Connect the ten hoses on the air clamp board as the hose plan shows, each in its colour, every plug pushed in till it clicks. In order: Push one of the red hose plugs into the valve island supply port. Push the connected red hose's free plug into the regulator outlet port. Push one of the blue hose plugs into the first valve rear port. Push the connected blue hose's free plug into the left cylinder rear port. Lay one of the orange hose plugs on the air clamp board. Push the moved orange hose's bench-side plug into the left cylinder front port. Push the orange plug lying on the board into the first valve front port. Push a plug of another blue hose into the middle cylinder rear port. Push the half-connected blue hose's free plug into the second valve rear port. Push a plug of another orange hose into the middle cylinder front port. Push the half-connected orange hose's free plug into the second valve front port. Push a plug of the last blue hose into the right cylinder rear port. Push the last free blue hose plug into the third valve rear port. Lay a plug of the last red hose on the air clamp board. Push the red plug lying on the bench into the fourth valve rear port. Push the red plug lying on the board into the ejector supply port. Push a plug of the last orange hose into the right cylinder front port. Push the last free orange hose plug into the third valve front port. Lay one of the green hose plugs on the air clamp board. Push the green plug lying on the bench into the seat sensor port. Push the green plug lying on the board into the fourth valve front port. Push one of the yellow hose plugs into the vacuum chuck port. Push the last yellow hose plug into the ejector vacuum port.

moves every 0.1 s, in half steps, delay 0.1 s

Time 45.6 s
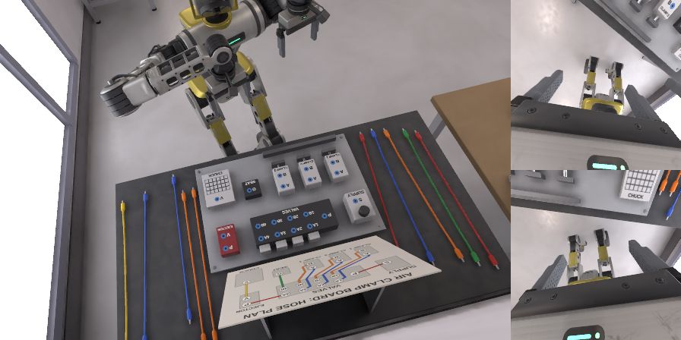C561 R461699421500600500416500446110e394657398 L515679458500600500416500446110e551637519

hold
R500494500 L500494500
R500480500e500482500 L500480500e500482500
R500464500e500464500 L500464500e500464500
R500456500e500456500 L498456501e500456500
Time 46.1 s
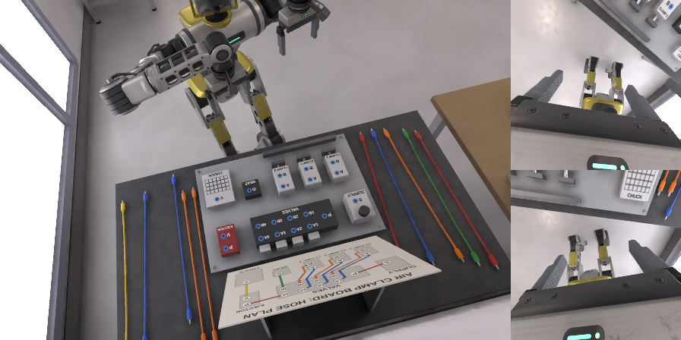C561 R461693421500600500416500446110e394653398 L515673458500600500416500446110e551633519

R500460500e500458500 L500460500e500458500
R500470500e499466498 L500470500e500464500
R500486500 L500486500
hold
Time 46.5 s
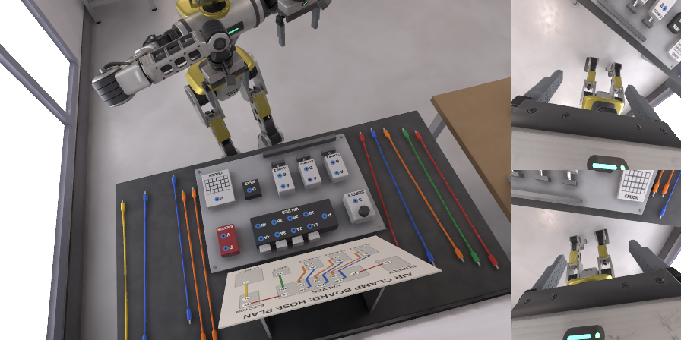C561 R461688421500600500416500446110e394646397 L515668458500600500416500446110e551626519

hold
hold
hold
B501500501
B508500506
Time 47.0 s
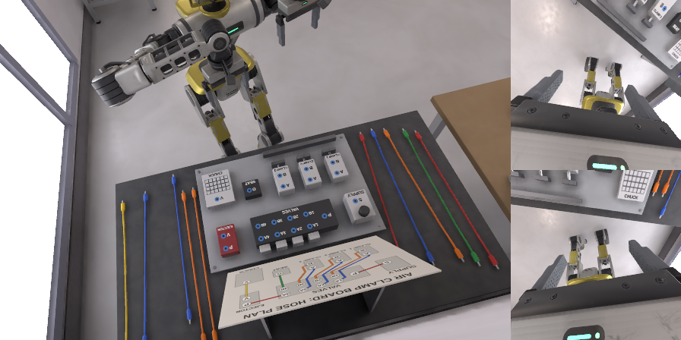C561 R461688421500600500416500446110e394646397 L515668458500600500416500446110e551626519

B522500516
B538501526
B550502535
B556502540
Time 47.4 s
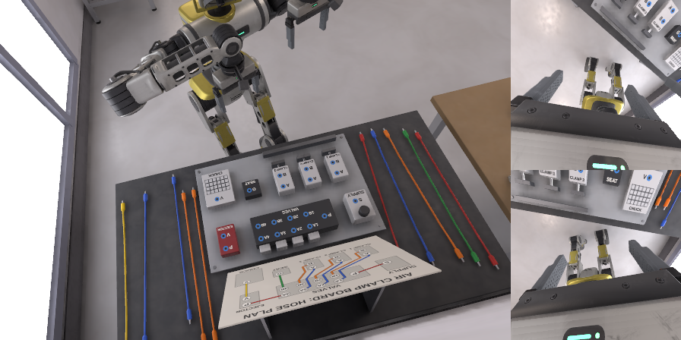C561 R475688411500600500420500440110e410646383 L526668451500600500420500440110e558626515

L503500501 B557502541
R501500502 B553502538
B545501532
B532501523
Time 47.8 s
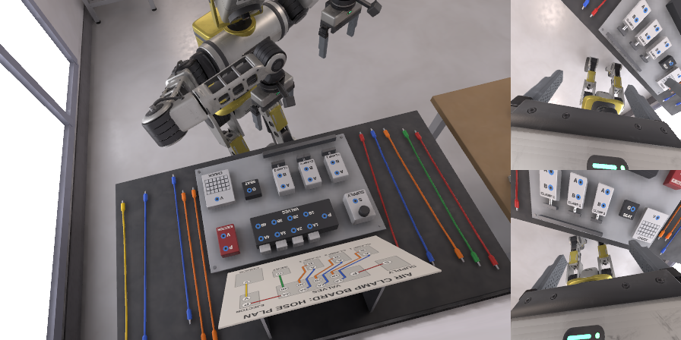C561 R500688396500600500427500431110e438646361 L546668442500600500427500431110e569626509

B516500512
R494498502 L495498503 B504500499
B499500485
B499500471
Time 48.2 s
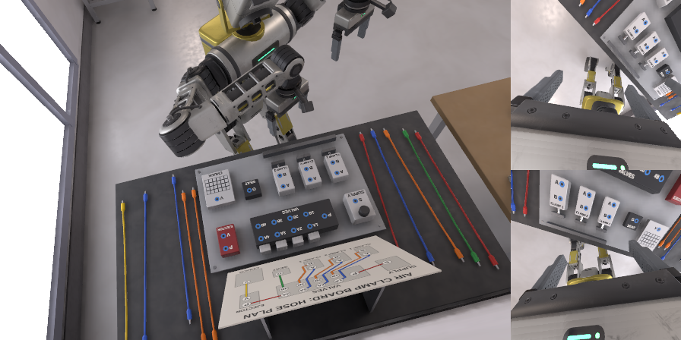C561 R501688393500600500427500432110e441646358 L548668439500600500427500432110e572626507

L501502497 B501500458
R499500498 B502500446
L499500498 B502500437
B502500431
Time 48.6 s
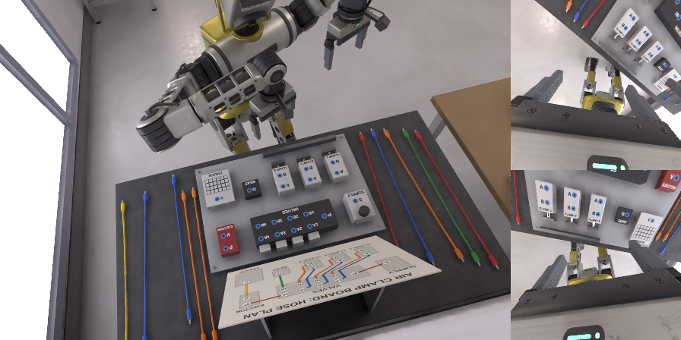C561 R490688389500600500418500443110e424647363 L543668428500600500418500443110e576626490

B502500427
L499500498 B502500426
B502500428
B502500433
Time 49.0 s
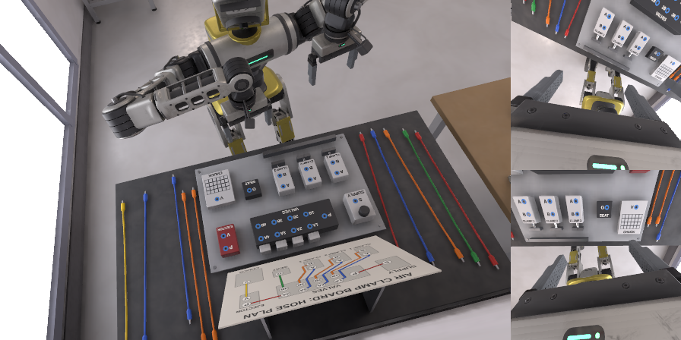C561 R472688386500600500407500462110e401647375 L532668412500600500407500462110e578626466

B502500441
L501500502 B501500452
B501500464
R501500502 B500500478
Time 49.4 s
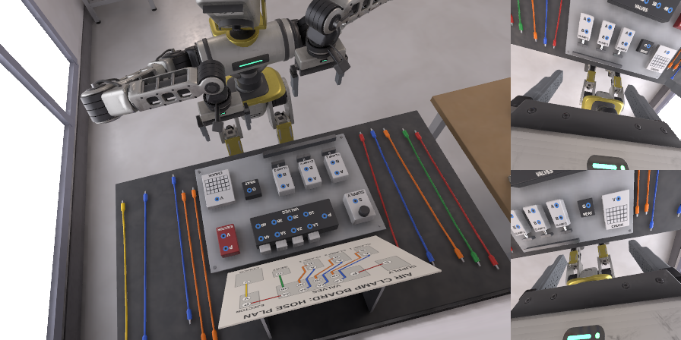C561 R459688386500600500403500476110e388647386 L522668403500600500403500477110e576626449

L503500501
R503500501
hold
L500500500
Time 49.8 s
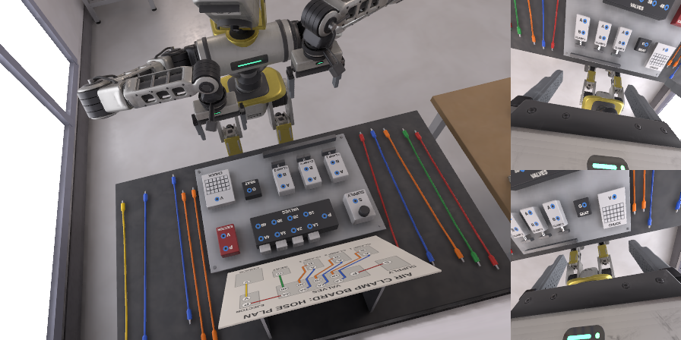C561 R458688387500600500403500478110e387646387 L522668403500600500402500478110e576626448

hold
hold
R501500502502500499460 L501502502
R504504502505504497460 L507510503503500501500
R509510506512512492460 L515522504508502502500
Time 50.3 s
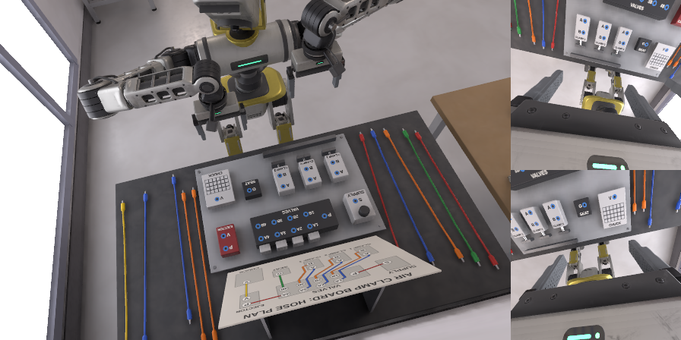C561 R458689387501600502402502479074e387647387 L522669403500600501402500478110e576627448

R516518513523522487460 L531546510518502505500
R524522518533530480464 L547570516526504506460
R535522520542538476500 L561590522536506507460e542554491
R541518521547546473500 L566598523542506508460e539558490
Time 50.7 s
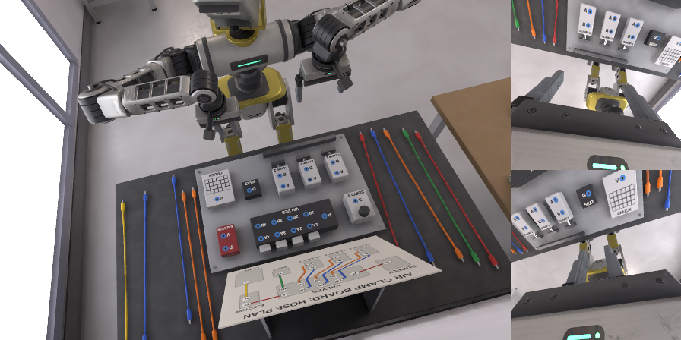C561 R462692390514597518401515498030e384653386 L530680405497599515402500480077e584636446

R545510516550550474500 L569602523539506507460e538562491
R547502512550550474500 L568604526536506507500e534564494
R548492503549552476500 L570604528532506505500e529560497
R547488497550552478500 L570604528528504503500e526556502
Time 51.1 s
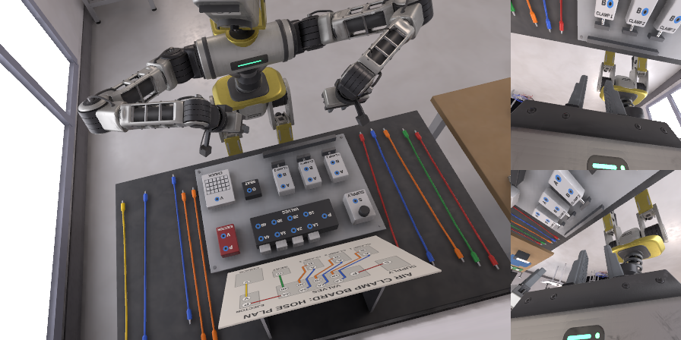C561 R472694393543580541413527541030e378662386 L544702411493590544401499485030e591649445

R545484489550552478500 L570602528524502503500
R543480481549552479500 L570604528521502503500
R540478470550554481500 L568604529521504503500
R537478463551554482500e479520512 L565602528520504501500
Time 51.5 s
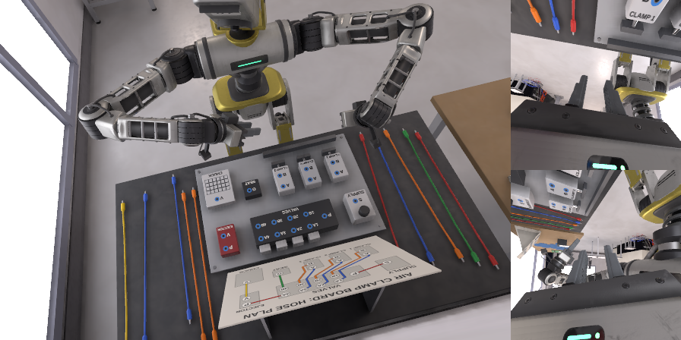C561 R482690390571555543440516579030e374669388 L559725417492580559401499487030e596661445

R532478454550552485500e483512511 L560596524517504500500e507552488
R526480446551552487500 L551586521513502501500
R522486439551554487500 L535564515510502500500
R514490435553554488500 L520538508
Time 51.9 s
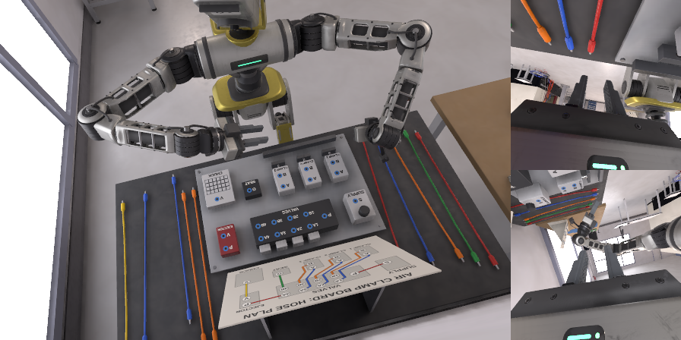C561 R488686379591532527476486596030e371672390 L572745422492572569401500488030e596671443

R506494431551552490500 L509516503
R501500427551552490500 L503506501500500500500
R495508426552554491500
R487514424553554493500
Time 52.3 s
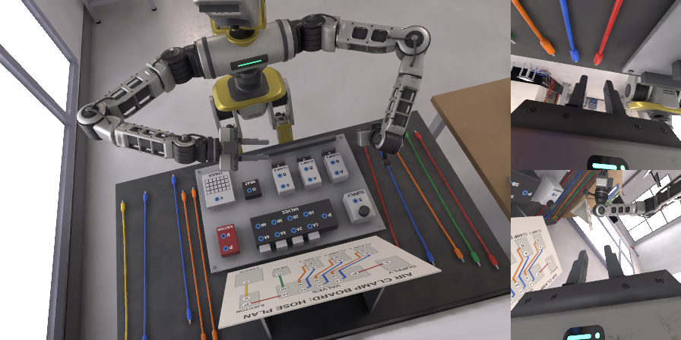C561 R489686362598518495515445582030e369672392 L573748422492570571401500489030e596672442

R478522425553554493500 L500498500
R472530427552554494500
R466538432553554496500
R460542438551554497500
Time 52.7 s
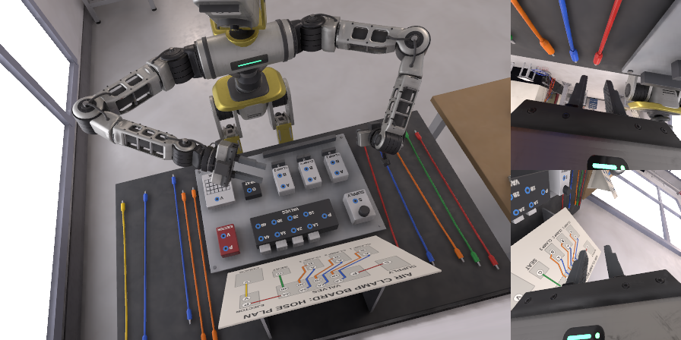C561 R483692346591522464537418544030e369664394 L573748422492571570401500489030e596672442

R452550443552554498500
R446556449552554498500e515454504
R439560457550554500500e517460503
R436562466552554501500e514470503
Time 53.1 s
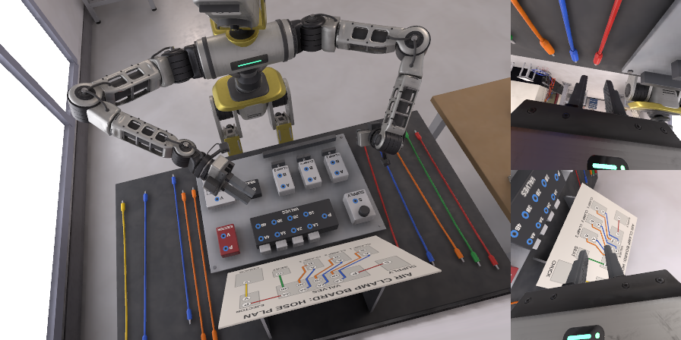C561 R473702336575536444543410500030e372654395 L573748422492571570401500489030e596672443

R431562477550556502500e504488502
R427566489551556504500e498504501
R425566500549556505500e488520501
R422564510551556507500e481538501
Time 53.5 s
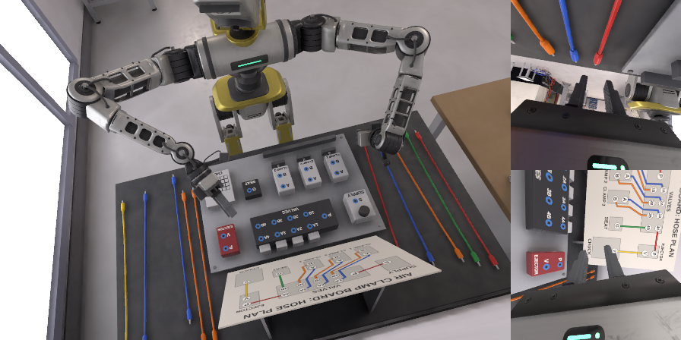C561 R458715332549559436533419451030e371654395 L573748422492571570401500489030e596672443

R420560521551556507500e479546502
R419554531549558508500e482544502
R419546541548558511500e489526502
R418540551548558513500e497504502
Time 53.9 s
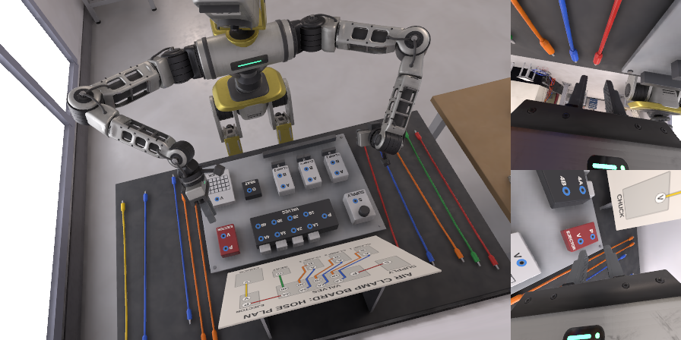C561 R441728337520583448507446416030e367663396 L573748422492571570401500489030e596672443

R421530558546558515500
R422520563545558516500e493508504
R425508568546558517500
R431498573546556517500
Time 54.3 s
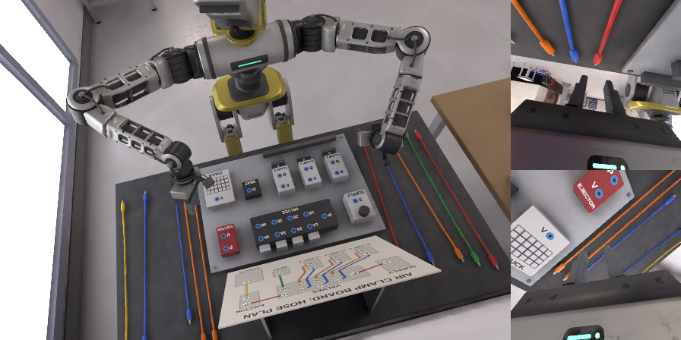C561 R424733351494597477473476407030e365664397 L573748422492571570401500489030e596672443

R442488568540548516500
R454484558535540515500
R469484540525530512500
R481488525517520508500
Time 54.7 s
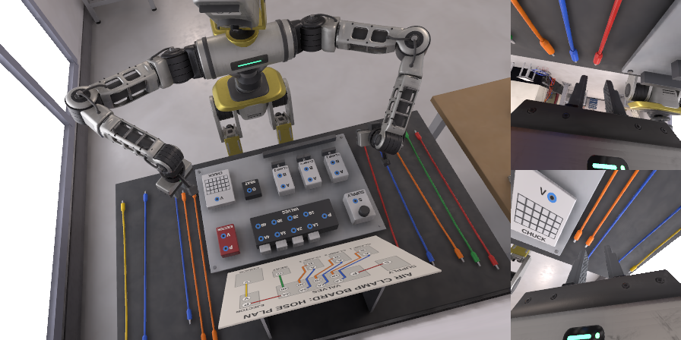C561 R413731365481598509445497417030e364663399 L573748422492571570401500489030e596672443

R489494512
hold
R500500500501500502500
hold
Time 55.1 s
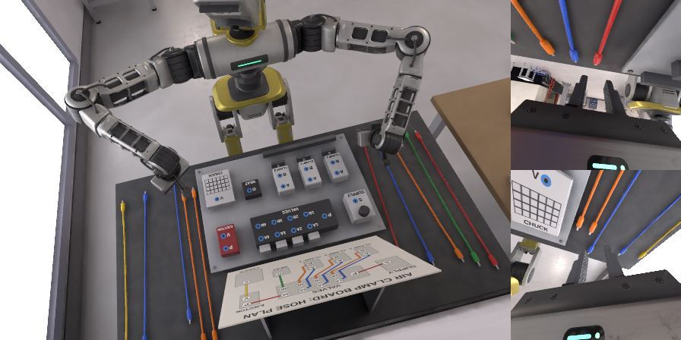C561 R411730367480597516440500420030e364663399 L573748422492571570401500489030e596672443

hold
L502514503
L502530506e504526507
L503546508e502534499
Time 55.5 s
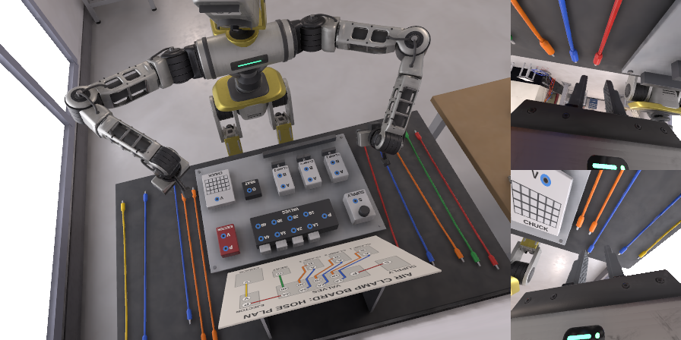C561 R411730367479597516440500420030e364663399 L573750423492571570401500489030e597674443

L503556508e498524494
L502544506e499518491
Re498502501 L499526503499500498500e500516500
R500498500 L500514500e502516506
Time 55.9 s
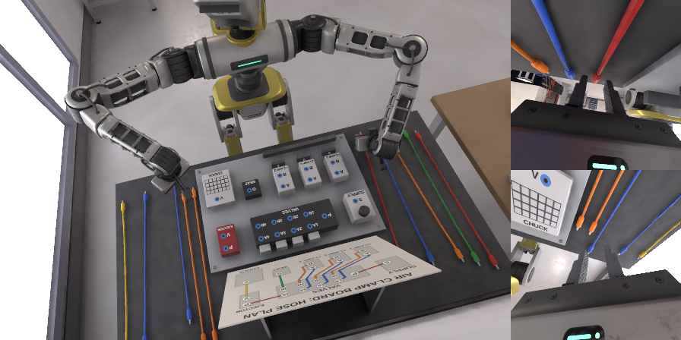C561 R411730367479597516440500420030e364664399 L574759424492570571401500489030e596679441

hold
hold
L500504500500500500470
hold
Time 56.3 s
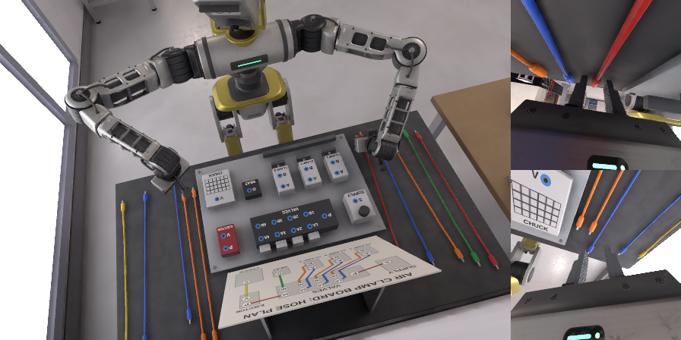C561 R411730367479597516440500420030e364663399 L574760424492571570401500489030e596680442

hold
hold
hold
hold
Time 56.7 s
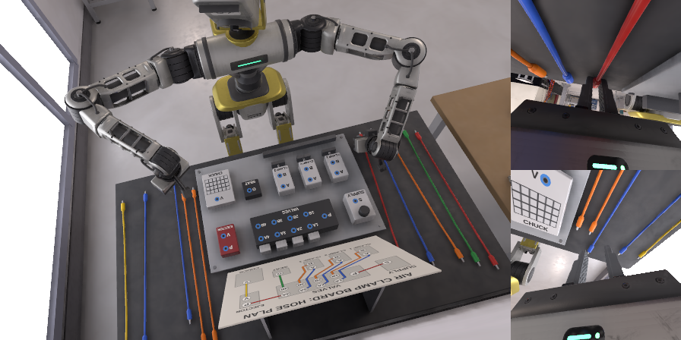C561 R411730367479597516440500420030e364663399 L573760424492571570401500489012e596681442

L499492506497508499500
L491476511497516499500
L466454521496530501500
L442440532493542500500
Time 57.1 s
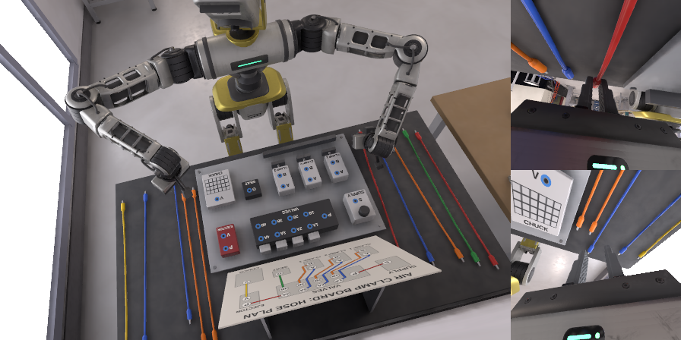C561 R411730367479597516440500420030e364663399 L569754427504573568400500506012e597678444

L419438541491548501500
L403442542491550501500
L393446527489548505500e470474438
L391450504484542508500e460468423
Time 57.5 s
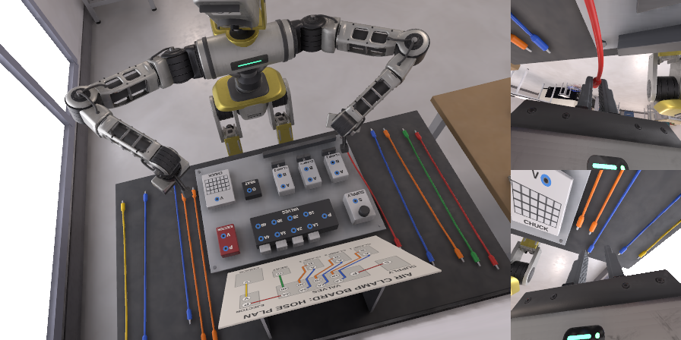C561 R411730367479597516440500420030e364663399 L551743434524578558407501537012e594673438

L405458463479528512500e456468428
L424464424474512515500e462468448
L447472393471496517500
L467480377466482518500
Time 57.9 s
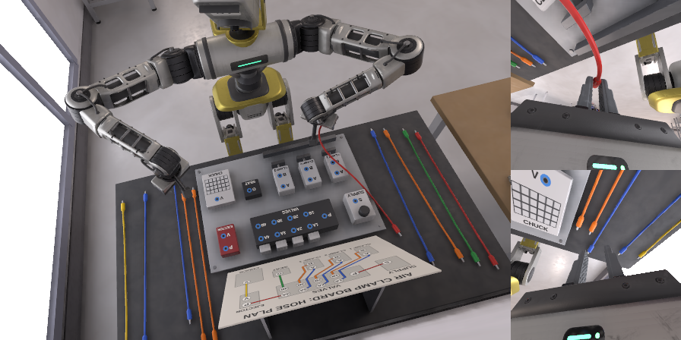C561 R411730367479597516440500420030e364663399 L534735421522589539412500548012e586666427

L484486370464472518500
L493490369460466515500
L494492371456462513500e503494505
L497494374452458511500e502496503
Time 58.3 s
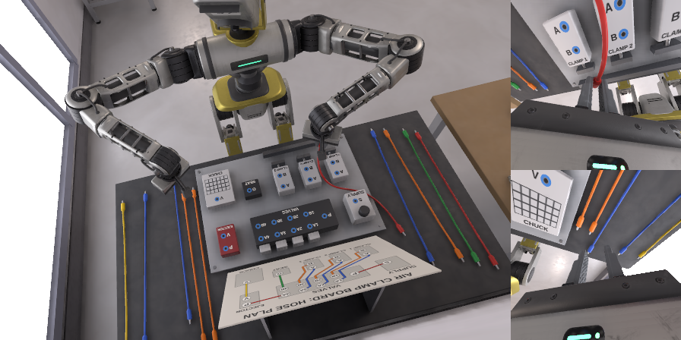C561 R411730367479597516440500420030e364663399 L531732394505599515403501526012e586665427

L499496377450454508500e499500498
L501498381447452504500e490500490
L499500385447452500500
L501504391448452494500
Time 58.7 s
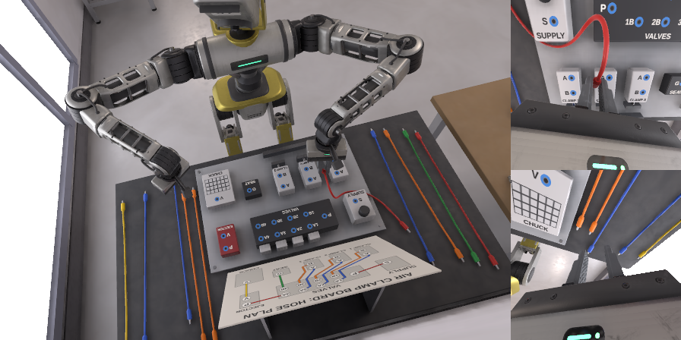C561 R411730367479597516440500420030e364664399 L531731369502598479400501492012e585665425

L501510398449452489500
L501514405449452486500
L501524420452452482500
L501530434455454480500e432524440
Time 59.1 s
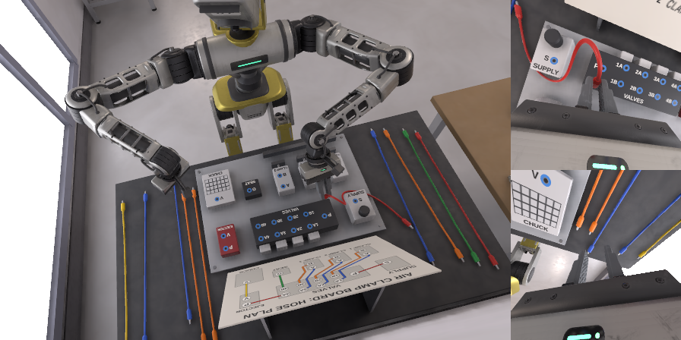C561 R411730367479597516440500420030e364664399 L530734349524583450409501458012e575668414

L500528457466466482500
L500520478479480487500
L503514493491490494500
hold
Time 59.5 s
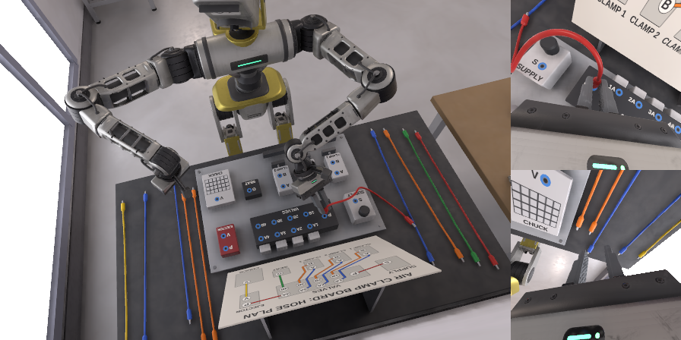C561 R411730367479597516440500420030e364663399 L530739343541571442418500442012e566672407

hold
L500500500
hold
L499506498
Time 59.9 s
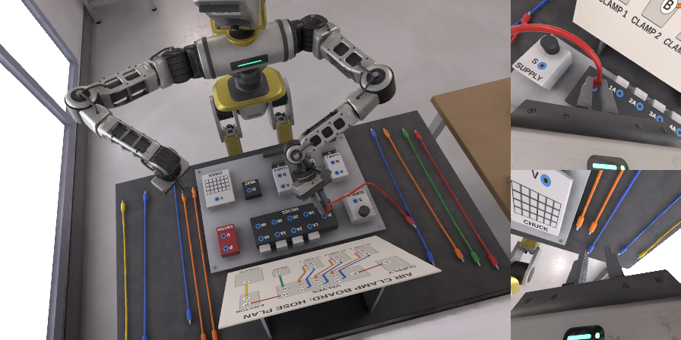C561 R411730367479597516440500420030e364663399 L530739343541571442418500442012e566672407

L497514499
L497520499
L500520500
L500522500501500502500
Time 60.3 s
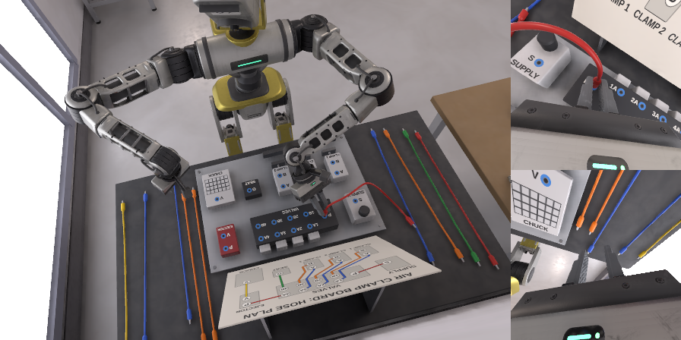C561 R411730367479597516440500420030e364663399 L530743343541571442418500442012e565675407

L500524500
L500530500
L500532500
L500534500
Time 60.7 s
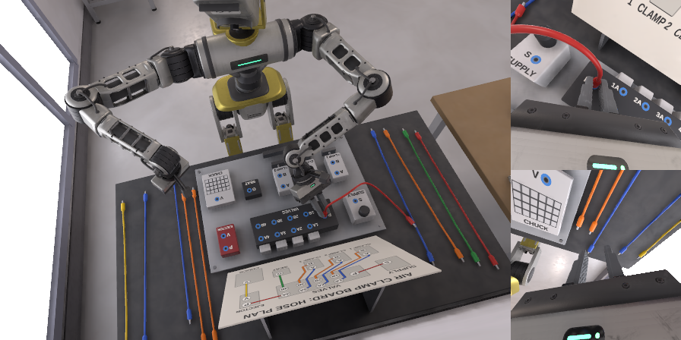C561 R411729367479597516440500420030e364663399 L530745343541570442419500442012e565677406

L500532500
hold
hold
L500516500503500501500
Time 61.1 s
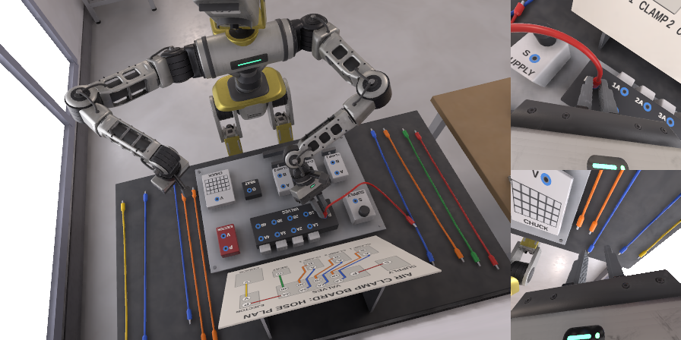C561 R411730367479597516440500420030e364663399 L530746343542570442419500442012e564677406

Re500502500 L500506500500500500514e497494499
L500502500
hold
hold
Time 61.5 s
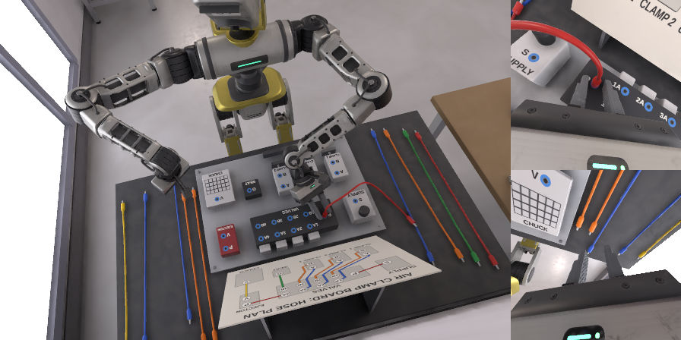C561 R411730367479597516440500420030e364664399 L530746343542570442419500442026e564677406

L500498500
L498492504505508504500
L495484511509520506500
L496476522516536509500
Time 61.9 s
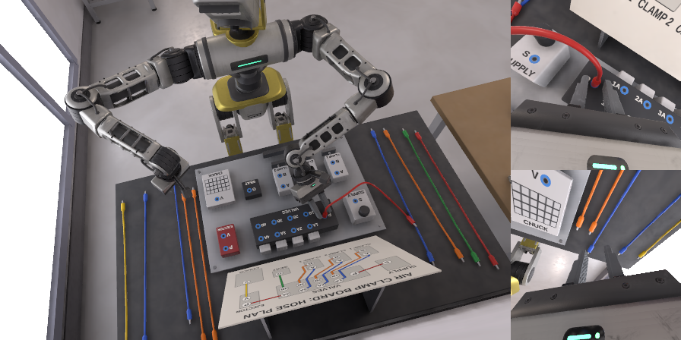C561 R411730367479597516440500420030e364664399 L529744344536572441415500447026e567675408

L495470532525550512500
L500470536529556511500e564458558
L505476540528556510504e553464556
L511482541528554505500
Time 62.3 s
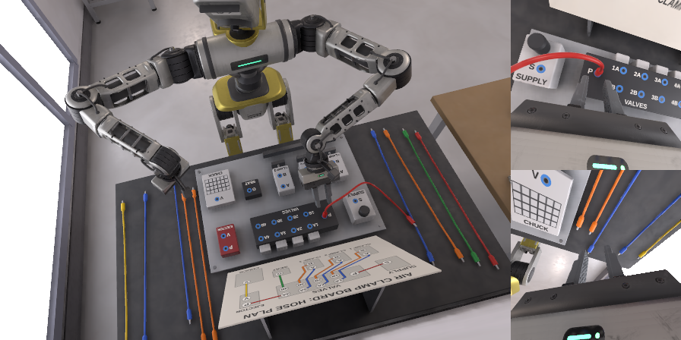C561 R411730367479597516440500420030e364664399 L530738351508585448401500483026e580667419

L515486540527554501500
L518490541528554498500
L523492540528552495500
L528496541529554493500
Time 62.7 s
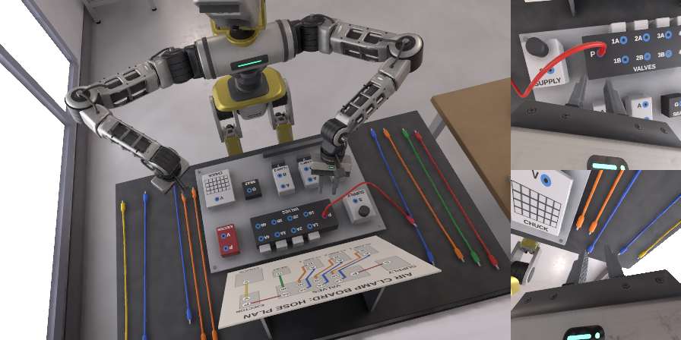C561 R411730367479597516440500420030e364664399 L534736360492594467403500522030e587664428

L532498544528556491500
L538500545525558488500
L542500544526560485500
L546500539525562480500e498490501
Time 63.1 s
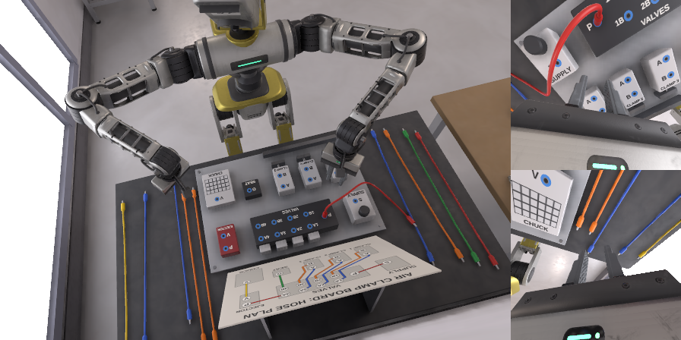C561 R411730367479597516440500420030e364664399 L543735371492599492424499565030e589665431

L551500536521562478500e496488498
L558500528518564476500e497490499
L564500519515564475500
L564498509511564473500
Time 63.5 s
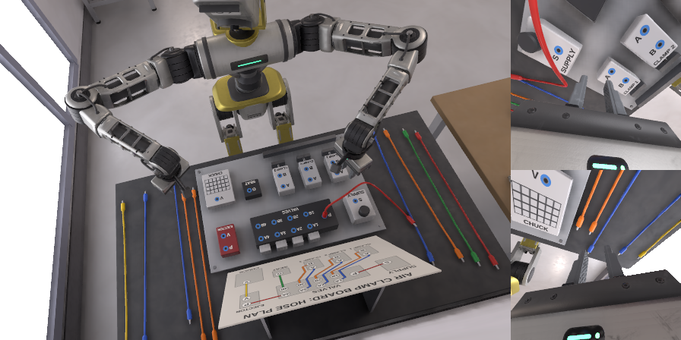C561 R411730367479597516440500420030e364664399 L554735375507600504457500590030e589663431

L568496500508564473500
L571496491506566474500
L574498481502566474500e505494511
L572504471498566475500e507494514
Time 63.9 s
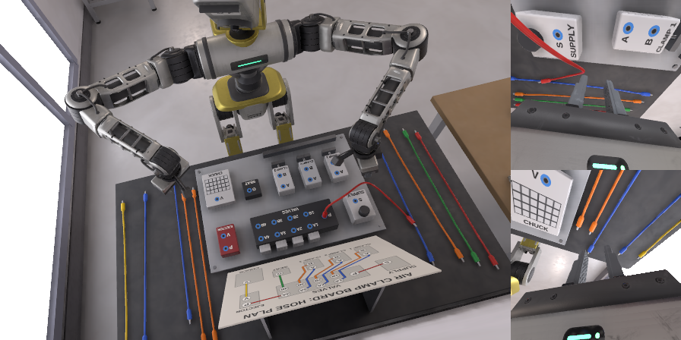C561 R411730367479597516440500420030e364664399 L569735373527596499504500600030e590662433

L568508466496566476500
L565514461493566478500
L561520458491566480500e522528533
Re501496502 L556526457488566482500e525538534
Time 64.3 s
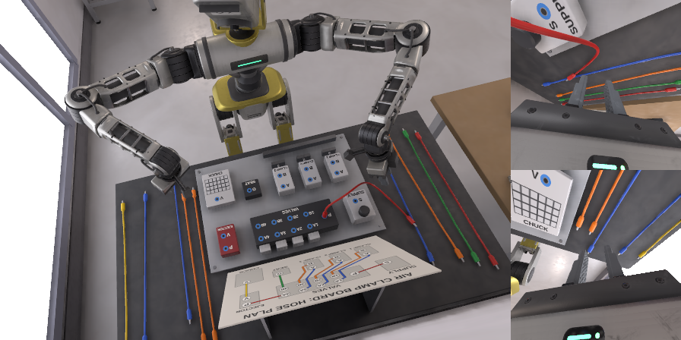C561 R411730367479597516440500420030e364664399 L583737365537590478551500586030e593665438

L551530458486566483500e522534536
L543530461484566487500
L534532465484562487500e519534543
L523524473486550490500e514534531
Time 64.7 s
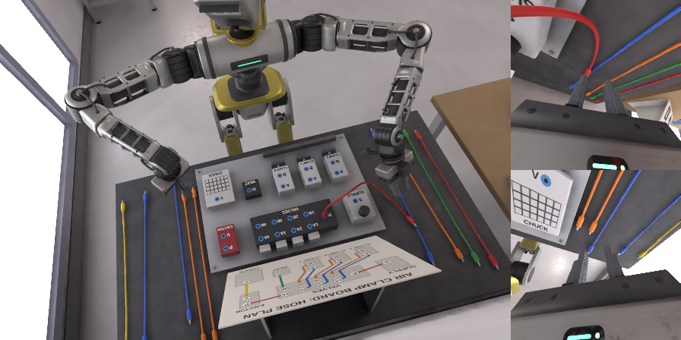C561 R411730367479597516440500420030e364663399 L592744357530583453585500553030e598672446

L513516484489534495500e510520525
L506506491494516499500
L502504499497506499500
hold
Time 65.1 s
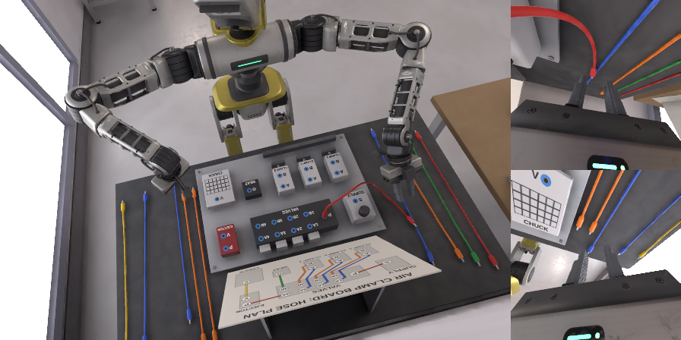C561 R411730367479597516440500420030e364663399 L594746354524580444592499538030e599674449

hold
L503502486494498499496
L507506471485496496500
L515518454474494491500
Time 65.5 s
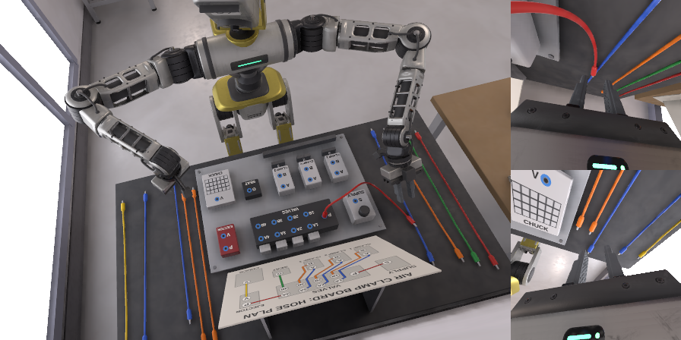C561 R411730367479597516440500420030e364663399 L595747351525576441592500539026e598675448

L519530443469492487500
L516542448475494488500
L510548462483496492500
L507538478489498495500
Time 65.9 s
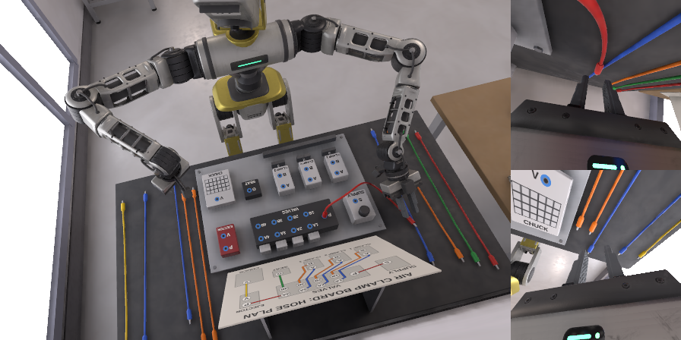C561 R411730367479597516440500420030e364663399 L598755341533563430590501543026e595684440

L503524491
L499510496
L495502496
L489500495
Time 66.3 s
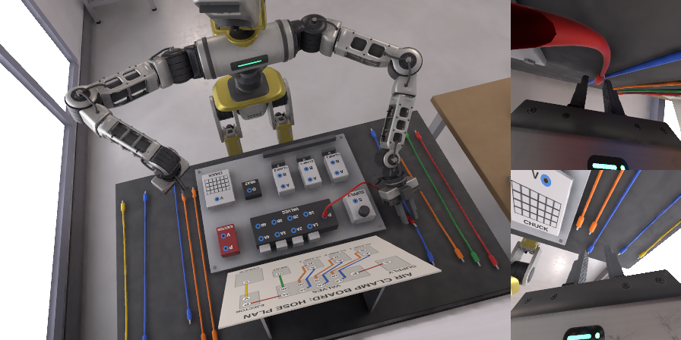C561 R411730367479597516440500420030e364663399 L598758339534561428590500544026e594687439

L487500495
L486500493
L486500493
L492504496
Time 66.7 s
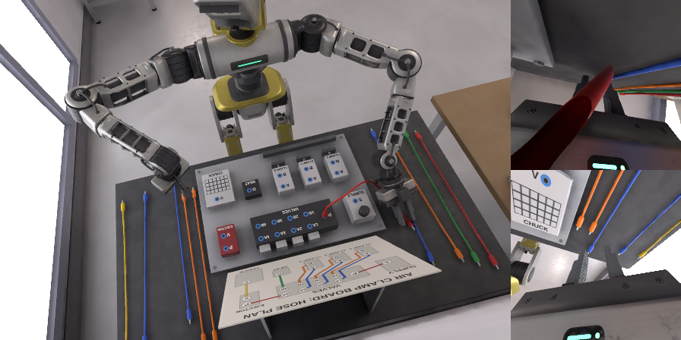C561 R411730367479597516440500420030e364663399 L595758338534561428590500544026e593687437

L498508497
L500510500
L499510498
hold
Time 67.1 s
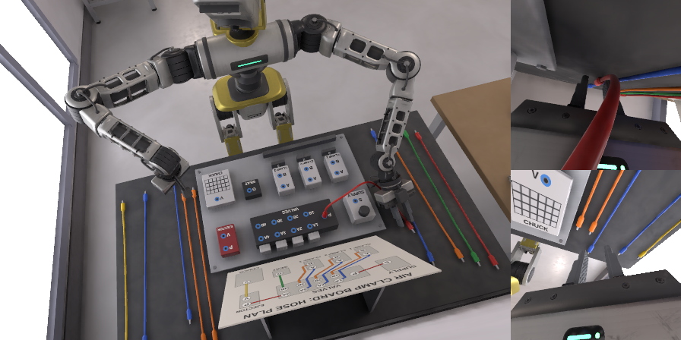C561 R411730367479597516440500420030e364663399 L595760338534561429590500544026e593688436

hold
hold
L501500502500500500474
hold
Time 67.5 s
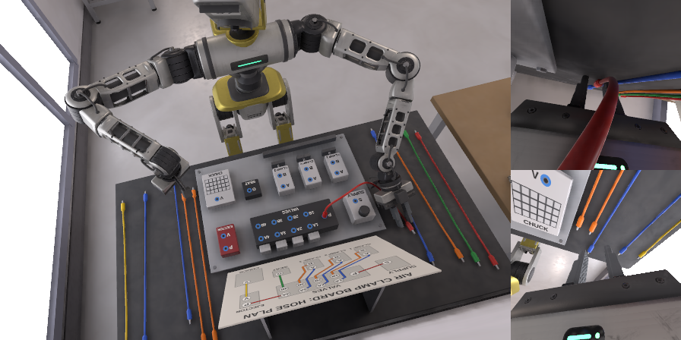C561 R411730367479597516440500420030e364663399 L595760338535561428590500544011e593688436

L500500500
hold
hold
hold
L500502500500500500521
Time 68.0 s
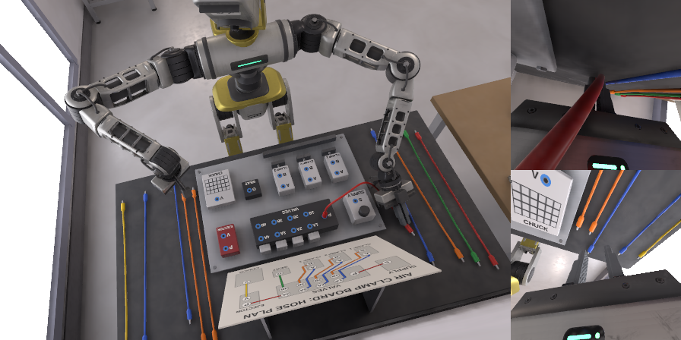C561 R411730367479597516440500420030e364663399 L595760338534561428590501544005e593688436

hold
hold
hold
hold
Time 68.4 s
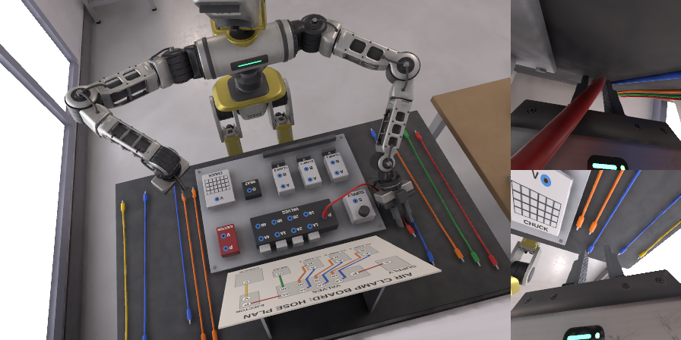C561 R411730367479597516440500420030e364663399 L595760338534561428590501544026e593688436

hold
hold
hold
hold
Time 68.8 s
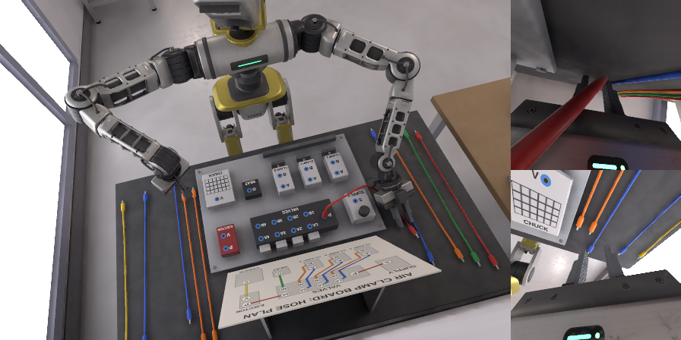C561 R411730367479597516440500420030e364663399 L595760338534561428590501544026e593688436

hold
hold
hold
L508502502511500505500
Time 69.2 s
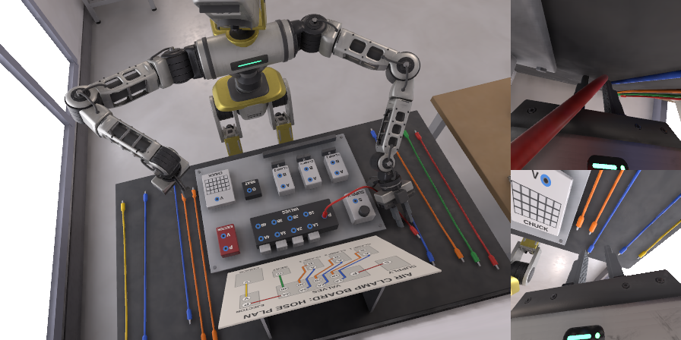C561 R411730367479597516440500420030e364663399 L595760338534561428590501544026e593688436

L514502503518500509500
L517502496522498511500
L515502487524500510500
L516502477521500510500
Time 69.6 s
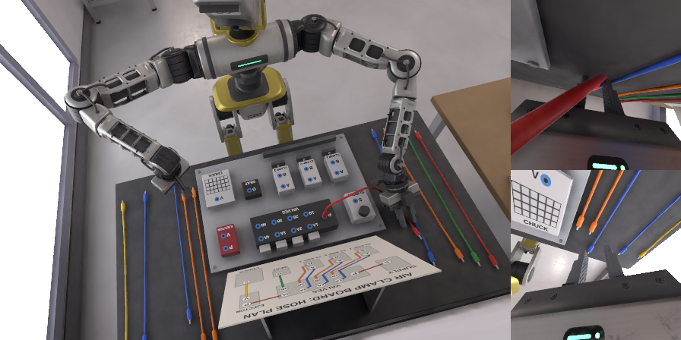C561 R411730367479597516440500420030e364663399 L598760337530573439590500544026e591683431

L514500471516500509500
L509500474509500506500e481508472
L508500483
L504502492
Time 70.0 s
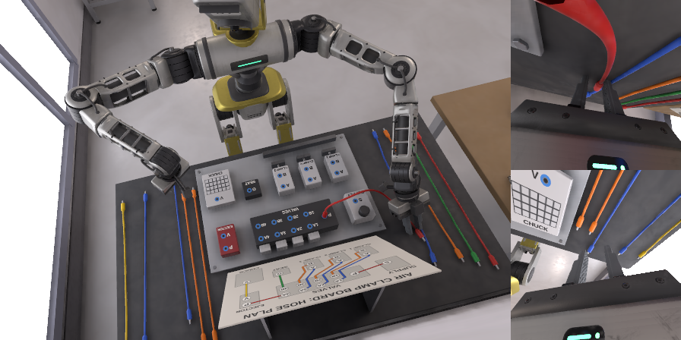C561 R411730367479597516440500420030e364663399 L601760331527579445590500544026e587683426

hold
hold
hold
hold
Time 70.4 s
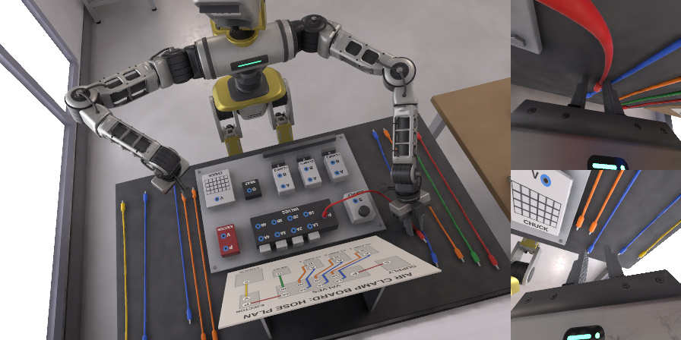C561 R411730367479597516440500420030e364663399 L601760331527579445590501544026e586683425

L505500504
L509500506500500500481
L508500504
L503500501
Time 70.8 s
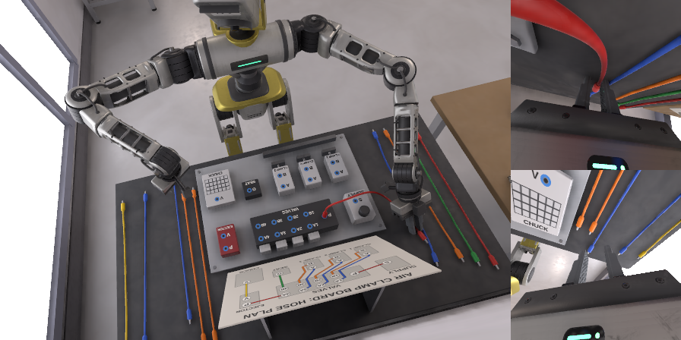C561 R411730367479597516440500420030e364663399 L602760332527579445590501544005e587683426

L500500500500500500497
hold
L500490500500498500500
L501480502500494500508
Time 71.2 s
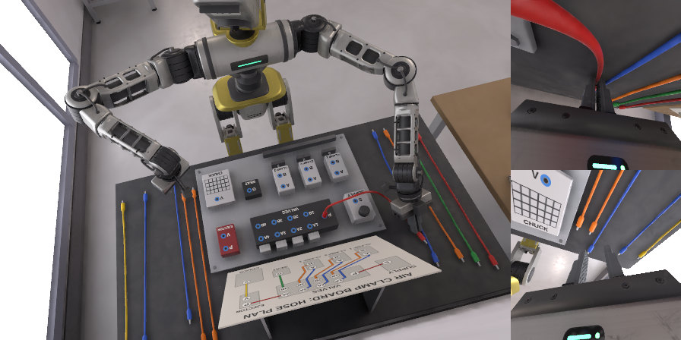C561 R411730367479597516440500420030e364663399 L602760332527579445590500544005e587683426

L503472505500480500500
L508474512500462500500
L512482514500446500500
L514494517502436499500
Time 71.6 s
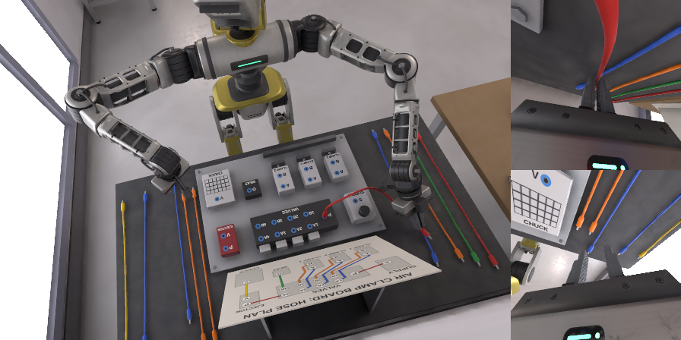C561 R411730367479597516440500420030e364663399 L604755334540579453576501566005e586680425

L516502520502430499500
L515506522500428500500
L515510522500430500500
L513514520500436500500e444522453
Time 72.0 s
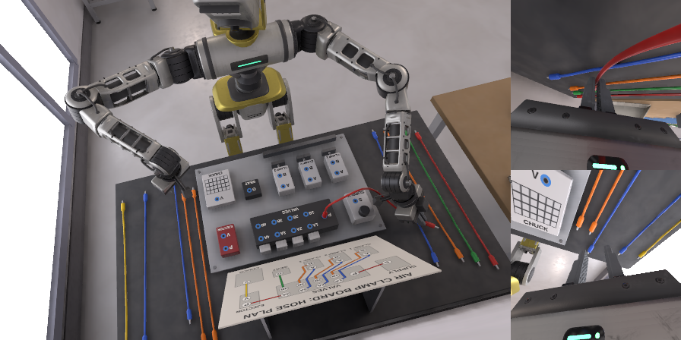C561 R411730367479597516440500420030e364663399 L607756338558579480533500594005e577684416

L510514515500454500500e454522464
L506512508499474498525
L501508504500488500500
hold
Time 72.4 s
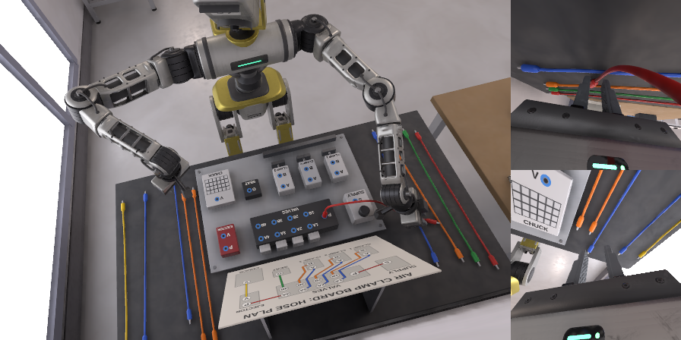C561 R411730367479597516440500420030e364663399 L609758341561579494509501600030e570688411

hold
L502498499501502497500
L511492498500500493500
L518484498498500487500
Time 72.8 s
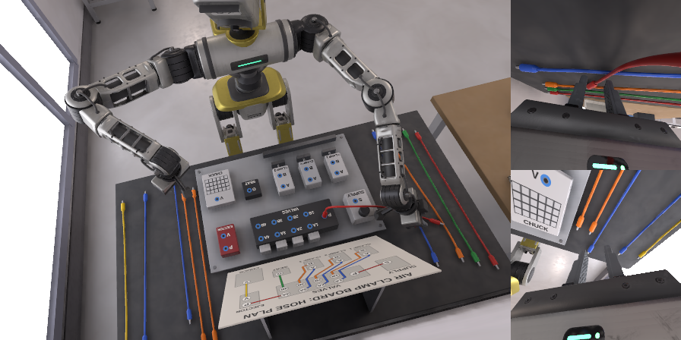C561 R411730367479597516440500420030e364663399 L609757340563578494509500600030e570688410

L523486499499500484500
L523492499500500486500
L513498498500500490500
hold
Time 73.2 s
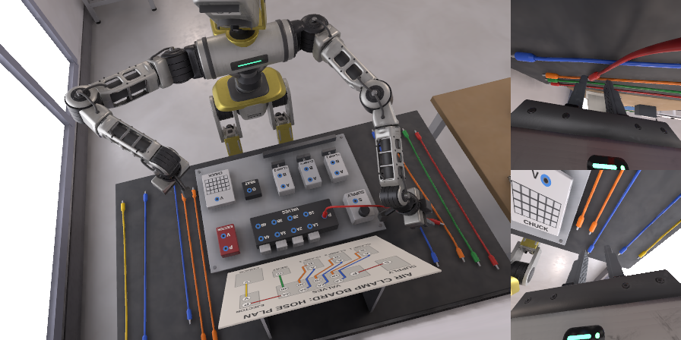C561 R411730367479597516440500420030e364663399 L614755340570571494509500600030e568689410

hold
hold
L500500500
hold
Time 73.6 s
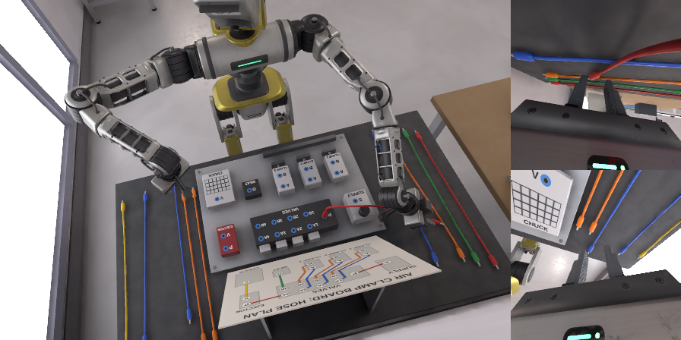C561 R411730367479597516440500420030e364663399 L614755340570571494509500600030e568689410

hold
hold
hold
hold
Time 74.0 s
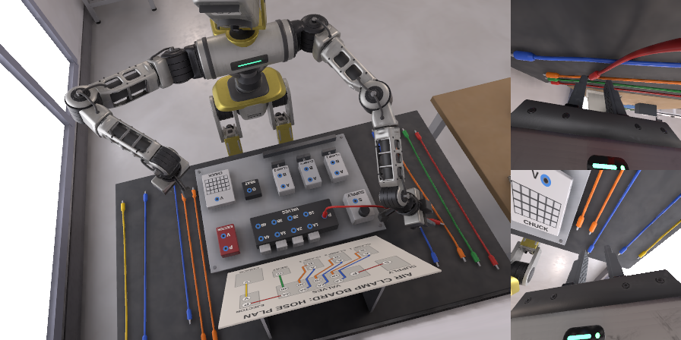C561 R411730367479597516440500420030e364663399 L614755340570571494509500600030e568689410

hold
hold
hold
hold
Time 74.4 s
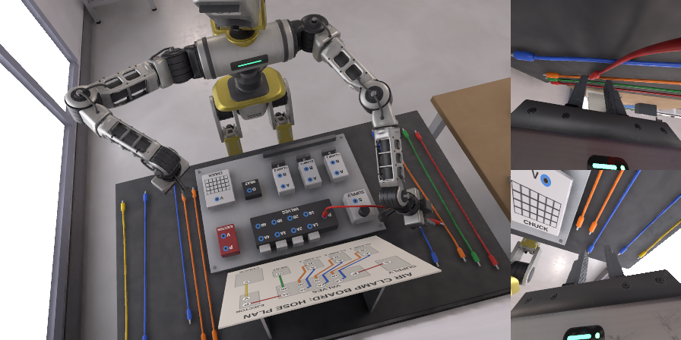C561 R411730367479597516440500420030e364663399 L614755340570571494509500600030e568689410

hold
hold
hold
hold
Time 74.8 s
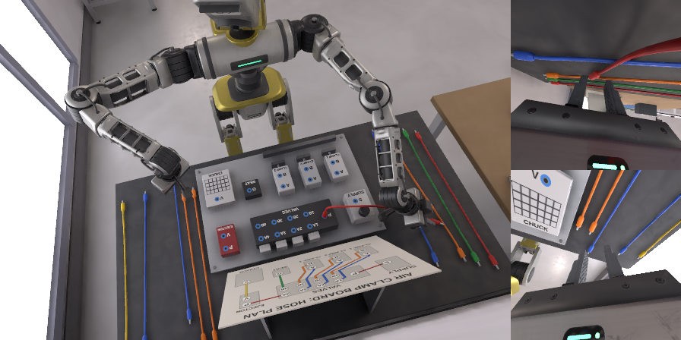C561 R411730367479597516440500420030e364663399 L614755340570571494509500600030e568689410

hold
hold
hold
L504494499500510500500
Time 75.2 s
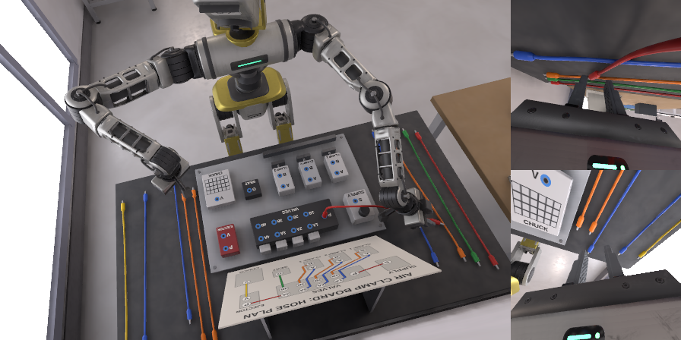C561 R411730367479597516440500420030e364663399 L614755340570571494509500600030e568689410

L509490499499520503500
L521492498501534504500
L524500496502542506500
L519518497502536506500
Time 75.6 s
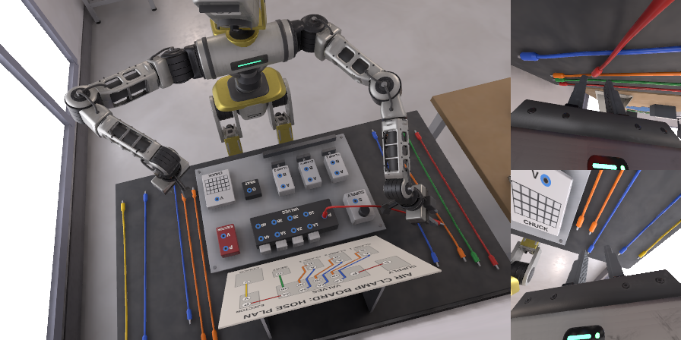C561 R411730367479597516440500420030e364663399 L617754339565573479531500595030e578684417

L512534497501524504500
L506532498
L504518499
L502510499
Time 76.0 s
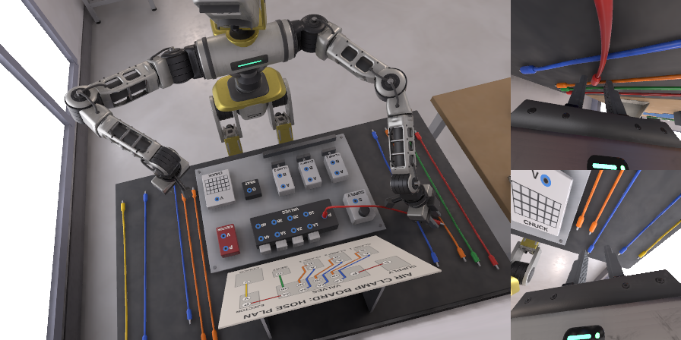C561 R411730367479597516440500420030e364663399 L619760339561574472541500591030e580687418

L500508500500500500470
hold
L499504498
hold
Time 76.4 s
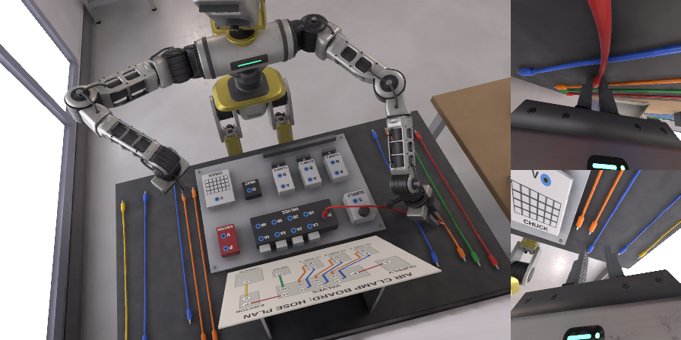C561 R411730367479597516440500420030e364663399 L619760339561574472541500591012e579687418

hold
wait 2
L496492501502494506500
L488478503506486515500
L472454509509474528500
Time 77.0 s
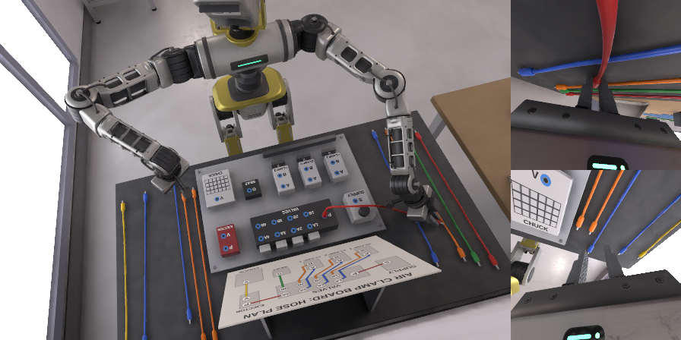C561 R411730367479597516440500420030e364663399 L618759339560576475538500592012e579686418

L452438515511464538500e487464485
L433436522510458547500e489460483
L416438526508454550500
L409442526504454553500
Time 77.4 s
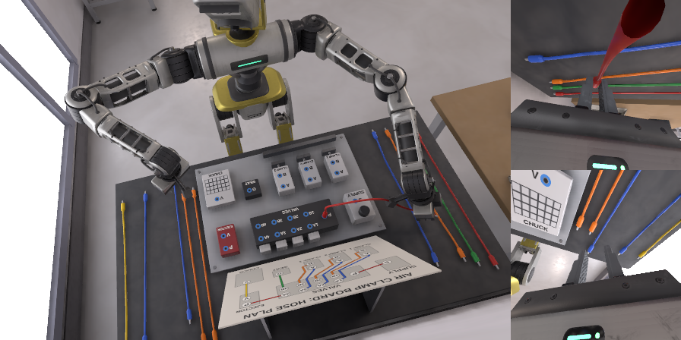C561 R411730367479597516440500420030e364663399 L607747343539592494512501599012e577679416

L406448525501456555500
L402456523495458557500
L401462521490460557500
L398472521488462557500e545502552
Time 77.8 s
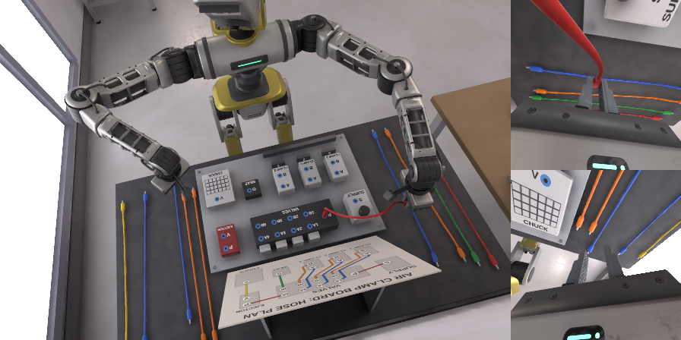C561 R411730367479597516440500420030e364663399 L586737348501600499480501598012e583676421

L397480519483462557500e549510566
L401490519478460556500e552518576
L410500517474460554500
L428512515472462551500
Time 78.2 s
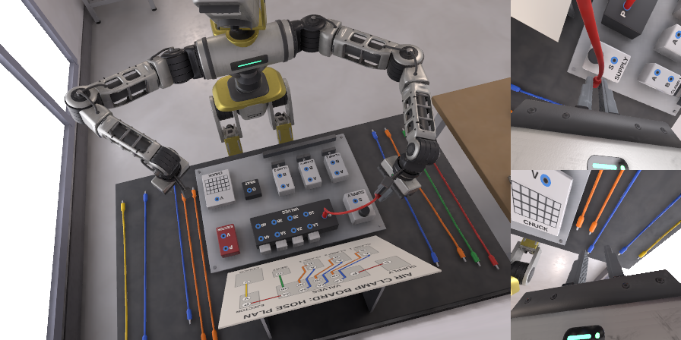C561 R411730367479597516440500420030e364663399 L565733352464591481453500588012e594679436

L447522512471464546500
L471524507475472534500
L486520505483482521500
L494512502492490510500
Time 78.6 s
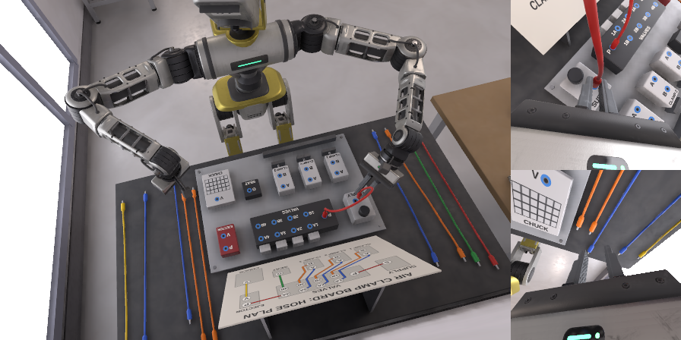C561 R411730367479597516440500420030e364663399 L556737354447572455435500576012e599686449

hold
hold
hold
hold
L501508502498500501500
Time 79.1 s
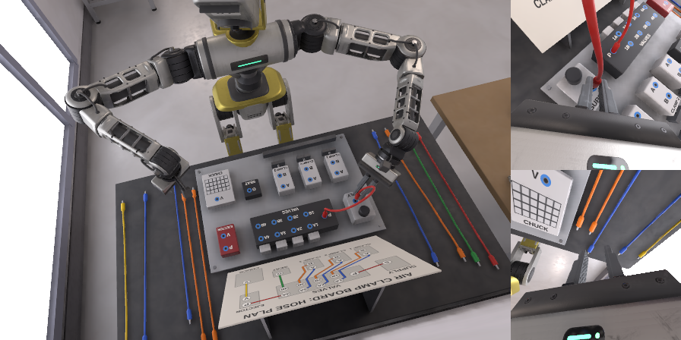C561 R411730367479597516440500420030e364663399 L555738354446569452432499574012e599686450

L501516502
L502520499
L500520500
L498518501
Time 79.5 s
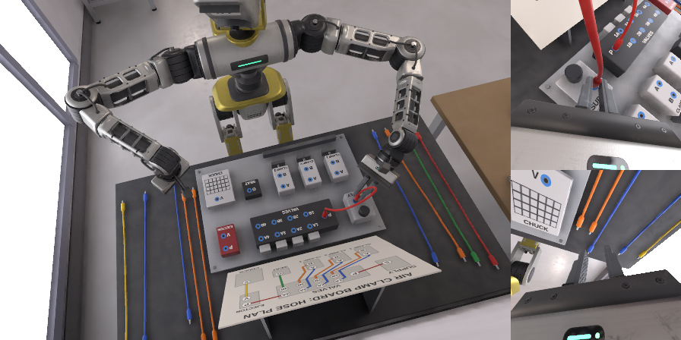C561 R411730367479597516440500420030e364663399 L555742354446569451432499574012e599688450

L500516500502502499500
L500516500
hold
hold
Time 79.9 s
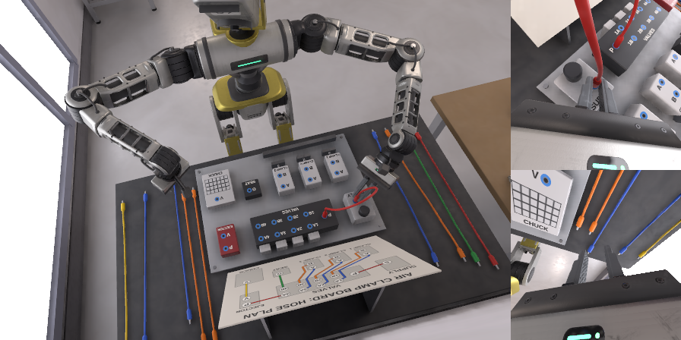C561 R411730367479597516440500420030e364663399 L555743354446569452433499574012e598689450

L500522500
L500534500
L500536500
L501536502
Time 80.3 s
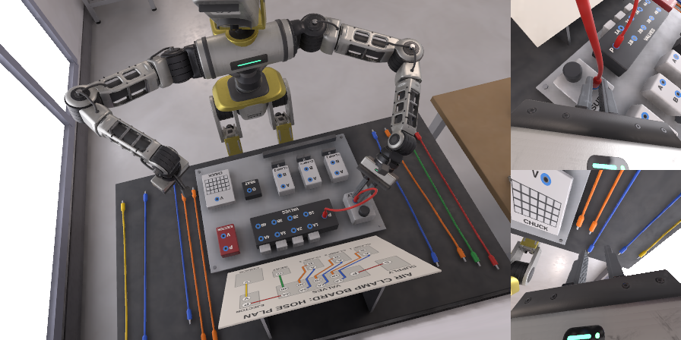C561 R411730367479597516440500420030e364663399 L555744354445568451433499574012e598690449

hold
hold
L501516502502500499500
L500506500500500500514
L500504500
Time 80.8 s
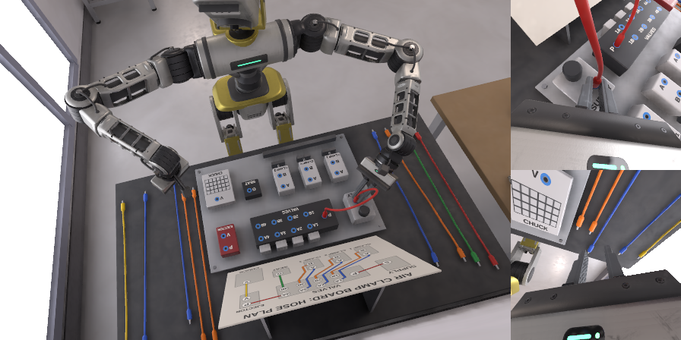C561 R411730367479597516440500420030e364663399 L555744354444567450433500574012e598690450

hold
L500498500
L501496502
L505490504502500496500e503484501
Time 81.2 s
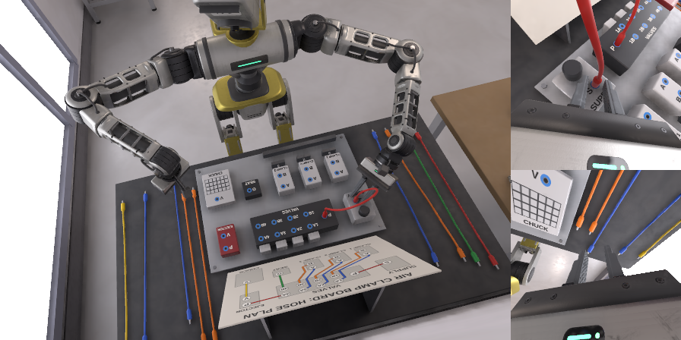C561 R411730367479597516440500420030e364663399 L555745354445567451433500574026e598690450

L511482512507500493500
L522470526518496483500
L535462544527494472500
L543462560534490465500
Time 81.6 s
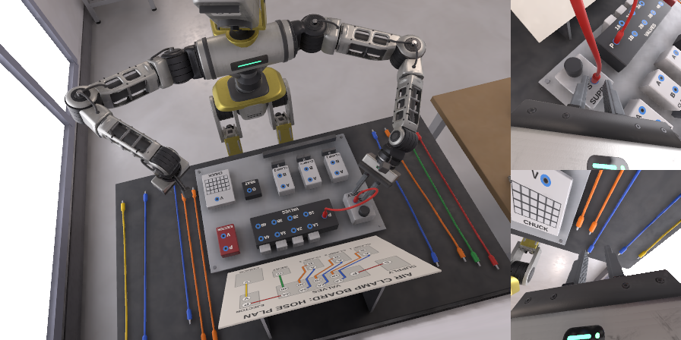C561 R411730367479597516440500420030e364663399 L559740358452576456432499573026e600683452

L549474573541486460504
L547488579547482459500
L545498583550478459500
L539504582552472462500
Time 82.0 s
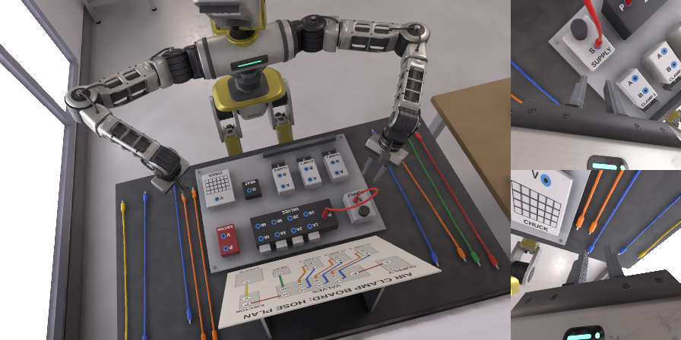C561 R411730367479597516440500420030e364663399 L569735374481596479424499565030e600677454

L535504580553468464500e493480476
L531504578554466468500e491484470
L528504580554462473500e490492468
L527512586554460480500e494498480
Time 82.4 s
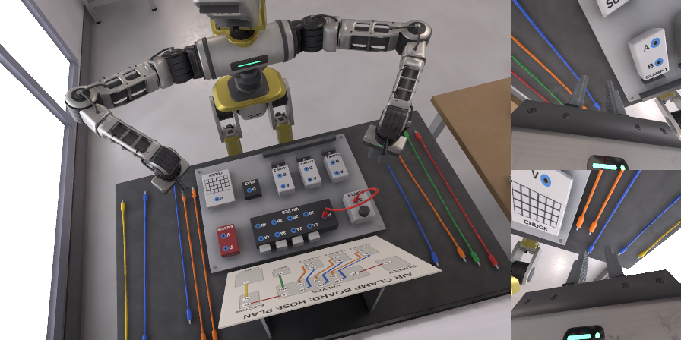C561 R411730367479597516440500420030e364663399 L577736391507599515410500544030e599674449

L525516590552458484500
L525524594548456489500
L525534597543456492500
L521540592539458497500
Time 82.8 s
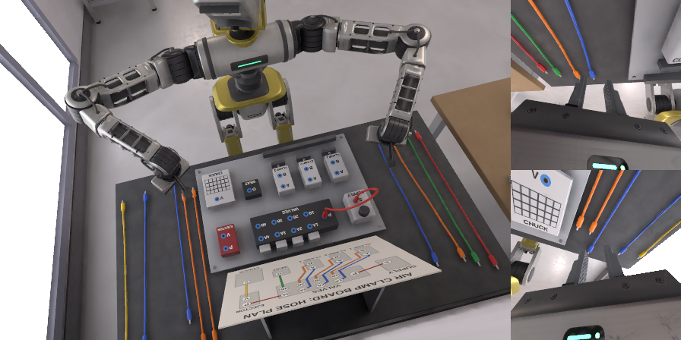C561 R411730367479597516440500420030e364663399 L582740410506586551401499513030e599677450

L516540576534460501500
L510532551523468501500
L506522527516476502500
L502512511
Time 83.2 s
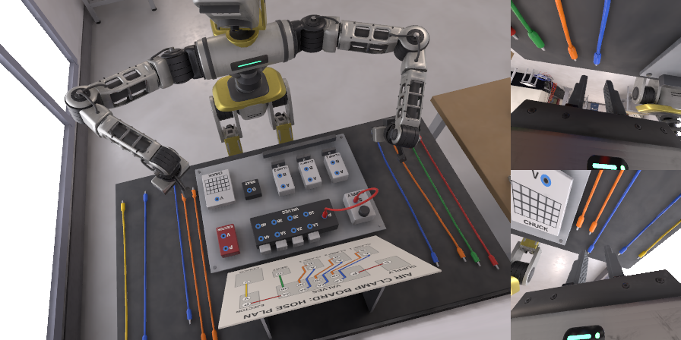C561 R411730367479597516440500420030e364663399 L586747424490573568401500486030e600681453

L499504503
L500500500500500500500
hold
hold
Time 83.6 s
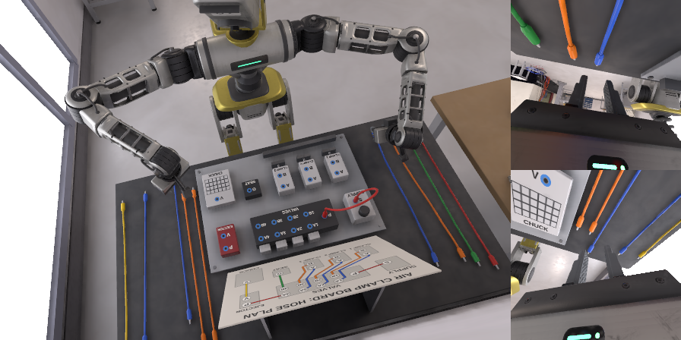C561 R411730367479597516440500420030e364663399 L586748425488571570401500483030e600681453

L498514501
L499528503500498500500
L501544504
L501552504e495512486
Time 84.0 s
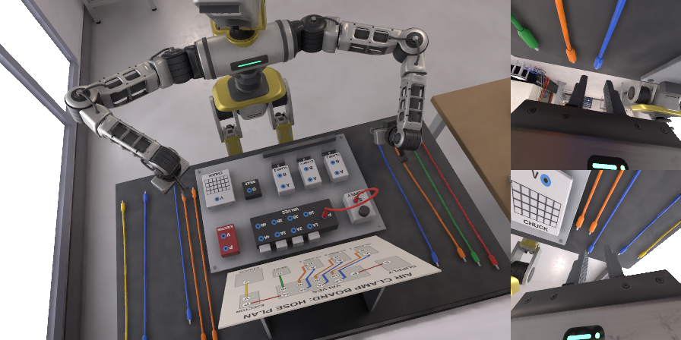C561 R411730367479597516440500420030e364663399 L586752425487571570402500482030e599683451

L498544504499500498500e495508486
L498526501
L501512502
L501506502
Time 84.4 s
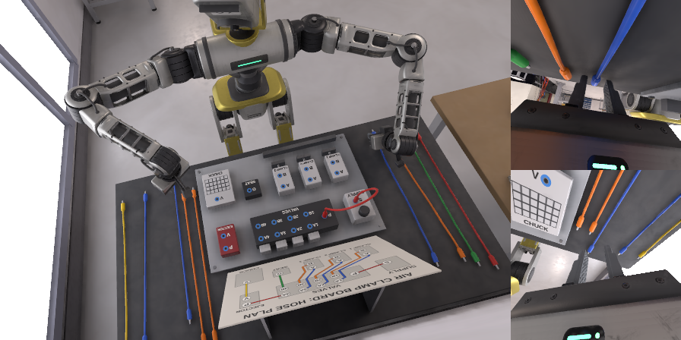C561 R411730367479597516440500420030e364663399 L586760426487571569402500482030e599684449

hold
L500504500500500500470
hold
hold
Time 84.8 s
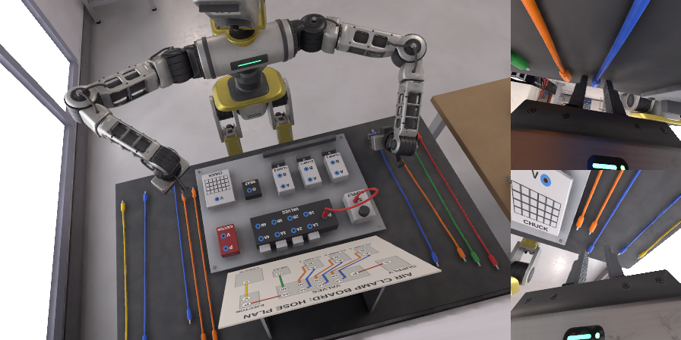C561 R411730367479597516440500420030e364663399 L586760426487571569402500482012e599684449

hold
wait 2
L497492502500496500500
L489476502500492500500
L471446503503488501500
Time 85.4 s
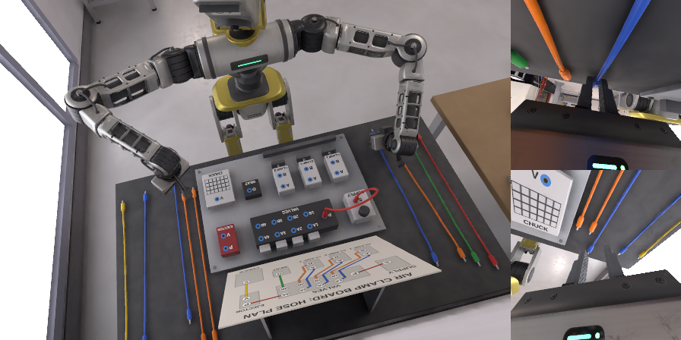C561 R411730367479597516440500420030e364663399 L585758426485571569402500479012e599684451

L452424504504484502500
L434416506504484502500
L422418507503486501500
L414420508503490501500
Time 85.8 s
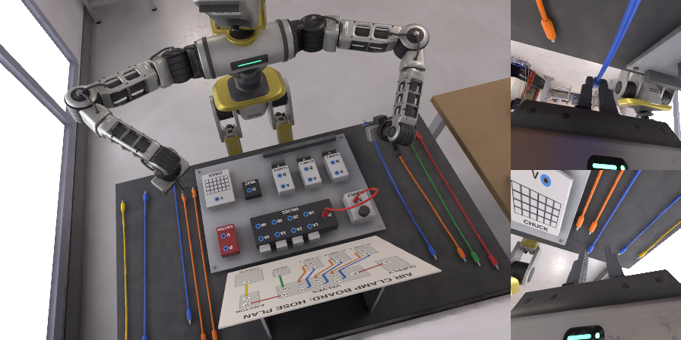C561 R411730367479597516440500420030e364663399 L572741427478570568405500469012e601679456

L407422510500492500500
L404420512497496499500e497472495
L402418513496500501500
L401418514493506500500
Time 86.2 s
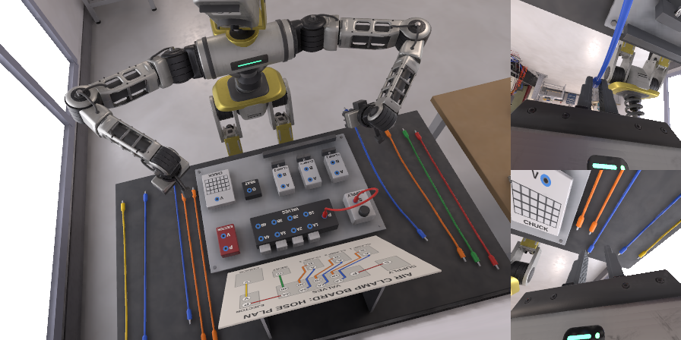C561 R411730367479597516440500420030e364663399 L549722430477572566406500467012e600674455

L402416516492512498500
L405414516489516498500
L408412514483520497500
L411410512479526497500e456424431
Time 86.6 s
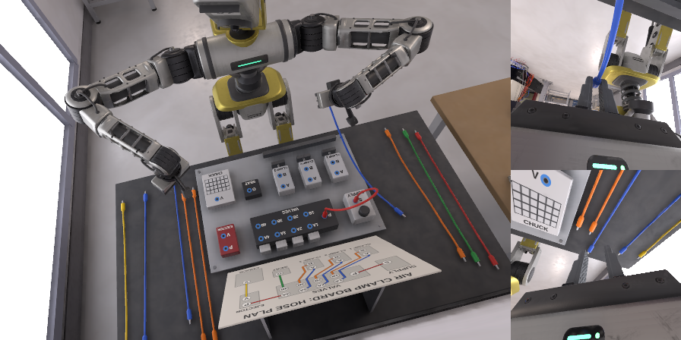C561 R411730367479597516440500420030e364663399 L532706434486578561403500478012e596665444

L412408506473530496500
L416412490464532498500
L424422470457530500500
L438444438450520500500
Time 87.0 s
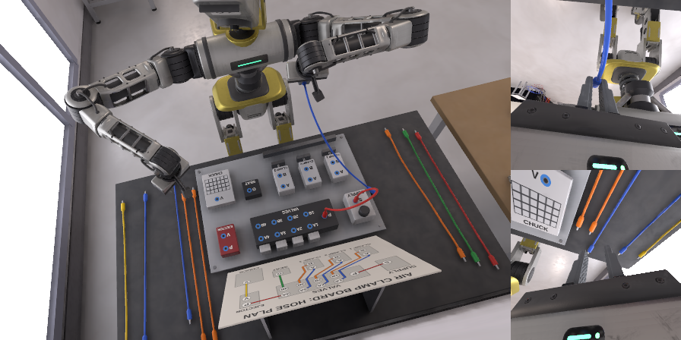C561 R411730367479597516440500420030e364663399 L514688432500592540400500500012e582646432

L455470412445508501500
L474498394448494502500e478476496
L491520383451484502500e492492498
L502536378456476499500e497504492
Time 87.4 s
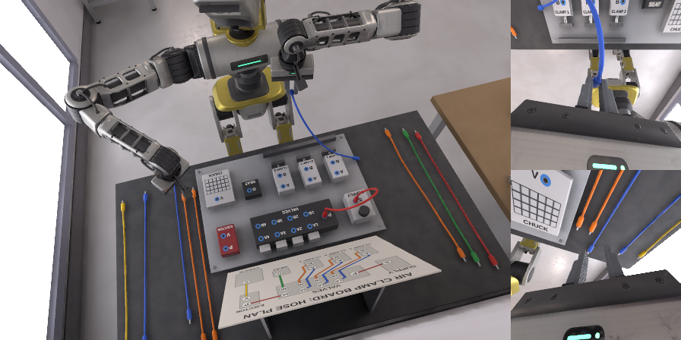C561 R411730367479597516440500420030e364663399 L508686411500600504400500498012e576640429

L507546379459472496500e494510485
L511552381463470496500e490512478
L513554385465468495500e484512472
L516558388467466491500e475512466
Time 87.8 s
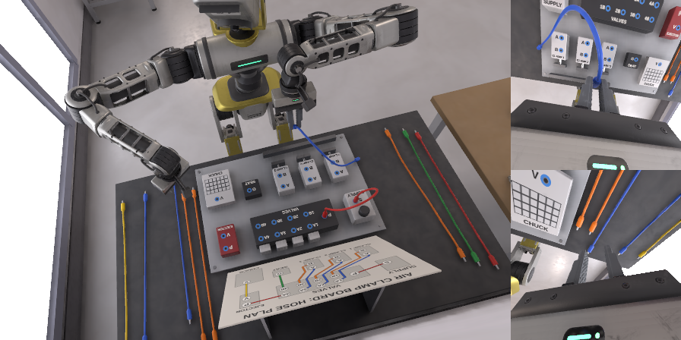C561 R411729367479597516440500420030e364663399 L509696386505597478403499476012e574642425

L517562389469464490500e465514459
L518566391471464489500e459518453
L519568393471464486500e450524447
L519572396473462485500e439532442
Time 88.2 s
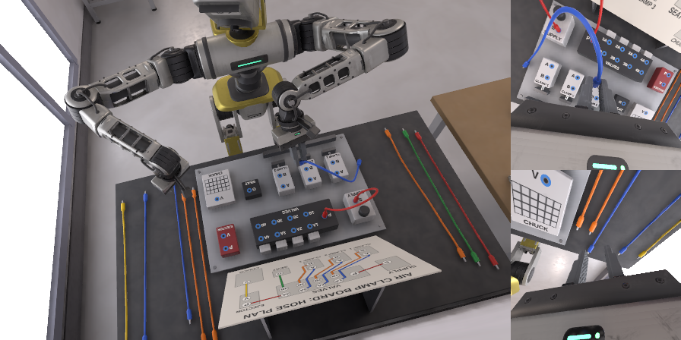C561 R411730367479597516440500420030e364663399 L513710363521590461413500451012e565646415

L518576398474462484500e429540442
L517582404476462482500e422550442
L518584413479462480500e417564445
L515582429483466482500e421568455
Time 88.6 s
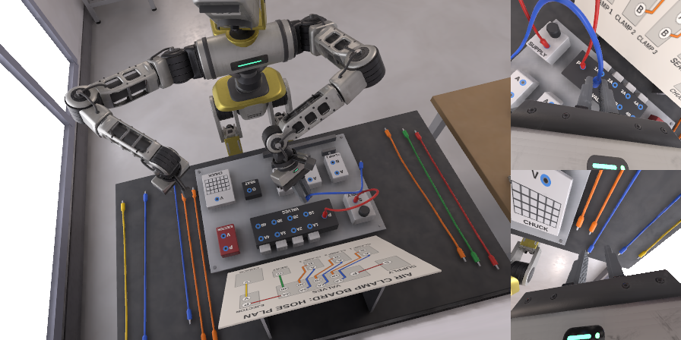C561 R411730367479597516440500420030e364663399 L516726342544579457430500429012e548657403

L511576449485472486500e429566466
L507556471489482488500
L504536488494490492500
L502516496
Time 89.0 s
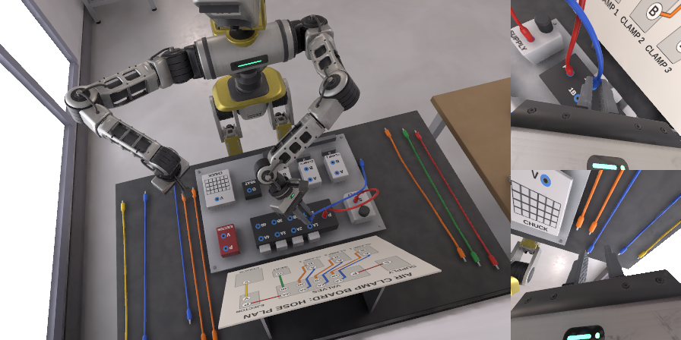C561 R411730367479597516440500420030e364663399 L517738335557571458442499419012e537667398

L500506500500498500500
hold
hold
L503510501
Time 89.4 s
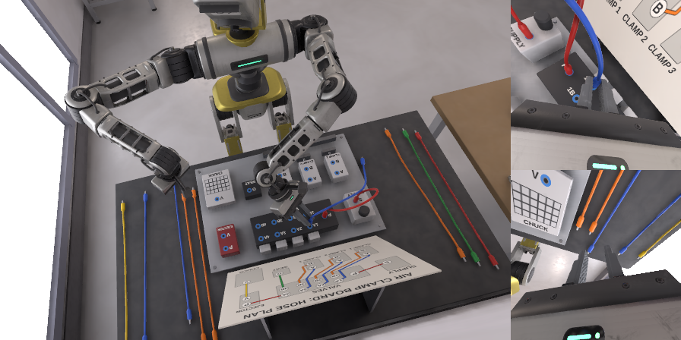C561 R411730367479597516440500420030e364663399 L517739335557571459442499418012e537668398

L504520499
L503522498
L500520500
L500520500
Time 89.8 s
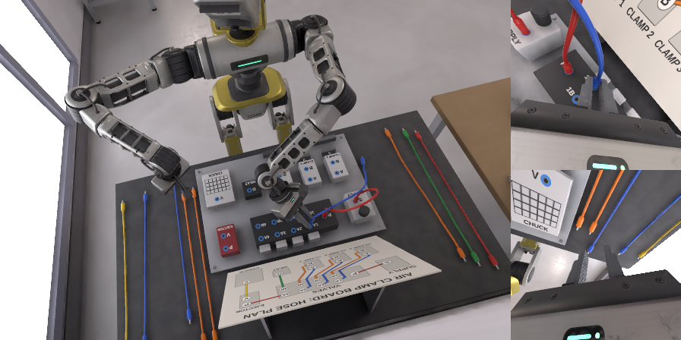C561 R411730367479597516440500420030e364663399 L518743335557571459442499418012e536671397

L500526500501500502500
L500532500
L500534500
L500534500
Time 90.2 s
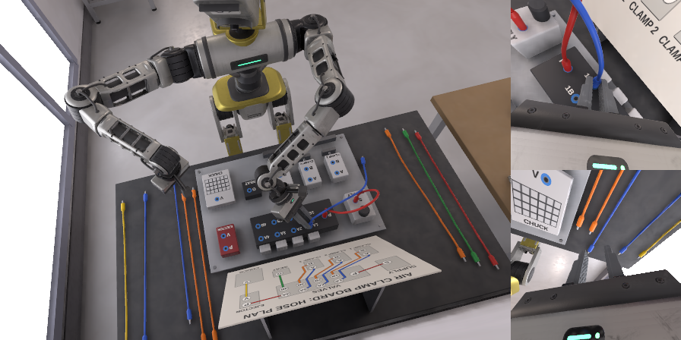C561 R411729367479597516440500420030e364663399 L518746335558570458443499418013e535673397

L501528502
hold
hold
L501516502502500503500
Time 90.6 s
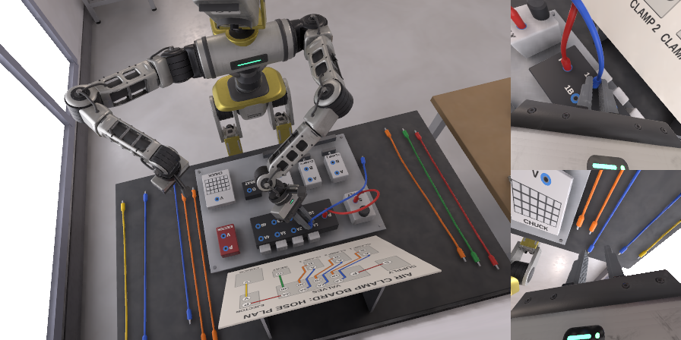C561 R411730368479597516440500420030e364663399 L518746335559569458443499418012e535674397

L503506501501500502513
L503504501
L502502499500500500500
hold
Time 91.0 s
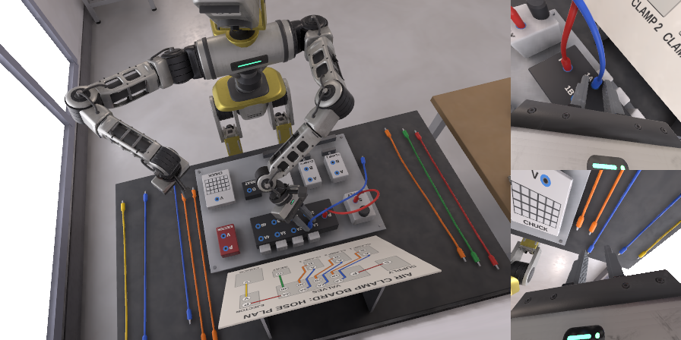C561 R411730367479597516440500420030e364663399 L518746335559569458443499418025e536674397

L497498502501500502500
L496490505504504507500e509478503
L493478512508512512500e529468507
L494464526517522522500e562456516
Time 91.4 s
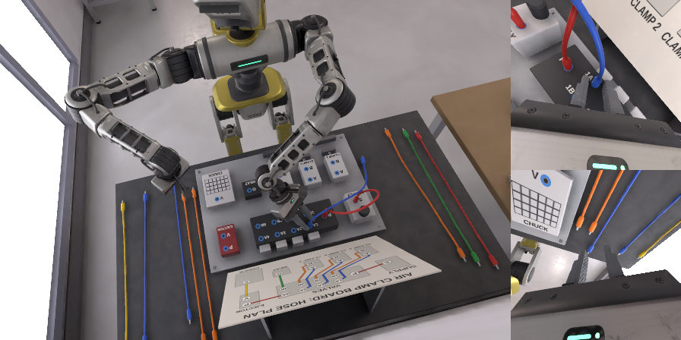C561 R411730367479597516440500420030e364663399 L517744336554573458440499420025e538670398

L498456540529532531500
L516458552536538536500
L534468561540542538500
L555484567542540534500
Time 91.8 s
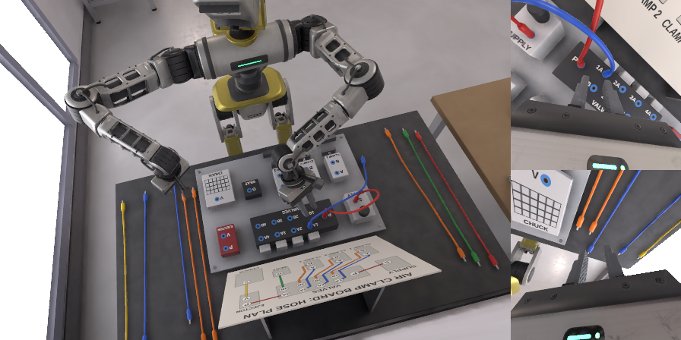C561 R411730367479597516440500420030e364663399 L520736346523592468421499439025e561662406

L569498569544540528500
L579512570545538523500
L586518570545536520500e565524553
L589522567545536516500e544520540
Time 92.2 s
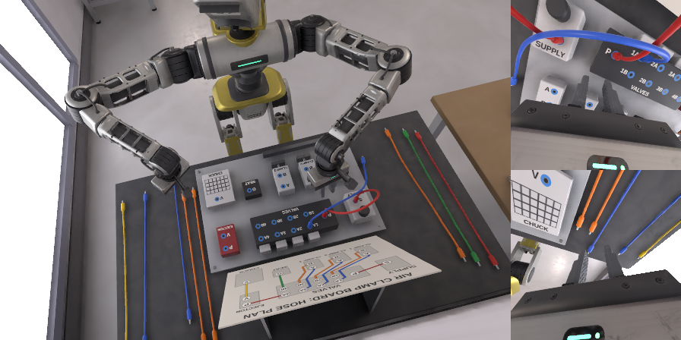C561 R411730367479597516440500420030e364663399 L537737361501600496407499463025e579666419

L590524565545538513500
L589526563547540509500
L588526561548540506500
L582528560548538503500
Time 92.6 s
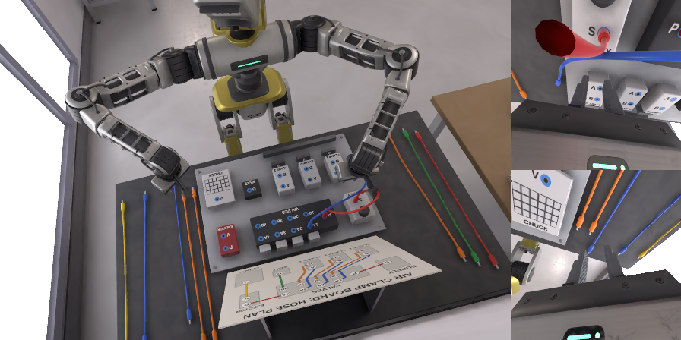C561 R411730367479597516440500420030e364663399 L556742374497595530400500491025e584672423

L571528555546536500500
L550522538538530499500e479516476
L528516524527520496500
L512508511512510497500
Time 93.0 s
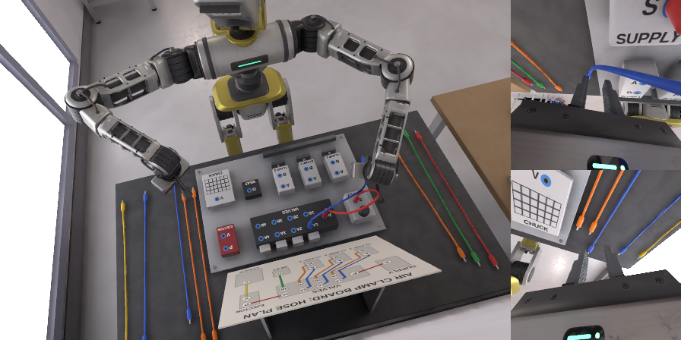C561 R411730367479597516440500420030e364663399 L567746383506583555401499512025e580676419

L504504502503504498500
hold
hold
L501500509497500499505
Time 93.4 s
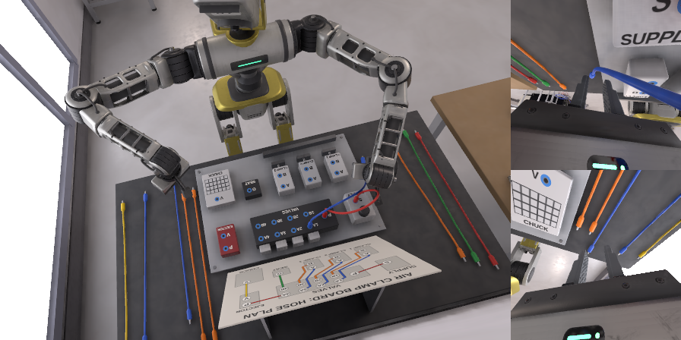C561 R411730367479597516440500420030e364663399 L568747383508582556401500514025e580676418

L502500518496500501500
L507502532493498500500
L509508542491498501500
L512516550488498501500
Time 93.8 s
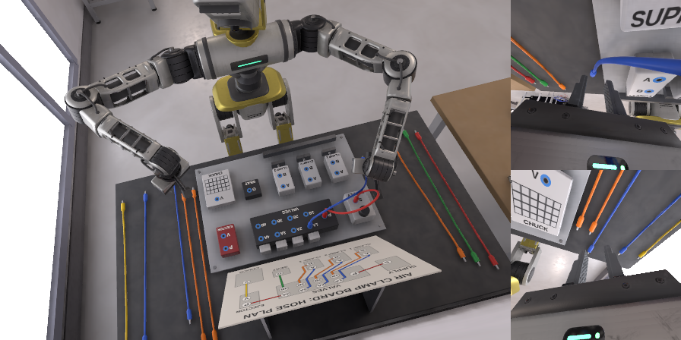C561 R411730367479597516440500420030e364663399 L569748390507585552401500513030e586675425

L510524551487496502500
L508534540489498502500
L505540525494498502500
L503538512
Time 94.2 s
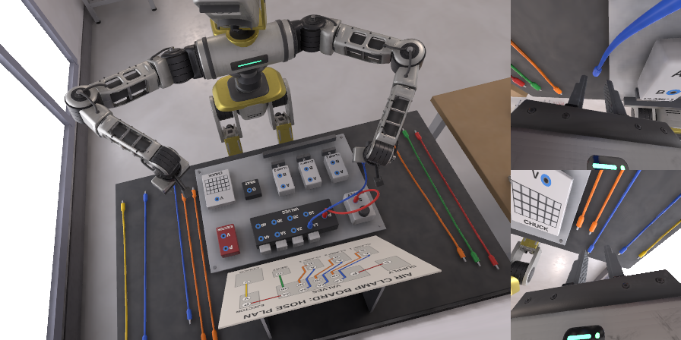C561 R411730367479597516440500420030e364663399 L571754398505589545401500512030e593677435

L502530503e497506495
L500520500
L499512498
L499510498
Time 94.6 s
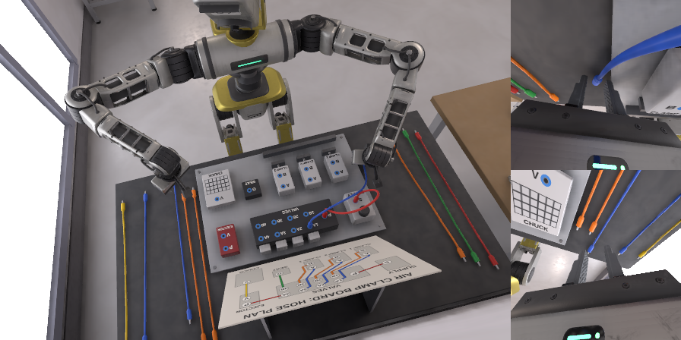C561 R411730367479597516440500420030e364663399 L571759399505589545401500511030e592678434

L499510498499500498470
hold
hold
L503506501
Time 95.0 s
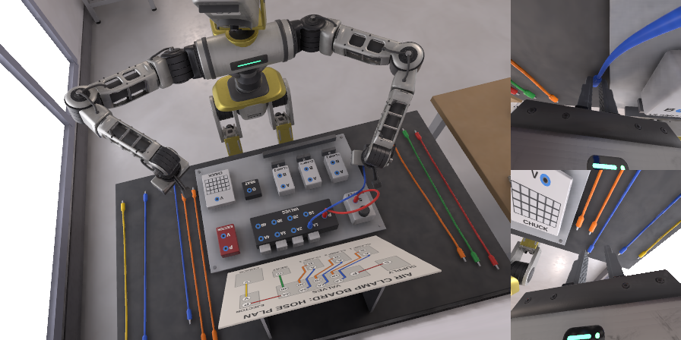C561 R411730367479597516440500420030e364663399 L571759398505589545401500511012e592678433

L501504502
hold
hold
L500492500494506502500
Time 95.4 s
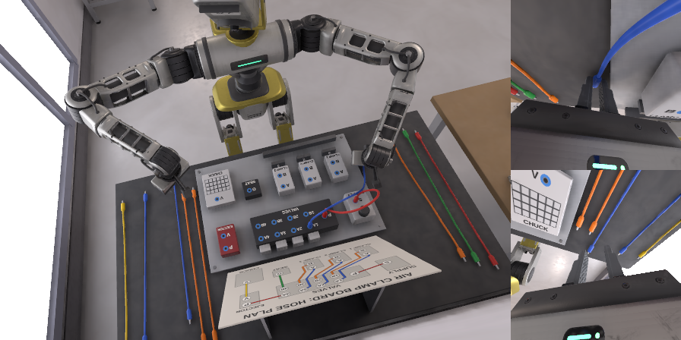C561 R411730367479597516440500420030e364663399 L571759398506589545401501512012e592678433

L497480499485514503500
L493460493471526507500
L487446487461538510500
L481444479457544515500
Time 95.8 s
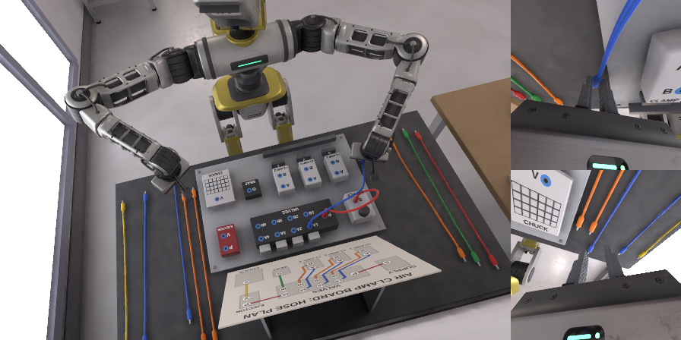C561 R411730367479597516440500420030e364663399 L569752397508596525404500529012e597674443

L476448475457548519500
L469456473460550523500
L464460471460550527500
L455462470462546533500
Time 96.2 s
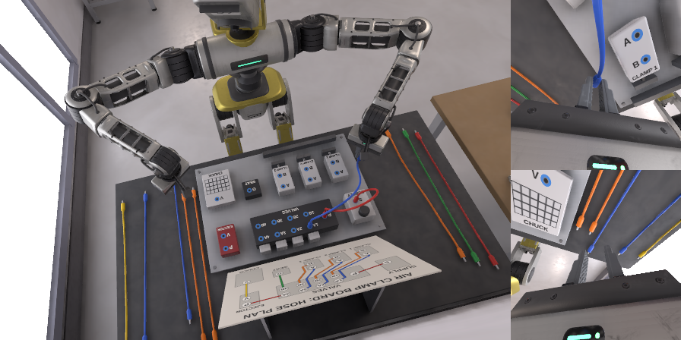C561 R411730367479597516440500420030e364663399 L563742391494600494422499562012e601674456

L446464467463540537500
L440470466463534542500
L441478470465530545500
L452492475467524544500
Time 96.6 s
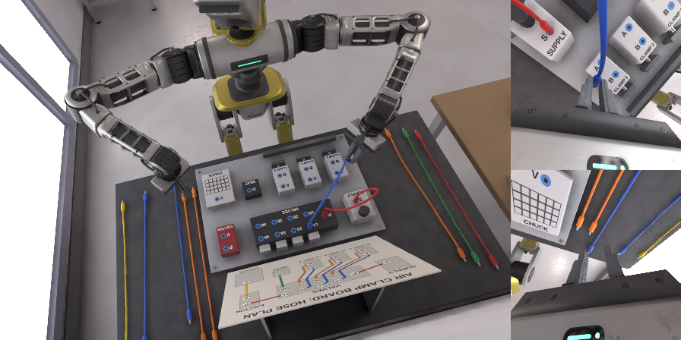C561 R411730367479597516440500420030e364663399 L551735385461588474442498581012e602676464

L463504481470518542500
L476514490475516538500
L486520493480514535500e501516504
L494520495485512527500e499512496
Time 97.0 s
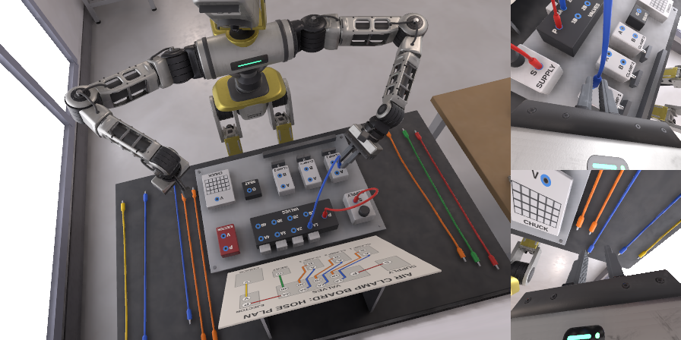C561 R411730367479597516440500420030e364663399 L545738382434567466453498588012e602681466

L498516497490508517500
L500508500494504509500
hold
hold
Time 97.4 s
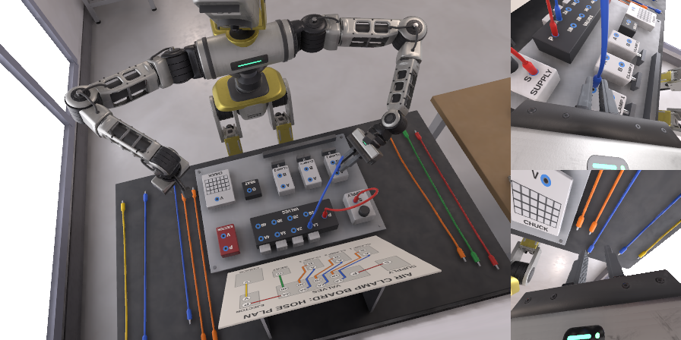C561 R411730367479597516440500420030e364663399 L545740381427560466456499590012e602682466

L498502501
hold
L498508501
L498516501
L501520502502500499500
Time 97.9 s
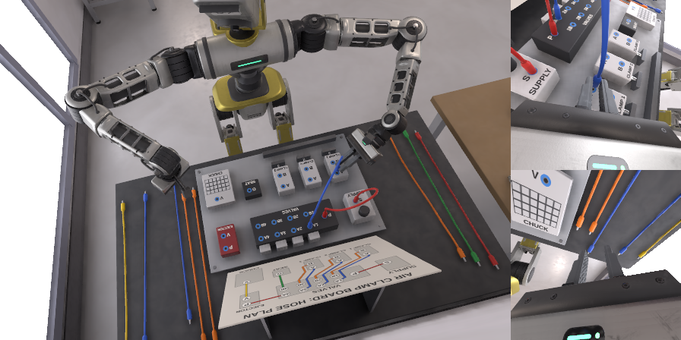C561 R411730367479597516440500420030e364663399 L544741382427560466456498590012e602683465

L500520500
L500522500
L499526503502502499500
L499530503
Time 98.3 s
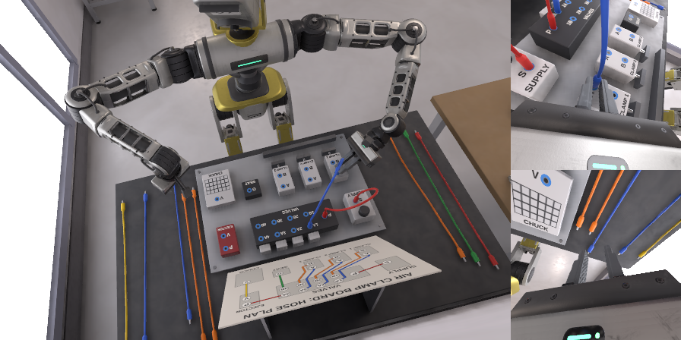C561 R411730367479597516440500420030e364663399 L544745381427560466456499590012e602684464

L499534503502500499500
L499536503
L501534502
L502530503505500494500
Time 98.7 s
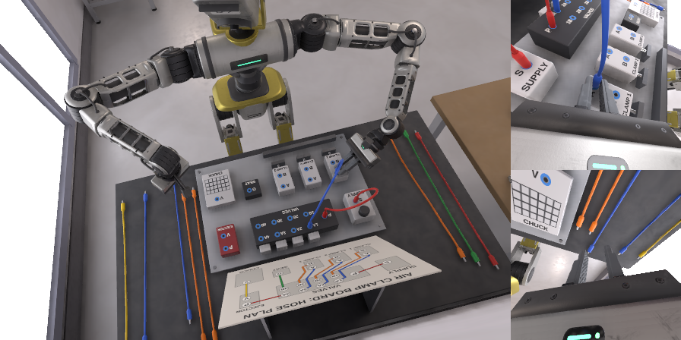C561 R411730367479597516440500420030e364663399 L544746381426558465456499590013e602685464

hold
hold
L502522503505500497500
L502520503503500498500
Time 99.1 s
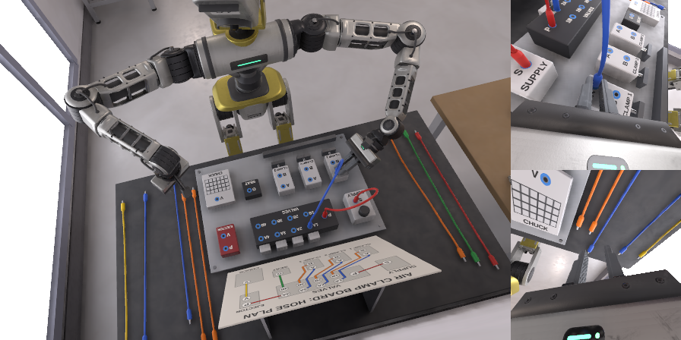C561 R411730367479597516440500420030e364663399 L544746381426558465456499590012e602685464

L502520503502500499500
L502524503503500501500
L502524503503500501500
L502524503502500499500
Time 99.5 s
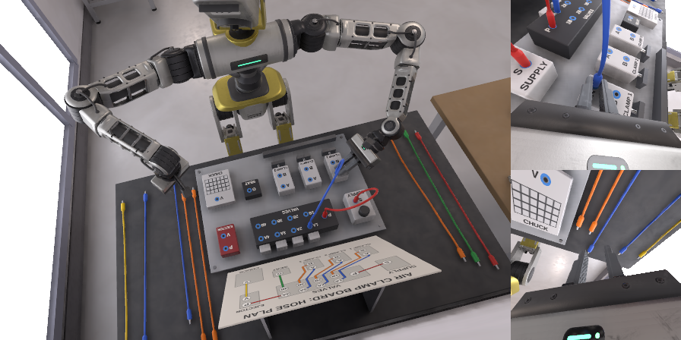C561 R411730367479597516440500420030e364663399 L544747381425555464456499590012e602686464

hold
hold
L499518503509500489500
L499516503514500481500
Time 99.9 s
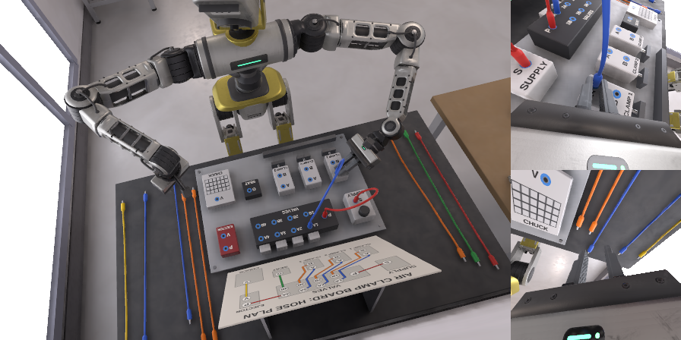C561 R411730367479597516440500420030e364663399 L544747381427559465456499590012e602685464

L498518501512500482500
L498520501508500487500
L498520501506500491500
L498522501507500493500
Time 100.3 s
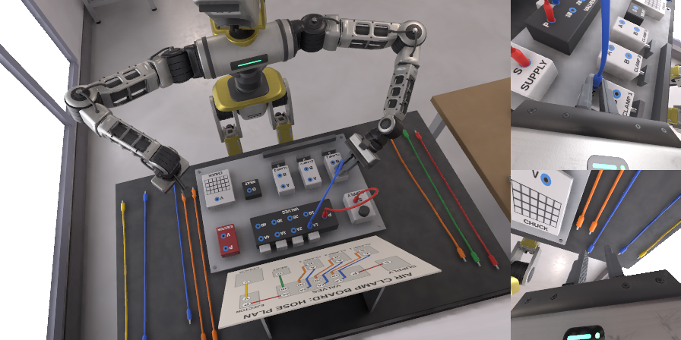C561 R411729367479597516440500420030e364663399 L544747381431564467456499590012e602684463

hold
hold
L498518501501500502500
L499516503497500507500
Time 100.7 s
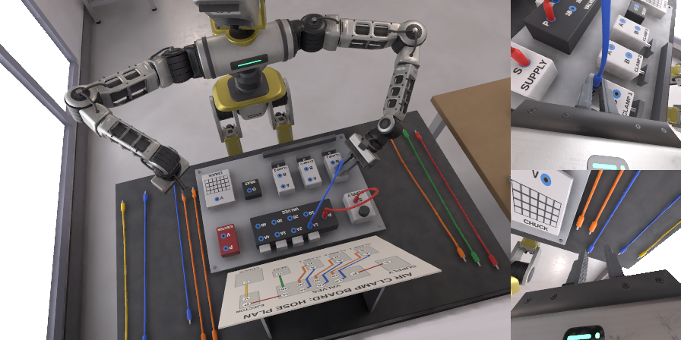C561 R411730367479597516440500420030e364663399 L544747381430564467456499590012e602684463

L499520503497500507500
L499528503502500503500
L499530503
L499532503
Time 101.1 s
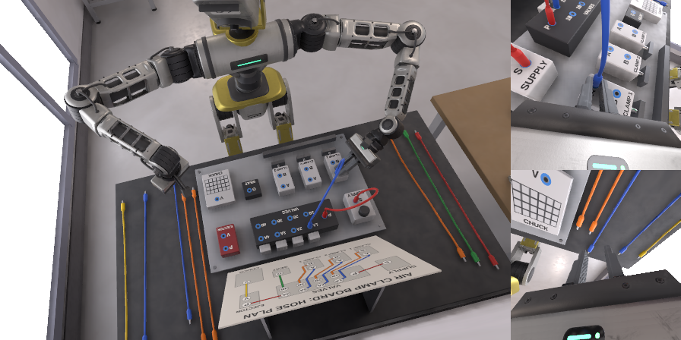C561 R411729367479597516440500420030e364663399 L544747381428560465456500590012e602685464

hold
hold
L499510503
L498490501e502486499
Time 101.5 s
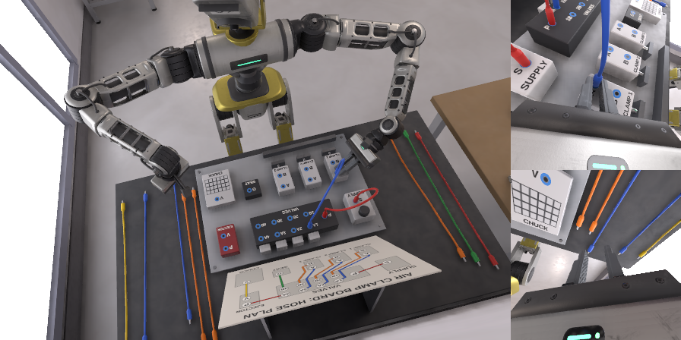C561 R411730367479597516440500420030e364663399 L544747381428560465456499590012e602685464

L498472501
L498456501
L499462503
L500484500
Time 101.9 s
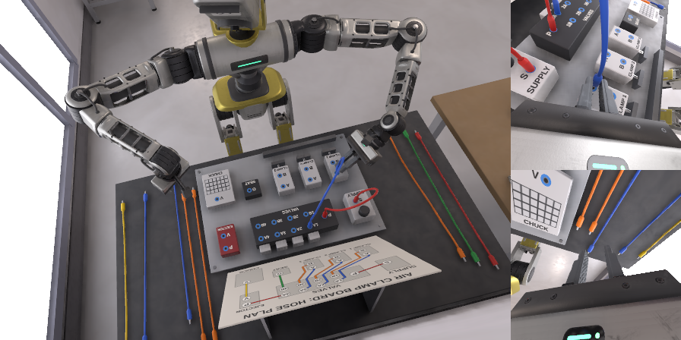C561 R411729367479597516440500420030e364663399 L544741382429561467456498590012e602682465

hold
hold
L500500500
hold
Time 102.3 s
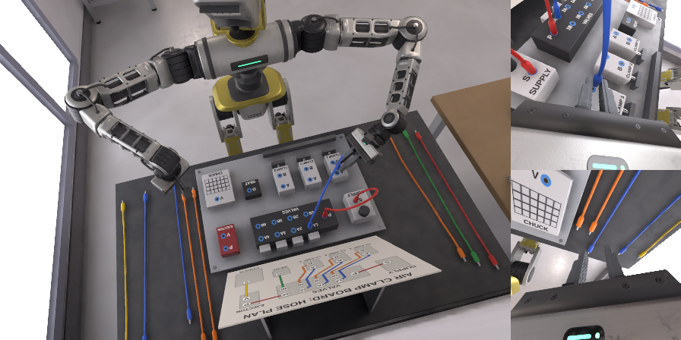C561 R411730367479597516440500420030e364663399 L544740382428561467456498590012e602682465

L500502500
L502512499498500501500
L502524499
L502526499498500501500
L501522502
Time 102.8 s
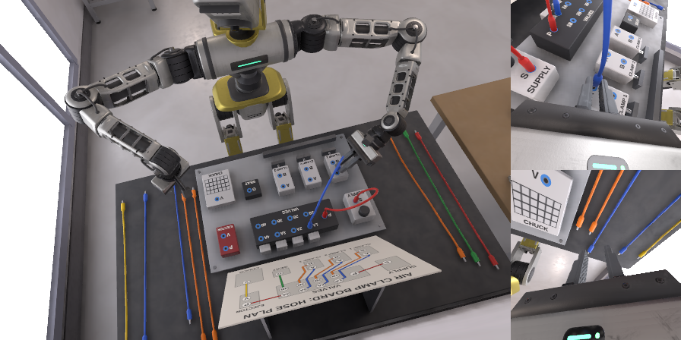C561 R411730367479597516440500420030e364663399 L545744381428560466456498590012e602683464

L500518500
L500516500
L500516500
L500516500
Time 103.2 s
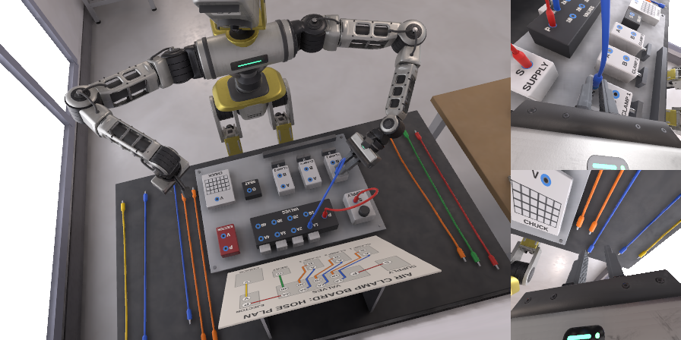C561 R411730367479597516440500420030e364663399 L545746381428560466456499590012e602684464

L500512500
hold
hold
L500506500
L500502500502500499510
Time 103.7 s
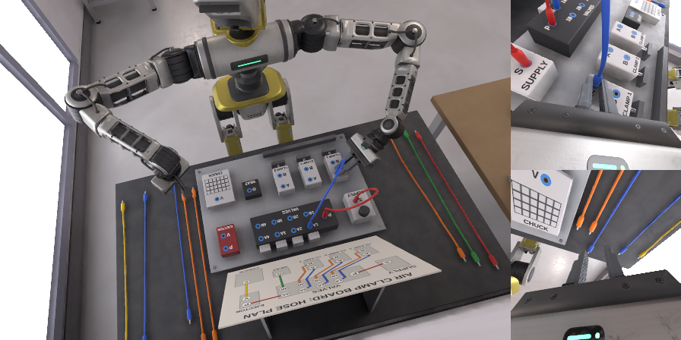C561 R411730367479597516440500420030e364663399 L545746381427560466456499590012e602684464

L500502500502500499507
hold
hold
L500498500501500497500
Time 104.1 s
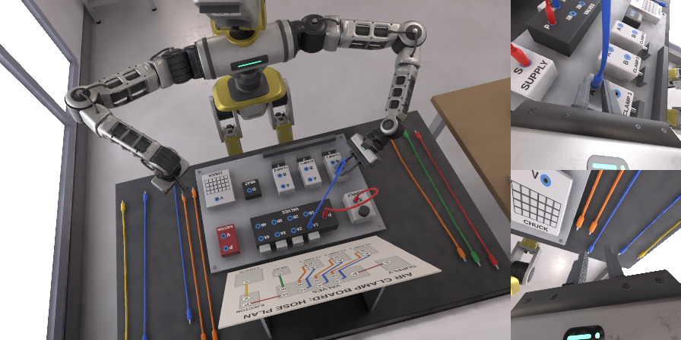C561 R411730367479597516440500420030e364663399 L545747381428560466456498590019e602684464

L500496500503498491500
L497492499506498484500
L497492499506498484500
L497494499505498487500
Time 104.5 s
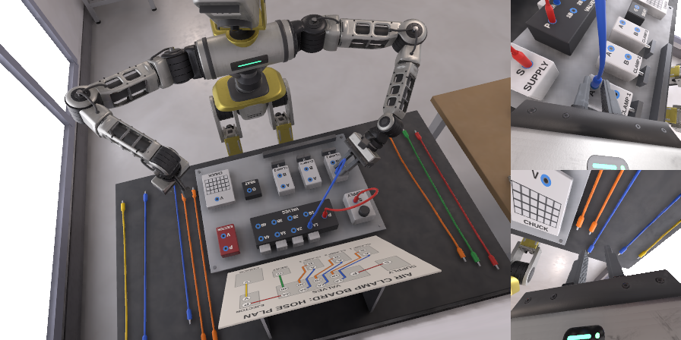C561 R411730367479597516440500420030e364663399 L544745381434568467455500589019e602682463

L500496500503498491500
hold
hold
hold
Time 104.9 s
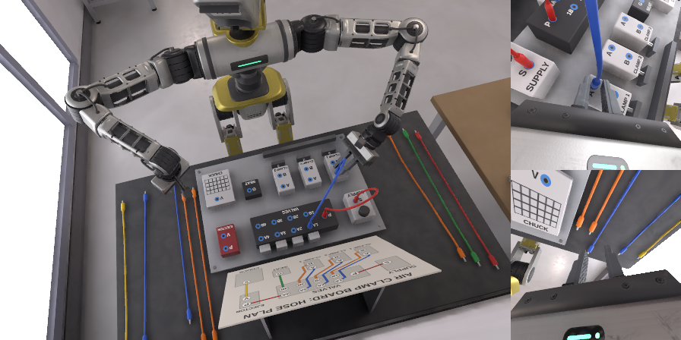C561 R411730367479597516440500420030e364663399 L544745381437571468454500589019e602681463

L500502500500500500480
hold
hold
hold
L500504500
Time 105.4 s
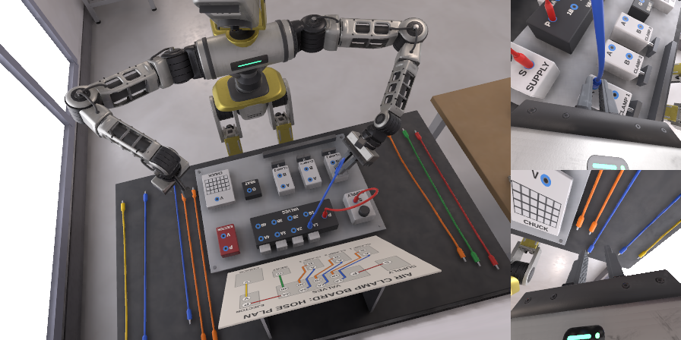C561 R411730367479597516440500420030e364663399 L544745381437571467454500589012e602681463

L500512500502500499500
L500520500
L500530500
L500534500
L499528498504500495500e499496484
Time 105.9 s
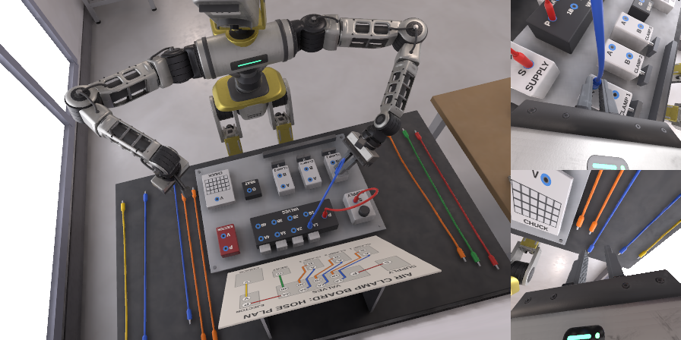C561 R411730367479597516440500420030e364663399 L544746381437570467454500589012e602682462

hold
hold
hold
hold
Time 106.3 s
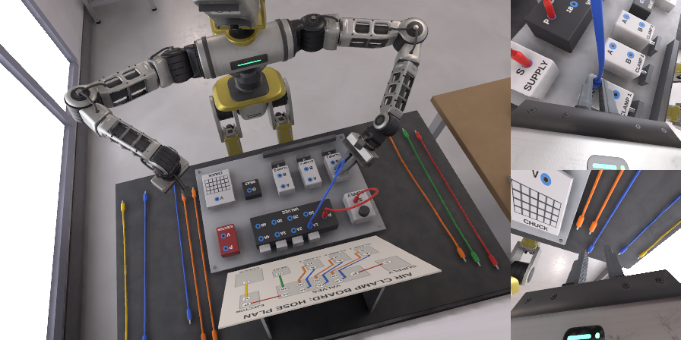C561 R411730367479597516440500420030e364663399 L544746381437571467454500589012e602681462

L500516500501500497500
L500506500500500500513
L500502500
hold
hold
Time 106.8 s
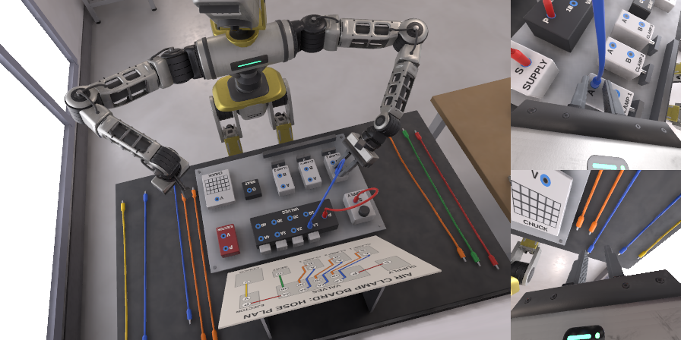C561 R411730367479597516440500420030e364663399 L544747381437570468454500589025e602681462

L500498500501500497500
L507492503503498493500
L514482507507496488500
L529472514515490475500
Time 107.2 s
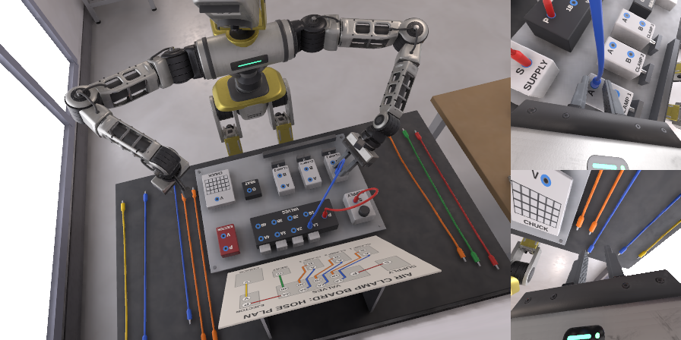C561 R411730367479597516440500420030e364663399 L545745382440573468453500589025e602680463

L543466521521486464500
L558472526528480456500
L569484530535476452504
L575500532538472450500
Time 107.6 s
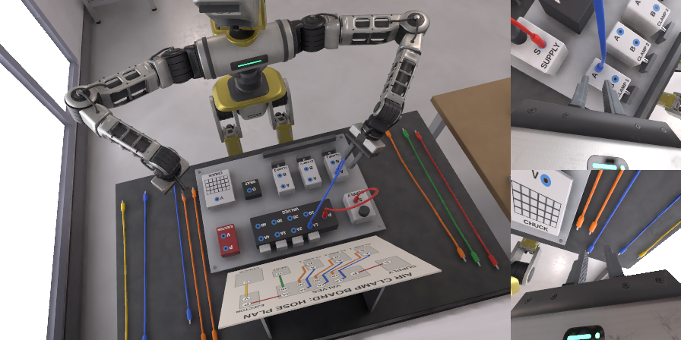C561 R411730367479597516440500420030e364663399 L555739386466591476443500582025e602675464

L576508533541470450500e492472457
L572512535546464454500
L567508539547460459500
L561504543547456466500
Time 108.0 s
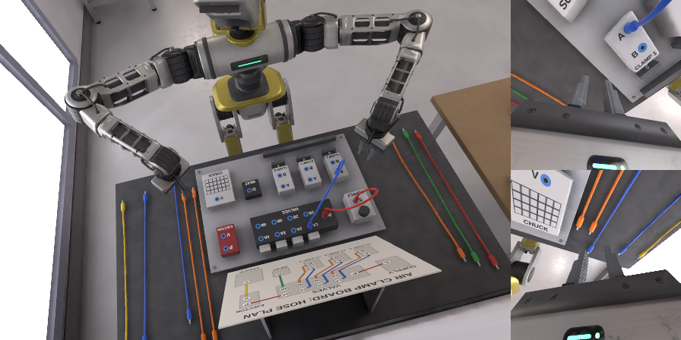C561 R411730367479597516440500420030e364663399 L571740393502600503425500566029e600670454

L557500548547452470500
L557500558548450477500
L555502567545448484500
L554510577541448489500
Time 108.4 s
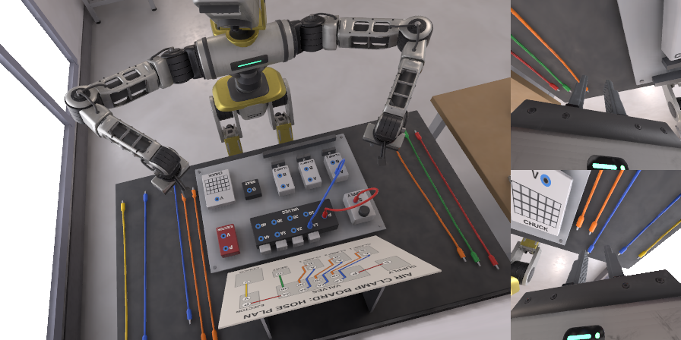C561 R411730367479597516440500420030e364663399 L584740405514591539406499535029e598670448

L553518582536448492500
L550526577531448496500e507516522
L541530567529450500500e505518514
L527526547523460501500e501516502
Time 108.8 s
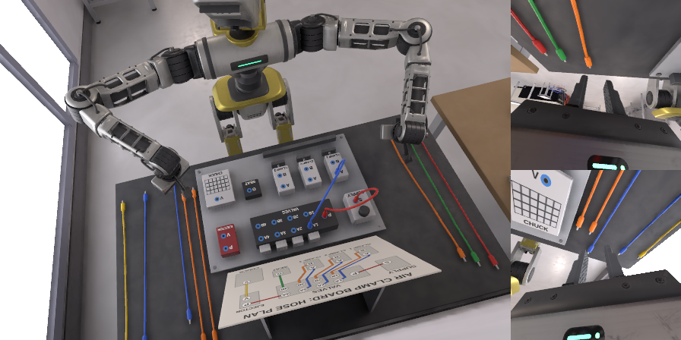C561 R411729367479597516440500420030e364663399 L595745421497577564400500496029e600674452

L515518526514472500500
L506508508506486501500
L501502502
hold
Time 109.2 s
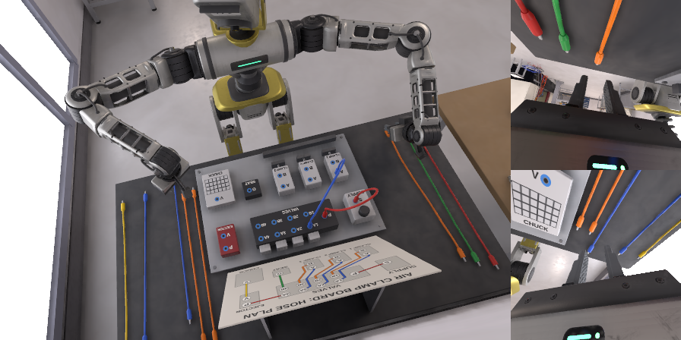C561 R411730367479597516440500420030e364663399 L598748426484571569402500478029e600676452

hold
L501514502
L501530504499498498500
L501546504500496500500
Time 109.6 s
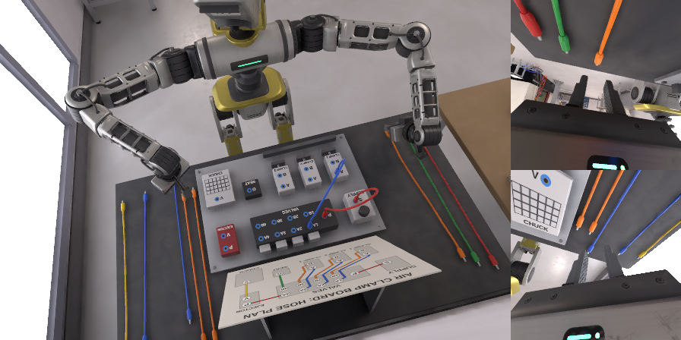C561 R411730367479597516440500420030e364663399 L598750426485571569402500478029e600677451

L501554504500496500500
L499544503
L499526503
L498514501
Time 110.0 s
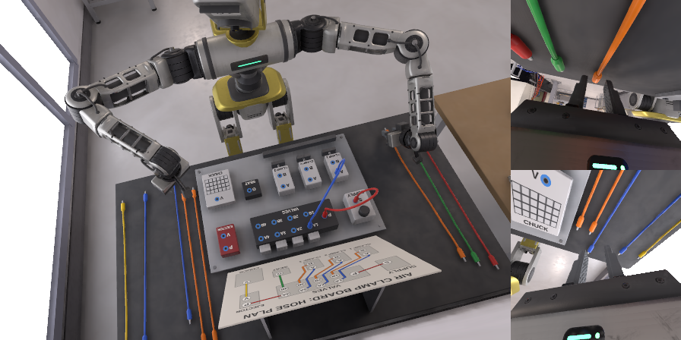C561 R411730367479597516440500420030e364663399 L598759427483571569403500476029e599680448

L500508500
hold
hold
L500504500499500498471
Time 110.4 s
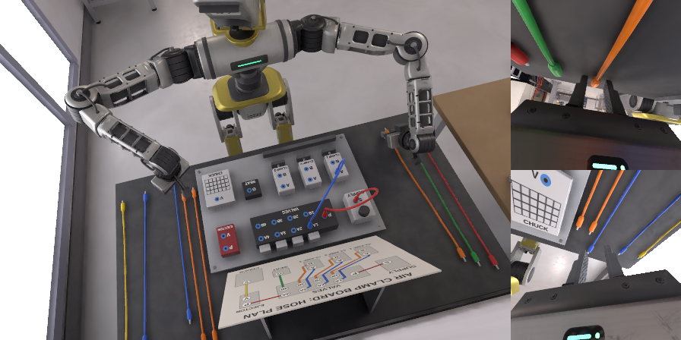C561 R411730367479597516440500420030e364663399 L598760427483571569403500476029e599681448

hold
hold
hold
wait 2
L498492501500496500500
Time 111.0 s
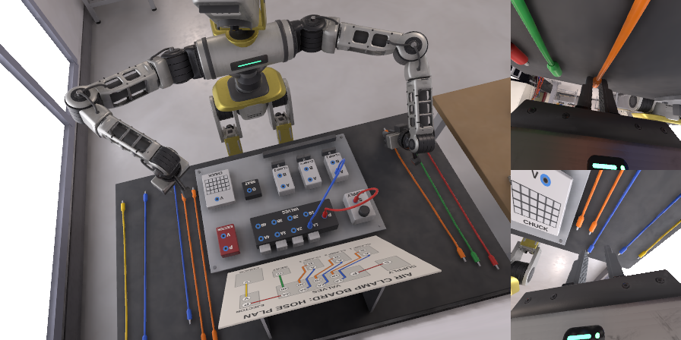C561 R411730367479597516440500420030e364663399 L598760427483571569403500476012e599681448

L488478501503492501500
L457458498504482502500
Re500498500 L427448496506474501500e505480518
L402456494507470503500e503482515
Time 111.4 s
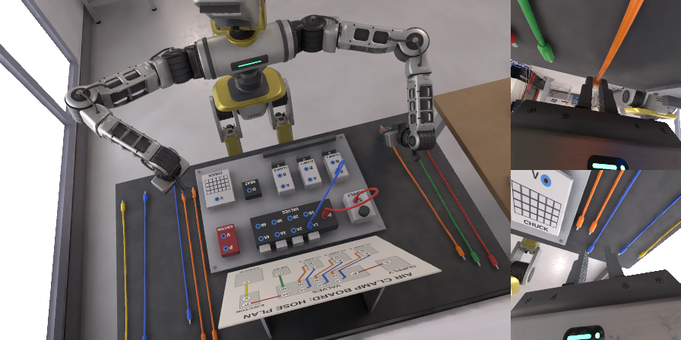C561 R411730367479597516440500420030e364663399 L589753427475569568406501465012e600678452

L385470494505470504500e502490511
L375480493504470502500e502498511
L373486494501470502500e501500504
L371492496498470501500e502504506
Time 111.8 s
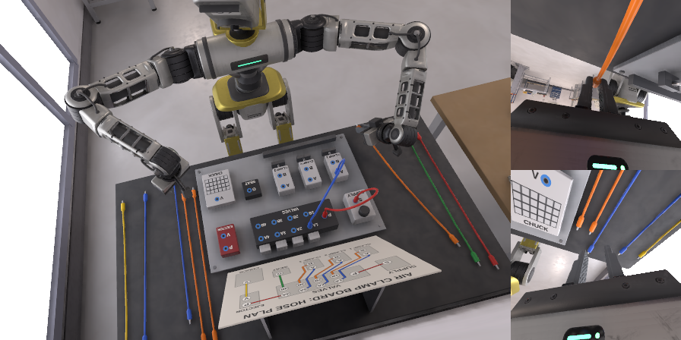C561 R411730367479597516440500420030e364663399 L563748426460567563416501446012e600677453

L370492497497470499500e503510505
L369492499495468496500
L370490497492468496500
L372490493490468492500
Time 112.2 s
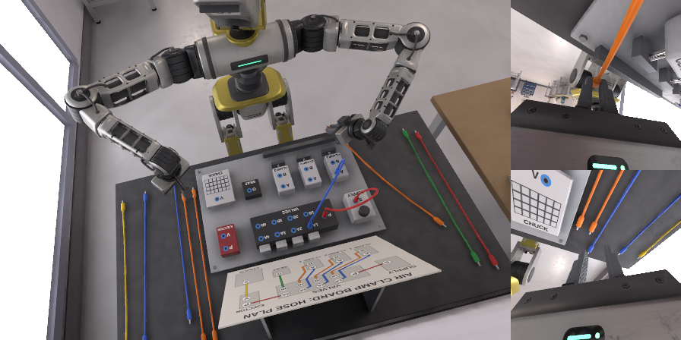C561 R411730367479597516440500420030e364663399 L536746426450571550430501428012e600678453

L374490489489466491500e488492465
L380490480490464490500e482484445
L385490469492462488500
L388494455493462493500
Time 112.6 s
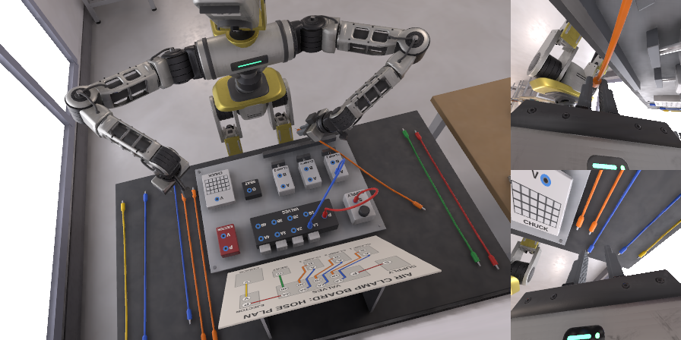C561 R411729367479597516440500420030e364663399 L510744422446578532451501413012e596675441

L392500445494460495500
L398506439498460497500
L400512435497460499500e423480405
L402526434498464501500
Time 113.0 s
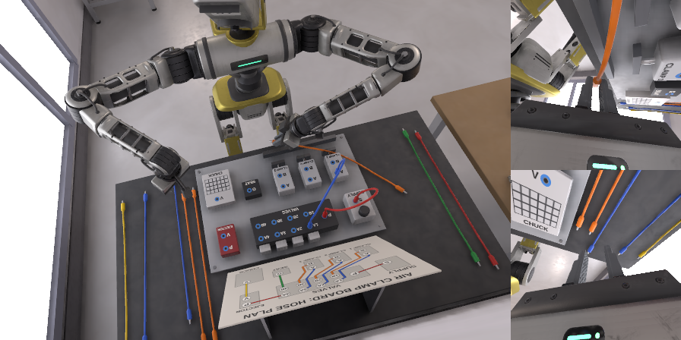C561 R411730367479597516440500420030e364663399 L488745410442580514477501403012e583672421

L407538438498470501500
L421546452498478501500
L439546467498484501500
L461536478
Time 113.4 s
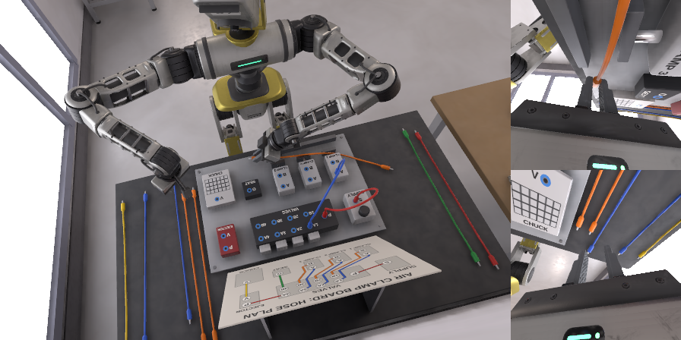C561 R411730367479597516440500420030e364663399 L470755400440580504495501400012e566674407

L479524490
L492512496
hold
hold
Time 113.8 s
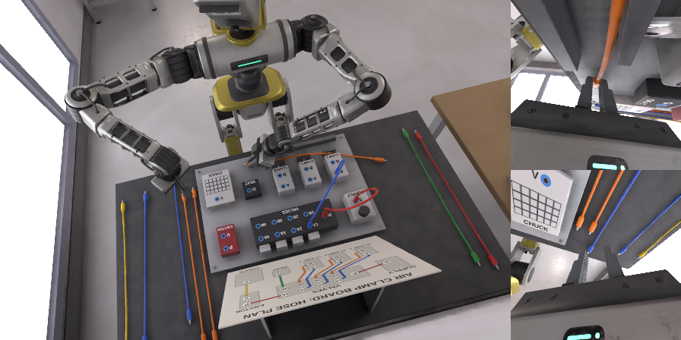C561 R411730367479597516440500420030e364663399 L468757399440580503495500400012e563677405

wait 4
L500500500500500500513
hold
hold
hold
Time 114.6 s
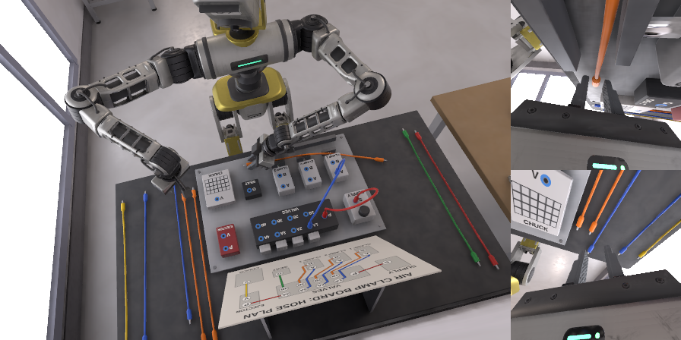C561 R411730367479597516440500420030e364663399 L468757399440580503495500400025e563677405

L500498500
L504492499499508498500e500486500
L512486499499518496500
L522476500497534492500
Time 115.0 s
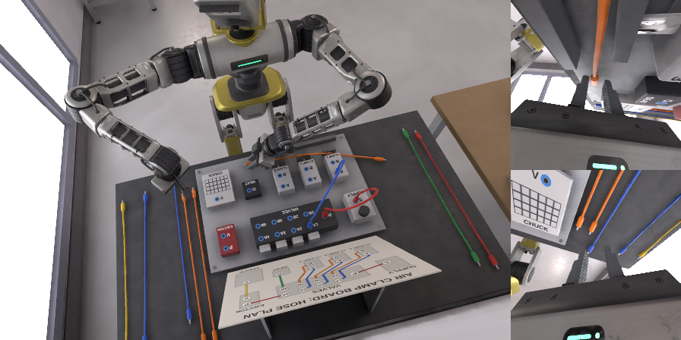C561 R411730367479597516440500420030e364663399 L469756399442581506489500401025e563675406

L532468500499548491500
L544462504498560489500
L553464507495566489505
L566468508493570490500
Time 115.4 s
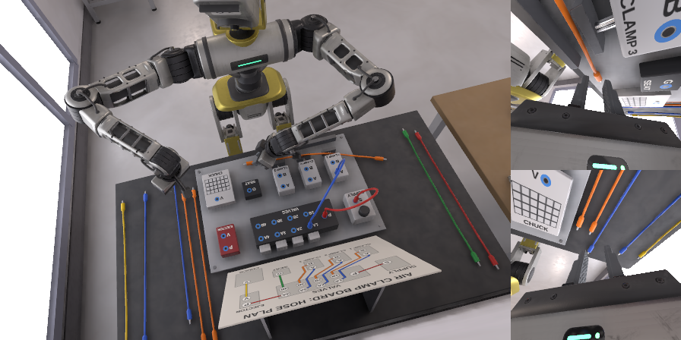C561 R411730367479597516440500420030e364663399 L478748400455585526450500413029e567675408

L577474510493570490500
L587482514492572491500e515480512
L592488515490572492500
L598492516491572494500
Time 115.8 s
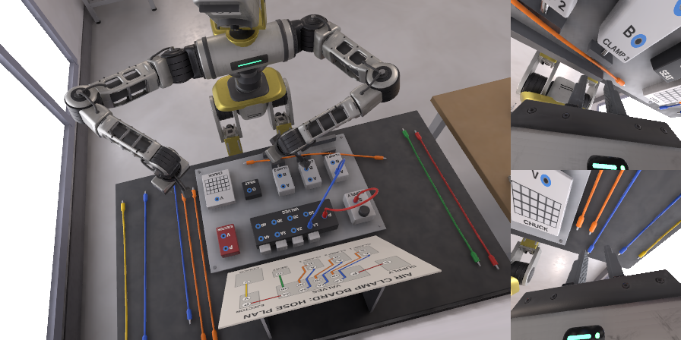C561 R411730367479597516440500420030e364663399 L496743402477589539413499450030e571672411

R503500501 L599494517494572495500
R511502505501498502500 L596496517498572497500
R521504513503496505500 L593498516499572498500e522486521
R545508523507488510500 L591500513503572498500
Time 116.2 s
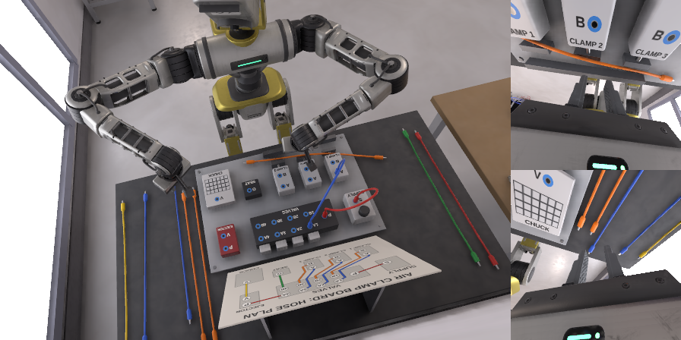C561 R413730368478596517441500419030e366662397 L517742406500591542400500501030e577670416

R567512534509480513500 L590500509508572497500
R587518543507476514500e587482436 L593502502511574495500
R598520552506476513500e606484435 L595504498511572495500
R603520556506474513500e623490439 L596506495510570493500
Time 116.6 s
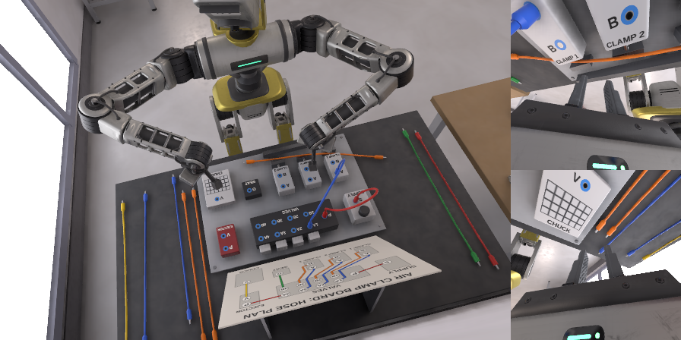C561 R431733377465592517455499411030e384659384 L536742407525587542414500552030e580669419

R605522555507474514500e633500446 L598506491509570492500
R605522555507474514500e643510458 L600508488509572489500
R605522555505474514500e648520472 L599510486508572487500
R604522553505472514500e652524489 L595510486504572488500
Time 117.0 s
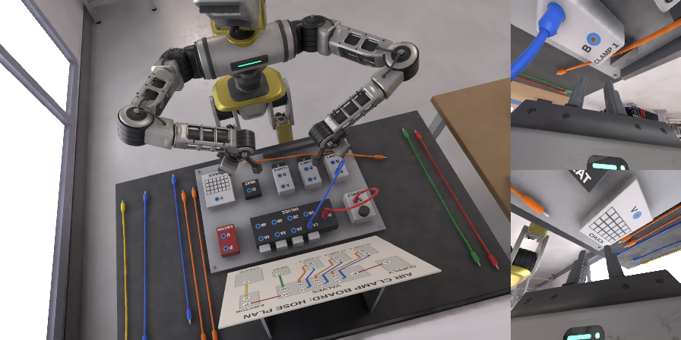C561 R453738388452587513473499404030e414661374 L558744404550582528452499588030e585668424

R601524552504472517500e650530504 L588510487504572488500
R590524550502470518500e644534520 L577512489503570486500
R577524542502468518500e628534532 L563512489501566487500e533514552
R552520530501474516500 L542510494499552491500e535524556
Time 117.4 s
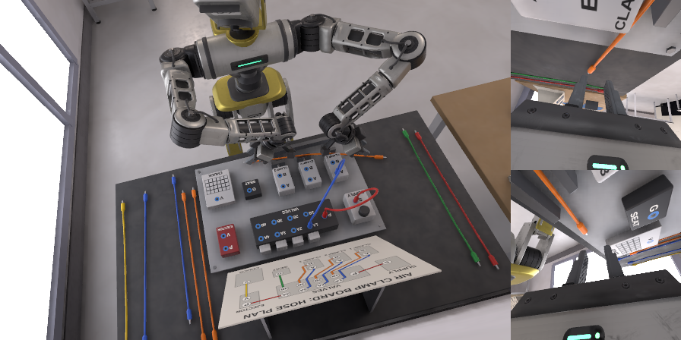C561 R473743399439579503496500400030e445667377 L574746401564577500501499600030e592668434

R528514517501482512500 L524508496498536494500e523526540
R511506505499490506500 L511504498499518496500e512514521
R503502501 L502502499e504508507
Le500504500
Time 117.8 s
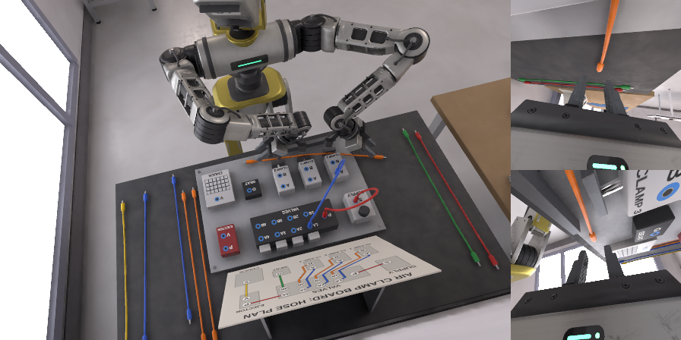C561 R477745401434575497505500400030e453670381 L577747401566574489517500598030e595672440

hold
R497500499 L503500501
R484508501 L517508500498498501500e510508518
R471520503500502500500 L533522502499494503500e513528530
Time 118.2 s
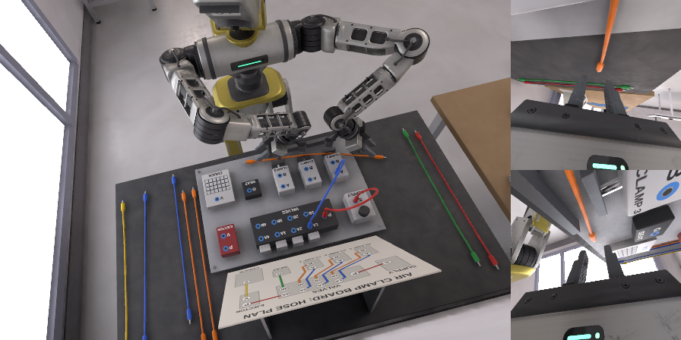C561 R475746401434575497504500400030e452670380 L579748401566575489517500599030e596672442

R463540506500504500500 L540544502499492503500e516542530
R463556503e491514494 L538560503499492503500e508542519
R477548501e491528494 L526550502
R491532501e491532494 L509534503500498500500
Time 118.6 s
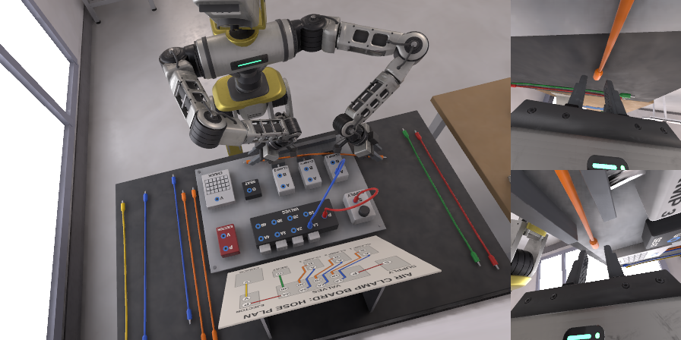C561 R469755402434575498503500400030e450674379 L586759401565576492512500599030e598680446

R498516501e496514498 L500516500
R500506500500502500500 L499508498
R500502500
hold
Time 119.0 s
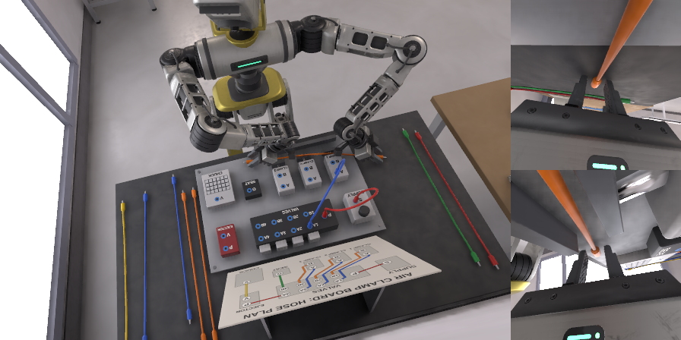C561 R468757402434575499502500400030e449676378 L586760401565575493511500599030e597681445

R500502500500500500470 L500504500500500500469
hold
R502500499
hold
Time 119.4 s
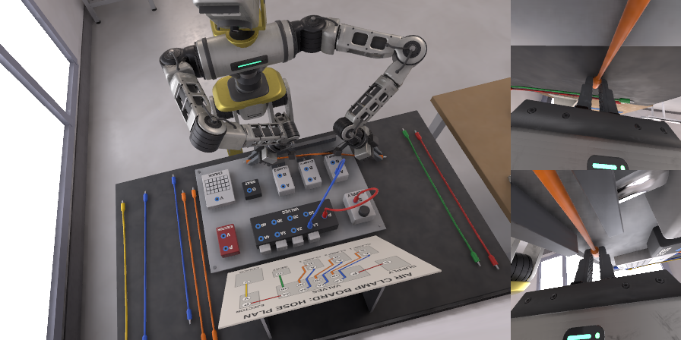C561 R468757402434575499502500400012e449676378 L586760402566575493511500599012e597681445

hold
hold
R504490495501496494500 L499496498500500507500
R510476486502494484500 L496488498501500512500
R521458467501488470500 L493474497500498517500
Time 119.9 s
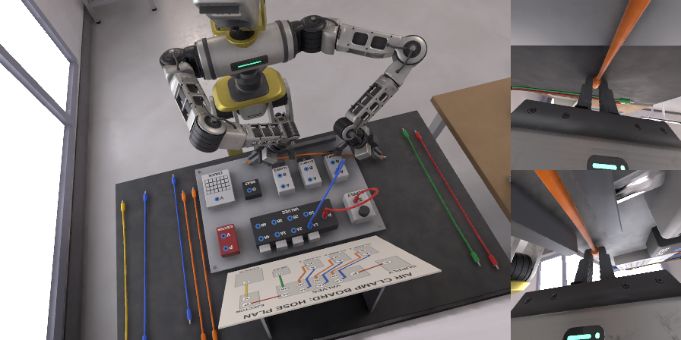C561 R469756401436577498504500400012e447674377 L586760401563577493511500599012e598680447

R530444448504482459500 L487466499501496523500
R540436434508480451500 L482464498504496527500
R548436424510480447500 L479466497504496527500
R551440419512480443500e402476491 L476466497503496529500
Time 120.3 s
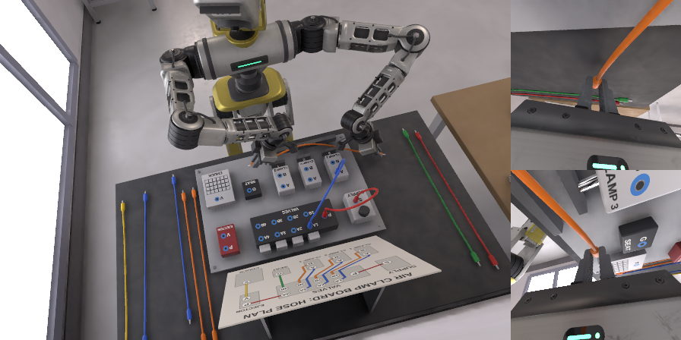C561 R476744389464593495516501401012e429664374 L583753401549587496508500600012e600677454

R556446419512480443500e412494495 L471466496502496532500
R561454420515482444500e425516496 L460464491501494538500
R564464420518484444500e446536495 L445462487503492544500
R571476420519488446500e468546495 L430460482503490551500
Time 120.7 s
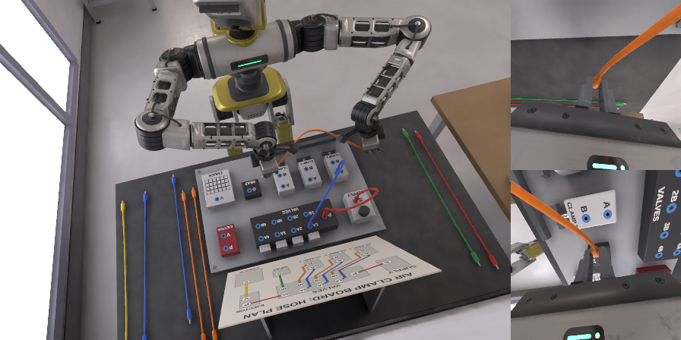C561 R488733372506600503530501405012e413666373 L576745400525597499505500600012e601674458

R575486422518490449500 L416460480502490557500
R574498428518494452500 L411466479498488562500
R572506434517496454500 L411474479498486564500
R565516446516496460500 L417484481497484567500
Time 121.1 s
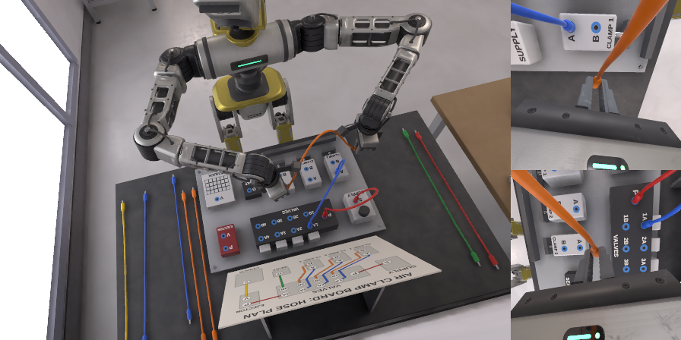C561 R505730353545587519537501407012e415679372 L555737395477597500495499600012e601674459

R557522456514496464500 L428496483494482569500
R544530468513498469500 L448510487493482568500
R530534480510500476500 L464520490491484562500
R518530490508500483500 L481522494491488547500
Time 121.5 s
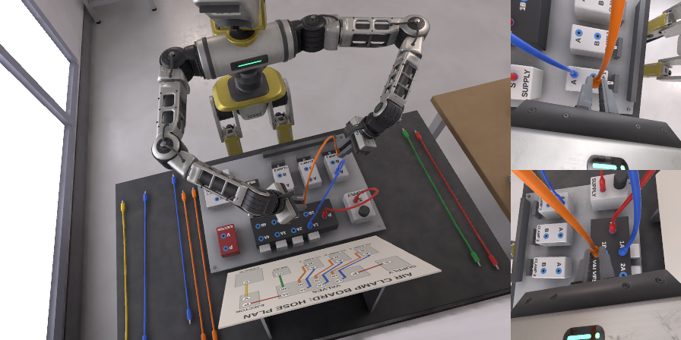C561 R514735346561574527539501408012e422692373 L544737392439579492485498599012e602680463

R509522496505500489500 L492518498491490530500
R504512499 L498510501496494515500
hold
hold
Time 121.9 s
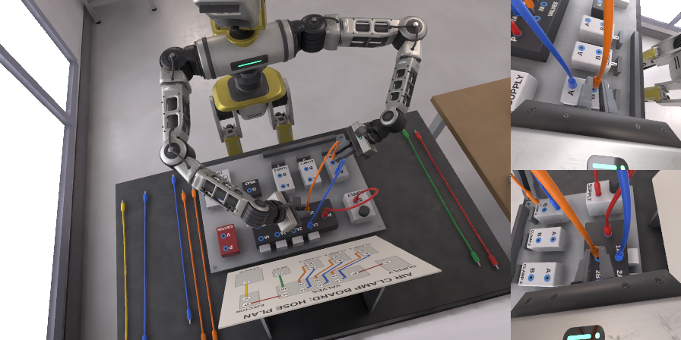C561 R516739345566569529539501408012e423695374 L542740392425565485479499598012e602682466

hold
R498510501
R497518502
R497522502498500501500
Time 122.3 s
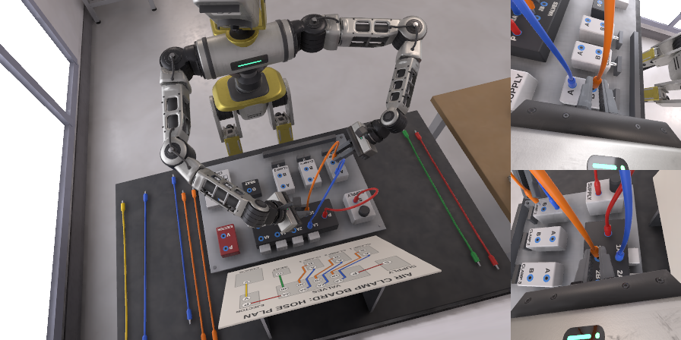C561 R515741345566569529539501408012e423696374 L542740392425565485479499598012e602682466

R497520499
R500522500e503500501
R501526502e504502502
R500530500e508512504
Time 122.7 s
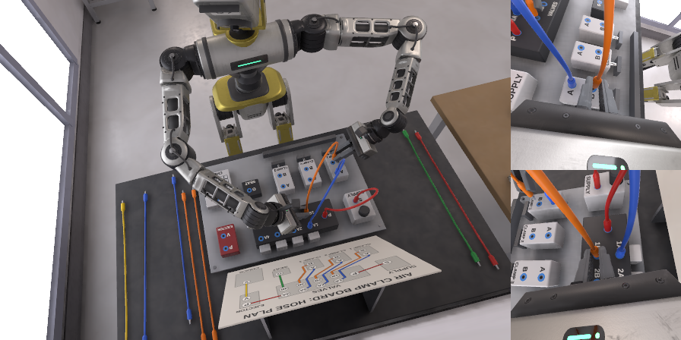C561 R515744345566569528539500408012e423697374 L542740392425565485479499598012e602682466

R500534500
R501534502
R501534502
hold
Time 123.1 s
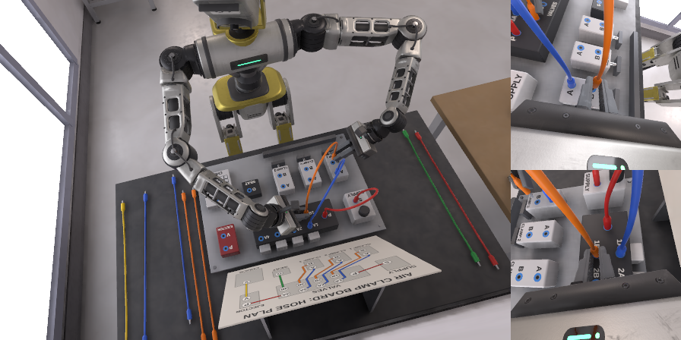C561 R515746345567568528539500408012e424698375 L542740392425565485479499598012e602682466

hold
L502510496502502499500
L502520496
L501522497
L501520497
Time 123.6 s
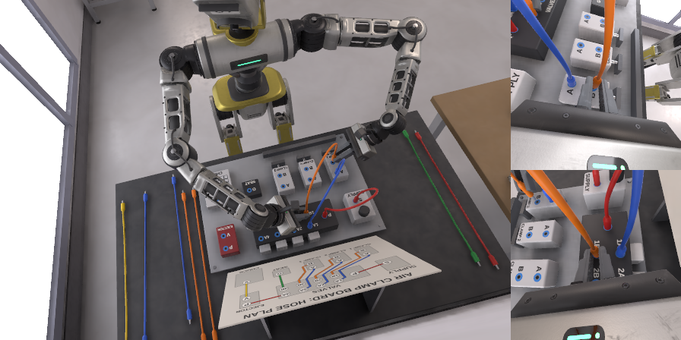C561 R515746345567568528539500408012e424698375 L542743392426565486480499598012e602683464

L501520497
L502518499
L502514499502500499500
L502510499
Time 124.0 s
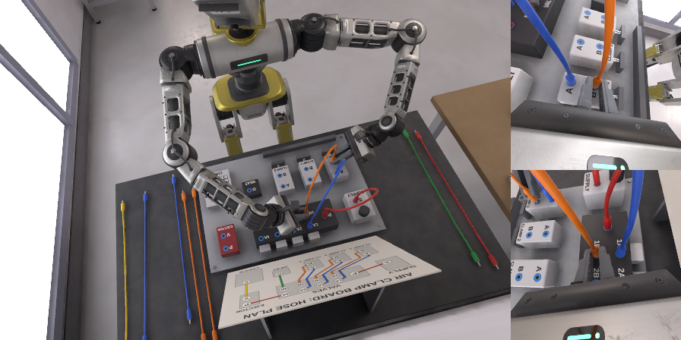C561 R515746345567568528539500408012e424698375 L542745392425565486480499598012e602683464

hold
hold
L502522499501500502500
L502534499
L502536499
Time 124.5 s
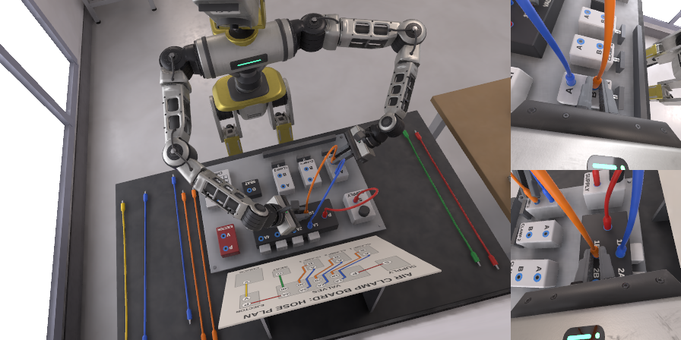C561 R515746345567568528539500408012e424698375 L542747392424563486481499598012e602684463

L502528499503500493500
L502528499504500488500
L502528499505500487500
hold
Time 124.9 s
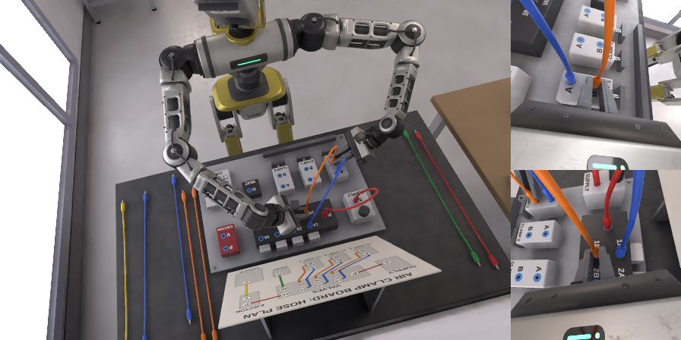C561 R515746345568568528539499408012e424699375 L542747392425565486481499598012e602684463

hold
R501514502499498503500 L501516497502500496500
R501504502500498500514 L501506497500500500513
R499502503 L502504499
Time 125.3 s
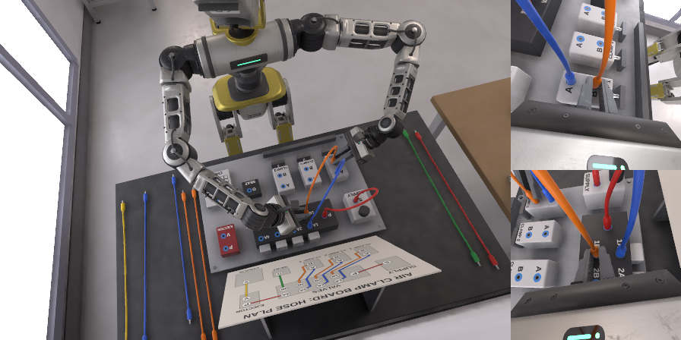C561 R515746345568568528539499408012e423699375 L542747392425565487481499598012e602684463

hold
R499498498 L499500498
R498498497 L500498500
R493492497499502503500 L507492500501498497500
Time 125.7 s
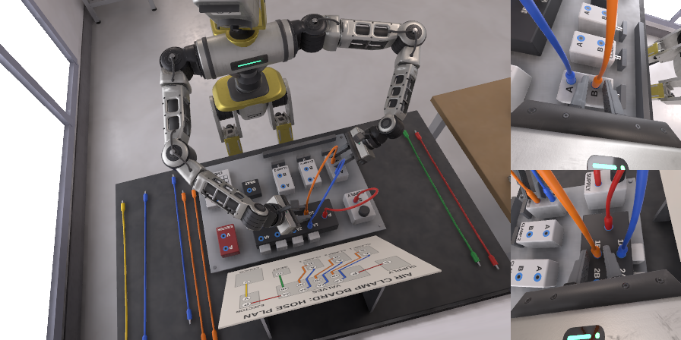C561 R515746345567568528539499408026e423699375 L542747392426566486481499598025e602684463

R481480496497506509500 L518484502502496492500
R454468497492516520500 L538474503505488482500
R431462501489522529500e427434489 L560470503508480473500
R409466509489528537500e419420495 L579478502511472463500
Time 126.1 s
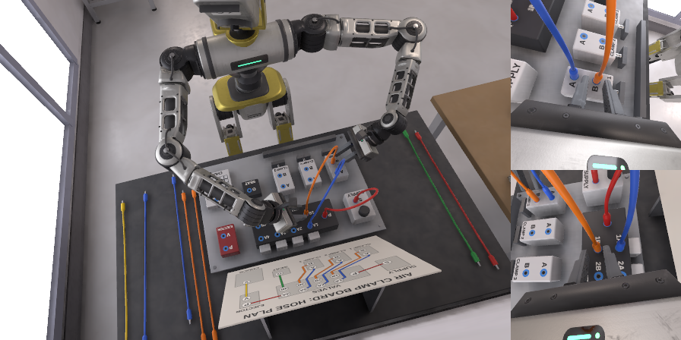C561 R508741344562576520532499405026e413690373 L548743392433573484475499597025e602681469

R398478516490530543504e428422501 L591494499517468457504e502484521
R390492524493532546500e439432510 L598508499521464457500e501486504
R387500529495532547500e449438513 L598516499525462454500e500488490
R385510534499536549500 L599518507528458456500e499494484
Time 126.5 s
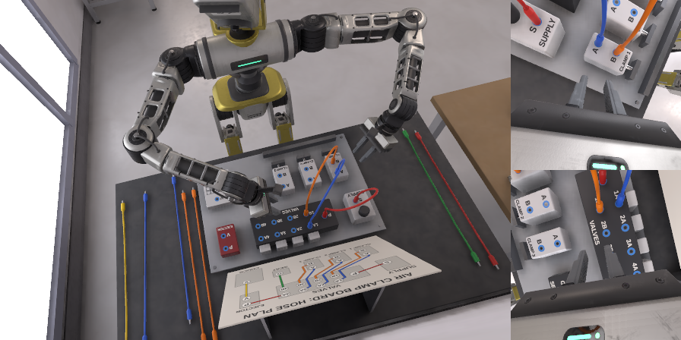C561 R486737349538593503510499400030e398675375 L568742392463591481451498587029e602678471

R388512538502540549500 L598512513531454460500e498494479
R391512543505546547500 L596504527533452463500e498492482
R391512545509552542500 L590498540534450468500e498490487
R391512545513556540500 L588496551535448474500
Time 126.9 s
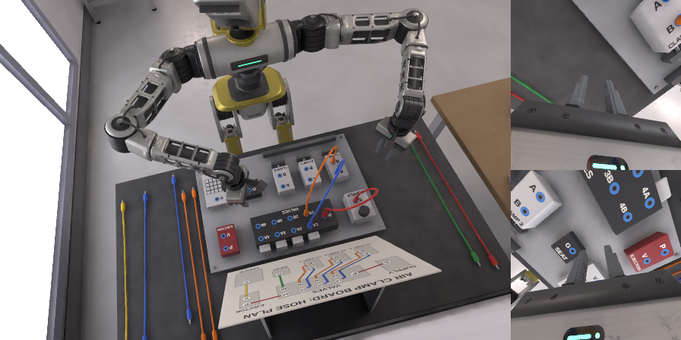C561 R463739357505600498478500402030e391667378 L588743396496600496424499565029e602677468

R390514548517556539500 L585500558536446478500
R390514548520554537500 L584506559539446483500
R390514548524554535500 L579510560541446486500
R390514548527554533500e454508524 L575512558542446491500
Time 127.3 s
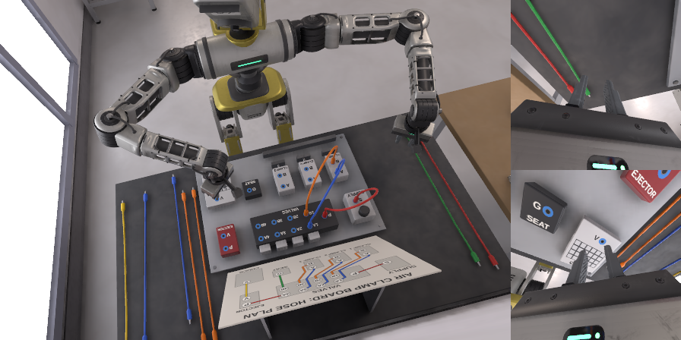C561 R439741368481597514441500419030e383668382 L607743408507597524405499530029e602677464

R388514549532554529500e450510529 L570514554540448495500
R390514548534554525500 L559516547539450497500
R392516547535554522500 L545516537536454500500
R397518544534550518500 L527516523528464503500
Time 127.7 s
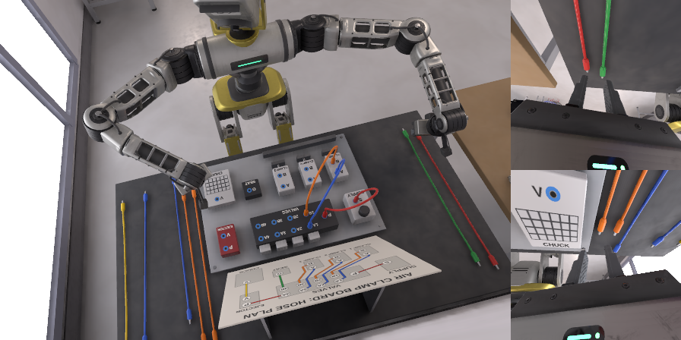C561 R416744378475586545414501450030e371671390 L621746418495585552400500491029e600679453

R407518541532546515500 L515512512517476503500
R434516531526534509500 L506506505508488502500
R461512517515520504500
R483506507507508503500
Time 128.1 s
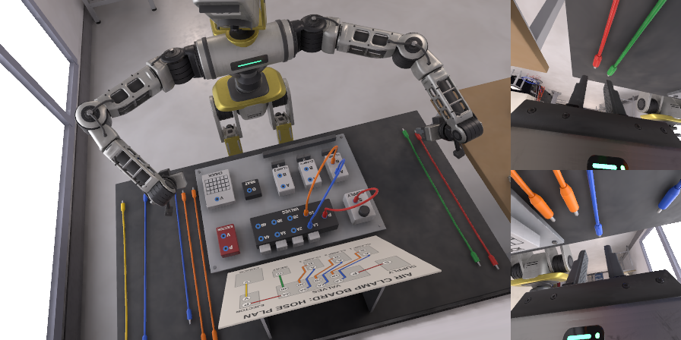C561 R399748386485572567403501478030e364676397 L624748421485578560403500476029e598682447

R495502503
R500500500
hold
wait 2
R501514502
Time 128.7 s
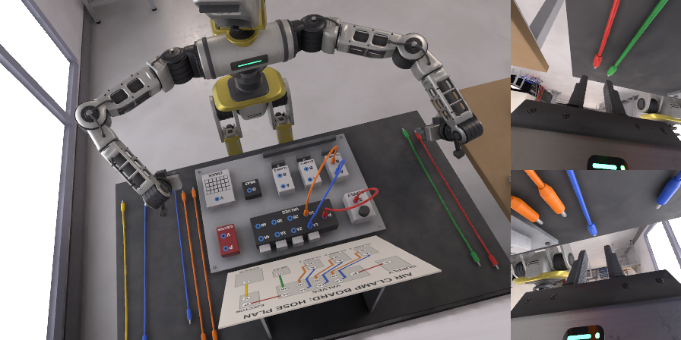C561 R397748387486571569402500479030e364676397 L624748421485579560403500476029e598682447

R499528503500498500500
R499546506500496500500e511510488
R497554507e514518488
R499542506e505520497
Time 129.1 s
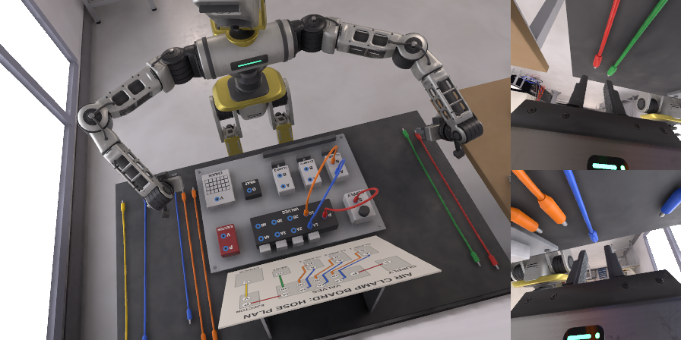C561 R397757388484571569403500478030e366678395 L624748421485579560403500476029e598682447

R499524503e502518499
R500512500e502510499
R500508500
hold
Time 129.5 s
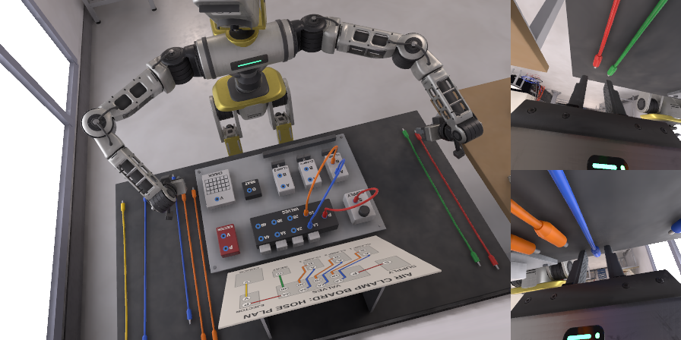C561 R397760388484571569403500478030e366681395 L624748421485579560403500476029e598682447

hold
R500504500500500500470
hold
hold
hold
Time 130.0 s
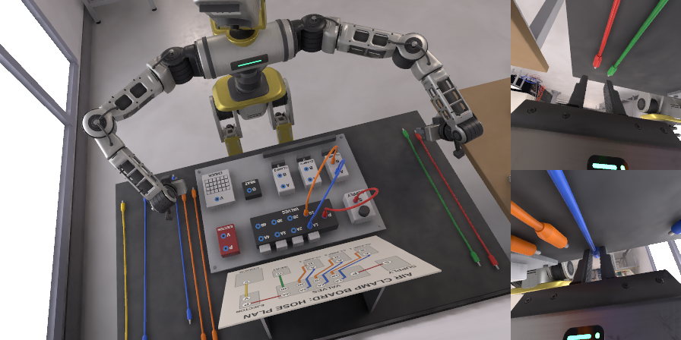C561 R397760388484571569403500478013e366681394 L624748421485579560403500476029e598682447

hold
hold
R504492502494498499500
R514478503489494498500
R537456501482486495500
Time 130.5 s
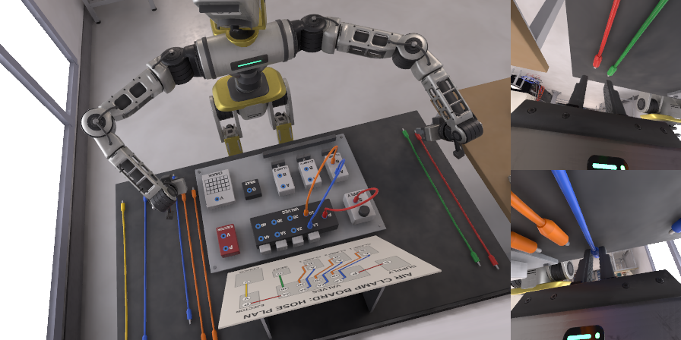C561 R399758388483574566403500476012e365680396 L624748421485579560403500476029e598682447

R563442501478482493500
R584434503474480491500
R600434505473480489500
R607438507475482488500e538464467
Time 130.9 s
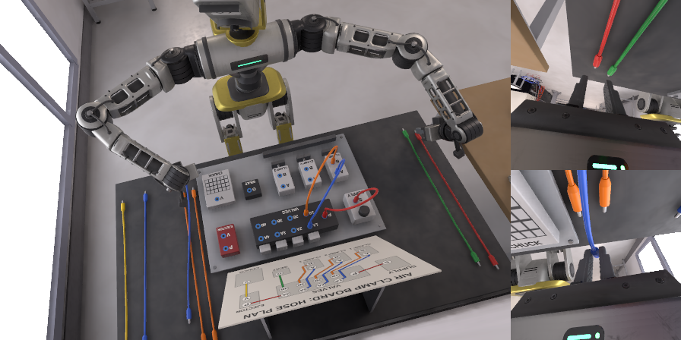C561 R416745388480586547408499462012e367674394 L624748421485579560403500476029e598682447

R609440508477484487500e549458462
R608440509474484486500
R607438512472488483500
R607440512470494481500
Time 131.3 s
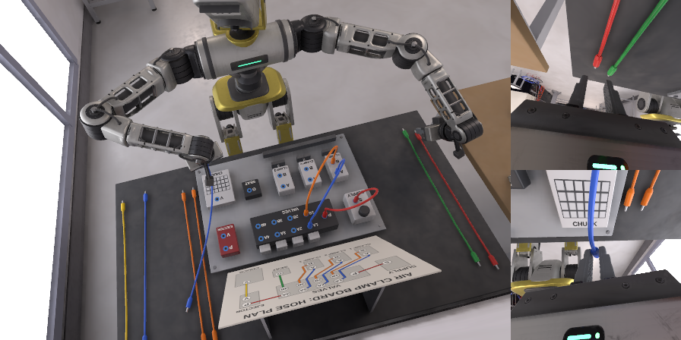C561 R439732390484595527413499452012e378665386 L624748421485579560403500476029e598682447

R609444511467498479500
R613456506463504477500e572452478
R616470496460510476500e580452479
R619484487458514478500e594462478
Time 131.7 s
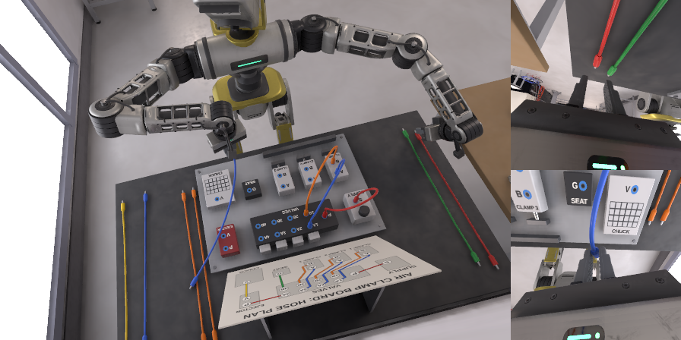C561 R463722391499600500411499454012e393655381 L624748421485579560403500476029e598682447

R619496480458516478500e606468481
R619506472459516479500e617474488
R620512470459516482500
R620520467457516483500
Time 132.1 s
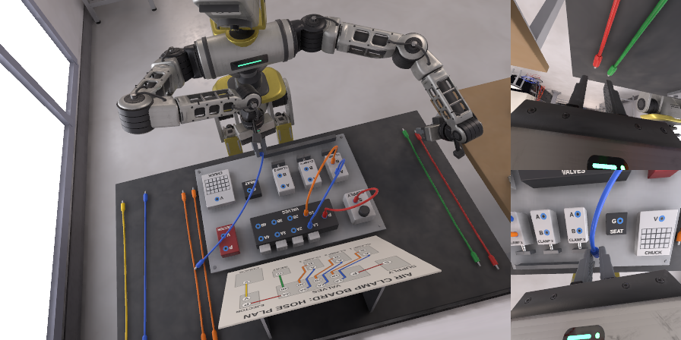C561 R488723386510595469406499465012e418650378 L624748421485579560403500476029e598682447

R617526466458516485500
R612536465459514486500
R604544468461514488500e628532532
R586552473466512489500e610542534
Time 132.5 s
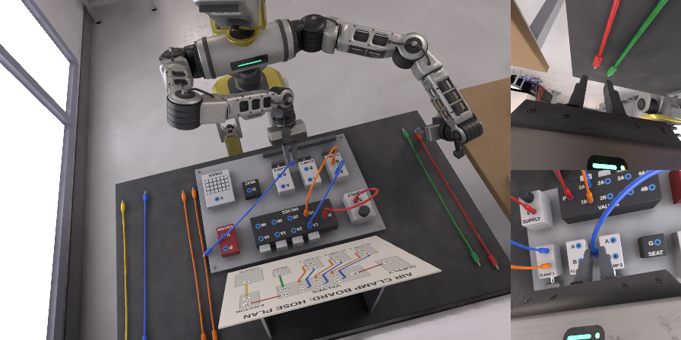C561 R515731379513579440403499477012e447654382 L624748421485579560403500476029e598682447

R563552479473510492500e579556524
R536542485482506495500e543552510
R513530491e517540500
R503514493e502522496
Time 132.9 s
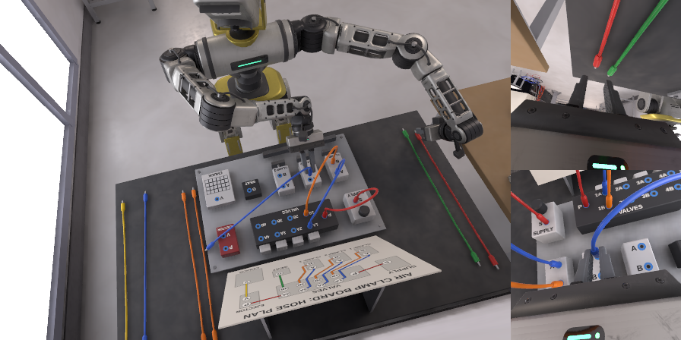C561 R521739377513572432402500480012e458664385 L624748421485579560403500476029e598682447

R499504496497500499500
hold
hold
R499510498
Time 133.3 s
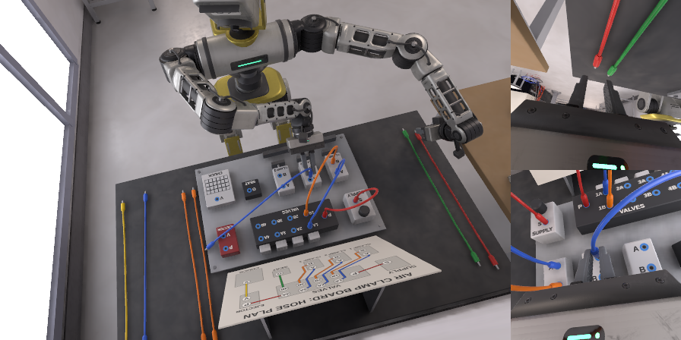C561 R521739376514571431402500480012e458665384 L624748421485579560403500476029e598682447

R501518497499502503500e503524498
R502520499e502532496
R500520500e499528496
R500522500502500499500e496532493
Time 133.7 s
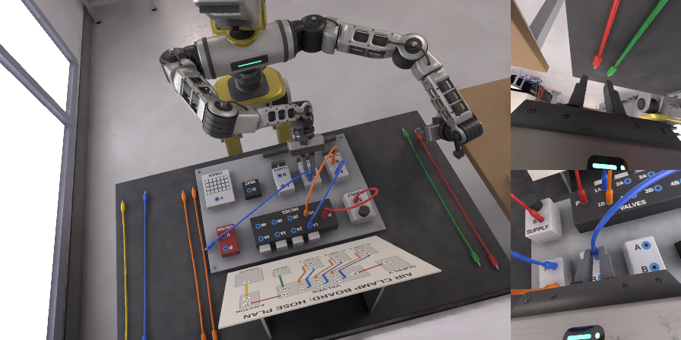C561 R521743376512571430402499481012e459670384 L624748421485579560403500476029e598682447

R497526499503500501500e497530495
R499532498e497536495
R498534501501500502500e498536497
R497532499
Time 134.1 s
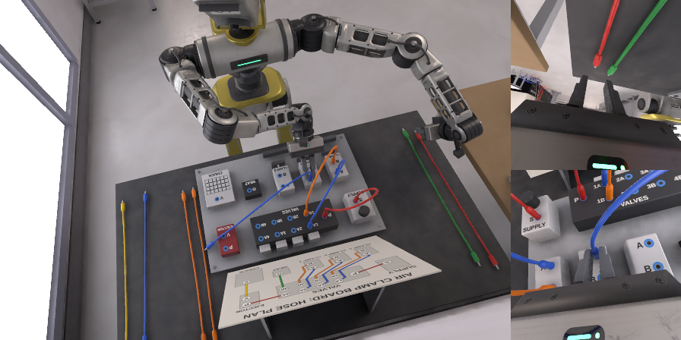C561 R521746376513569429402499482013e458676383 L624748421485579560403500476029e598681447

R497528499
hold
R499528498509500503500
hold
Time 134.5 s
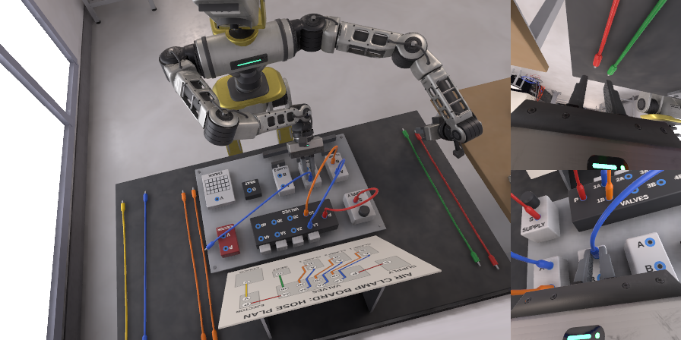C561 R521746376513569428402499482013e458677383 L624748421485579560403500476029e598682447

hold
R499516498504500502500
R499506498500500500513e495510496
R499504498e496512498
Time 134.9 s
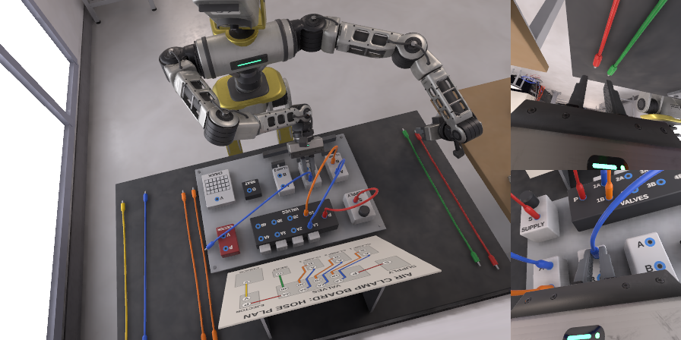C561 R521747376513569428402499482021e458678383 L624748421485579560403500476029e598682447

Re496506498
R501498502
R499498503
R497490507506492501500
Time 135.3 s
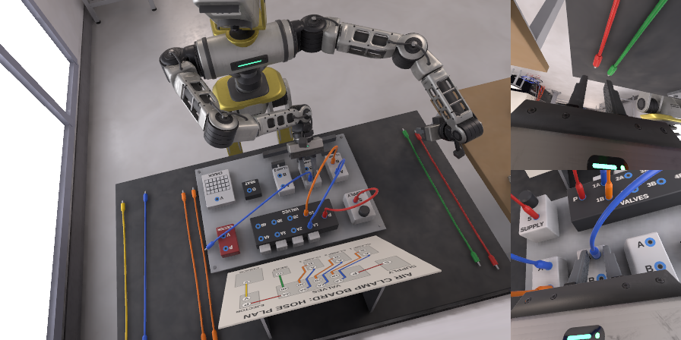C561 R521747376513569429402499482026e458678382 L624748421485579560403500476029e598682447

R492480510513482505500
R479468512526466509500
R463462510535454512500
R448462502537448519500
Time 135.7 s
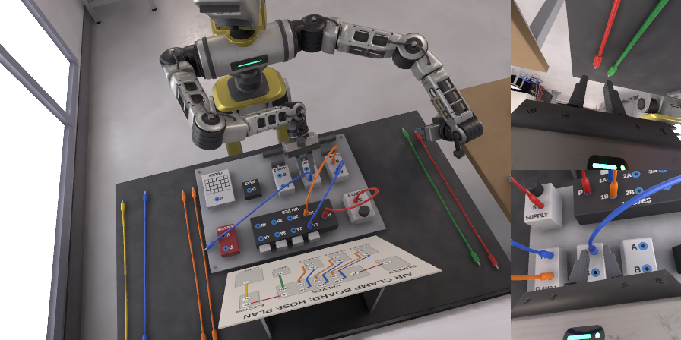C561 R517741378523581446409498460026e444672377 L624748421485579560403500476029e598682447

R436470491536448521504
R428478479532450522500e388472484
R421486469527454523500e402480494
R418494461524458525500
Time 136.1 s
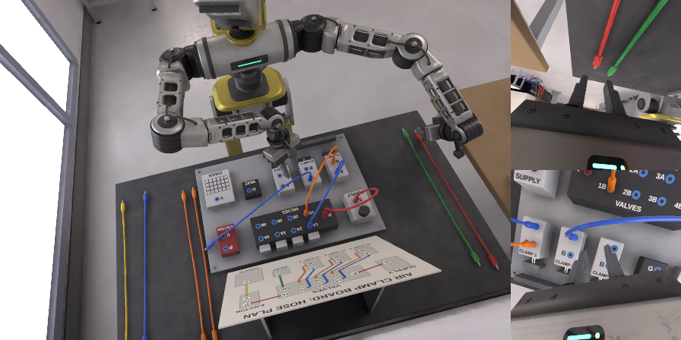C561 R502735374523594475430499429030e421665373 L624748421485579560403500476029e598682447

R418498457524460528500
R417502452521458531500
R418504447521456534500
R424506441518454536500
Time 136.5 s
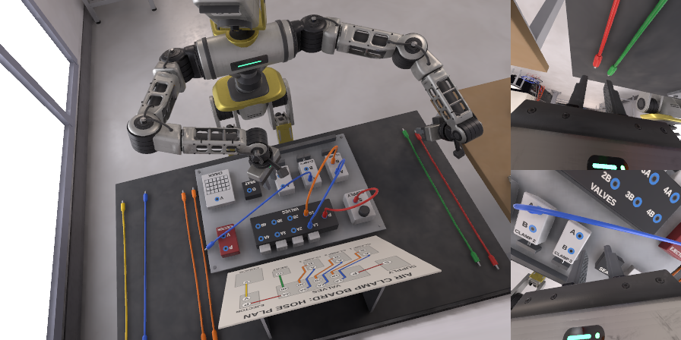C561 R484735364506600496455500411030e410667374 L624748421485579560403500476029e598682447

R429506435513450537500
R430508429508446536500e521498498
R428510423504444534500e521496498
R426512420501442533500e516498499
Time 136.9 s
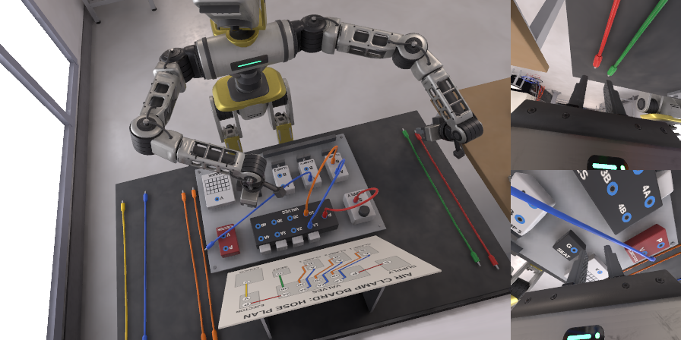C561 R468737350481598502492500400030e413667373 L624748421485579560403500476029e598682447

R426514420498442533500
R428514423493442532500
R434516431490446528500
R454514449491458523500
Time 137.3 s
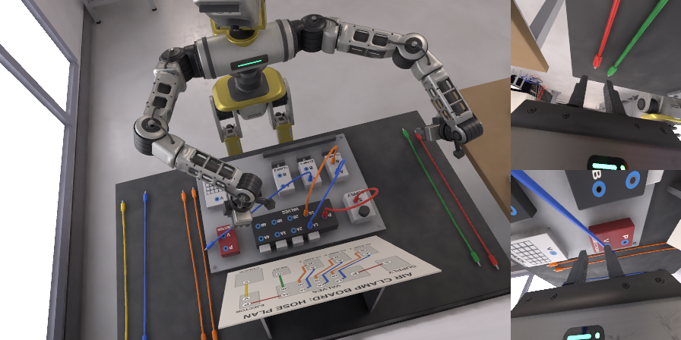C561 R453740334461591487533500406030e413668373 L624748421485579560403500476029e598682447

R471510469493472514500
R488506486
R495502496498496501500
hold
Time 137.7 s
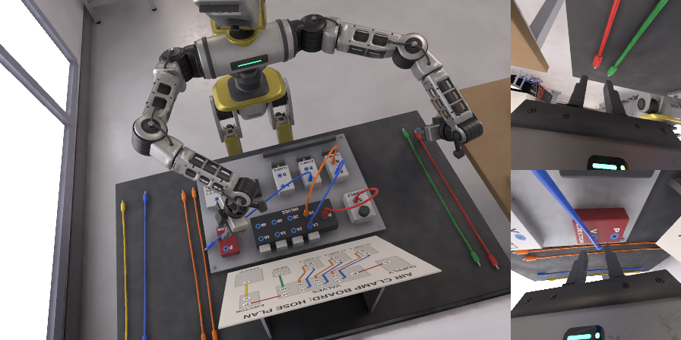C561 R449741330457588479545500410030e412668373 L624748421485579560403500476029e598682447

hold
R495500496
R487502492502498496500
R473506485504496492500
R461512478507496488500e458500506
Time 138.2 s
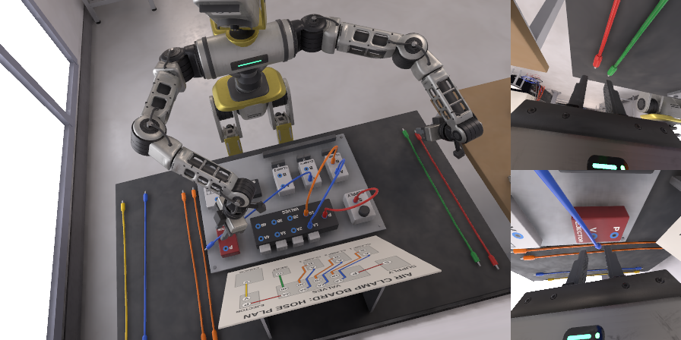C561 R446742328460589480546501411030e409668373 L624748421485579560403500476029e598682447

R457522476505494487500
R458530478505494487500
R469536483505496489500
R482540488503498493500
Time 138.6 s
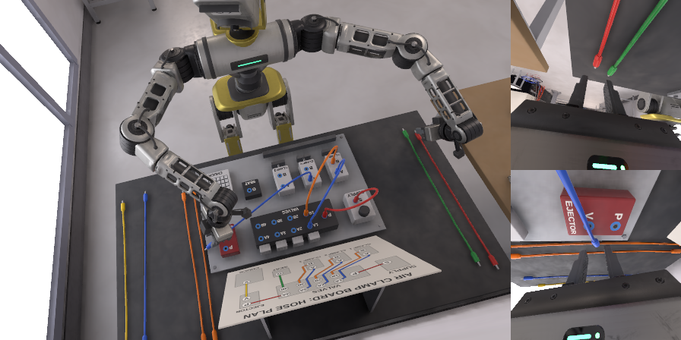C561 R437748324469594483549500413030e401671375 L624748421485579560403500476029e598682447

R494536495
R500530500
R501520502
R501512502
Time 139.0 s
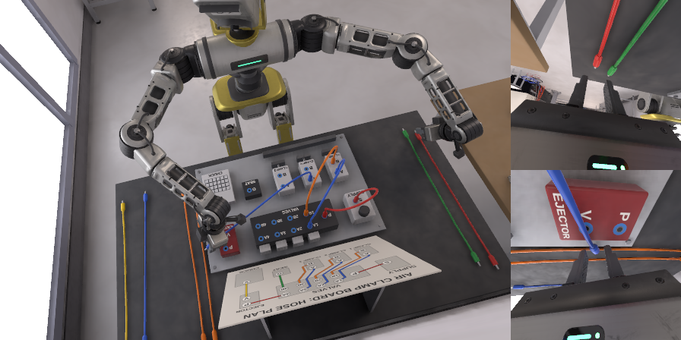C561 R436754323470594483549500413030e401675374 L624748421485579560403500476029e598682447

R503506501
R503504501
R500502500
hold
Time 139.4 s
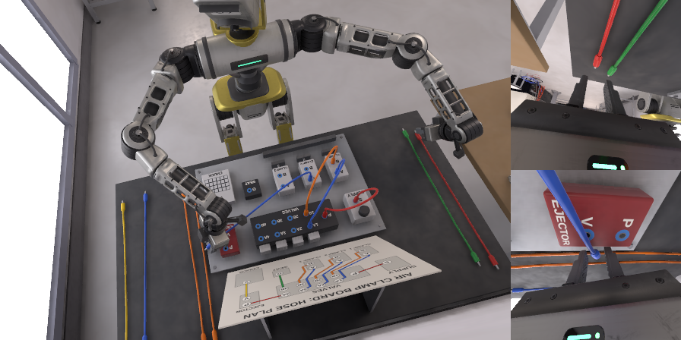C561 R437755323470594483549500413030e401676374 L624748421485579560403500476029e598682447

R500500500502500499470
hold
hold
hold
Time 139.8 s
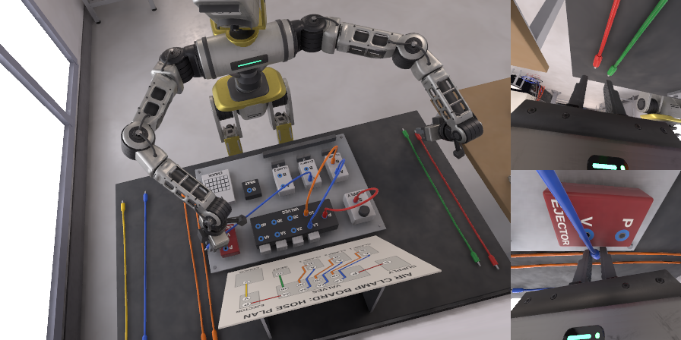C561 R437755323471594483549500413013e401676374 L624748421485579560403500476029e598682447

hold
hold
R500486500502498496500
R503468501506498491500
R518442502513502479500
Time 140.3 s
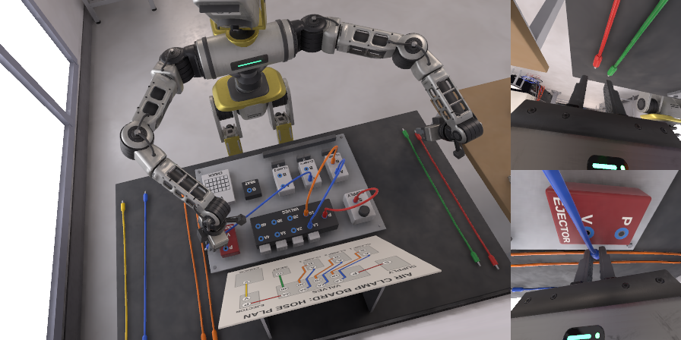C561 R437752323474595485550500413012e400674375 L624748421485579560403500476029e598682447

R539424505519506468500e487472506
R572422509522512461500
R600428512519516460500
R617444515519518460500
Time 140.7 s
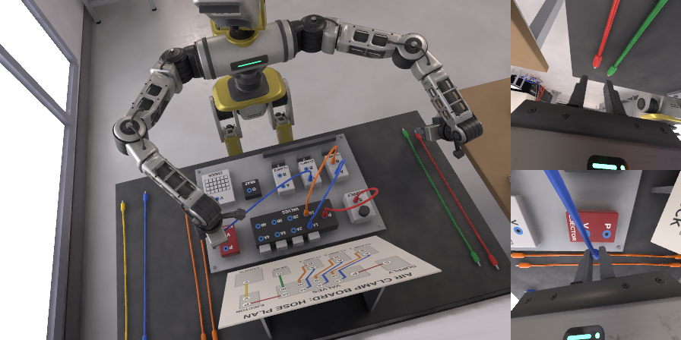C561 R451736325500600499543500410012e400670375 L624748421485579560403500476029e598682447

R623460518518518459500e543510488
R629476519518516456500e544518490
R631488518517514454500e542524494
R629502516516514453500 Le501500497
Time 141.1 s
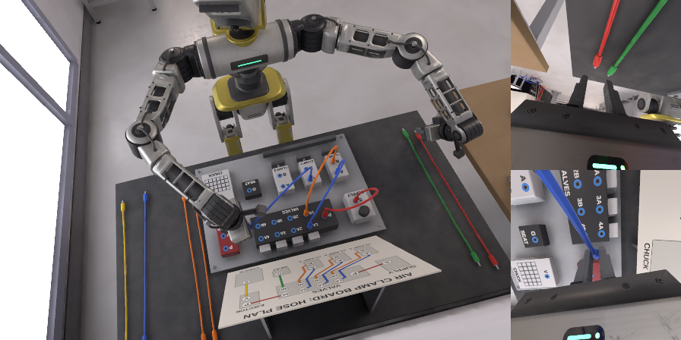C561 R479730328532594511532500405012e410674373 L624748421485579560403500476029e598682447

R625514517515514451500
R608530516512512453500
R584542510509510460500
R552538506505506472500
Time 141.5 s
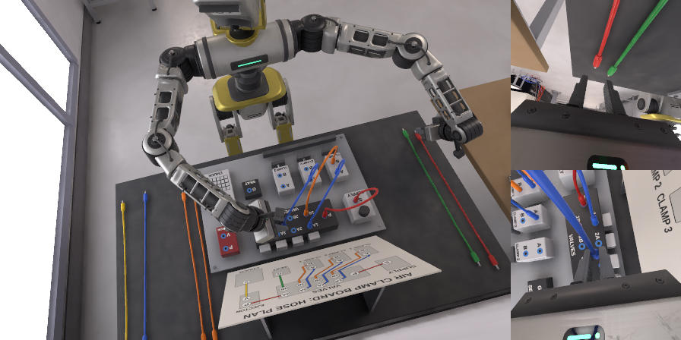C561 R502736331561578515523500403012e416686372 L624748421485579560403500476029e598681447

R524528503503504483500
R507516500
R500506500
hold
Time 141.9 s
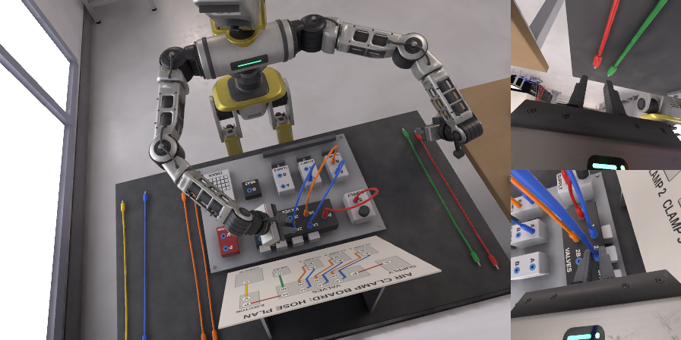C561 R505739331567572515522500402012e417691373 L624748421485579560403500476029e598681447

hold
R498508501
R498516501
R498520501
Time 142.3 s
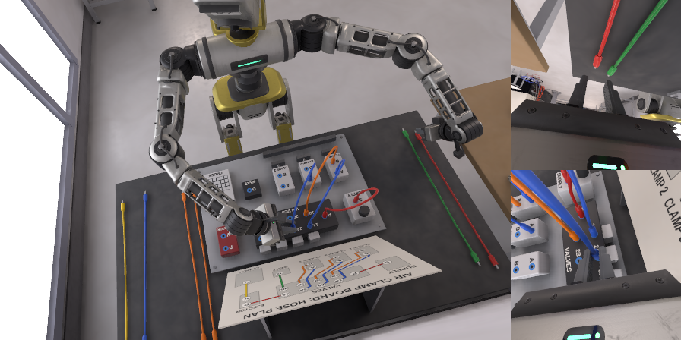C561 R505742332567573515522500402012e417691373 L624748421485579560403500476029e598681447

R500520500
R500518500498500501500
R500516500
R497516499
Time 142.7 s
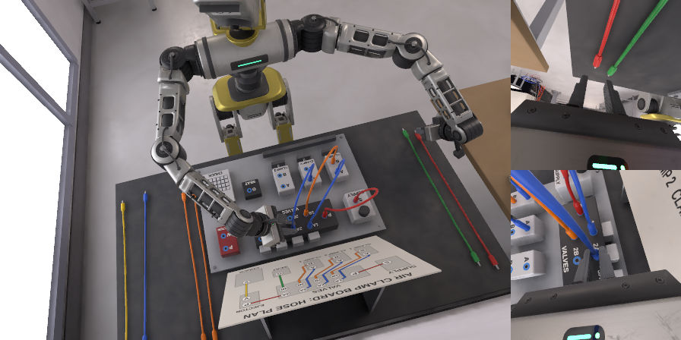C561 R505744332568572515522499402012e417693374 L624748421485579560403500476029e598681447

hold
hold
hold
R497520499
R496532498
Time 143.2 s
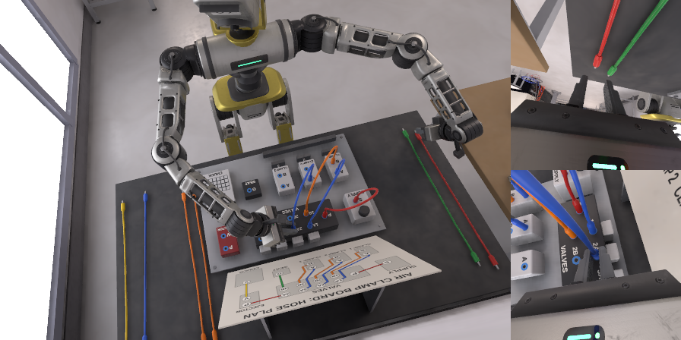C561 R505745332568572515522499402012e417694374 L624748421485579560403500476029e598681447

R496534498
R496534498
hold
hold
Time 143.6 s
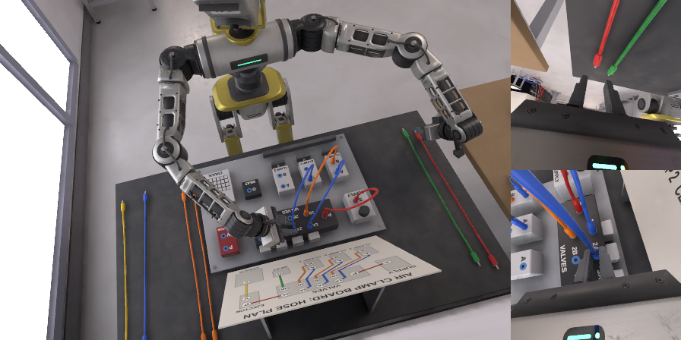C561 R505746332568572515522499402012e418695374 L624748421485579560403500476029e598682447

hold
R497514499499500503500
R499504498498500501513
R499502498
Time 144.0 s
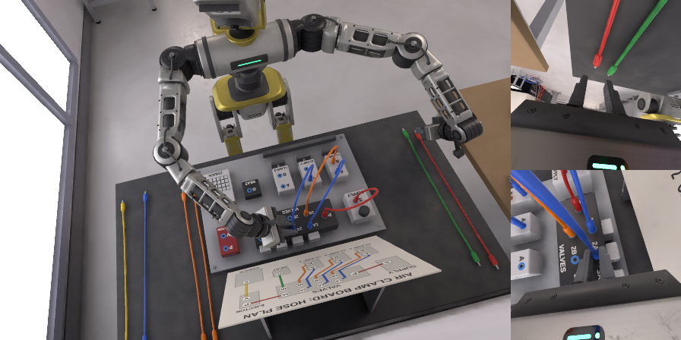C561 R505746332568572515522499402012e417695374 L624748421485579560403500476029e598682447

R500500500
hold
R498498501
R490492500501502502500
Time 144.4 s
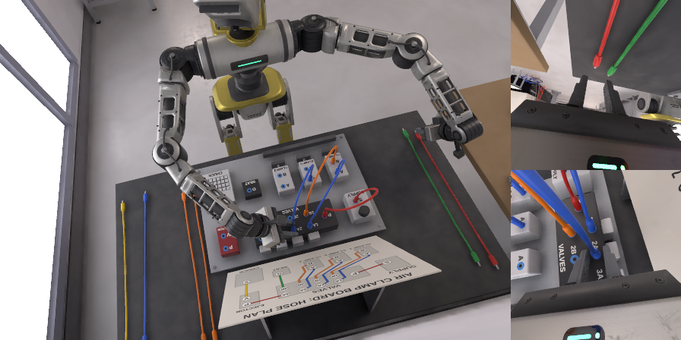C561 R505746332568572514522499402025e417695374 L624748421485579560403500476029e598681447

R478484500501504504500
R452474501496510512500e447462497
R426472505496518522500e425444500
R406478511497528531500e415432507
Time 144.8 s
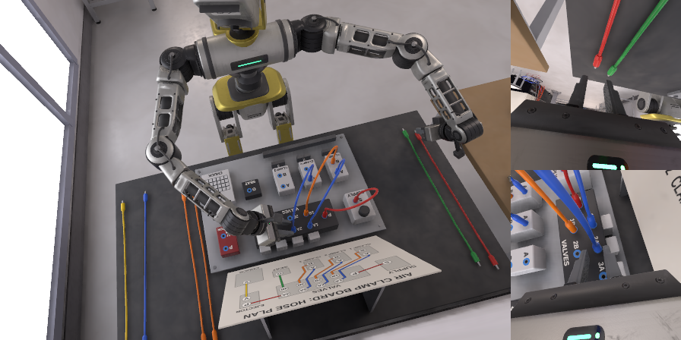C561 R498742332564577510516499401025e407687374 L624748421485579560403500476029e598681447

R396490518499534537494e423430511
R393498520499536542500
R392504523503538544500
R390512526508542548500
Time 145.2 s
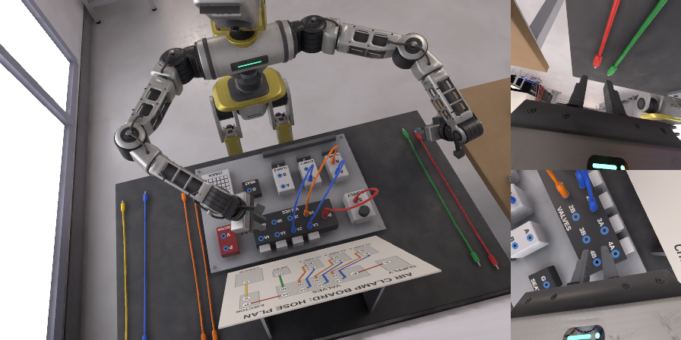C561 R476740336541591495492499400019e393674377 L624748421485579560403500476029e598682447

R388516528511544548500
R389518529514544549500e487468509
R389518532518546548500e496474505
R391514535524548546500e499484503
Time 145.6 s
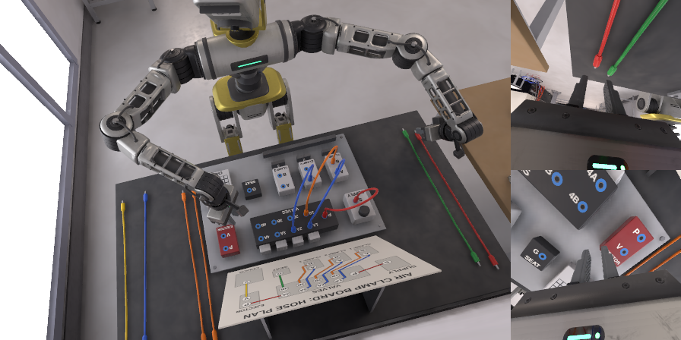C561 R452743342506600496460499408019e389667379 L624748421485579560403500476029e598681447

R393512539528548544500e497496502
R399506547533550541500e495496503
R408502557535552537500
R428492568536554531500
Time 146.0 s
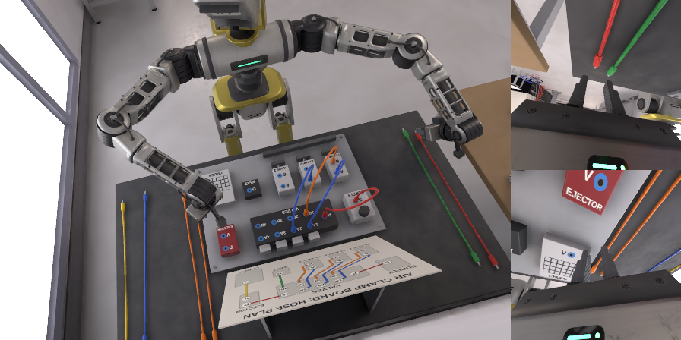C561 R430745352479596521430500429019e387667381 L624748421485579560403500476029e598682447

R449486578538556527500
R467496576540556524500
R481512564540552519500
R488520542533538514500
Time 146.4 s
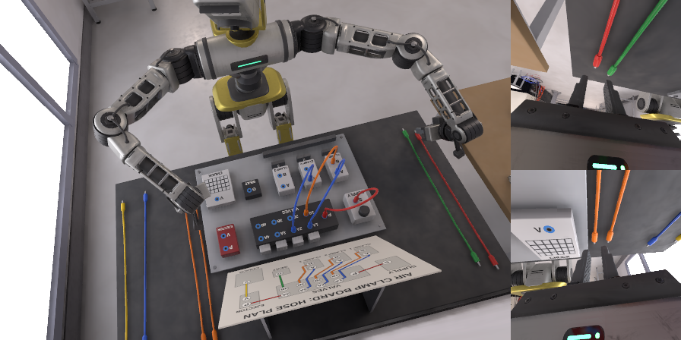C561 R420744368478581555407500463019e384671382 L624748421485579560403500476029e598682447

R493520522522524507500
R497512509511512502500
hold
hold
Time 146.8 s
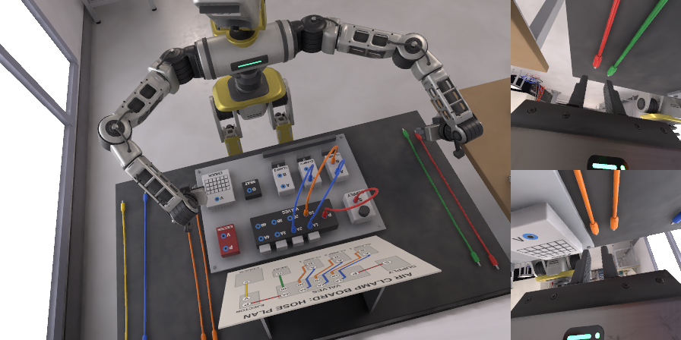C561 R419748372484571569402500478019e384674381 L624748421485579560403500476029e598682447

R502500499500500500500
hold
R500502500
R498508501e505498497
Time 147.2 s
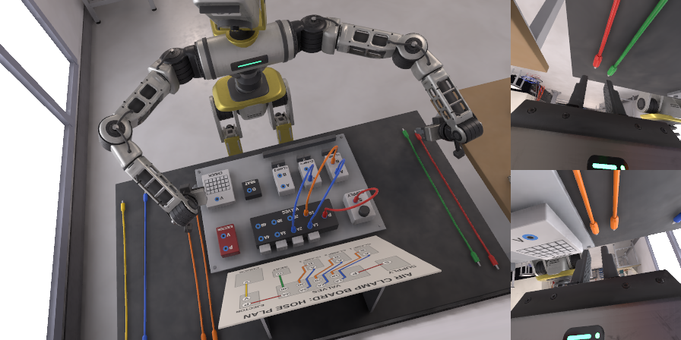C561 R419748372484571569402500478019e384675381 L624748421485579560403500476029e598682447

R496516501
R494526502
R492534503500502500500
R495534503
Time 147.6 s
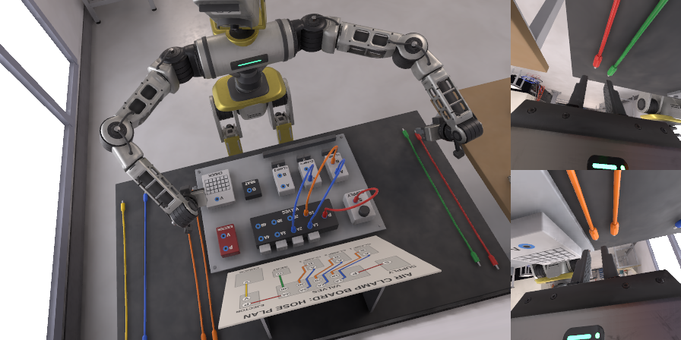C561 R418753373485571569402500479019e385676381 L624748421485579560403500476029e598681447

R498530504
R499520503
R500512500
R494506499
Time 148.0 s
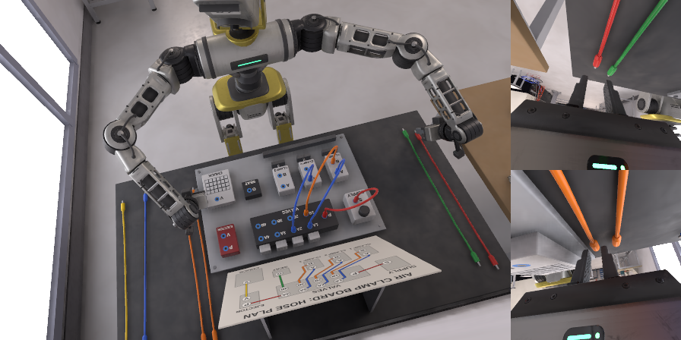C561 R417758373485571569402500479019e385679380 L624748421485579560403500476029e598681447

R492502498
R489498498
R492500498
R494506499
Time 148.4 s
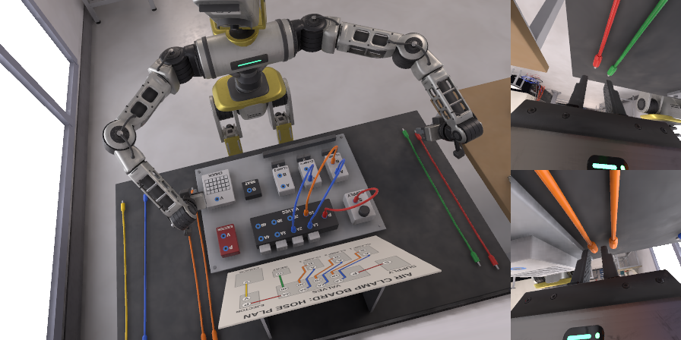C561 R416758373485571569402500479019e385679381 L624748421485579560403500476029e598681447

R498512501
R498514501
R500512500
R500508500
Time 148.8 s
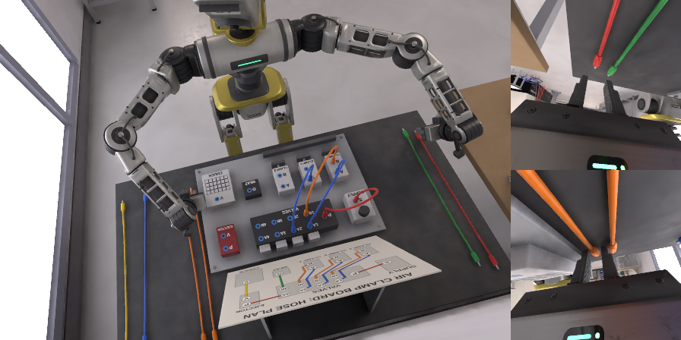C561 R415760373485571569402500479019e385681380 L624748421485579560403500476029e598681447

hold
hold
R500504500500500500481
hold
hold
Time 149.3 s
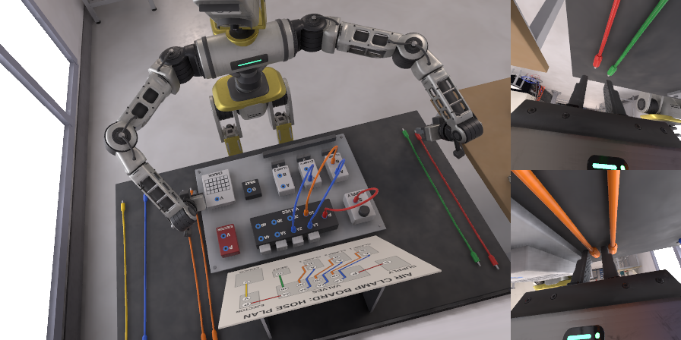C561 R415760373485571569402500479013e385681380 L624748421485579560403500476029e598681447

hold
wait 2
R502492503498504501500
R505474504497510499500
R514442510497520499500
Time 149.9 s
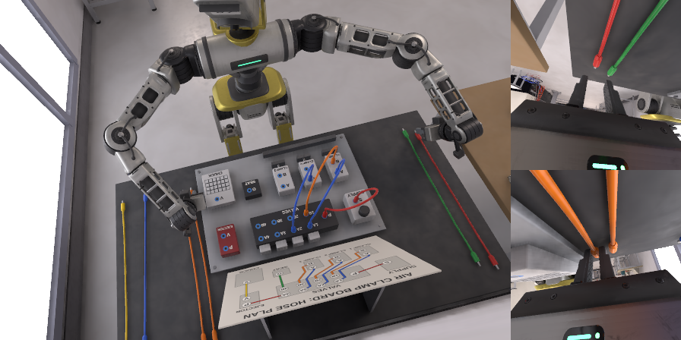C561 R416758373487571569402500482012e383679381 L624748421485579560403500476029e598681447

R524416518497526499500
R535402527496528501500
R545396535494530499500
R554398541493526500500e466452532
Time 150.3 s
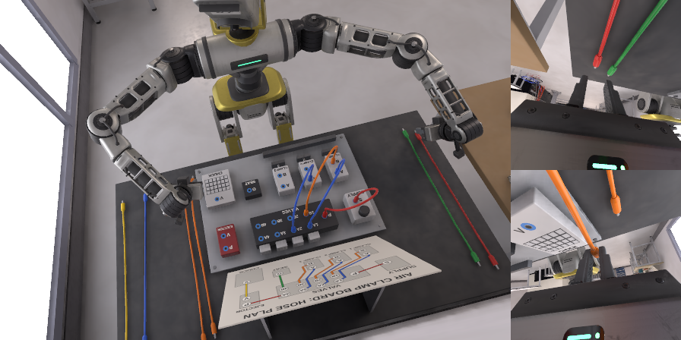C561 R423738379501574567400499503012e374671388 L624748421485579560403500476029e598681447

R561402543490522500500
R569408548487518502500
R574414549481514501500
R582428553473508504500
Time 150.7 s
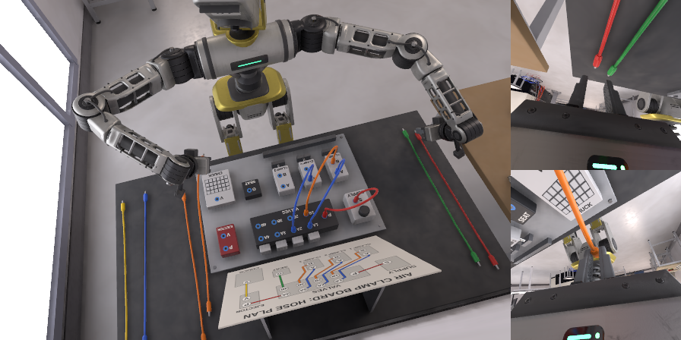C561 R437718388509581557401500516012e371661393 L624748421485579560403500476029e598682447

R589440553466500504500e542434491
R597460550457492505500e570422482
R602480544450486505500e599416479
R606500532447478504500e622418480
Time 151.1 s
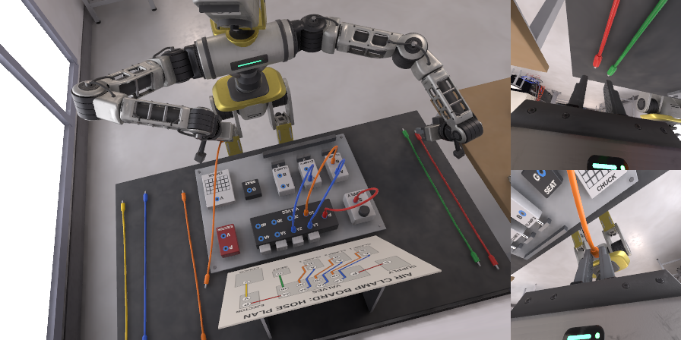C561 R458709399503595530401499512012e385645389 L624748421485579560403500476029e598682447

R609514518445474501500
R609526504443474498500
R608532492443472495500
R609538482447472493500
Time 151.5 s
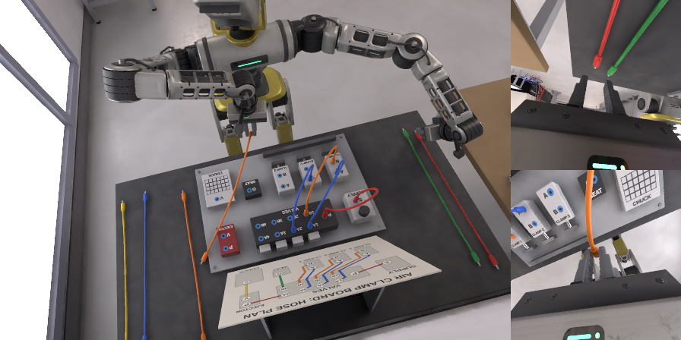C561 R480714400500599489400499493012e416632389 L624748421485579560403500476029e598682447

R607542473450474490500e639478534
R606548467452474489500e632492538
R602550462453474488500e623508539
R597554461457476486500e612528530
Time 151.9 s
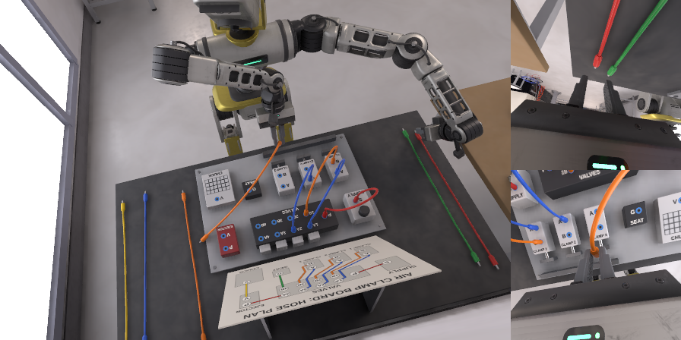C561 R502724394511589456403499475012e444630396 L624748421485579560403500476029e598682447

R588558462461478485500e594558506
R571562469467482486500e570582482
R554560476472484487500e550588474
R533546485482488491500e530568480
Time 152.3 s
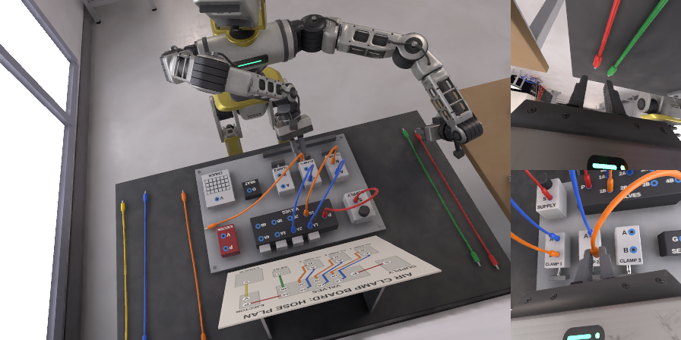C561 R517736387525575439407500462012e460644394 L624748421485579560403500476029e598681447

R514530493489494495500e514544485
R504514495e504520492
Re503508498
hold
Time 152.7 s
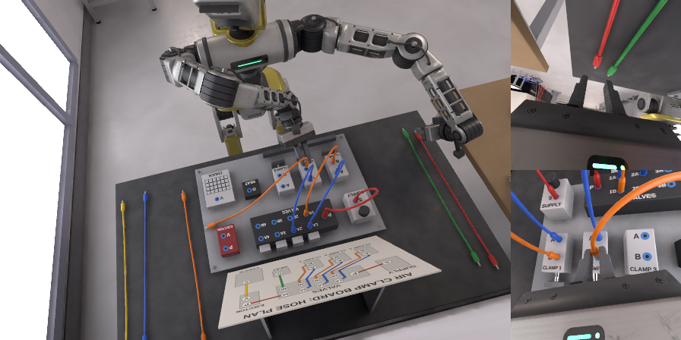C561 R519740386529571436408500460012e462650392 L624748421485579560403500476029e598681447

hold
R500506500e501510497
R501514502498500501500e502522492
R503518501e501528487
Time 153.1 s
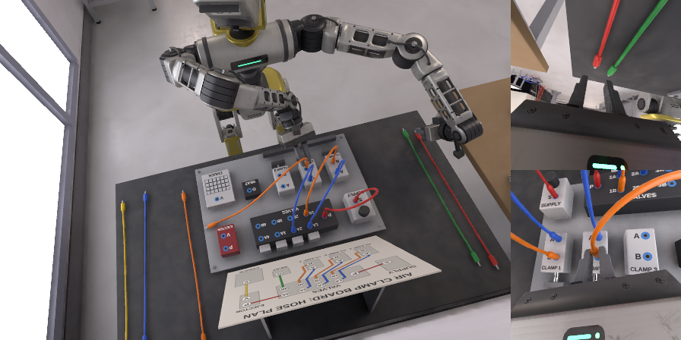C561 R519742387528571436409500460012e462652391 L624748421485579560403500476029e598682447

R502518499e502530489
R499520498e498528487
R500524500503500501500e499532488
R500530500503500501500e499534488
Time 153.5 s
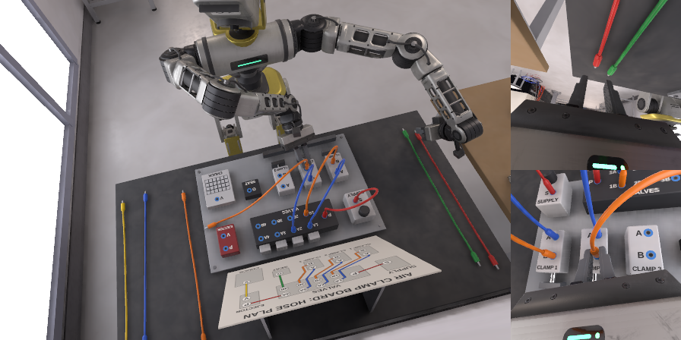C561 R519745386528571435408500460012e462658389 L624748421485579560403500476029e598681447

R500532500e500536490
R500532500e497534488
R500526500e495530489
Re493520490
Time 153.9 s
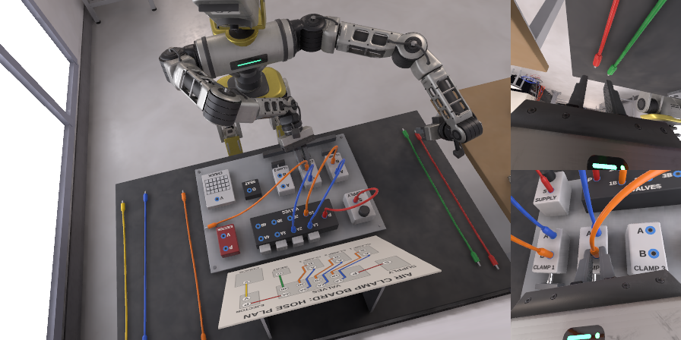C561 R519747386529569433408500460013e461663387 L624748421485579560403500476029e598681447

hold
hold
hold
R500514500504500502500e496514493
R500506500500500500513e496514493
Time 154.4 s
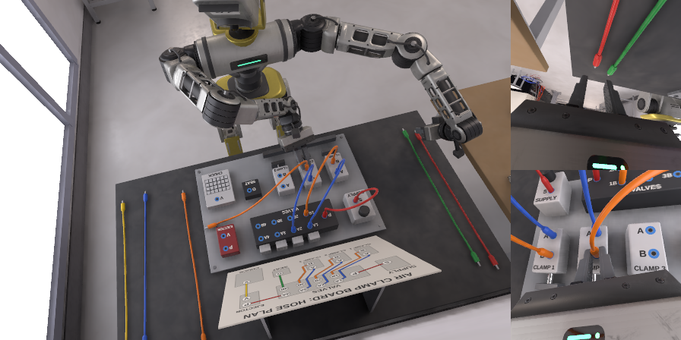C561 R519747386529569434408500460013e461664386 L624748421485579560403500476029e598682447

R500502500e498508497
R502498499500500500500e499502498
hold
hold
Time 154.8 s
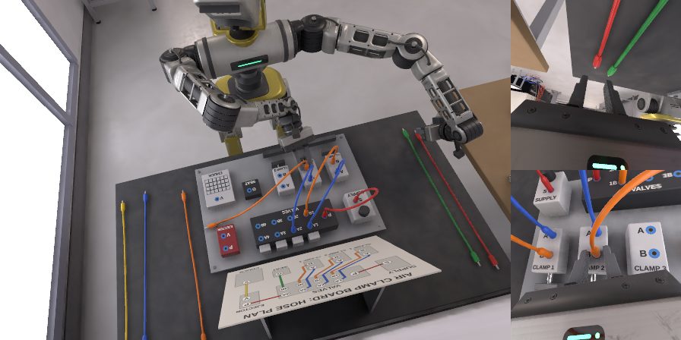C561 R519747386529569433408500460026e460665386 L624748421485579560403500476029e598681447

R495492503504494502500
R490482510509488506500e464490479
R475468512520476511500e429482463
R458458509527466518500
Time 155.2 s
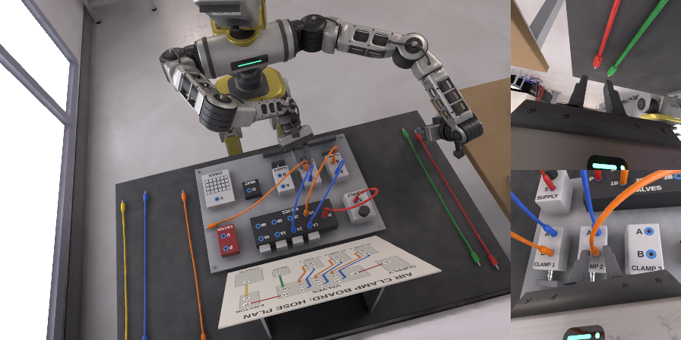C561 R518744388531573439411499454026e453663382 L624748421485579560403500476029e598682447

R439458496529458521500
R426468483528458524493
R417480467525462526500
R413492457520466530500
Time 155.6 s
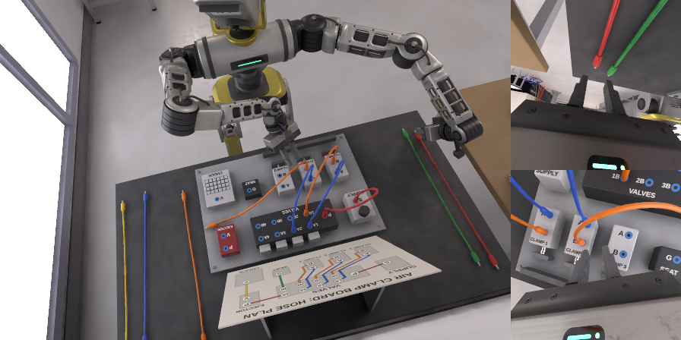C561 R504736386532588465428498430019e427652377 L624748421485579560403500476029e598681447

R413502450514468534500
R417506445508470540500
R420508443504468545500e477488506
R422510442504462545500e488494503
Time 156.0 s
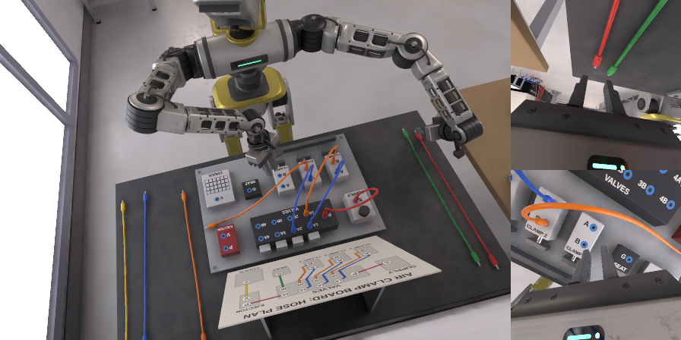C561 R485736375513597479448489415019e414649378 L624748421485579560403500476029e598681447

R421512440503458544500e488502501
R417514438499458542500e488504501
R416514436498456543500e492506498
R416512436496454541500e484520494
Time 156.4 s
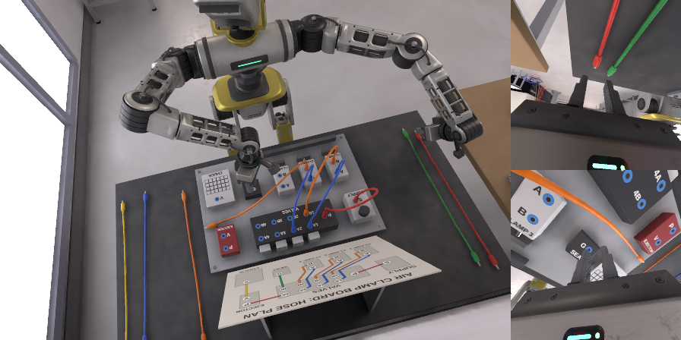C561 R468739363488597481481479404019e412650378 L624748421485579560403500476029e598682447

R422516442493454539500e480528492
R429518449492458534500e477532491
R451514463494470526500e480532492
R470510477494480516500e484530494
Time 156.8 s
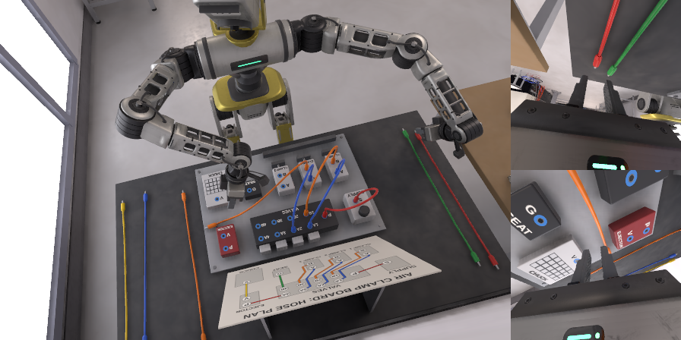C561 R451742351470591471518476405019e406656376 L624748421485579560403500476029e598681447

R488504489496490508500e493516497
Re499506498
hold
hold
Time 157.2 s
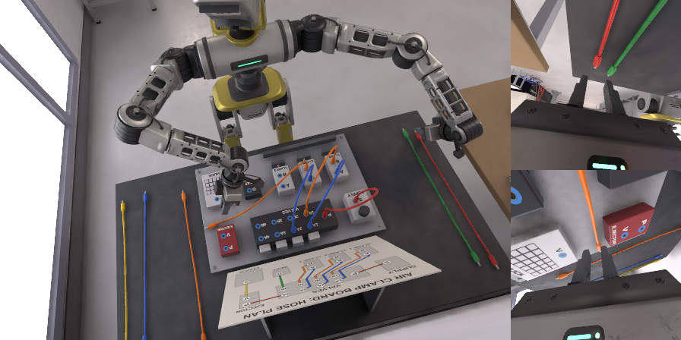C561 R449743349467589467525475407019e405658376 L624748421485579560403500476029e598681447

R492500496503500501503
R484498491508498502500
R469496483516498502500
R457498476521498503500
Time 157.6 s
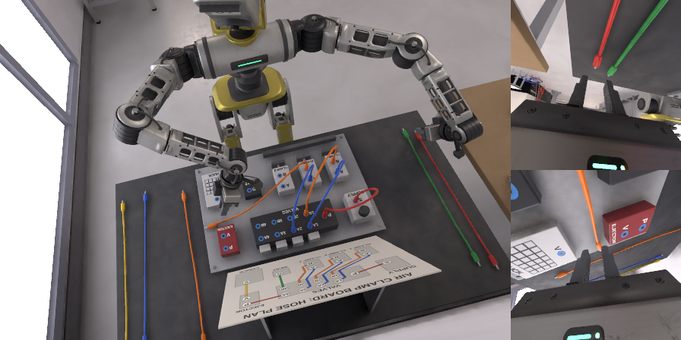C561 R447743348467590471526479406022e402659377 L624748421485579560403500476029e598681447

R452510472524496503500
R456526474522496504500e473538499
R467540479518498505500
R479546487512498504500
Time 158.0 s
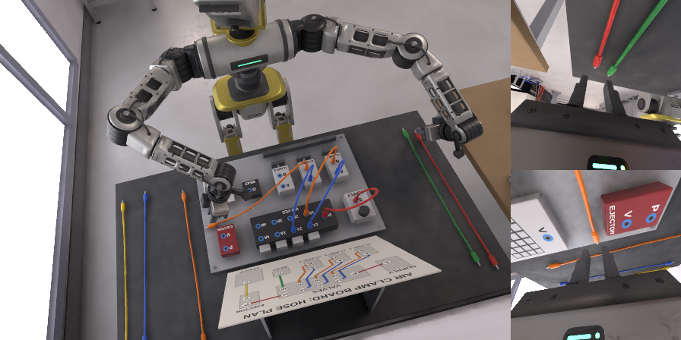C561 R437746342465593485529496404022e397665377 L624748421485579560403500476029e598681447

R494542495
R502536499
R503524501500500500500
R502514503
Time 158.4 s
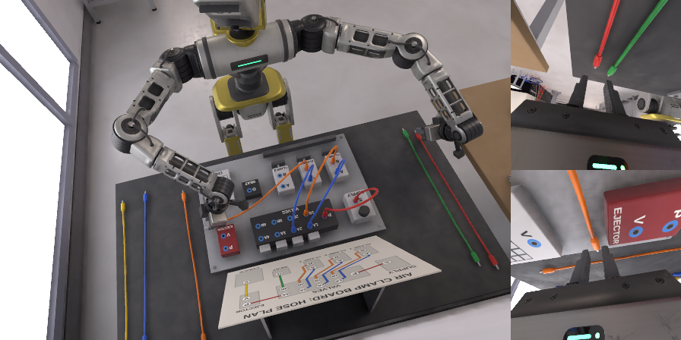C561 R436755341464593489529500404022e399670375 L624748421485579560403500476029e598681447

R501504504
R498502508
R497500507
R497500507
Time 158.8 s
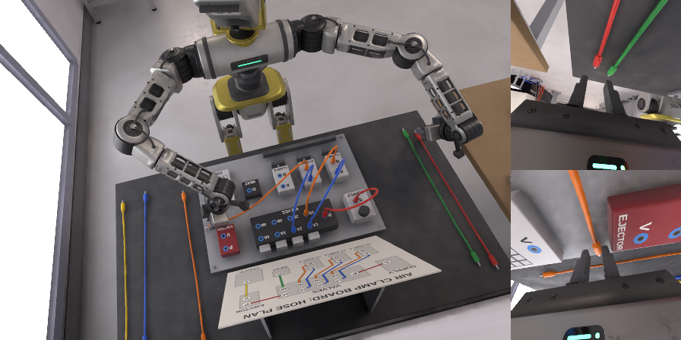C561 R435756342464593489529500404022e398670376 L624748421485579560403500476029e598681447

R499506503
R501512502
R500514500
R500510500
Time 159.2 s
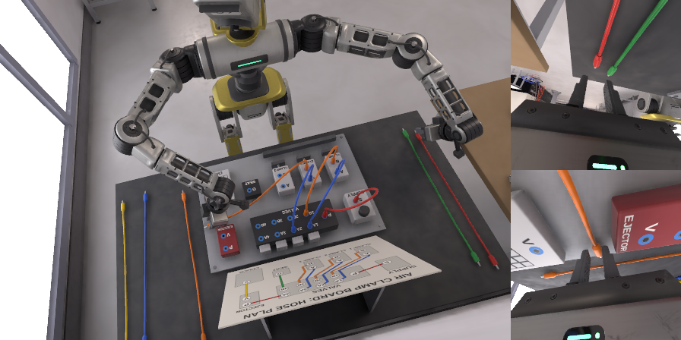C561 R435757343464593489529500404022e398671375 L624748421485579560403500476029e598681447

R500506500
hold
hold
R500500500500500500478
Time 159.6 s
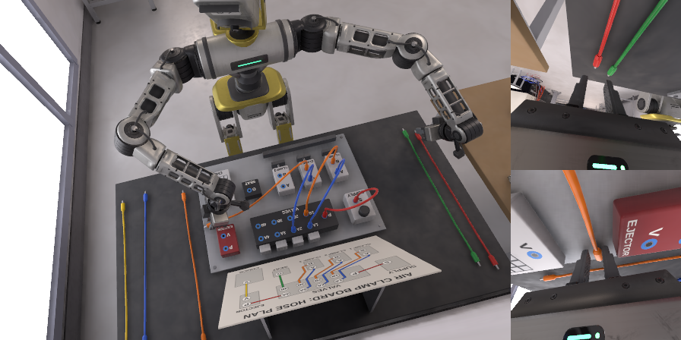C561 R435759343464593489529500404022e398672375 L624748421485579560403500476029e598681447

hold
hold
hold
hold
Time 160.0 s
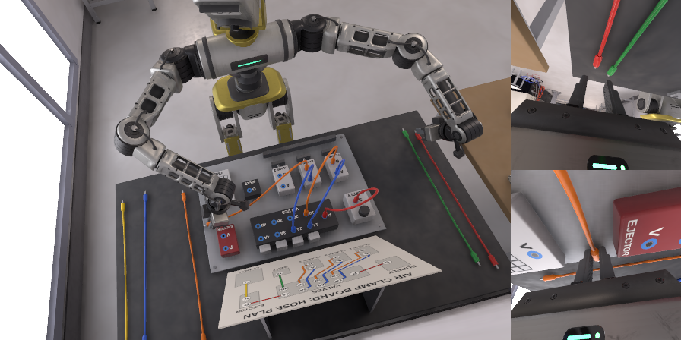C561 R435759343464593489529500404012e398671375 L624748421485579560403500476029e598681447

hold
R503488501501500494500
R506474501504500488500
R518450502509502474500
R535434505513502462500
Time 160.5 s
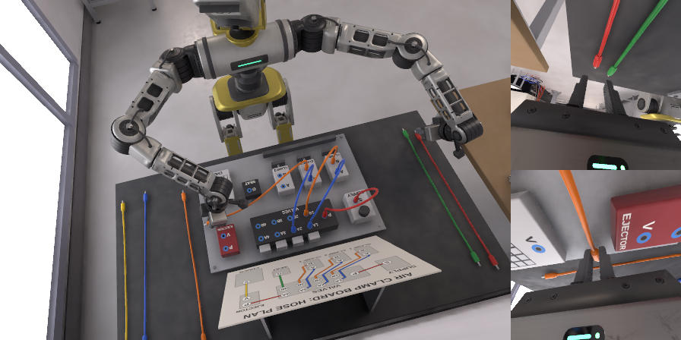C561 R437753343473596492529500404012e394669377 L624748421485579560403500476029e598681447

R558428507515502454500e457484519
R579436509517500447500e473490514
R595446505518500444500
R602454504518500444500
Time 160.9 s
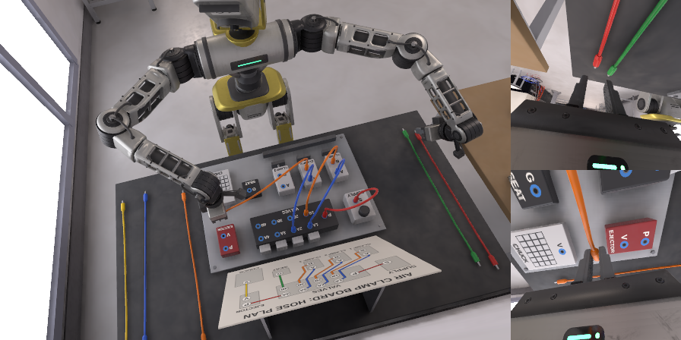C561 R456738345516599505528500404012e388668380 L624748421485579560403500476029e598682447

R607464500517498447500
R611470497517498447500
R615480495517502447500e529544485
R614490493517504447500e534548486
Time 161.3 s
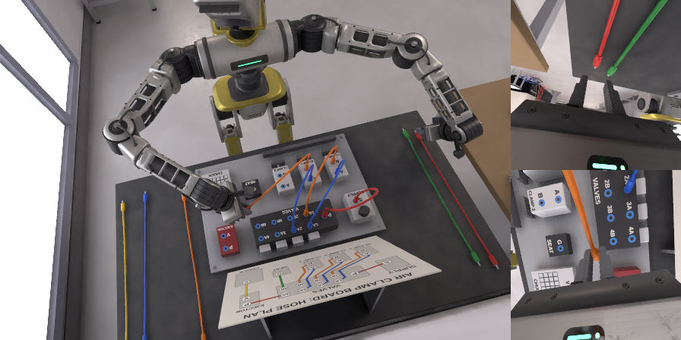C561 R480732344552584517529501404012e392676377 L624748421485579560403500476029e598681447

R609500494516504446500e537564490
R603512495516506446500e537582494
R586524495514506449500e533584502
R564536498511506456500e527584508
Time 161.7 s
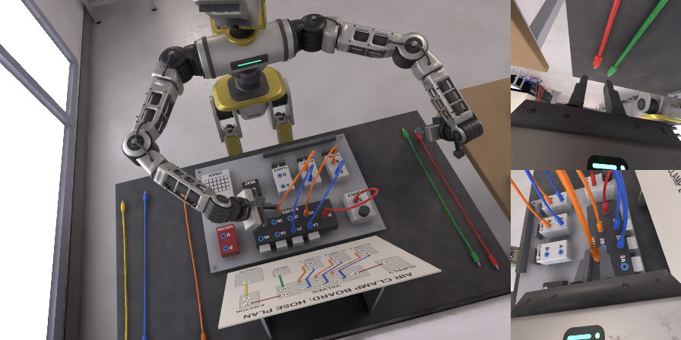C561 R498734342577560522526501404012e401691376 L624748421485579560403500476029e598682447

R538532499507506468500
R516524502504504481500
R504514499
hold
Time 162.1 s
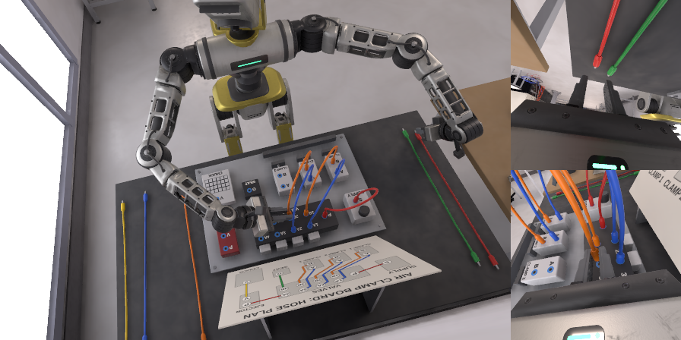C561 R503739342587545521524500403012e403701377 L624748421485579560403500476029e598682447

hold
R498500501
hold
R498506501
R499512503502498499500
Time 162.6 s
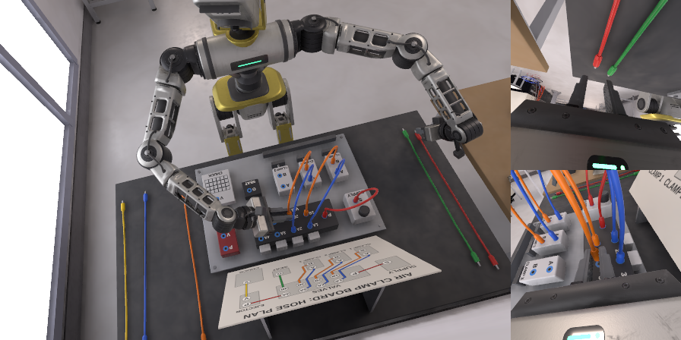C561 R503739342586545521524500403012e403701378 L624748421485579560403500476029e598682447

R501516502
R503516501
R501518502
R500518500
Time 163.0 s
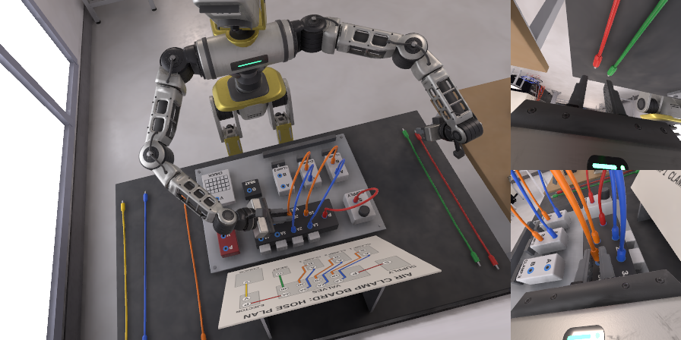C561 R503742342587545523525501403012e404703378 L624748421485579560403500476029e598682447

R498516501499500503500
hold
hold
hold
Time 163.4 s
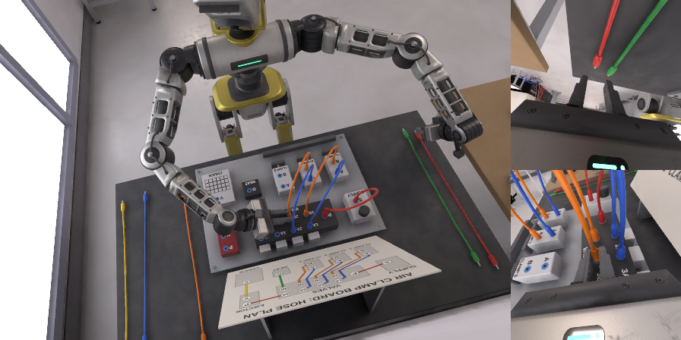C561 R503744342587545522524501403012e404704378 L624748421485579560403500476029e598682447

R501520502500500500500
R501532502502500499500
R501536502501500502500
R501538502498500508500
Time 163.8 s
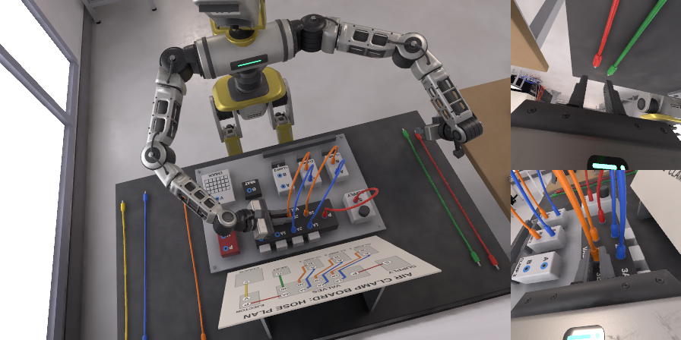C561 R503744342588542522525500403012e405706379 L624748421485579560403500476029e598681447

R502538503499500513500
R502536503498500516500
hold
hold
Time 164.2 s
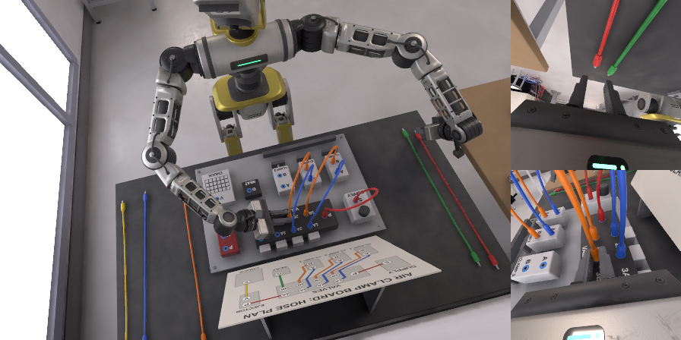C561 R503746342586546522525500403012e405704378 L624748421485579560403500476029e598682447

hold
hold
hold
hold
R499512503499500503500
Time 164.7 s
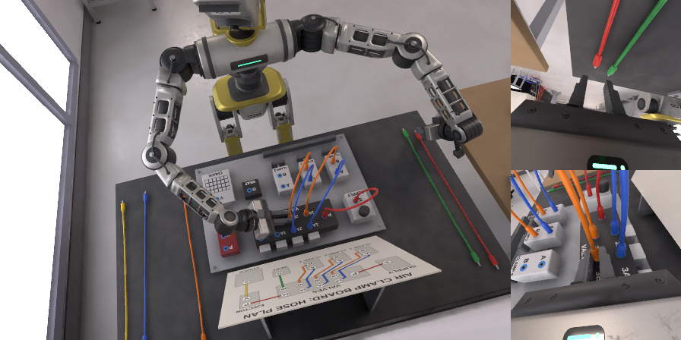C561 R503746342586547522525500403012e405704378 L624748421485579560403500476029e598682447

R498504501500500500514e496492498
R498502501e499494498
hold
R501498502
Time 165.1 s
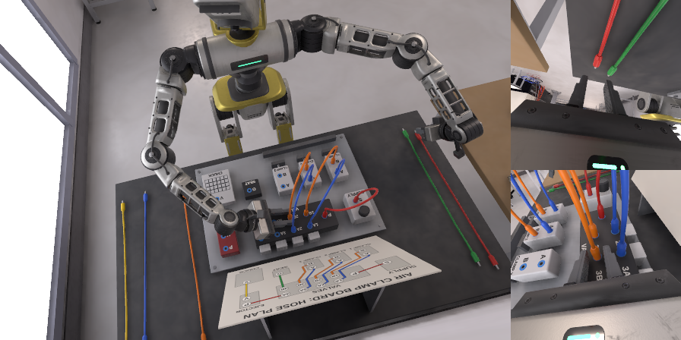C561 R503746342586547522525500403026e405704378 L624748421485579560403500476029e598681447

R500498500
R492492498499502506500
R478486496498506511500
R452476494495512521500
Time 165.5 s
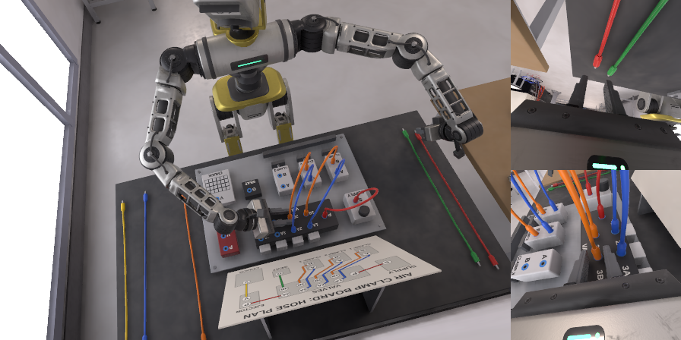C561 R500744342583552519522501402026e402701378 L624748421485579560403500476029e598681447

R429470495494516531500
R410472499494522541500e428406505
R397482502495524547504e436404512
R388492506497524548500e443416519
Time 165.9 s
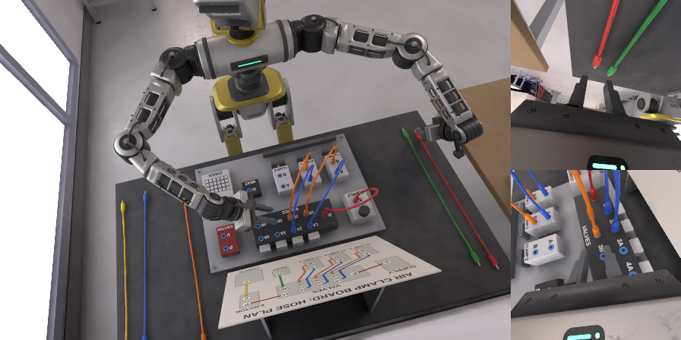C561 R483739342569572505507500400030e387683379 L624748421485579560403500476029e598681447

R386500510499524549500e455424523
R385508513503526551500e461440524
R385508515504528553500e473452521
R387508519507534553500e482456517
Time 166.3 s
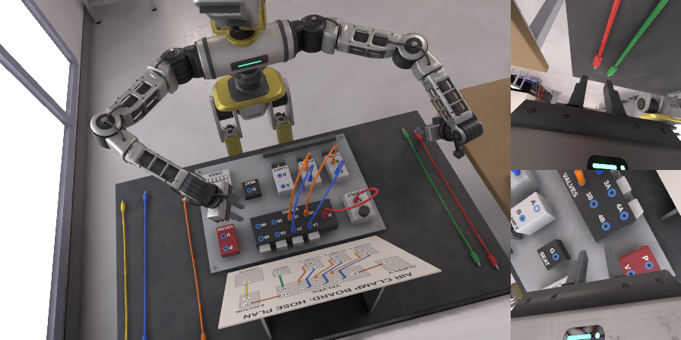C561 R458739345538592495487500401030e379670385 L624748421485579560403500476029e598681447

R389512522512538553500e492462513
R391508525514544549500
R392506530517546546500
R392508533521548541500
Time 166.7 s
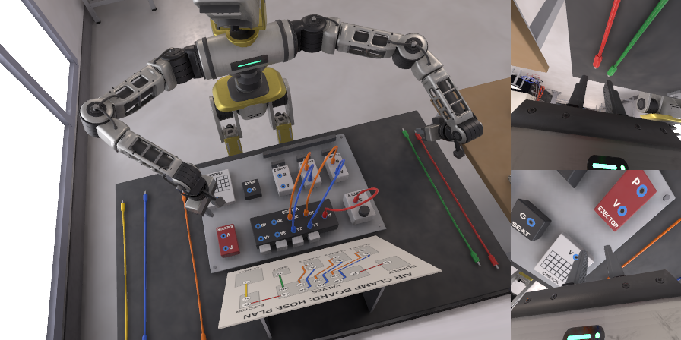C561 R435741350503600499457500410030e376664388 L624748421485579560403500476029e598682447

R390508534524550539500e481514511
R387508533526550535500e479520512
R388510535530548533500e477520516
R388510535532548529500e477526516
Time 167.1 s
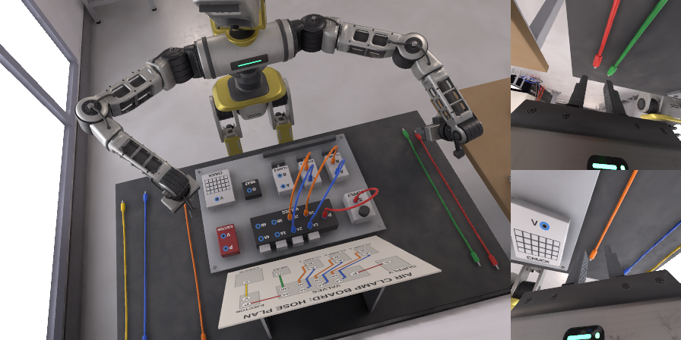C561 R411743358481596520427500431030e370667392 L624748421485579560403500476029e598682447

R390508534535548527500
R390510534537548523500
R393512534535546520500
R399514532535544515500
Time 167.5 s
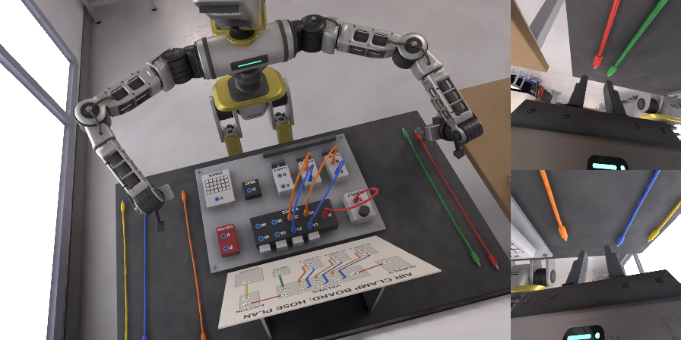C561 R388745365479583552408501462030e366672395 L624748421485579560403500476029e598682447

R411514529532540512500
R437514521523528509500
R463510513512516504500
R485504506506506501500
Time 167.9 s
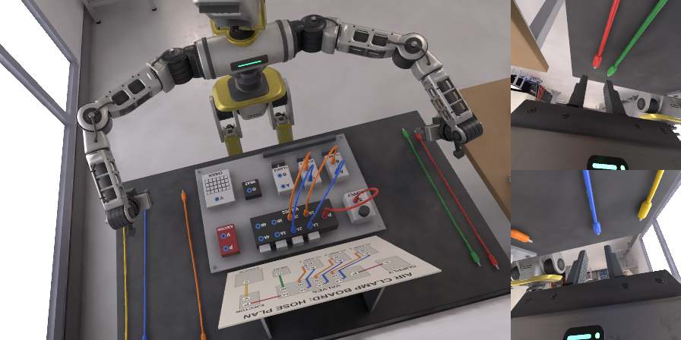C561 R374747370488571569401500483030e365676395 L624748421485579560403500476029e598682447

R496502501
hold
hold
R498514501
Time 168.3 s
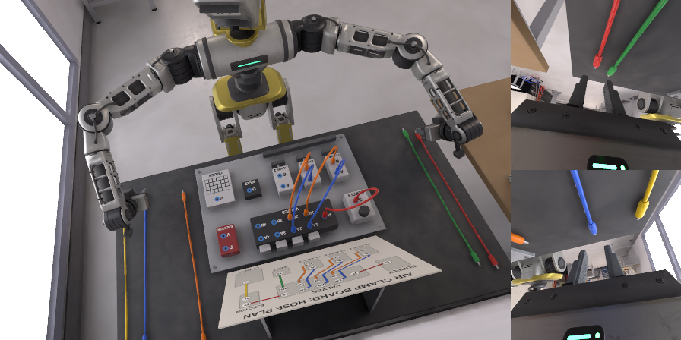C561 R373748371489571570401500484030e365676395 L624748421485579560403500476029e598682447

R498530504
R498548504498500501500e509512489
R498554504
R498544504
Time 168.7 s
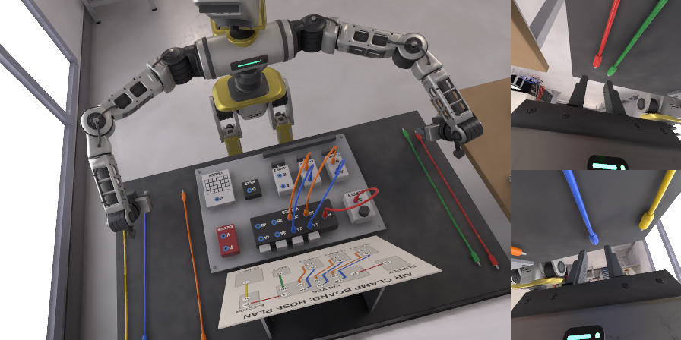C561 R372757371488571570401500484030e367679393 L624748421485579560403500476029e598681447

R499528503
R500512500e500512500
R502506499e498512501
Re496508505
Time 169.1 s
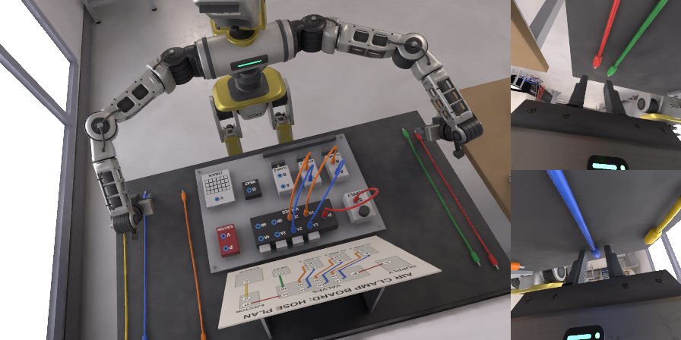C561 R372760372488571570401500483030e368682393 L624748421485579560403500476029e598682447

hold
hold
R500504500500500500470
hold
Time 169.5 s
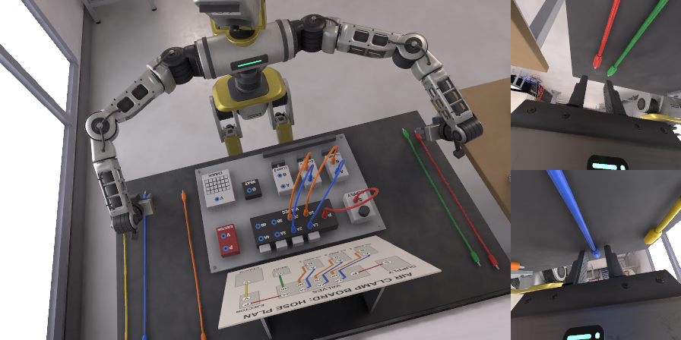C561 R373760372488571570401500483013e368683393 L624748421485579560403500476029e598681447

hold
hold
hold
hold
R505492504496502501500
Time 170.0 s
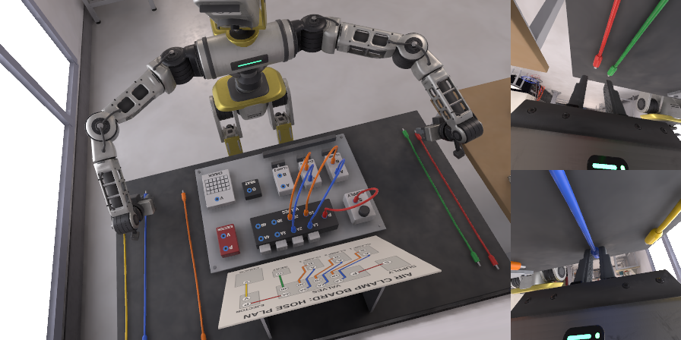C561 R373760372488571570401500483012e368683393 L624748421485579560403500476029e598681447

R516480506490502500500
R543462510483500497500
R571448512478500496500
R592446515475502495500
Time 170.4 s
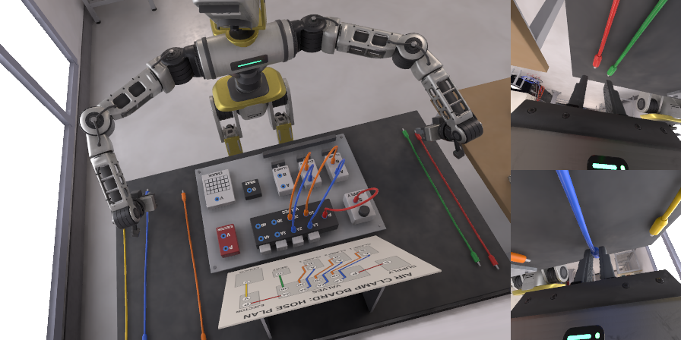C561 R379755373489577563401499484012e362678399 L624748421485579560403500476029e598681447

R604452519472504495500e482476524
R614456519469504494500e492474513
R620456520468504493500
R623460521467502494500
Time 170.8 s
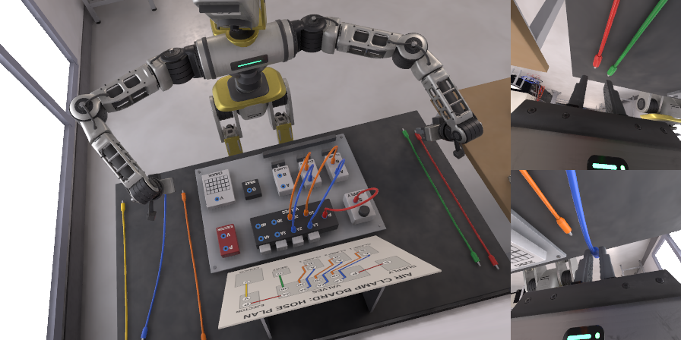C561 R402744376493590544401499486012e359673403 L624748421485579560403500476029e598682447

R623462518467502494500
R625464514464504493500
R628466510462504494500
R626470504459504494500e567462442
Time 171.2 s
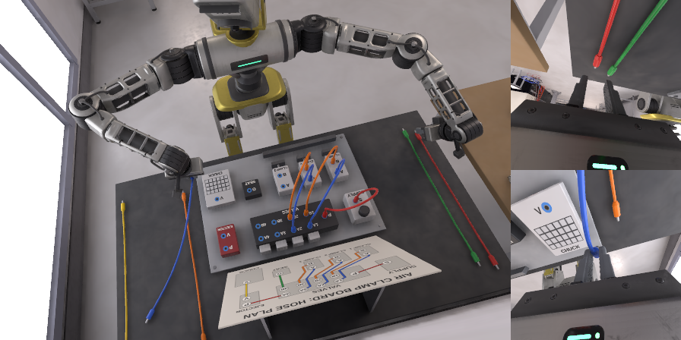C561 R428736380497598519401499488012e367668395 L624748421485579560403500476029e598682447

R626476497457502493500e584456438
R627484488454500493500e604458436
R630490482454498493500e625466439
R632496481454496493500e638474447
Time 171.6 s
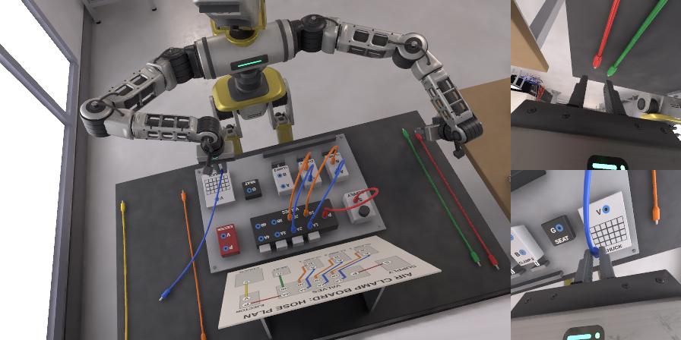C561 R459732377501598483401499489012e388660381 L624748421485579560403500476029e598681447

R632502481454494493500e649484459
R629508480453494491500e651496473
R622516480453492491500e649508488
R604528482453492491500e634520498
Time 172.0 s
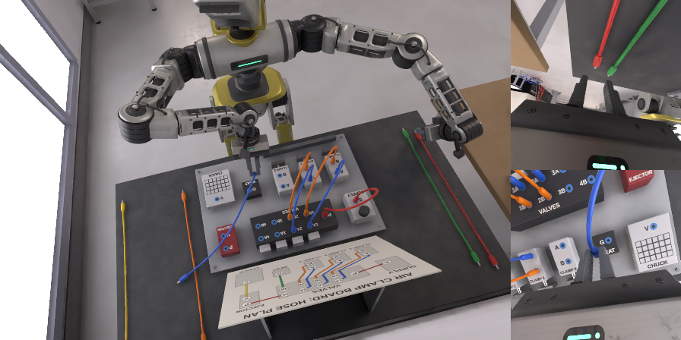C561 R482732374506589455401499486012e420658375 L624748421485579560403500476029e598681447

R585536486456492491500
R555532492467492494500
R527524496479494495500
R509514499
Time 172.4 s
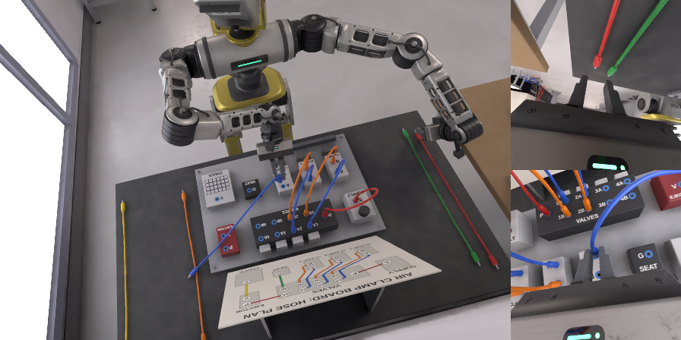C561 R498739371514572432402500480012e437664376 L624748421485579560403500476029e598681447

R502506499497500499500
hold
hold
R500506500
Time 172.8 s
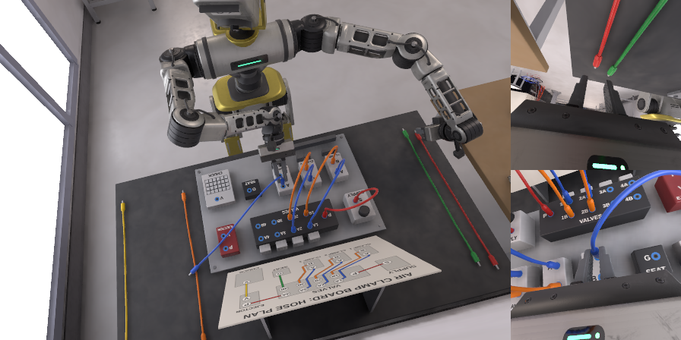C561 R498740371514571431402500480012e438665376 L624748421485579560403500476029e598681447

R503512501
R503516501
R502518499
R499522498
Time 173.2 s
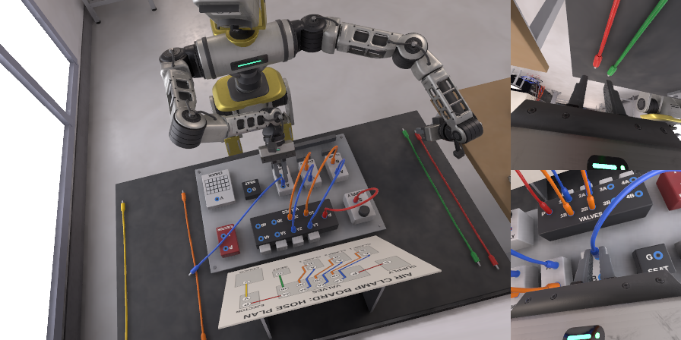C561 R498743371514571431402500480012e439667375 L624748421485579560403500476029e598681447

R498526501
R500530500e511512502
R500532500e511512502
R500532500
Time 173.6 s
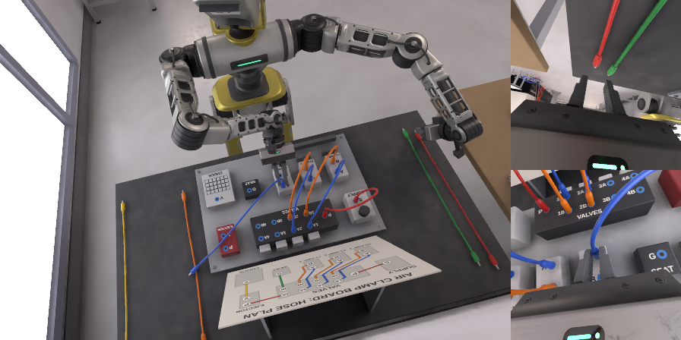C561 R498746371514570430402500480013e441669376 L624748421485579560403500476029e598681447

R498526501
hold
hold
R500514500504500502500
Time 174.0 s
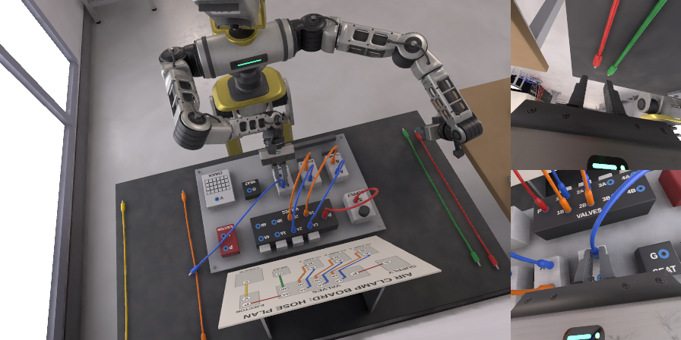C561 R498746371514568428402500481012e441669376 L624748421485579560403500476029e598681447

R500504500501500502513
R500502500500500500500
hold
hold
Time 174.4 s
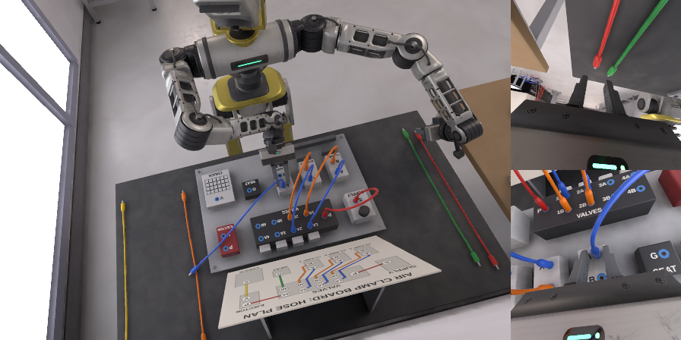C561 R498746371514568428402500481025e441669376 L624748421485579560403500476029e598681447

R498498501503498501500
R498492504507492503500
R494484509512482504500
R485474513523466509500
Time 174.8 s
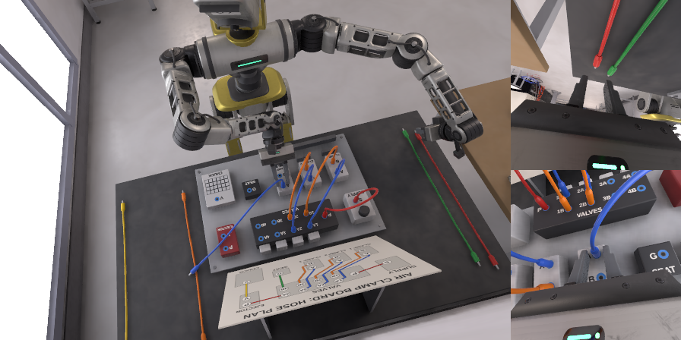C561 R498745371516571431403499477025e437666375 L624748421485579560403500476029e598681447

R473466514533454514500
R464468508536448517500e394434507
R460474501531448517505e405442516
R457482493528452520500e417460517
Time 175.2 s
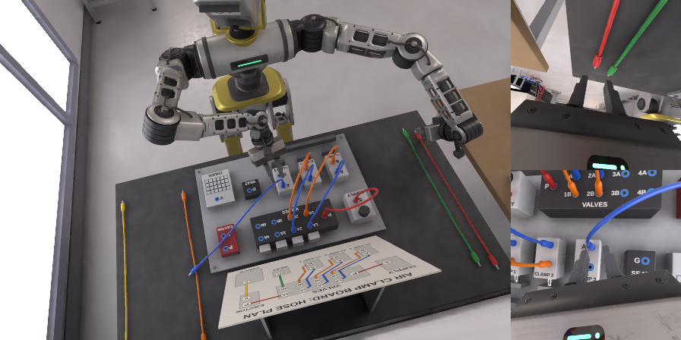C561 R492739373527586457416499445029e416654376 L624748421485579560403500476029e598682447

R451488485525456522500
R448494477522458521500
R447496471520456523500
R443500466520456525500
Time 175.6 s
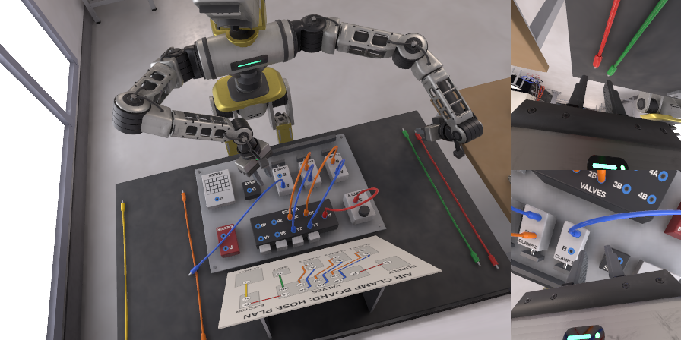C561 R481737370524595481438500421030e403651379 L624748421485579560403500476029e598682447

R438502462518454526500
R436502456516452528500
R435502447514450531500
R440500439512448533500e522510490
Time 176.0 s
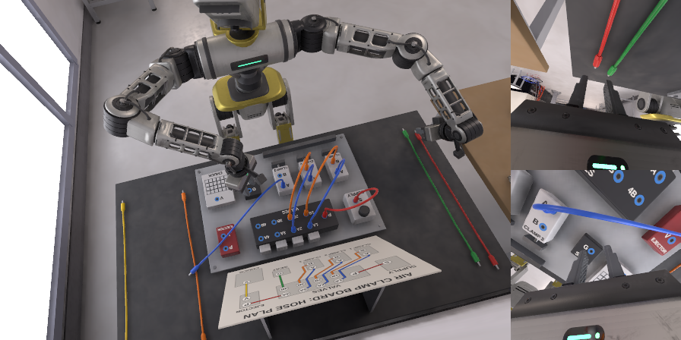C561 R468736361508600500468502405030e399655378 L624748421485579560403500476029e598682447

R444500432512446533500e535508488
R448500424511446531500e546514486
R452500419509446530500e550520485
R453504413507444529500e556520486
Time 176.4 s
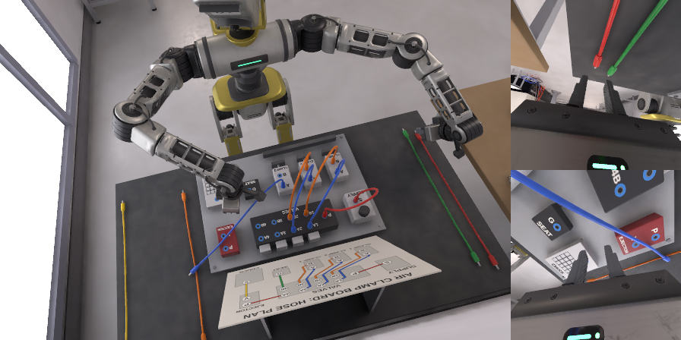C561 R456736346483598508505509401030e408658376 L624748421485579560403500476029e598681447

R454508411506444527500
R453514409502444525500e538538489
R449520411501444523500e527546489
R448526417499444520500e517534493
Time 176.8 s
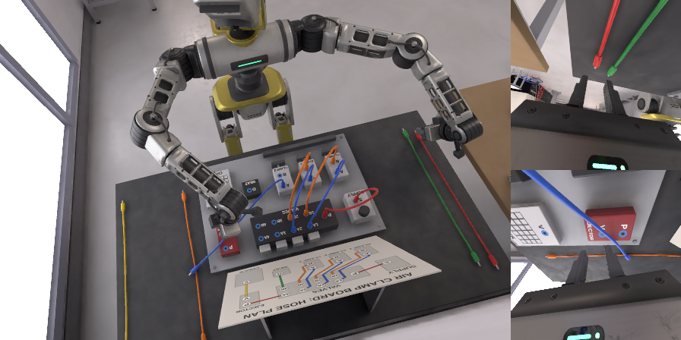C561 R445738327463593502542518411030e416666373 L624748421485579560403500476029e598682447

R452526426498448518500e507532496
R464522447496458515500e493528497
R478516467497472509500e488518501
R492508484
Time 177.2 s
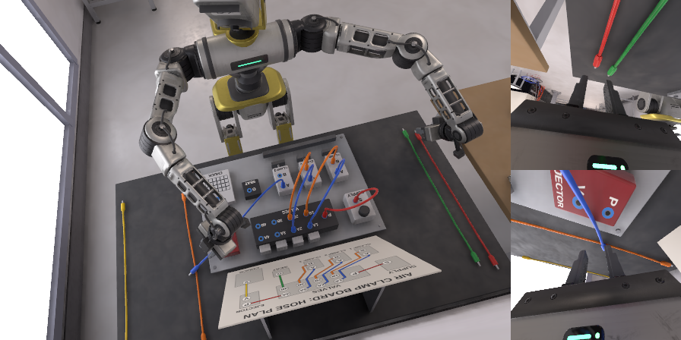C561 R436743314454588488566525429030e416672372 L624748421485579560403500476029e598682447

R498504494498496501500
hold
R500500500
R499500498497500499500
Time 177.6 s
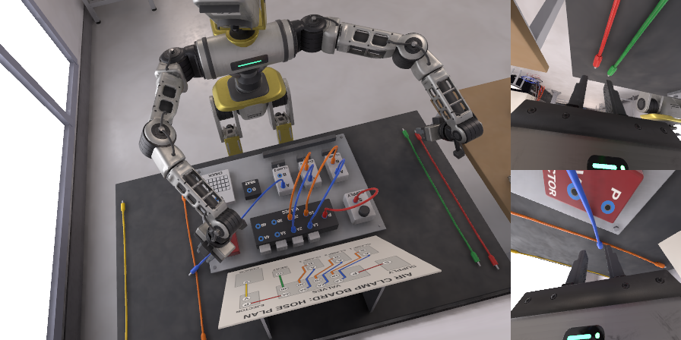C561 R435744313453587486568525431030e416672372 L624748421485579560403500476029e598681447

R490502492494502495500
R477508484489504491500
R459522472480506485500
R451538463475508481500
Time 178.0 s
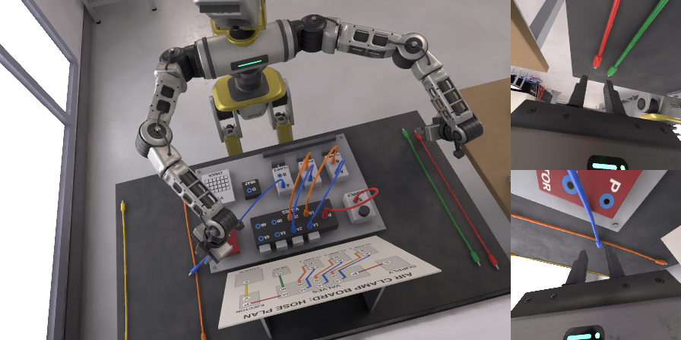C561 R432745310457588481568517429030e410672373 L624748421485579560403500476029e598681447

R458552470477508484500
R476556482485504488500
R491542494492502496500
R498524497
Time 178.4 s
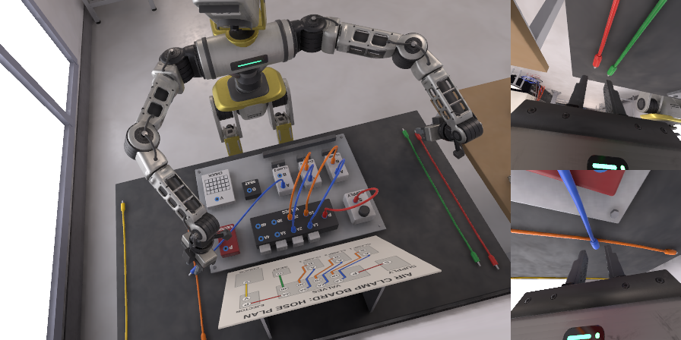C561 R424756305465589470565500424030e403677374 L624748421485579560403500476029e598681447

R502512499
R500506500
hold
hold
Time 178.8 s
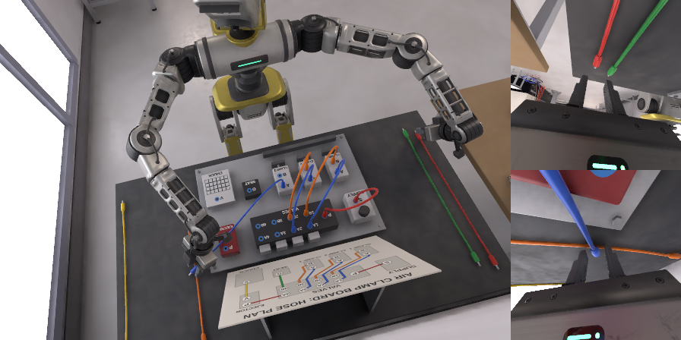C561 R424759305465588469565500424030e404678374 L624748421485579560403500476029e598681447

R500500500500500500470
hold
hold
hold
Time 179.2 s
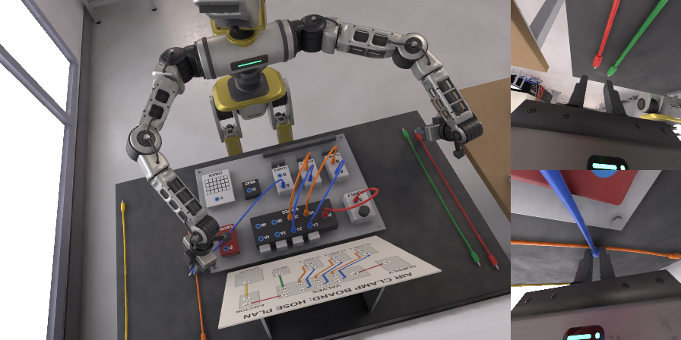C561 R424759305465588469565500424012e404679374 L624748421485579560403500476029e598681447

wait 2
R507488503505502494500e501486502 L501514502
R516474506511504488500e500484500 L502530506500502500500
R539454515517506479500e500478500 L501546509499502498500
R563442525524510472500e506480501 L501554509
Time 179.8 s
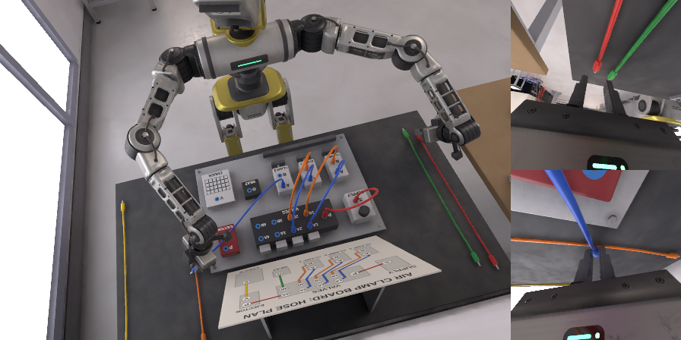C561 R428753307472593477563500422012e404675374 L624754422486579560403500477029e598684446

R585436532529512464500e515486497 L501542504
R601442538529512461500e522490497 L499526503
R607446541529512461500 L500512500
R611450543528512459500 L500508500498500501470
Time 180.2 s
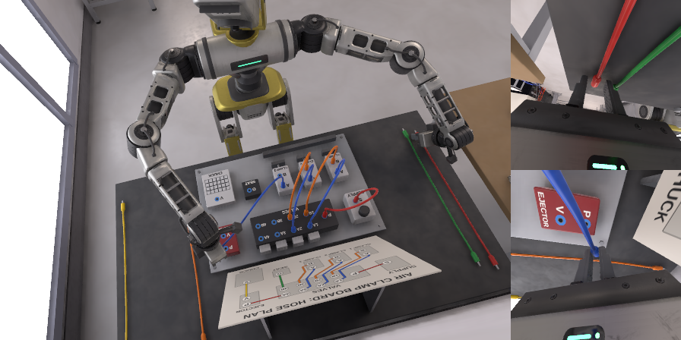C561 R449740314498600498556499417012e408673373 L624760423486579560403500477029e597687445

R613460542528512456500
R615470541528514456500
R617482541527514455500e528524495
R613494539525512454500e522528497
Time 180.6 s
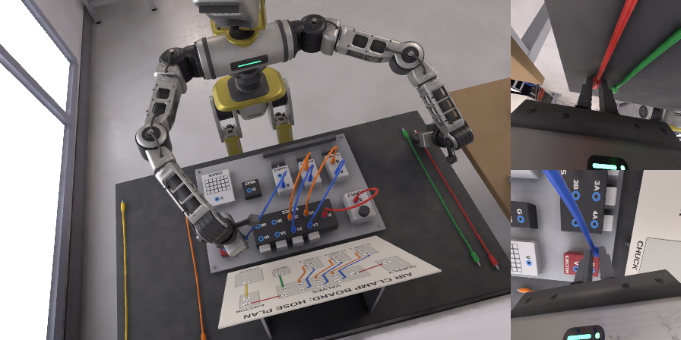C561 R474733323531593517547500412012e415677372 L624761422486579559403500477012e597687445

R599512532523512453500
R578526527520512455500
R546528515515510465500
R521524505508506480500
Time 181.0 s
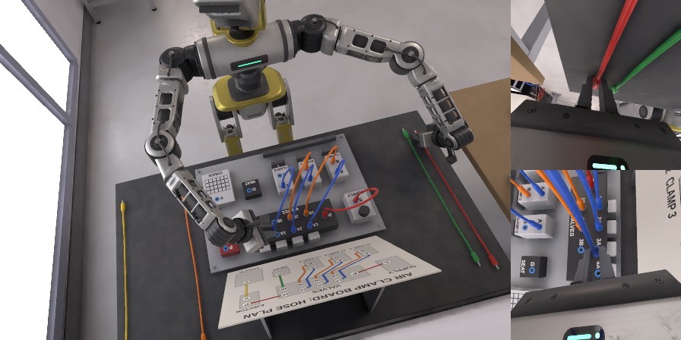C561 R490737329560576526540500408012e416687373 L624761422486579559403500477012e597687445

R507514500503504491500
hold
hold
hold
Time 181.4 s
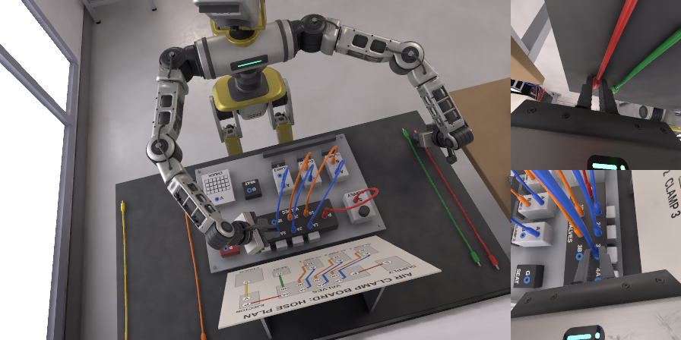C561 R491739329563573526538499408012e415689373 L624761422486579559403500477012e597687445

hold
hold
R497504499508496487500
R496506498514494478500
R498510497512498482500
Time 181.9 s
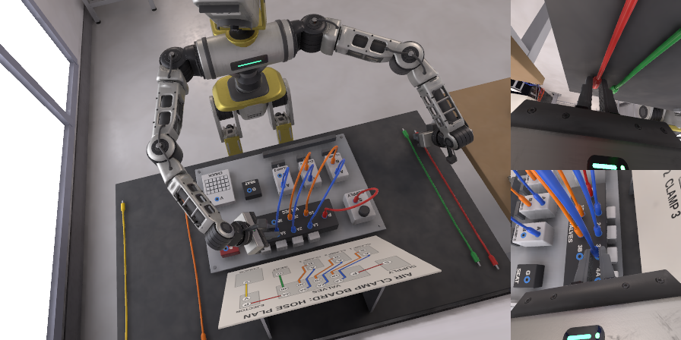C561 R491740329567568530540501408012e418692373 L624761422486579559403500477012e597687445

R500510500
R500514500500500500500
R500516500
R500518500
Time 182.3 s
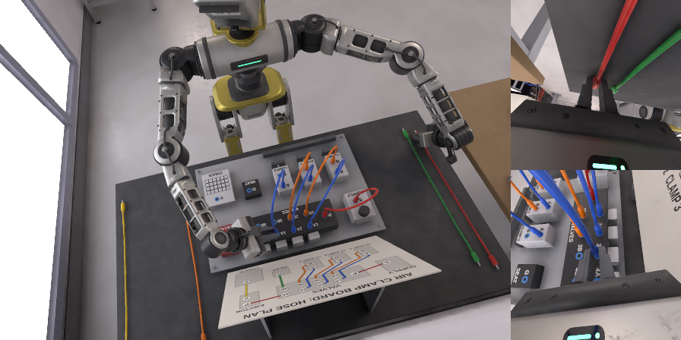C561 R491742328570564532540501409012e420695374 L624761422486579559403500477012e597687445

R502516499
R500514500499500503500
hold
hold
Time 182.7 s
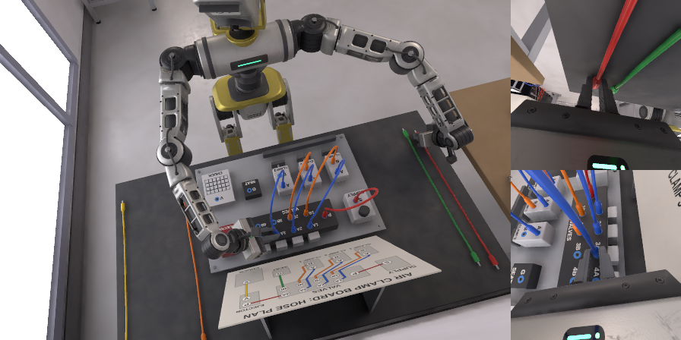C561 R491743328571563532540501409012e420695374 L624761422486579559403500477012e597687445

R500524500
R500536500
R498536501
R497538499
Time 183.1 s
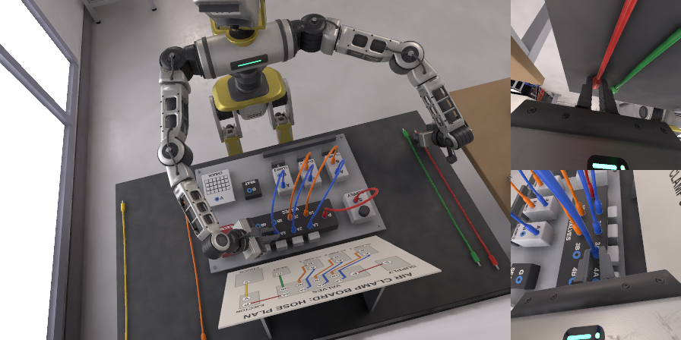C561 R491744328572562532541500409013e422696374 L624761423486580559403500477012e597687445

hold
hold
hold
R497530499500500507500
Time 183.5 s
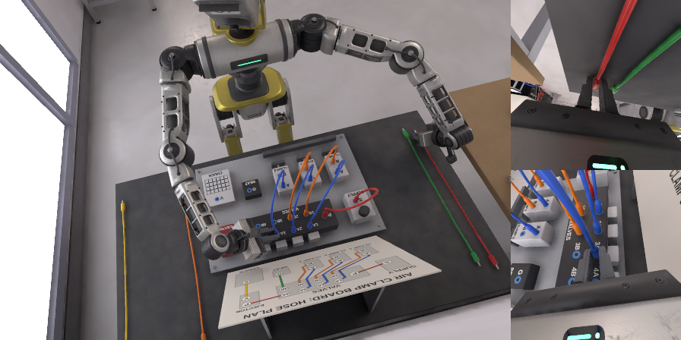C561 R491744328572561532541500409012e422697374 L624761423486580559403500477012e597687445

R497528499
R497530499501500504500
R497532499501502502500
R497534499501502502500
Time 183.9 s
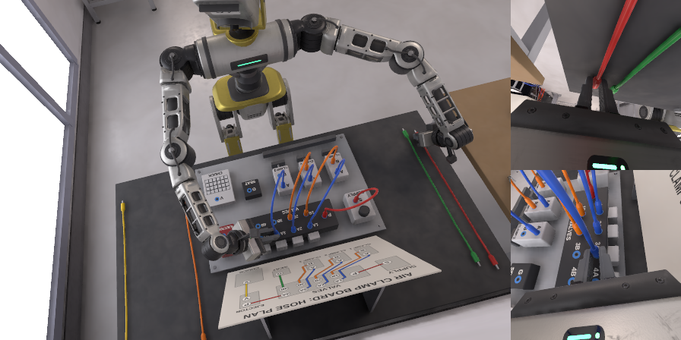C561 R491744328574559533541500409013e423697375 L624761423486579559403500477012e597687445

hold
R496534498500500507500
hold
hold
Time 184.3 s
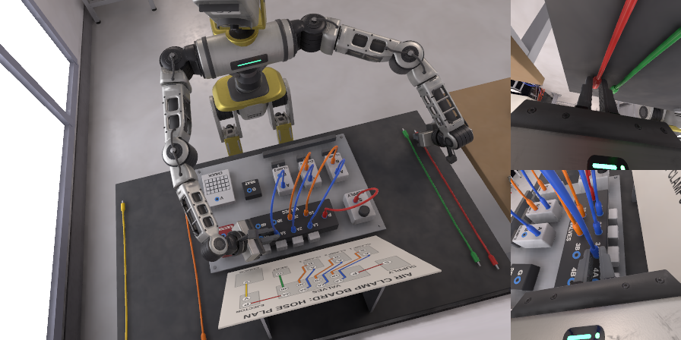C561 R491744328575557534541501409012e425698375 L624761423486580559403500477012e597687445

hold
R497530499494502516500
R498526501491502526500
R498528501492500524500
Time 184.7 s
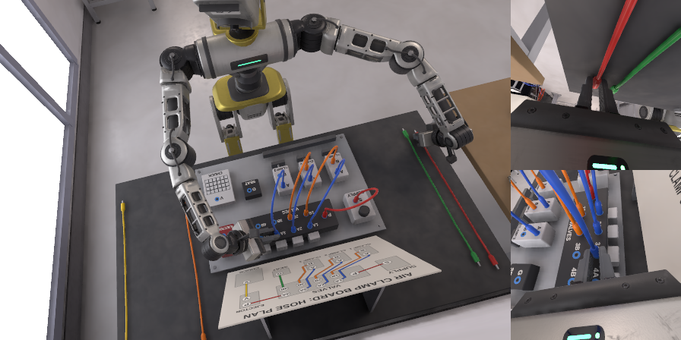C561 R491745329570565531541501409012e421696374 L624761423486579559403500477012e597687445

R497528499495500518500e502490499
R497528499496500512500e502492499
Re502496499
R496520498498500508500
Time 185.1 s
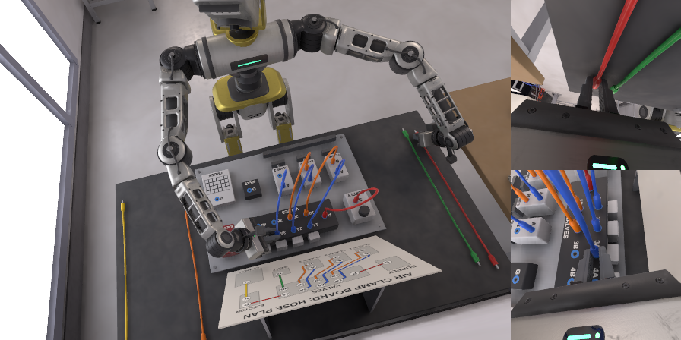C561 R492746329567568531541501409012e421694374 L624761423486579559403500477012e597687445

hold
hold
R497512499499500503500 L497492499500498500500
R500504500500500500513 L487478499500496500500
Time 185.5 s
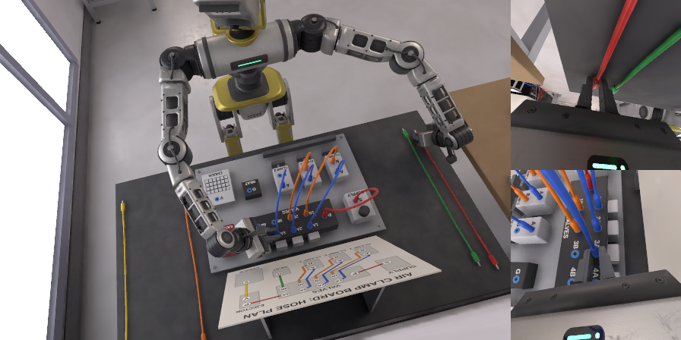C561 R492746329567568531541501409012e421694374 L624760423485579559403500476012e597686446

L462460497499488498500
R498500501 L435450496499482498500
R492490498498500504500 L410454496497478499500
R479482495497502507500 L393464495498476501500e511476545
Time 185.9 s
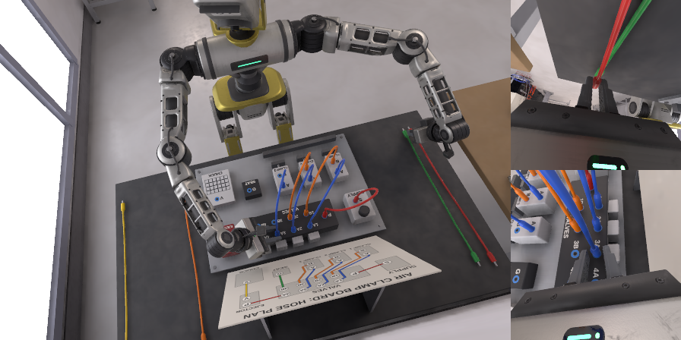C561 R491745329566569531541501409025e420693373 L611751422480581556406501466012e600681455

R454472497495506513500 L387474497498476501500
R429464502492508520500 L385480498498478501500
R403466510489510527500 L382486500498478501500
R389476518488512532505 L379490503498476501500
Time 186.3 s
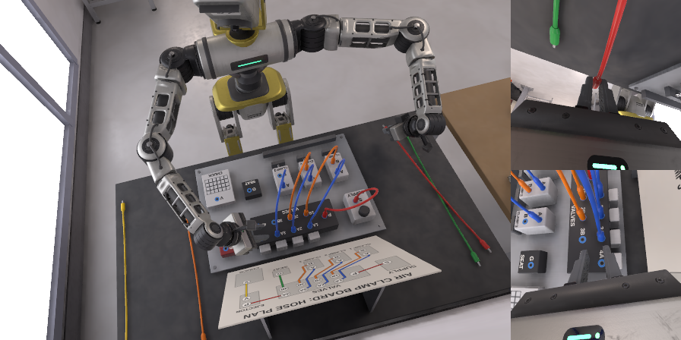C561 R474738330555581521534501406025e403685374 L584746422471582550414501449012e602679462

R381486525488514535500 L374492506498476501500
R379494532488514535500e407454537 L374492510498476501500e500502507
R378502534490512536500e418460539 L375492515500476500500e503498508
R378508534490512536500e425468543 L375492519498474501500e502500503
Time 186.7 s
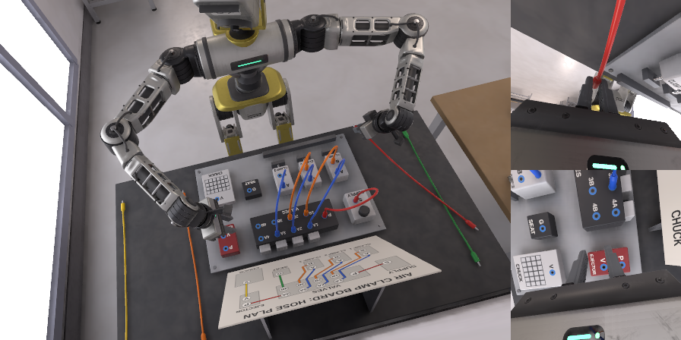C561 R451737336537593510525500403030e382676382 L560745424465582545422501437012e602679465

R378510537491514537500e432476546 L374492518498472501500e501498497
R380510538493516536500e439484546 L375492515498472501500
R388510535495518535500e448488545 L377492504500470500500
R400508531495520532500 L379494493500468500500
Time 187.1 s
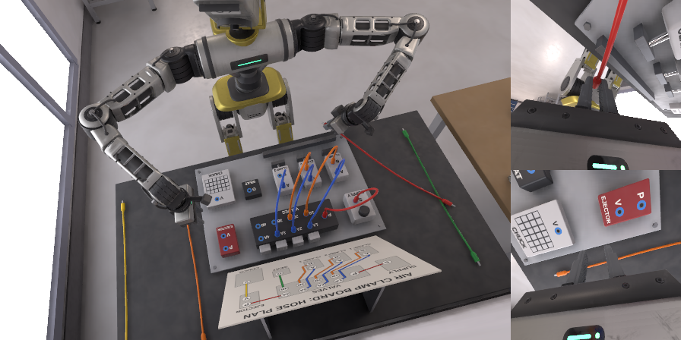C561 R426739344512599501513500401030e368672393 L534743428457583536437501423012e602678462

R428506522497516524500 L383494478498466501500
R459502514500510514500 L386492464497464499500
R482502505 L390496452499464498500e469492398
R494502502 L393500442499466498500
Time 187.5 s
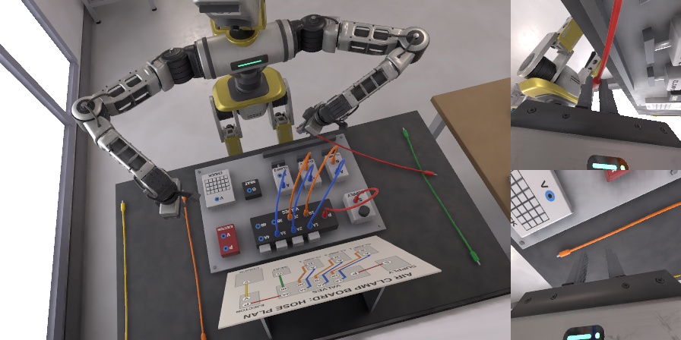C561 R415739347500600500505500400030e364672397 L510741421451584524458501409012e597679444

R498502501501500502500 L397504437496466498500
L396510435496468498500
L399522436498470497500
L401534439499472498500e415510408
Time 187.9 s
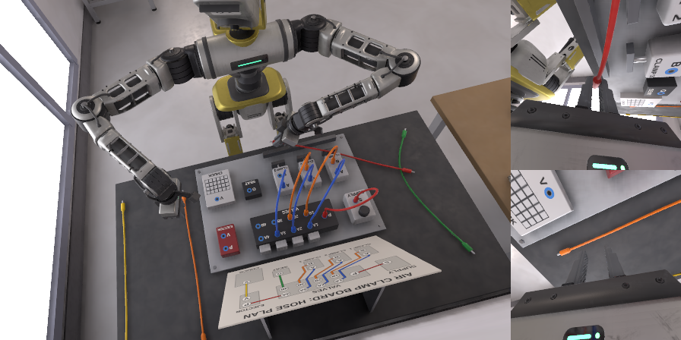C561 R415740347500600500505500400030e364671397 L488744409450586511479501402012e583679421

L415540449499476498500
L430542461499482498500
L445542472499486498500
L459540482499490498500
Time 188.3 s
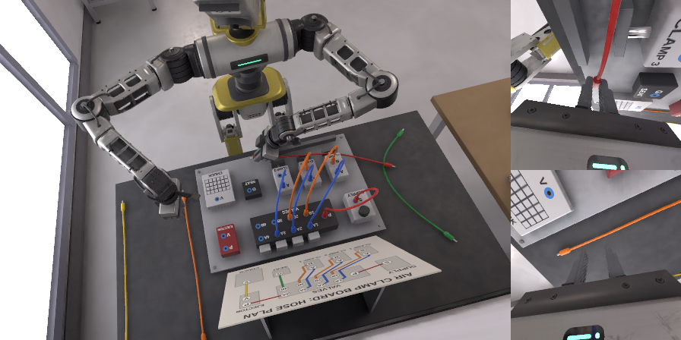C561 R415740347500600500505500400030e364671397 L473752400450586504493501400012e568683409

L473530489
L484520494498498501500
L493510497
hold
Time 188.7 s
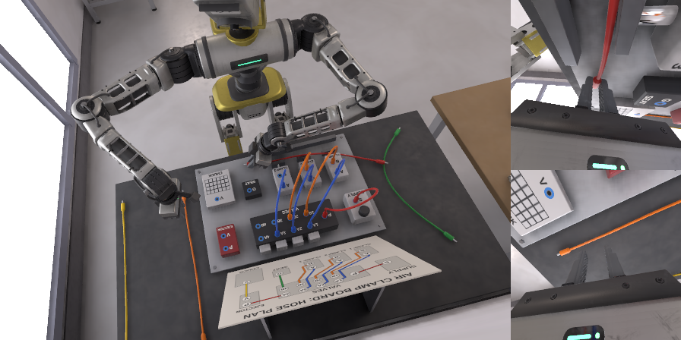C561 R415740347500600500505500400030e364671397 L469757399450586502496500400012e564687407

hold
hold
hold
hold
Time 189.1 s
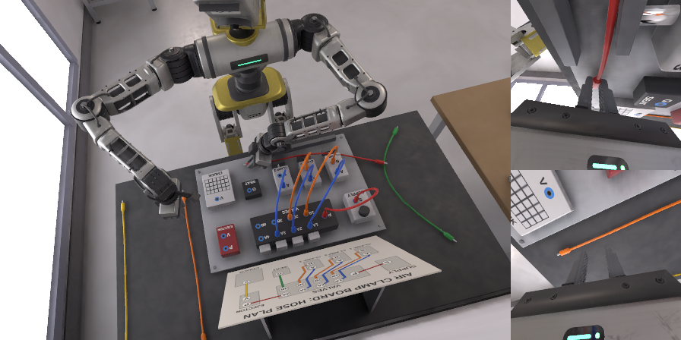C561 R415740347500600500505500400030e364671397 L469757399450586502496500400012e564687407

hold
hold
hold
hold
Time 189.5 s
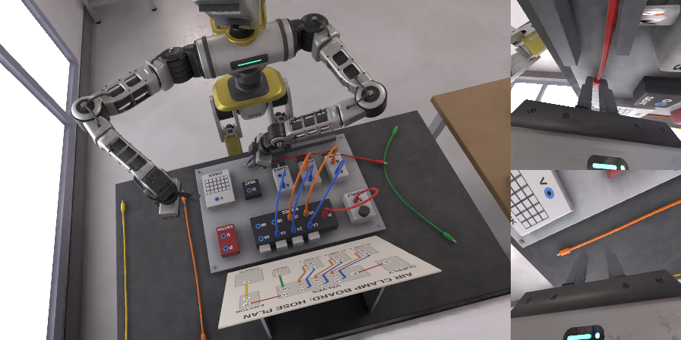C561 R415740347500600500505500400030e364671397 L469757399450586502496500400012e564687407

hold
hold
hold
hold
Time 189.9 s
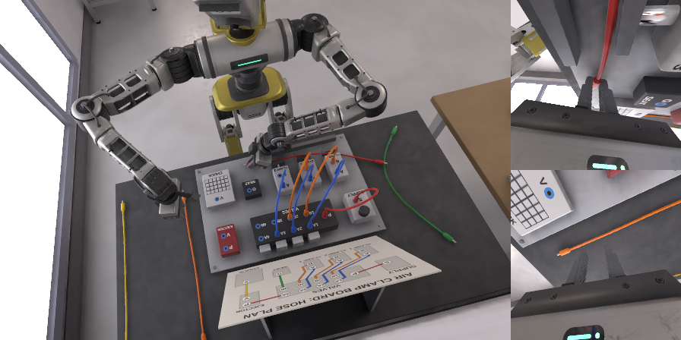C561 R415740347500600500505500400030e364671397 L469757399450586502496500400012e564687407

hold
hold
hold
hold
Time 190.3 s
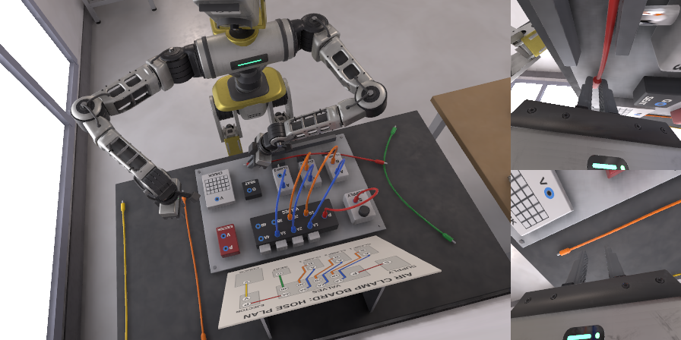C561 R415740347500600500505500400030e364671397 L469757399450586502496500400012e564687407

hold
hold
hold
hold
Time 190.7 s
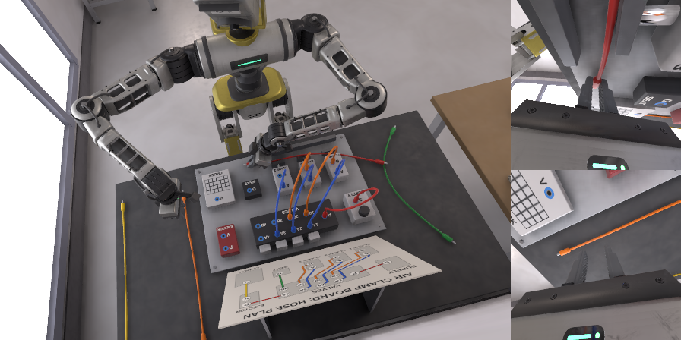C561 R415740347500600500505500400030e364671397 L469757399450586502496500400012e564687407

hold
hold
hold
hold
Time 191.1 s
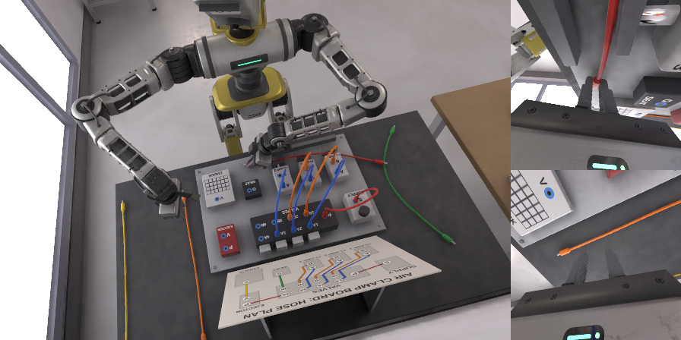C561 R415740347500600500505500400030e364671397 L469757399450586502496500400012e564687407

hold
hold
hold
hold
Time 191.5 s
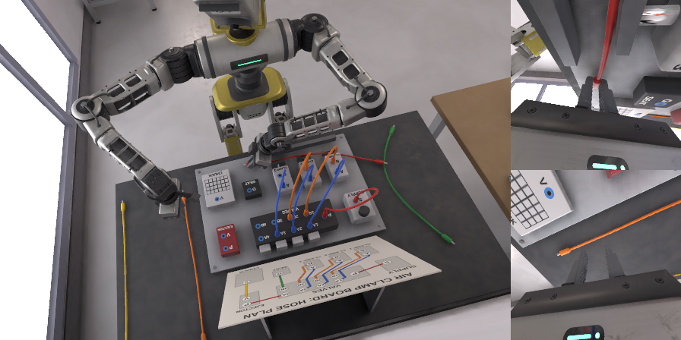C561 R415740347500600500505500400030e364671397 L469757399450586502496500400012e564687407

hold
hold
hold
hold
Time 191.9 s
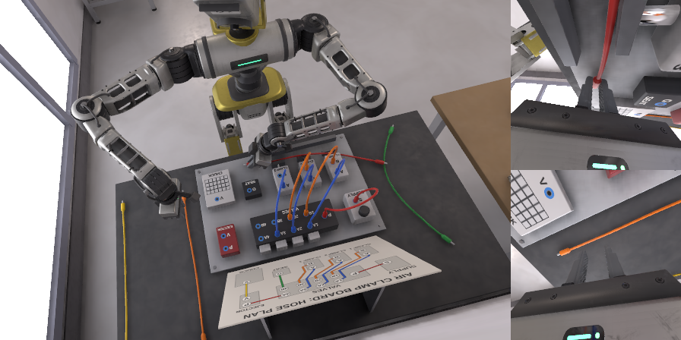C561 R415740347500600500505500400030e364671397 L469757399450586502496500400012e564687407

hold
hold
hold
hold
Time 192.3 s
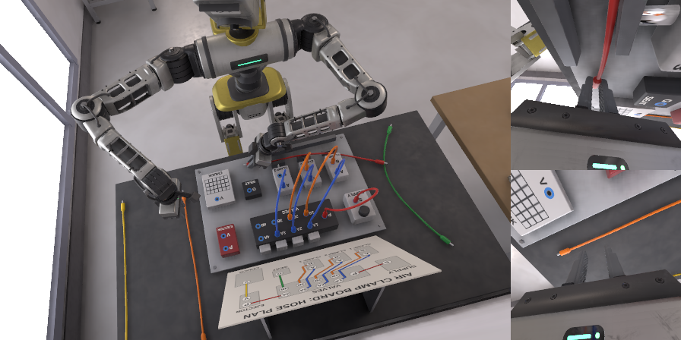C561 R415740347500600500505500400030e364671397 L469757399450586502496500400012e564687407

hold
hold
hold
hold
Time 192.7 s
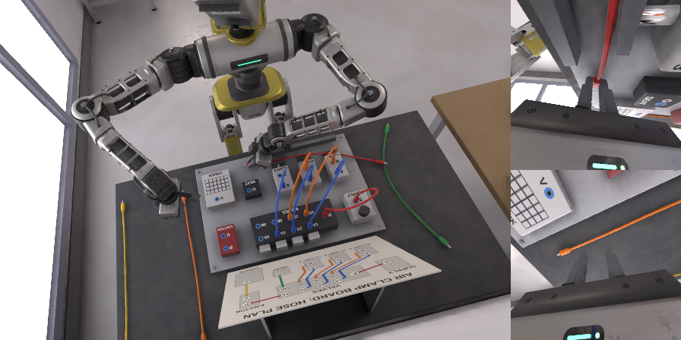C561 R415740347500600500505500400030e364671397 L469757399450586502496500400012e564687407

hold
hold
hold
hold
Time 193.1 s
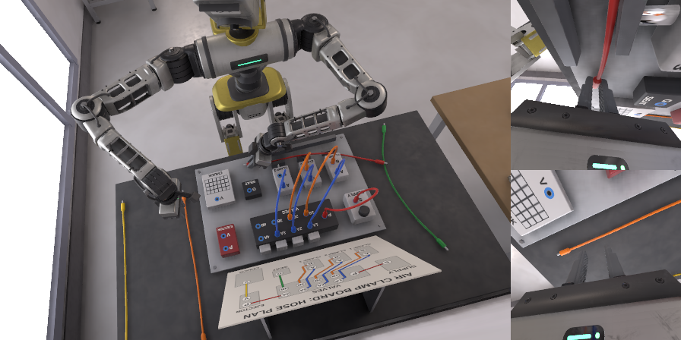C561 R415740347500600500505500400030e364671397 L469757399450586502496500400012e564687407

hold
hold
hold
hold
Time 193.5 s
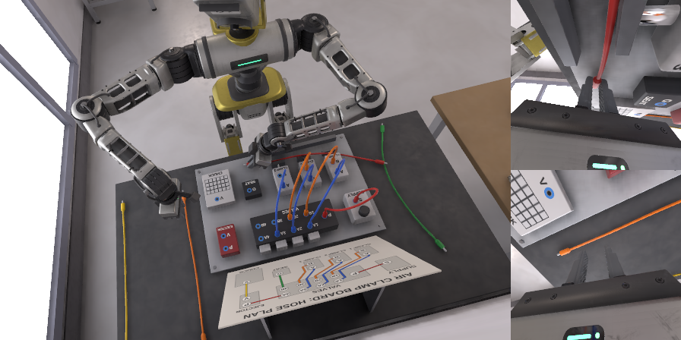C561 R415740347500600500505500400030e364671397 L469757399450586502496500400012e564687407

hold
hold
hold
hold
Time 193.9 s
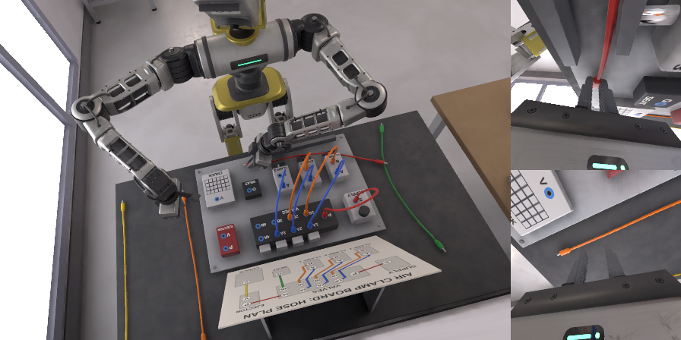C561 R415740347500600500505500400030e364671397 L469757399450586502496500400012e564687407

hold
hold
hold
hold
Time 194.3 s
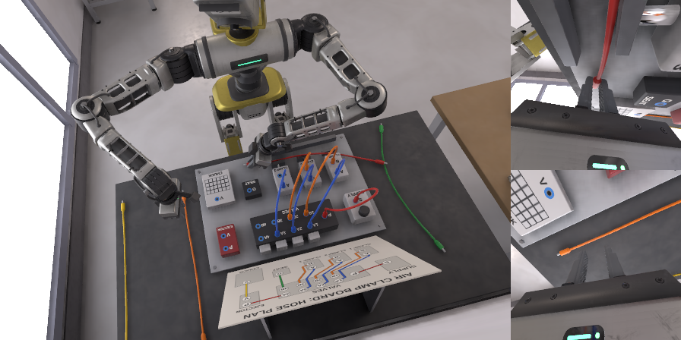C561 R415740347500600500505500400030e364671397 L469757399450586502496500400012e564687407

hold
hold
hold
hold
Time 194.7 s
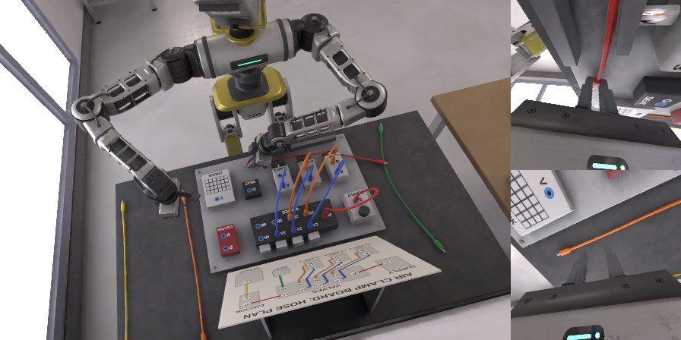C561 R415740347500600500505500400030e364671397 L469757399450586502496500400012e564687407

hold
hold
hold
hold
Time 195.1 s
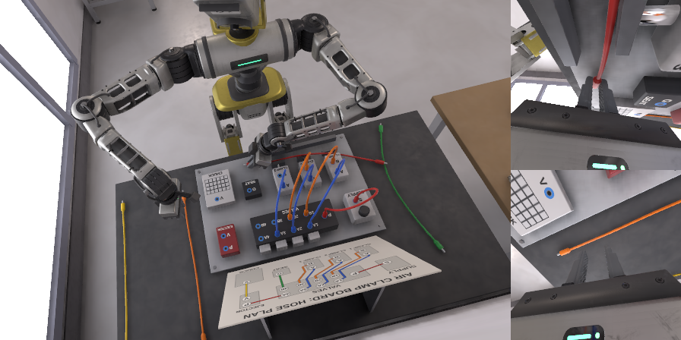C561 R415740347500600500505500400030e364671397 L469757399450586502496500400012e564687407

hold
hold
hold
hold
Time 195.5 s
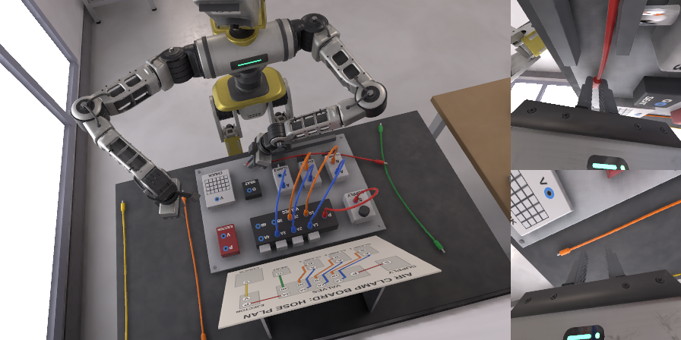C561 R415740347500600500505500400030e364671397 L469757399450586502496500400012e564687407

hold
hold
hold
hold
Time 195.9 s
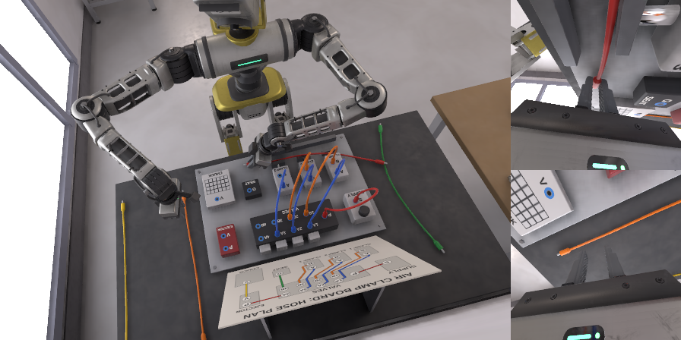C561 R415740347500600500505500400030e364671397 L469757399450586502496500400012e564687407

hold
hold
hold
hold
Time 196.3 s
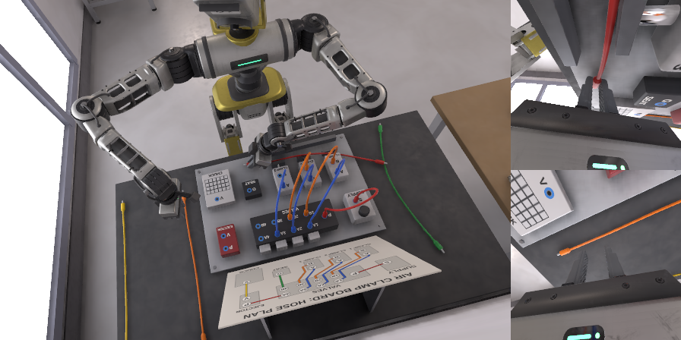C561 R415740347500600500505500400030e364671397 L469757399450586502496500400012e564687407

hold
hold
hold
hold
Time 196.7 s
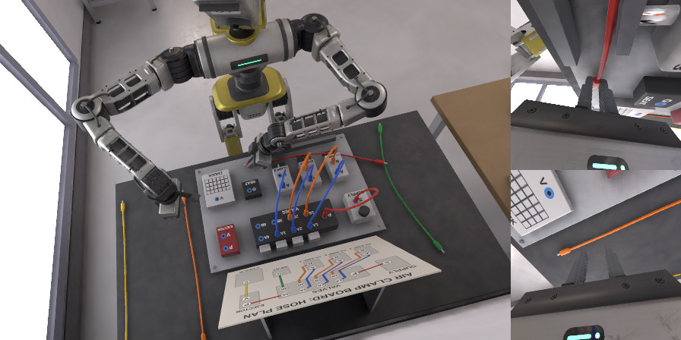C561 R415740347500600500505500400030e364671397 L469757399450586502496500400012e564687407

hold
hold
hold
hold
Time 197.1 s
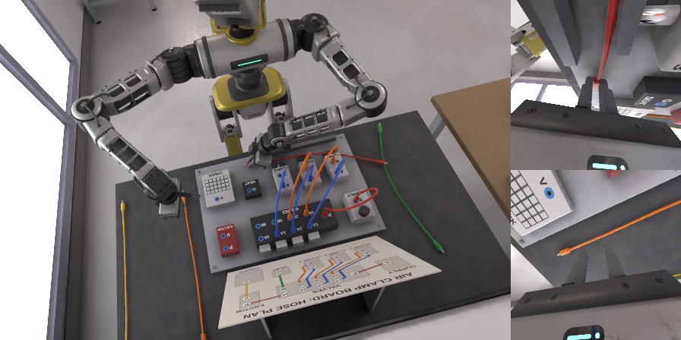C561 R415740347500600500505500400030e364671397 L469757399450586502496500400012e564687407

hold
hold
hold
hold
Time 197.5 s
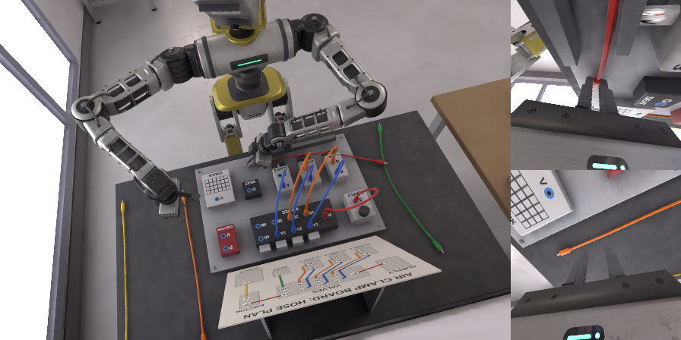C561 R415740347500600500505500400030e364671397 L469757399450586502496500400012e564687407

hold
hold
hold
hold
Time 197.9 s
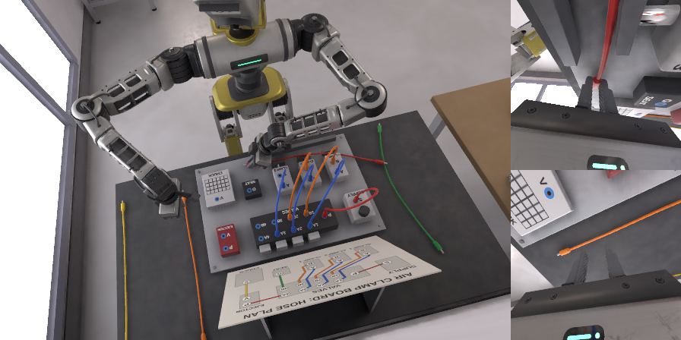C561 R415740347500600500505500400030e364671397 L469757399450586502496500400012e564687407

hold
hold
hold
hold
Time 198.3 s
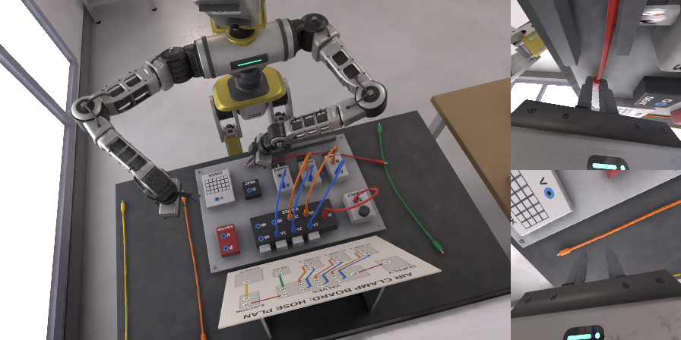C561 R415740347500600500505500400030e364671397 L469757399450586502496500400012e564687407

hold
hold
hold
hold
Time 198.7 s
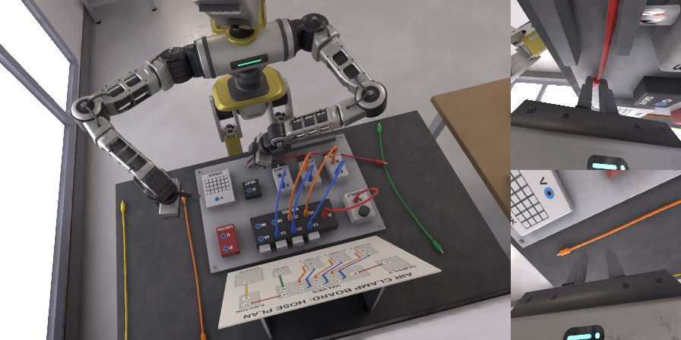C561 R415740347500600500505500400030e364671397 L469757399450586502496500400012e564687407

hold
hold
hold
hold
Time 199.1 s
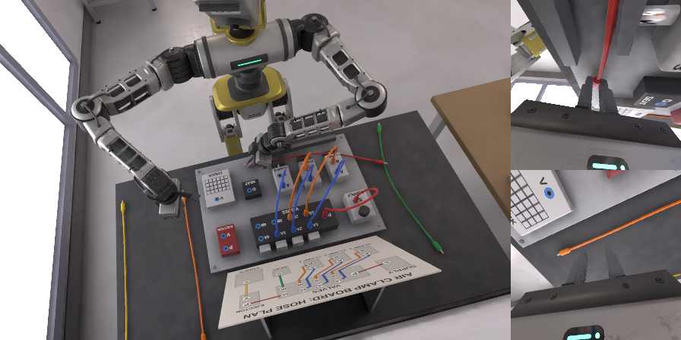C561 R415740347500600500505500400030e364671397 L469757399450586502496500400012e564687407

hold
hold
hold
hold
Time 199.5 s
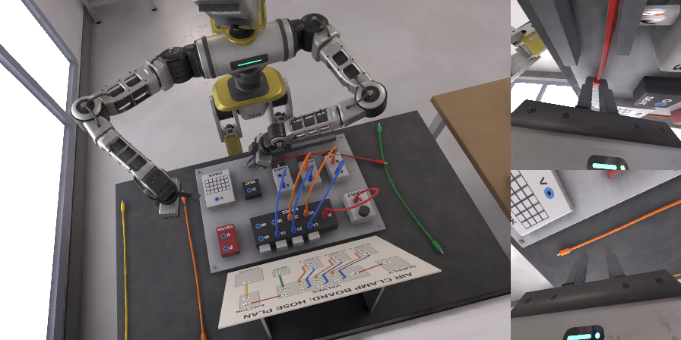C561 R415740347500600500505500400030e364671397 L469757399450586502496500400012e564687407

hold
L500500500500500500513
hold
hold
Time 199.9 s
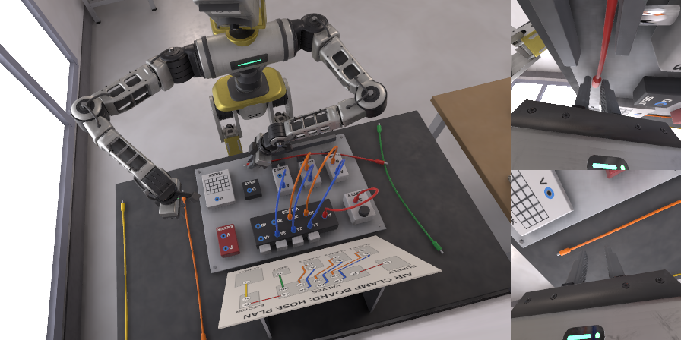C561 R415740347500600500505500400030e364671397 L469757399450586502496500400025e564687407

hold
hold
L503494501500504500500
L507486500501508497500
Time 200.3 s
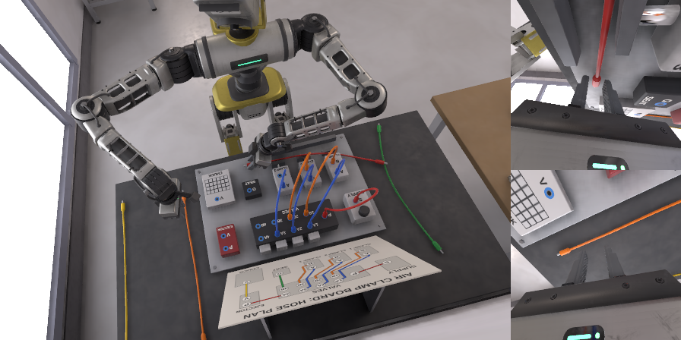C561 R415740347500600500505500400030e364671397 L469757399450586503495500400025e564686407

L514476500499516496500e503470498
L524468503499524496500
L540462509500538493500
L556458515499550491504
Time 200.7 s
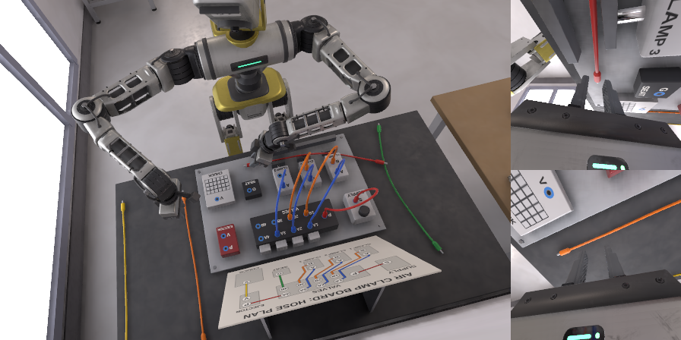C561 R415740347500600500505500400030e364672397 L474750400455588511477500403025e567680408

L570466520496560491500
L577476525496566491500
L583484526494568492500
L587488528496570493500
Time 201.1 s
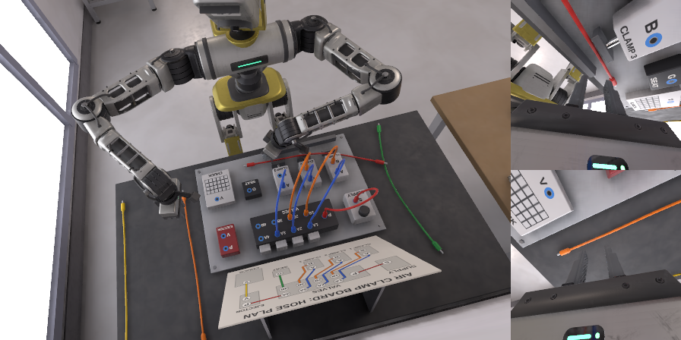C561 R415740347500600500505500400030e364672397 L490744404469592526435500424029e574677413

L590492529497570495500e531486527
L591492528498570497500e529484529
L592492525499572498500
L592490525500572500500
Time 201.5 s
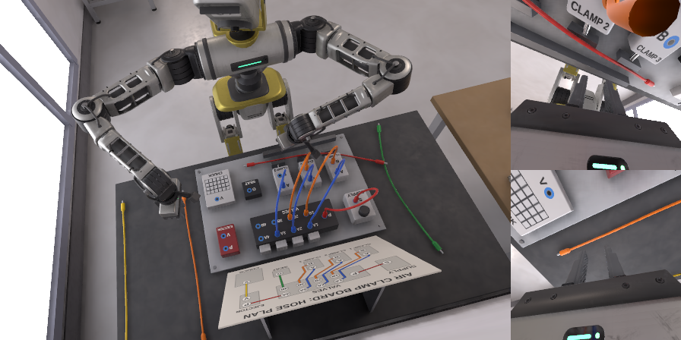C561 R415740347500600500505500400030e364672397 L510742410487593535406499466029e581674419

R509500506499500503500 L591490520502572499500
R522502519498498508500 L591488513506572498500
R543502538498496518500e528484474 L590490509508572497500e516488520
R563504557498496526500e548478457 L592492503508570497500e513486520
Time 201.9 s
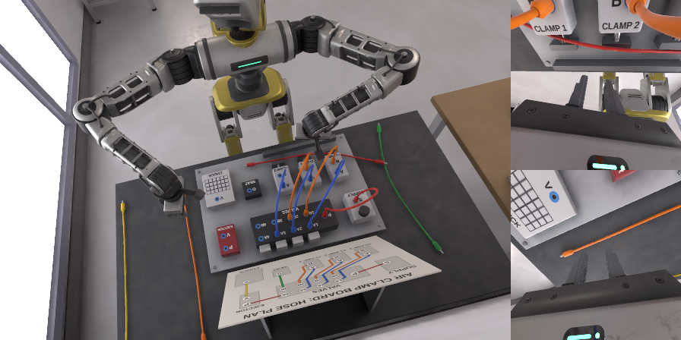C561 R420740352493600499506500400030e367671394 L529739413507591540402499519029e586673426

R582504570499496527500e567480445 L591496496508570494500
R590504579498498526500e585486440 L590500490510572493500
R594504581499500523500e604486439 L588504484509572492500
R595506583500502522500e620492442 L586508478508572490500
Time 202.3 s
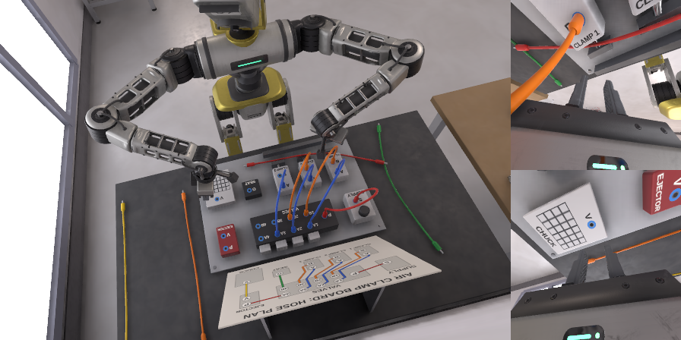C561 R439741368474597498508500400030e385667381 L548739411531588536424499565029e589671430

R596506585500502522500e633496451 L583512473508572490500
R594506586499502523500e647500463 L582516468507572488500
R593506584498502526500 L580518468505572487500
R592508582498502526500 L574520467503572486500
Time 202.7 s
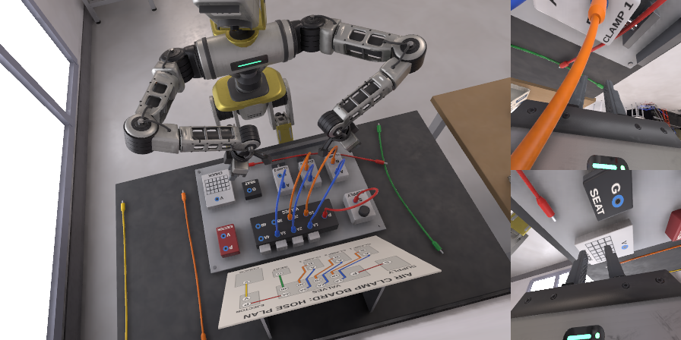C561 R459742385457590497507500400030e417667373 L565742405552583519468499595029e592671434

R586512577499502530500 L567524467500572486500
R573512569498502533500e653518534 L555524470500568486500e518500534
R553510549499502527500e621502539 L537518480499554488500
R528508527499500520500e573502530 L521512488497538492500e512510528
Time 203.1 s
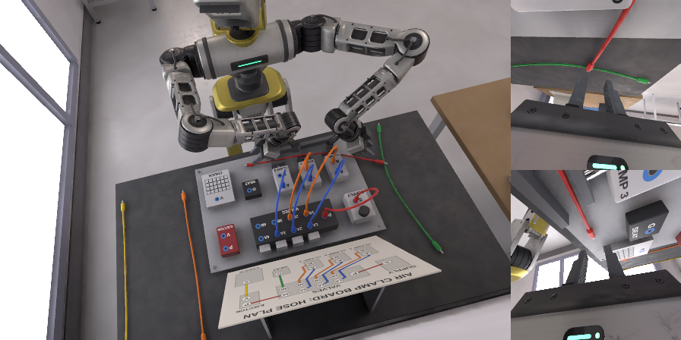C561 R475744400438578497505500400030e448671378 L577747399562578492515499599029e595671441

R510506510500500510500 L508506494498520497500
hold
R500500500500500500500
hold
R499502498 L502502499
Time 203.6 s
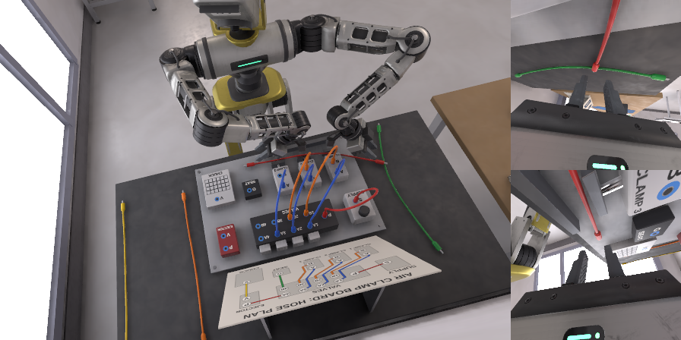C561 R477745401434575497505500400030e452672380 L578747398562577485523500597029e597673443

R487508495 L515510494e506514513
R472520490501498497500 L529520490500502500500e511524524
R464540490 L537540490501502502500e509530520
R467554491501498497500e488514493 L537556490e506534515
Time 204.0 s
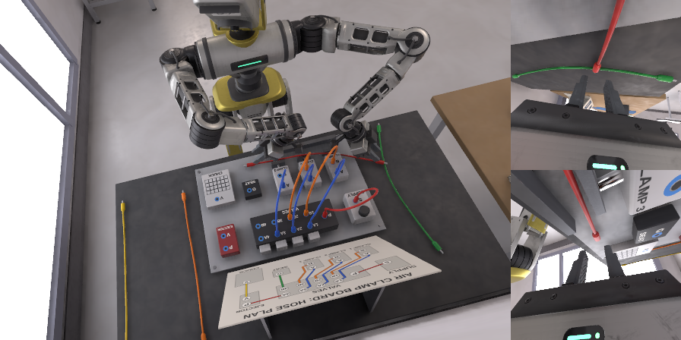C561 R472749399435576496506500400030e448673378 L583752397562577485524500597029e598677446

R478548493e488526493 L524550493
R492530496e492524496 L509532499498500501500
R497518499e500512500 L499516498
R500508500e503506501 L499508498
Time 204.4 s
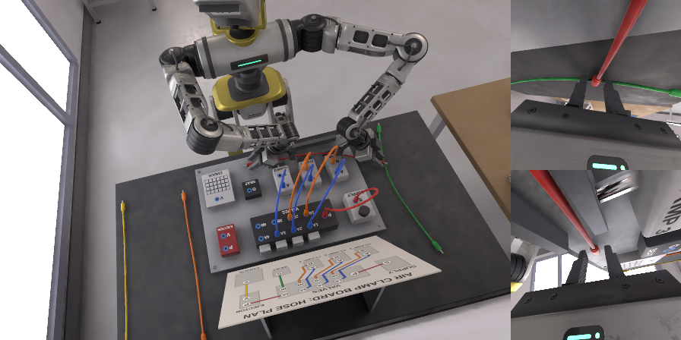C561 R469757399436577496506500400030e447677377 L586760396561577485524500597029e598682447

Re500502500
hold
hold
R501500502500500500469 L501500502500500500470
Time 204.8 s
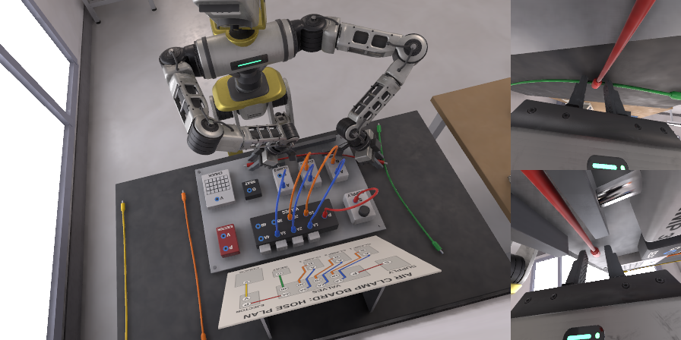C561 R469757398436577496506500400030e447678377 L586760395561577485524500597029e598681446

hold
hold
hold
hold
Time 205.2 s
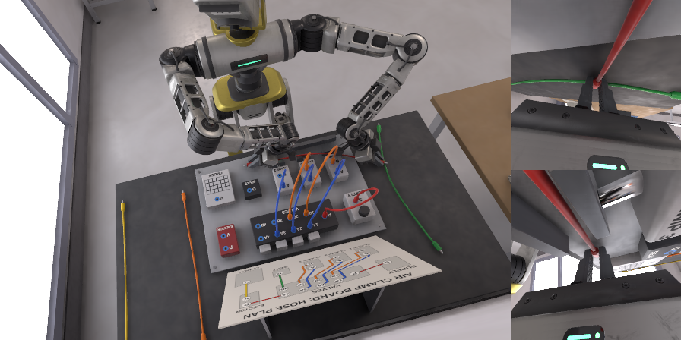C561 R469757399436577496506500400012e447678377 L586760396561577485524500597012e598681447

hold
R497490492501498494500 L494488502501496504500
R495480482501498487500 L485474506501490509500
R489464459502496474500 L463456513504480517500
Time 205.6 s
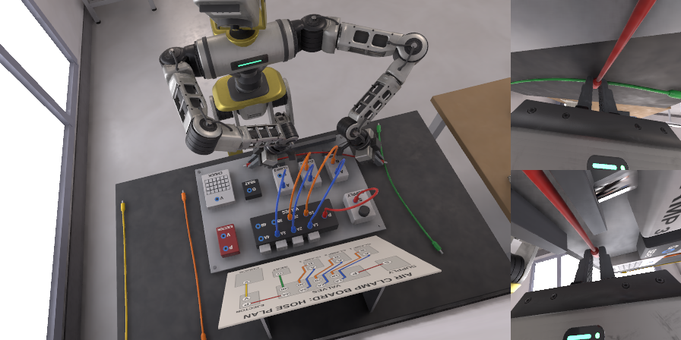C561 R468755397439579496507500400012e444675376 L585757396559579487521501598012e598680447

R483450436504494463500 L442444522504470524500
R478442418506494452500 L422436524501462530500
R477442409507494449500 L406436522501458533500
R478446406506494452500 L398440516499456534500
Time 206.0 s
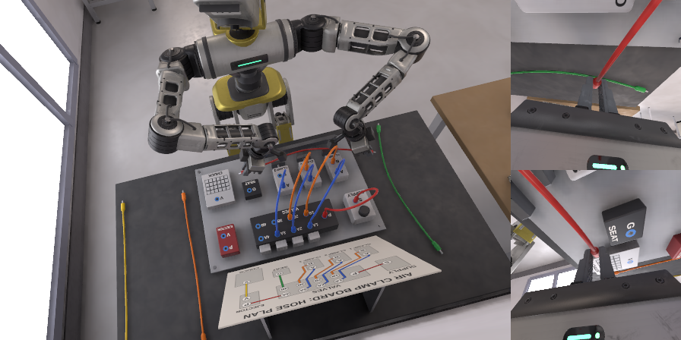C561 R464744381468595497512501401012e415665373 L569745401543590501495501600012e598676446

R477452409506494455500e367486525 L393446510496456537500e489478473
R480458417505496458500e389496529 L390450502491454537500
R482464423505498461500 L388454492490454536500
R484472431505498465500 L387460480486454533500
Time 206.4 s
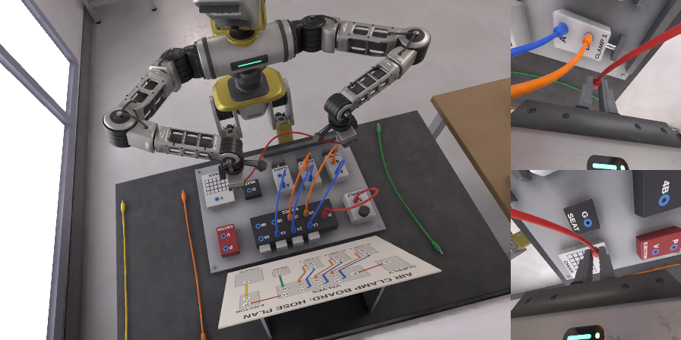C561 R459734363500600500515500401012e391664379 L546733402517598506463501593012e595672440

R486480440506498469500 L386464471484454533500
R487484446505500475500 L386470464483456531500
R489488452503502479500 L389474457480458528500e471490450
R492494457504504481500 L392478448476458526500e464486447
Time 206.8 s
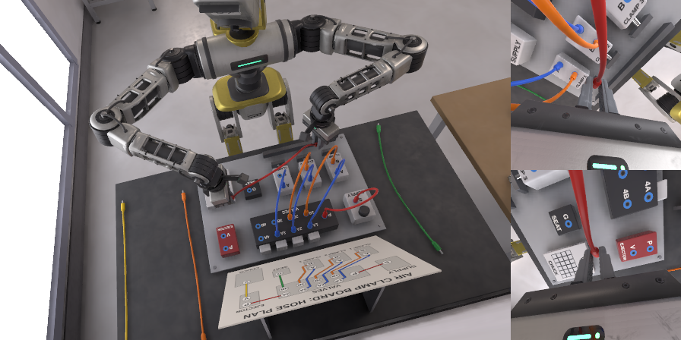C561 R456731351520598503515500401012e382668383 L522727395495600495435500576012e589671430

R492496460502504482500 L396480440475456524500
R493498461500504483500 L400484435474458522500
R492500464502504484500 L403488428473460521500
R492504464503504483500 L409494419471460517500
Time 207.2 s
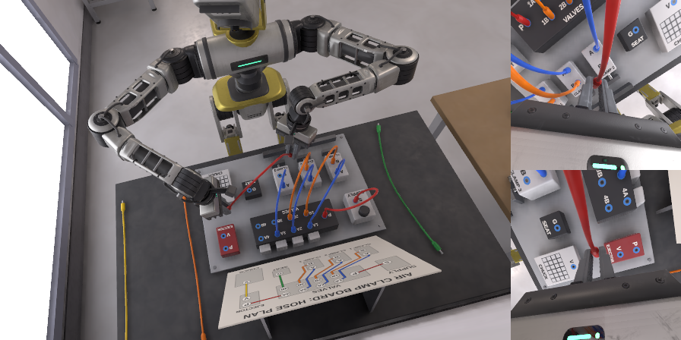C561 R454730342532595504513500401012e380672384 L501723382484595474415500552012e578669417

R494504463503504483500 L417498409469460514500
R494506458502506484500e498510501 L427504400469460511500
R492506457500506483500 L437508393469462511500e420512450
R494508456501504480500 L451516386470466509500e423518458
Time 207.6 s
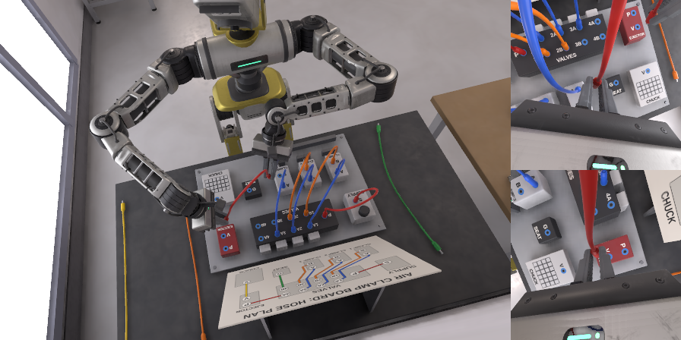C561 R453732332546589504509500400012e380675384 L483724358488584447402499522012e562671405

R493510454501504477500 L465524381472468505500e425528464
R495516453501504477500 L480534381472472502500e429536471
R494522456501504477500 L490542386474474501500e437538478
R494532463501504477500 L498550405478480500500
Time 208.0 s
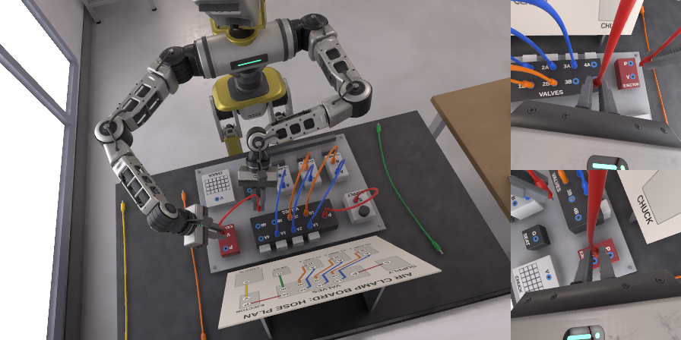C561 R451735324559581504506500400012e382681382 L479730336497574433400499503012e546678399

R495538472501504480500 L504552427486486500500
R498530482501502487500 L506540455490492500500
R500522493500500493500 L505528479494496499500
R501510497 L503514493
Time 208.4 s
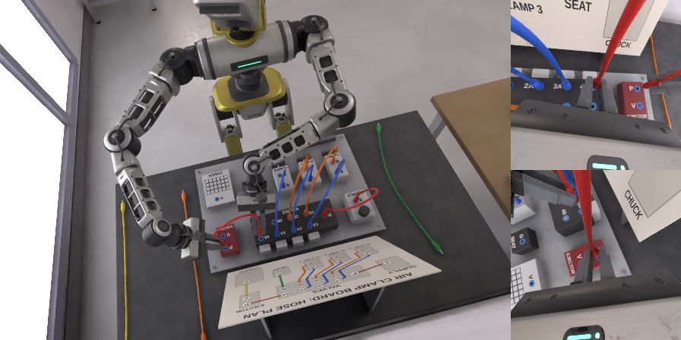C561 R451741319567574504505501400012e384688382 L479739326502569428400499496012e540685398

R500504500
hold
hold
hold
hold
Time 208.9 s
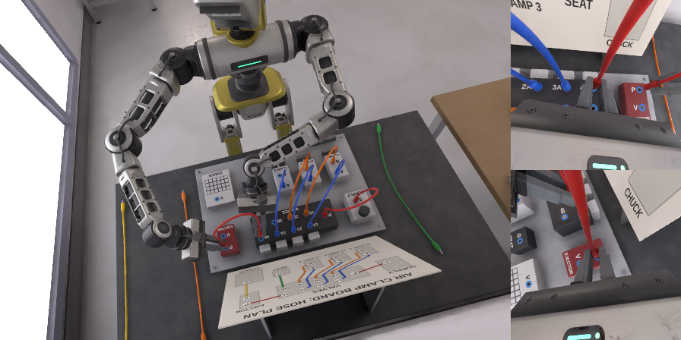C561 R451742319567574504505500400012e384688382 L479739326502569427400499496012e540685398

hold
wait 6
R500508500
R500516500
R500520500
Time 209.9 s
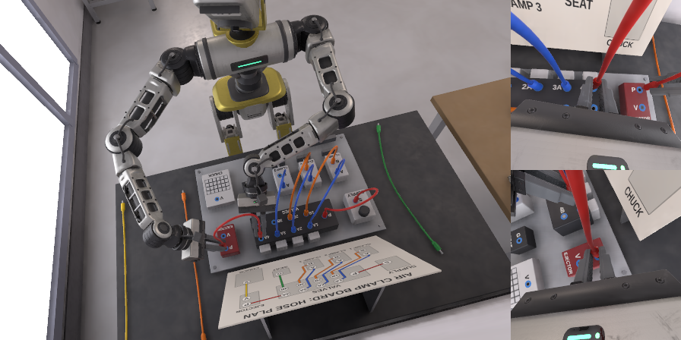C561 R451743319567574504505500400012e384689382 L479739326502569427400499496012e540685398

R500520500
R501522502
R500524500
R500532500
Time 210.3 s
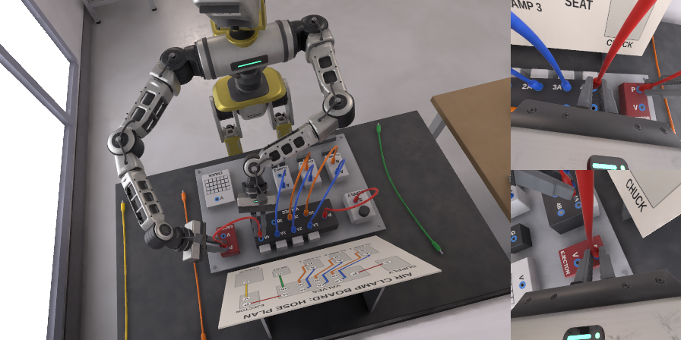C561 R451747319568573503505500400012e385691382 L479739326502569427400499496012e540685398

R500534500
R501534502
R501532502
hold
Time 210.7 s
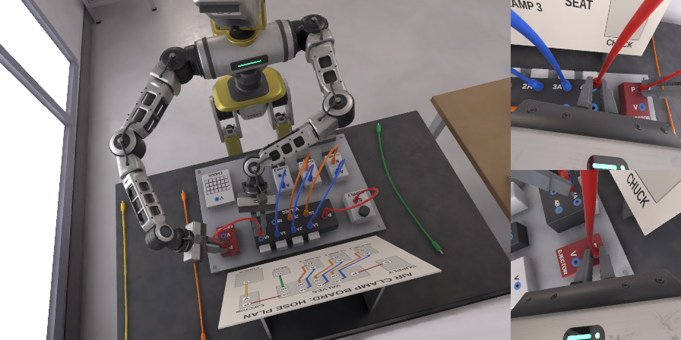C561 R451748319569572503505500400012e385692382 L479739326502569427400499496012e540685398

hold
L501504497
L499512496
L499522496
L499524496
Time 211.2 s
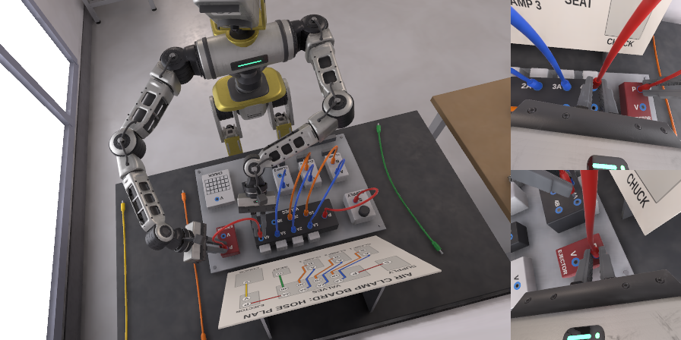C561 R451748319569572503505500400012e385692382 L479741326502569427400499496012e540687398

L499522496
L499520496
L499518498
R501526502502500506500 L501516497
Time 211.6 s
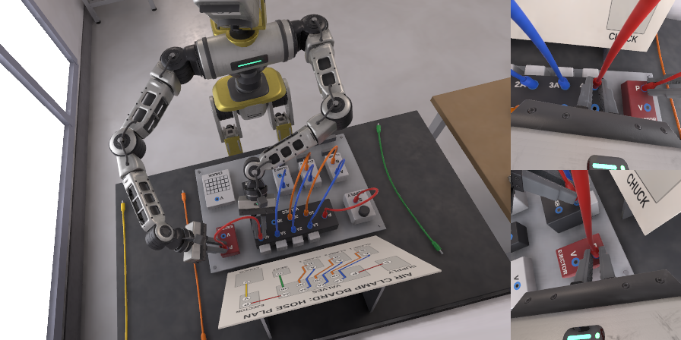C561 R451748319569572503505499400012e385692382 L479744326503568427400499496012e539689398

Le494500499
hold
hold
L501524497
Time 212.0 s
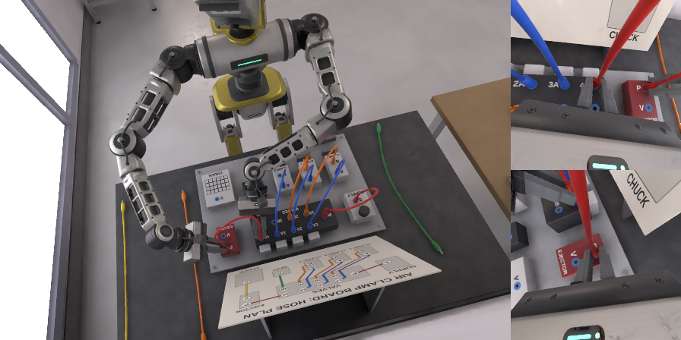C561 R451748319569573503505499400012e385692382 L479745326503568427400499496012e539688398

L501534497
L501536497
L502536499
L500528500
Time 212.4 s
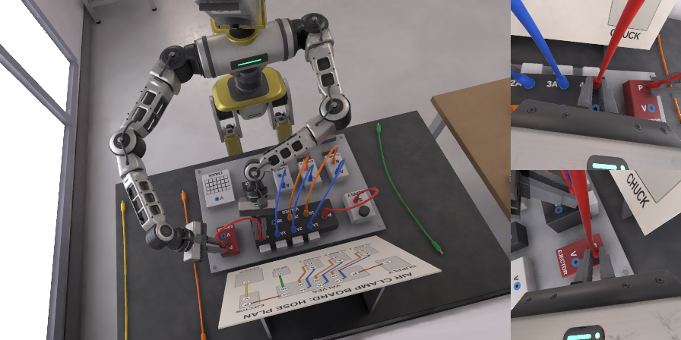C561 R451748319569573503505499400012e385692382 L479746325503567426400499496012e538690398

L500528500507500500500
hold
hold
hold
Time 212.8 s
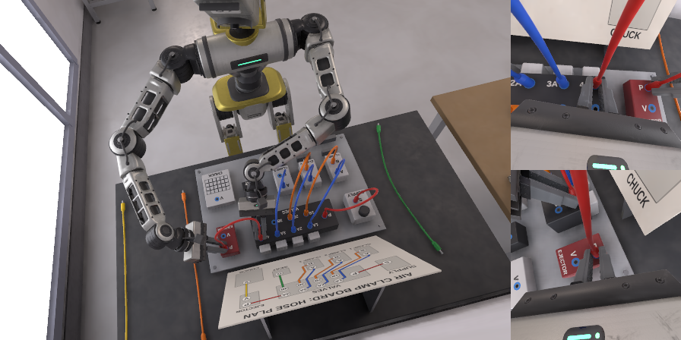C561 R451748319569573503505499400012e385692382 L479746325503567426400500496012e538690398

R500514500501500502500 L501516497503500501500
R500504500502500499513 L501506497500500500514
R500502500
L502504496
hold
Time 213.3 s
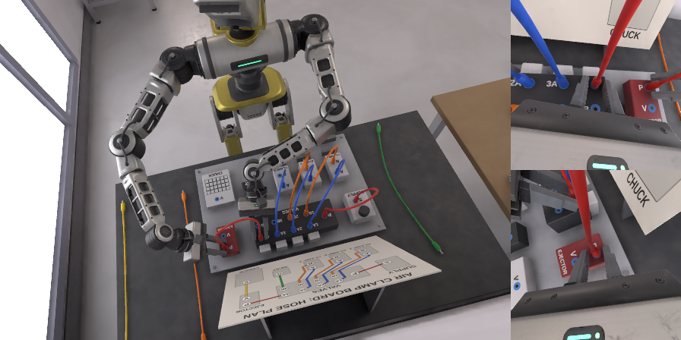C561 R451748320569572503505500400025e385692382 L479746325503567425400500496026e538690398

R497500499 L502504499500498500500
R493492500500504507500 L502496506502498499500
R486482500498508516500 L502486518504498499500e509480499
R475468505499516527500e475448505 L504470545508498502500
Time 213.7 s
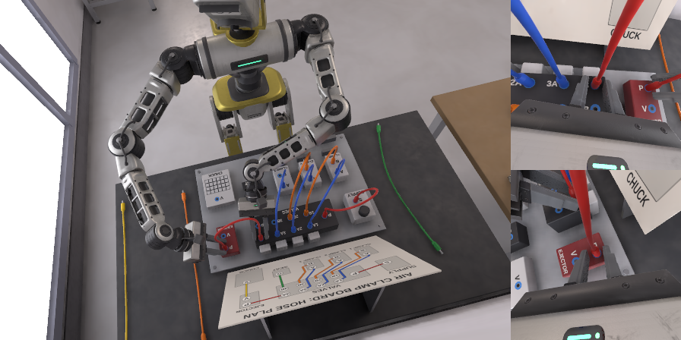C561 R449747319566575502503500400025e383690383 L479746326504568426400501495026e539688398

R463460513501522538500 L508458572514498503500
R454460521503526544500 L514458595520496501500
R449470532507530549505 L521464609524494500504e546468510
R444480543510532551500 L527474617528496503500e551472514
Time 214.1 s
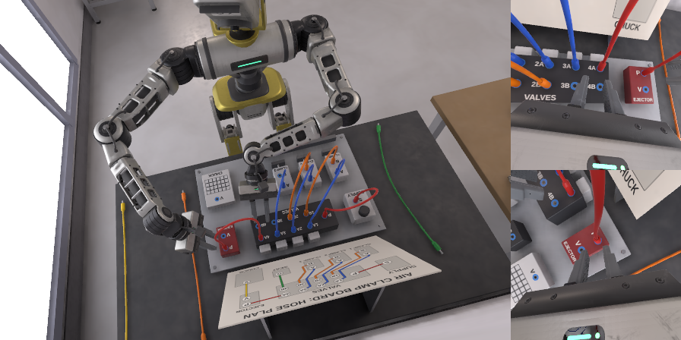C561 R441739323542590494486500401025e377676385 L481738343505575435400500493026e548682399

R444490553513534551500 L532480621528496503500e549478515
R446500559518540551500 L537486622531496503500
R449506564521544549500 L540488620534498504500
R453510570523548545500 L550490616538500503500
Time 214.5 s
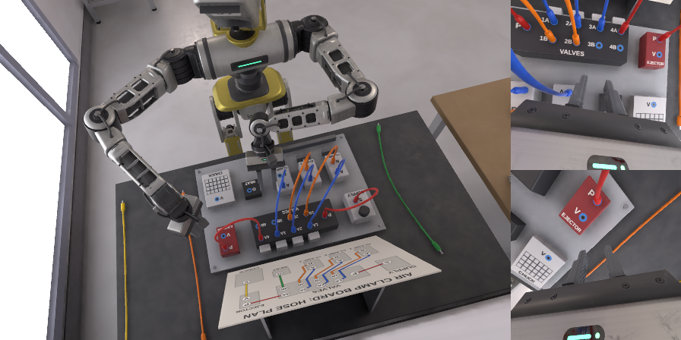C561 R430737335505600498459500409030e377668386 L489733369504588452400500490030e559679404

R454516577527550540500e511484495 L558494610543502502500
R454520582529552536500 L572494599548506503500
R454522582532552534500 L586496584551508504500
R456524581537552530500 L598500569551510504500
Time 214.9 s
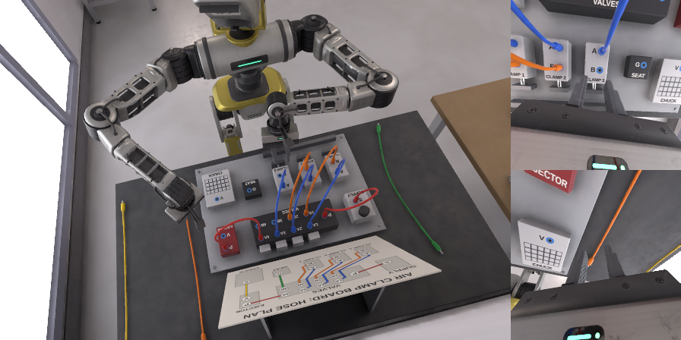C561 R420741351480596520429500430030e378667385 L503732391501598482400500494030e576679414

R457524575540552526500 L607502558550512502500
R463524564540550524500 L612508552546512500500e564504577
R471522553540548519500 L615514548543512500500e552504573
R482516534533538514500 L616518547540510499500e544508572
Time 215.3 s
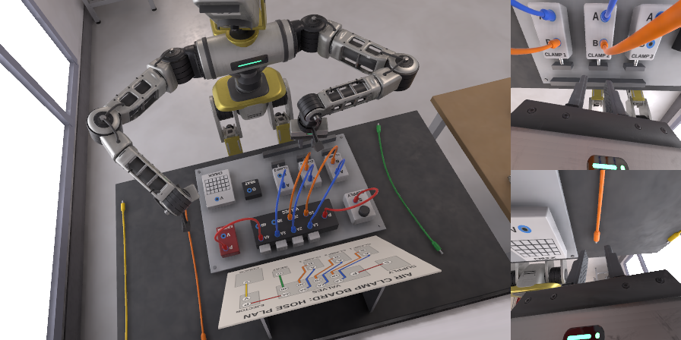C561 R411746366478581555408500462030e379673384 L526733402500599516400500502030e590680430

R491512518524526508500 L619520550538508499500e539506572
R497506507 L618524553535506498500
R499502503503504501500 L615524552534506496500
L614524553531506496500
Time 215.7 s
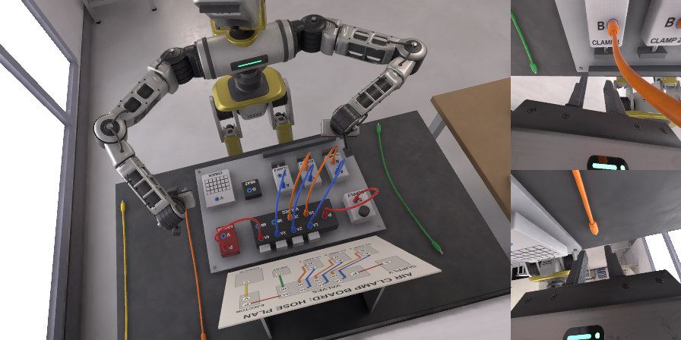C561 R409748370484571569403500477030e379676384 L551737413502591541400499507030e598682445

L614526553531506496500
L611528553529504497500
L604528550527504496500
L592528546524504496500
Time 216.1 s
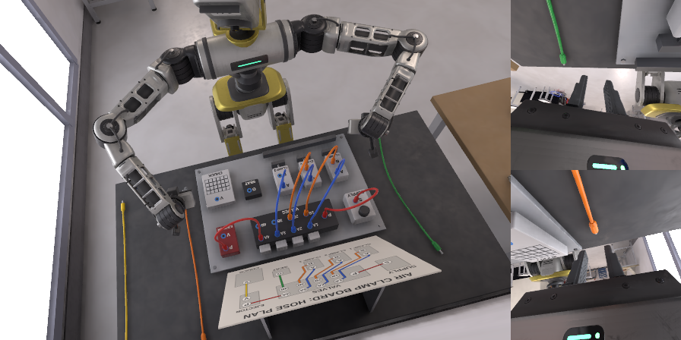C561 R409748370484571569402500478030e379676384 L574743424506580560401499510030e600684456

L577526539519504497500
L555522528512502497500
L533516516508502497500
L514508507e499496496
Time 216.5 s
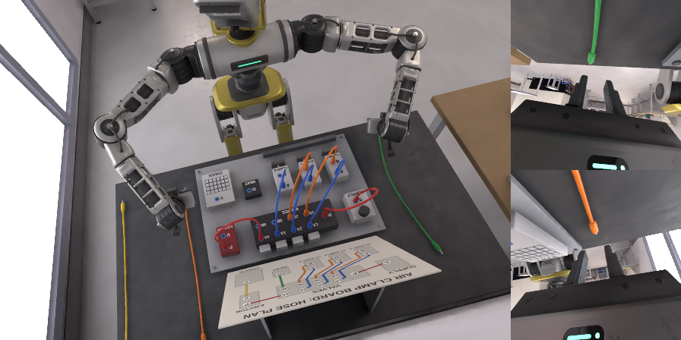C561 R409748370484571569402500478030e379676384 L589748431508572569401500512030e601685459

hold
L502500499
hold
R500502500
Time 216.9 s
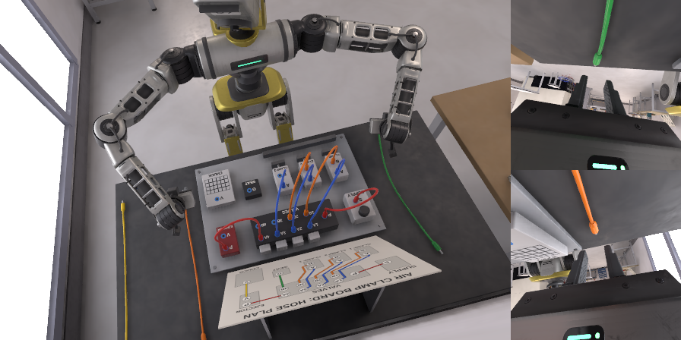C561 R409748370484571569403500478030e380676384 L590748431509571570401500513030e601684459

R497514502
R495530503
R495546503
R495554503e515520490
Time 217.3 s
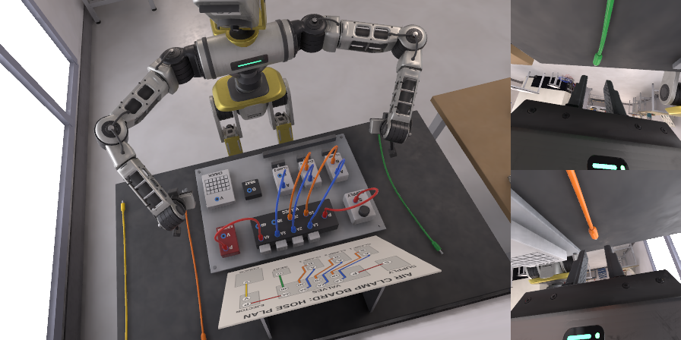C561 R409755371484571569403500478030e380679383 L590748431509571570401500513030e601684459

R498544504e509516496
R499526503e507514496
R498514501
R500508500
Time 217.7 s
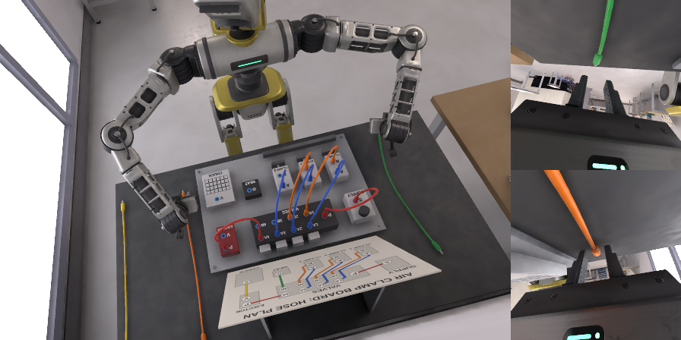C561 R408760371484571569403500478030e382681382 L590748431509571570401500513030e601685459

hold
R500504500498500501470
hold
hold
R496504501500500500500
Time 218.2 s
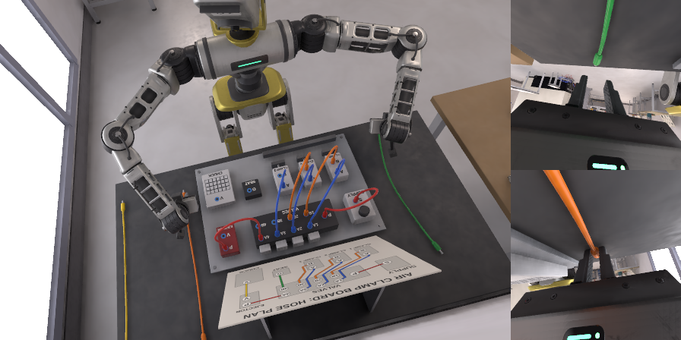C561 R409760371484571569403500478013e382681382 L590748431509571570401500513030e601684459

hold
hold
R499490503496506501500
R502474506492514498500
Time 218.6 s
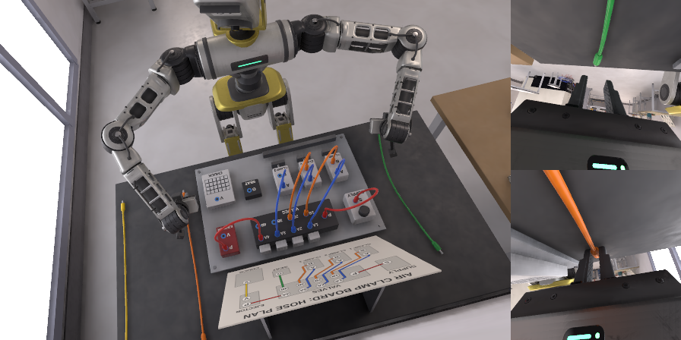C561 R409760371484571569402500478012e381681383 L590748431509571570401500513030e601685459

R512444514486526497500
R522418521482536498500
R532402529478542500500e429450563
R536396536478544500500e436460565
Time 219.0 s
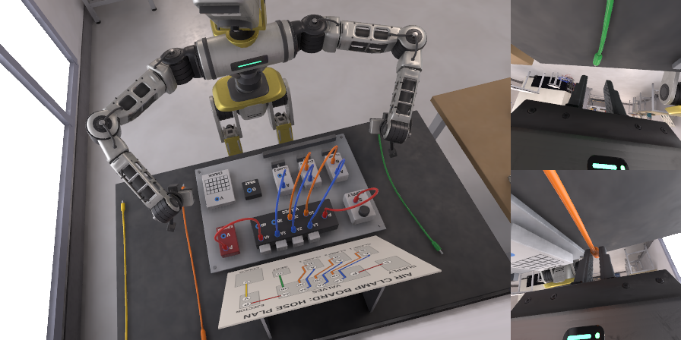C561 R412747375499579561400499499012e368672393 L590748431509571570401500513030e601684459

R540394541479542502500e442468568
R541396542481540503500
R545398545480538506500
R547400548481536508500
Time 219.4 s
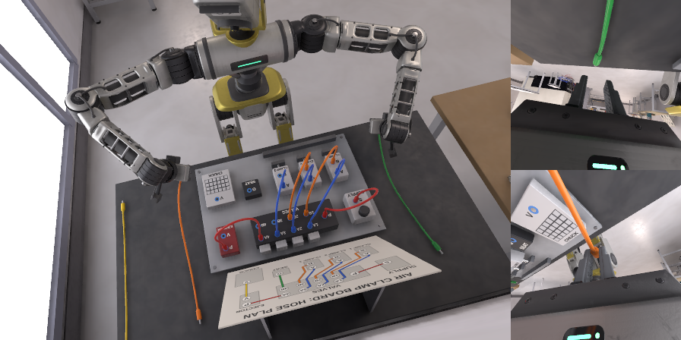C561 R422721384515589542406500533012e358667406 L590748431509571570401500513030e601685459

R548402550481534508500
R552406552482530510500
R557410556481524511500e520440494
R567418559482518512500e541418482
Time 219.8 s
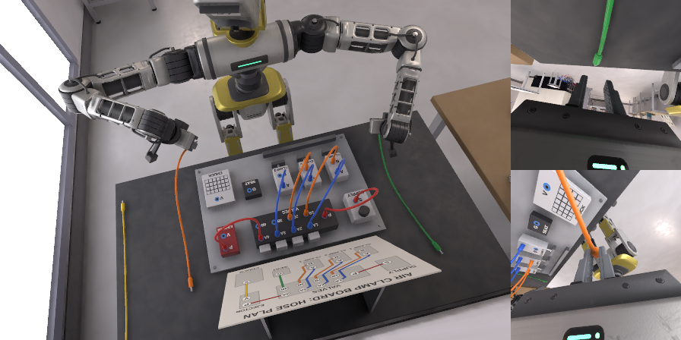C561 R432704394516595527414500551012e358659408 L590748431509571570401500513030e601684459

R580438557478508515500e566402469
R591462549475496517500e597392461
R600496529472482516500e623394457
R604528507470472516500e646410459
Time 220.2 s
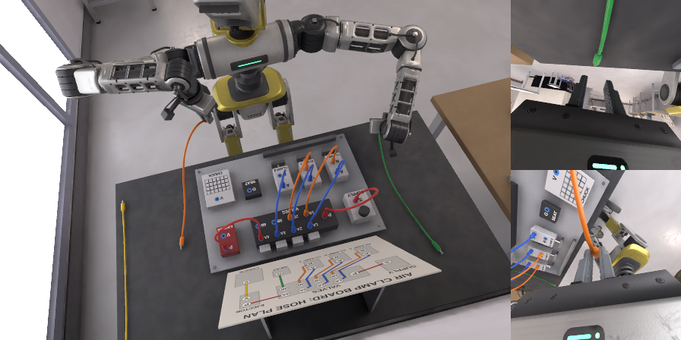C561 R449692405505599509416499554012e378637401 L590748431509571570401500513030e601684459

R602554484467468515500
R596568466466466514500
R589576457465466512500
R584580450462466509500
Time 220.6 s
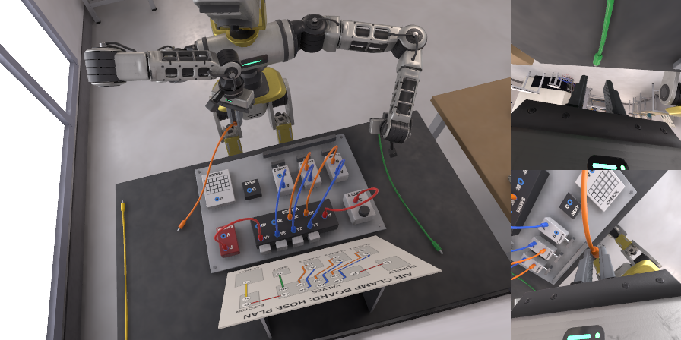C561 R469704401493599484406499533012e410627393 L590748431509571570401500513030e601684459

R581584448461466507500
R575586447462466504500
R569586448461466503500e621524507
R562584453460466501500e614534512
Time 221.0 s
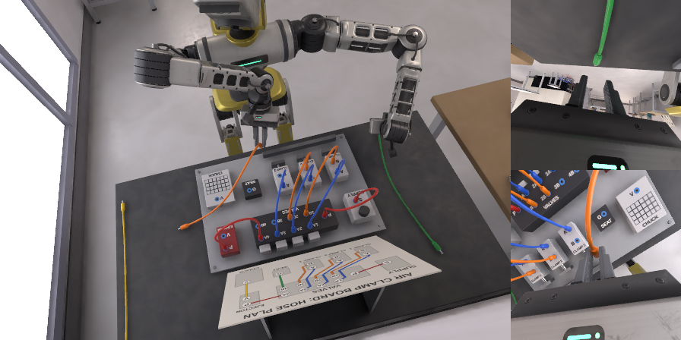C561 R485722390495590456401499510012e437630392 L590748431509571570401500513030e601684459

R551580461461466500500e594556496
R537572470464468498500e569574480
R524552481473476496500e544564480
R513532491483484497500e525542488
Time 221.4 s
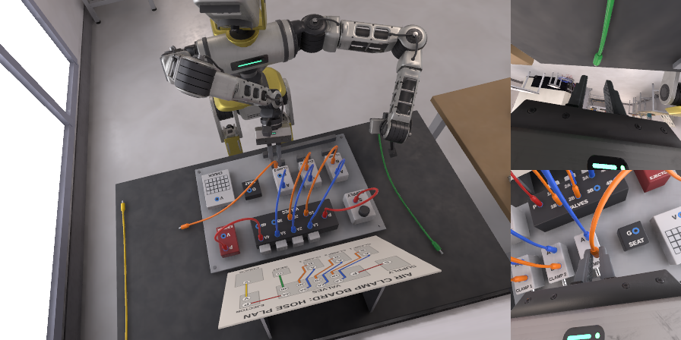C561 R495738382509574433401499486012e453643390 L590748431509571570401500513030e601684459

R505514497492492498500e511520495
R503506501e505510497
Re502504499
hold
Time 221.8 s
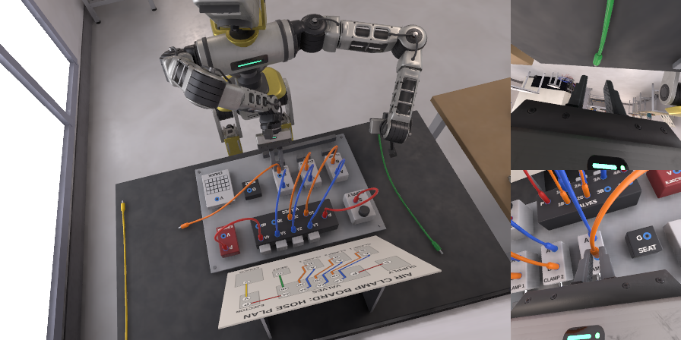C561 R496740382512571431401499483012e454646389 L590748431509571570401500513030e601684459

hold
R501506497
R502514496497500499500e502522489
R502518499e500532483
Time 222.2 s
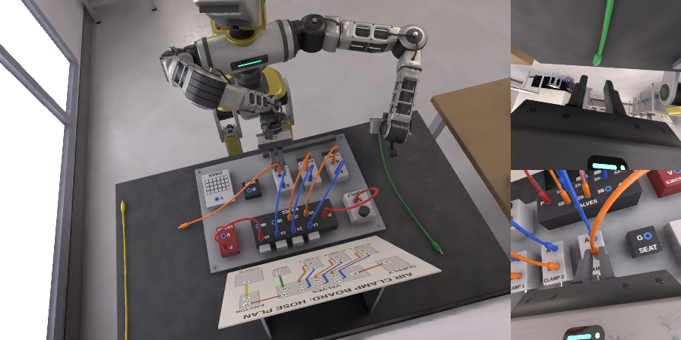C561 R496741381512571431401499483012e454648388 L590748431509571570401500513030e601684459

R500520500500500500500e495528482
R500522500e497530485
R500524500503500501500e497532485
R500530500503500501500e501536487
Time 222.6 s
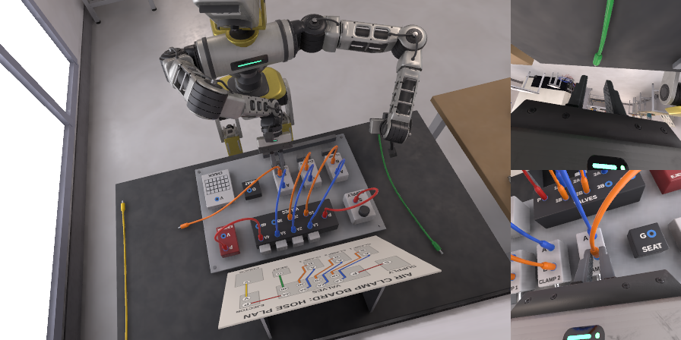C561 R496745381512571430401499483012e454654385 L590748432509571570401500513030e601684459

R500532500e498536487
R500530500e497534488
R500526500e491528487
Re493522490
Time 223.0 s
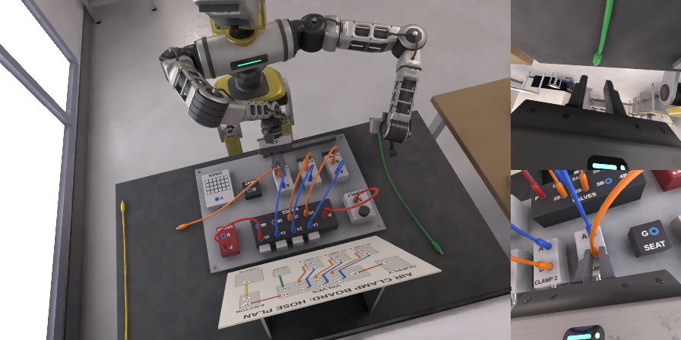C561 R496746381512569428401500483013e453659383 L590748432509571570401500513030e601684459

hold
hold
hold
hold
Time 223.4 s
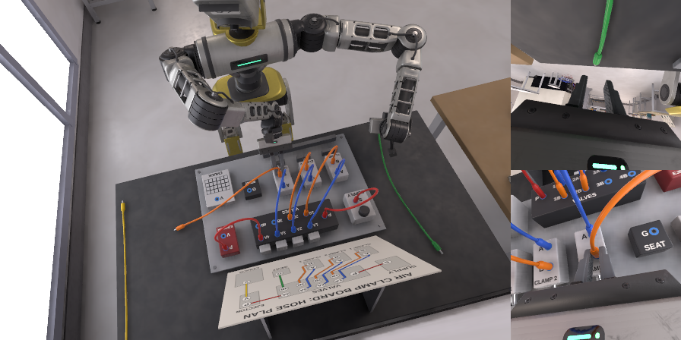C561 R496747381512569428401500483012e453659383 L590748432509571570401500513030e601684459

hold
hold
hold
hold
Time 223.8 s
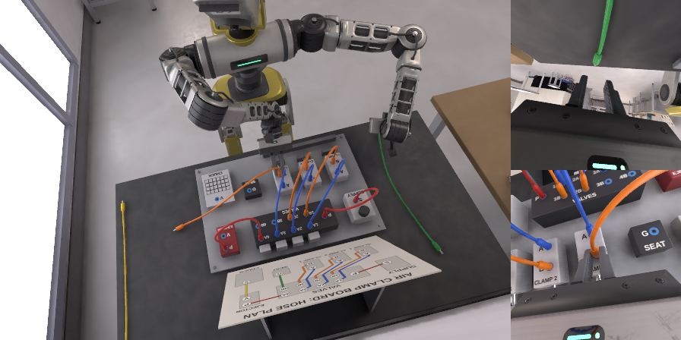C561 R496747381512569428401500483012e453659383 L590748432509571570401500513030e601684459

hold
hold
hold
hold
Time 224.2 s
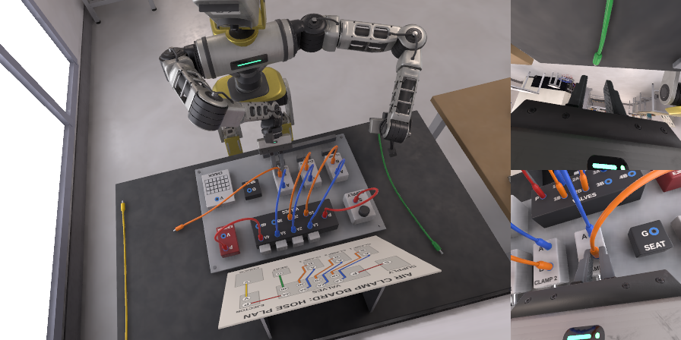C561 R496747381512569428401500483012e453659383 L590748432509571570401500513030e601684459

hold
hold
hold
hold
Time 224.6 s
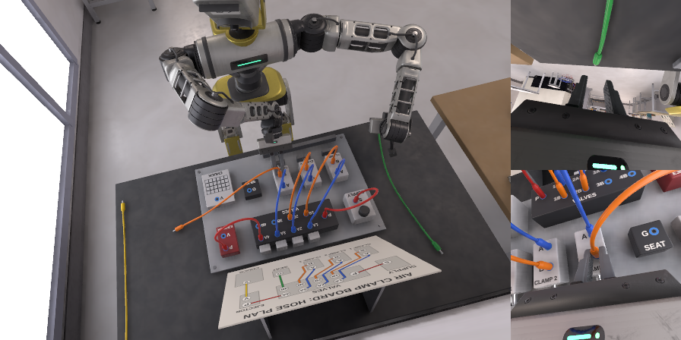C561 R496747381512569428401500483012e453659383 L590748432509571570401500513030e601684459

hold
hold
hold
hold
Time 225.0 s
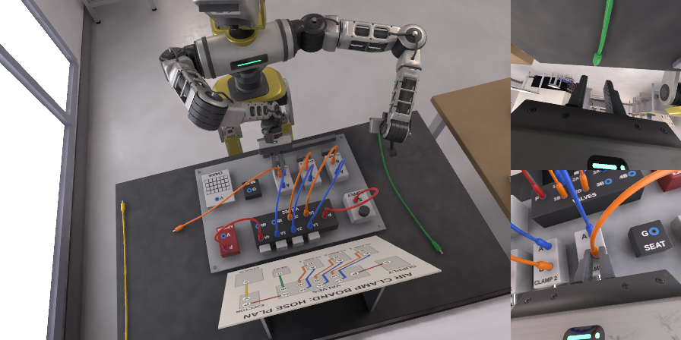C561 R496747381512569428401500483012e453659383 L590748432509571570401500513030e601684459

R500514500504500502500e496512493
R500506500500500500513e496514493
R500502500e494510495
R501502497e495502496
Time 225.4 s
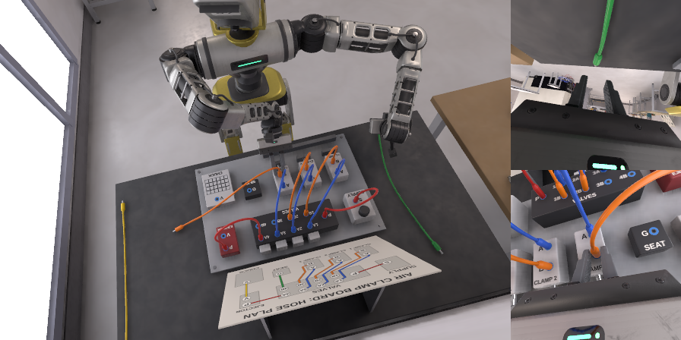C561 R496747381512568428401500483025e452661382 L590748431509571570401500513030e601684459

hold
R499500503
R497492509506494501500e482502491
R491482516511488502500e454500478
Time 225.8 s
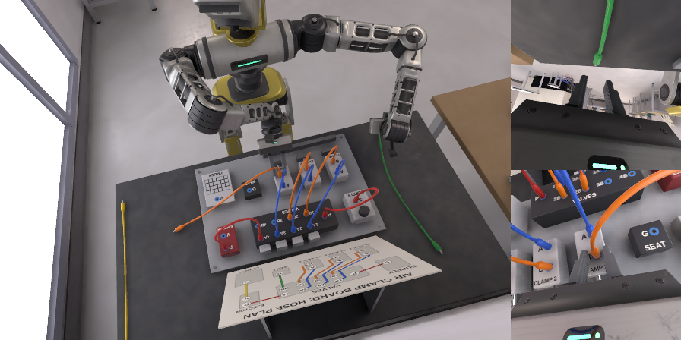C561 R496746382513570429402499482025e451661381 L590748431509571570401500513030e601684459

R475472524524476508500
R460468534535464512500
R444478531543456517500
R431494520543454521504
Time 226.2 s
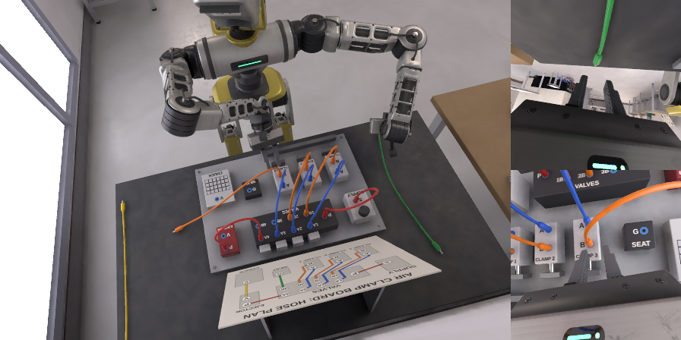C561 R488740388521585452409499459025e429653377 L590748431509571570401500513030e601684459

R428506508540456524500
R426512497537458526500
R427512485534460528500
R429508473529462529500
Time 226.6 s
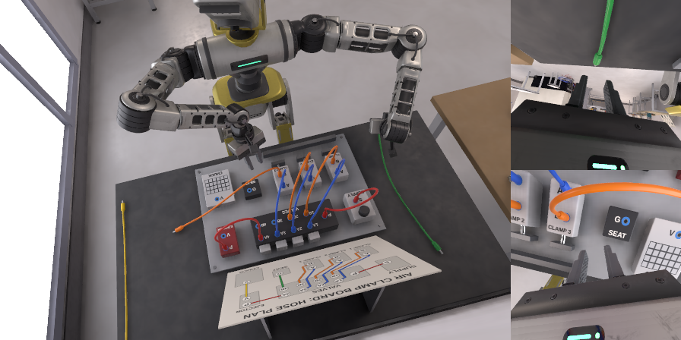C561 R472742388514598483426499432029e406649379 L590748431509571570401500513030e601684459

R429504463527460530500e443518505
R427498453524458532500e452526501
R422494439524458535500e474518501
R423490429520456537500e488520496
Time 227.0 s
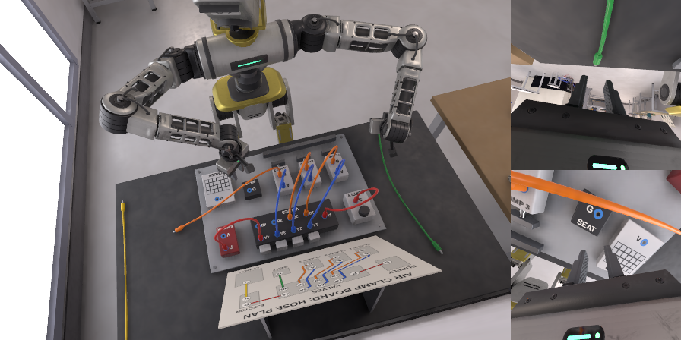C561 R456742378493600504450500414029e396653380 L590748431509571570401500513030e601684459

R422488420515454536500e497524492
R420492414510452537500e506520491
R419502412506448534500e503528491
R421510416504446534500e502528492
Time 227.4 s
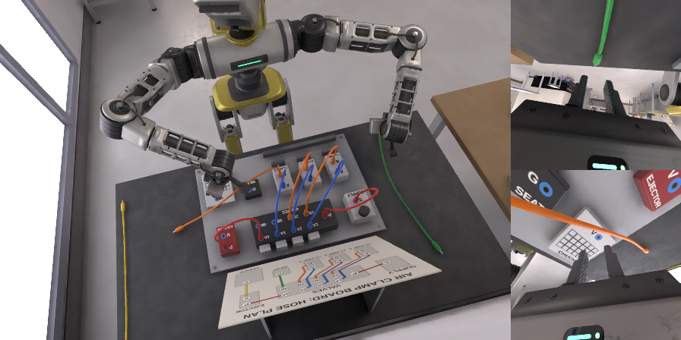C561 R439740360467594506483500402029e395658379 L590748431509571570401500513030e601684459

R421518423500444532500e496530493
R430524432496446529500e485538496
R449524453495458521500e480536499
R469518473496472512500
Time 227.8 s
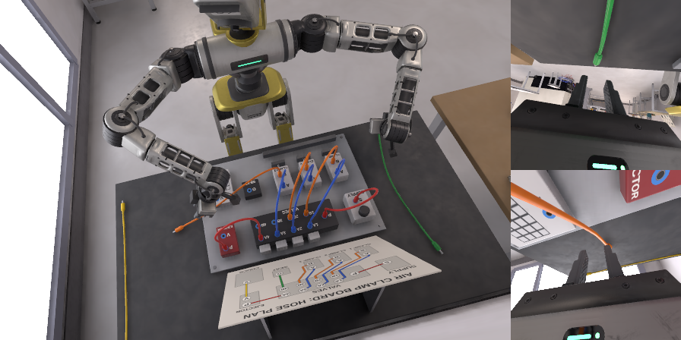C561 R423745346449586490521501402029e393665378 L590748431509571570401500513030e601684459

R488508486497484507500
hold
hold
R500500500
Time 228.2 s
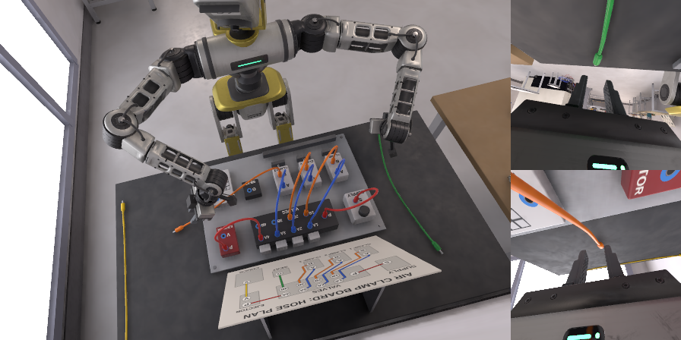C561 R422746345448584487525501403029e392666378 L590748431509571570401500513030e601684459

R497500499
R487502495499498498500
R471508489501494494500
R448520480502490489500e438526525
R432536474503488486500
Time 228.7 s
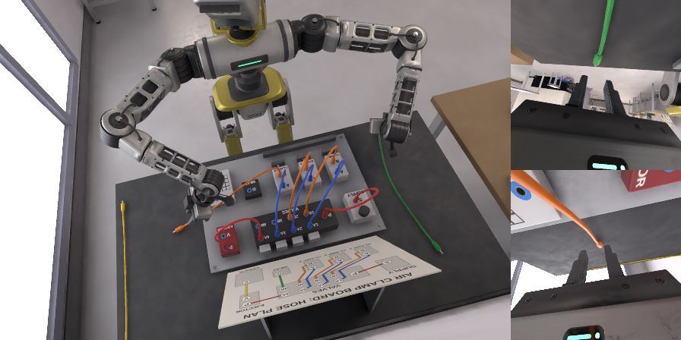C561 R418747344451586486528500404029e385668381 L590748431509571570401500513030e601684459

R441550477502490489500
R464554486501492494500
R487542495
R497526499
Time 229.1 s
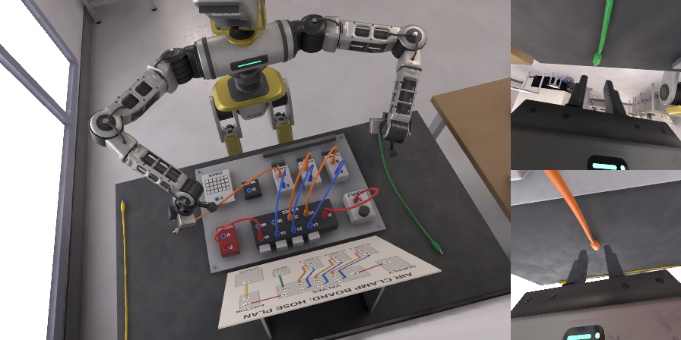C561 R407757340458589484534500406029e379674384 L590748431509571570401500513030e601684459

R502512499
R500506500
hold
hold
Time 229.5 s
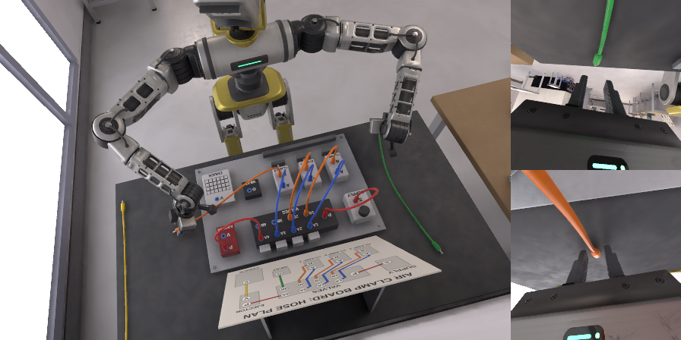C561 R407760340458589484534499406029e379675384 L590748431509571570401500513030e601684459

R500500500500500500470
hold
hold
hold
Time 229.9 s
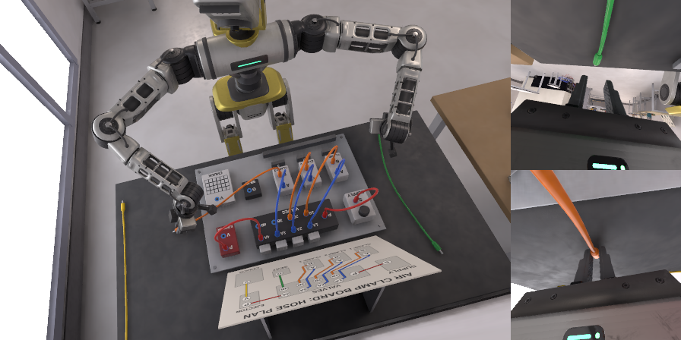C561 R407760340458589484534499406012e379675384 L590748431509571570401500513030e601684459

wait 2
R507490500503502493500 L502514503
R517476500505504487500 L503528505
R542460501508510476500 L504544507
R568448500509514467500 L504552507501500502500
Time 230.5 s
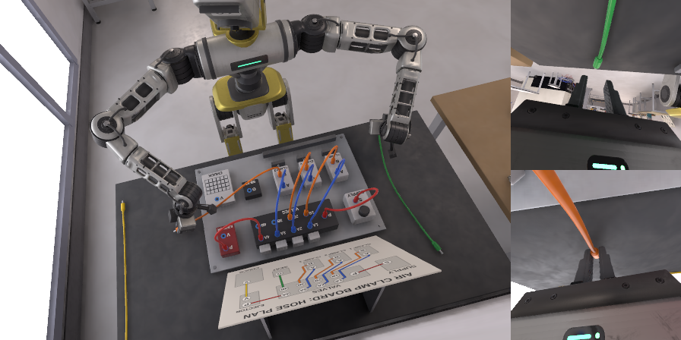C561 R410757340464592487532499405012e378673385 L590752432509571570401500513030e601686458

R591446499512514461500 L503544505
R607448500512516458500e519484489 L502526503
R612452501511516456500 L501512502
R615456499509516456500 L500508500499500498470
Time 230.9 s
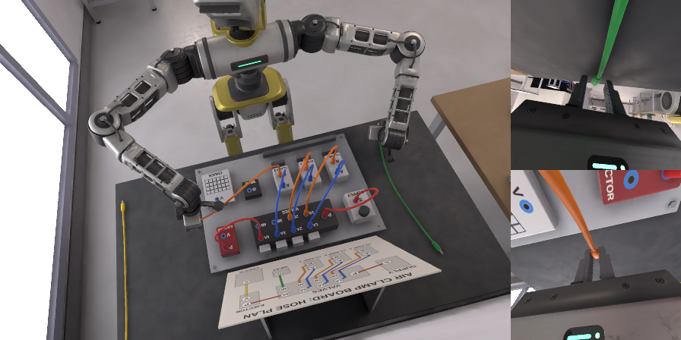C561 R433744339495600498519499402012e381670383 L591760433509571570401499513030e600688457

R616464501509516456500
R618466500506516455500 L500504500500500500500
R621472500506516455500e521514488 L501504502
R623478499504516456500e529512485
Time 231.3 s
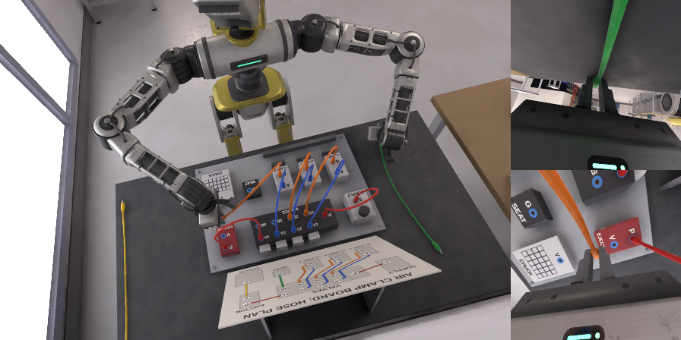C561 R455737339524597501508499400012e386673380 L591760433509570570401500513012e600688457

R621486497501518456500
R617494498499518455500
R601508499499518455500
R578520500499516460500
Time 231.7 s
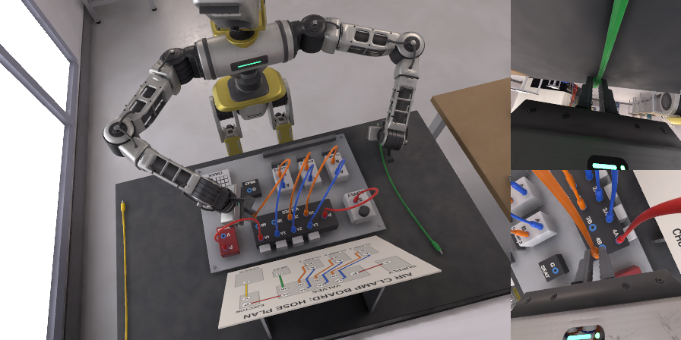C561 R483735339557582496494500400012e391679378 L591760433509571570401500513012e600688457

R549524501497512471500
R522522500498506482500e495518503
R506514501499504491500e497510502
Re497504502
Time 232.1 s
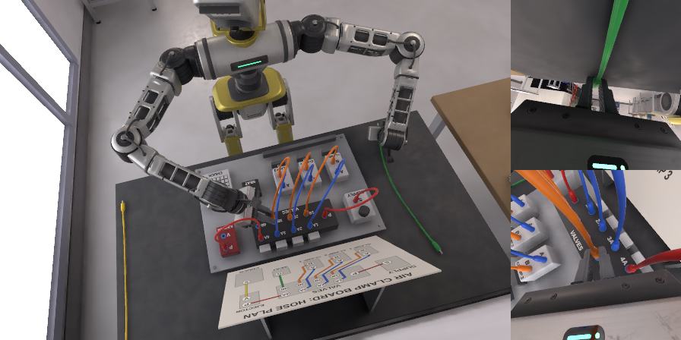C561 R490739339569572492488500401012e390685378 L591760433509571570401500513012e600688457

hold
hold
hold
hold
hold
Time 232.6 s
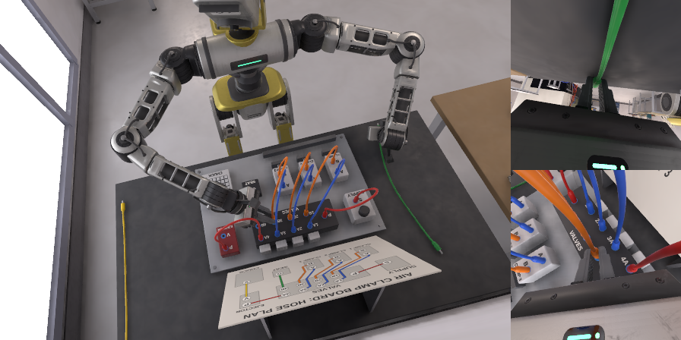C561 R490739339569572491487500401012e390685378 L591760433509571570401500513012e600688457

R502508499500498500500
R503516501
R503520501
R500518500501500502500
R500522500
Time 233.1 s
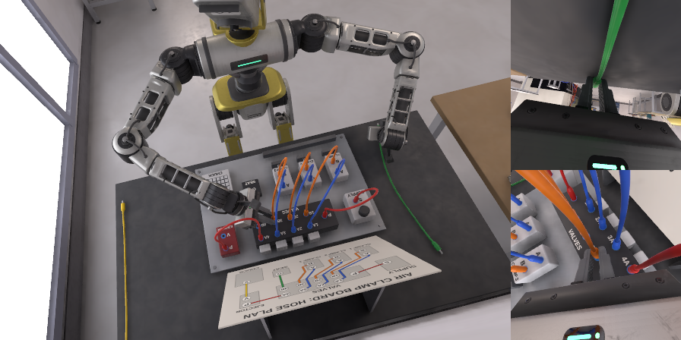C561 R490743339569572492488500401012e391687378 L591760433509571570401500513012e600688457

R500524500499500503500
R499530498
R499534498
R499534498
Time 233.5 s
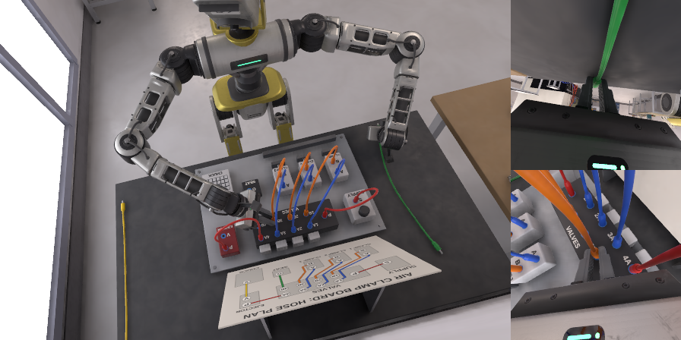C561 R490745339569572492489500401012e391689378 L591760433509571570401500513012e600688456

R499532498
R499526498
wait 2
R500514500499500503500 L497492499500496500500
R502504499498500501514 L489478498501490502500
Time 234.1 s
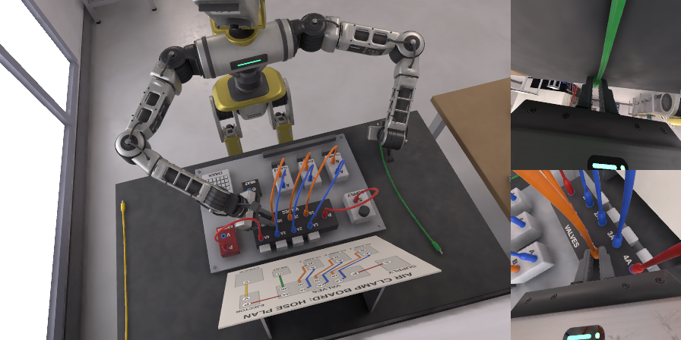C561 R490746339570571492488500401012e391689378 L590760433508571570401500512012e600688457

R502502499 L463458491503478501500
R502496499 L435448486504464499500
R493492500501498502500 L411452483503456501500
R481484501501498504500 L393466481503452501500
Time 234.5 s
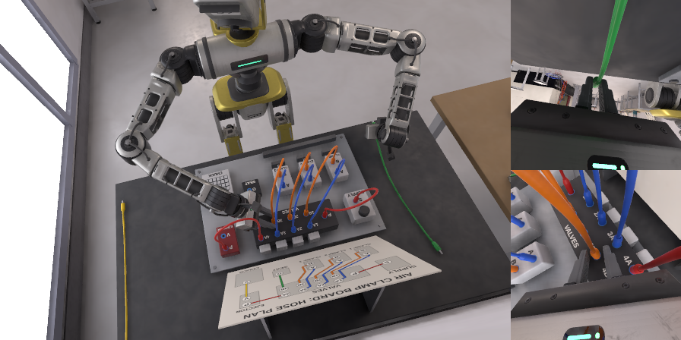C561 R490746339569572492489499401026e391689378 L581751431495570571400500492012e600686457

R456470503500498510500e473466506 L383478480503452501500e497498485
R432462507502496518500e460454513 L379486483501452502500e497496485
R409466509502496525500e453456520 L378490484497452499500e498502494
R394474511501494530504e450462526 L376494485496452498500e497504492
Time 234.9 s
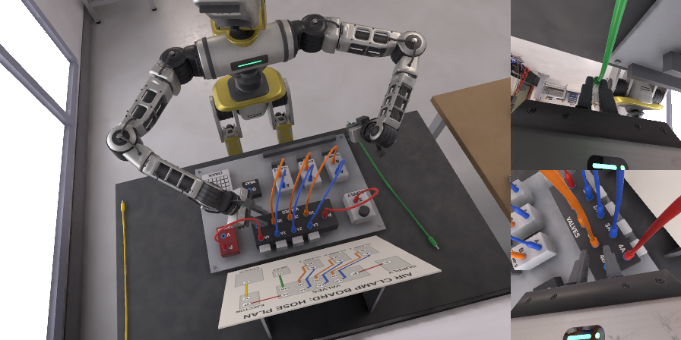C561 R476739340560580494491499400026e383681381 L553747427468570564411501455012e600686454

R383486512502492535500e451466528 L374496489493454497500e499500496
R378494513503492537500e455472530 L375496491492456496500e497508492
R378500513503492537500e460478530 L378496488490456492500e494510485
R378506513503492537500e463482530 L381494482489456491500e494504473
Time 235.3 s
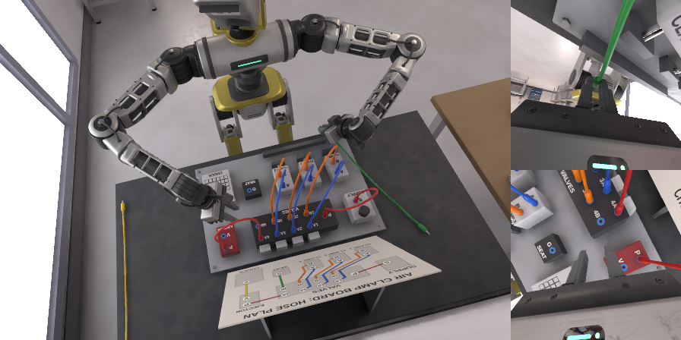C561 R454736343541591497496499400030e373675388 L529746426454573550427501432012e599688451

R378510513501492538500e464484532 L386490471490456492500
R380512512500492539500 L391486460493454493500
R390510512500492536500 L397486449495452496500
R403508510501492533500 L401488439496454498500
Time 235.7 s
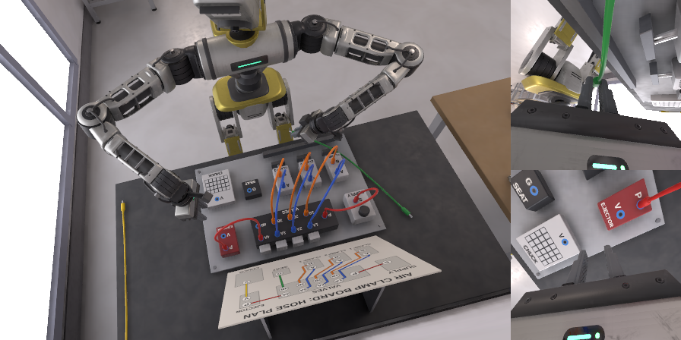C561 R429738346516599500502499400030e366673395 L506743419447579529453501412012e594689439

R431506506500494524500 L403498435497456499500
R459506504500498517500 L403510435498458501500e446508421
R481504503 L406530440498464501500
L412544446498470501500
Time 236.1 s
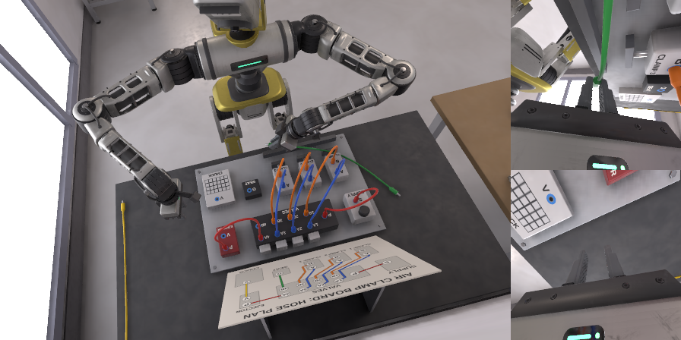C561 R416739347500600500505500400030e364672397 L485744407441580511483501402012e583691423

R499500498 L424554460498480501500
L440552473498488501500
L463540484
L482526491
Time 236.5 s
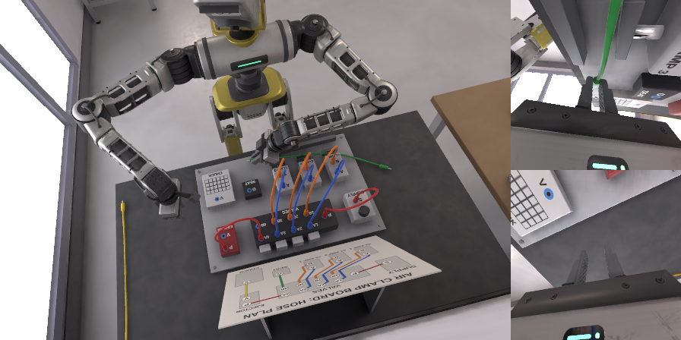C561 R415739347500600500505500400030e364673397 L470754400440580504496501400012e572699415

L492512496
hold
hold
hold
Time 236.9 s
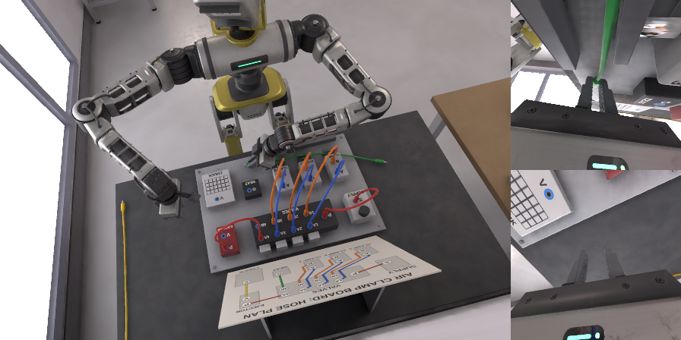C561 R415739347500600500505500400030e364673397 L468757399439580503496501400012e571700414

hold
L500500500500500500514
hold
hold
hold
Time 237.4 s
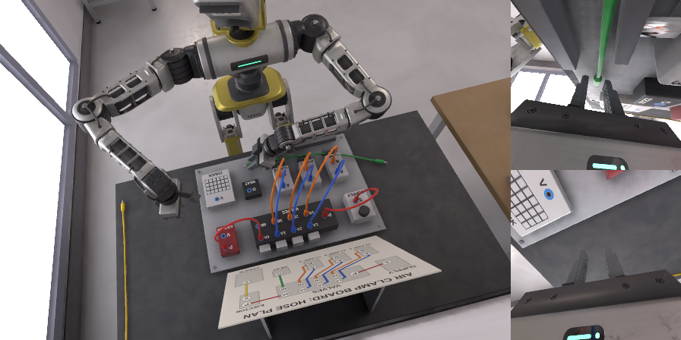C561 R415739347500600500505500400030e364673397 L468757399439580503496501400026e571700414

hold
L504492499499508498500
L513484501499518496500
L524472500499534491500
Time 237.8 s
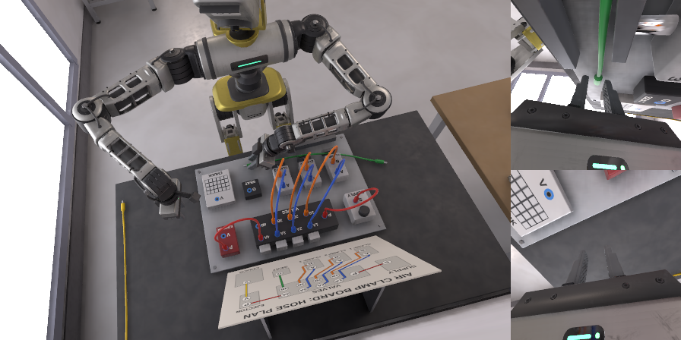C561 R415739347500600500505500400030e364673397 L470754399442581508487500401026e571698414

L538462503498550489500
L552458508497560488500
L564462512494564487504
L576468516491568487500e510460500
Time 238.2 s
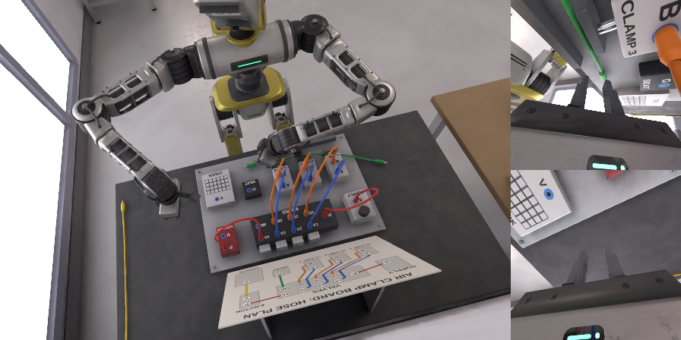C561 R415739347500600500505500400030e364673397 L480747400455586525451500413026e572691412

L587474521491570487500
L596480524492570488500
R501502502 L600486526493572493500
R508500509499500503500 L602490530492572496500
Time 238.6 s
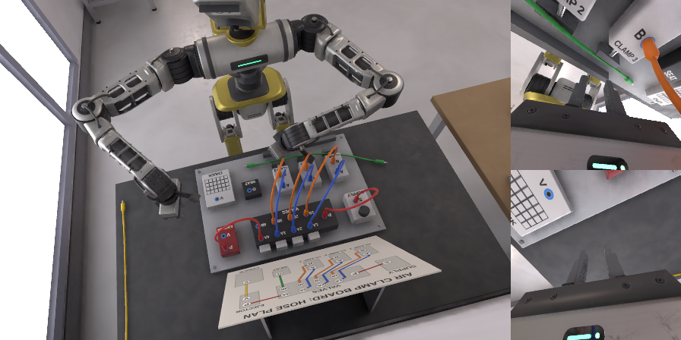C561 R415739347500600500505500400030e364672397 L500742405478590537414499449030e577684415

R521502520498498508500 L602492530495570496500
R543502538498498516500 L601492528498570497500
R564504555499498523500 L599492525499572498500e529478531
R582504570498498526500 L597494521502574499500
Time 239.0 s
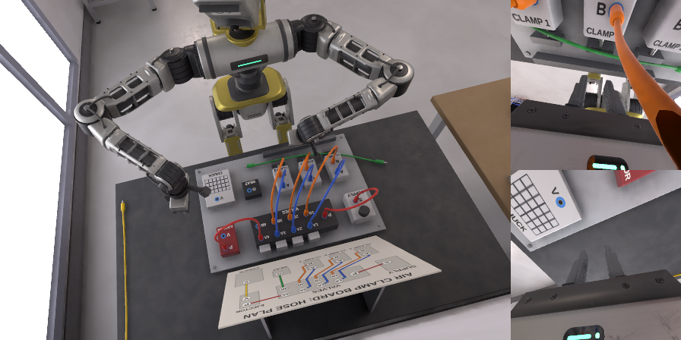C561 R424740355489599499506500400030e369671392 L521740410499591540400499499030e584681423

R590504579498498526500e587482439 L593496516504572499500
R593506584500500524500e609484436 L593498509508572497500
R595506583500500524500e624488440 L593500502508572494500e513474520
R595506583499500523500 L591504491509572492500e510464515
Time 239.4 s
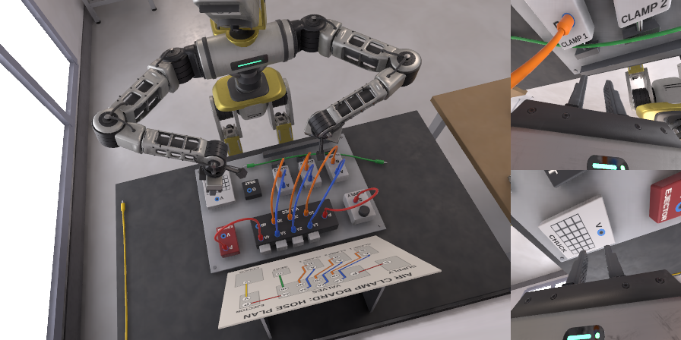C561 R444741372470595498507500400030e392668378 L541739412522589539414499550030e589677429

R593506584499502523500 L591508484509572492500e507464514
R593508584498502526500 L589512478508572490500e508478516
R592510582499502527500 L587516472508572487500
R587510579500502532500e669514518 L584518467507572486500
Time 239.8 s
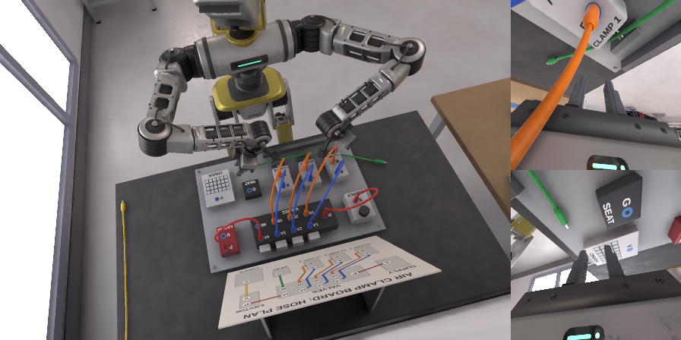C561 R464743389452588497506499400030e425670373 L560741408546585527451499587030e591673432

R575512568498502533500e657506536 L579520463504572485500
R551510547499502527500e614512536 L568522466502572484500
R529508529499500520500 L557522471502568484500
R511506512500500510500 L537516480498554487500
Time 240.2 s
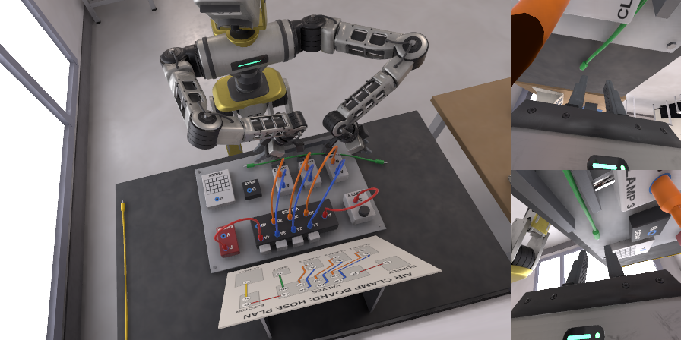C561 R476745400435576497505500400030e451673379 L575746401562578500501499600030e594673438

L519512489499536491500
R500500500 L508506494499520496500
hold
hold
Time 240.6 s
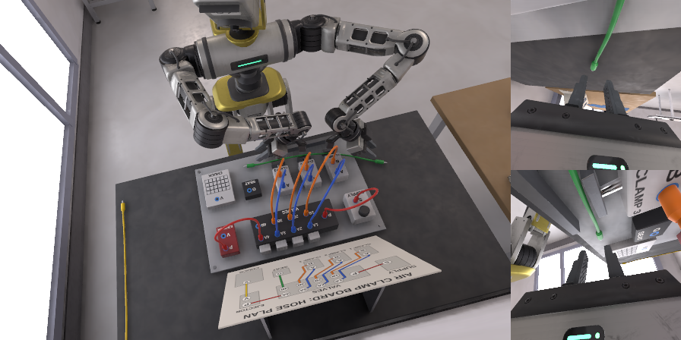C561 R477745401434575497505500400030e452673380 L578747399565576489518499598030e596673441

hold
R486510493 L514510495499500498500
R471522489501500497500 L529524490498500497500
R464542486 L535546488498502497500e507528510
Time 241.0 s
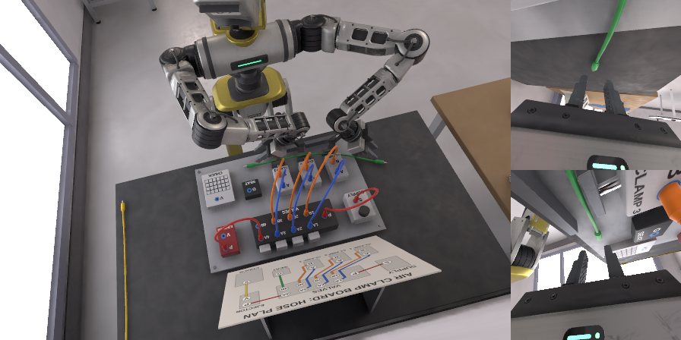C561 R474747400435576497505500400030e449674378 L581750398565575488518500598030e596674442

R467556486501500497500e486514493 L534560489e504542509
R478550493e487524495 L523552494499502498500e501536504
R491532497499500498500 L511532498
R499518498 L502516499
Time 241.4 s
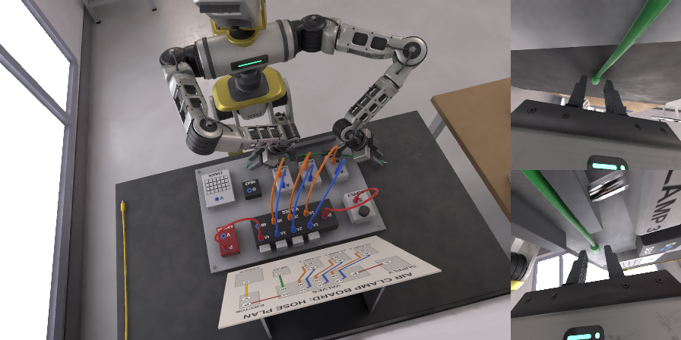C561 R469757398436577497505500400030e446679377 L586760396566574487519500598030e597681443

L500508500
R502502499
hold
R500500500500500500470 L500504500500500500470
hold
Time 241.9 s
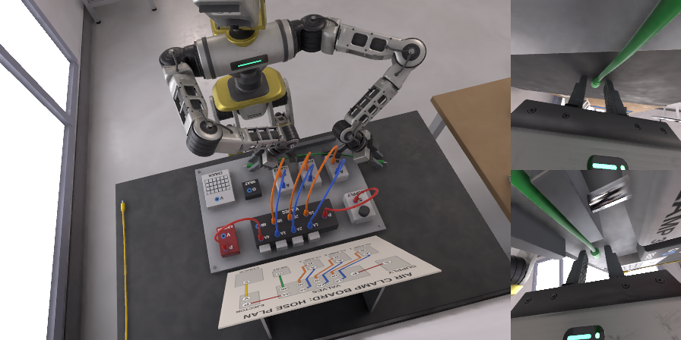C561 R469758398436577497505500400018e446679377 L586760397567573487519500598022e596681442

L499504498499500503500
hold
hold
hold
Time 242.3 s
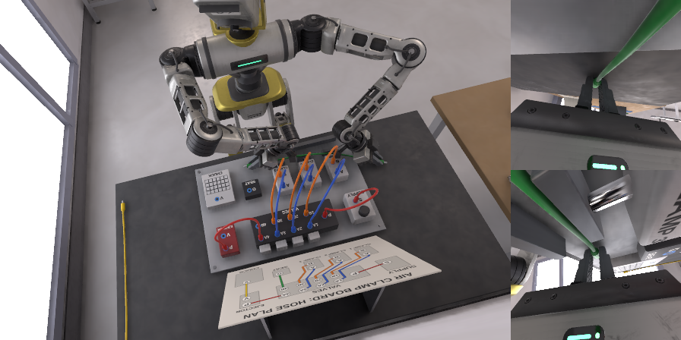C561 R469758398436577497505499400012e446679377 L586760396567573487519500598012e596681442

R499490496501498494500 L493494500500496507500
R498478489502494484500 L482482502502490513500
R496460476503492472500 L462462509502480525500
R492446464505488461500 L440448514504472534500
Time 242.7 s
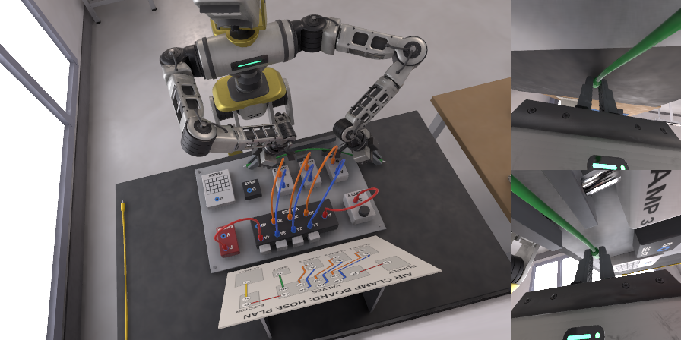C561 R468753395445583495508500400012e439674375 L582757397560580492512501599012e597680444

R490438453506486455500 L420442518501466540500
R487438446507486454500 L407444520499464542500
R488442443509488453500 L399446518496462541500e497476495
R487448441509490453500 L394450514494460541500
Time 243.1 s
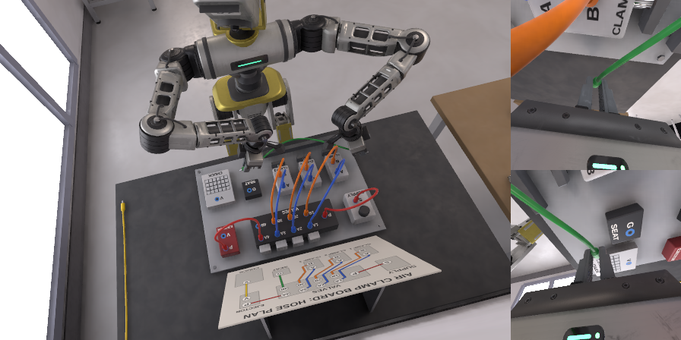C561 R466740384478597496518500402012e411665374 L563744401534594504485501599012e597675445

R487456441509494456500 L389456510491460540500
R490462442511496459500e398506531 L386462507488462539500
R492470442510498462500 L385468498485462539500
R495476443509502463500 L384474489483462536500
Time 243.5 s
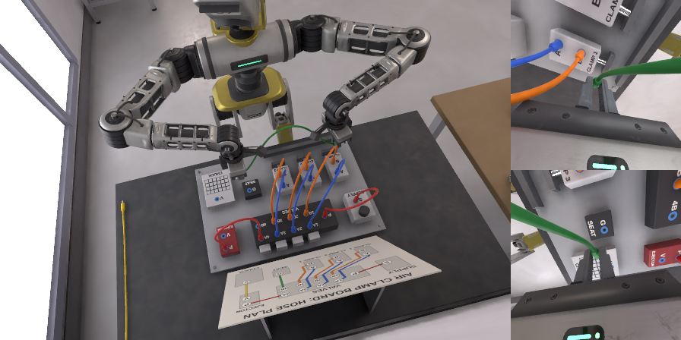C561 R463731370513599503522500402012e388666380 L536735403502600499454501589012e596673442

R502486446508502466500 L383482478483462531500
R507490447506502467500 L385486469481464530500e473496446
R513494445507502468500 L389490462480464528500
R516496446507502471500 L392494455478466525500
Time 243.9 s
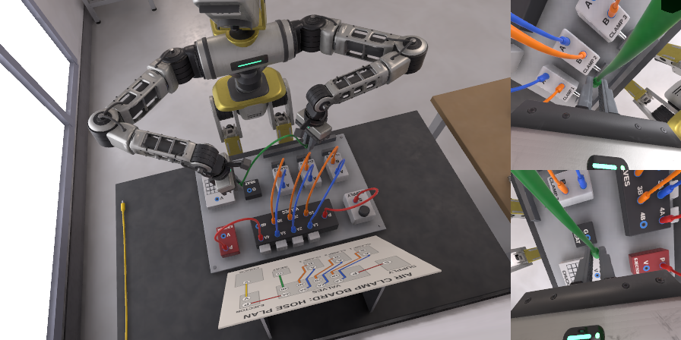C561 R465729360534594507521500402012e380672384 L515732397485598486434501575012e590673431

R522500447505500472500 L395498448477468523500
R525504447504500473500 L396500443476468521500
R528508449505500475500e517522489 L398502439473468521500
R530510451505500475500 L401508436472468519500
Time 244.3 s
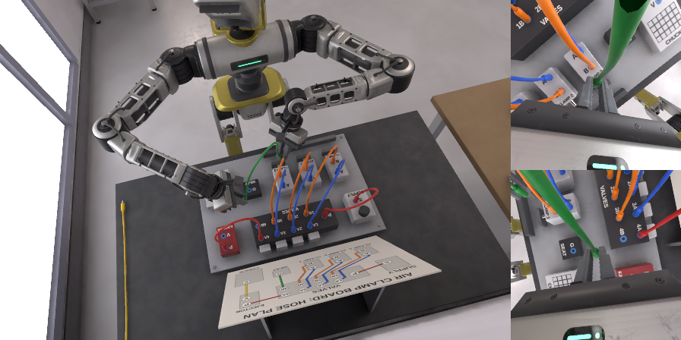C561 R470730348552585511521500402012e381678382 L492732386476591465418501557012e577677415

R530516451505498475500 L406518433471466517500
R529522454506498477500 L410526435469464514500e402546441
R526530460504500481500 L424534445469468511500e409548455
R521536471502500484500 L443540459472472509500e423554472
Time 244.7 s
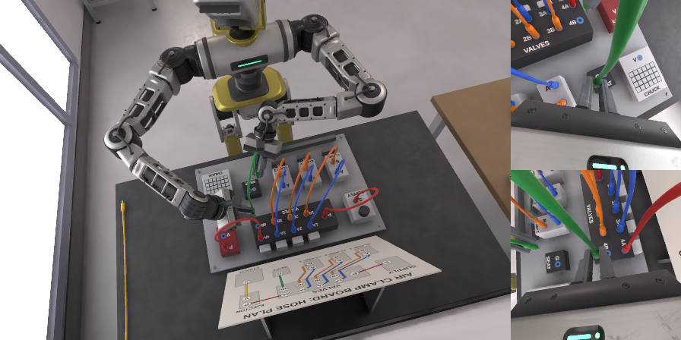C561 R475734338565574515522500402012e388685379 L474737373479578441406501535012e557686403

R513530484502500489500 L468536474478480507500e448546487
R506520491 L484526487486488505500e472526495
Le490514500
R500504500 L500504500
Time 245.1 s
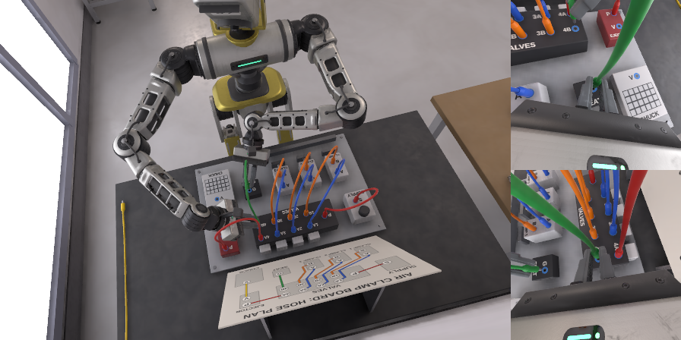C561 R477739336569571516522500402012e390689379 L469743369482571432403500525012e550693401

hold
hold
hold
R499508503500498500500
R499516503
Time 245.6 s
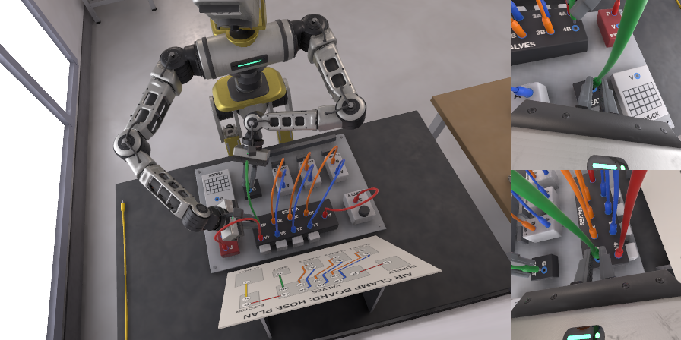C561 R477740336568571516523500403012e390690379 L469743370482571432403500525012e550693402

R500520500
R500518500
R500522500
R500526500501500502500
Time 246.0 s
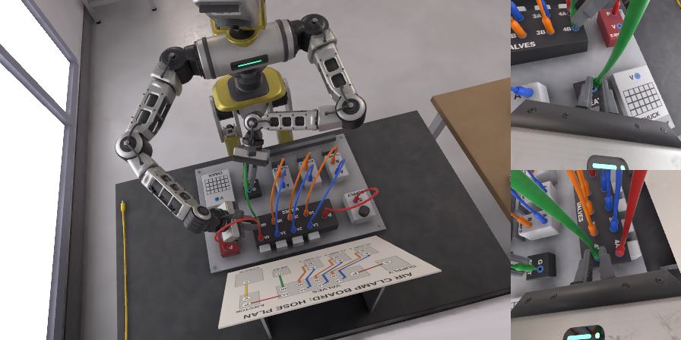C561 R477743336569571516523500403012e391692379 L469743370482571432403500525012e550693402

R500532500
R501534502
R501534502
R501530502
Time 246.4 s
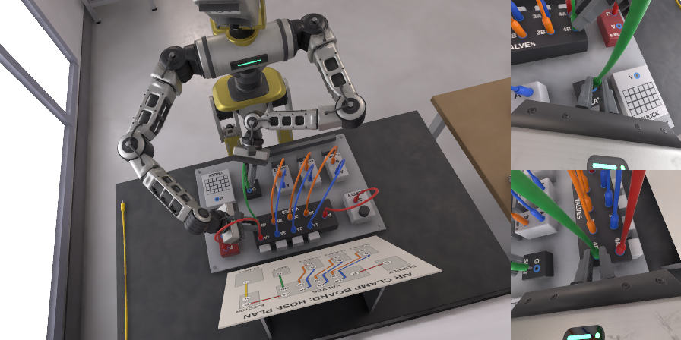C561 R477746336569570517523500403013e391694379 L469743370482571432403500525012e550693402

hold
hold
L501510497
L502520499
L502522499
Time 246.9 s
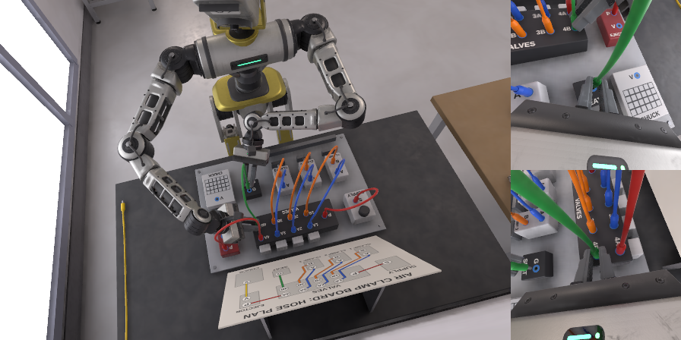C561 R477746336570570517523500403012e391694379 L469744370482571432403500525012e550694402

L501520497503500501500
L501522497
L501526497502500499500e496508501
L502532496e496508501
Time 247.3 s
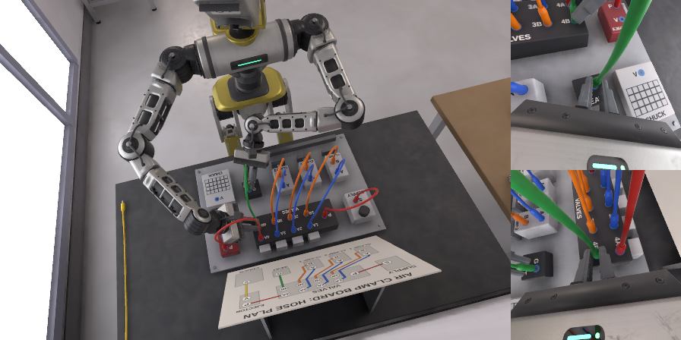C561 R477746336570570516523500403012e391694379 L469748370482571432403500525012e549696402

L502534496
L502534496
L502528496
hold
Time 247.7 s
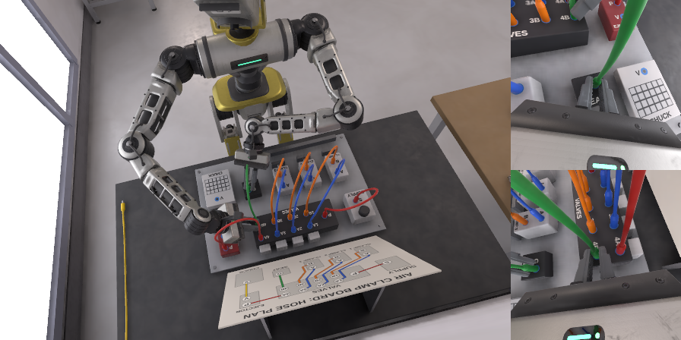C561 R477746336570570516523500403012e391694379 L469750370482570430403500525012e549697402

hold
R501514502501500502500 L502516496504500499500
R501504502500498500513 L501506497500500500513
R501502502 L501504497
L501500497
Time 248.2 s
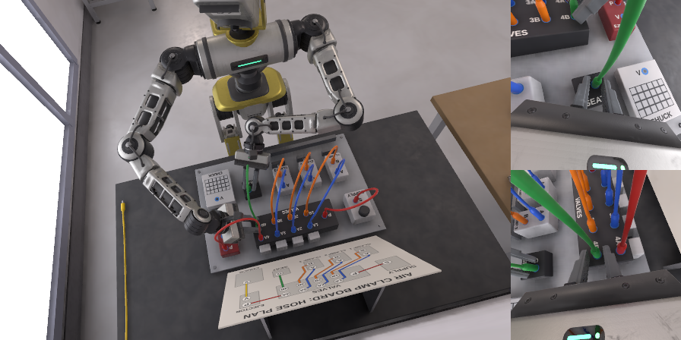C561 R477746336570570517524500403025e391694379 L469750370482569430403501525025e549698402

R500496500500500500500
R497498499 L501498502
R491492497501504504500 L503492508502500499500
R479484497500508510500 L508480516506500498500
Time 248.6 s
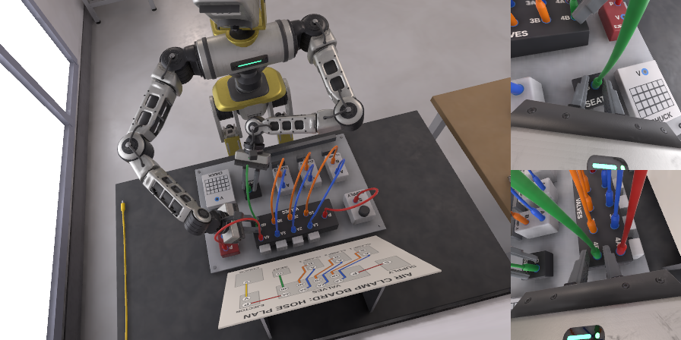C561 R476745336569571516523501403025e390693380 L469749370482570431403501525025e550697402

R455472501496516519500e459452511 L523460530515500497500e522466500
R430466504494526531500e443436519 L541446542523500494500e538450503
R408468507496532537500e437434528 L564442551530500491500e558444514
R395478513499534542505 L582444553537500490505e574446527
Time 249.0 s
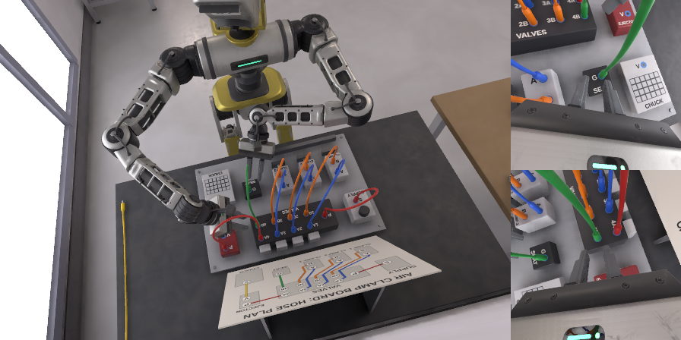C561 R462739337555583503505500400025e380682384 L478739378485580442403501525025e558688404

R388490516501536545500 L599452549538500491500e588450544
R383498519504538545500 L609462547538500491500
R380504523507538546500 L616472540533500492500
R380506523511538545500 L622478533526500492500
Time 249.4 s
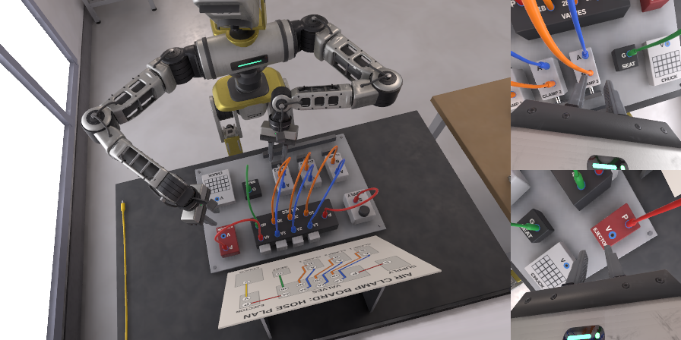C561 R438737341525597494477500403030e370674391 L501730388491593465403500526030e577679416

R380510523517538546500 L626486528520502494500
R381514525519540545500e489486512 L627490523514502495500
R381514525522542543500 L628496517
R383512527524546539500 L628500514502500499500e560500635
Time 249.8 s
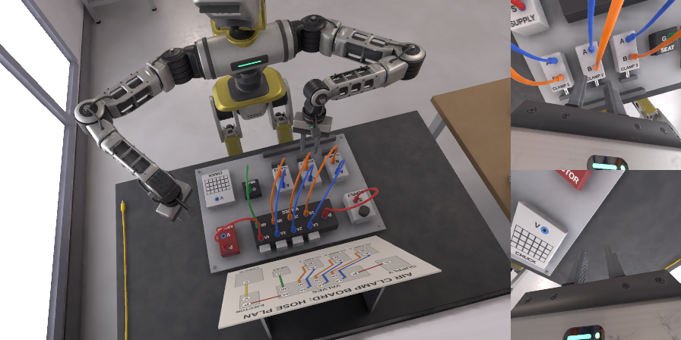C561 R412740347493600505449500414030e366671395 L527727393493596474404500527030e595678440

R381512528526548535500 L629506512496500501500e545502641
R381514528527546533500 L627510508489500502500e528504641
R382514529529546529500 L620512503485498503500e514504631
R382512529531546525500 L611512500485498503500
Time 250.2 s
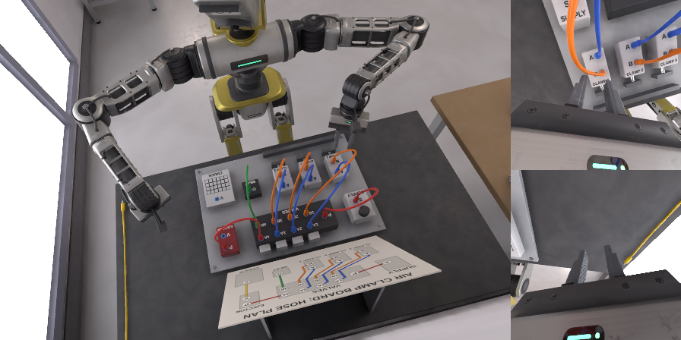C561 R387742353476592530423500437030e364672396 L554729394491594468404500527030e602678469

R382514529533546524500 L584510499487498502500
R385518527533544521500 L554508497489498502500
R396518525532540515500 L530506499494498502500
R411518522528534510500 L518504498
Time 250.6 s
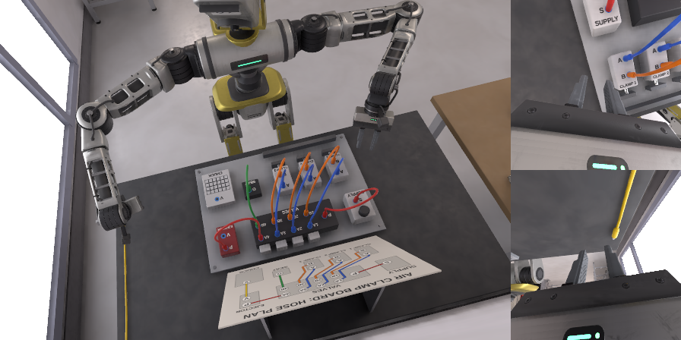C561 R363745359479578559406501466030e366677394 L567731394489591461403500526030e602678482

R438514516520522508500 L512502499497498499500
R464512508511512505500 L510502500
R485506503506506501500 L510502500497500499500
L513504498497500502500
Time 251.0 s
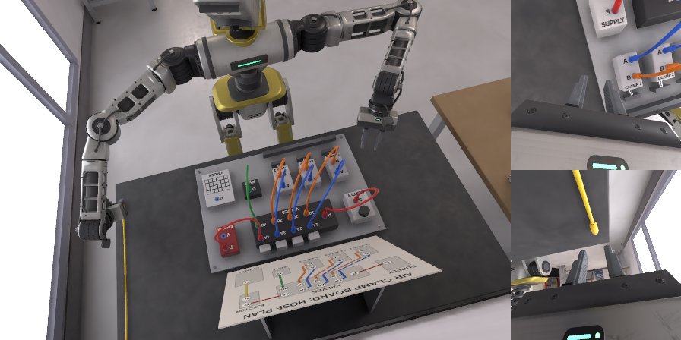C561 R353748362485571569402501478030e370682391 L570731393490590459403500525030e601678483

L522506497494498502500
R502500499498498501500 L535508498489496502500
L563516493482494505500
L590524490473490506500
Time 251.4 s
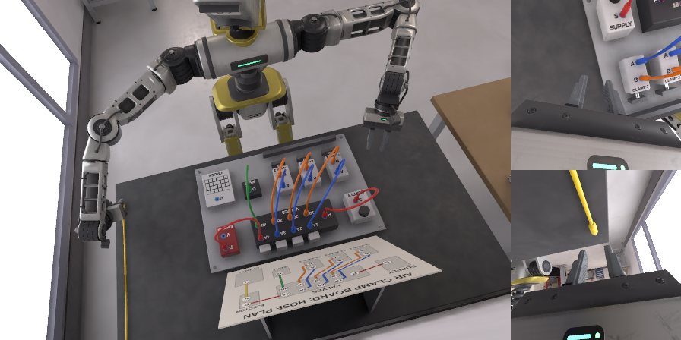C561 R354748362484571569403500477030e370682391 L578733392488587452403499522030e600678489

L600528488467488505500
L596528488466488504500
L573522489473488504500
L544514494482492502500
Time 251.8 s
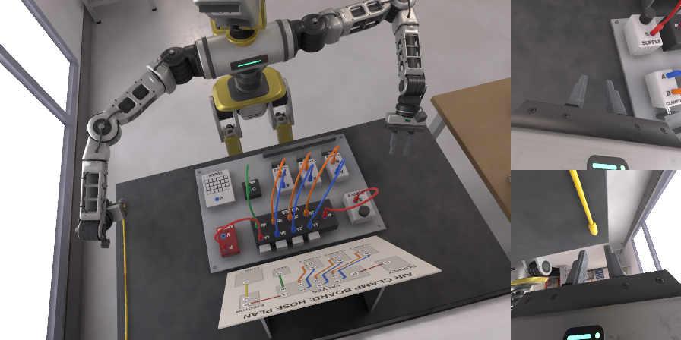C561 R354748362484571569403500477030e370682391 L597739390490573433401500514030e598677495

L519506497e499506503
L506502498497498499500e501506502
L500500500e501502502
Le501500502
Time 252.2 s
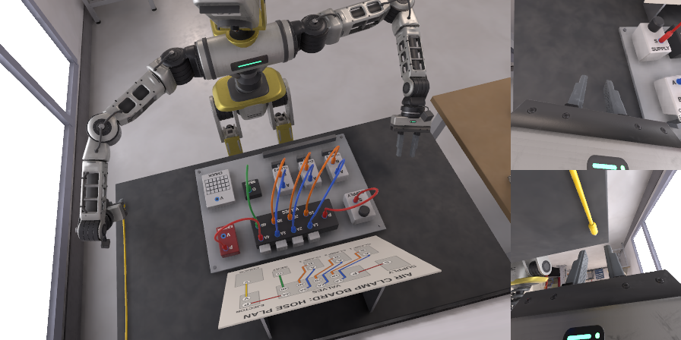C561 R354748362484571569403500477030e370682391 L600740389491571430401500512030e598678496

hold
hold
R497514502
R496530505
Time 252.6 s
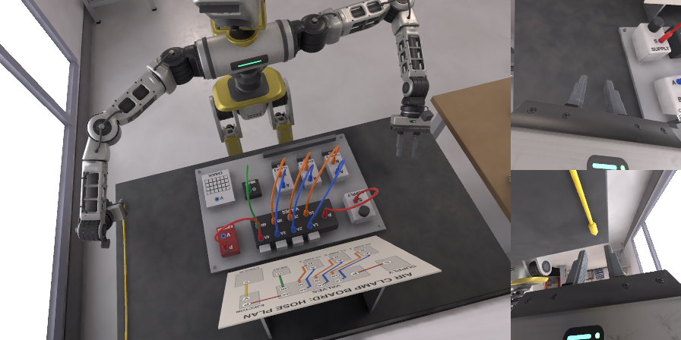C561 R353749362484571569403500477030e370683391 L600740389491571430401500512030e598678496

R497548507500502500500
R497556507
R496544505
R499526503500500500500
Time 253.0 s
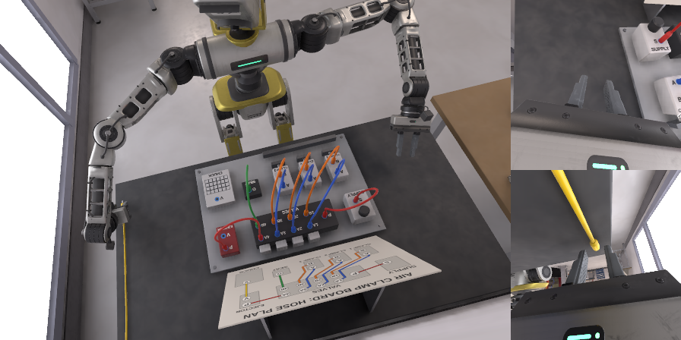C561 R353759363485571569402500478030e373688389 L600740389491571430401500512030e598678496

R499512503
R500506500
R499504498
R500504500500500500470
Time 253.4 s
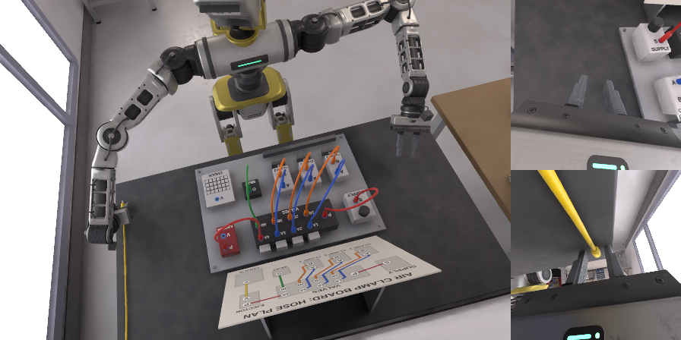C561 R353760364485571569402500478030e373690389 L600740389491571430401500512030e598678496

hold
hold
hold
hold
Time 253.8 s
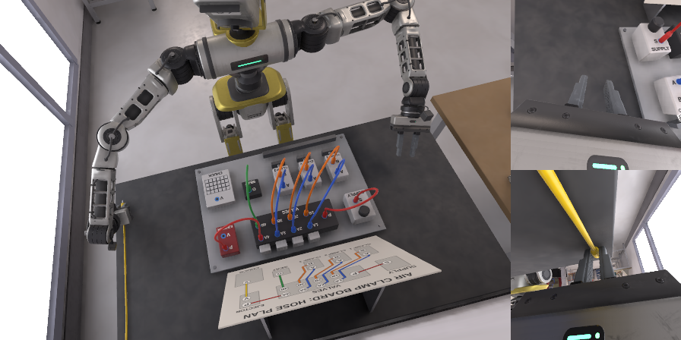C561 R353760364485571569402500478013e373690389 L600740389491571430401500512030e598678496

hold
R505494504497504499500e491482501
R514480507497510499500e480474513
R538462517494518499500e459458533
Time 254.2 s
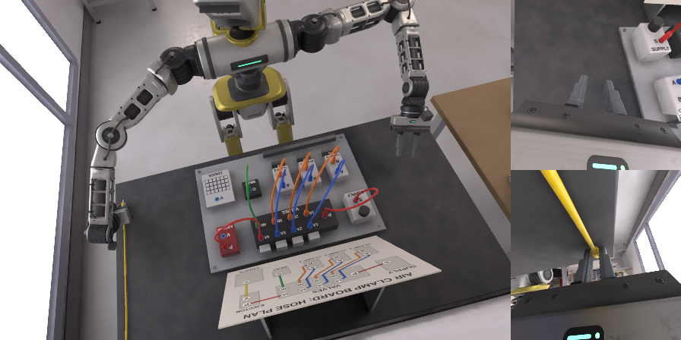C561 R354759364487571569402500482012e371687390 L600740389491571430401500512030e598678496

R562450528492526498500
R584450535489528498500
R595454537489528498500
R596460539490526500500
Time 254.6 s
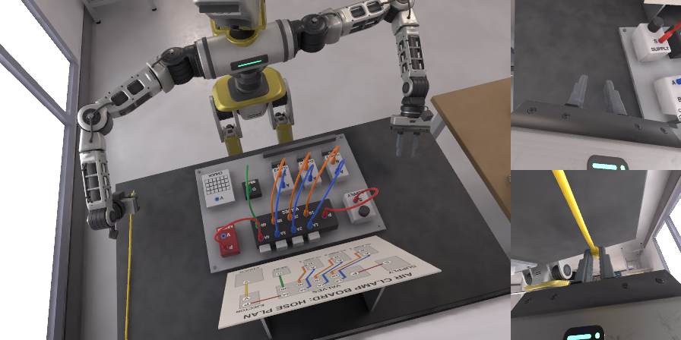C561 R371749371500577564400500500012e360679401 L600740389491571430401500512030e598678496

R595466537490524500500
R602470537488524501500
R608470538487524502500
R611468536484524501500
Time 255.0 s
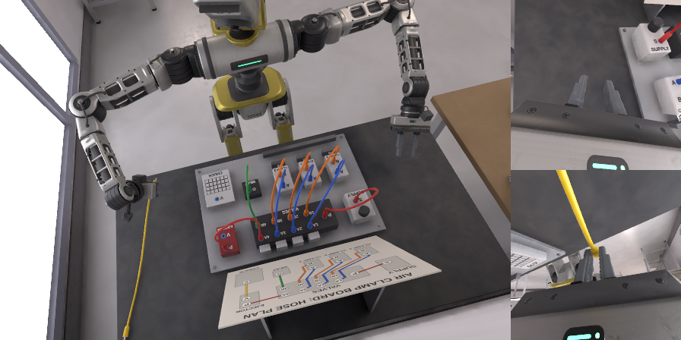C561 R395741379510584554402499519012e355677409 L600740389491571430401500512030e598678496

R609472532484522501500e497490509
R600476526482518502500e502486499
R593478519482516505500
R598478513476516507500
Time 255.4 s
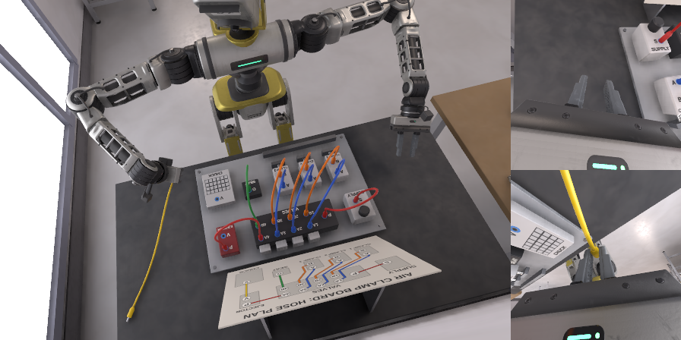C561 R414737384513590542405499531012e355675409 L600740389491571430401500512030e598678496

R607480505468518510500
R604486490460518515500
R592492471450516519500
R567502450442512525500e573458429
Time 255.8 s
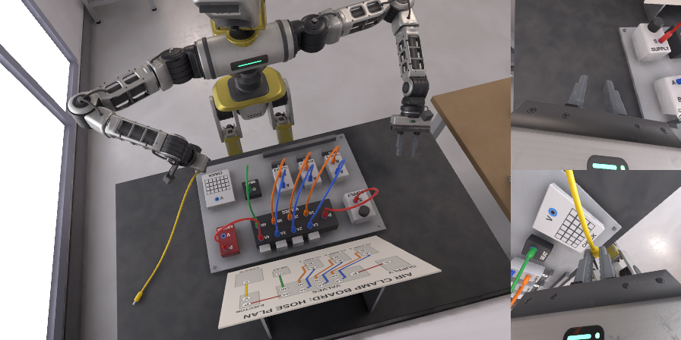C561 R435733382505599514410499543012e364669397 L600740389491571430401500512030e598678496

R542512438439510527500e582462435
R520522433436508531500
R506530438436506531500
R498536451438504533500
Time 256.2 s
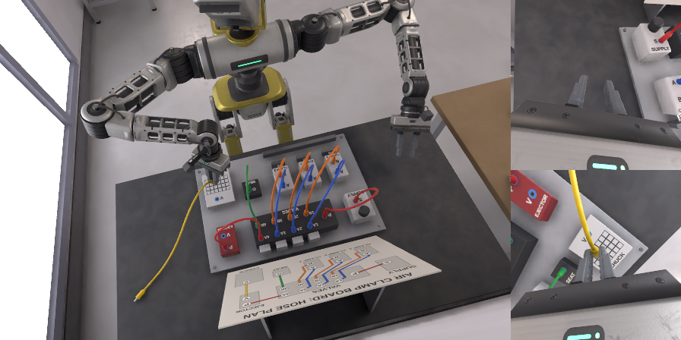C561 R441739367480591464413500549012e382664384 L600740389491571430401500512030e598678496

R496538466442502532500
R498530479454502524500
R498522489468502517500
R498512497484500508500
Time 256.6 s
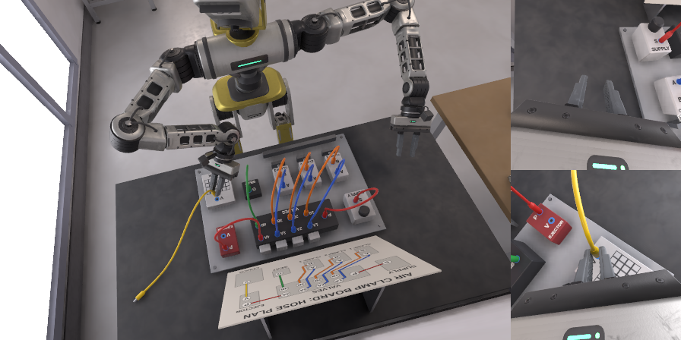C561 R440744363466573441413500550012e399670375 L600740389491571430401500512030e598678496

hold
hold
hold
hold
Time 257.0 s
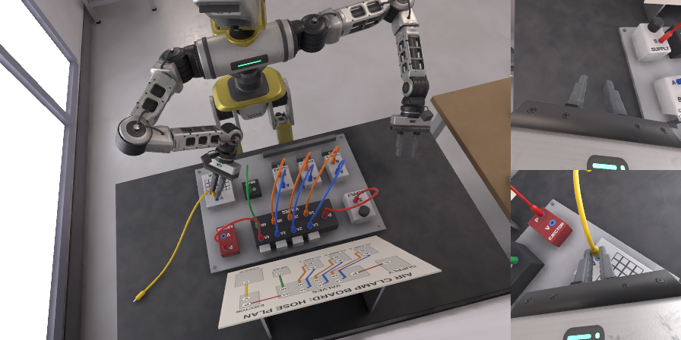C561 R440745363465571439413500550012e400670375 L600740389491571430401500512030e598678496

hold
hold
hold
hold
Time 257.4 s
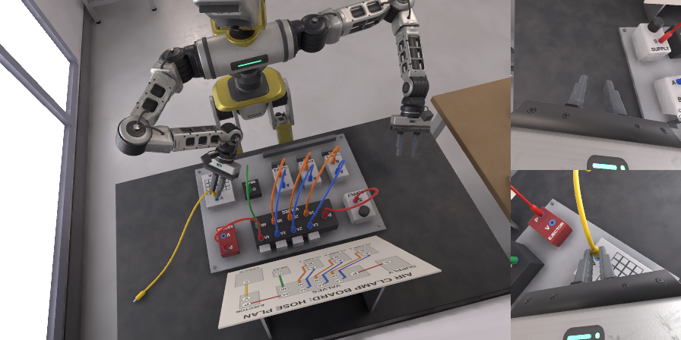C561 R440745364465572439413500550012e400670375 L600740389491571430401500512030e598678496

hold
hold
hold
hold
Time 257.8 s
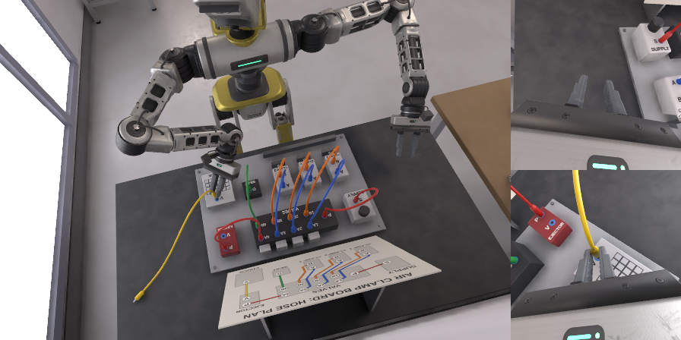C561 R440745364465572439413500550012e400670375 L600740389491571430401500512030e598678496

hold
hold
hold
hold
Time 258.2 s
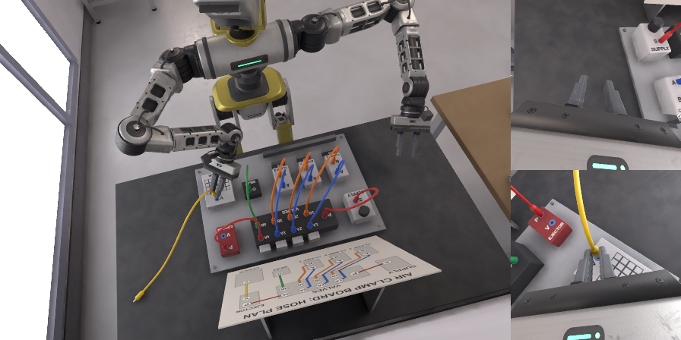C561 R440745364465572439413500550012e400670375 L600740389491571430401500512030e598678496

hold
hold
hold
hold
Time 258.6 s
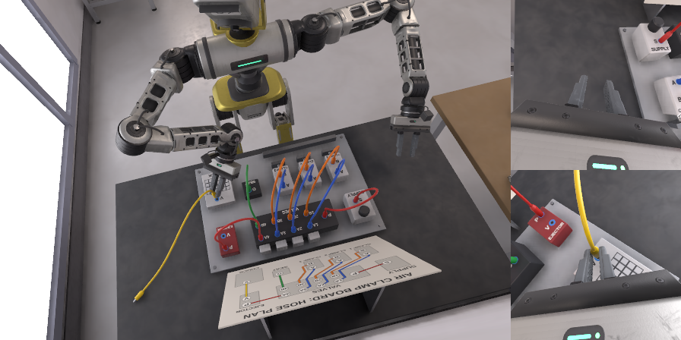C561 R440745364465572439413500550012e400670375 L600740389491571430401500512030e598678496

hold
hold
R500506500498500501500e511496498
R503514501e514502495
R503518501
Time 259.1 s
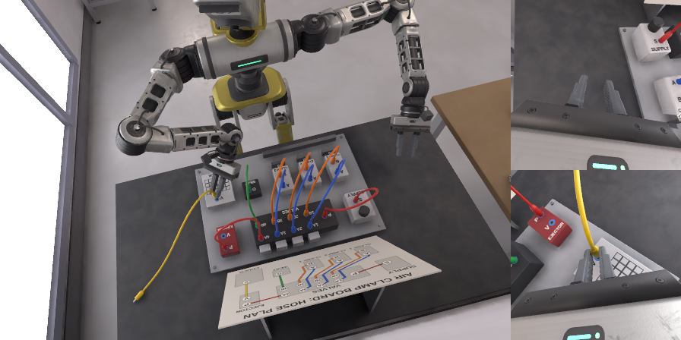C561 R440746364465571439413500550012e402670374 L600740389491571430401500512030e598678496

R500518500
R500520500
R500524500502500499500
R500530500
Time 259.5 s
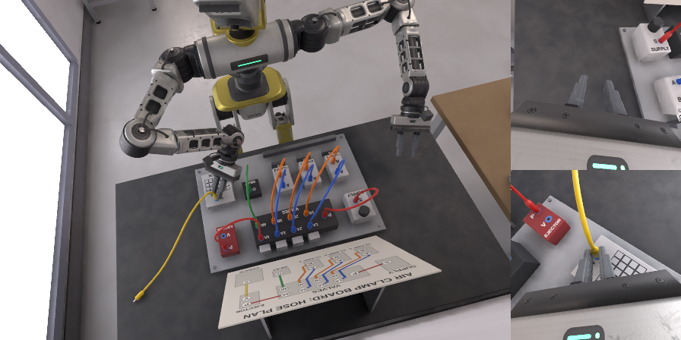C561 R441749364465570438413500550012e403673374 L600740389491571430401500512030e598677496

R500532500502498499500
R500532500
R500526500e491520501
hold
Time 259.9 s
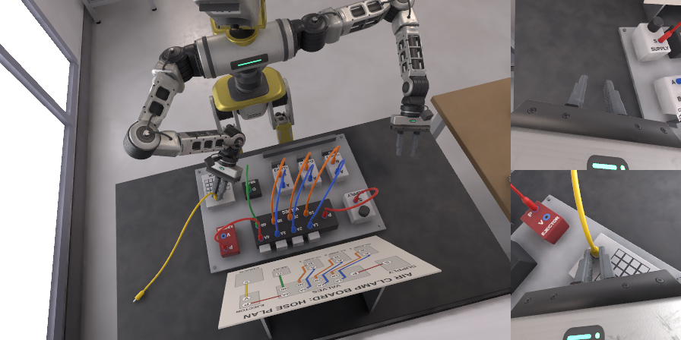C561 R441751363464568437413500550013e404676374 L600740390491570430401500512030e598678496

hold
hold
hold
R500514500505500497500
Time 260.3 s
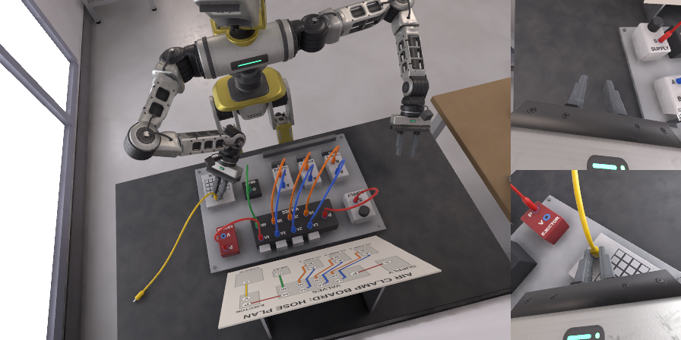C561 R441751364464568436413500550012e404676374 L600740390491570430401500512030e598678496

R500504500500500500513
R500502500
hold
hold
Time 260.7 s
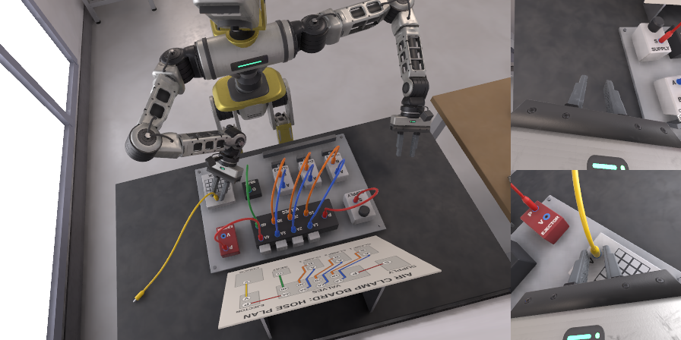C561 R441751363463568436413500550025e404676374 L600740389491571430401500512030e598678496

R501498502
R504490507504496499500
R508480512509492496500
R517464518522482490500
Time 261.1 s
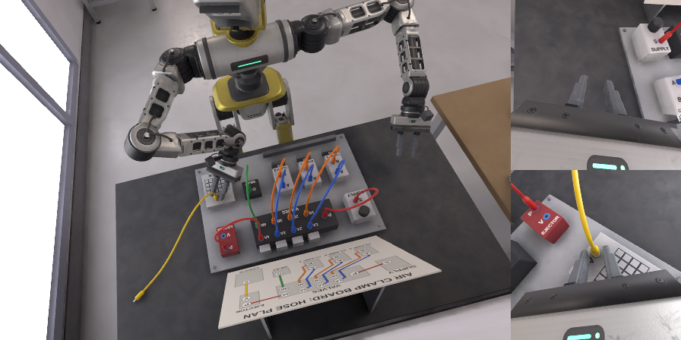C561 R441750364465569437412499548025e403674374 L600740389491571430401500512030e598678496

R525452519533470488500
R528454513539464486500
R528462503543460488504e425456536
R527474489542458491500e438472533
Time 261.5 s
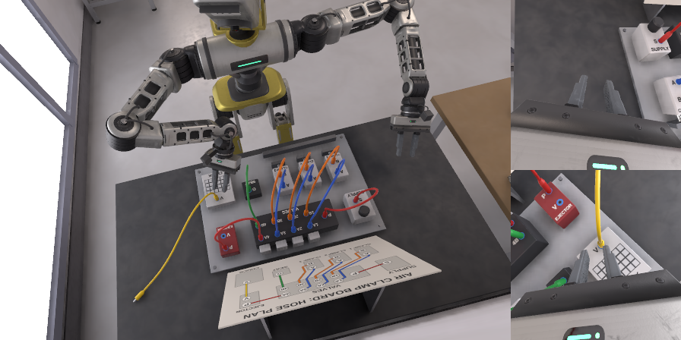C561 R446741368485586451404499527026e388664380 L600740389491571430401500512030e598678496

R523484480542458494500e456488525
R515492473539456497500e472496516
R507496468537456501500e490498507
R501500463537456504500
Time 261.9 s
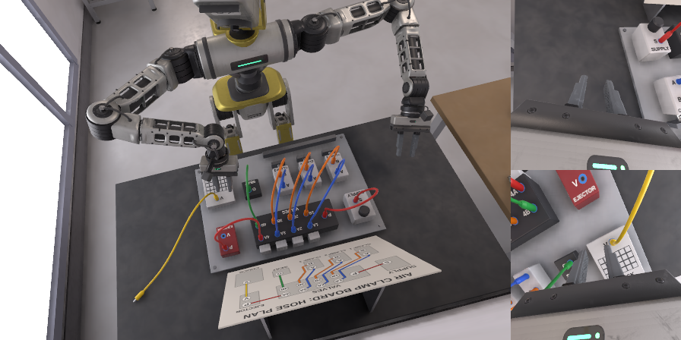C561 R450737363500597477400499495029e382663384 L600740389491571430401500512030e598678496

R497502461533454506500
R489504459530450509500
R481504455529448511500
R475502452526446514500
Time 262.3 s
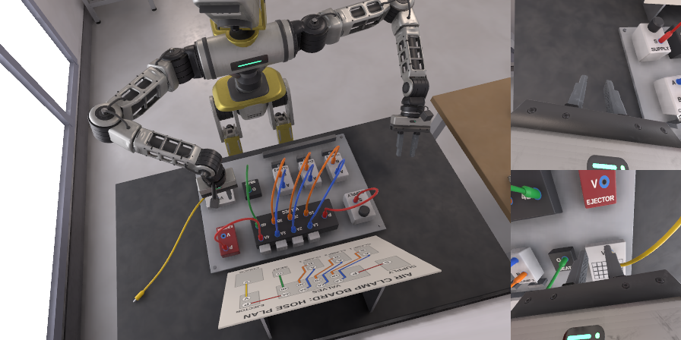C561 R449738354499600501408500462029e386665381 L600740389491571430401500512030e598678496

R466502450523444516500
R458500449518442516500
R451500446517440518500e539502486
R443500444512438518500e534496489
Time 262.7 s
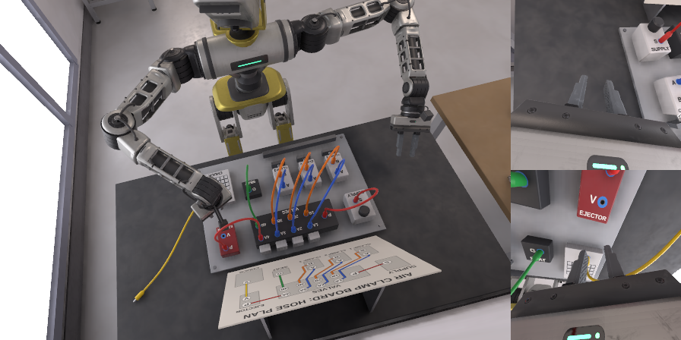C561 R441738343484598515431500427029e395667377 L600740389491571430401500512030e598678496

R439498442510438518500
R433498441507436517500
R429500442505436518500
R425502440502434518500
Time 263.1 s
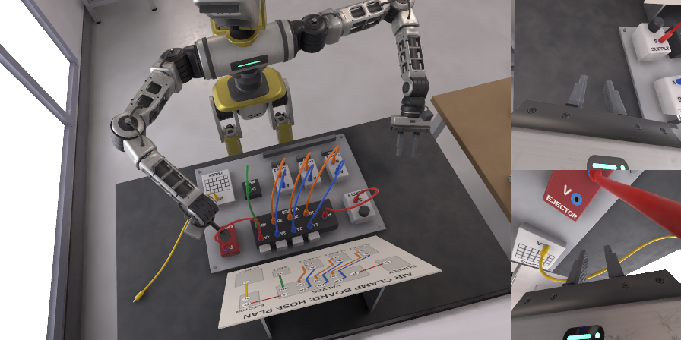C561 R427738331466593511471500404029e398668376 L600740389491571430401500512030e598678496

R424504438500434517500
R423506436498434516500e475494510
R422510435497436514500
R424514431495436513500
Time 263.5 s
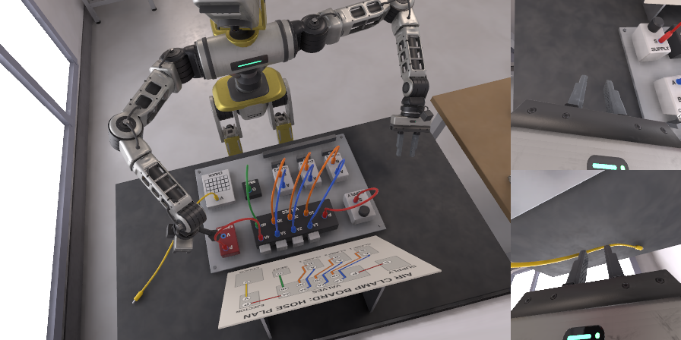C561 R411739318454588491519500402029e393668378 L600740389491571430401500512030e598678496

R427522428493436514500e457524515
R434528431492438513500
R444530439492442510500
R461524457493454507500
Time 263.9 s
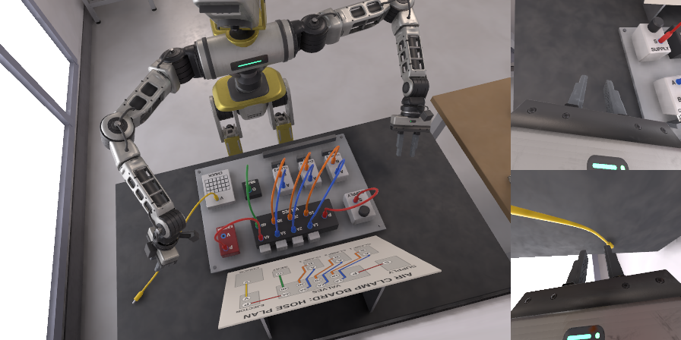C561 R395743303455583467560501420029e385672380 L600740389491571430401500512030e598678496

R479518476493468504500
R492510488
R499504496498494501500
hold
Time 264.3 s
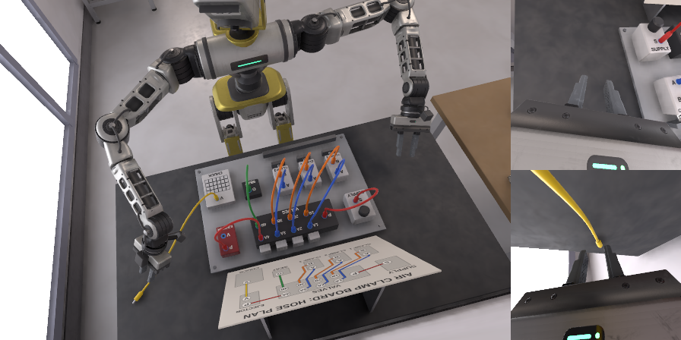C561 R391747299460580456575500433029e383674382 L600740389491571430401500512030e598678496

hold
R490502490497500499500
R479508476496498501500
R464522457495494503500
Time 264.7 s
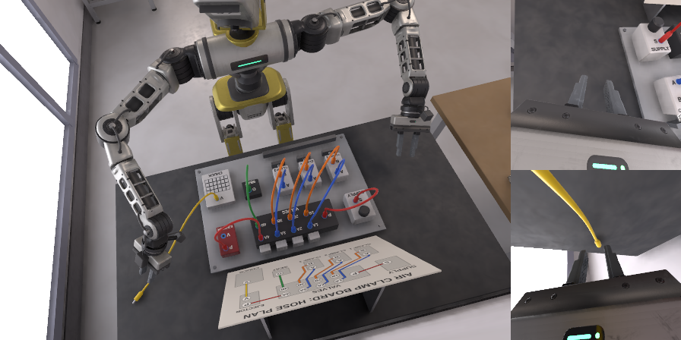C561 R389747297460580454575500434029e383675382 L600740389491571430401500512030e598678496

R456534445495492503500
R463548453495494503500
R476554468
R490542485
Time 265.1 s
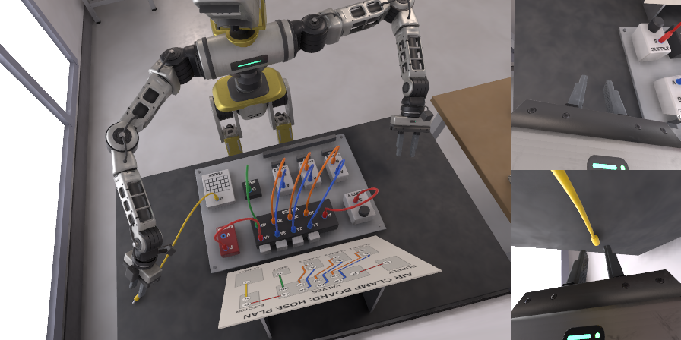C561 R381755287460577450578500437029e390685379 L600740389491571430401500512030e598678496

R497526495497498499500
R499512498
R497506499
R502502499
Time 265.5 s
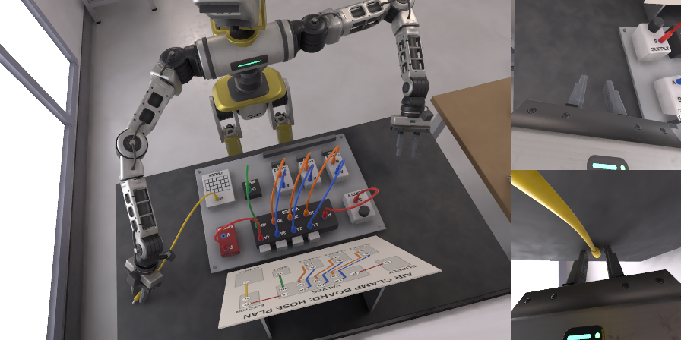C561 R380760286461577449579499438029e391687378 L600740389491571430401500512030e598678496

hold
hold
R500500500500500500470
hold
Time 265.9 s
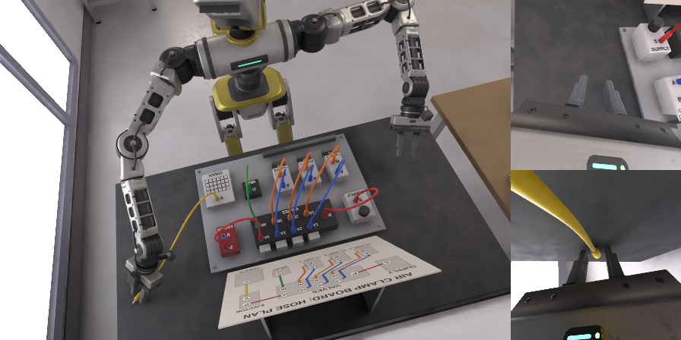C561 R381760286461577449579499438030e391687378 L600740389491571430401500512030e598678496

hold
hold
hold
hold
R505490504505502497500
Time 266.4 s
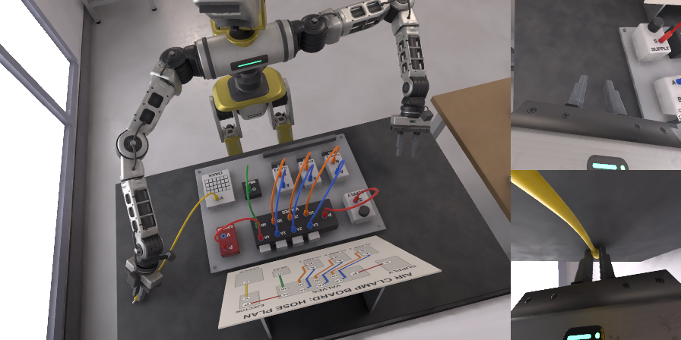C561 R381760286461577449579499438012e391687378 L600740389491571430401500512030e598678496

R514478510512504492500
R535460522520506484500
R555450538529508475500
R575446550537510470500e507458496
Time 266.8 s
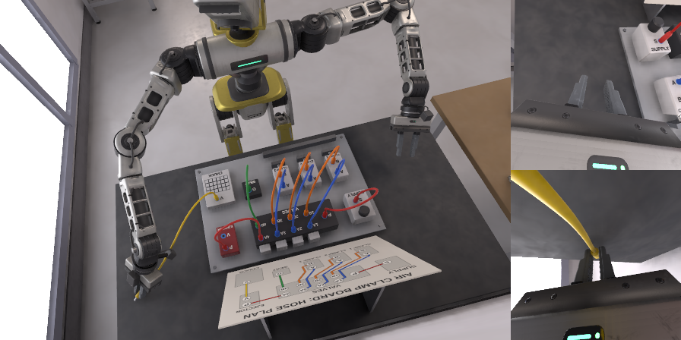C561 R386754289466585459576499436012e390682378 L600740389491571430401500512030e598678496

R588450559540510466500
R598454562540510463500
R597458565540512463500
R598462566540512463500
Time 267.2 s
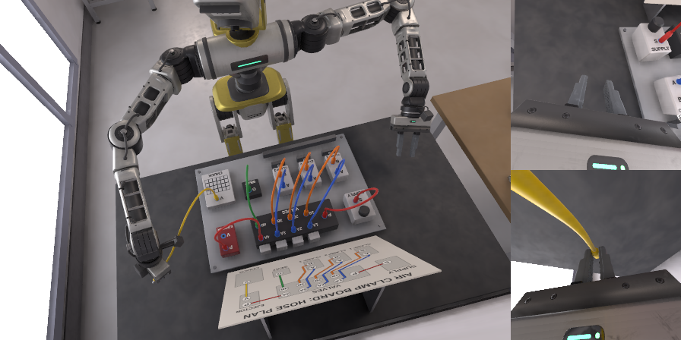C561 R404744301488598486571499430012e392677377 L600740389491571430401500512030e598678496

R600466565539512461500
R601474567538512460500e515500494
R601482567538512460500e511506498
R601488567537512458500e503518498
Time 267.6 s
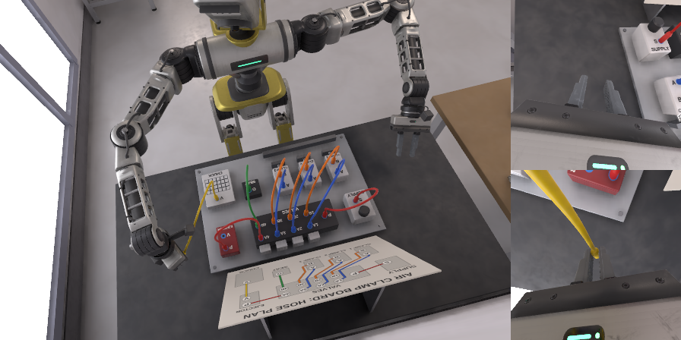C561 R426737315517598513564499423012e395677376 L600740389491571430401500512030e598678496

R597498565536512456500e499530498
R583512555534514458500
R565524543531512460500
R540526526522510468500
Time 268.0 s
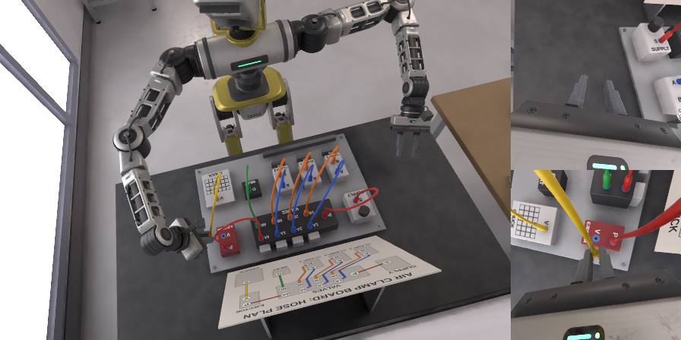C561 R445738327547582533557500418012e395685376 L600740389491571430401500512030e598678496

R519520514513506479500
R506512505506504491500
hold
hold
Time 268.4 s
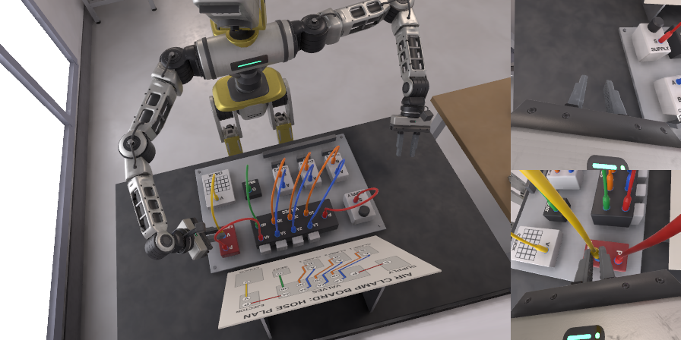C561 R449741330559572537554500416012e395689377 L600740389491571430401500512030e598678496

hold
hold
hold
hold
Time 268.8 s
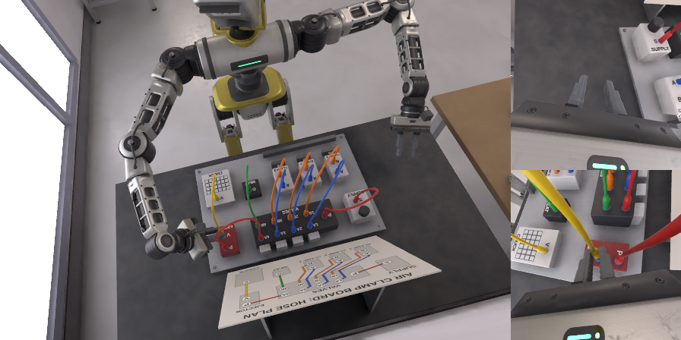C561 R449742330558572537554500416012e395689377 L600740389491571430401500512030e598678496

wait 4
R500508500502498499500
R500518500
R500522500
R500520500499500503500
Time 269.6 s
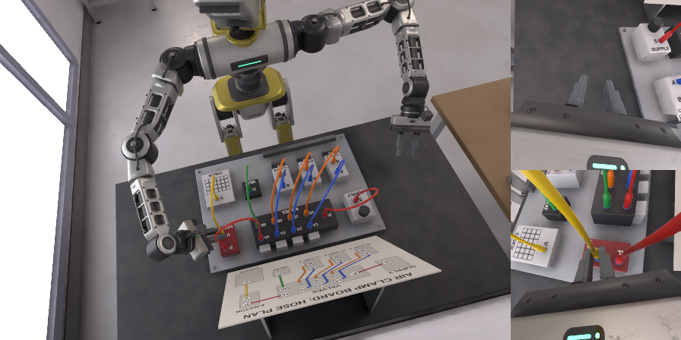C561 R449744330558571538554501416012e397691377 L600740389491571430401500512030e598678496

R500520500
R500526500
R500532500
R500534500
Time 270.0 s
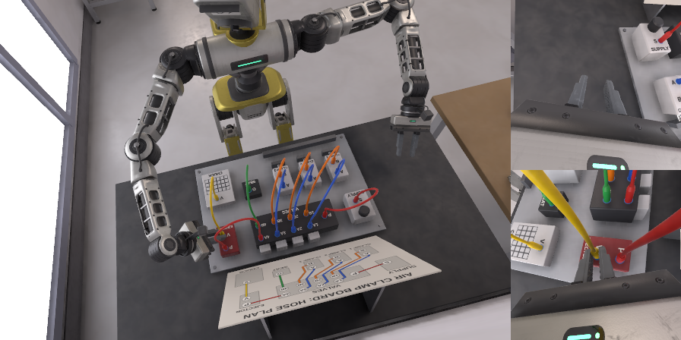C561 R449747330558571539555501416012e398692376 L600740389491571430401500512030e598678496

R500534500
R500528500
hold
hold
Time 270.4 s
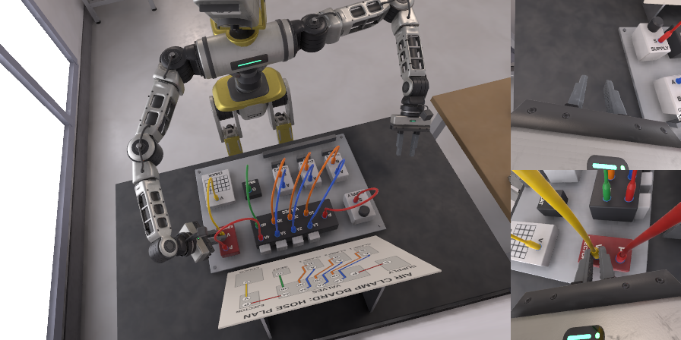C561 R449748330559571539555500416012e399693376 L600740390491570430401500512030e598678496

R500516500499500503500
R500504500500500500514
R500502500 L501500497
hold
hold
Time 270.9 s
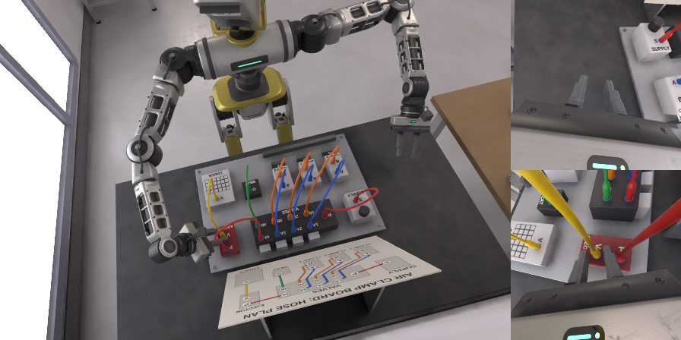C561 R449749330559571539555500416026e398693377 L600740389491571430401500512030e598678496

R499498498
R495492496
R487480495
R469464497e479474502
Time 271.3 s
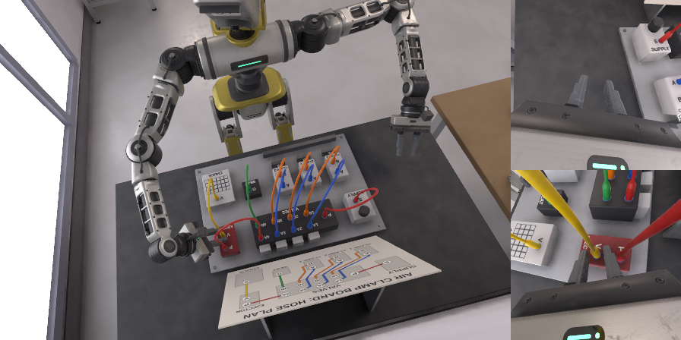C561 R448747330559571539555500416026e398692377 L600740389491571430401500512030e598678496

R451452502
R430450518
R418460536501500502504
R420474549499502503500
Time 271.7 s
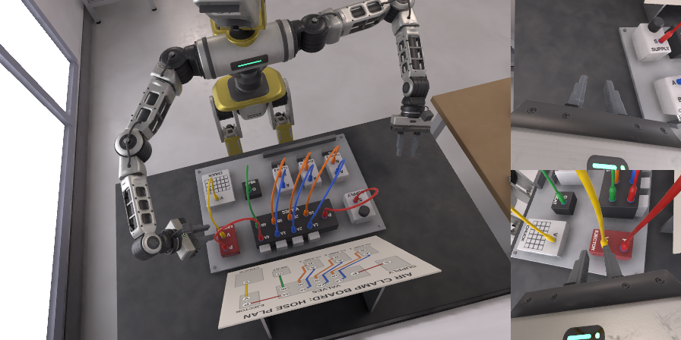C561 R436738332559571538554500416026e384686381 L600740389491571430401500512030e598678496

R431486552
R450494541
R471498525501500502500
R488500511
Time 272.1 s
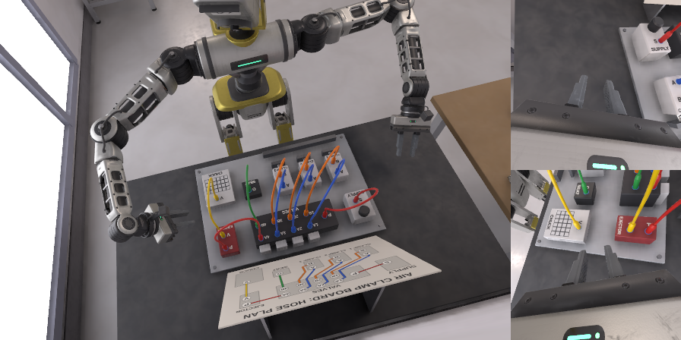C561 R423735342558572537554500416030e371685390 L600740389491571430401500512030e598678496

hold
hold
hold
hold
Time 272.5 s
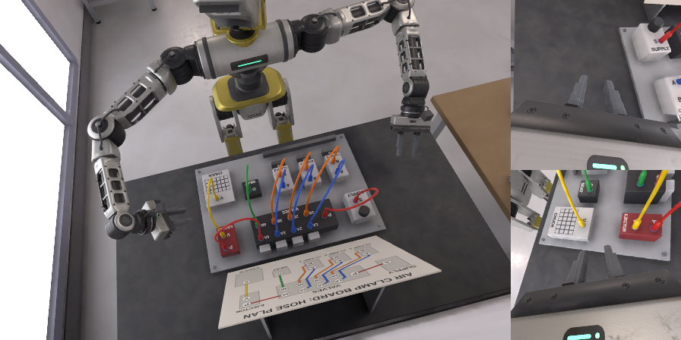C561 R422735342558572538554501416030e371685390 L600740389491571430401500512030e598678496

hold
hold
hold
hold
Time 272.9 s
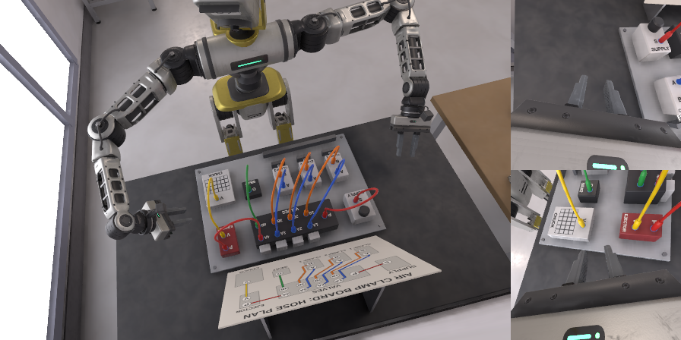C561 R422735342558572538554501416030e371685390 L600740389491571430401500512030e598678496

hold
hold
hold
hold
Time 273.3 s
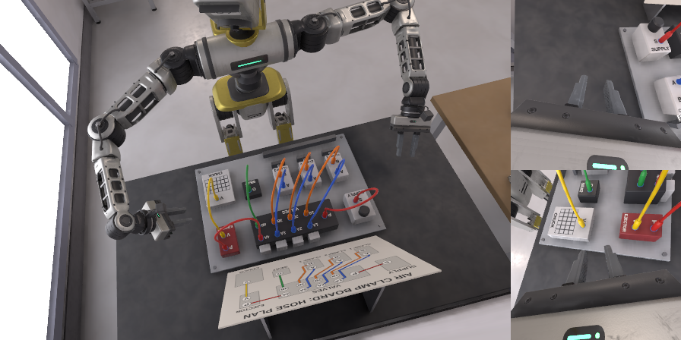C561 R422735342558572538554501416030e371685390 L600740389491571430401500512030e598678496

done
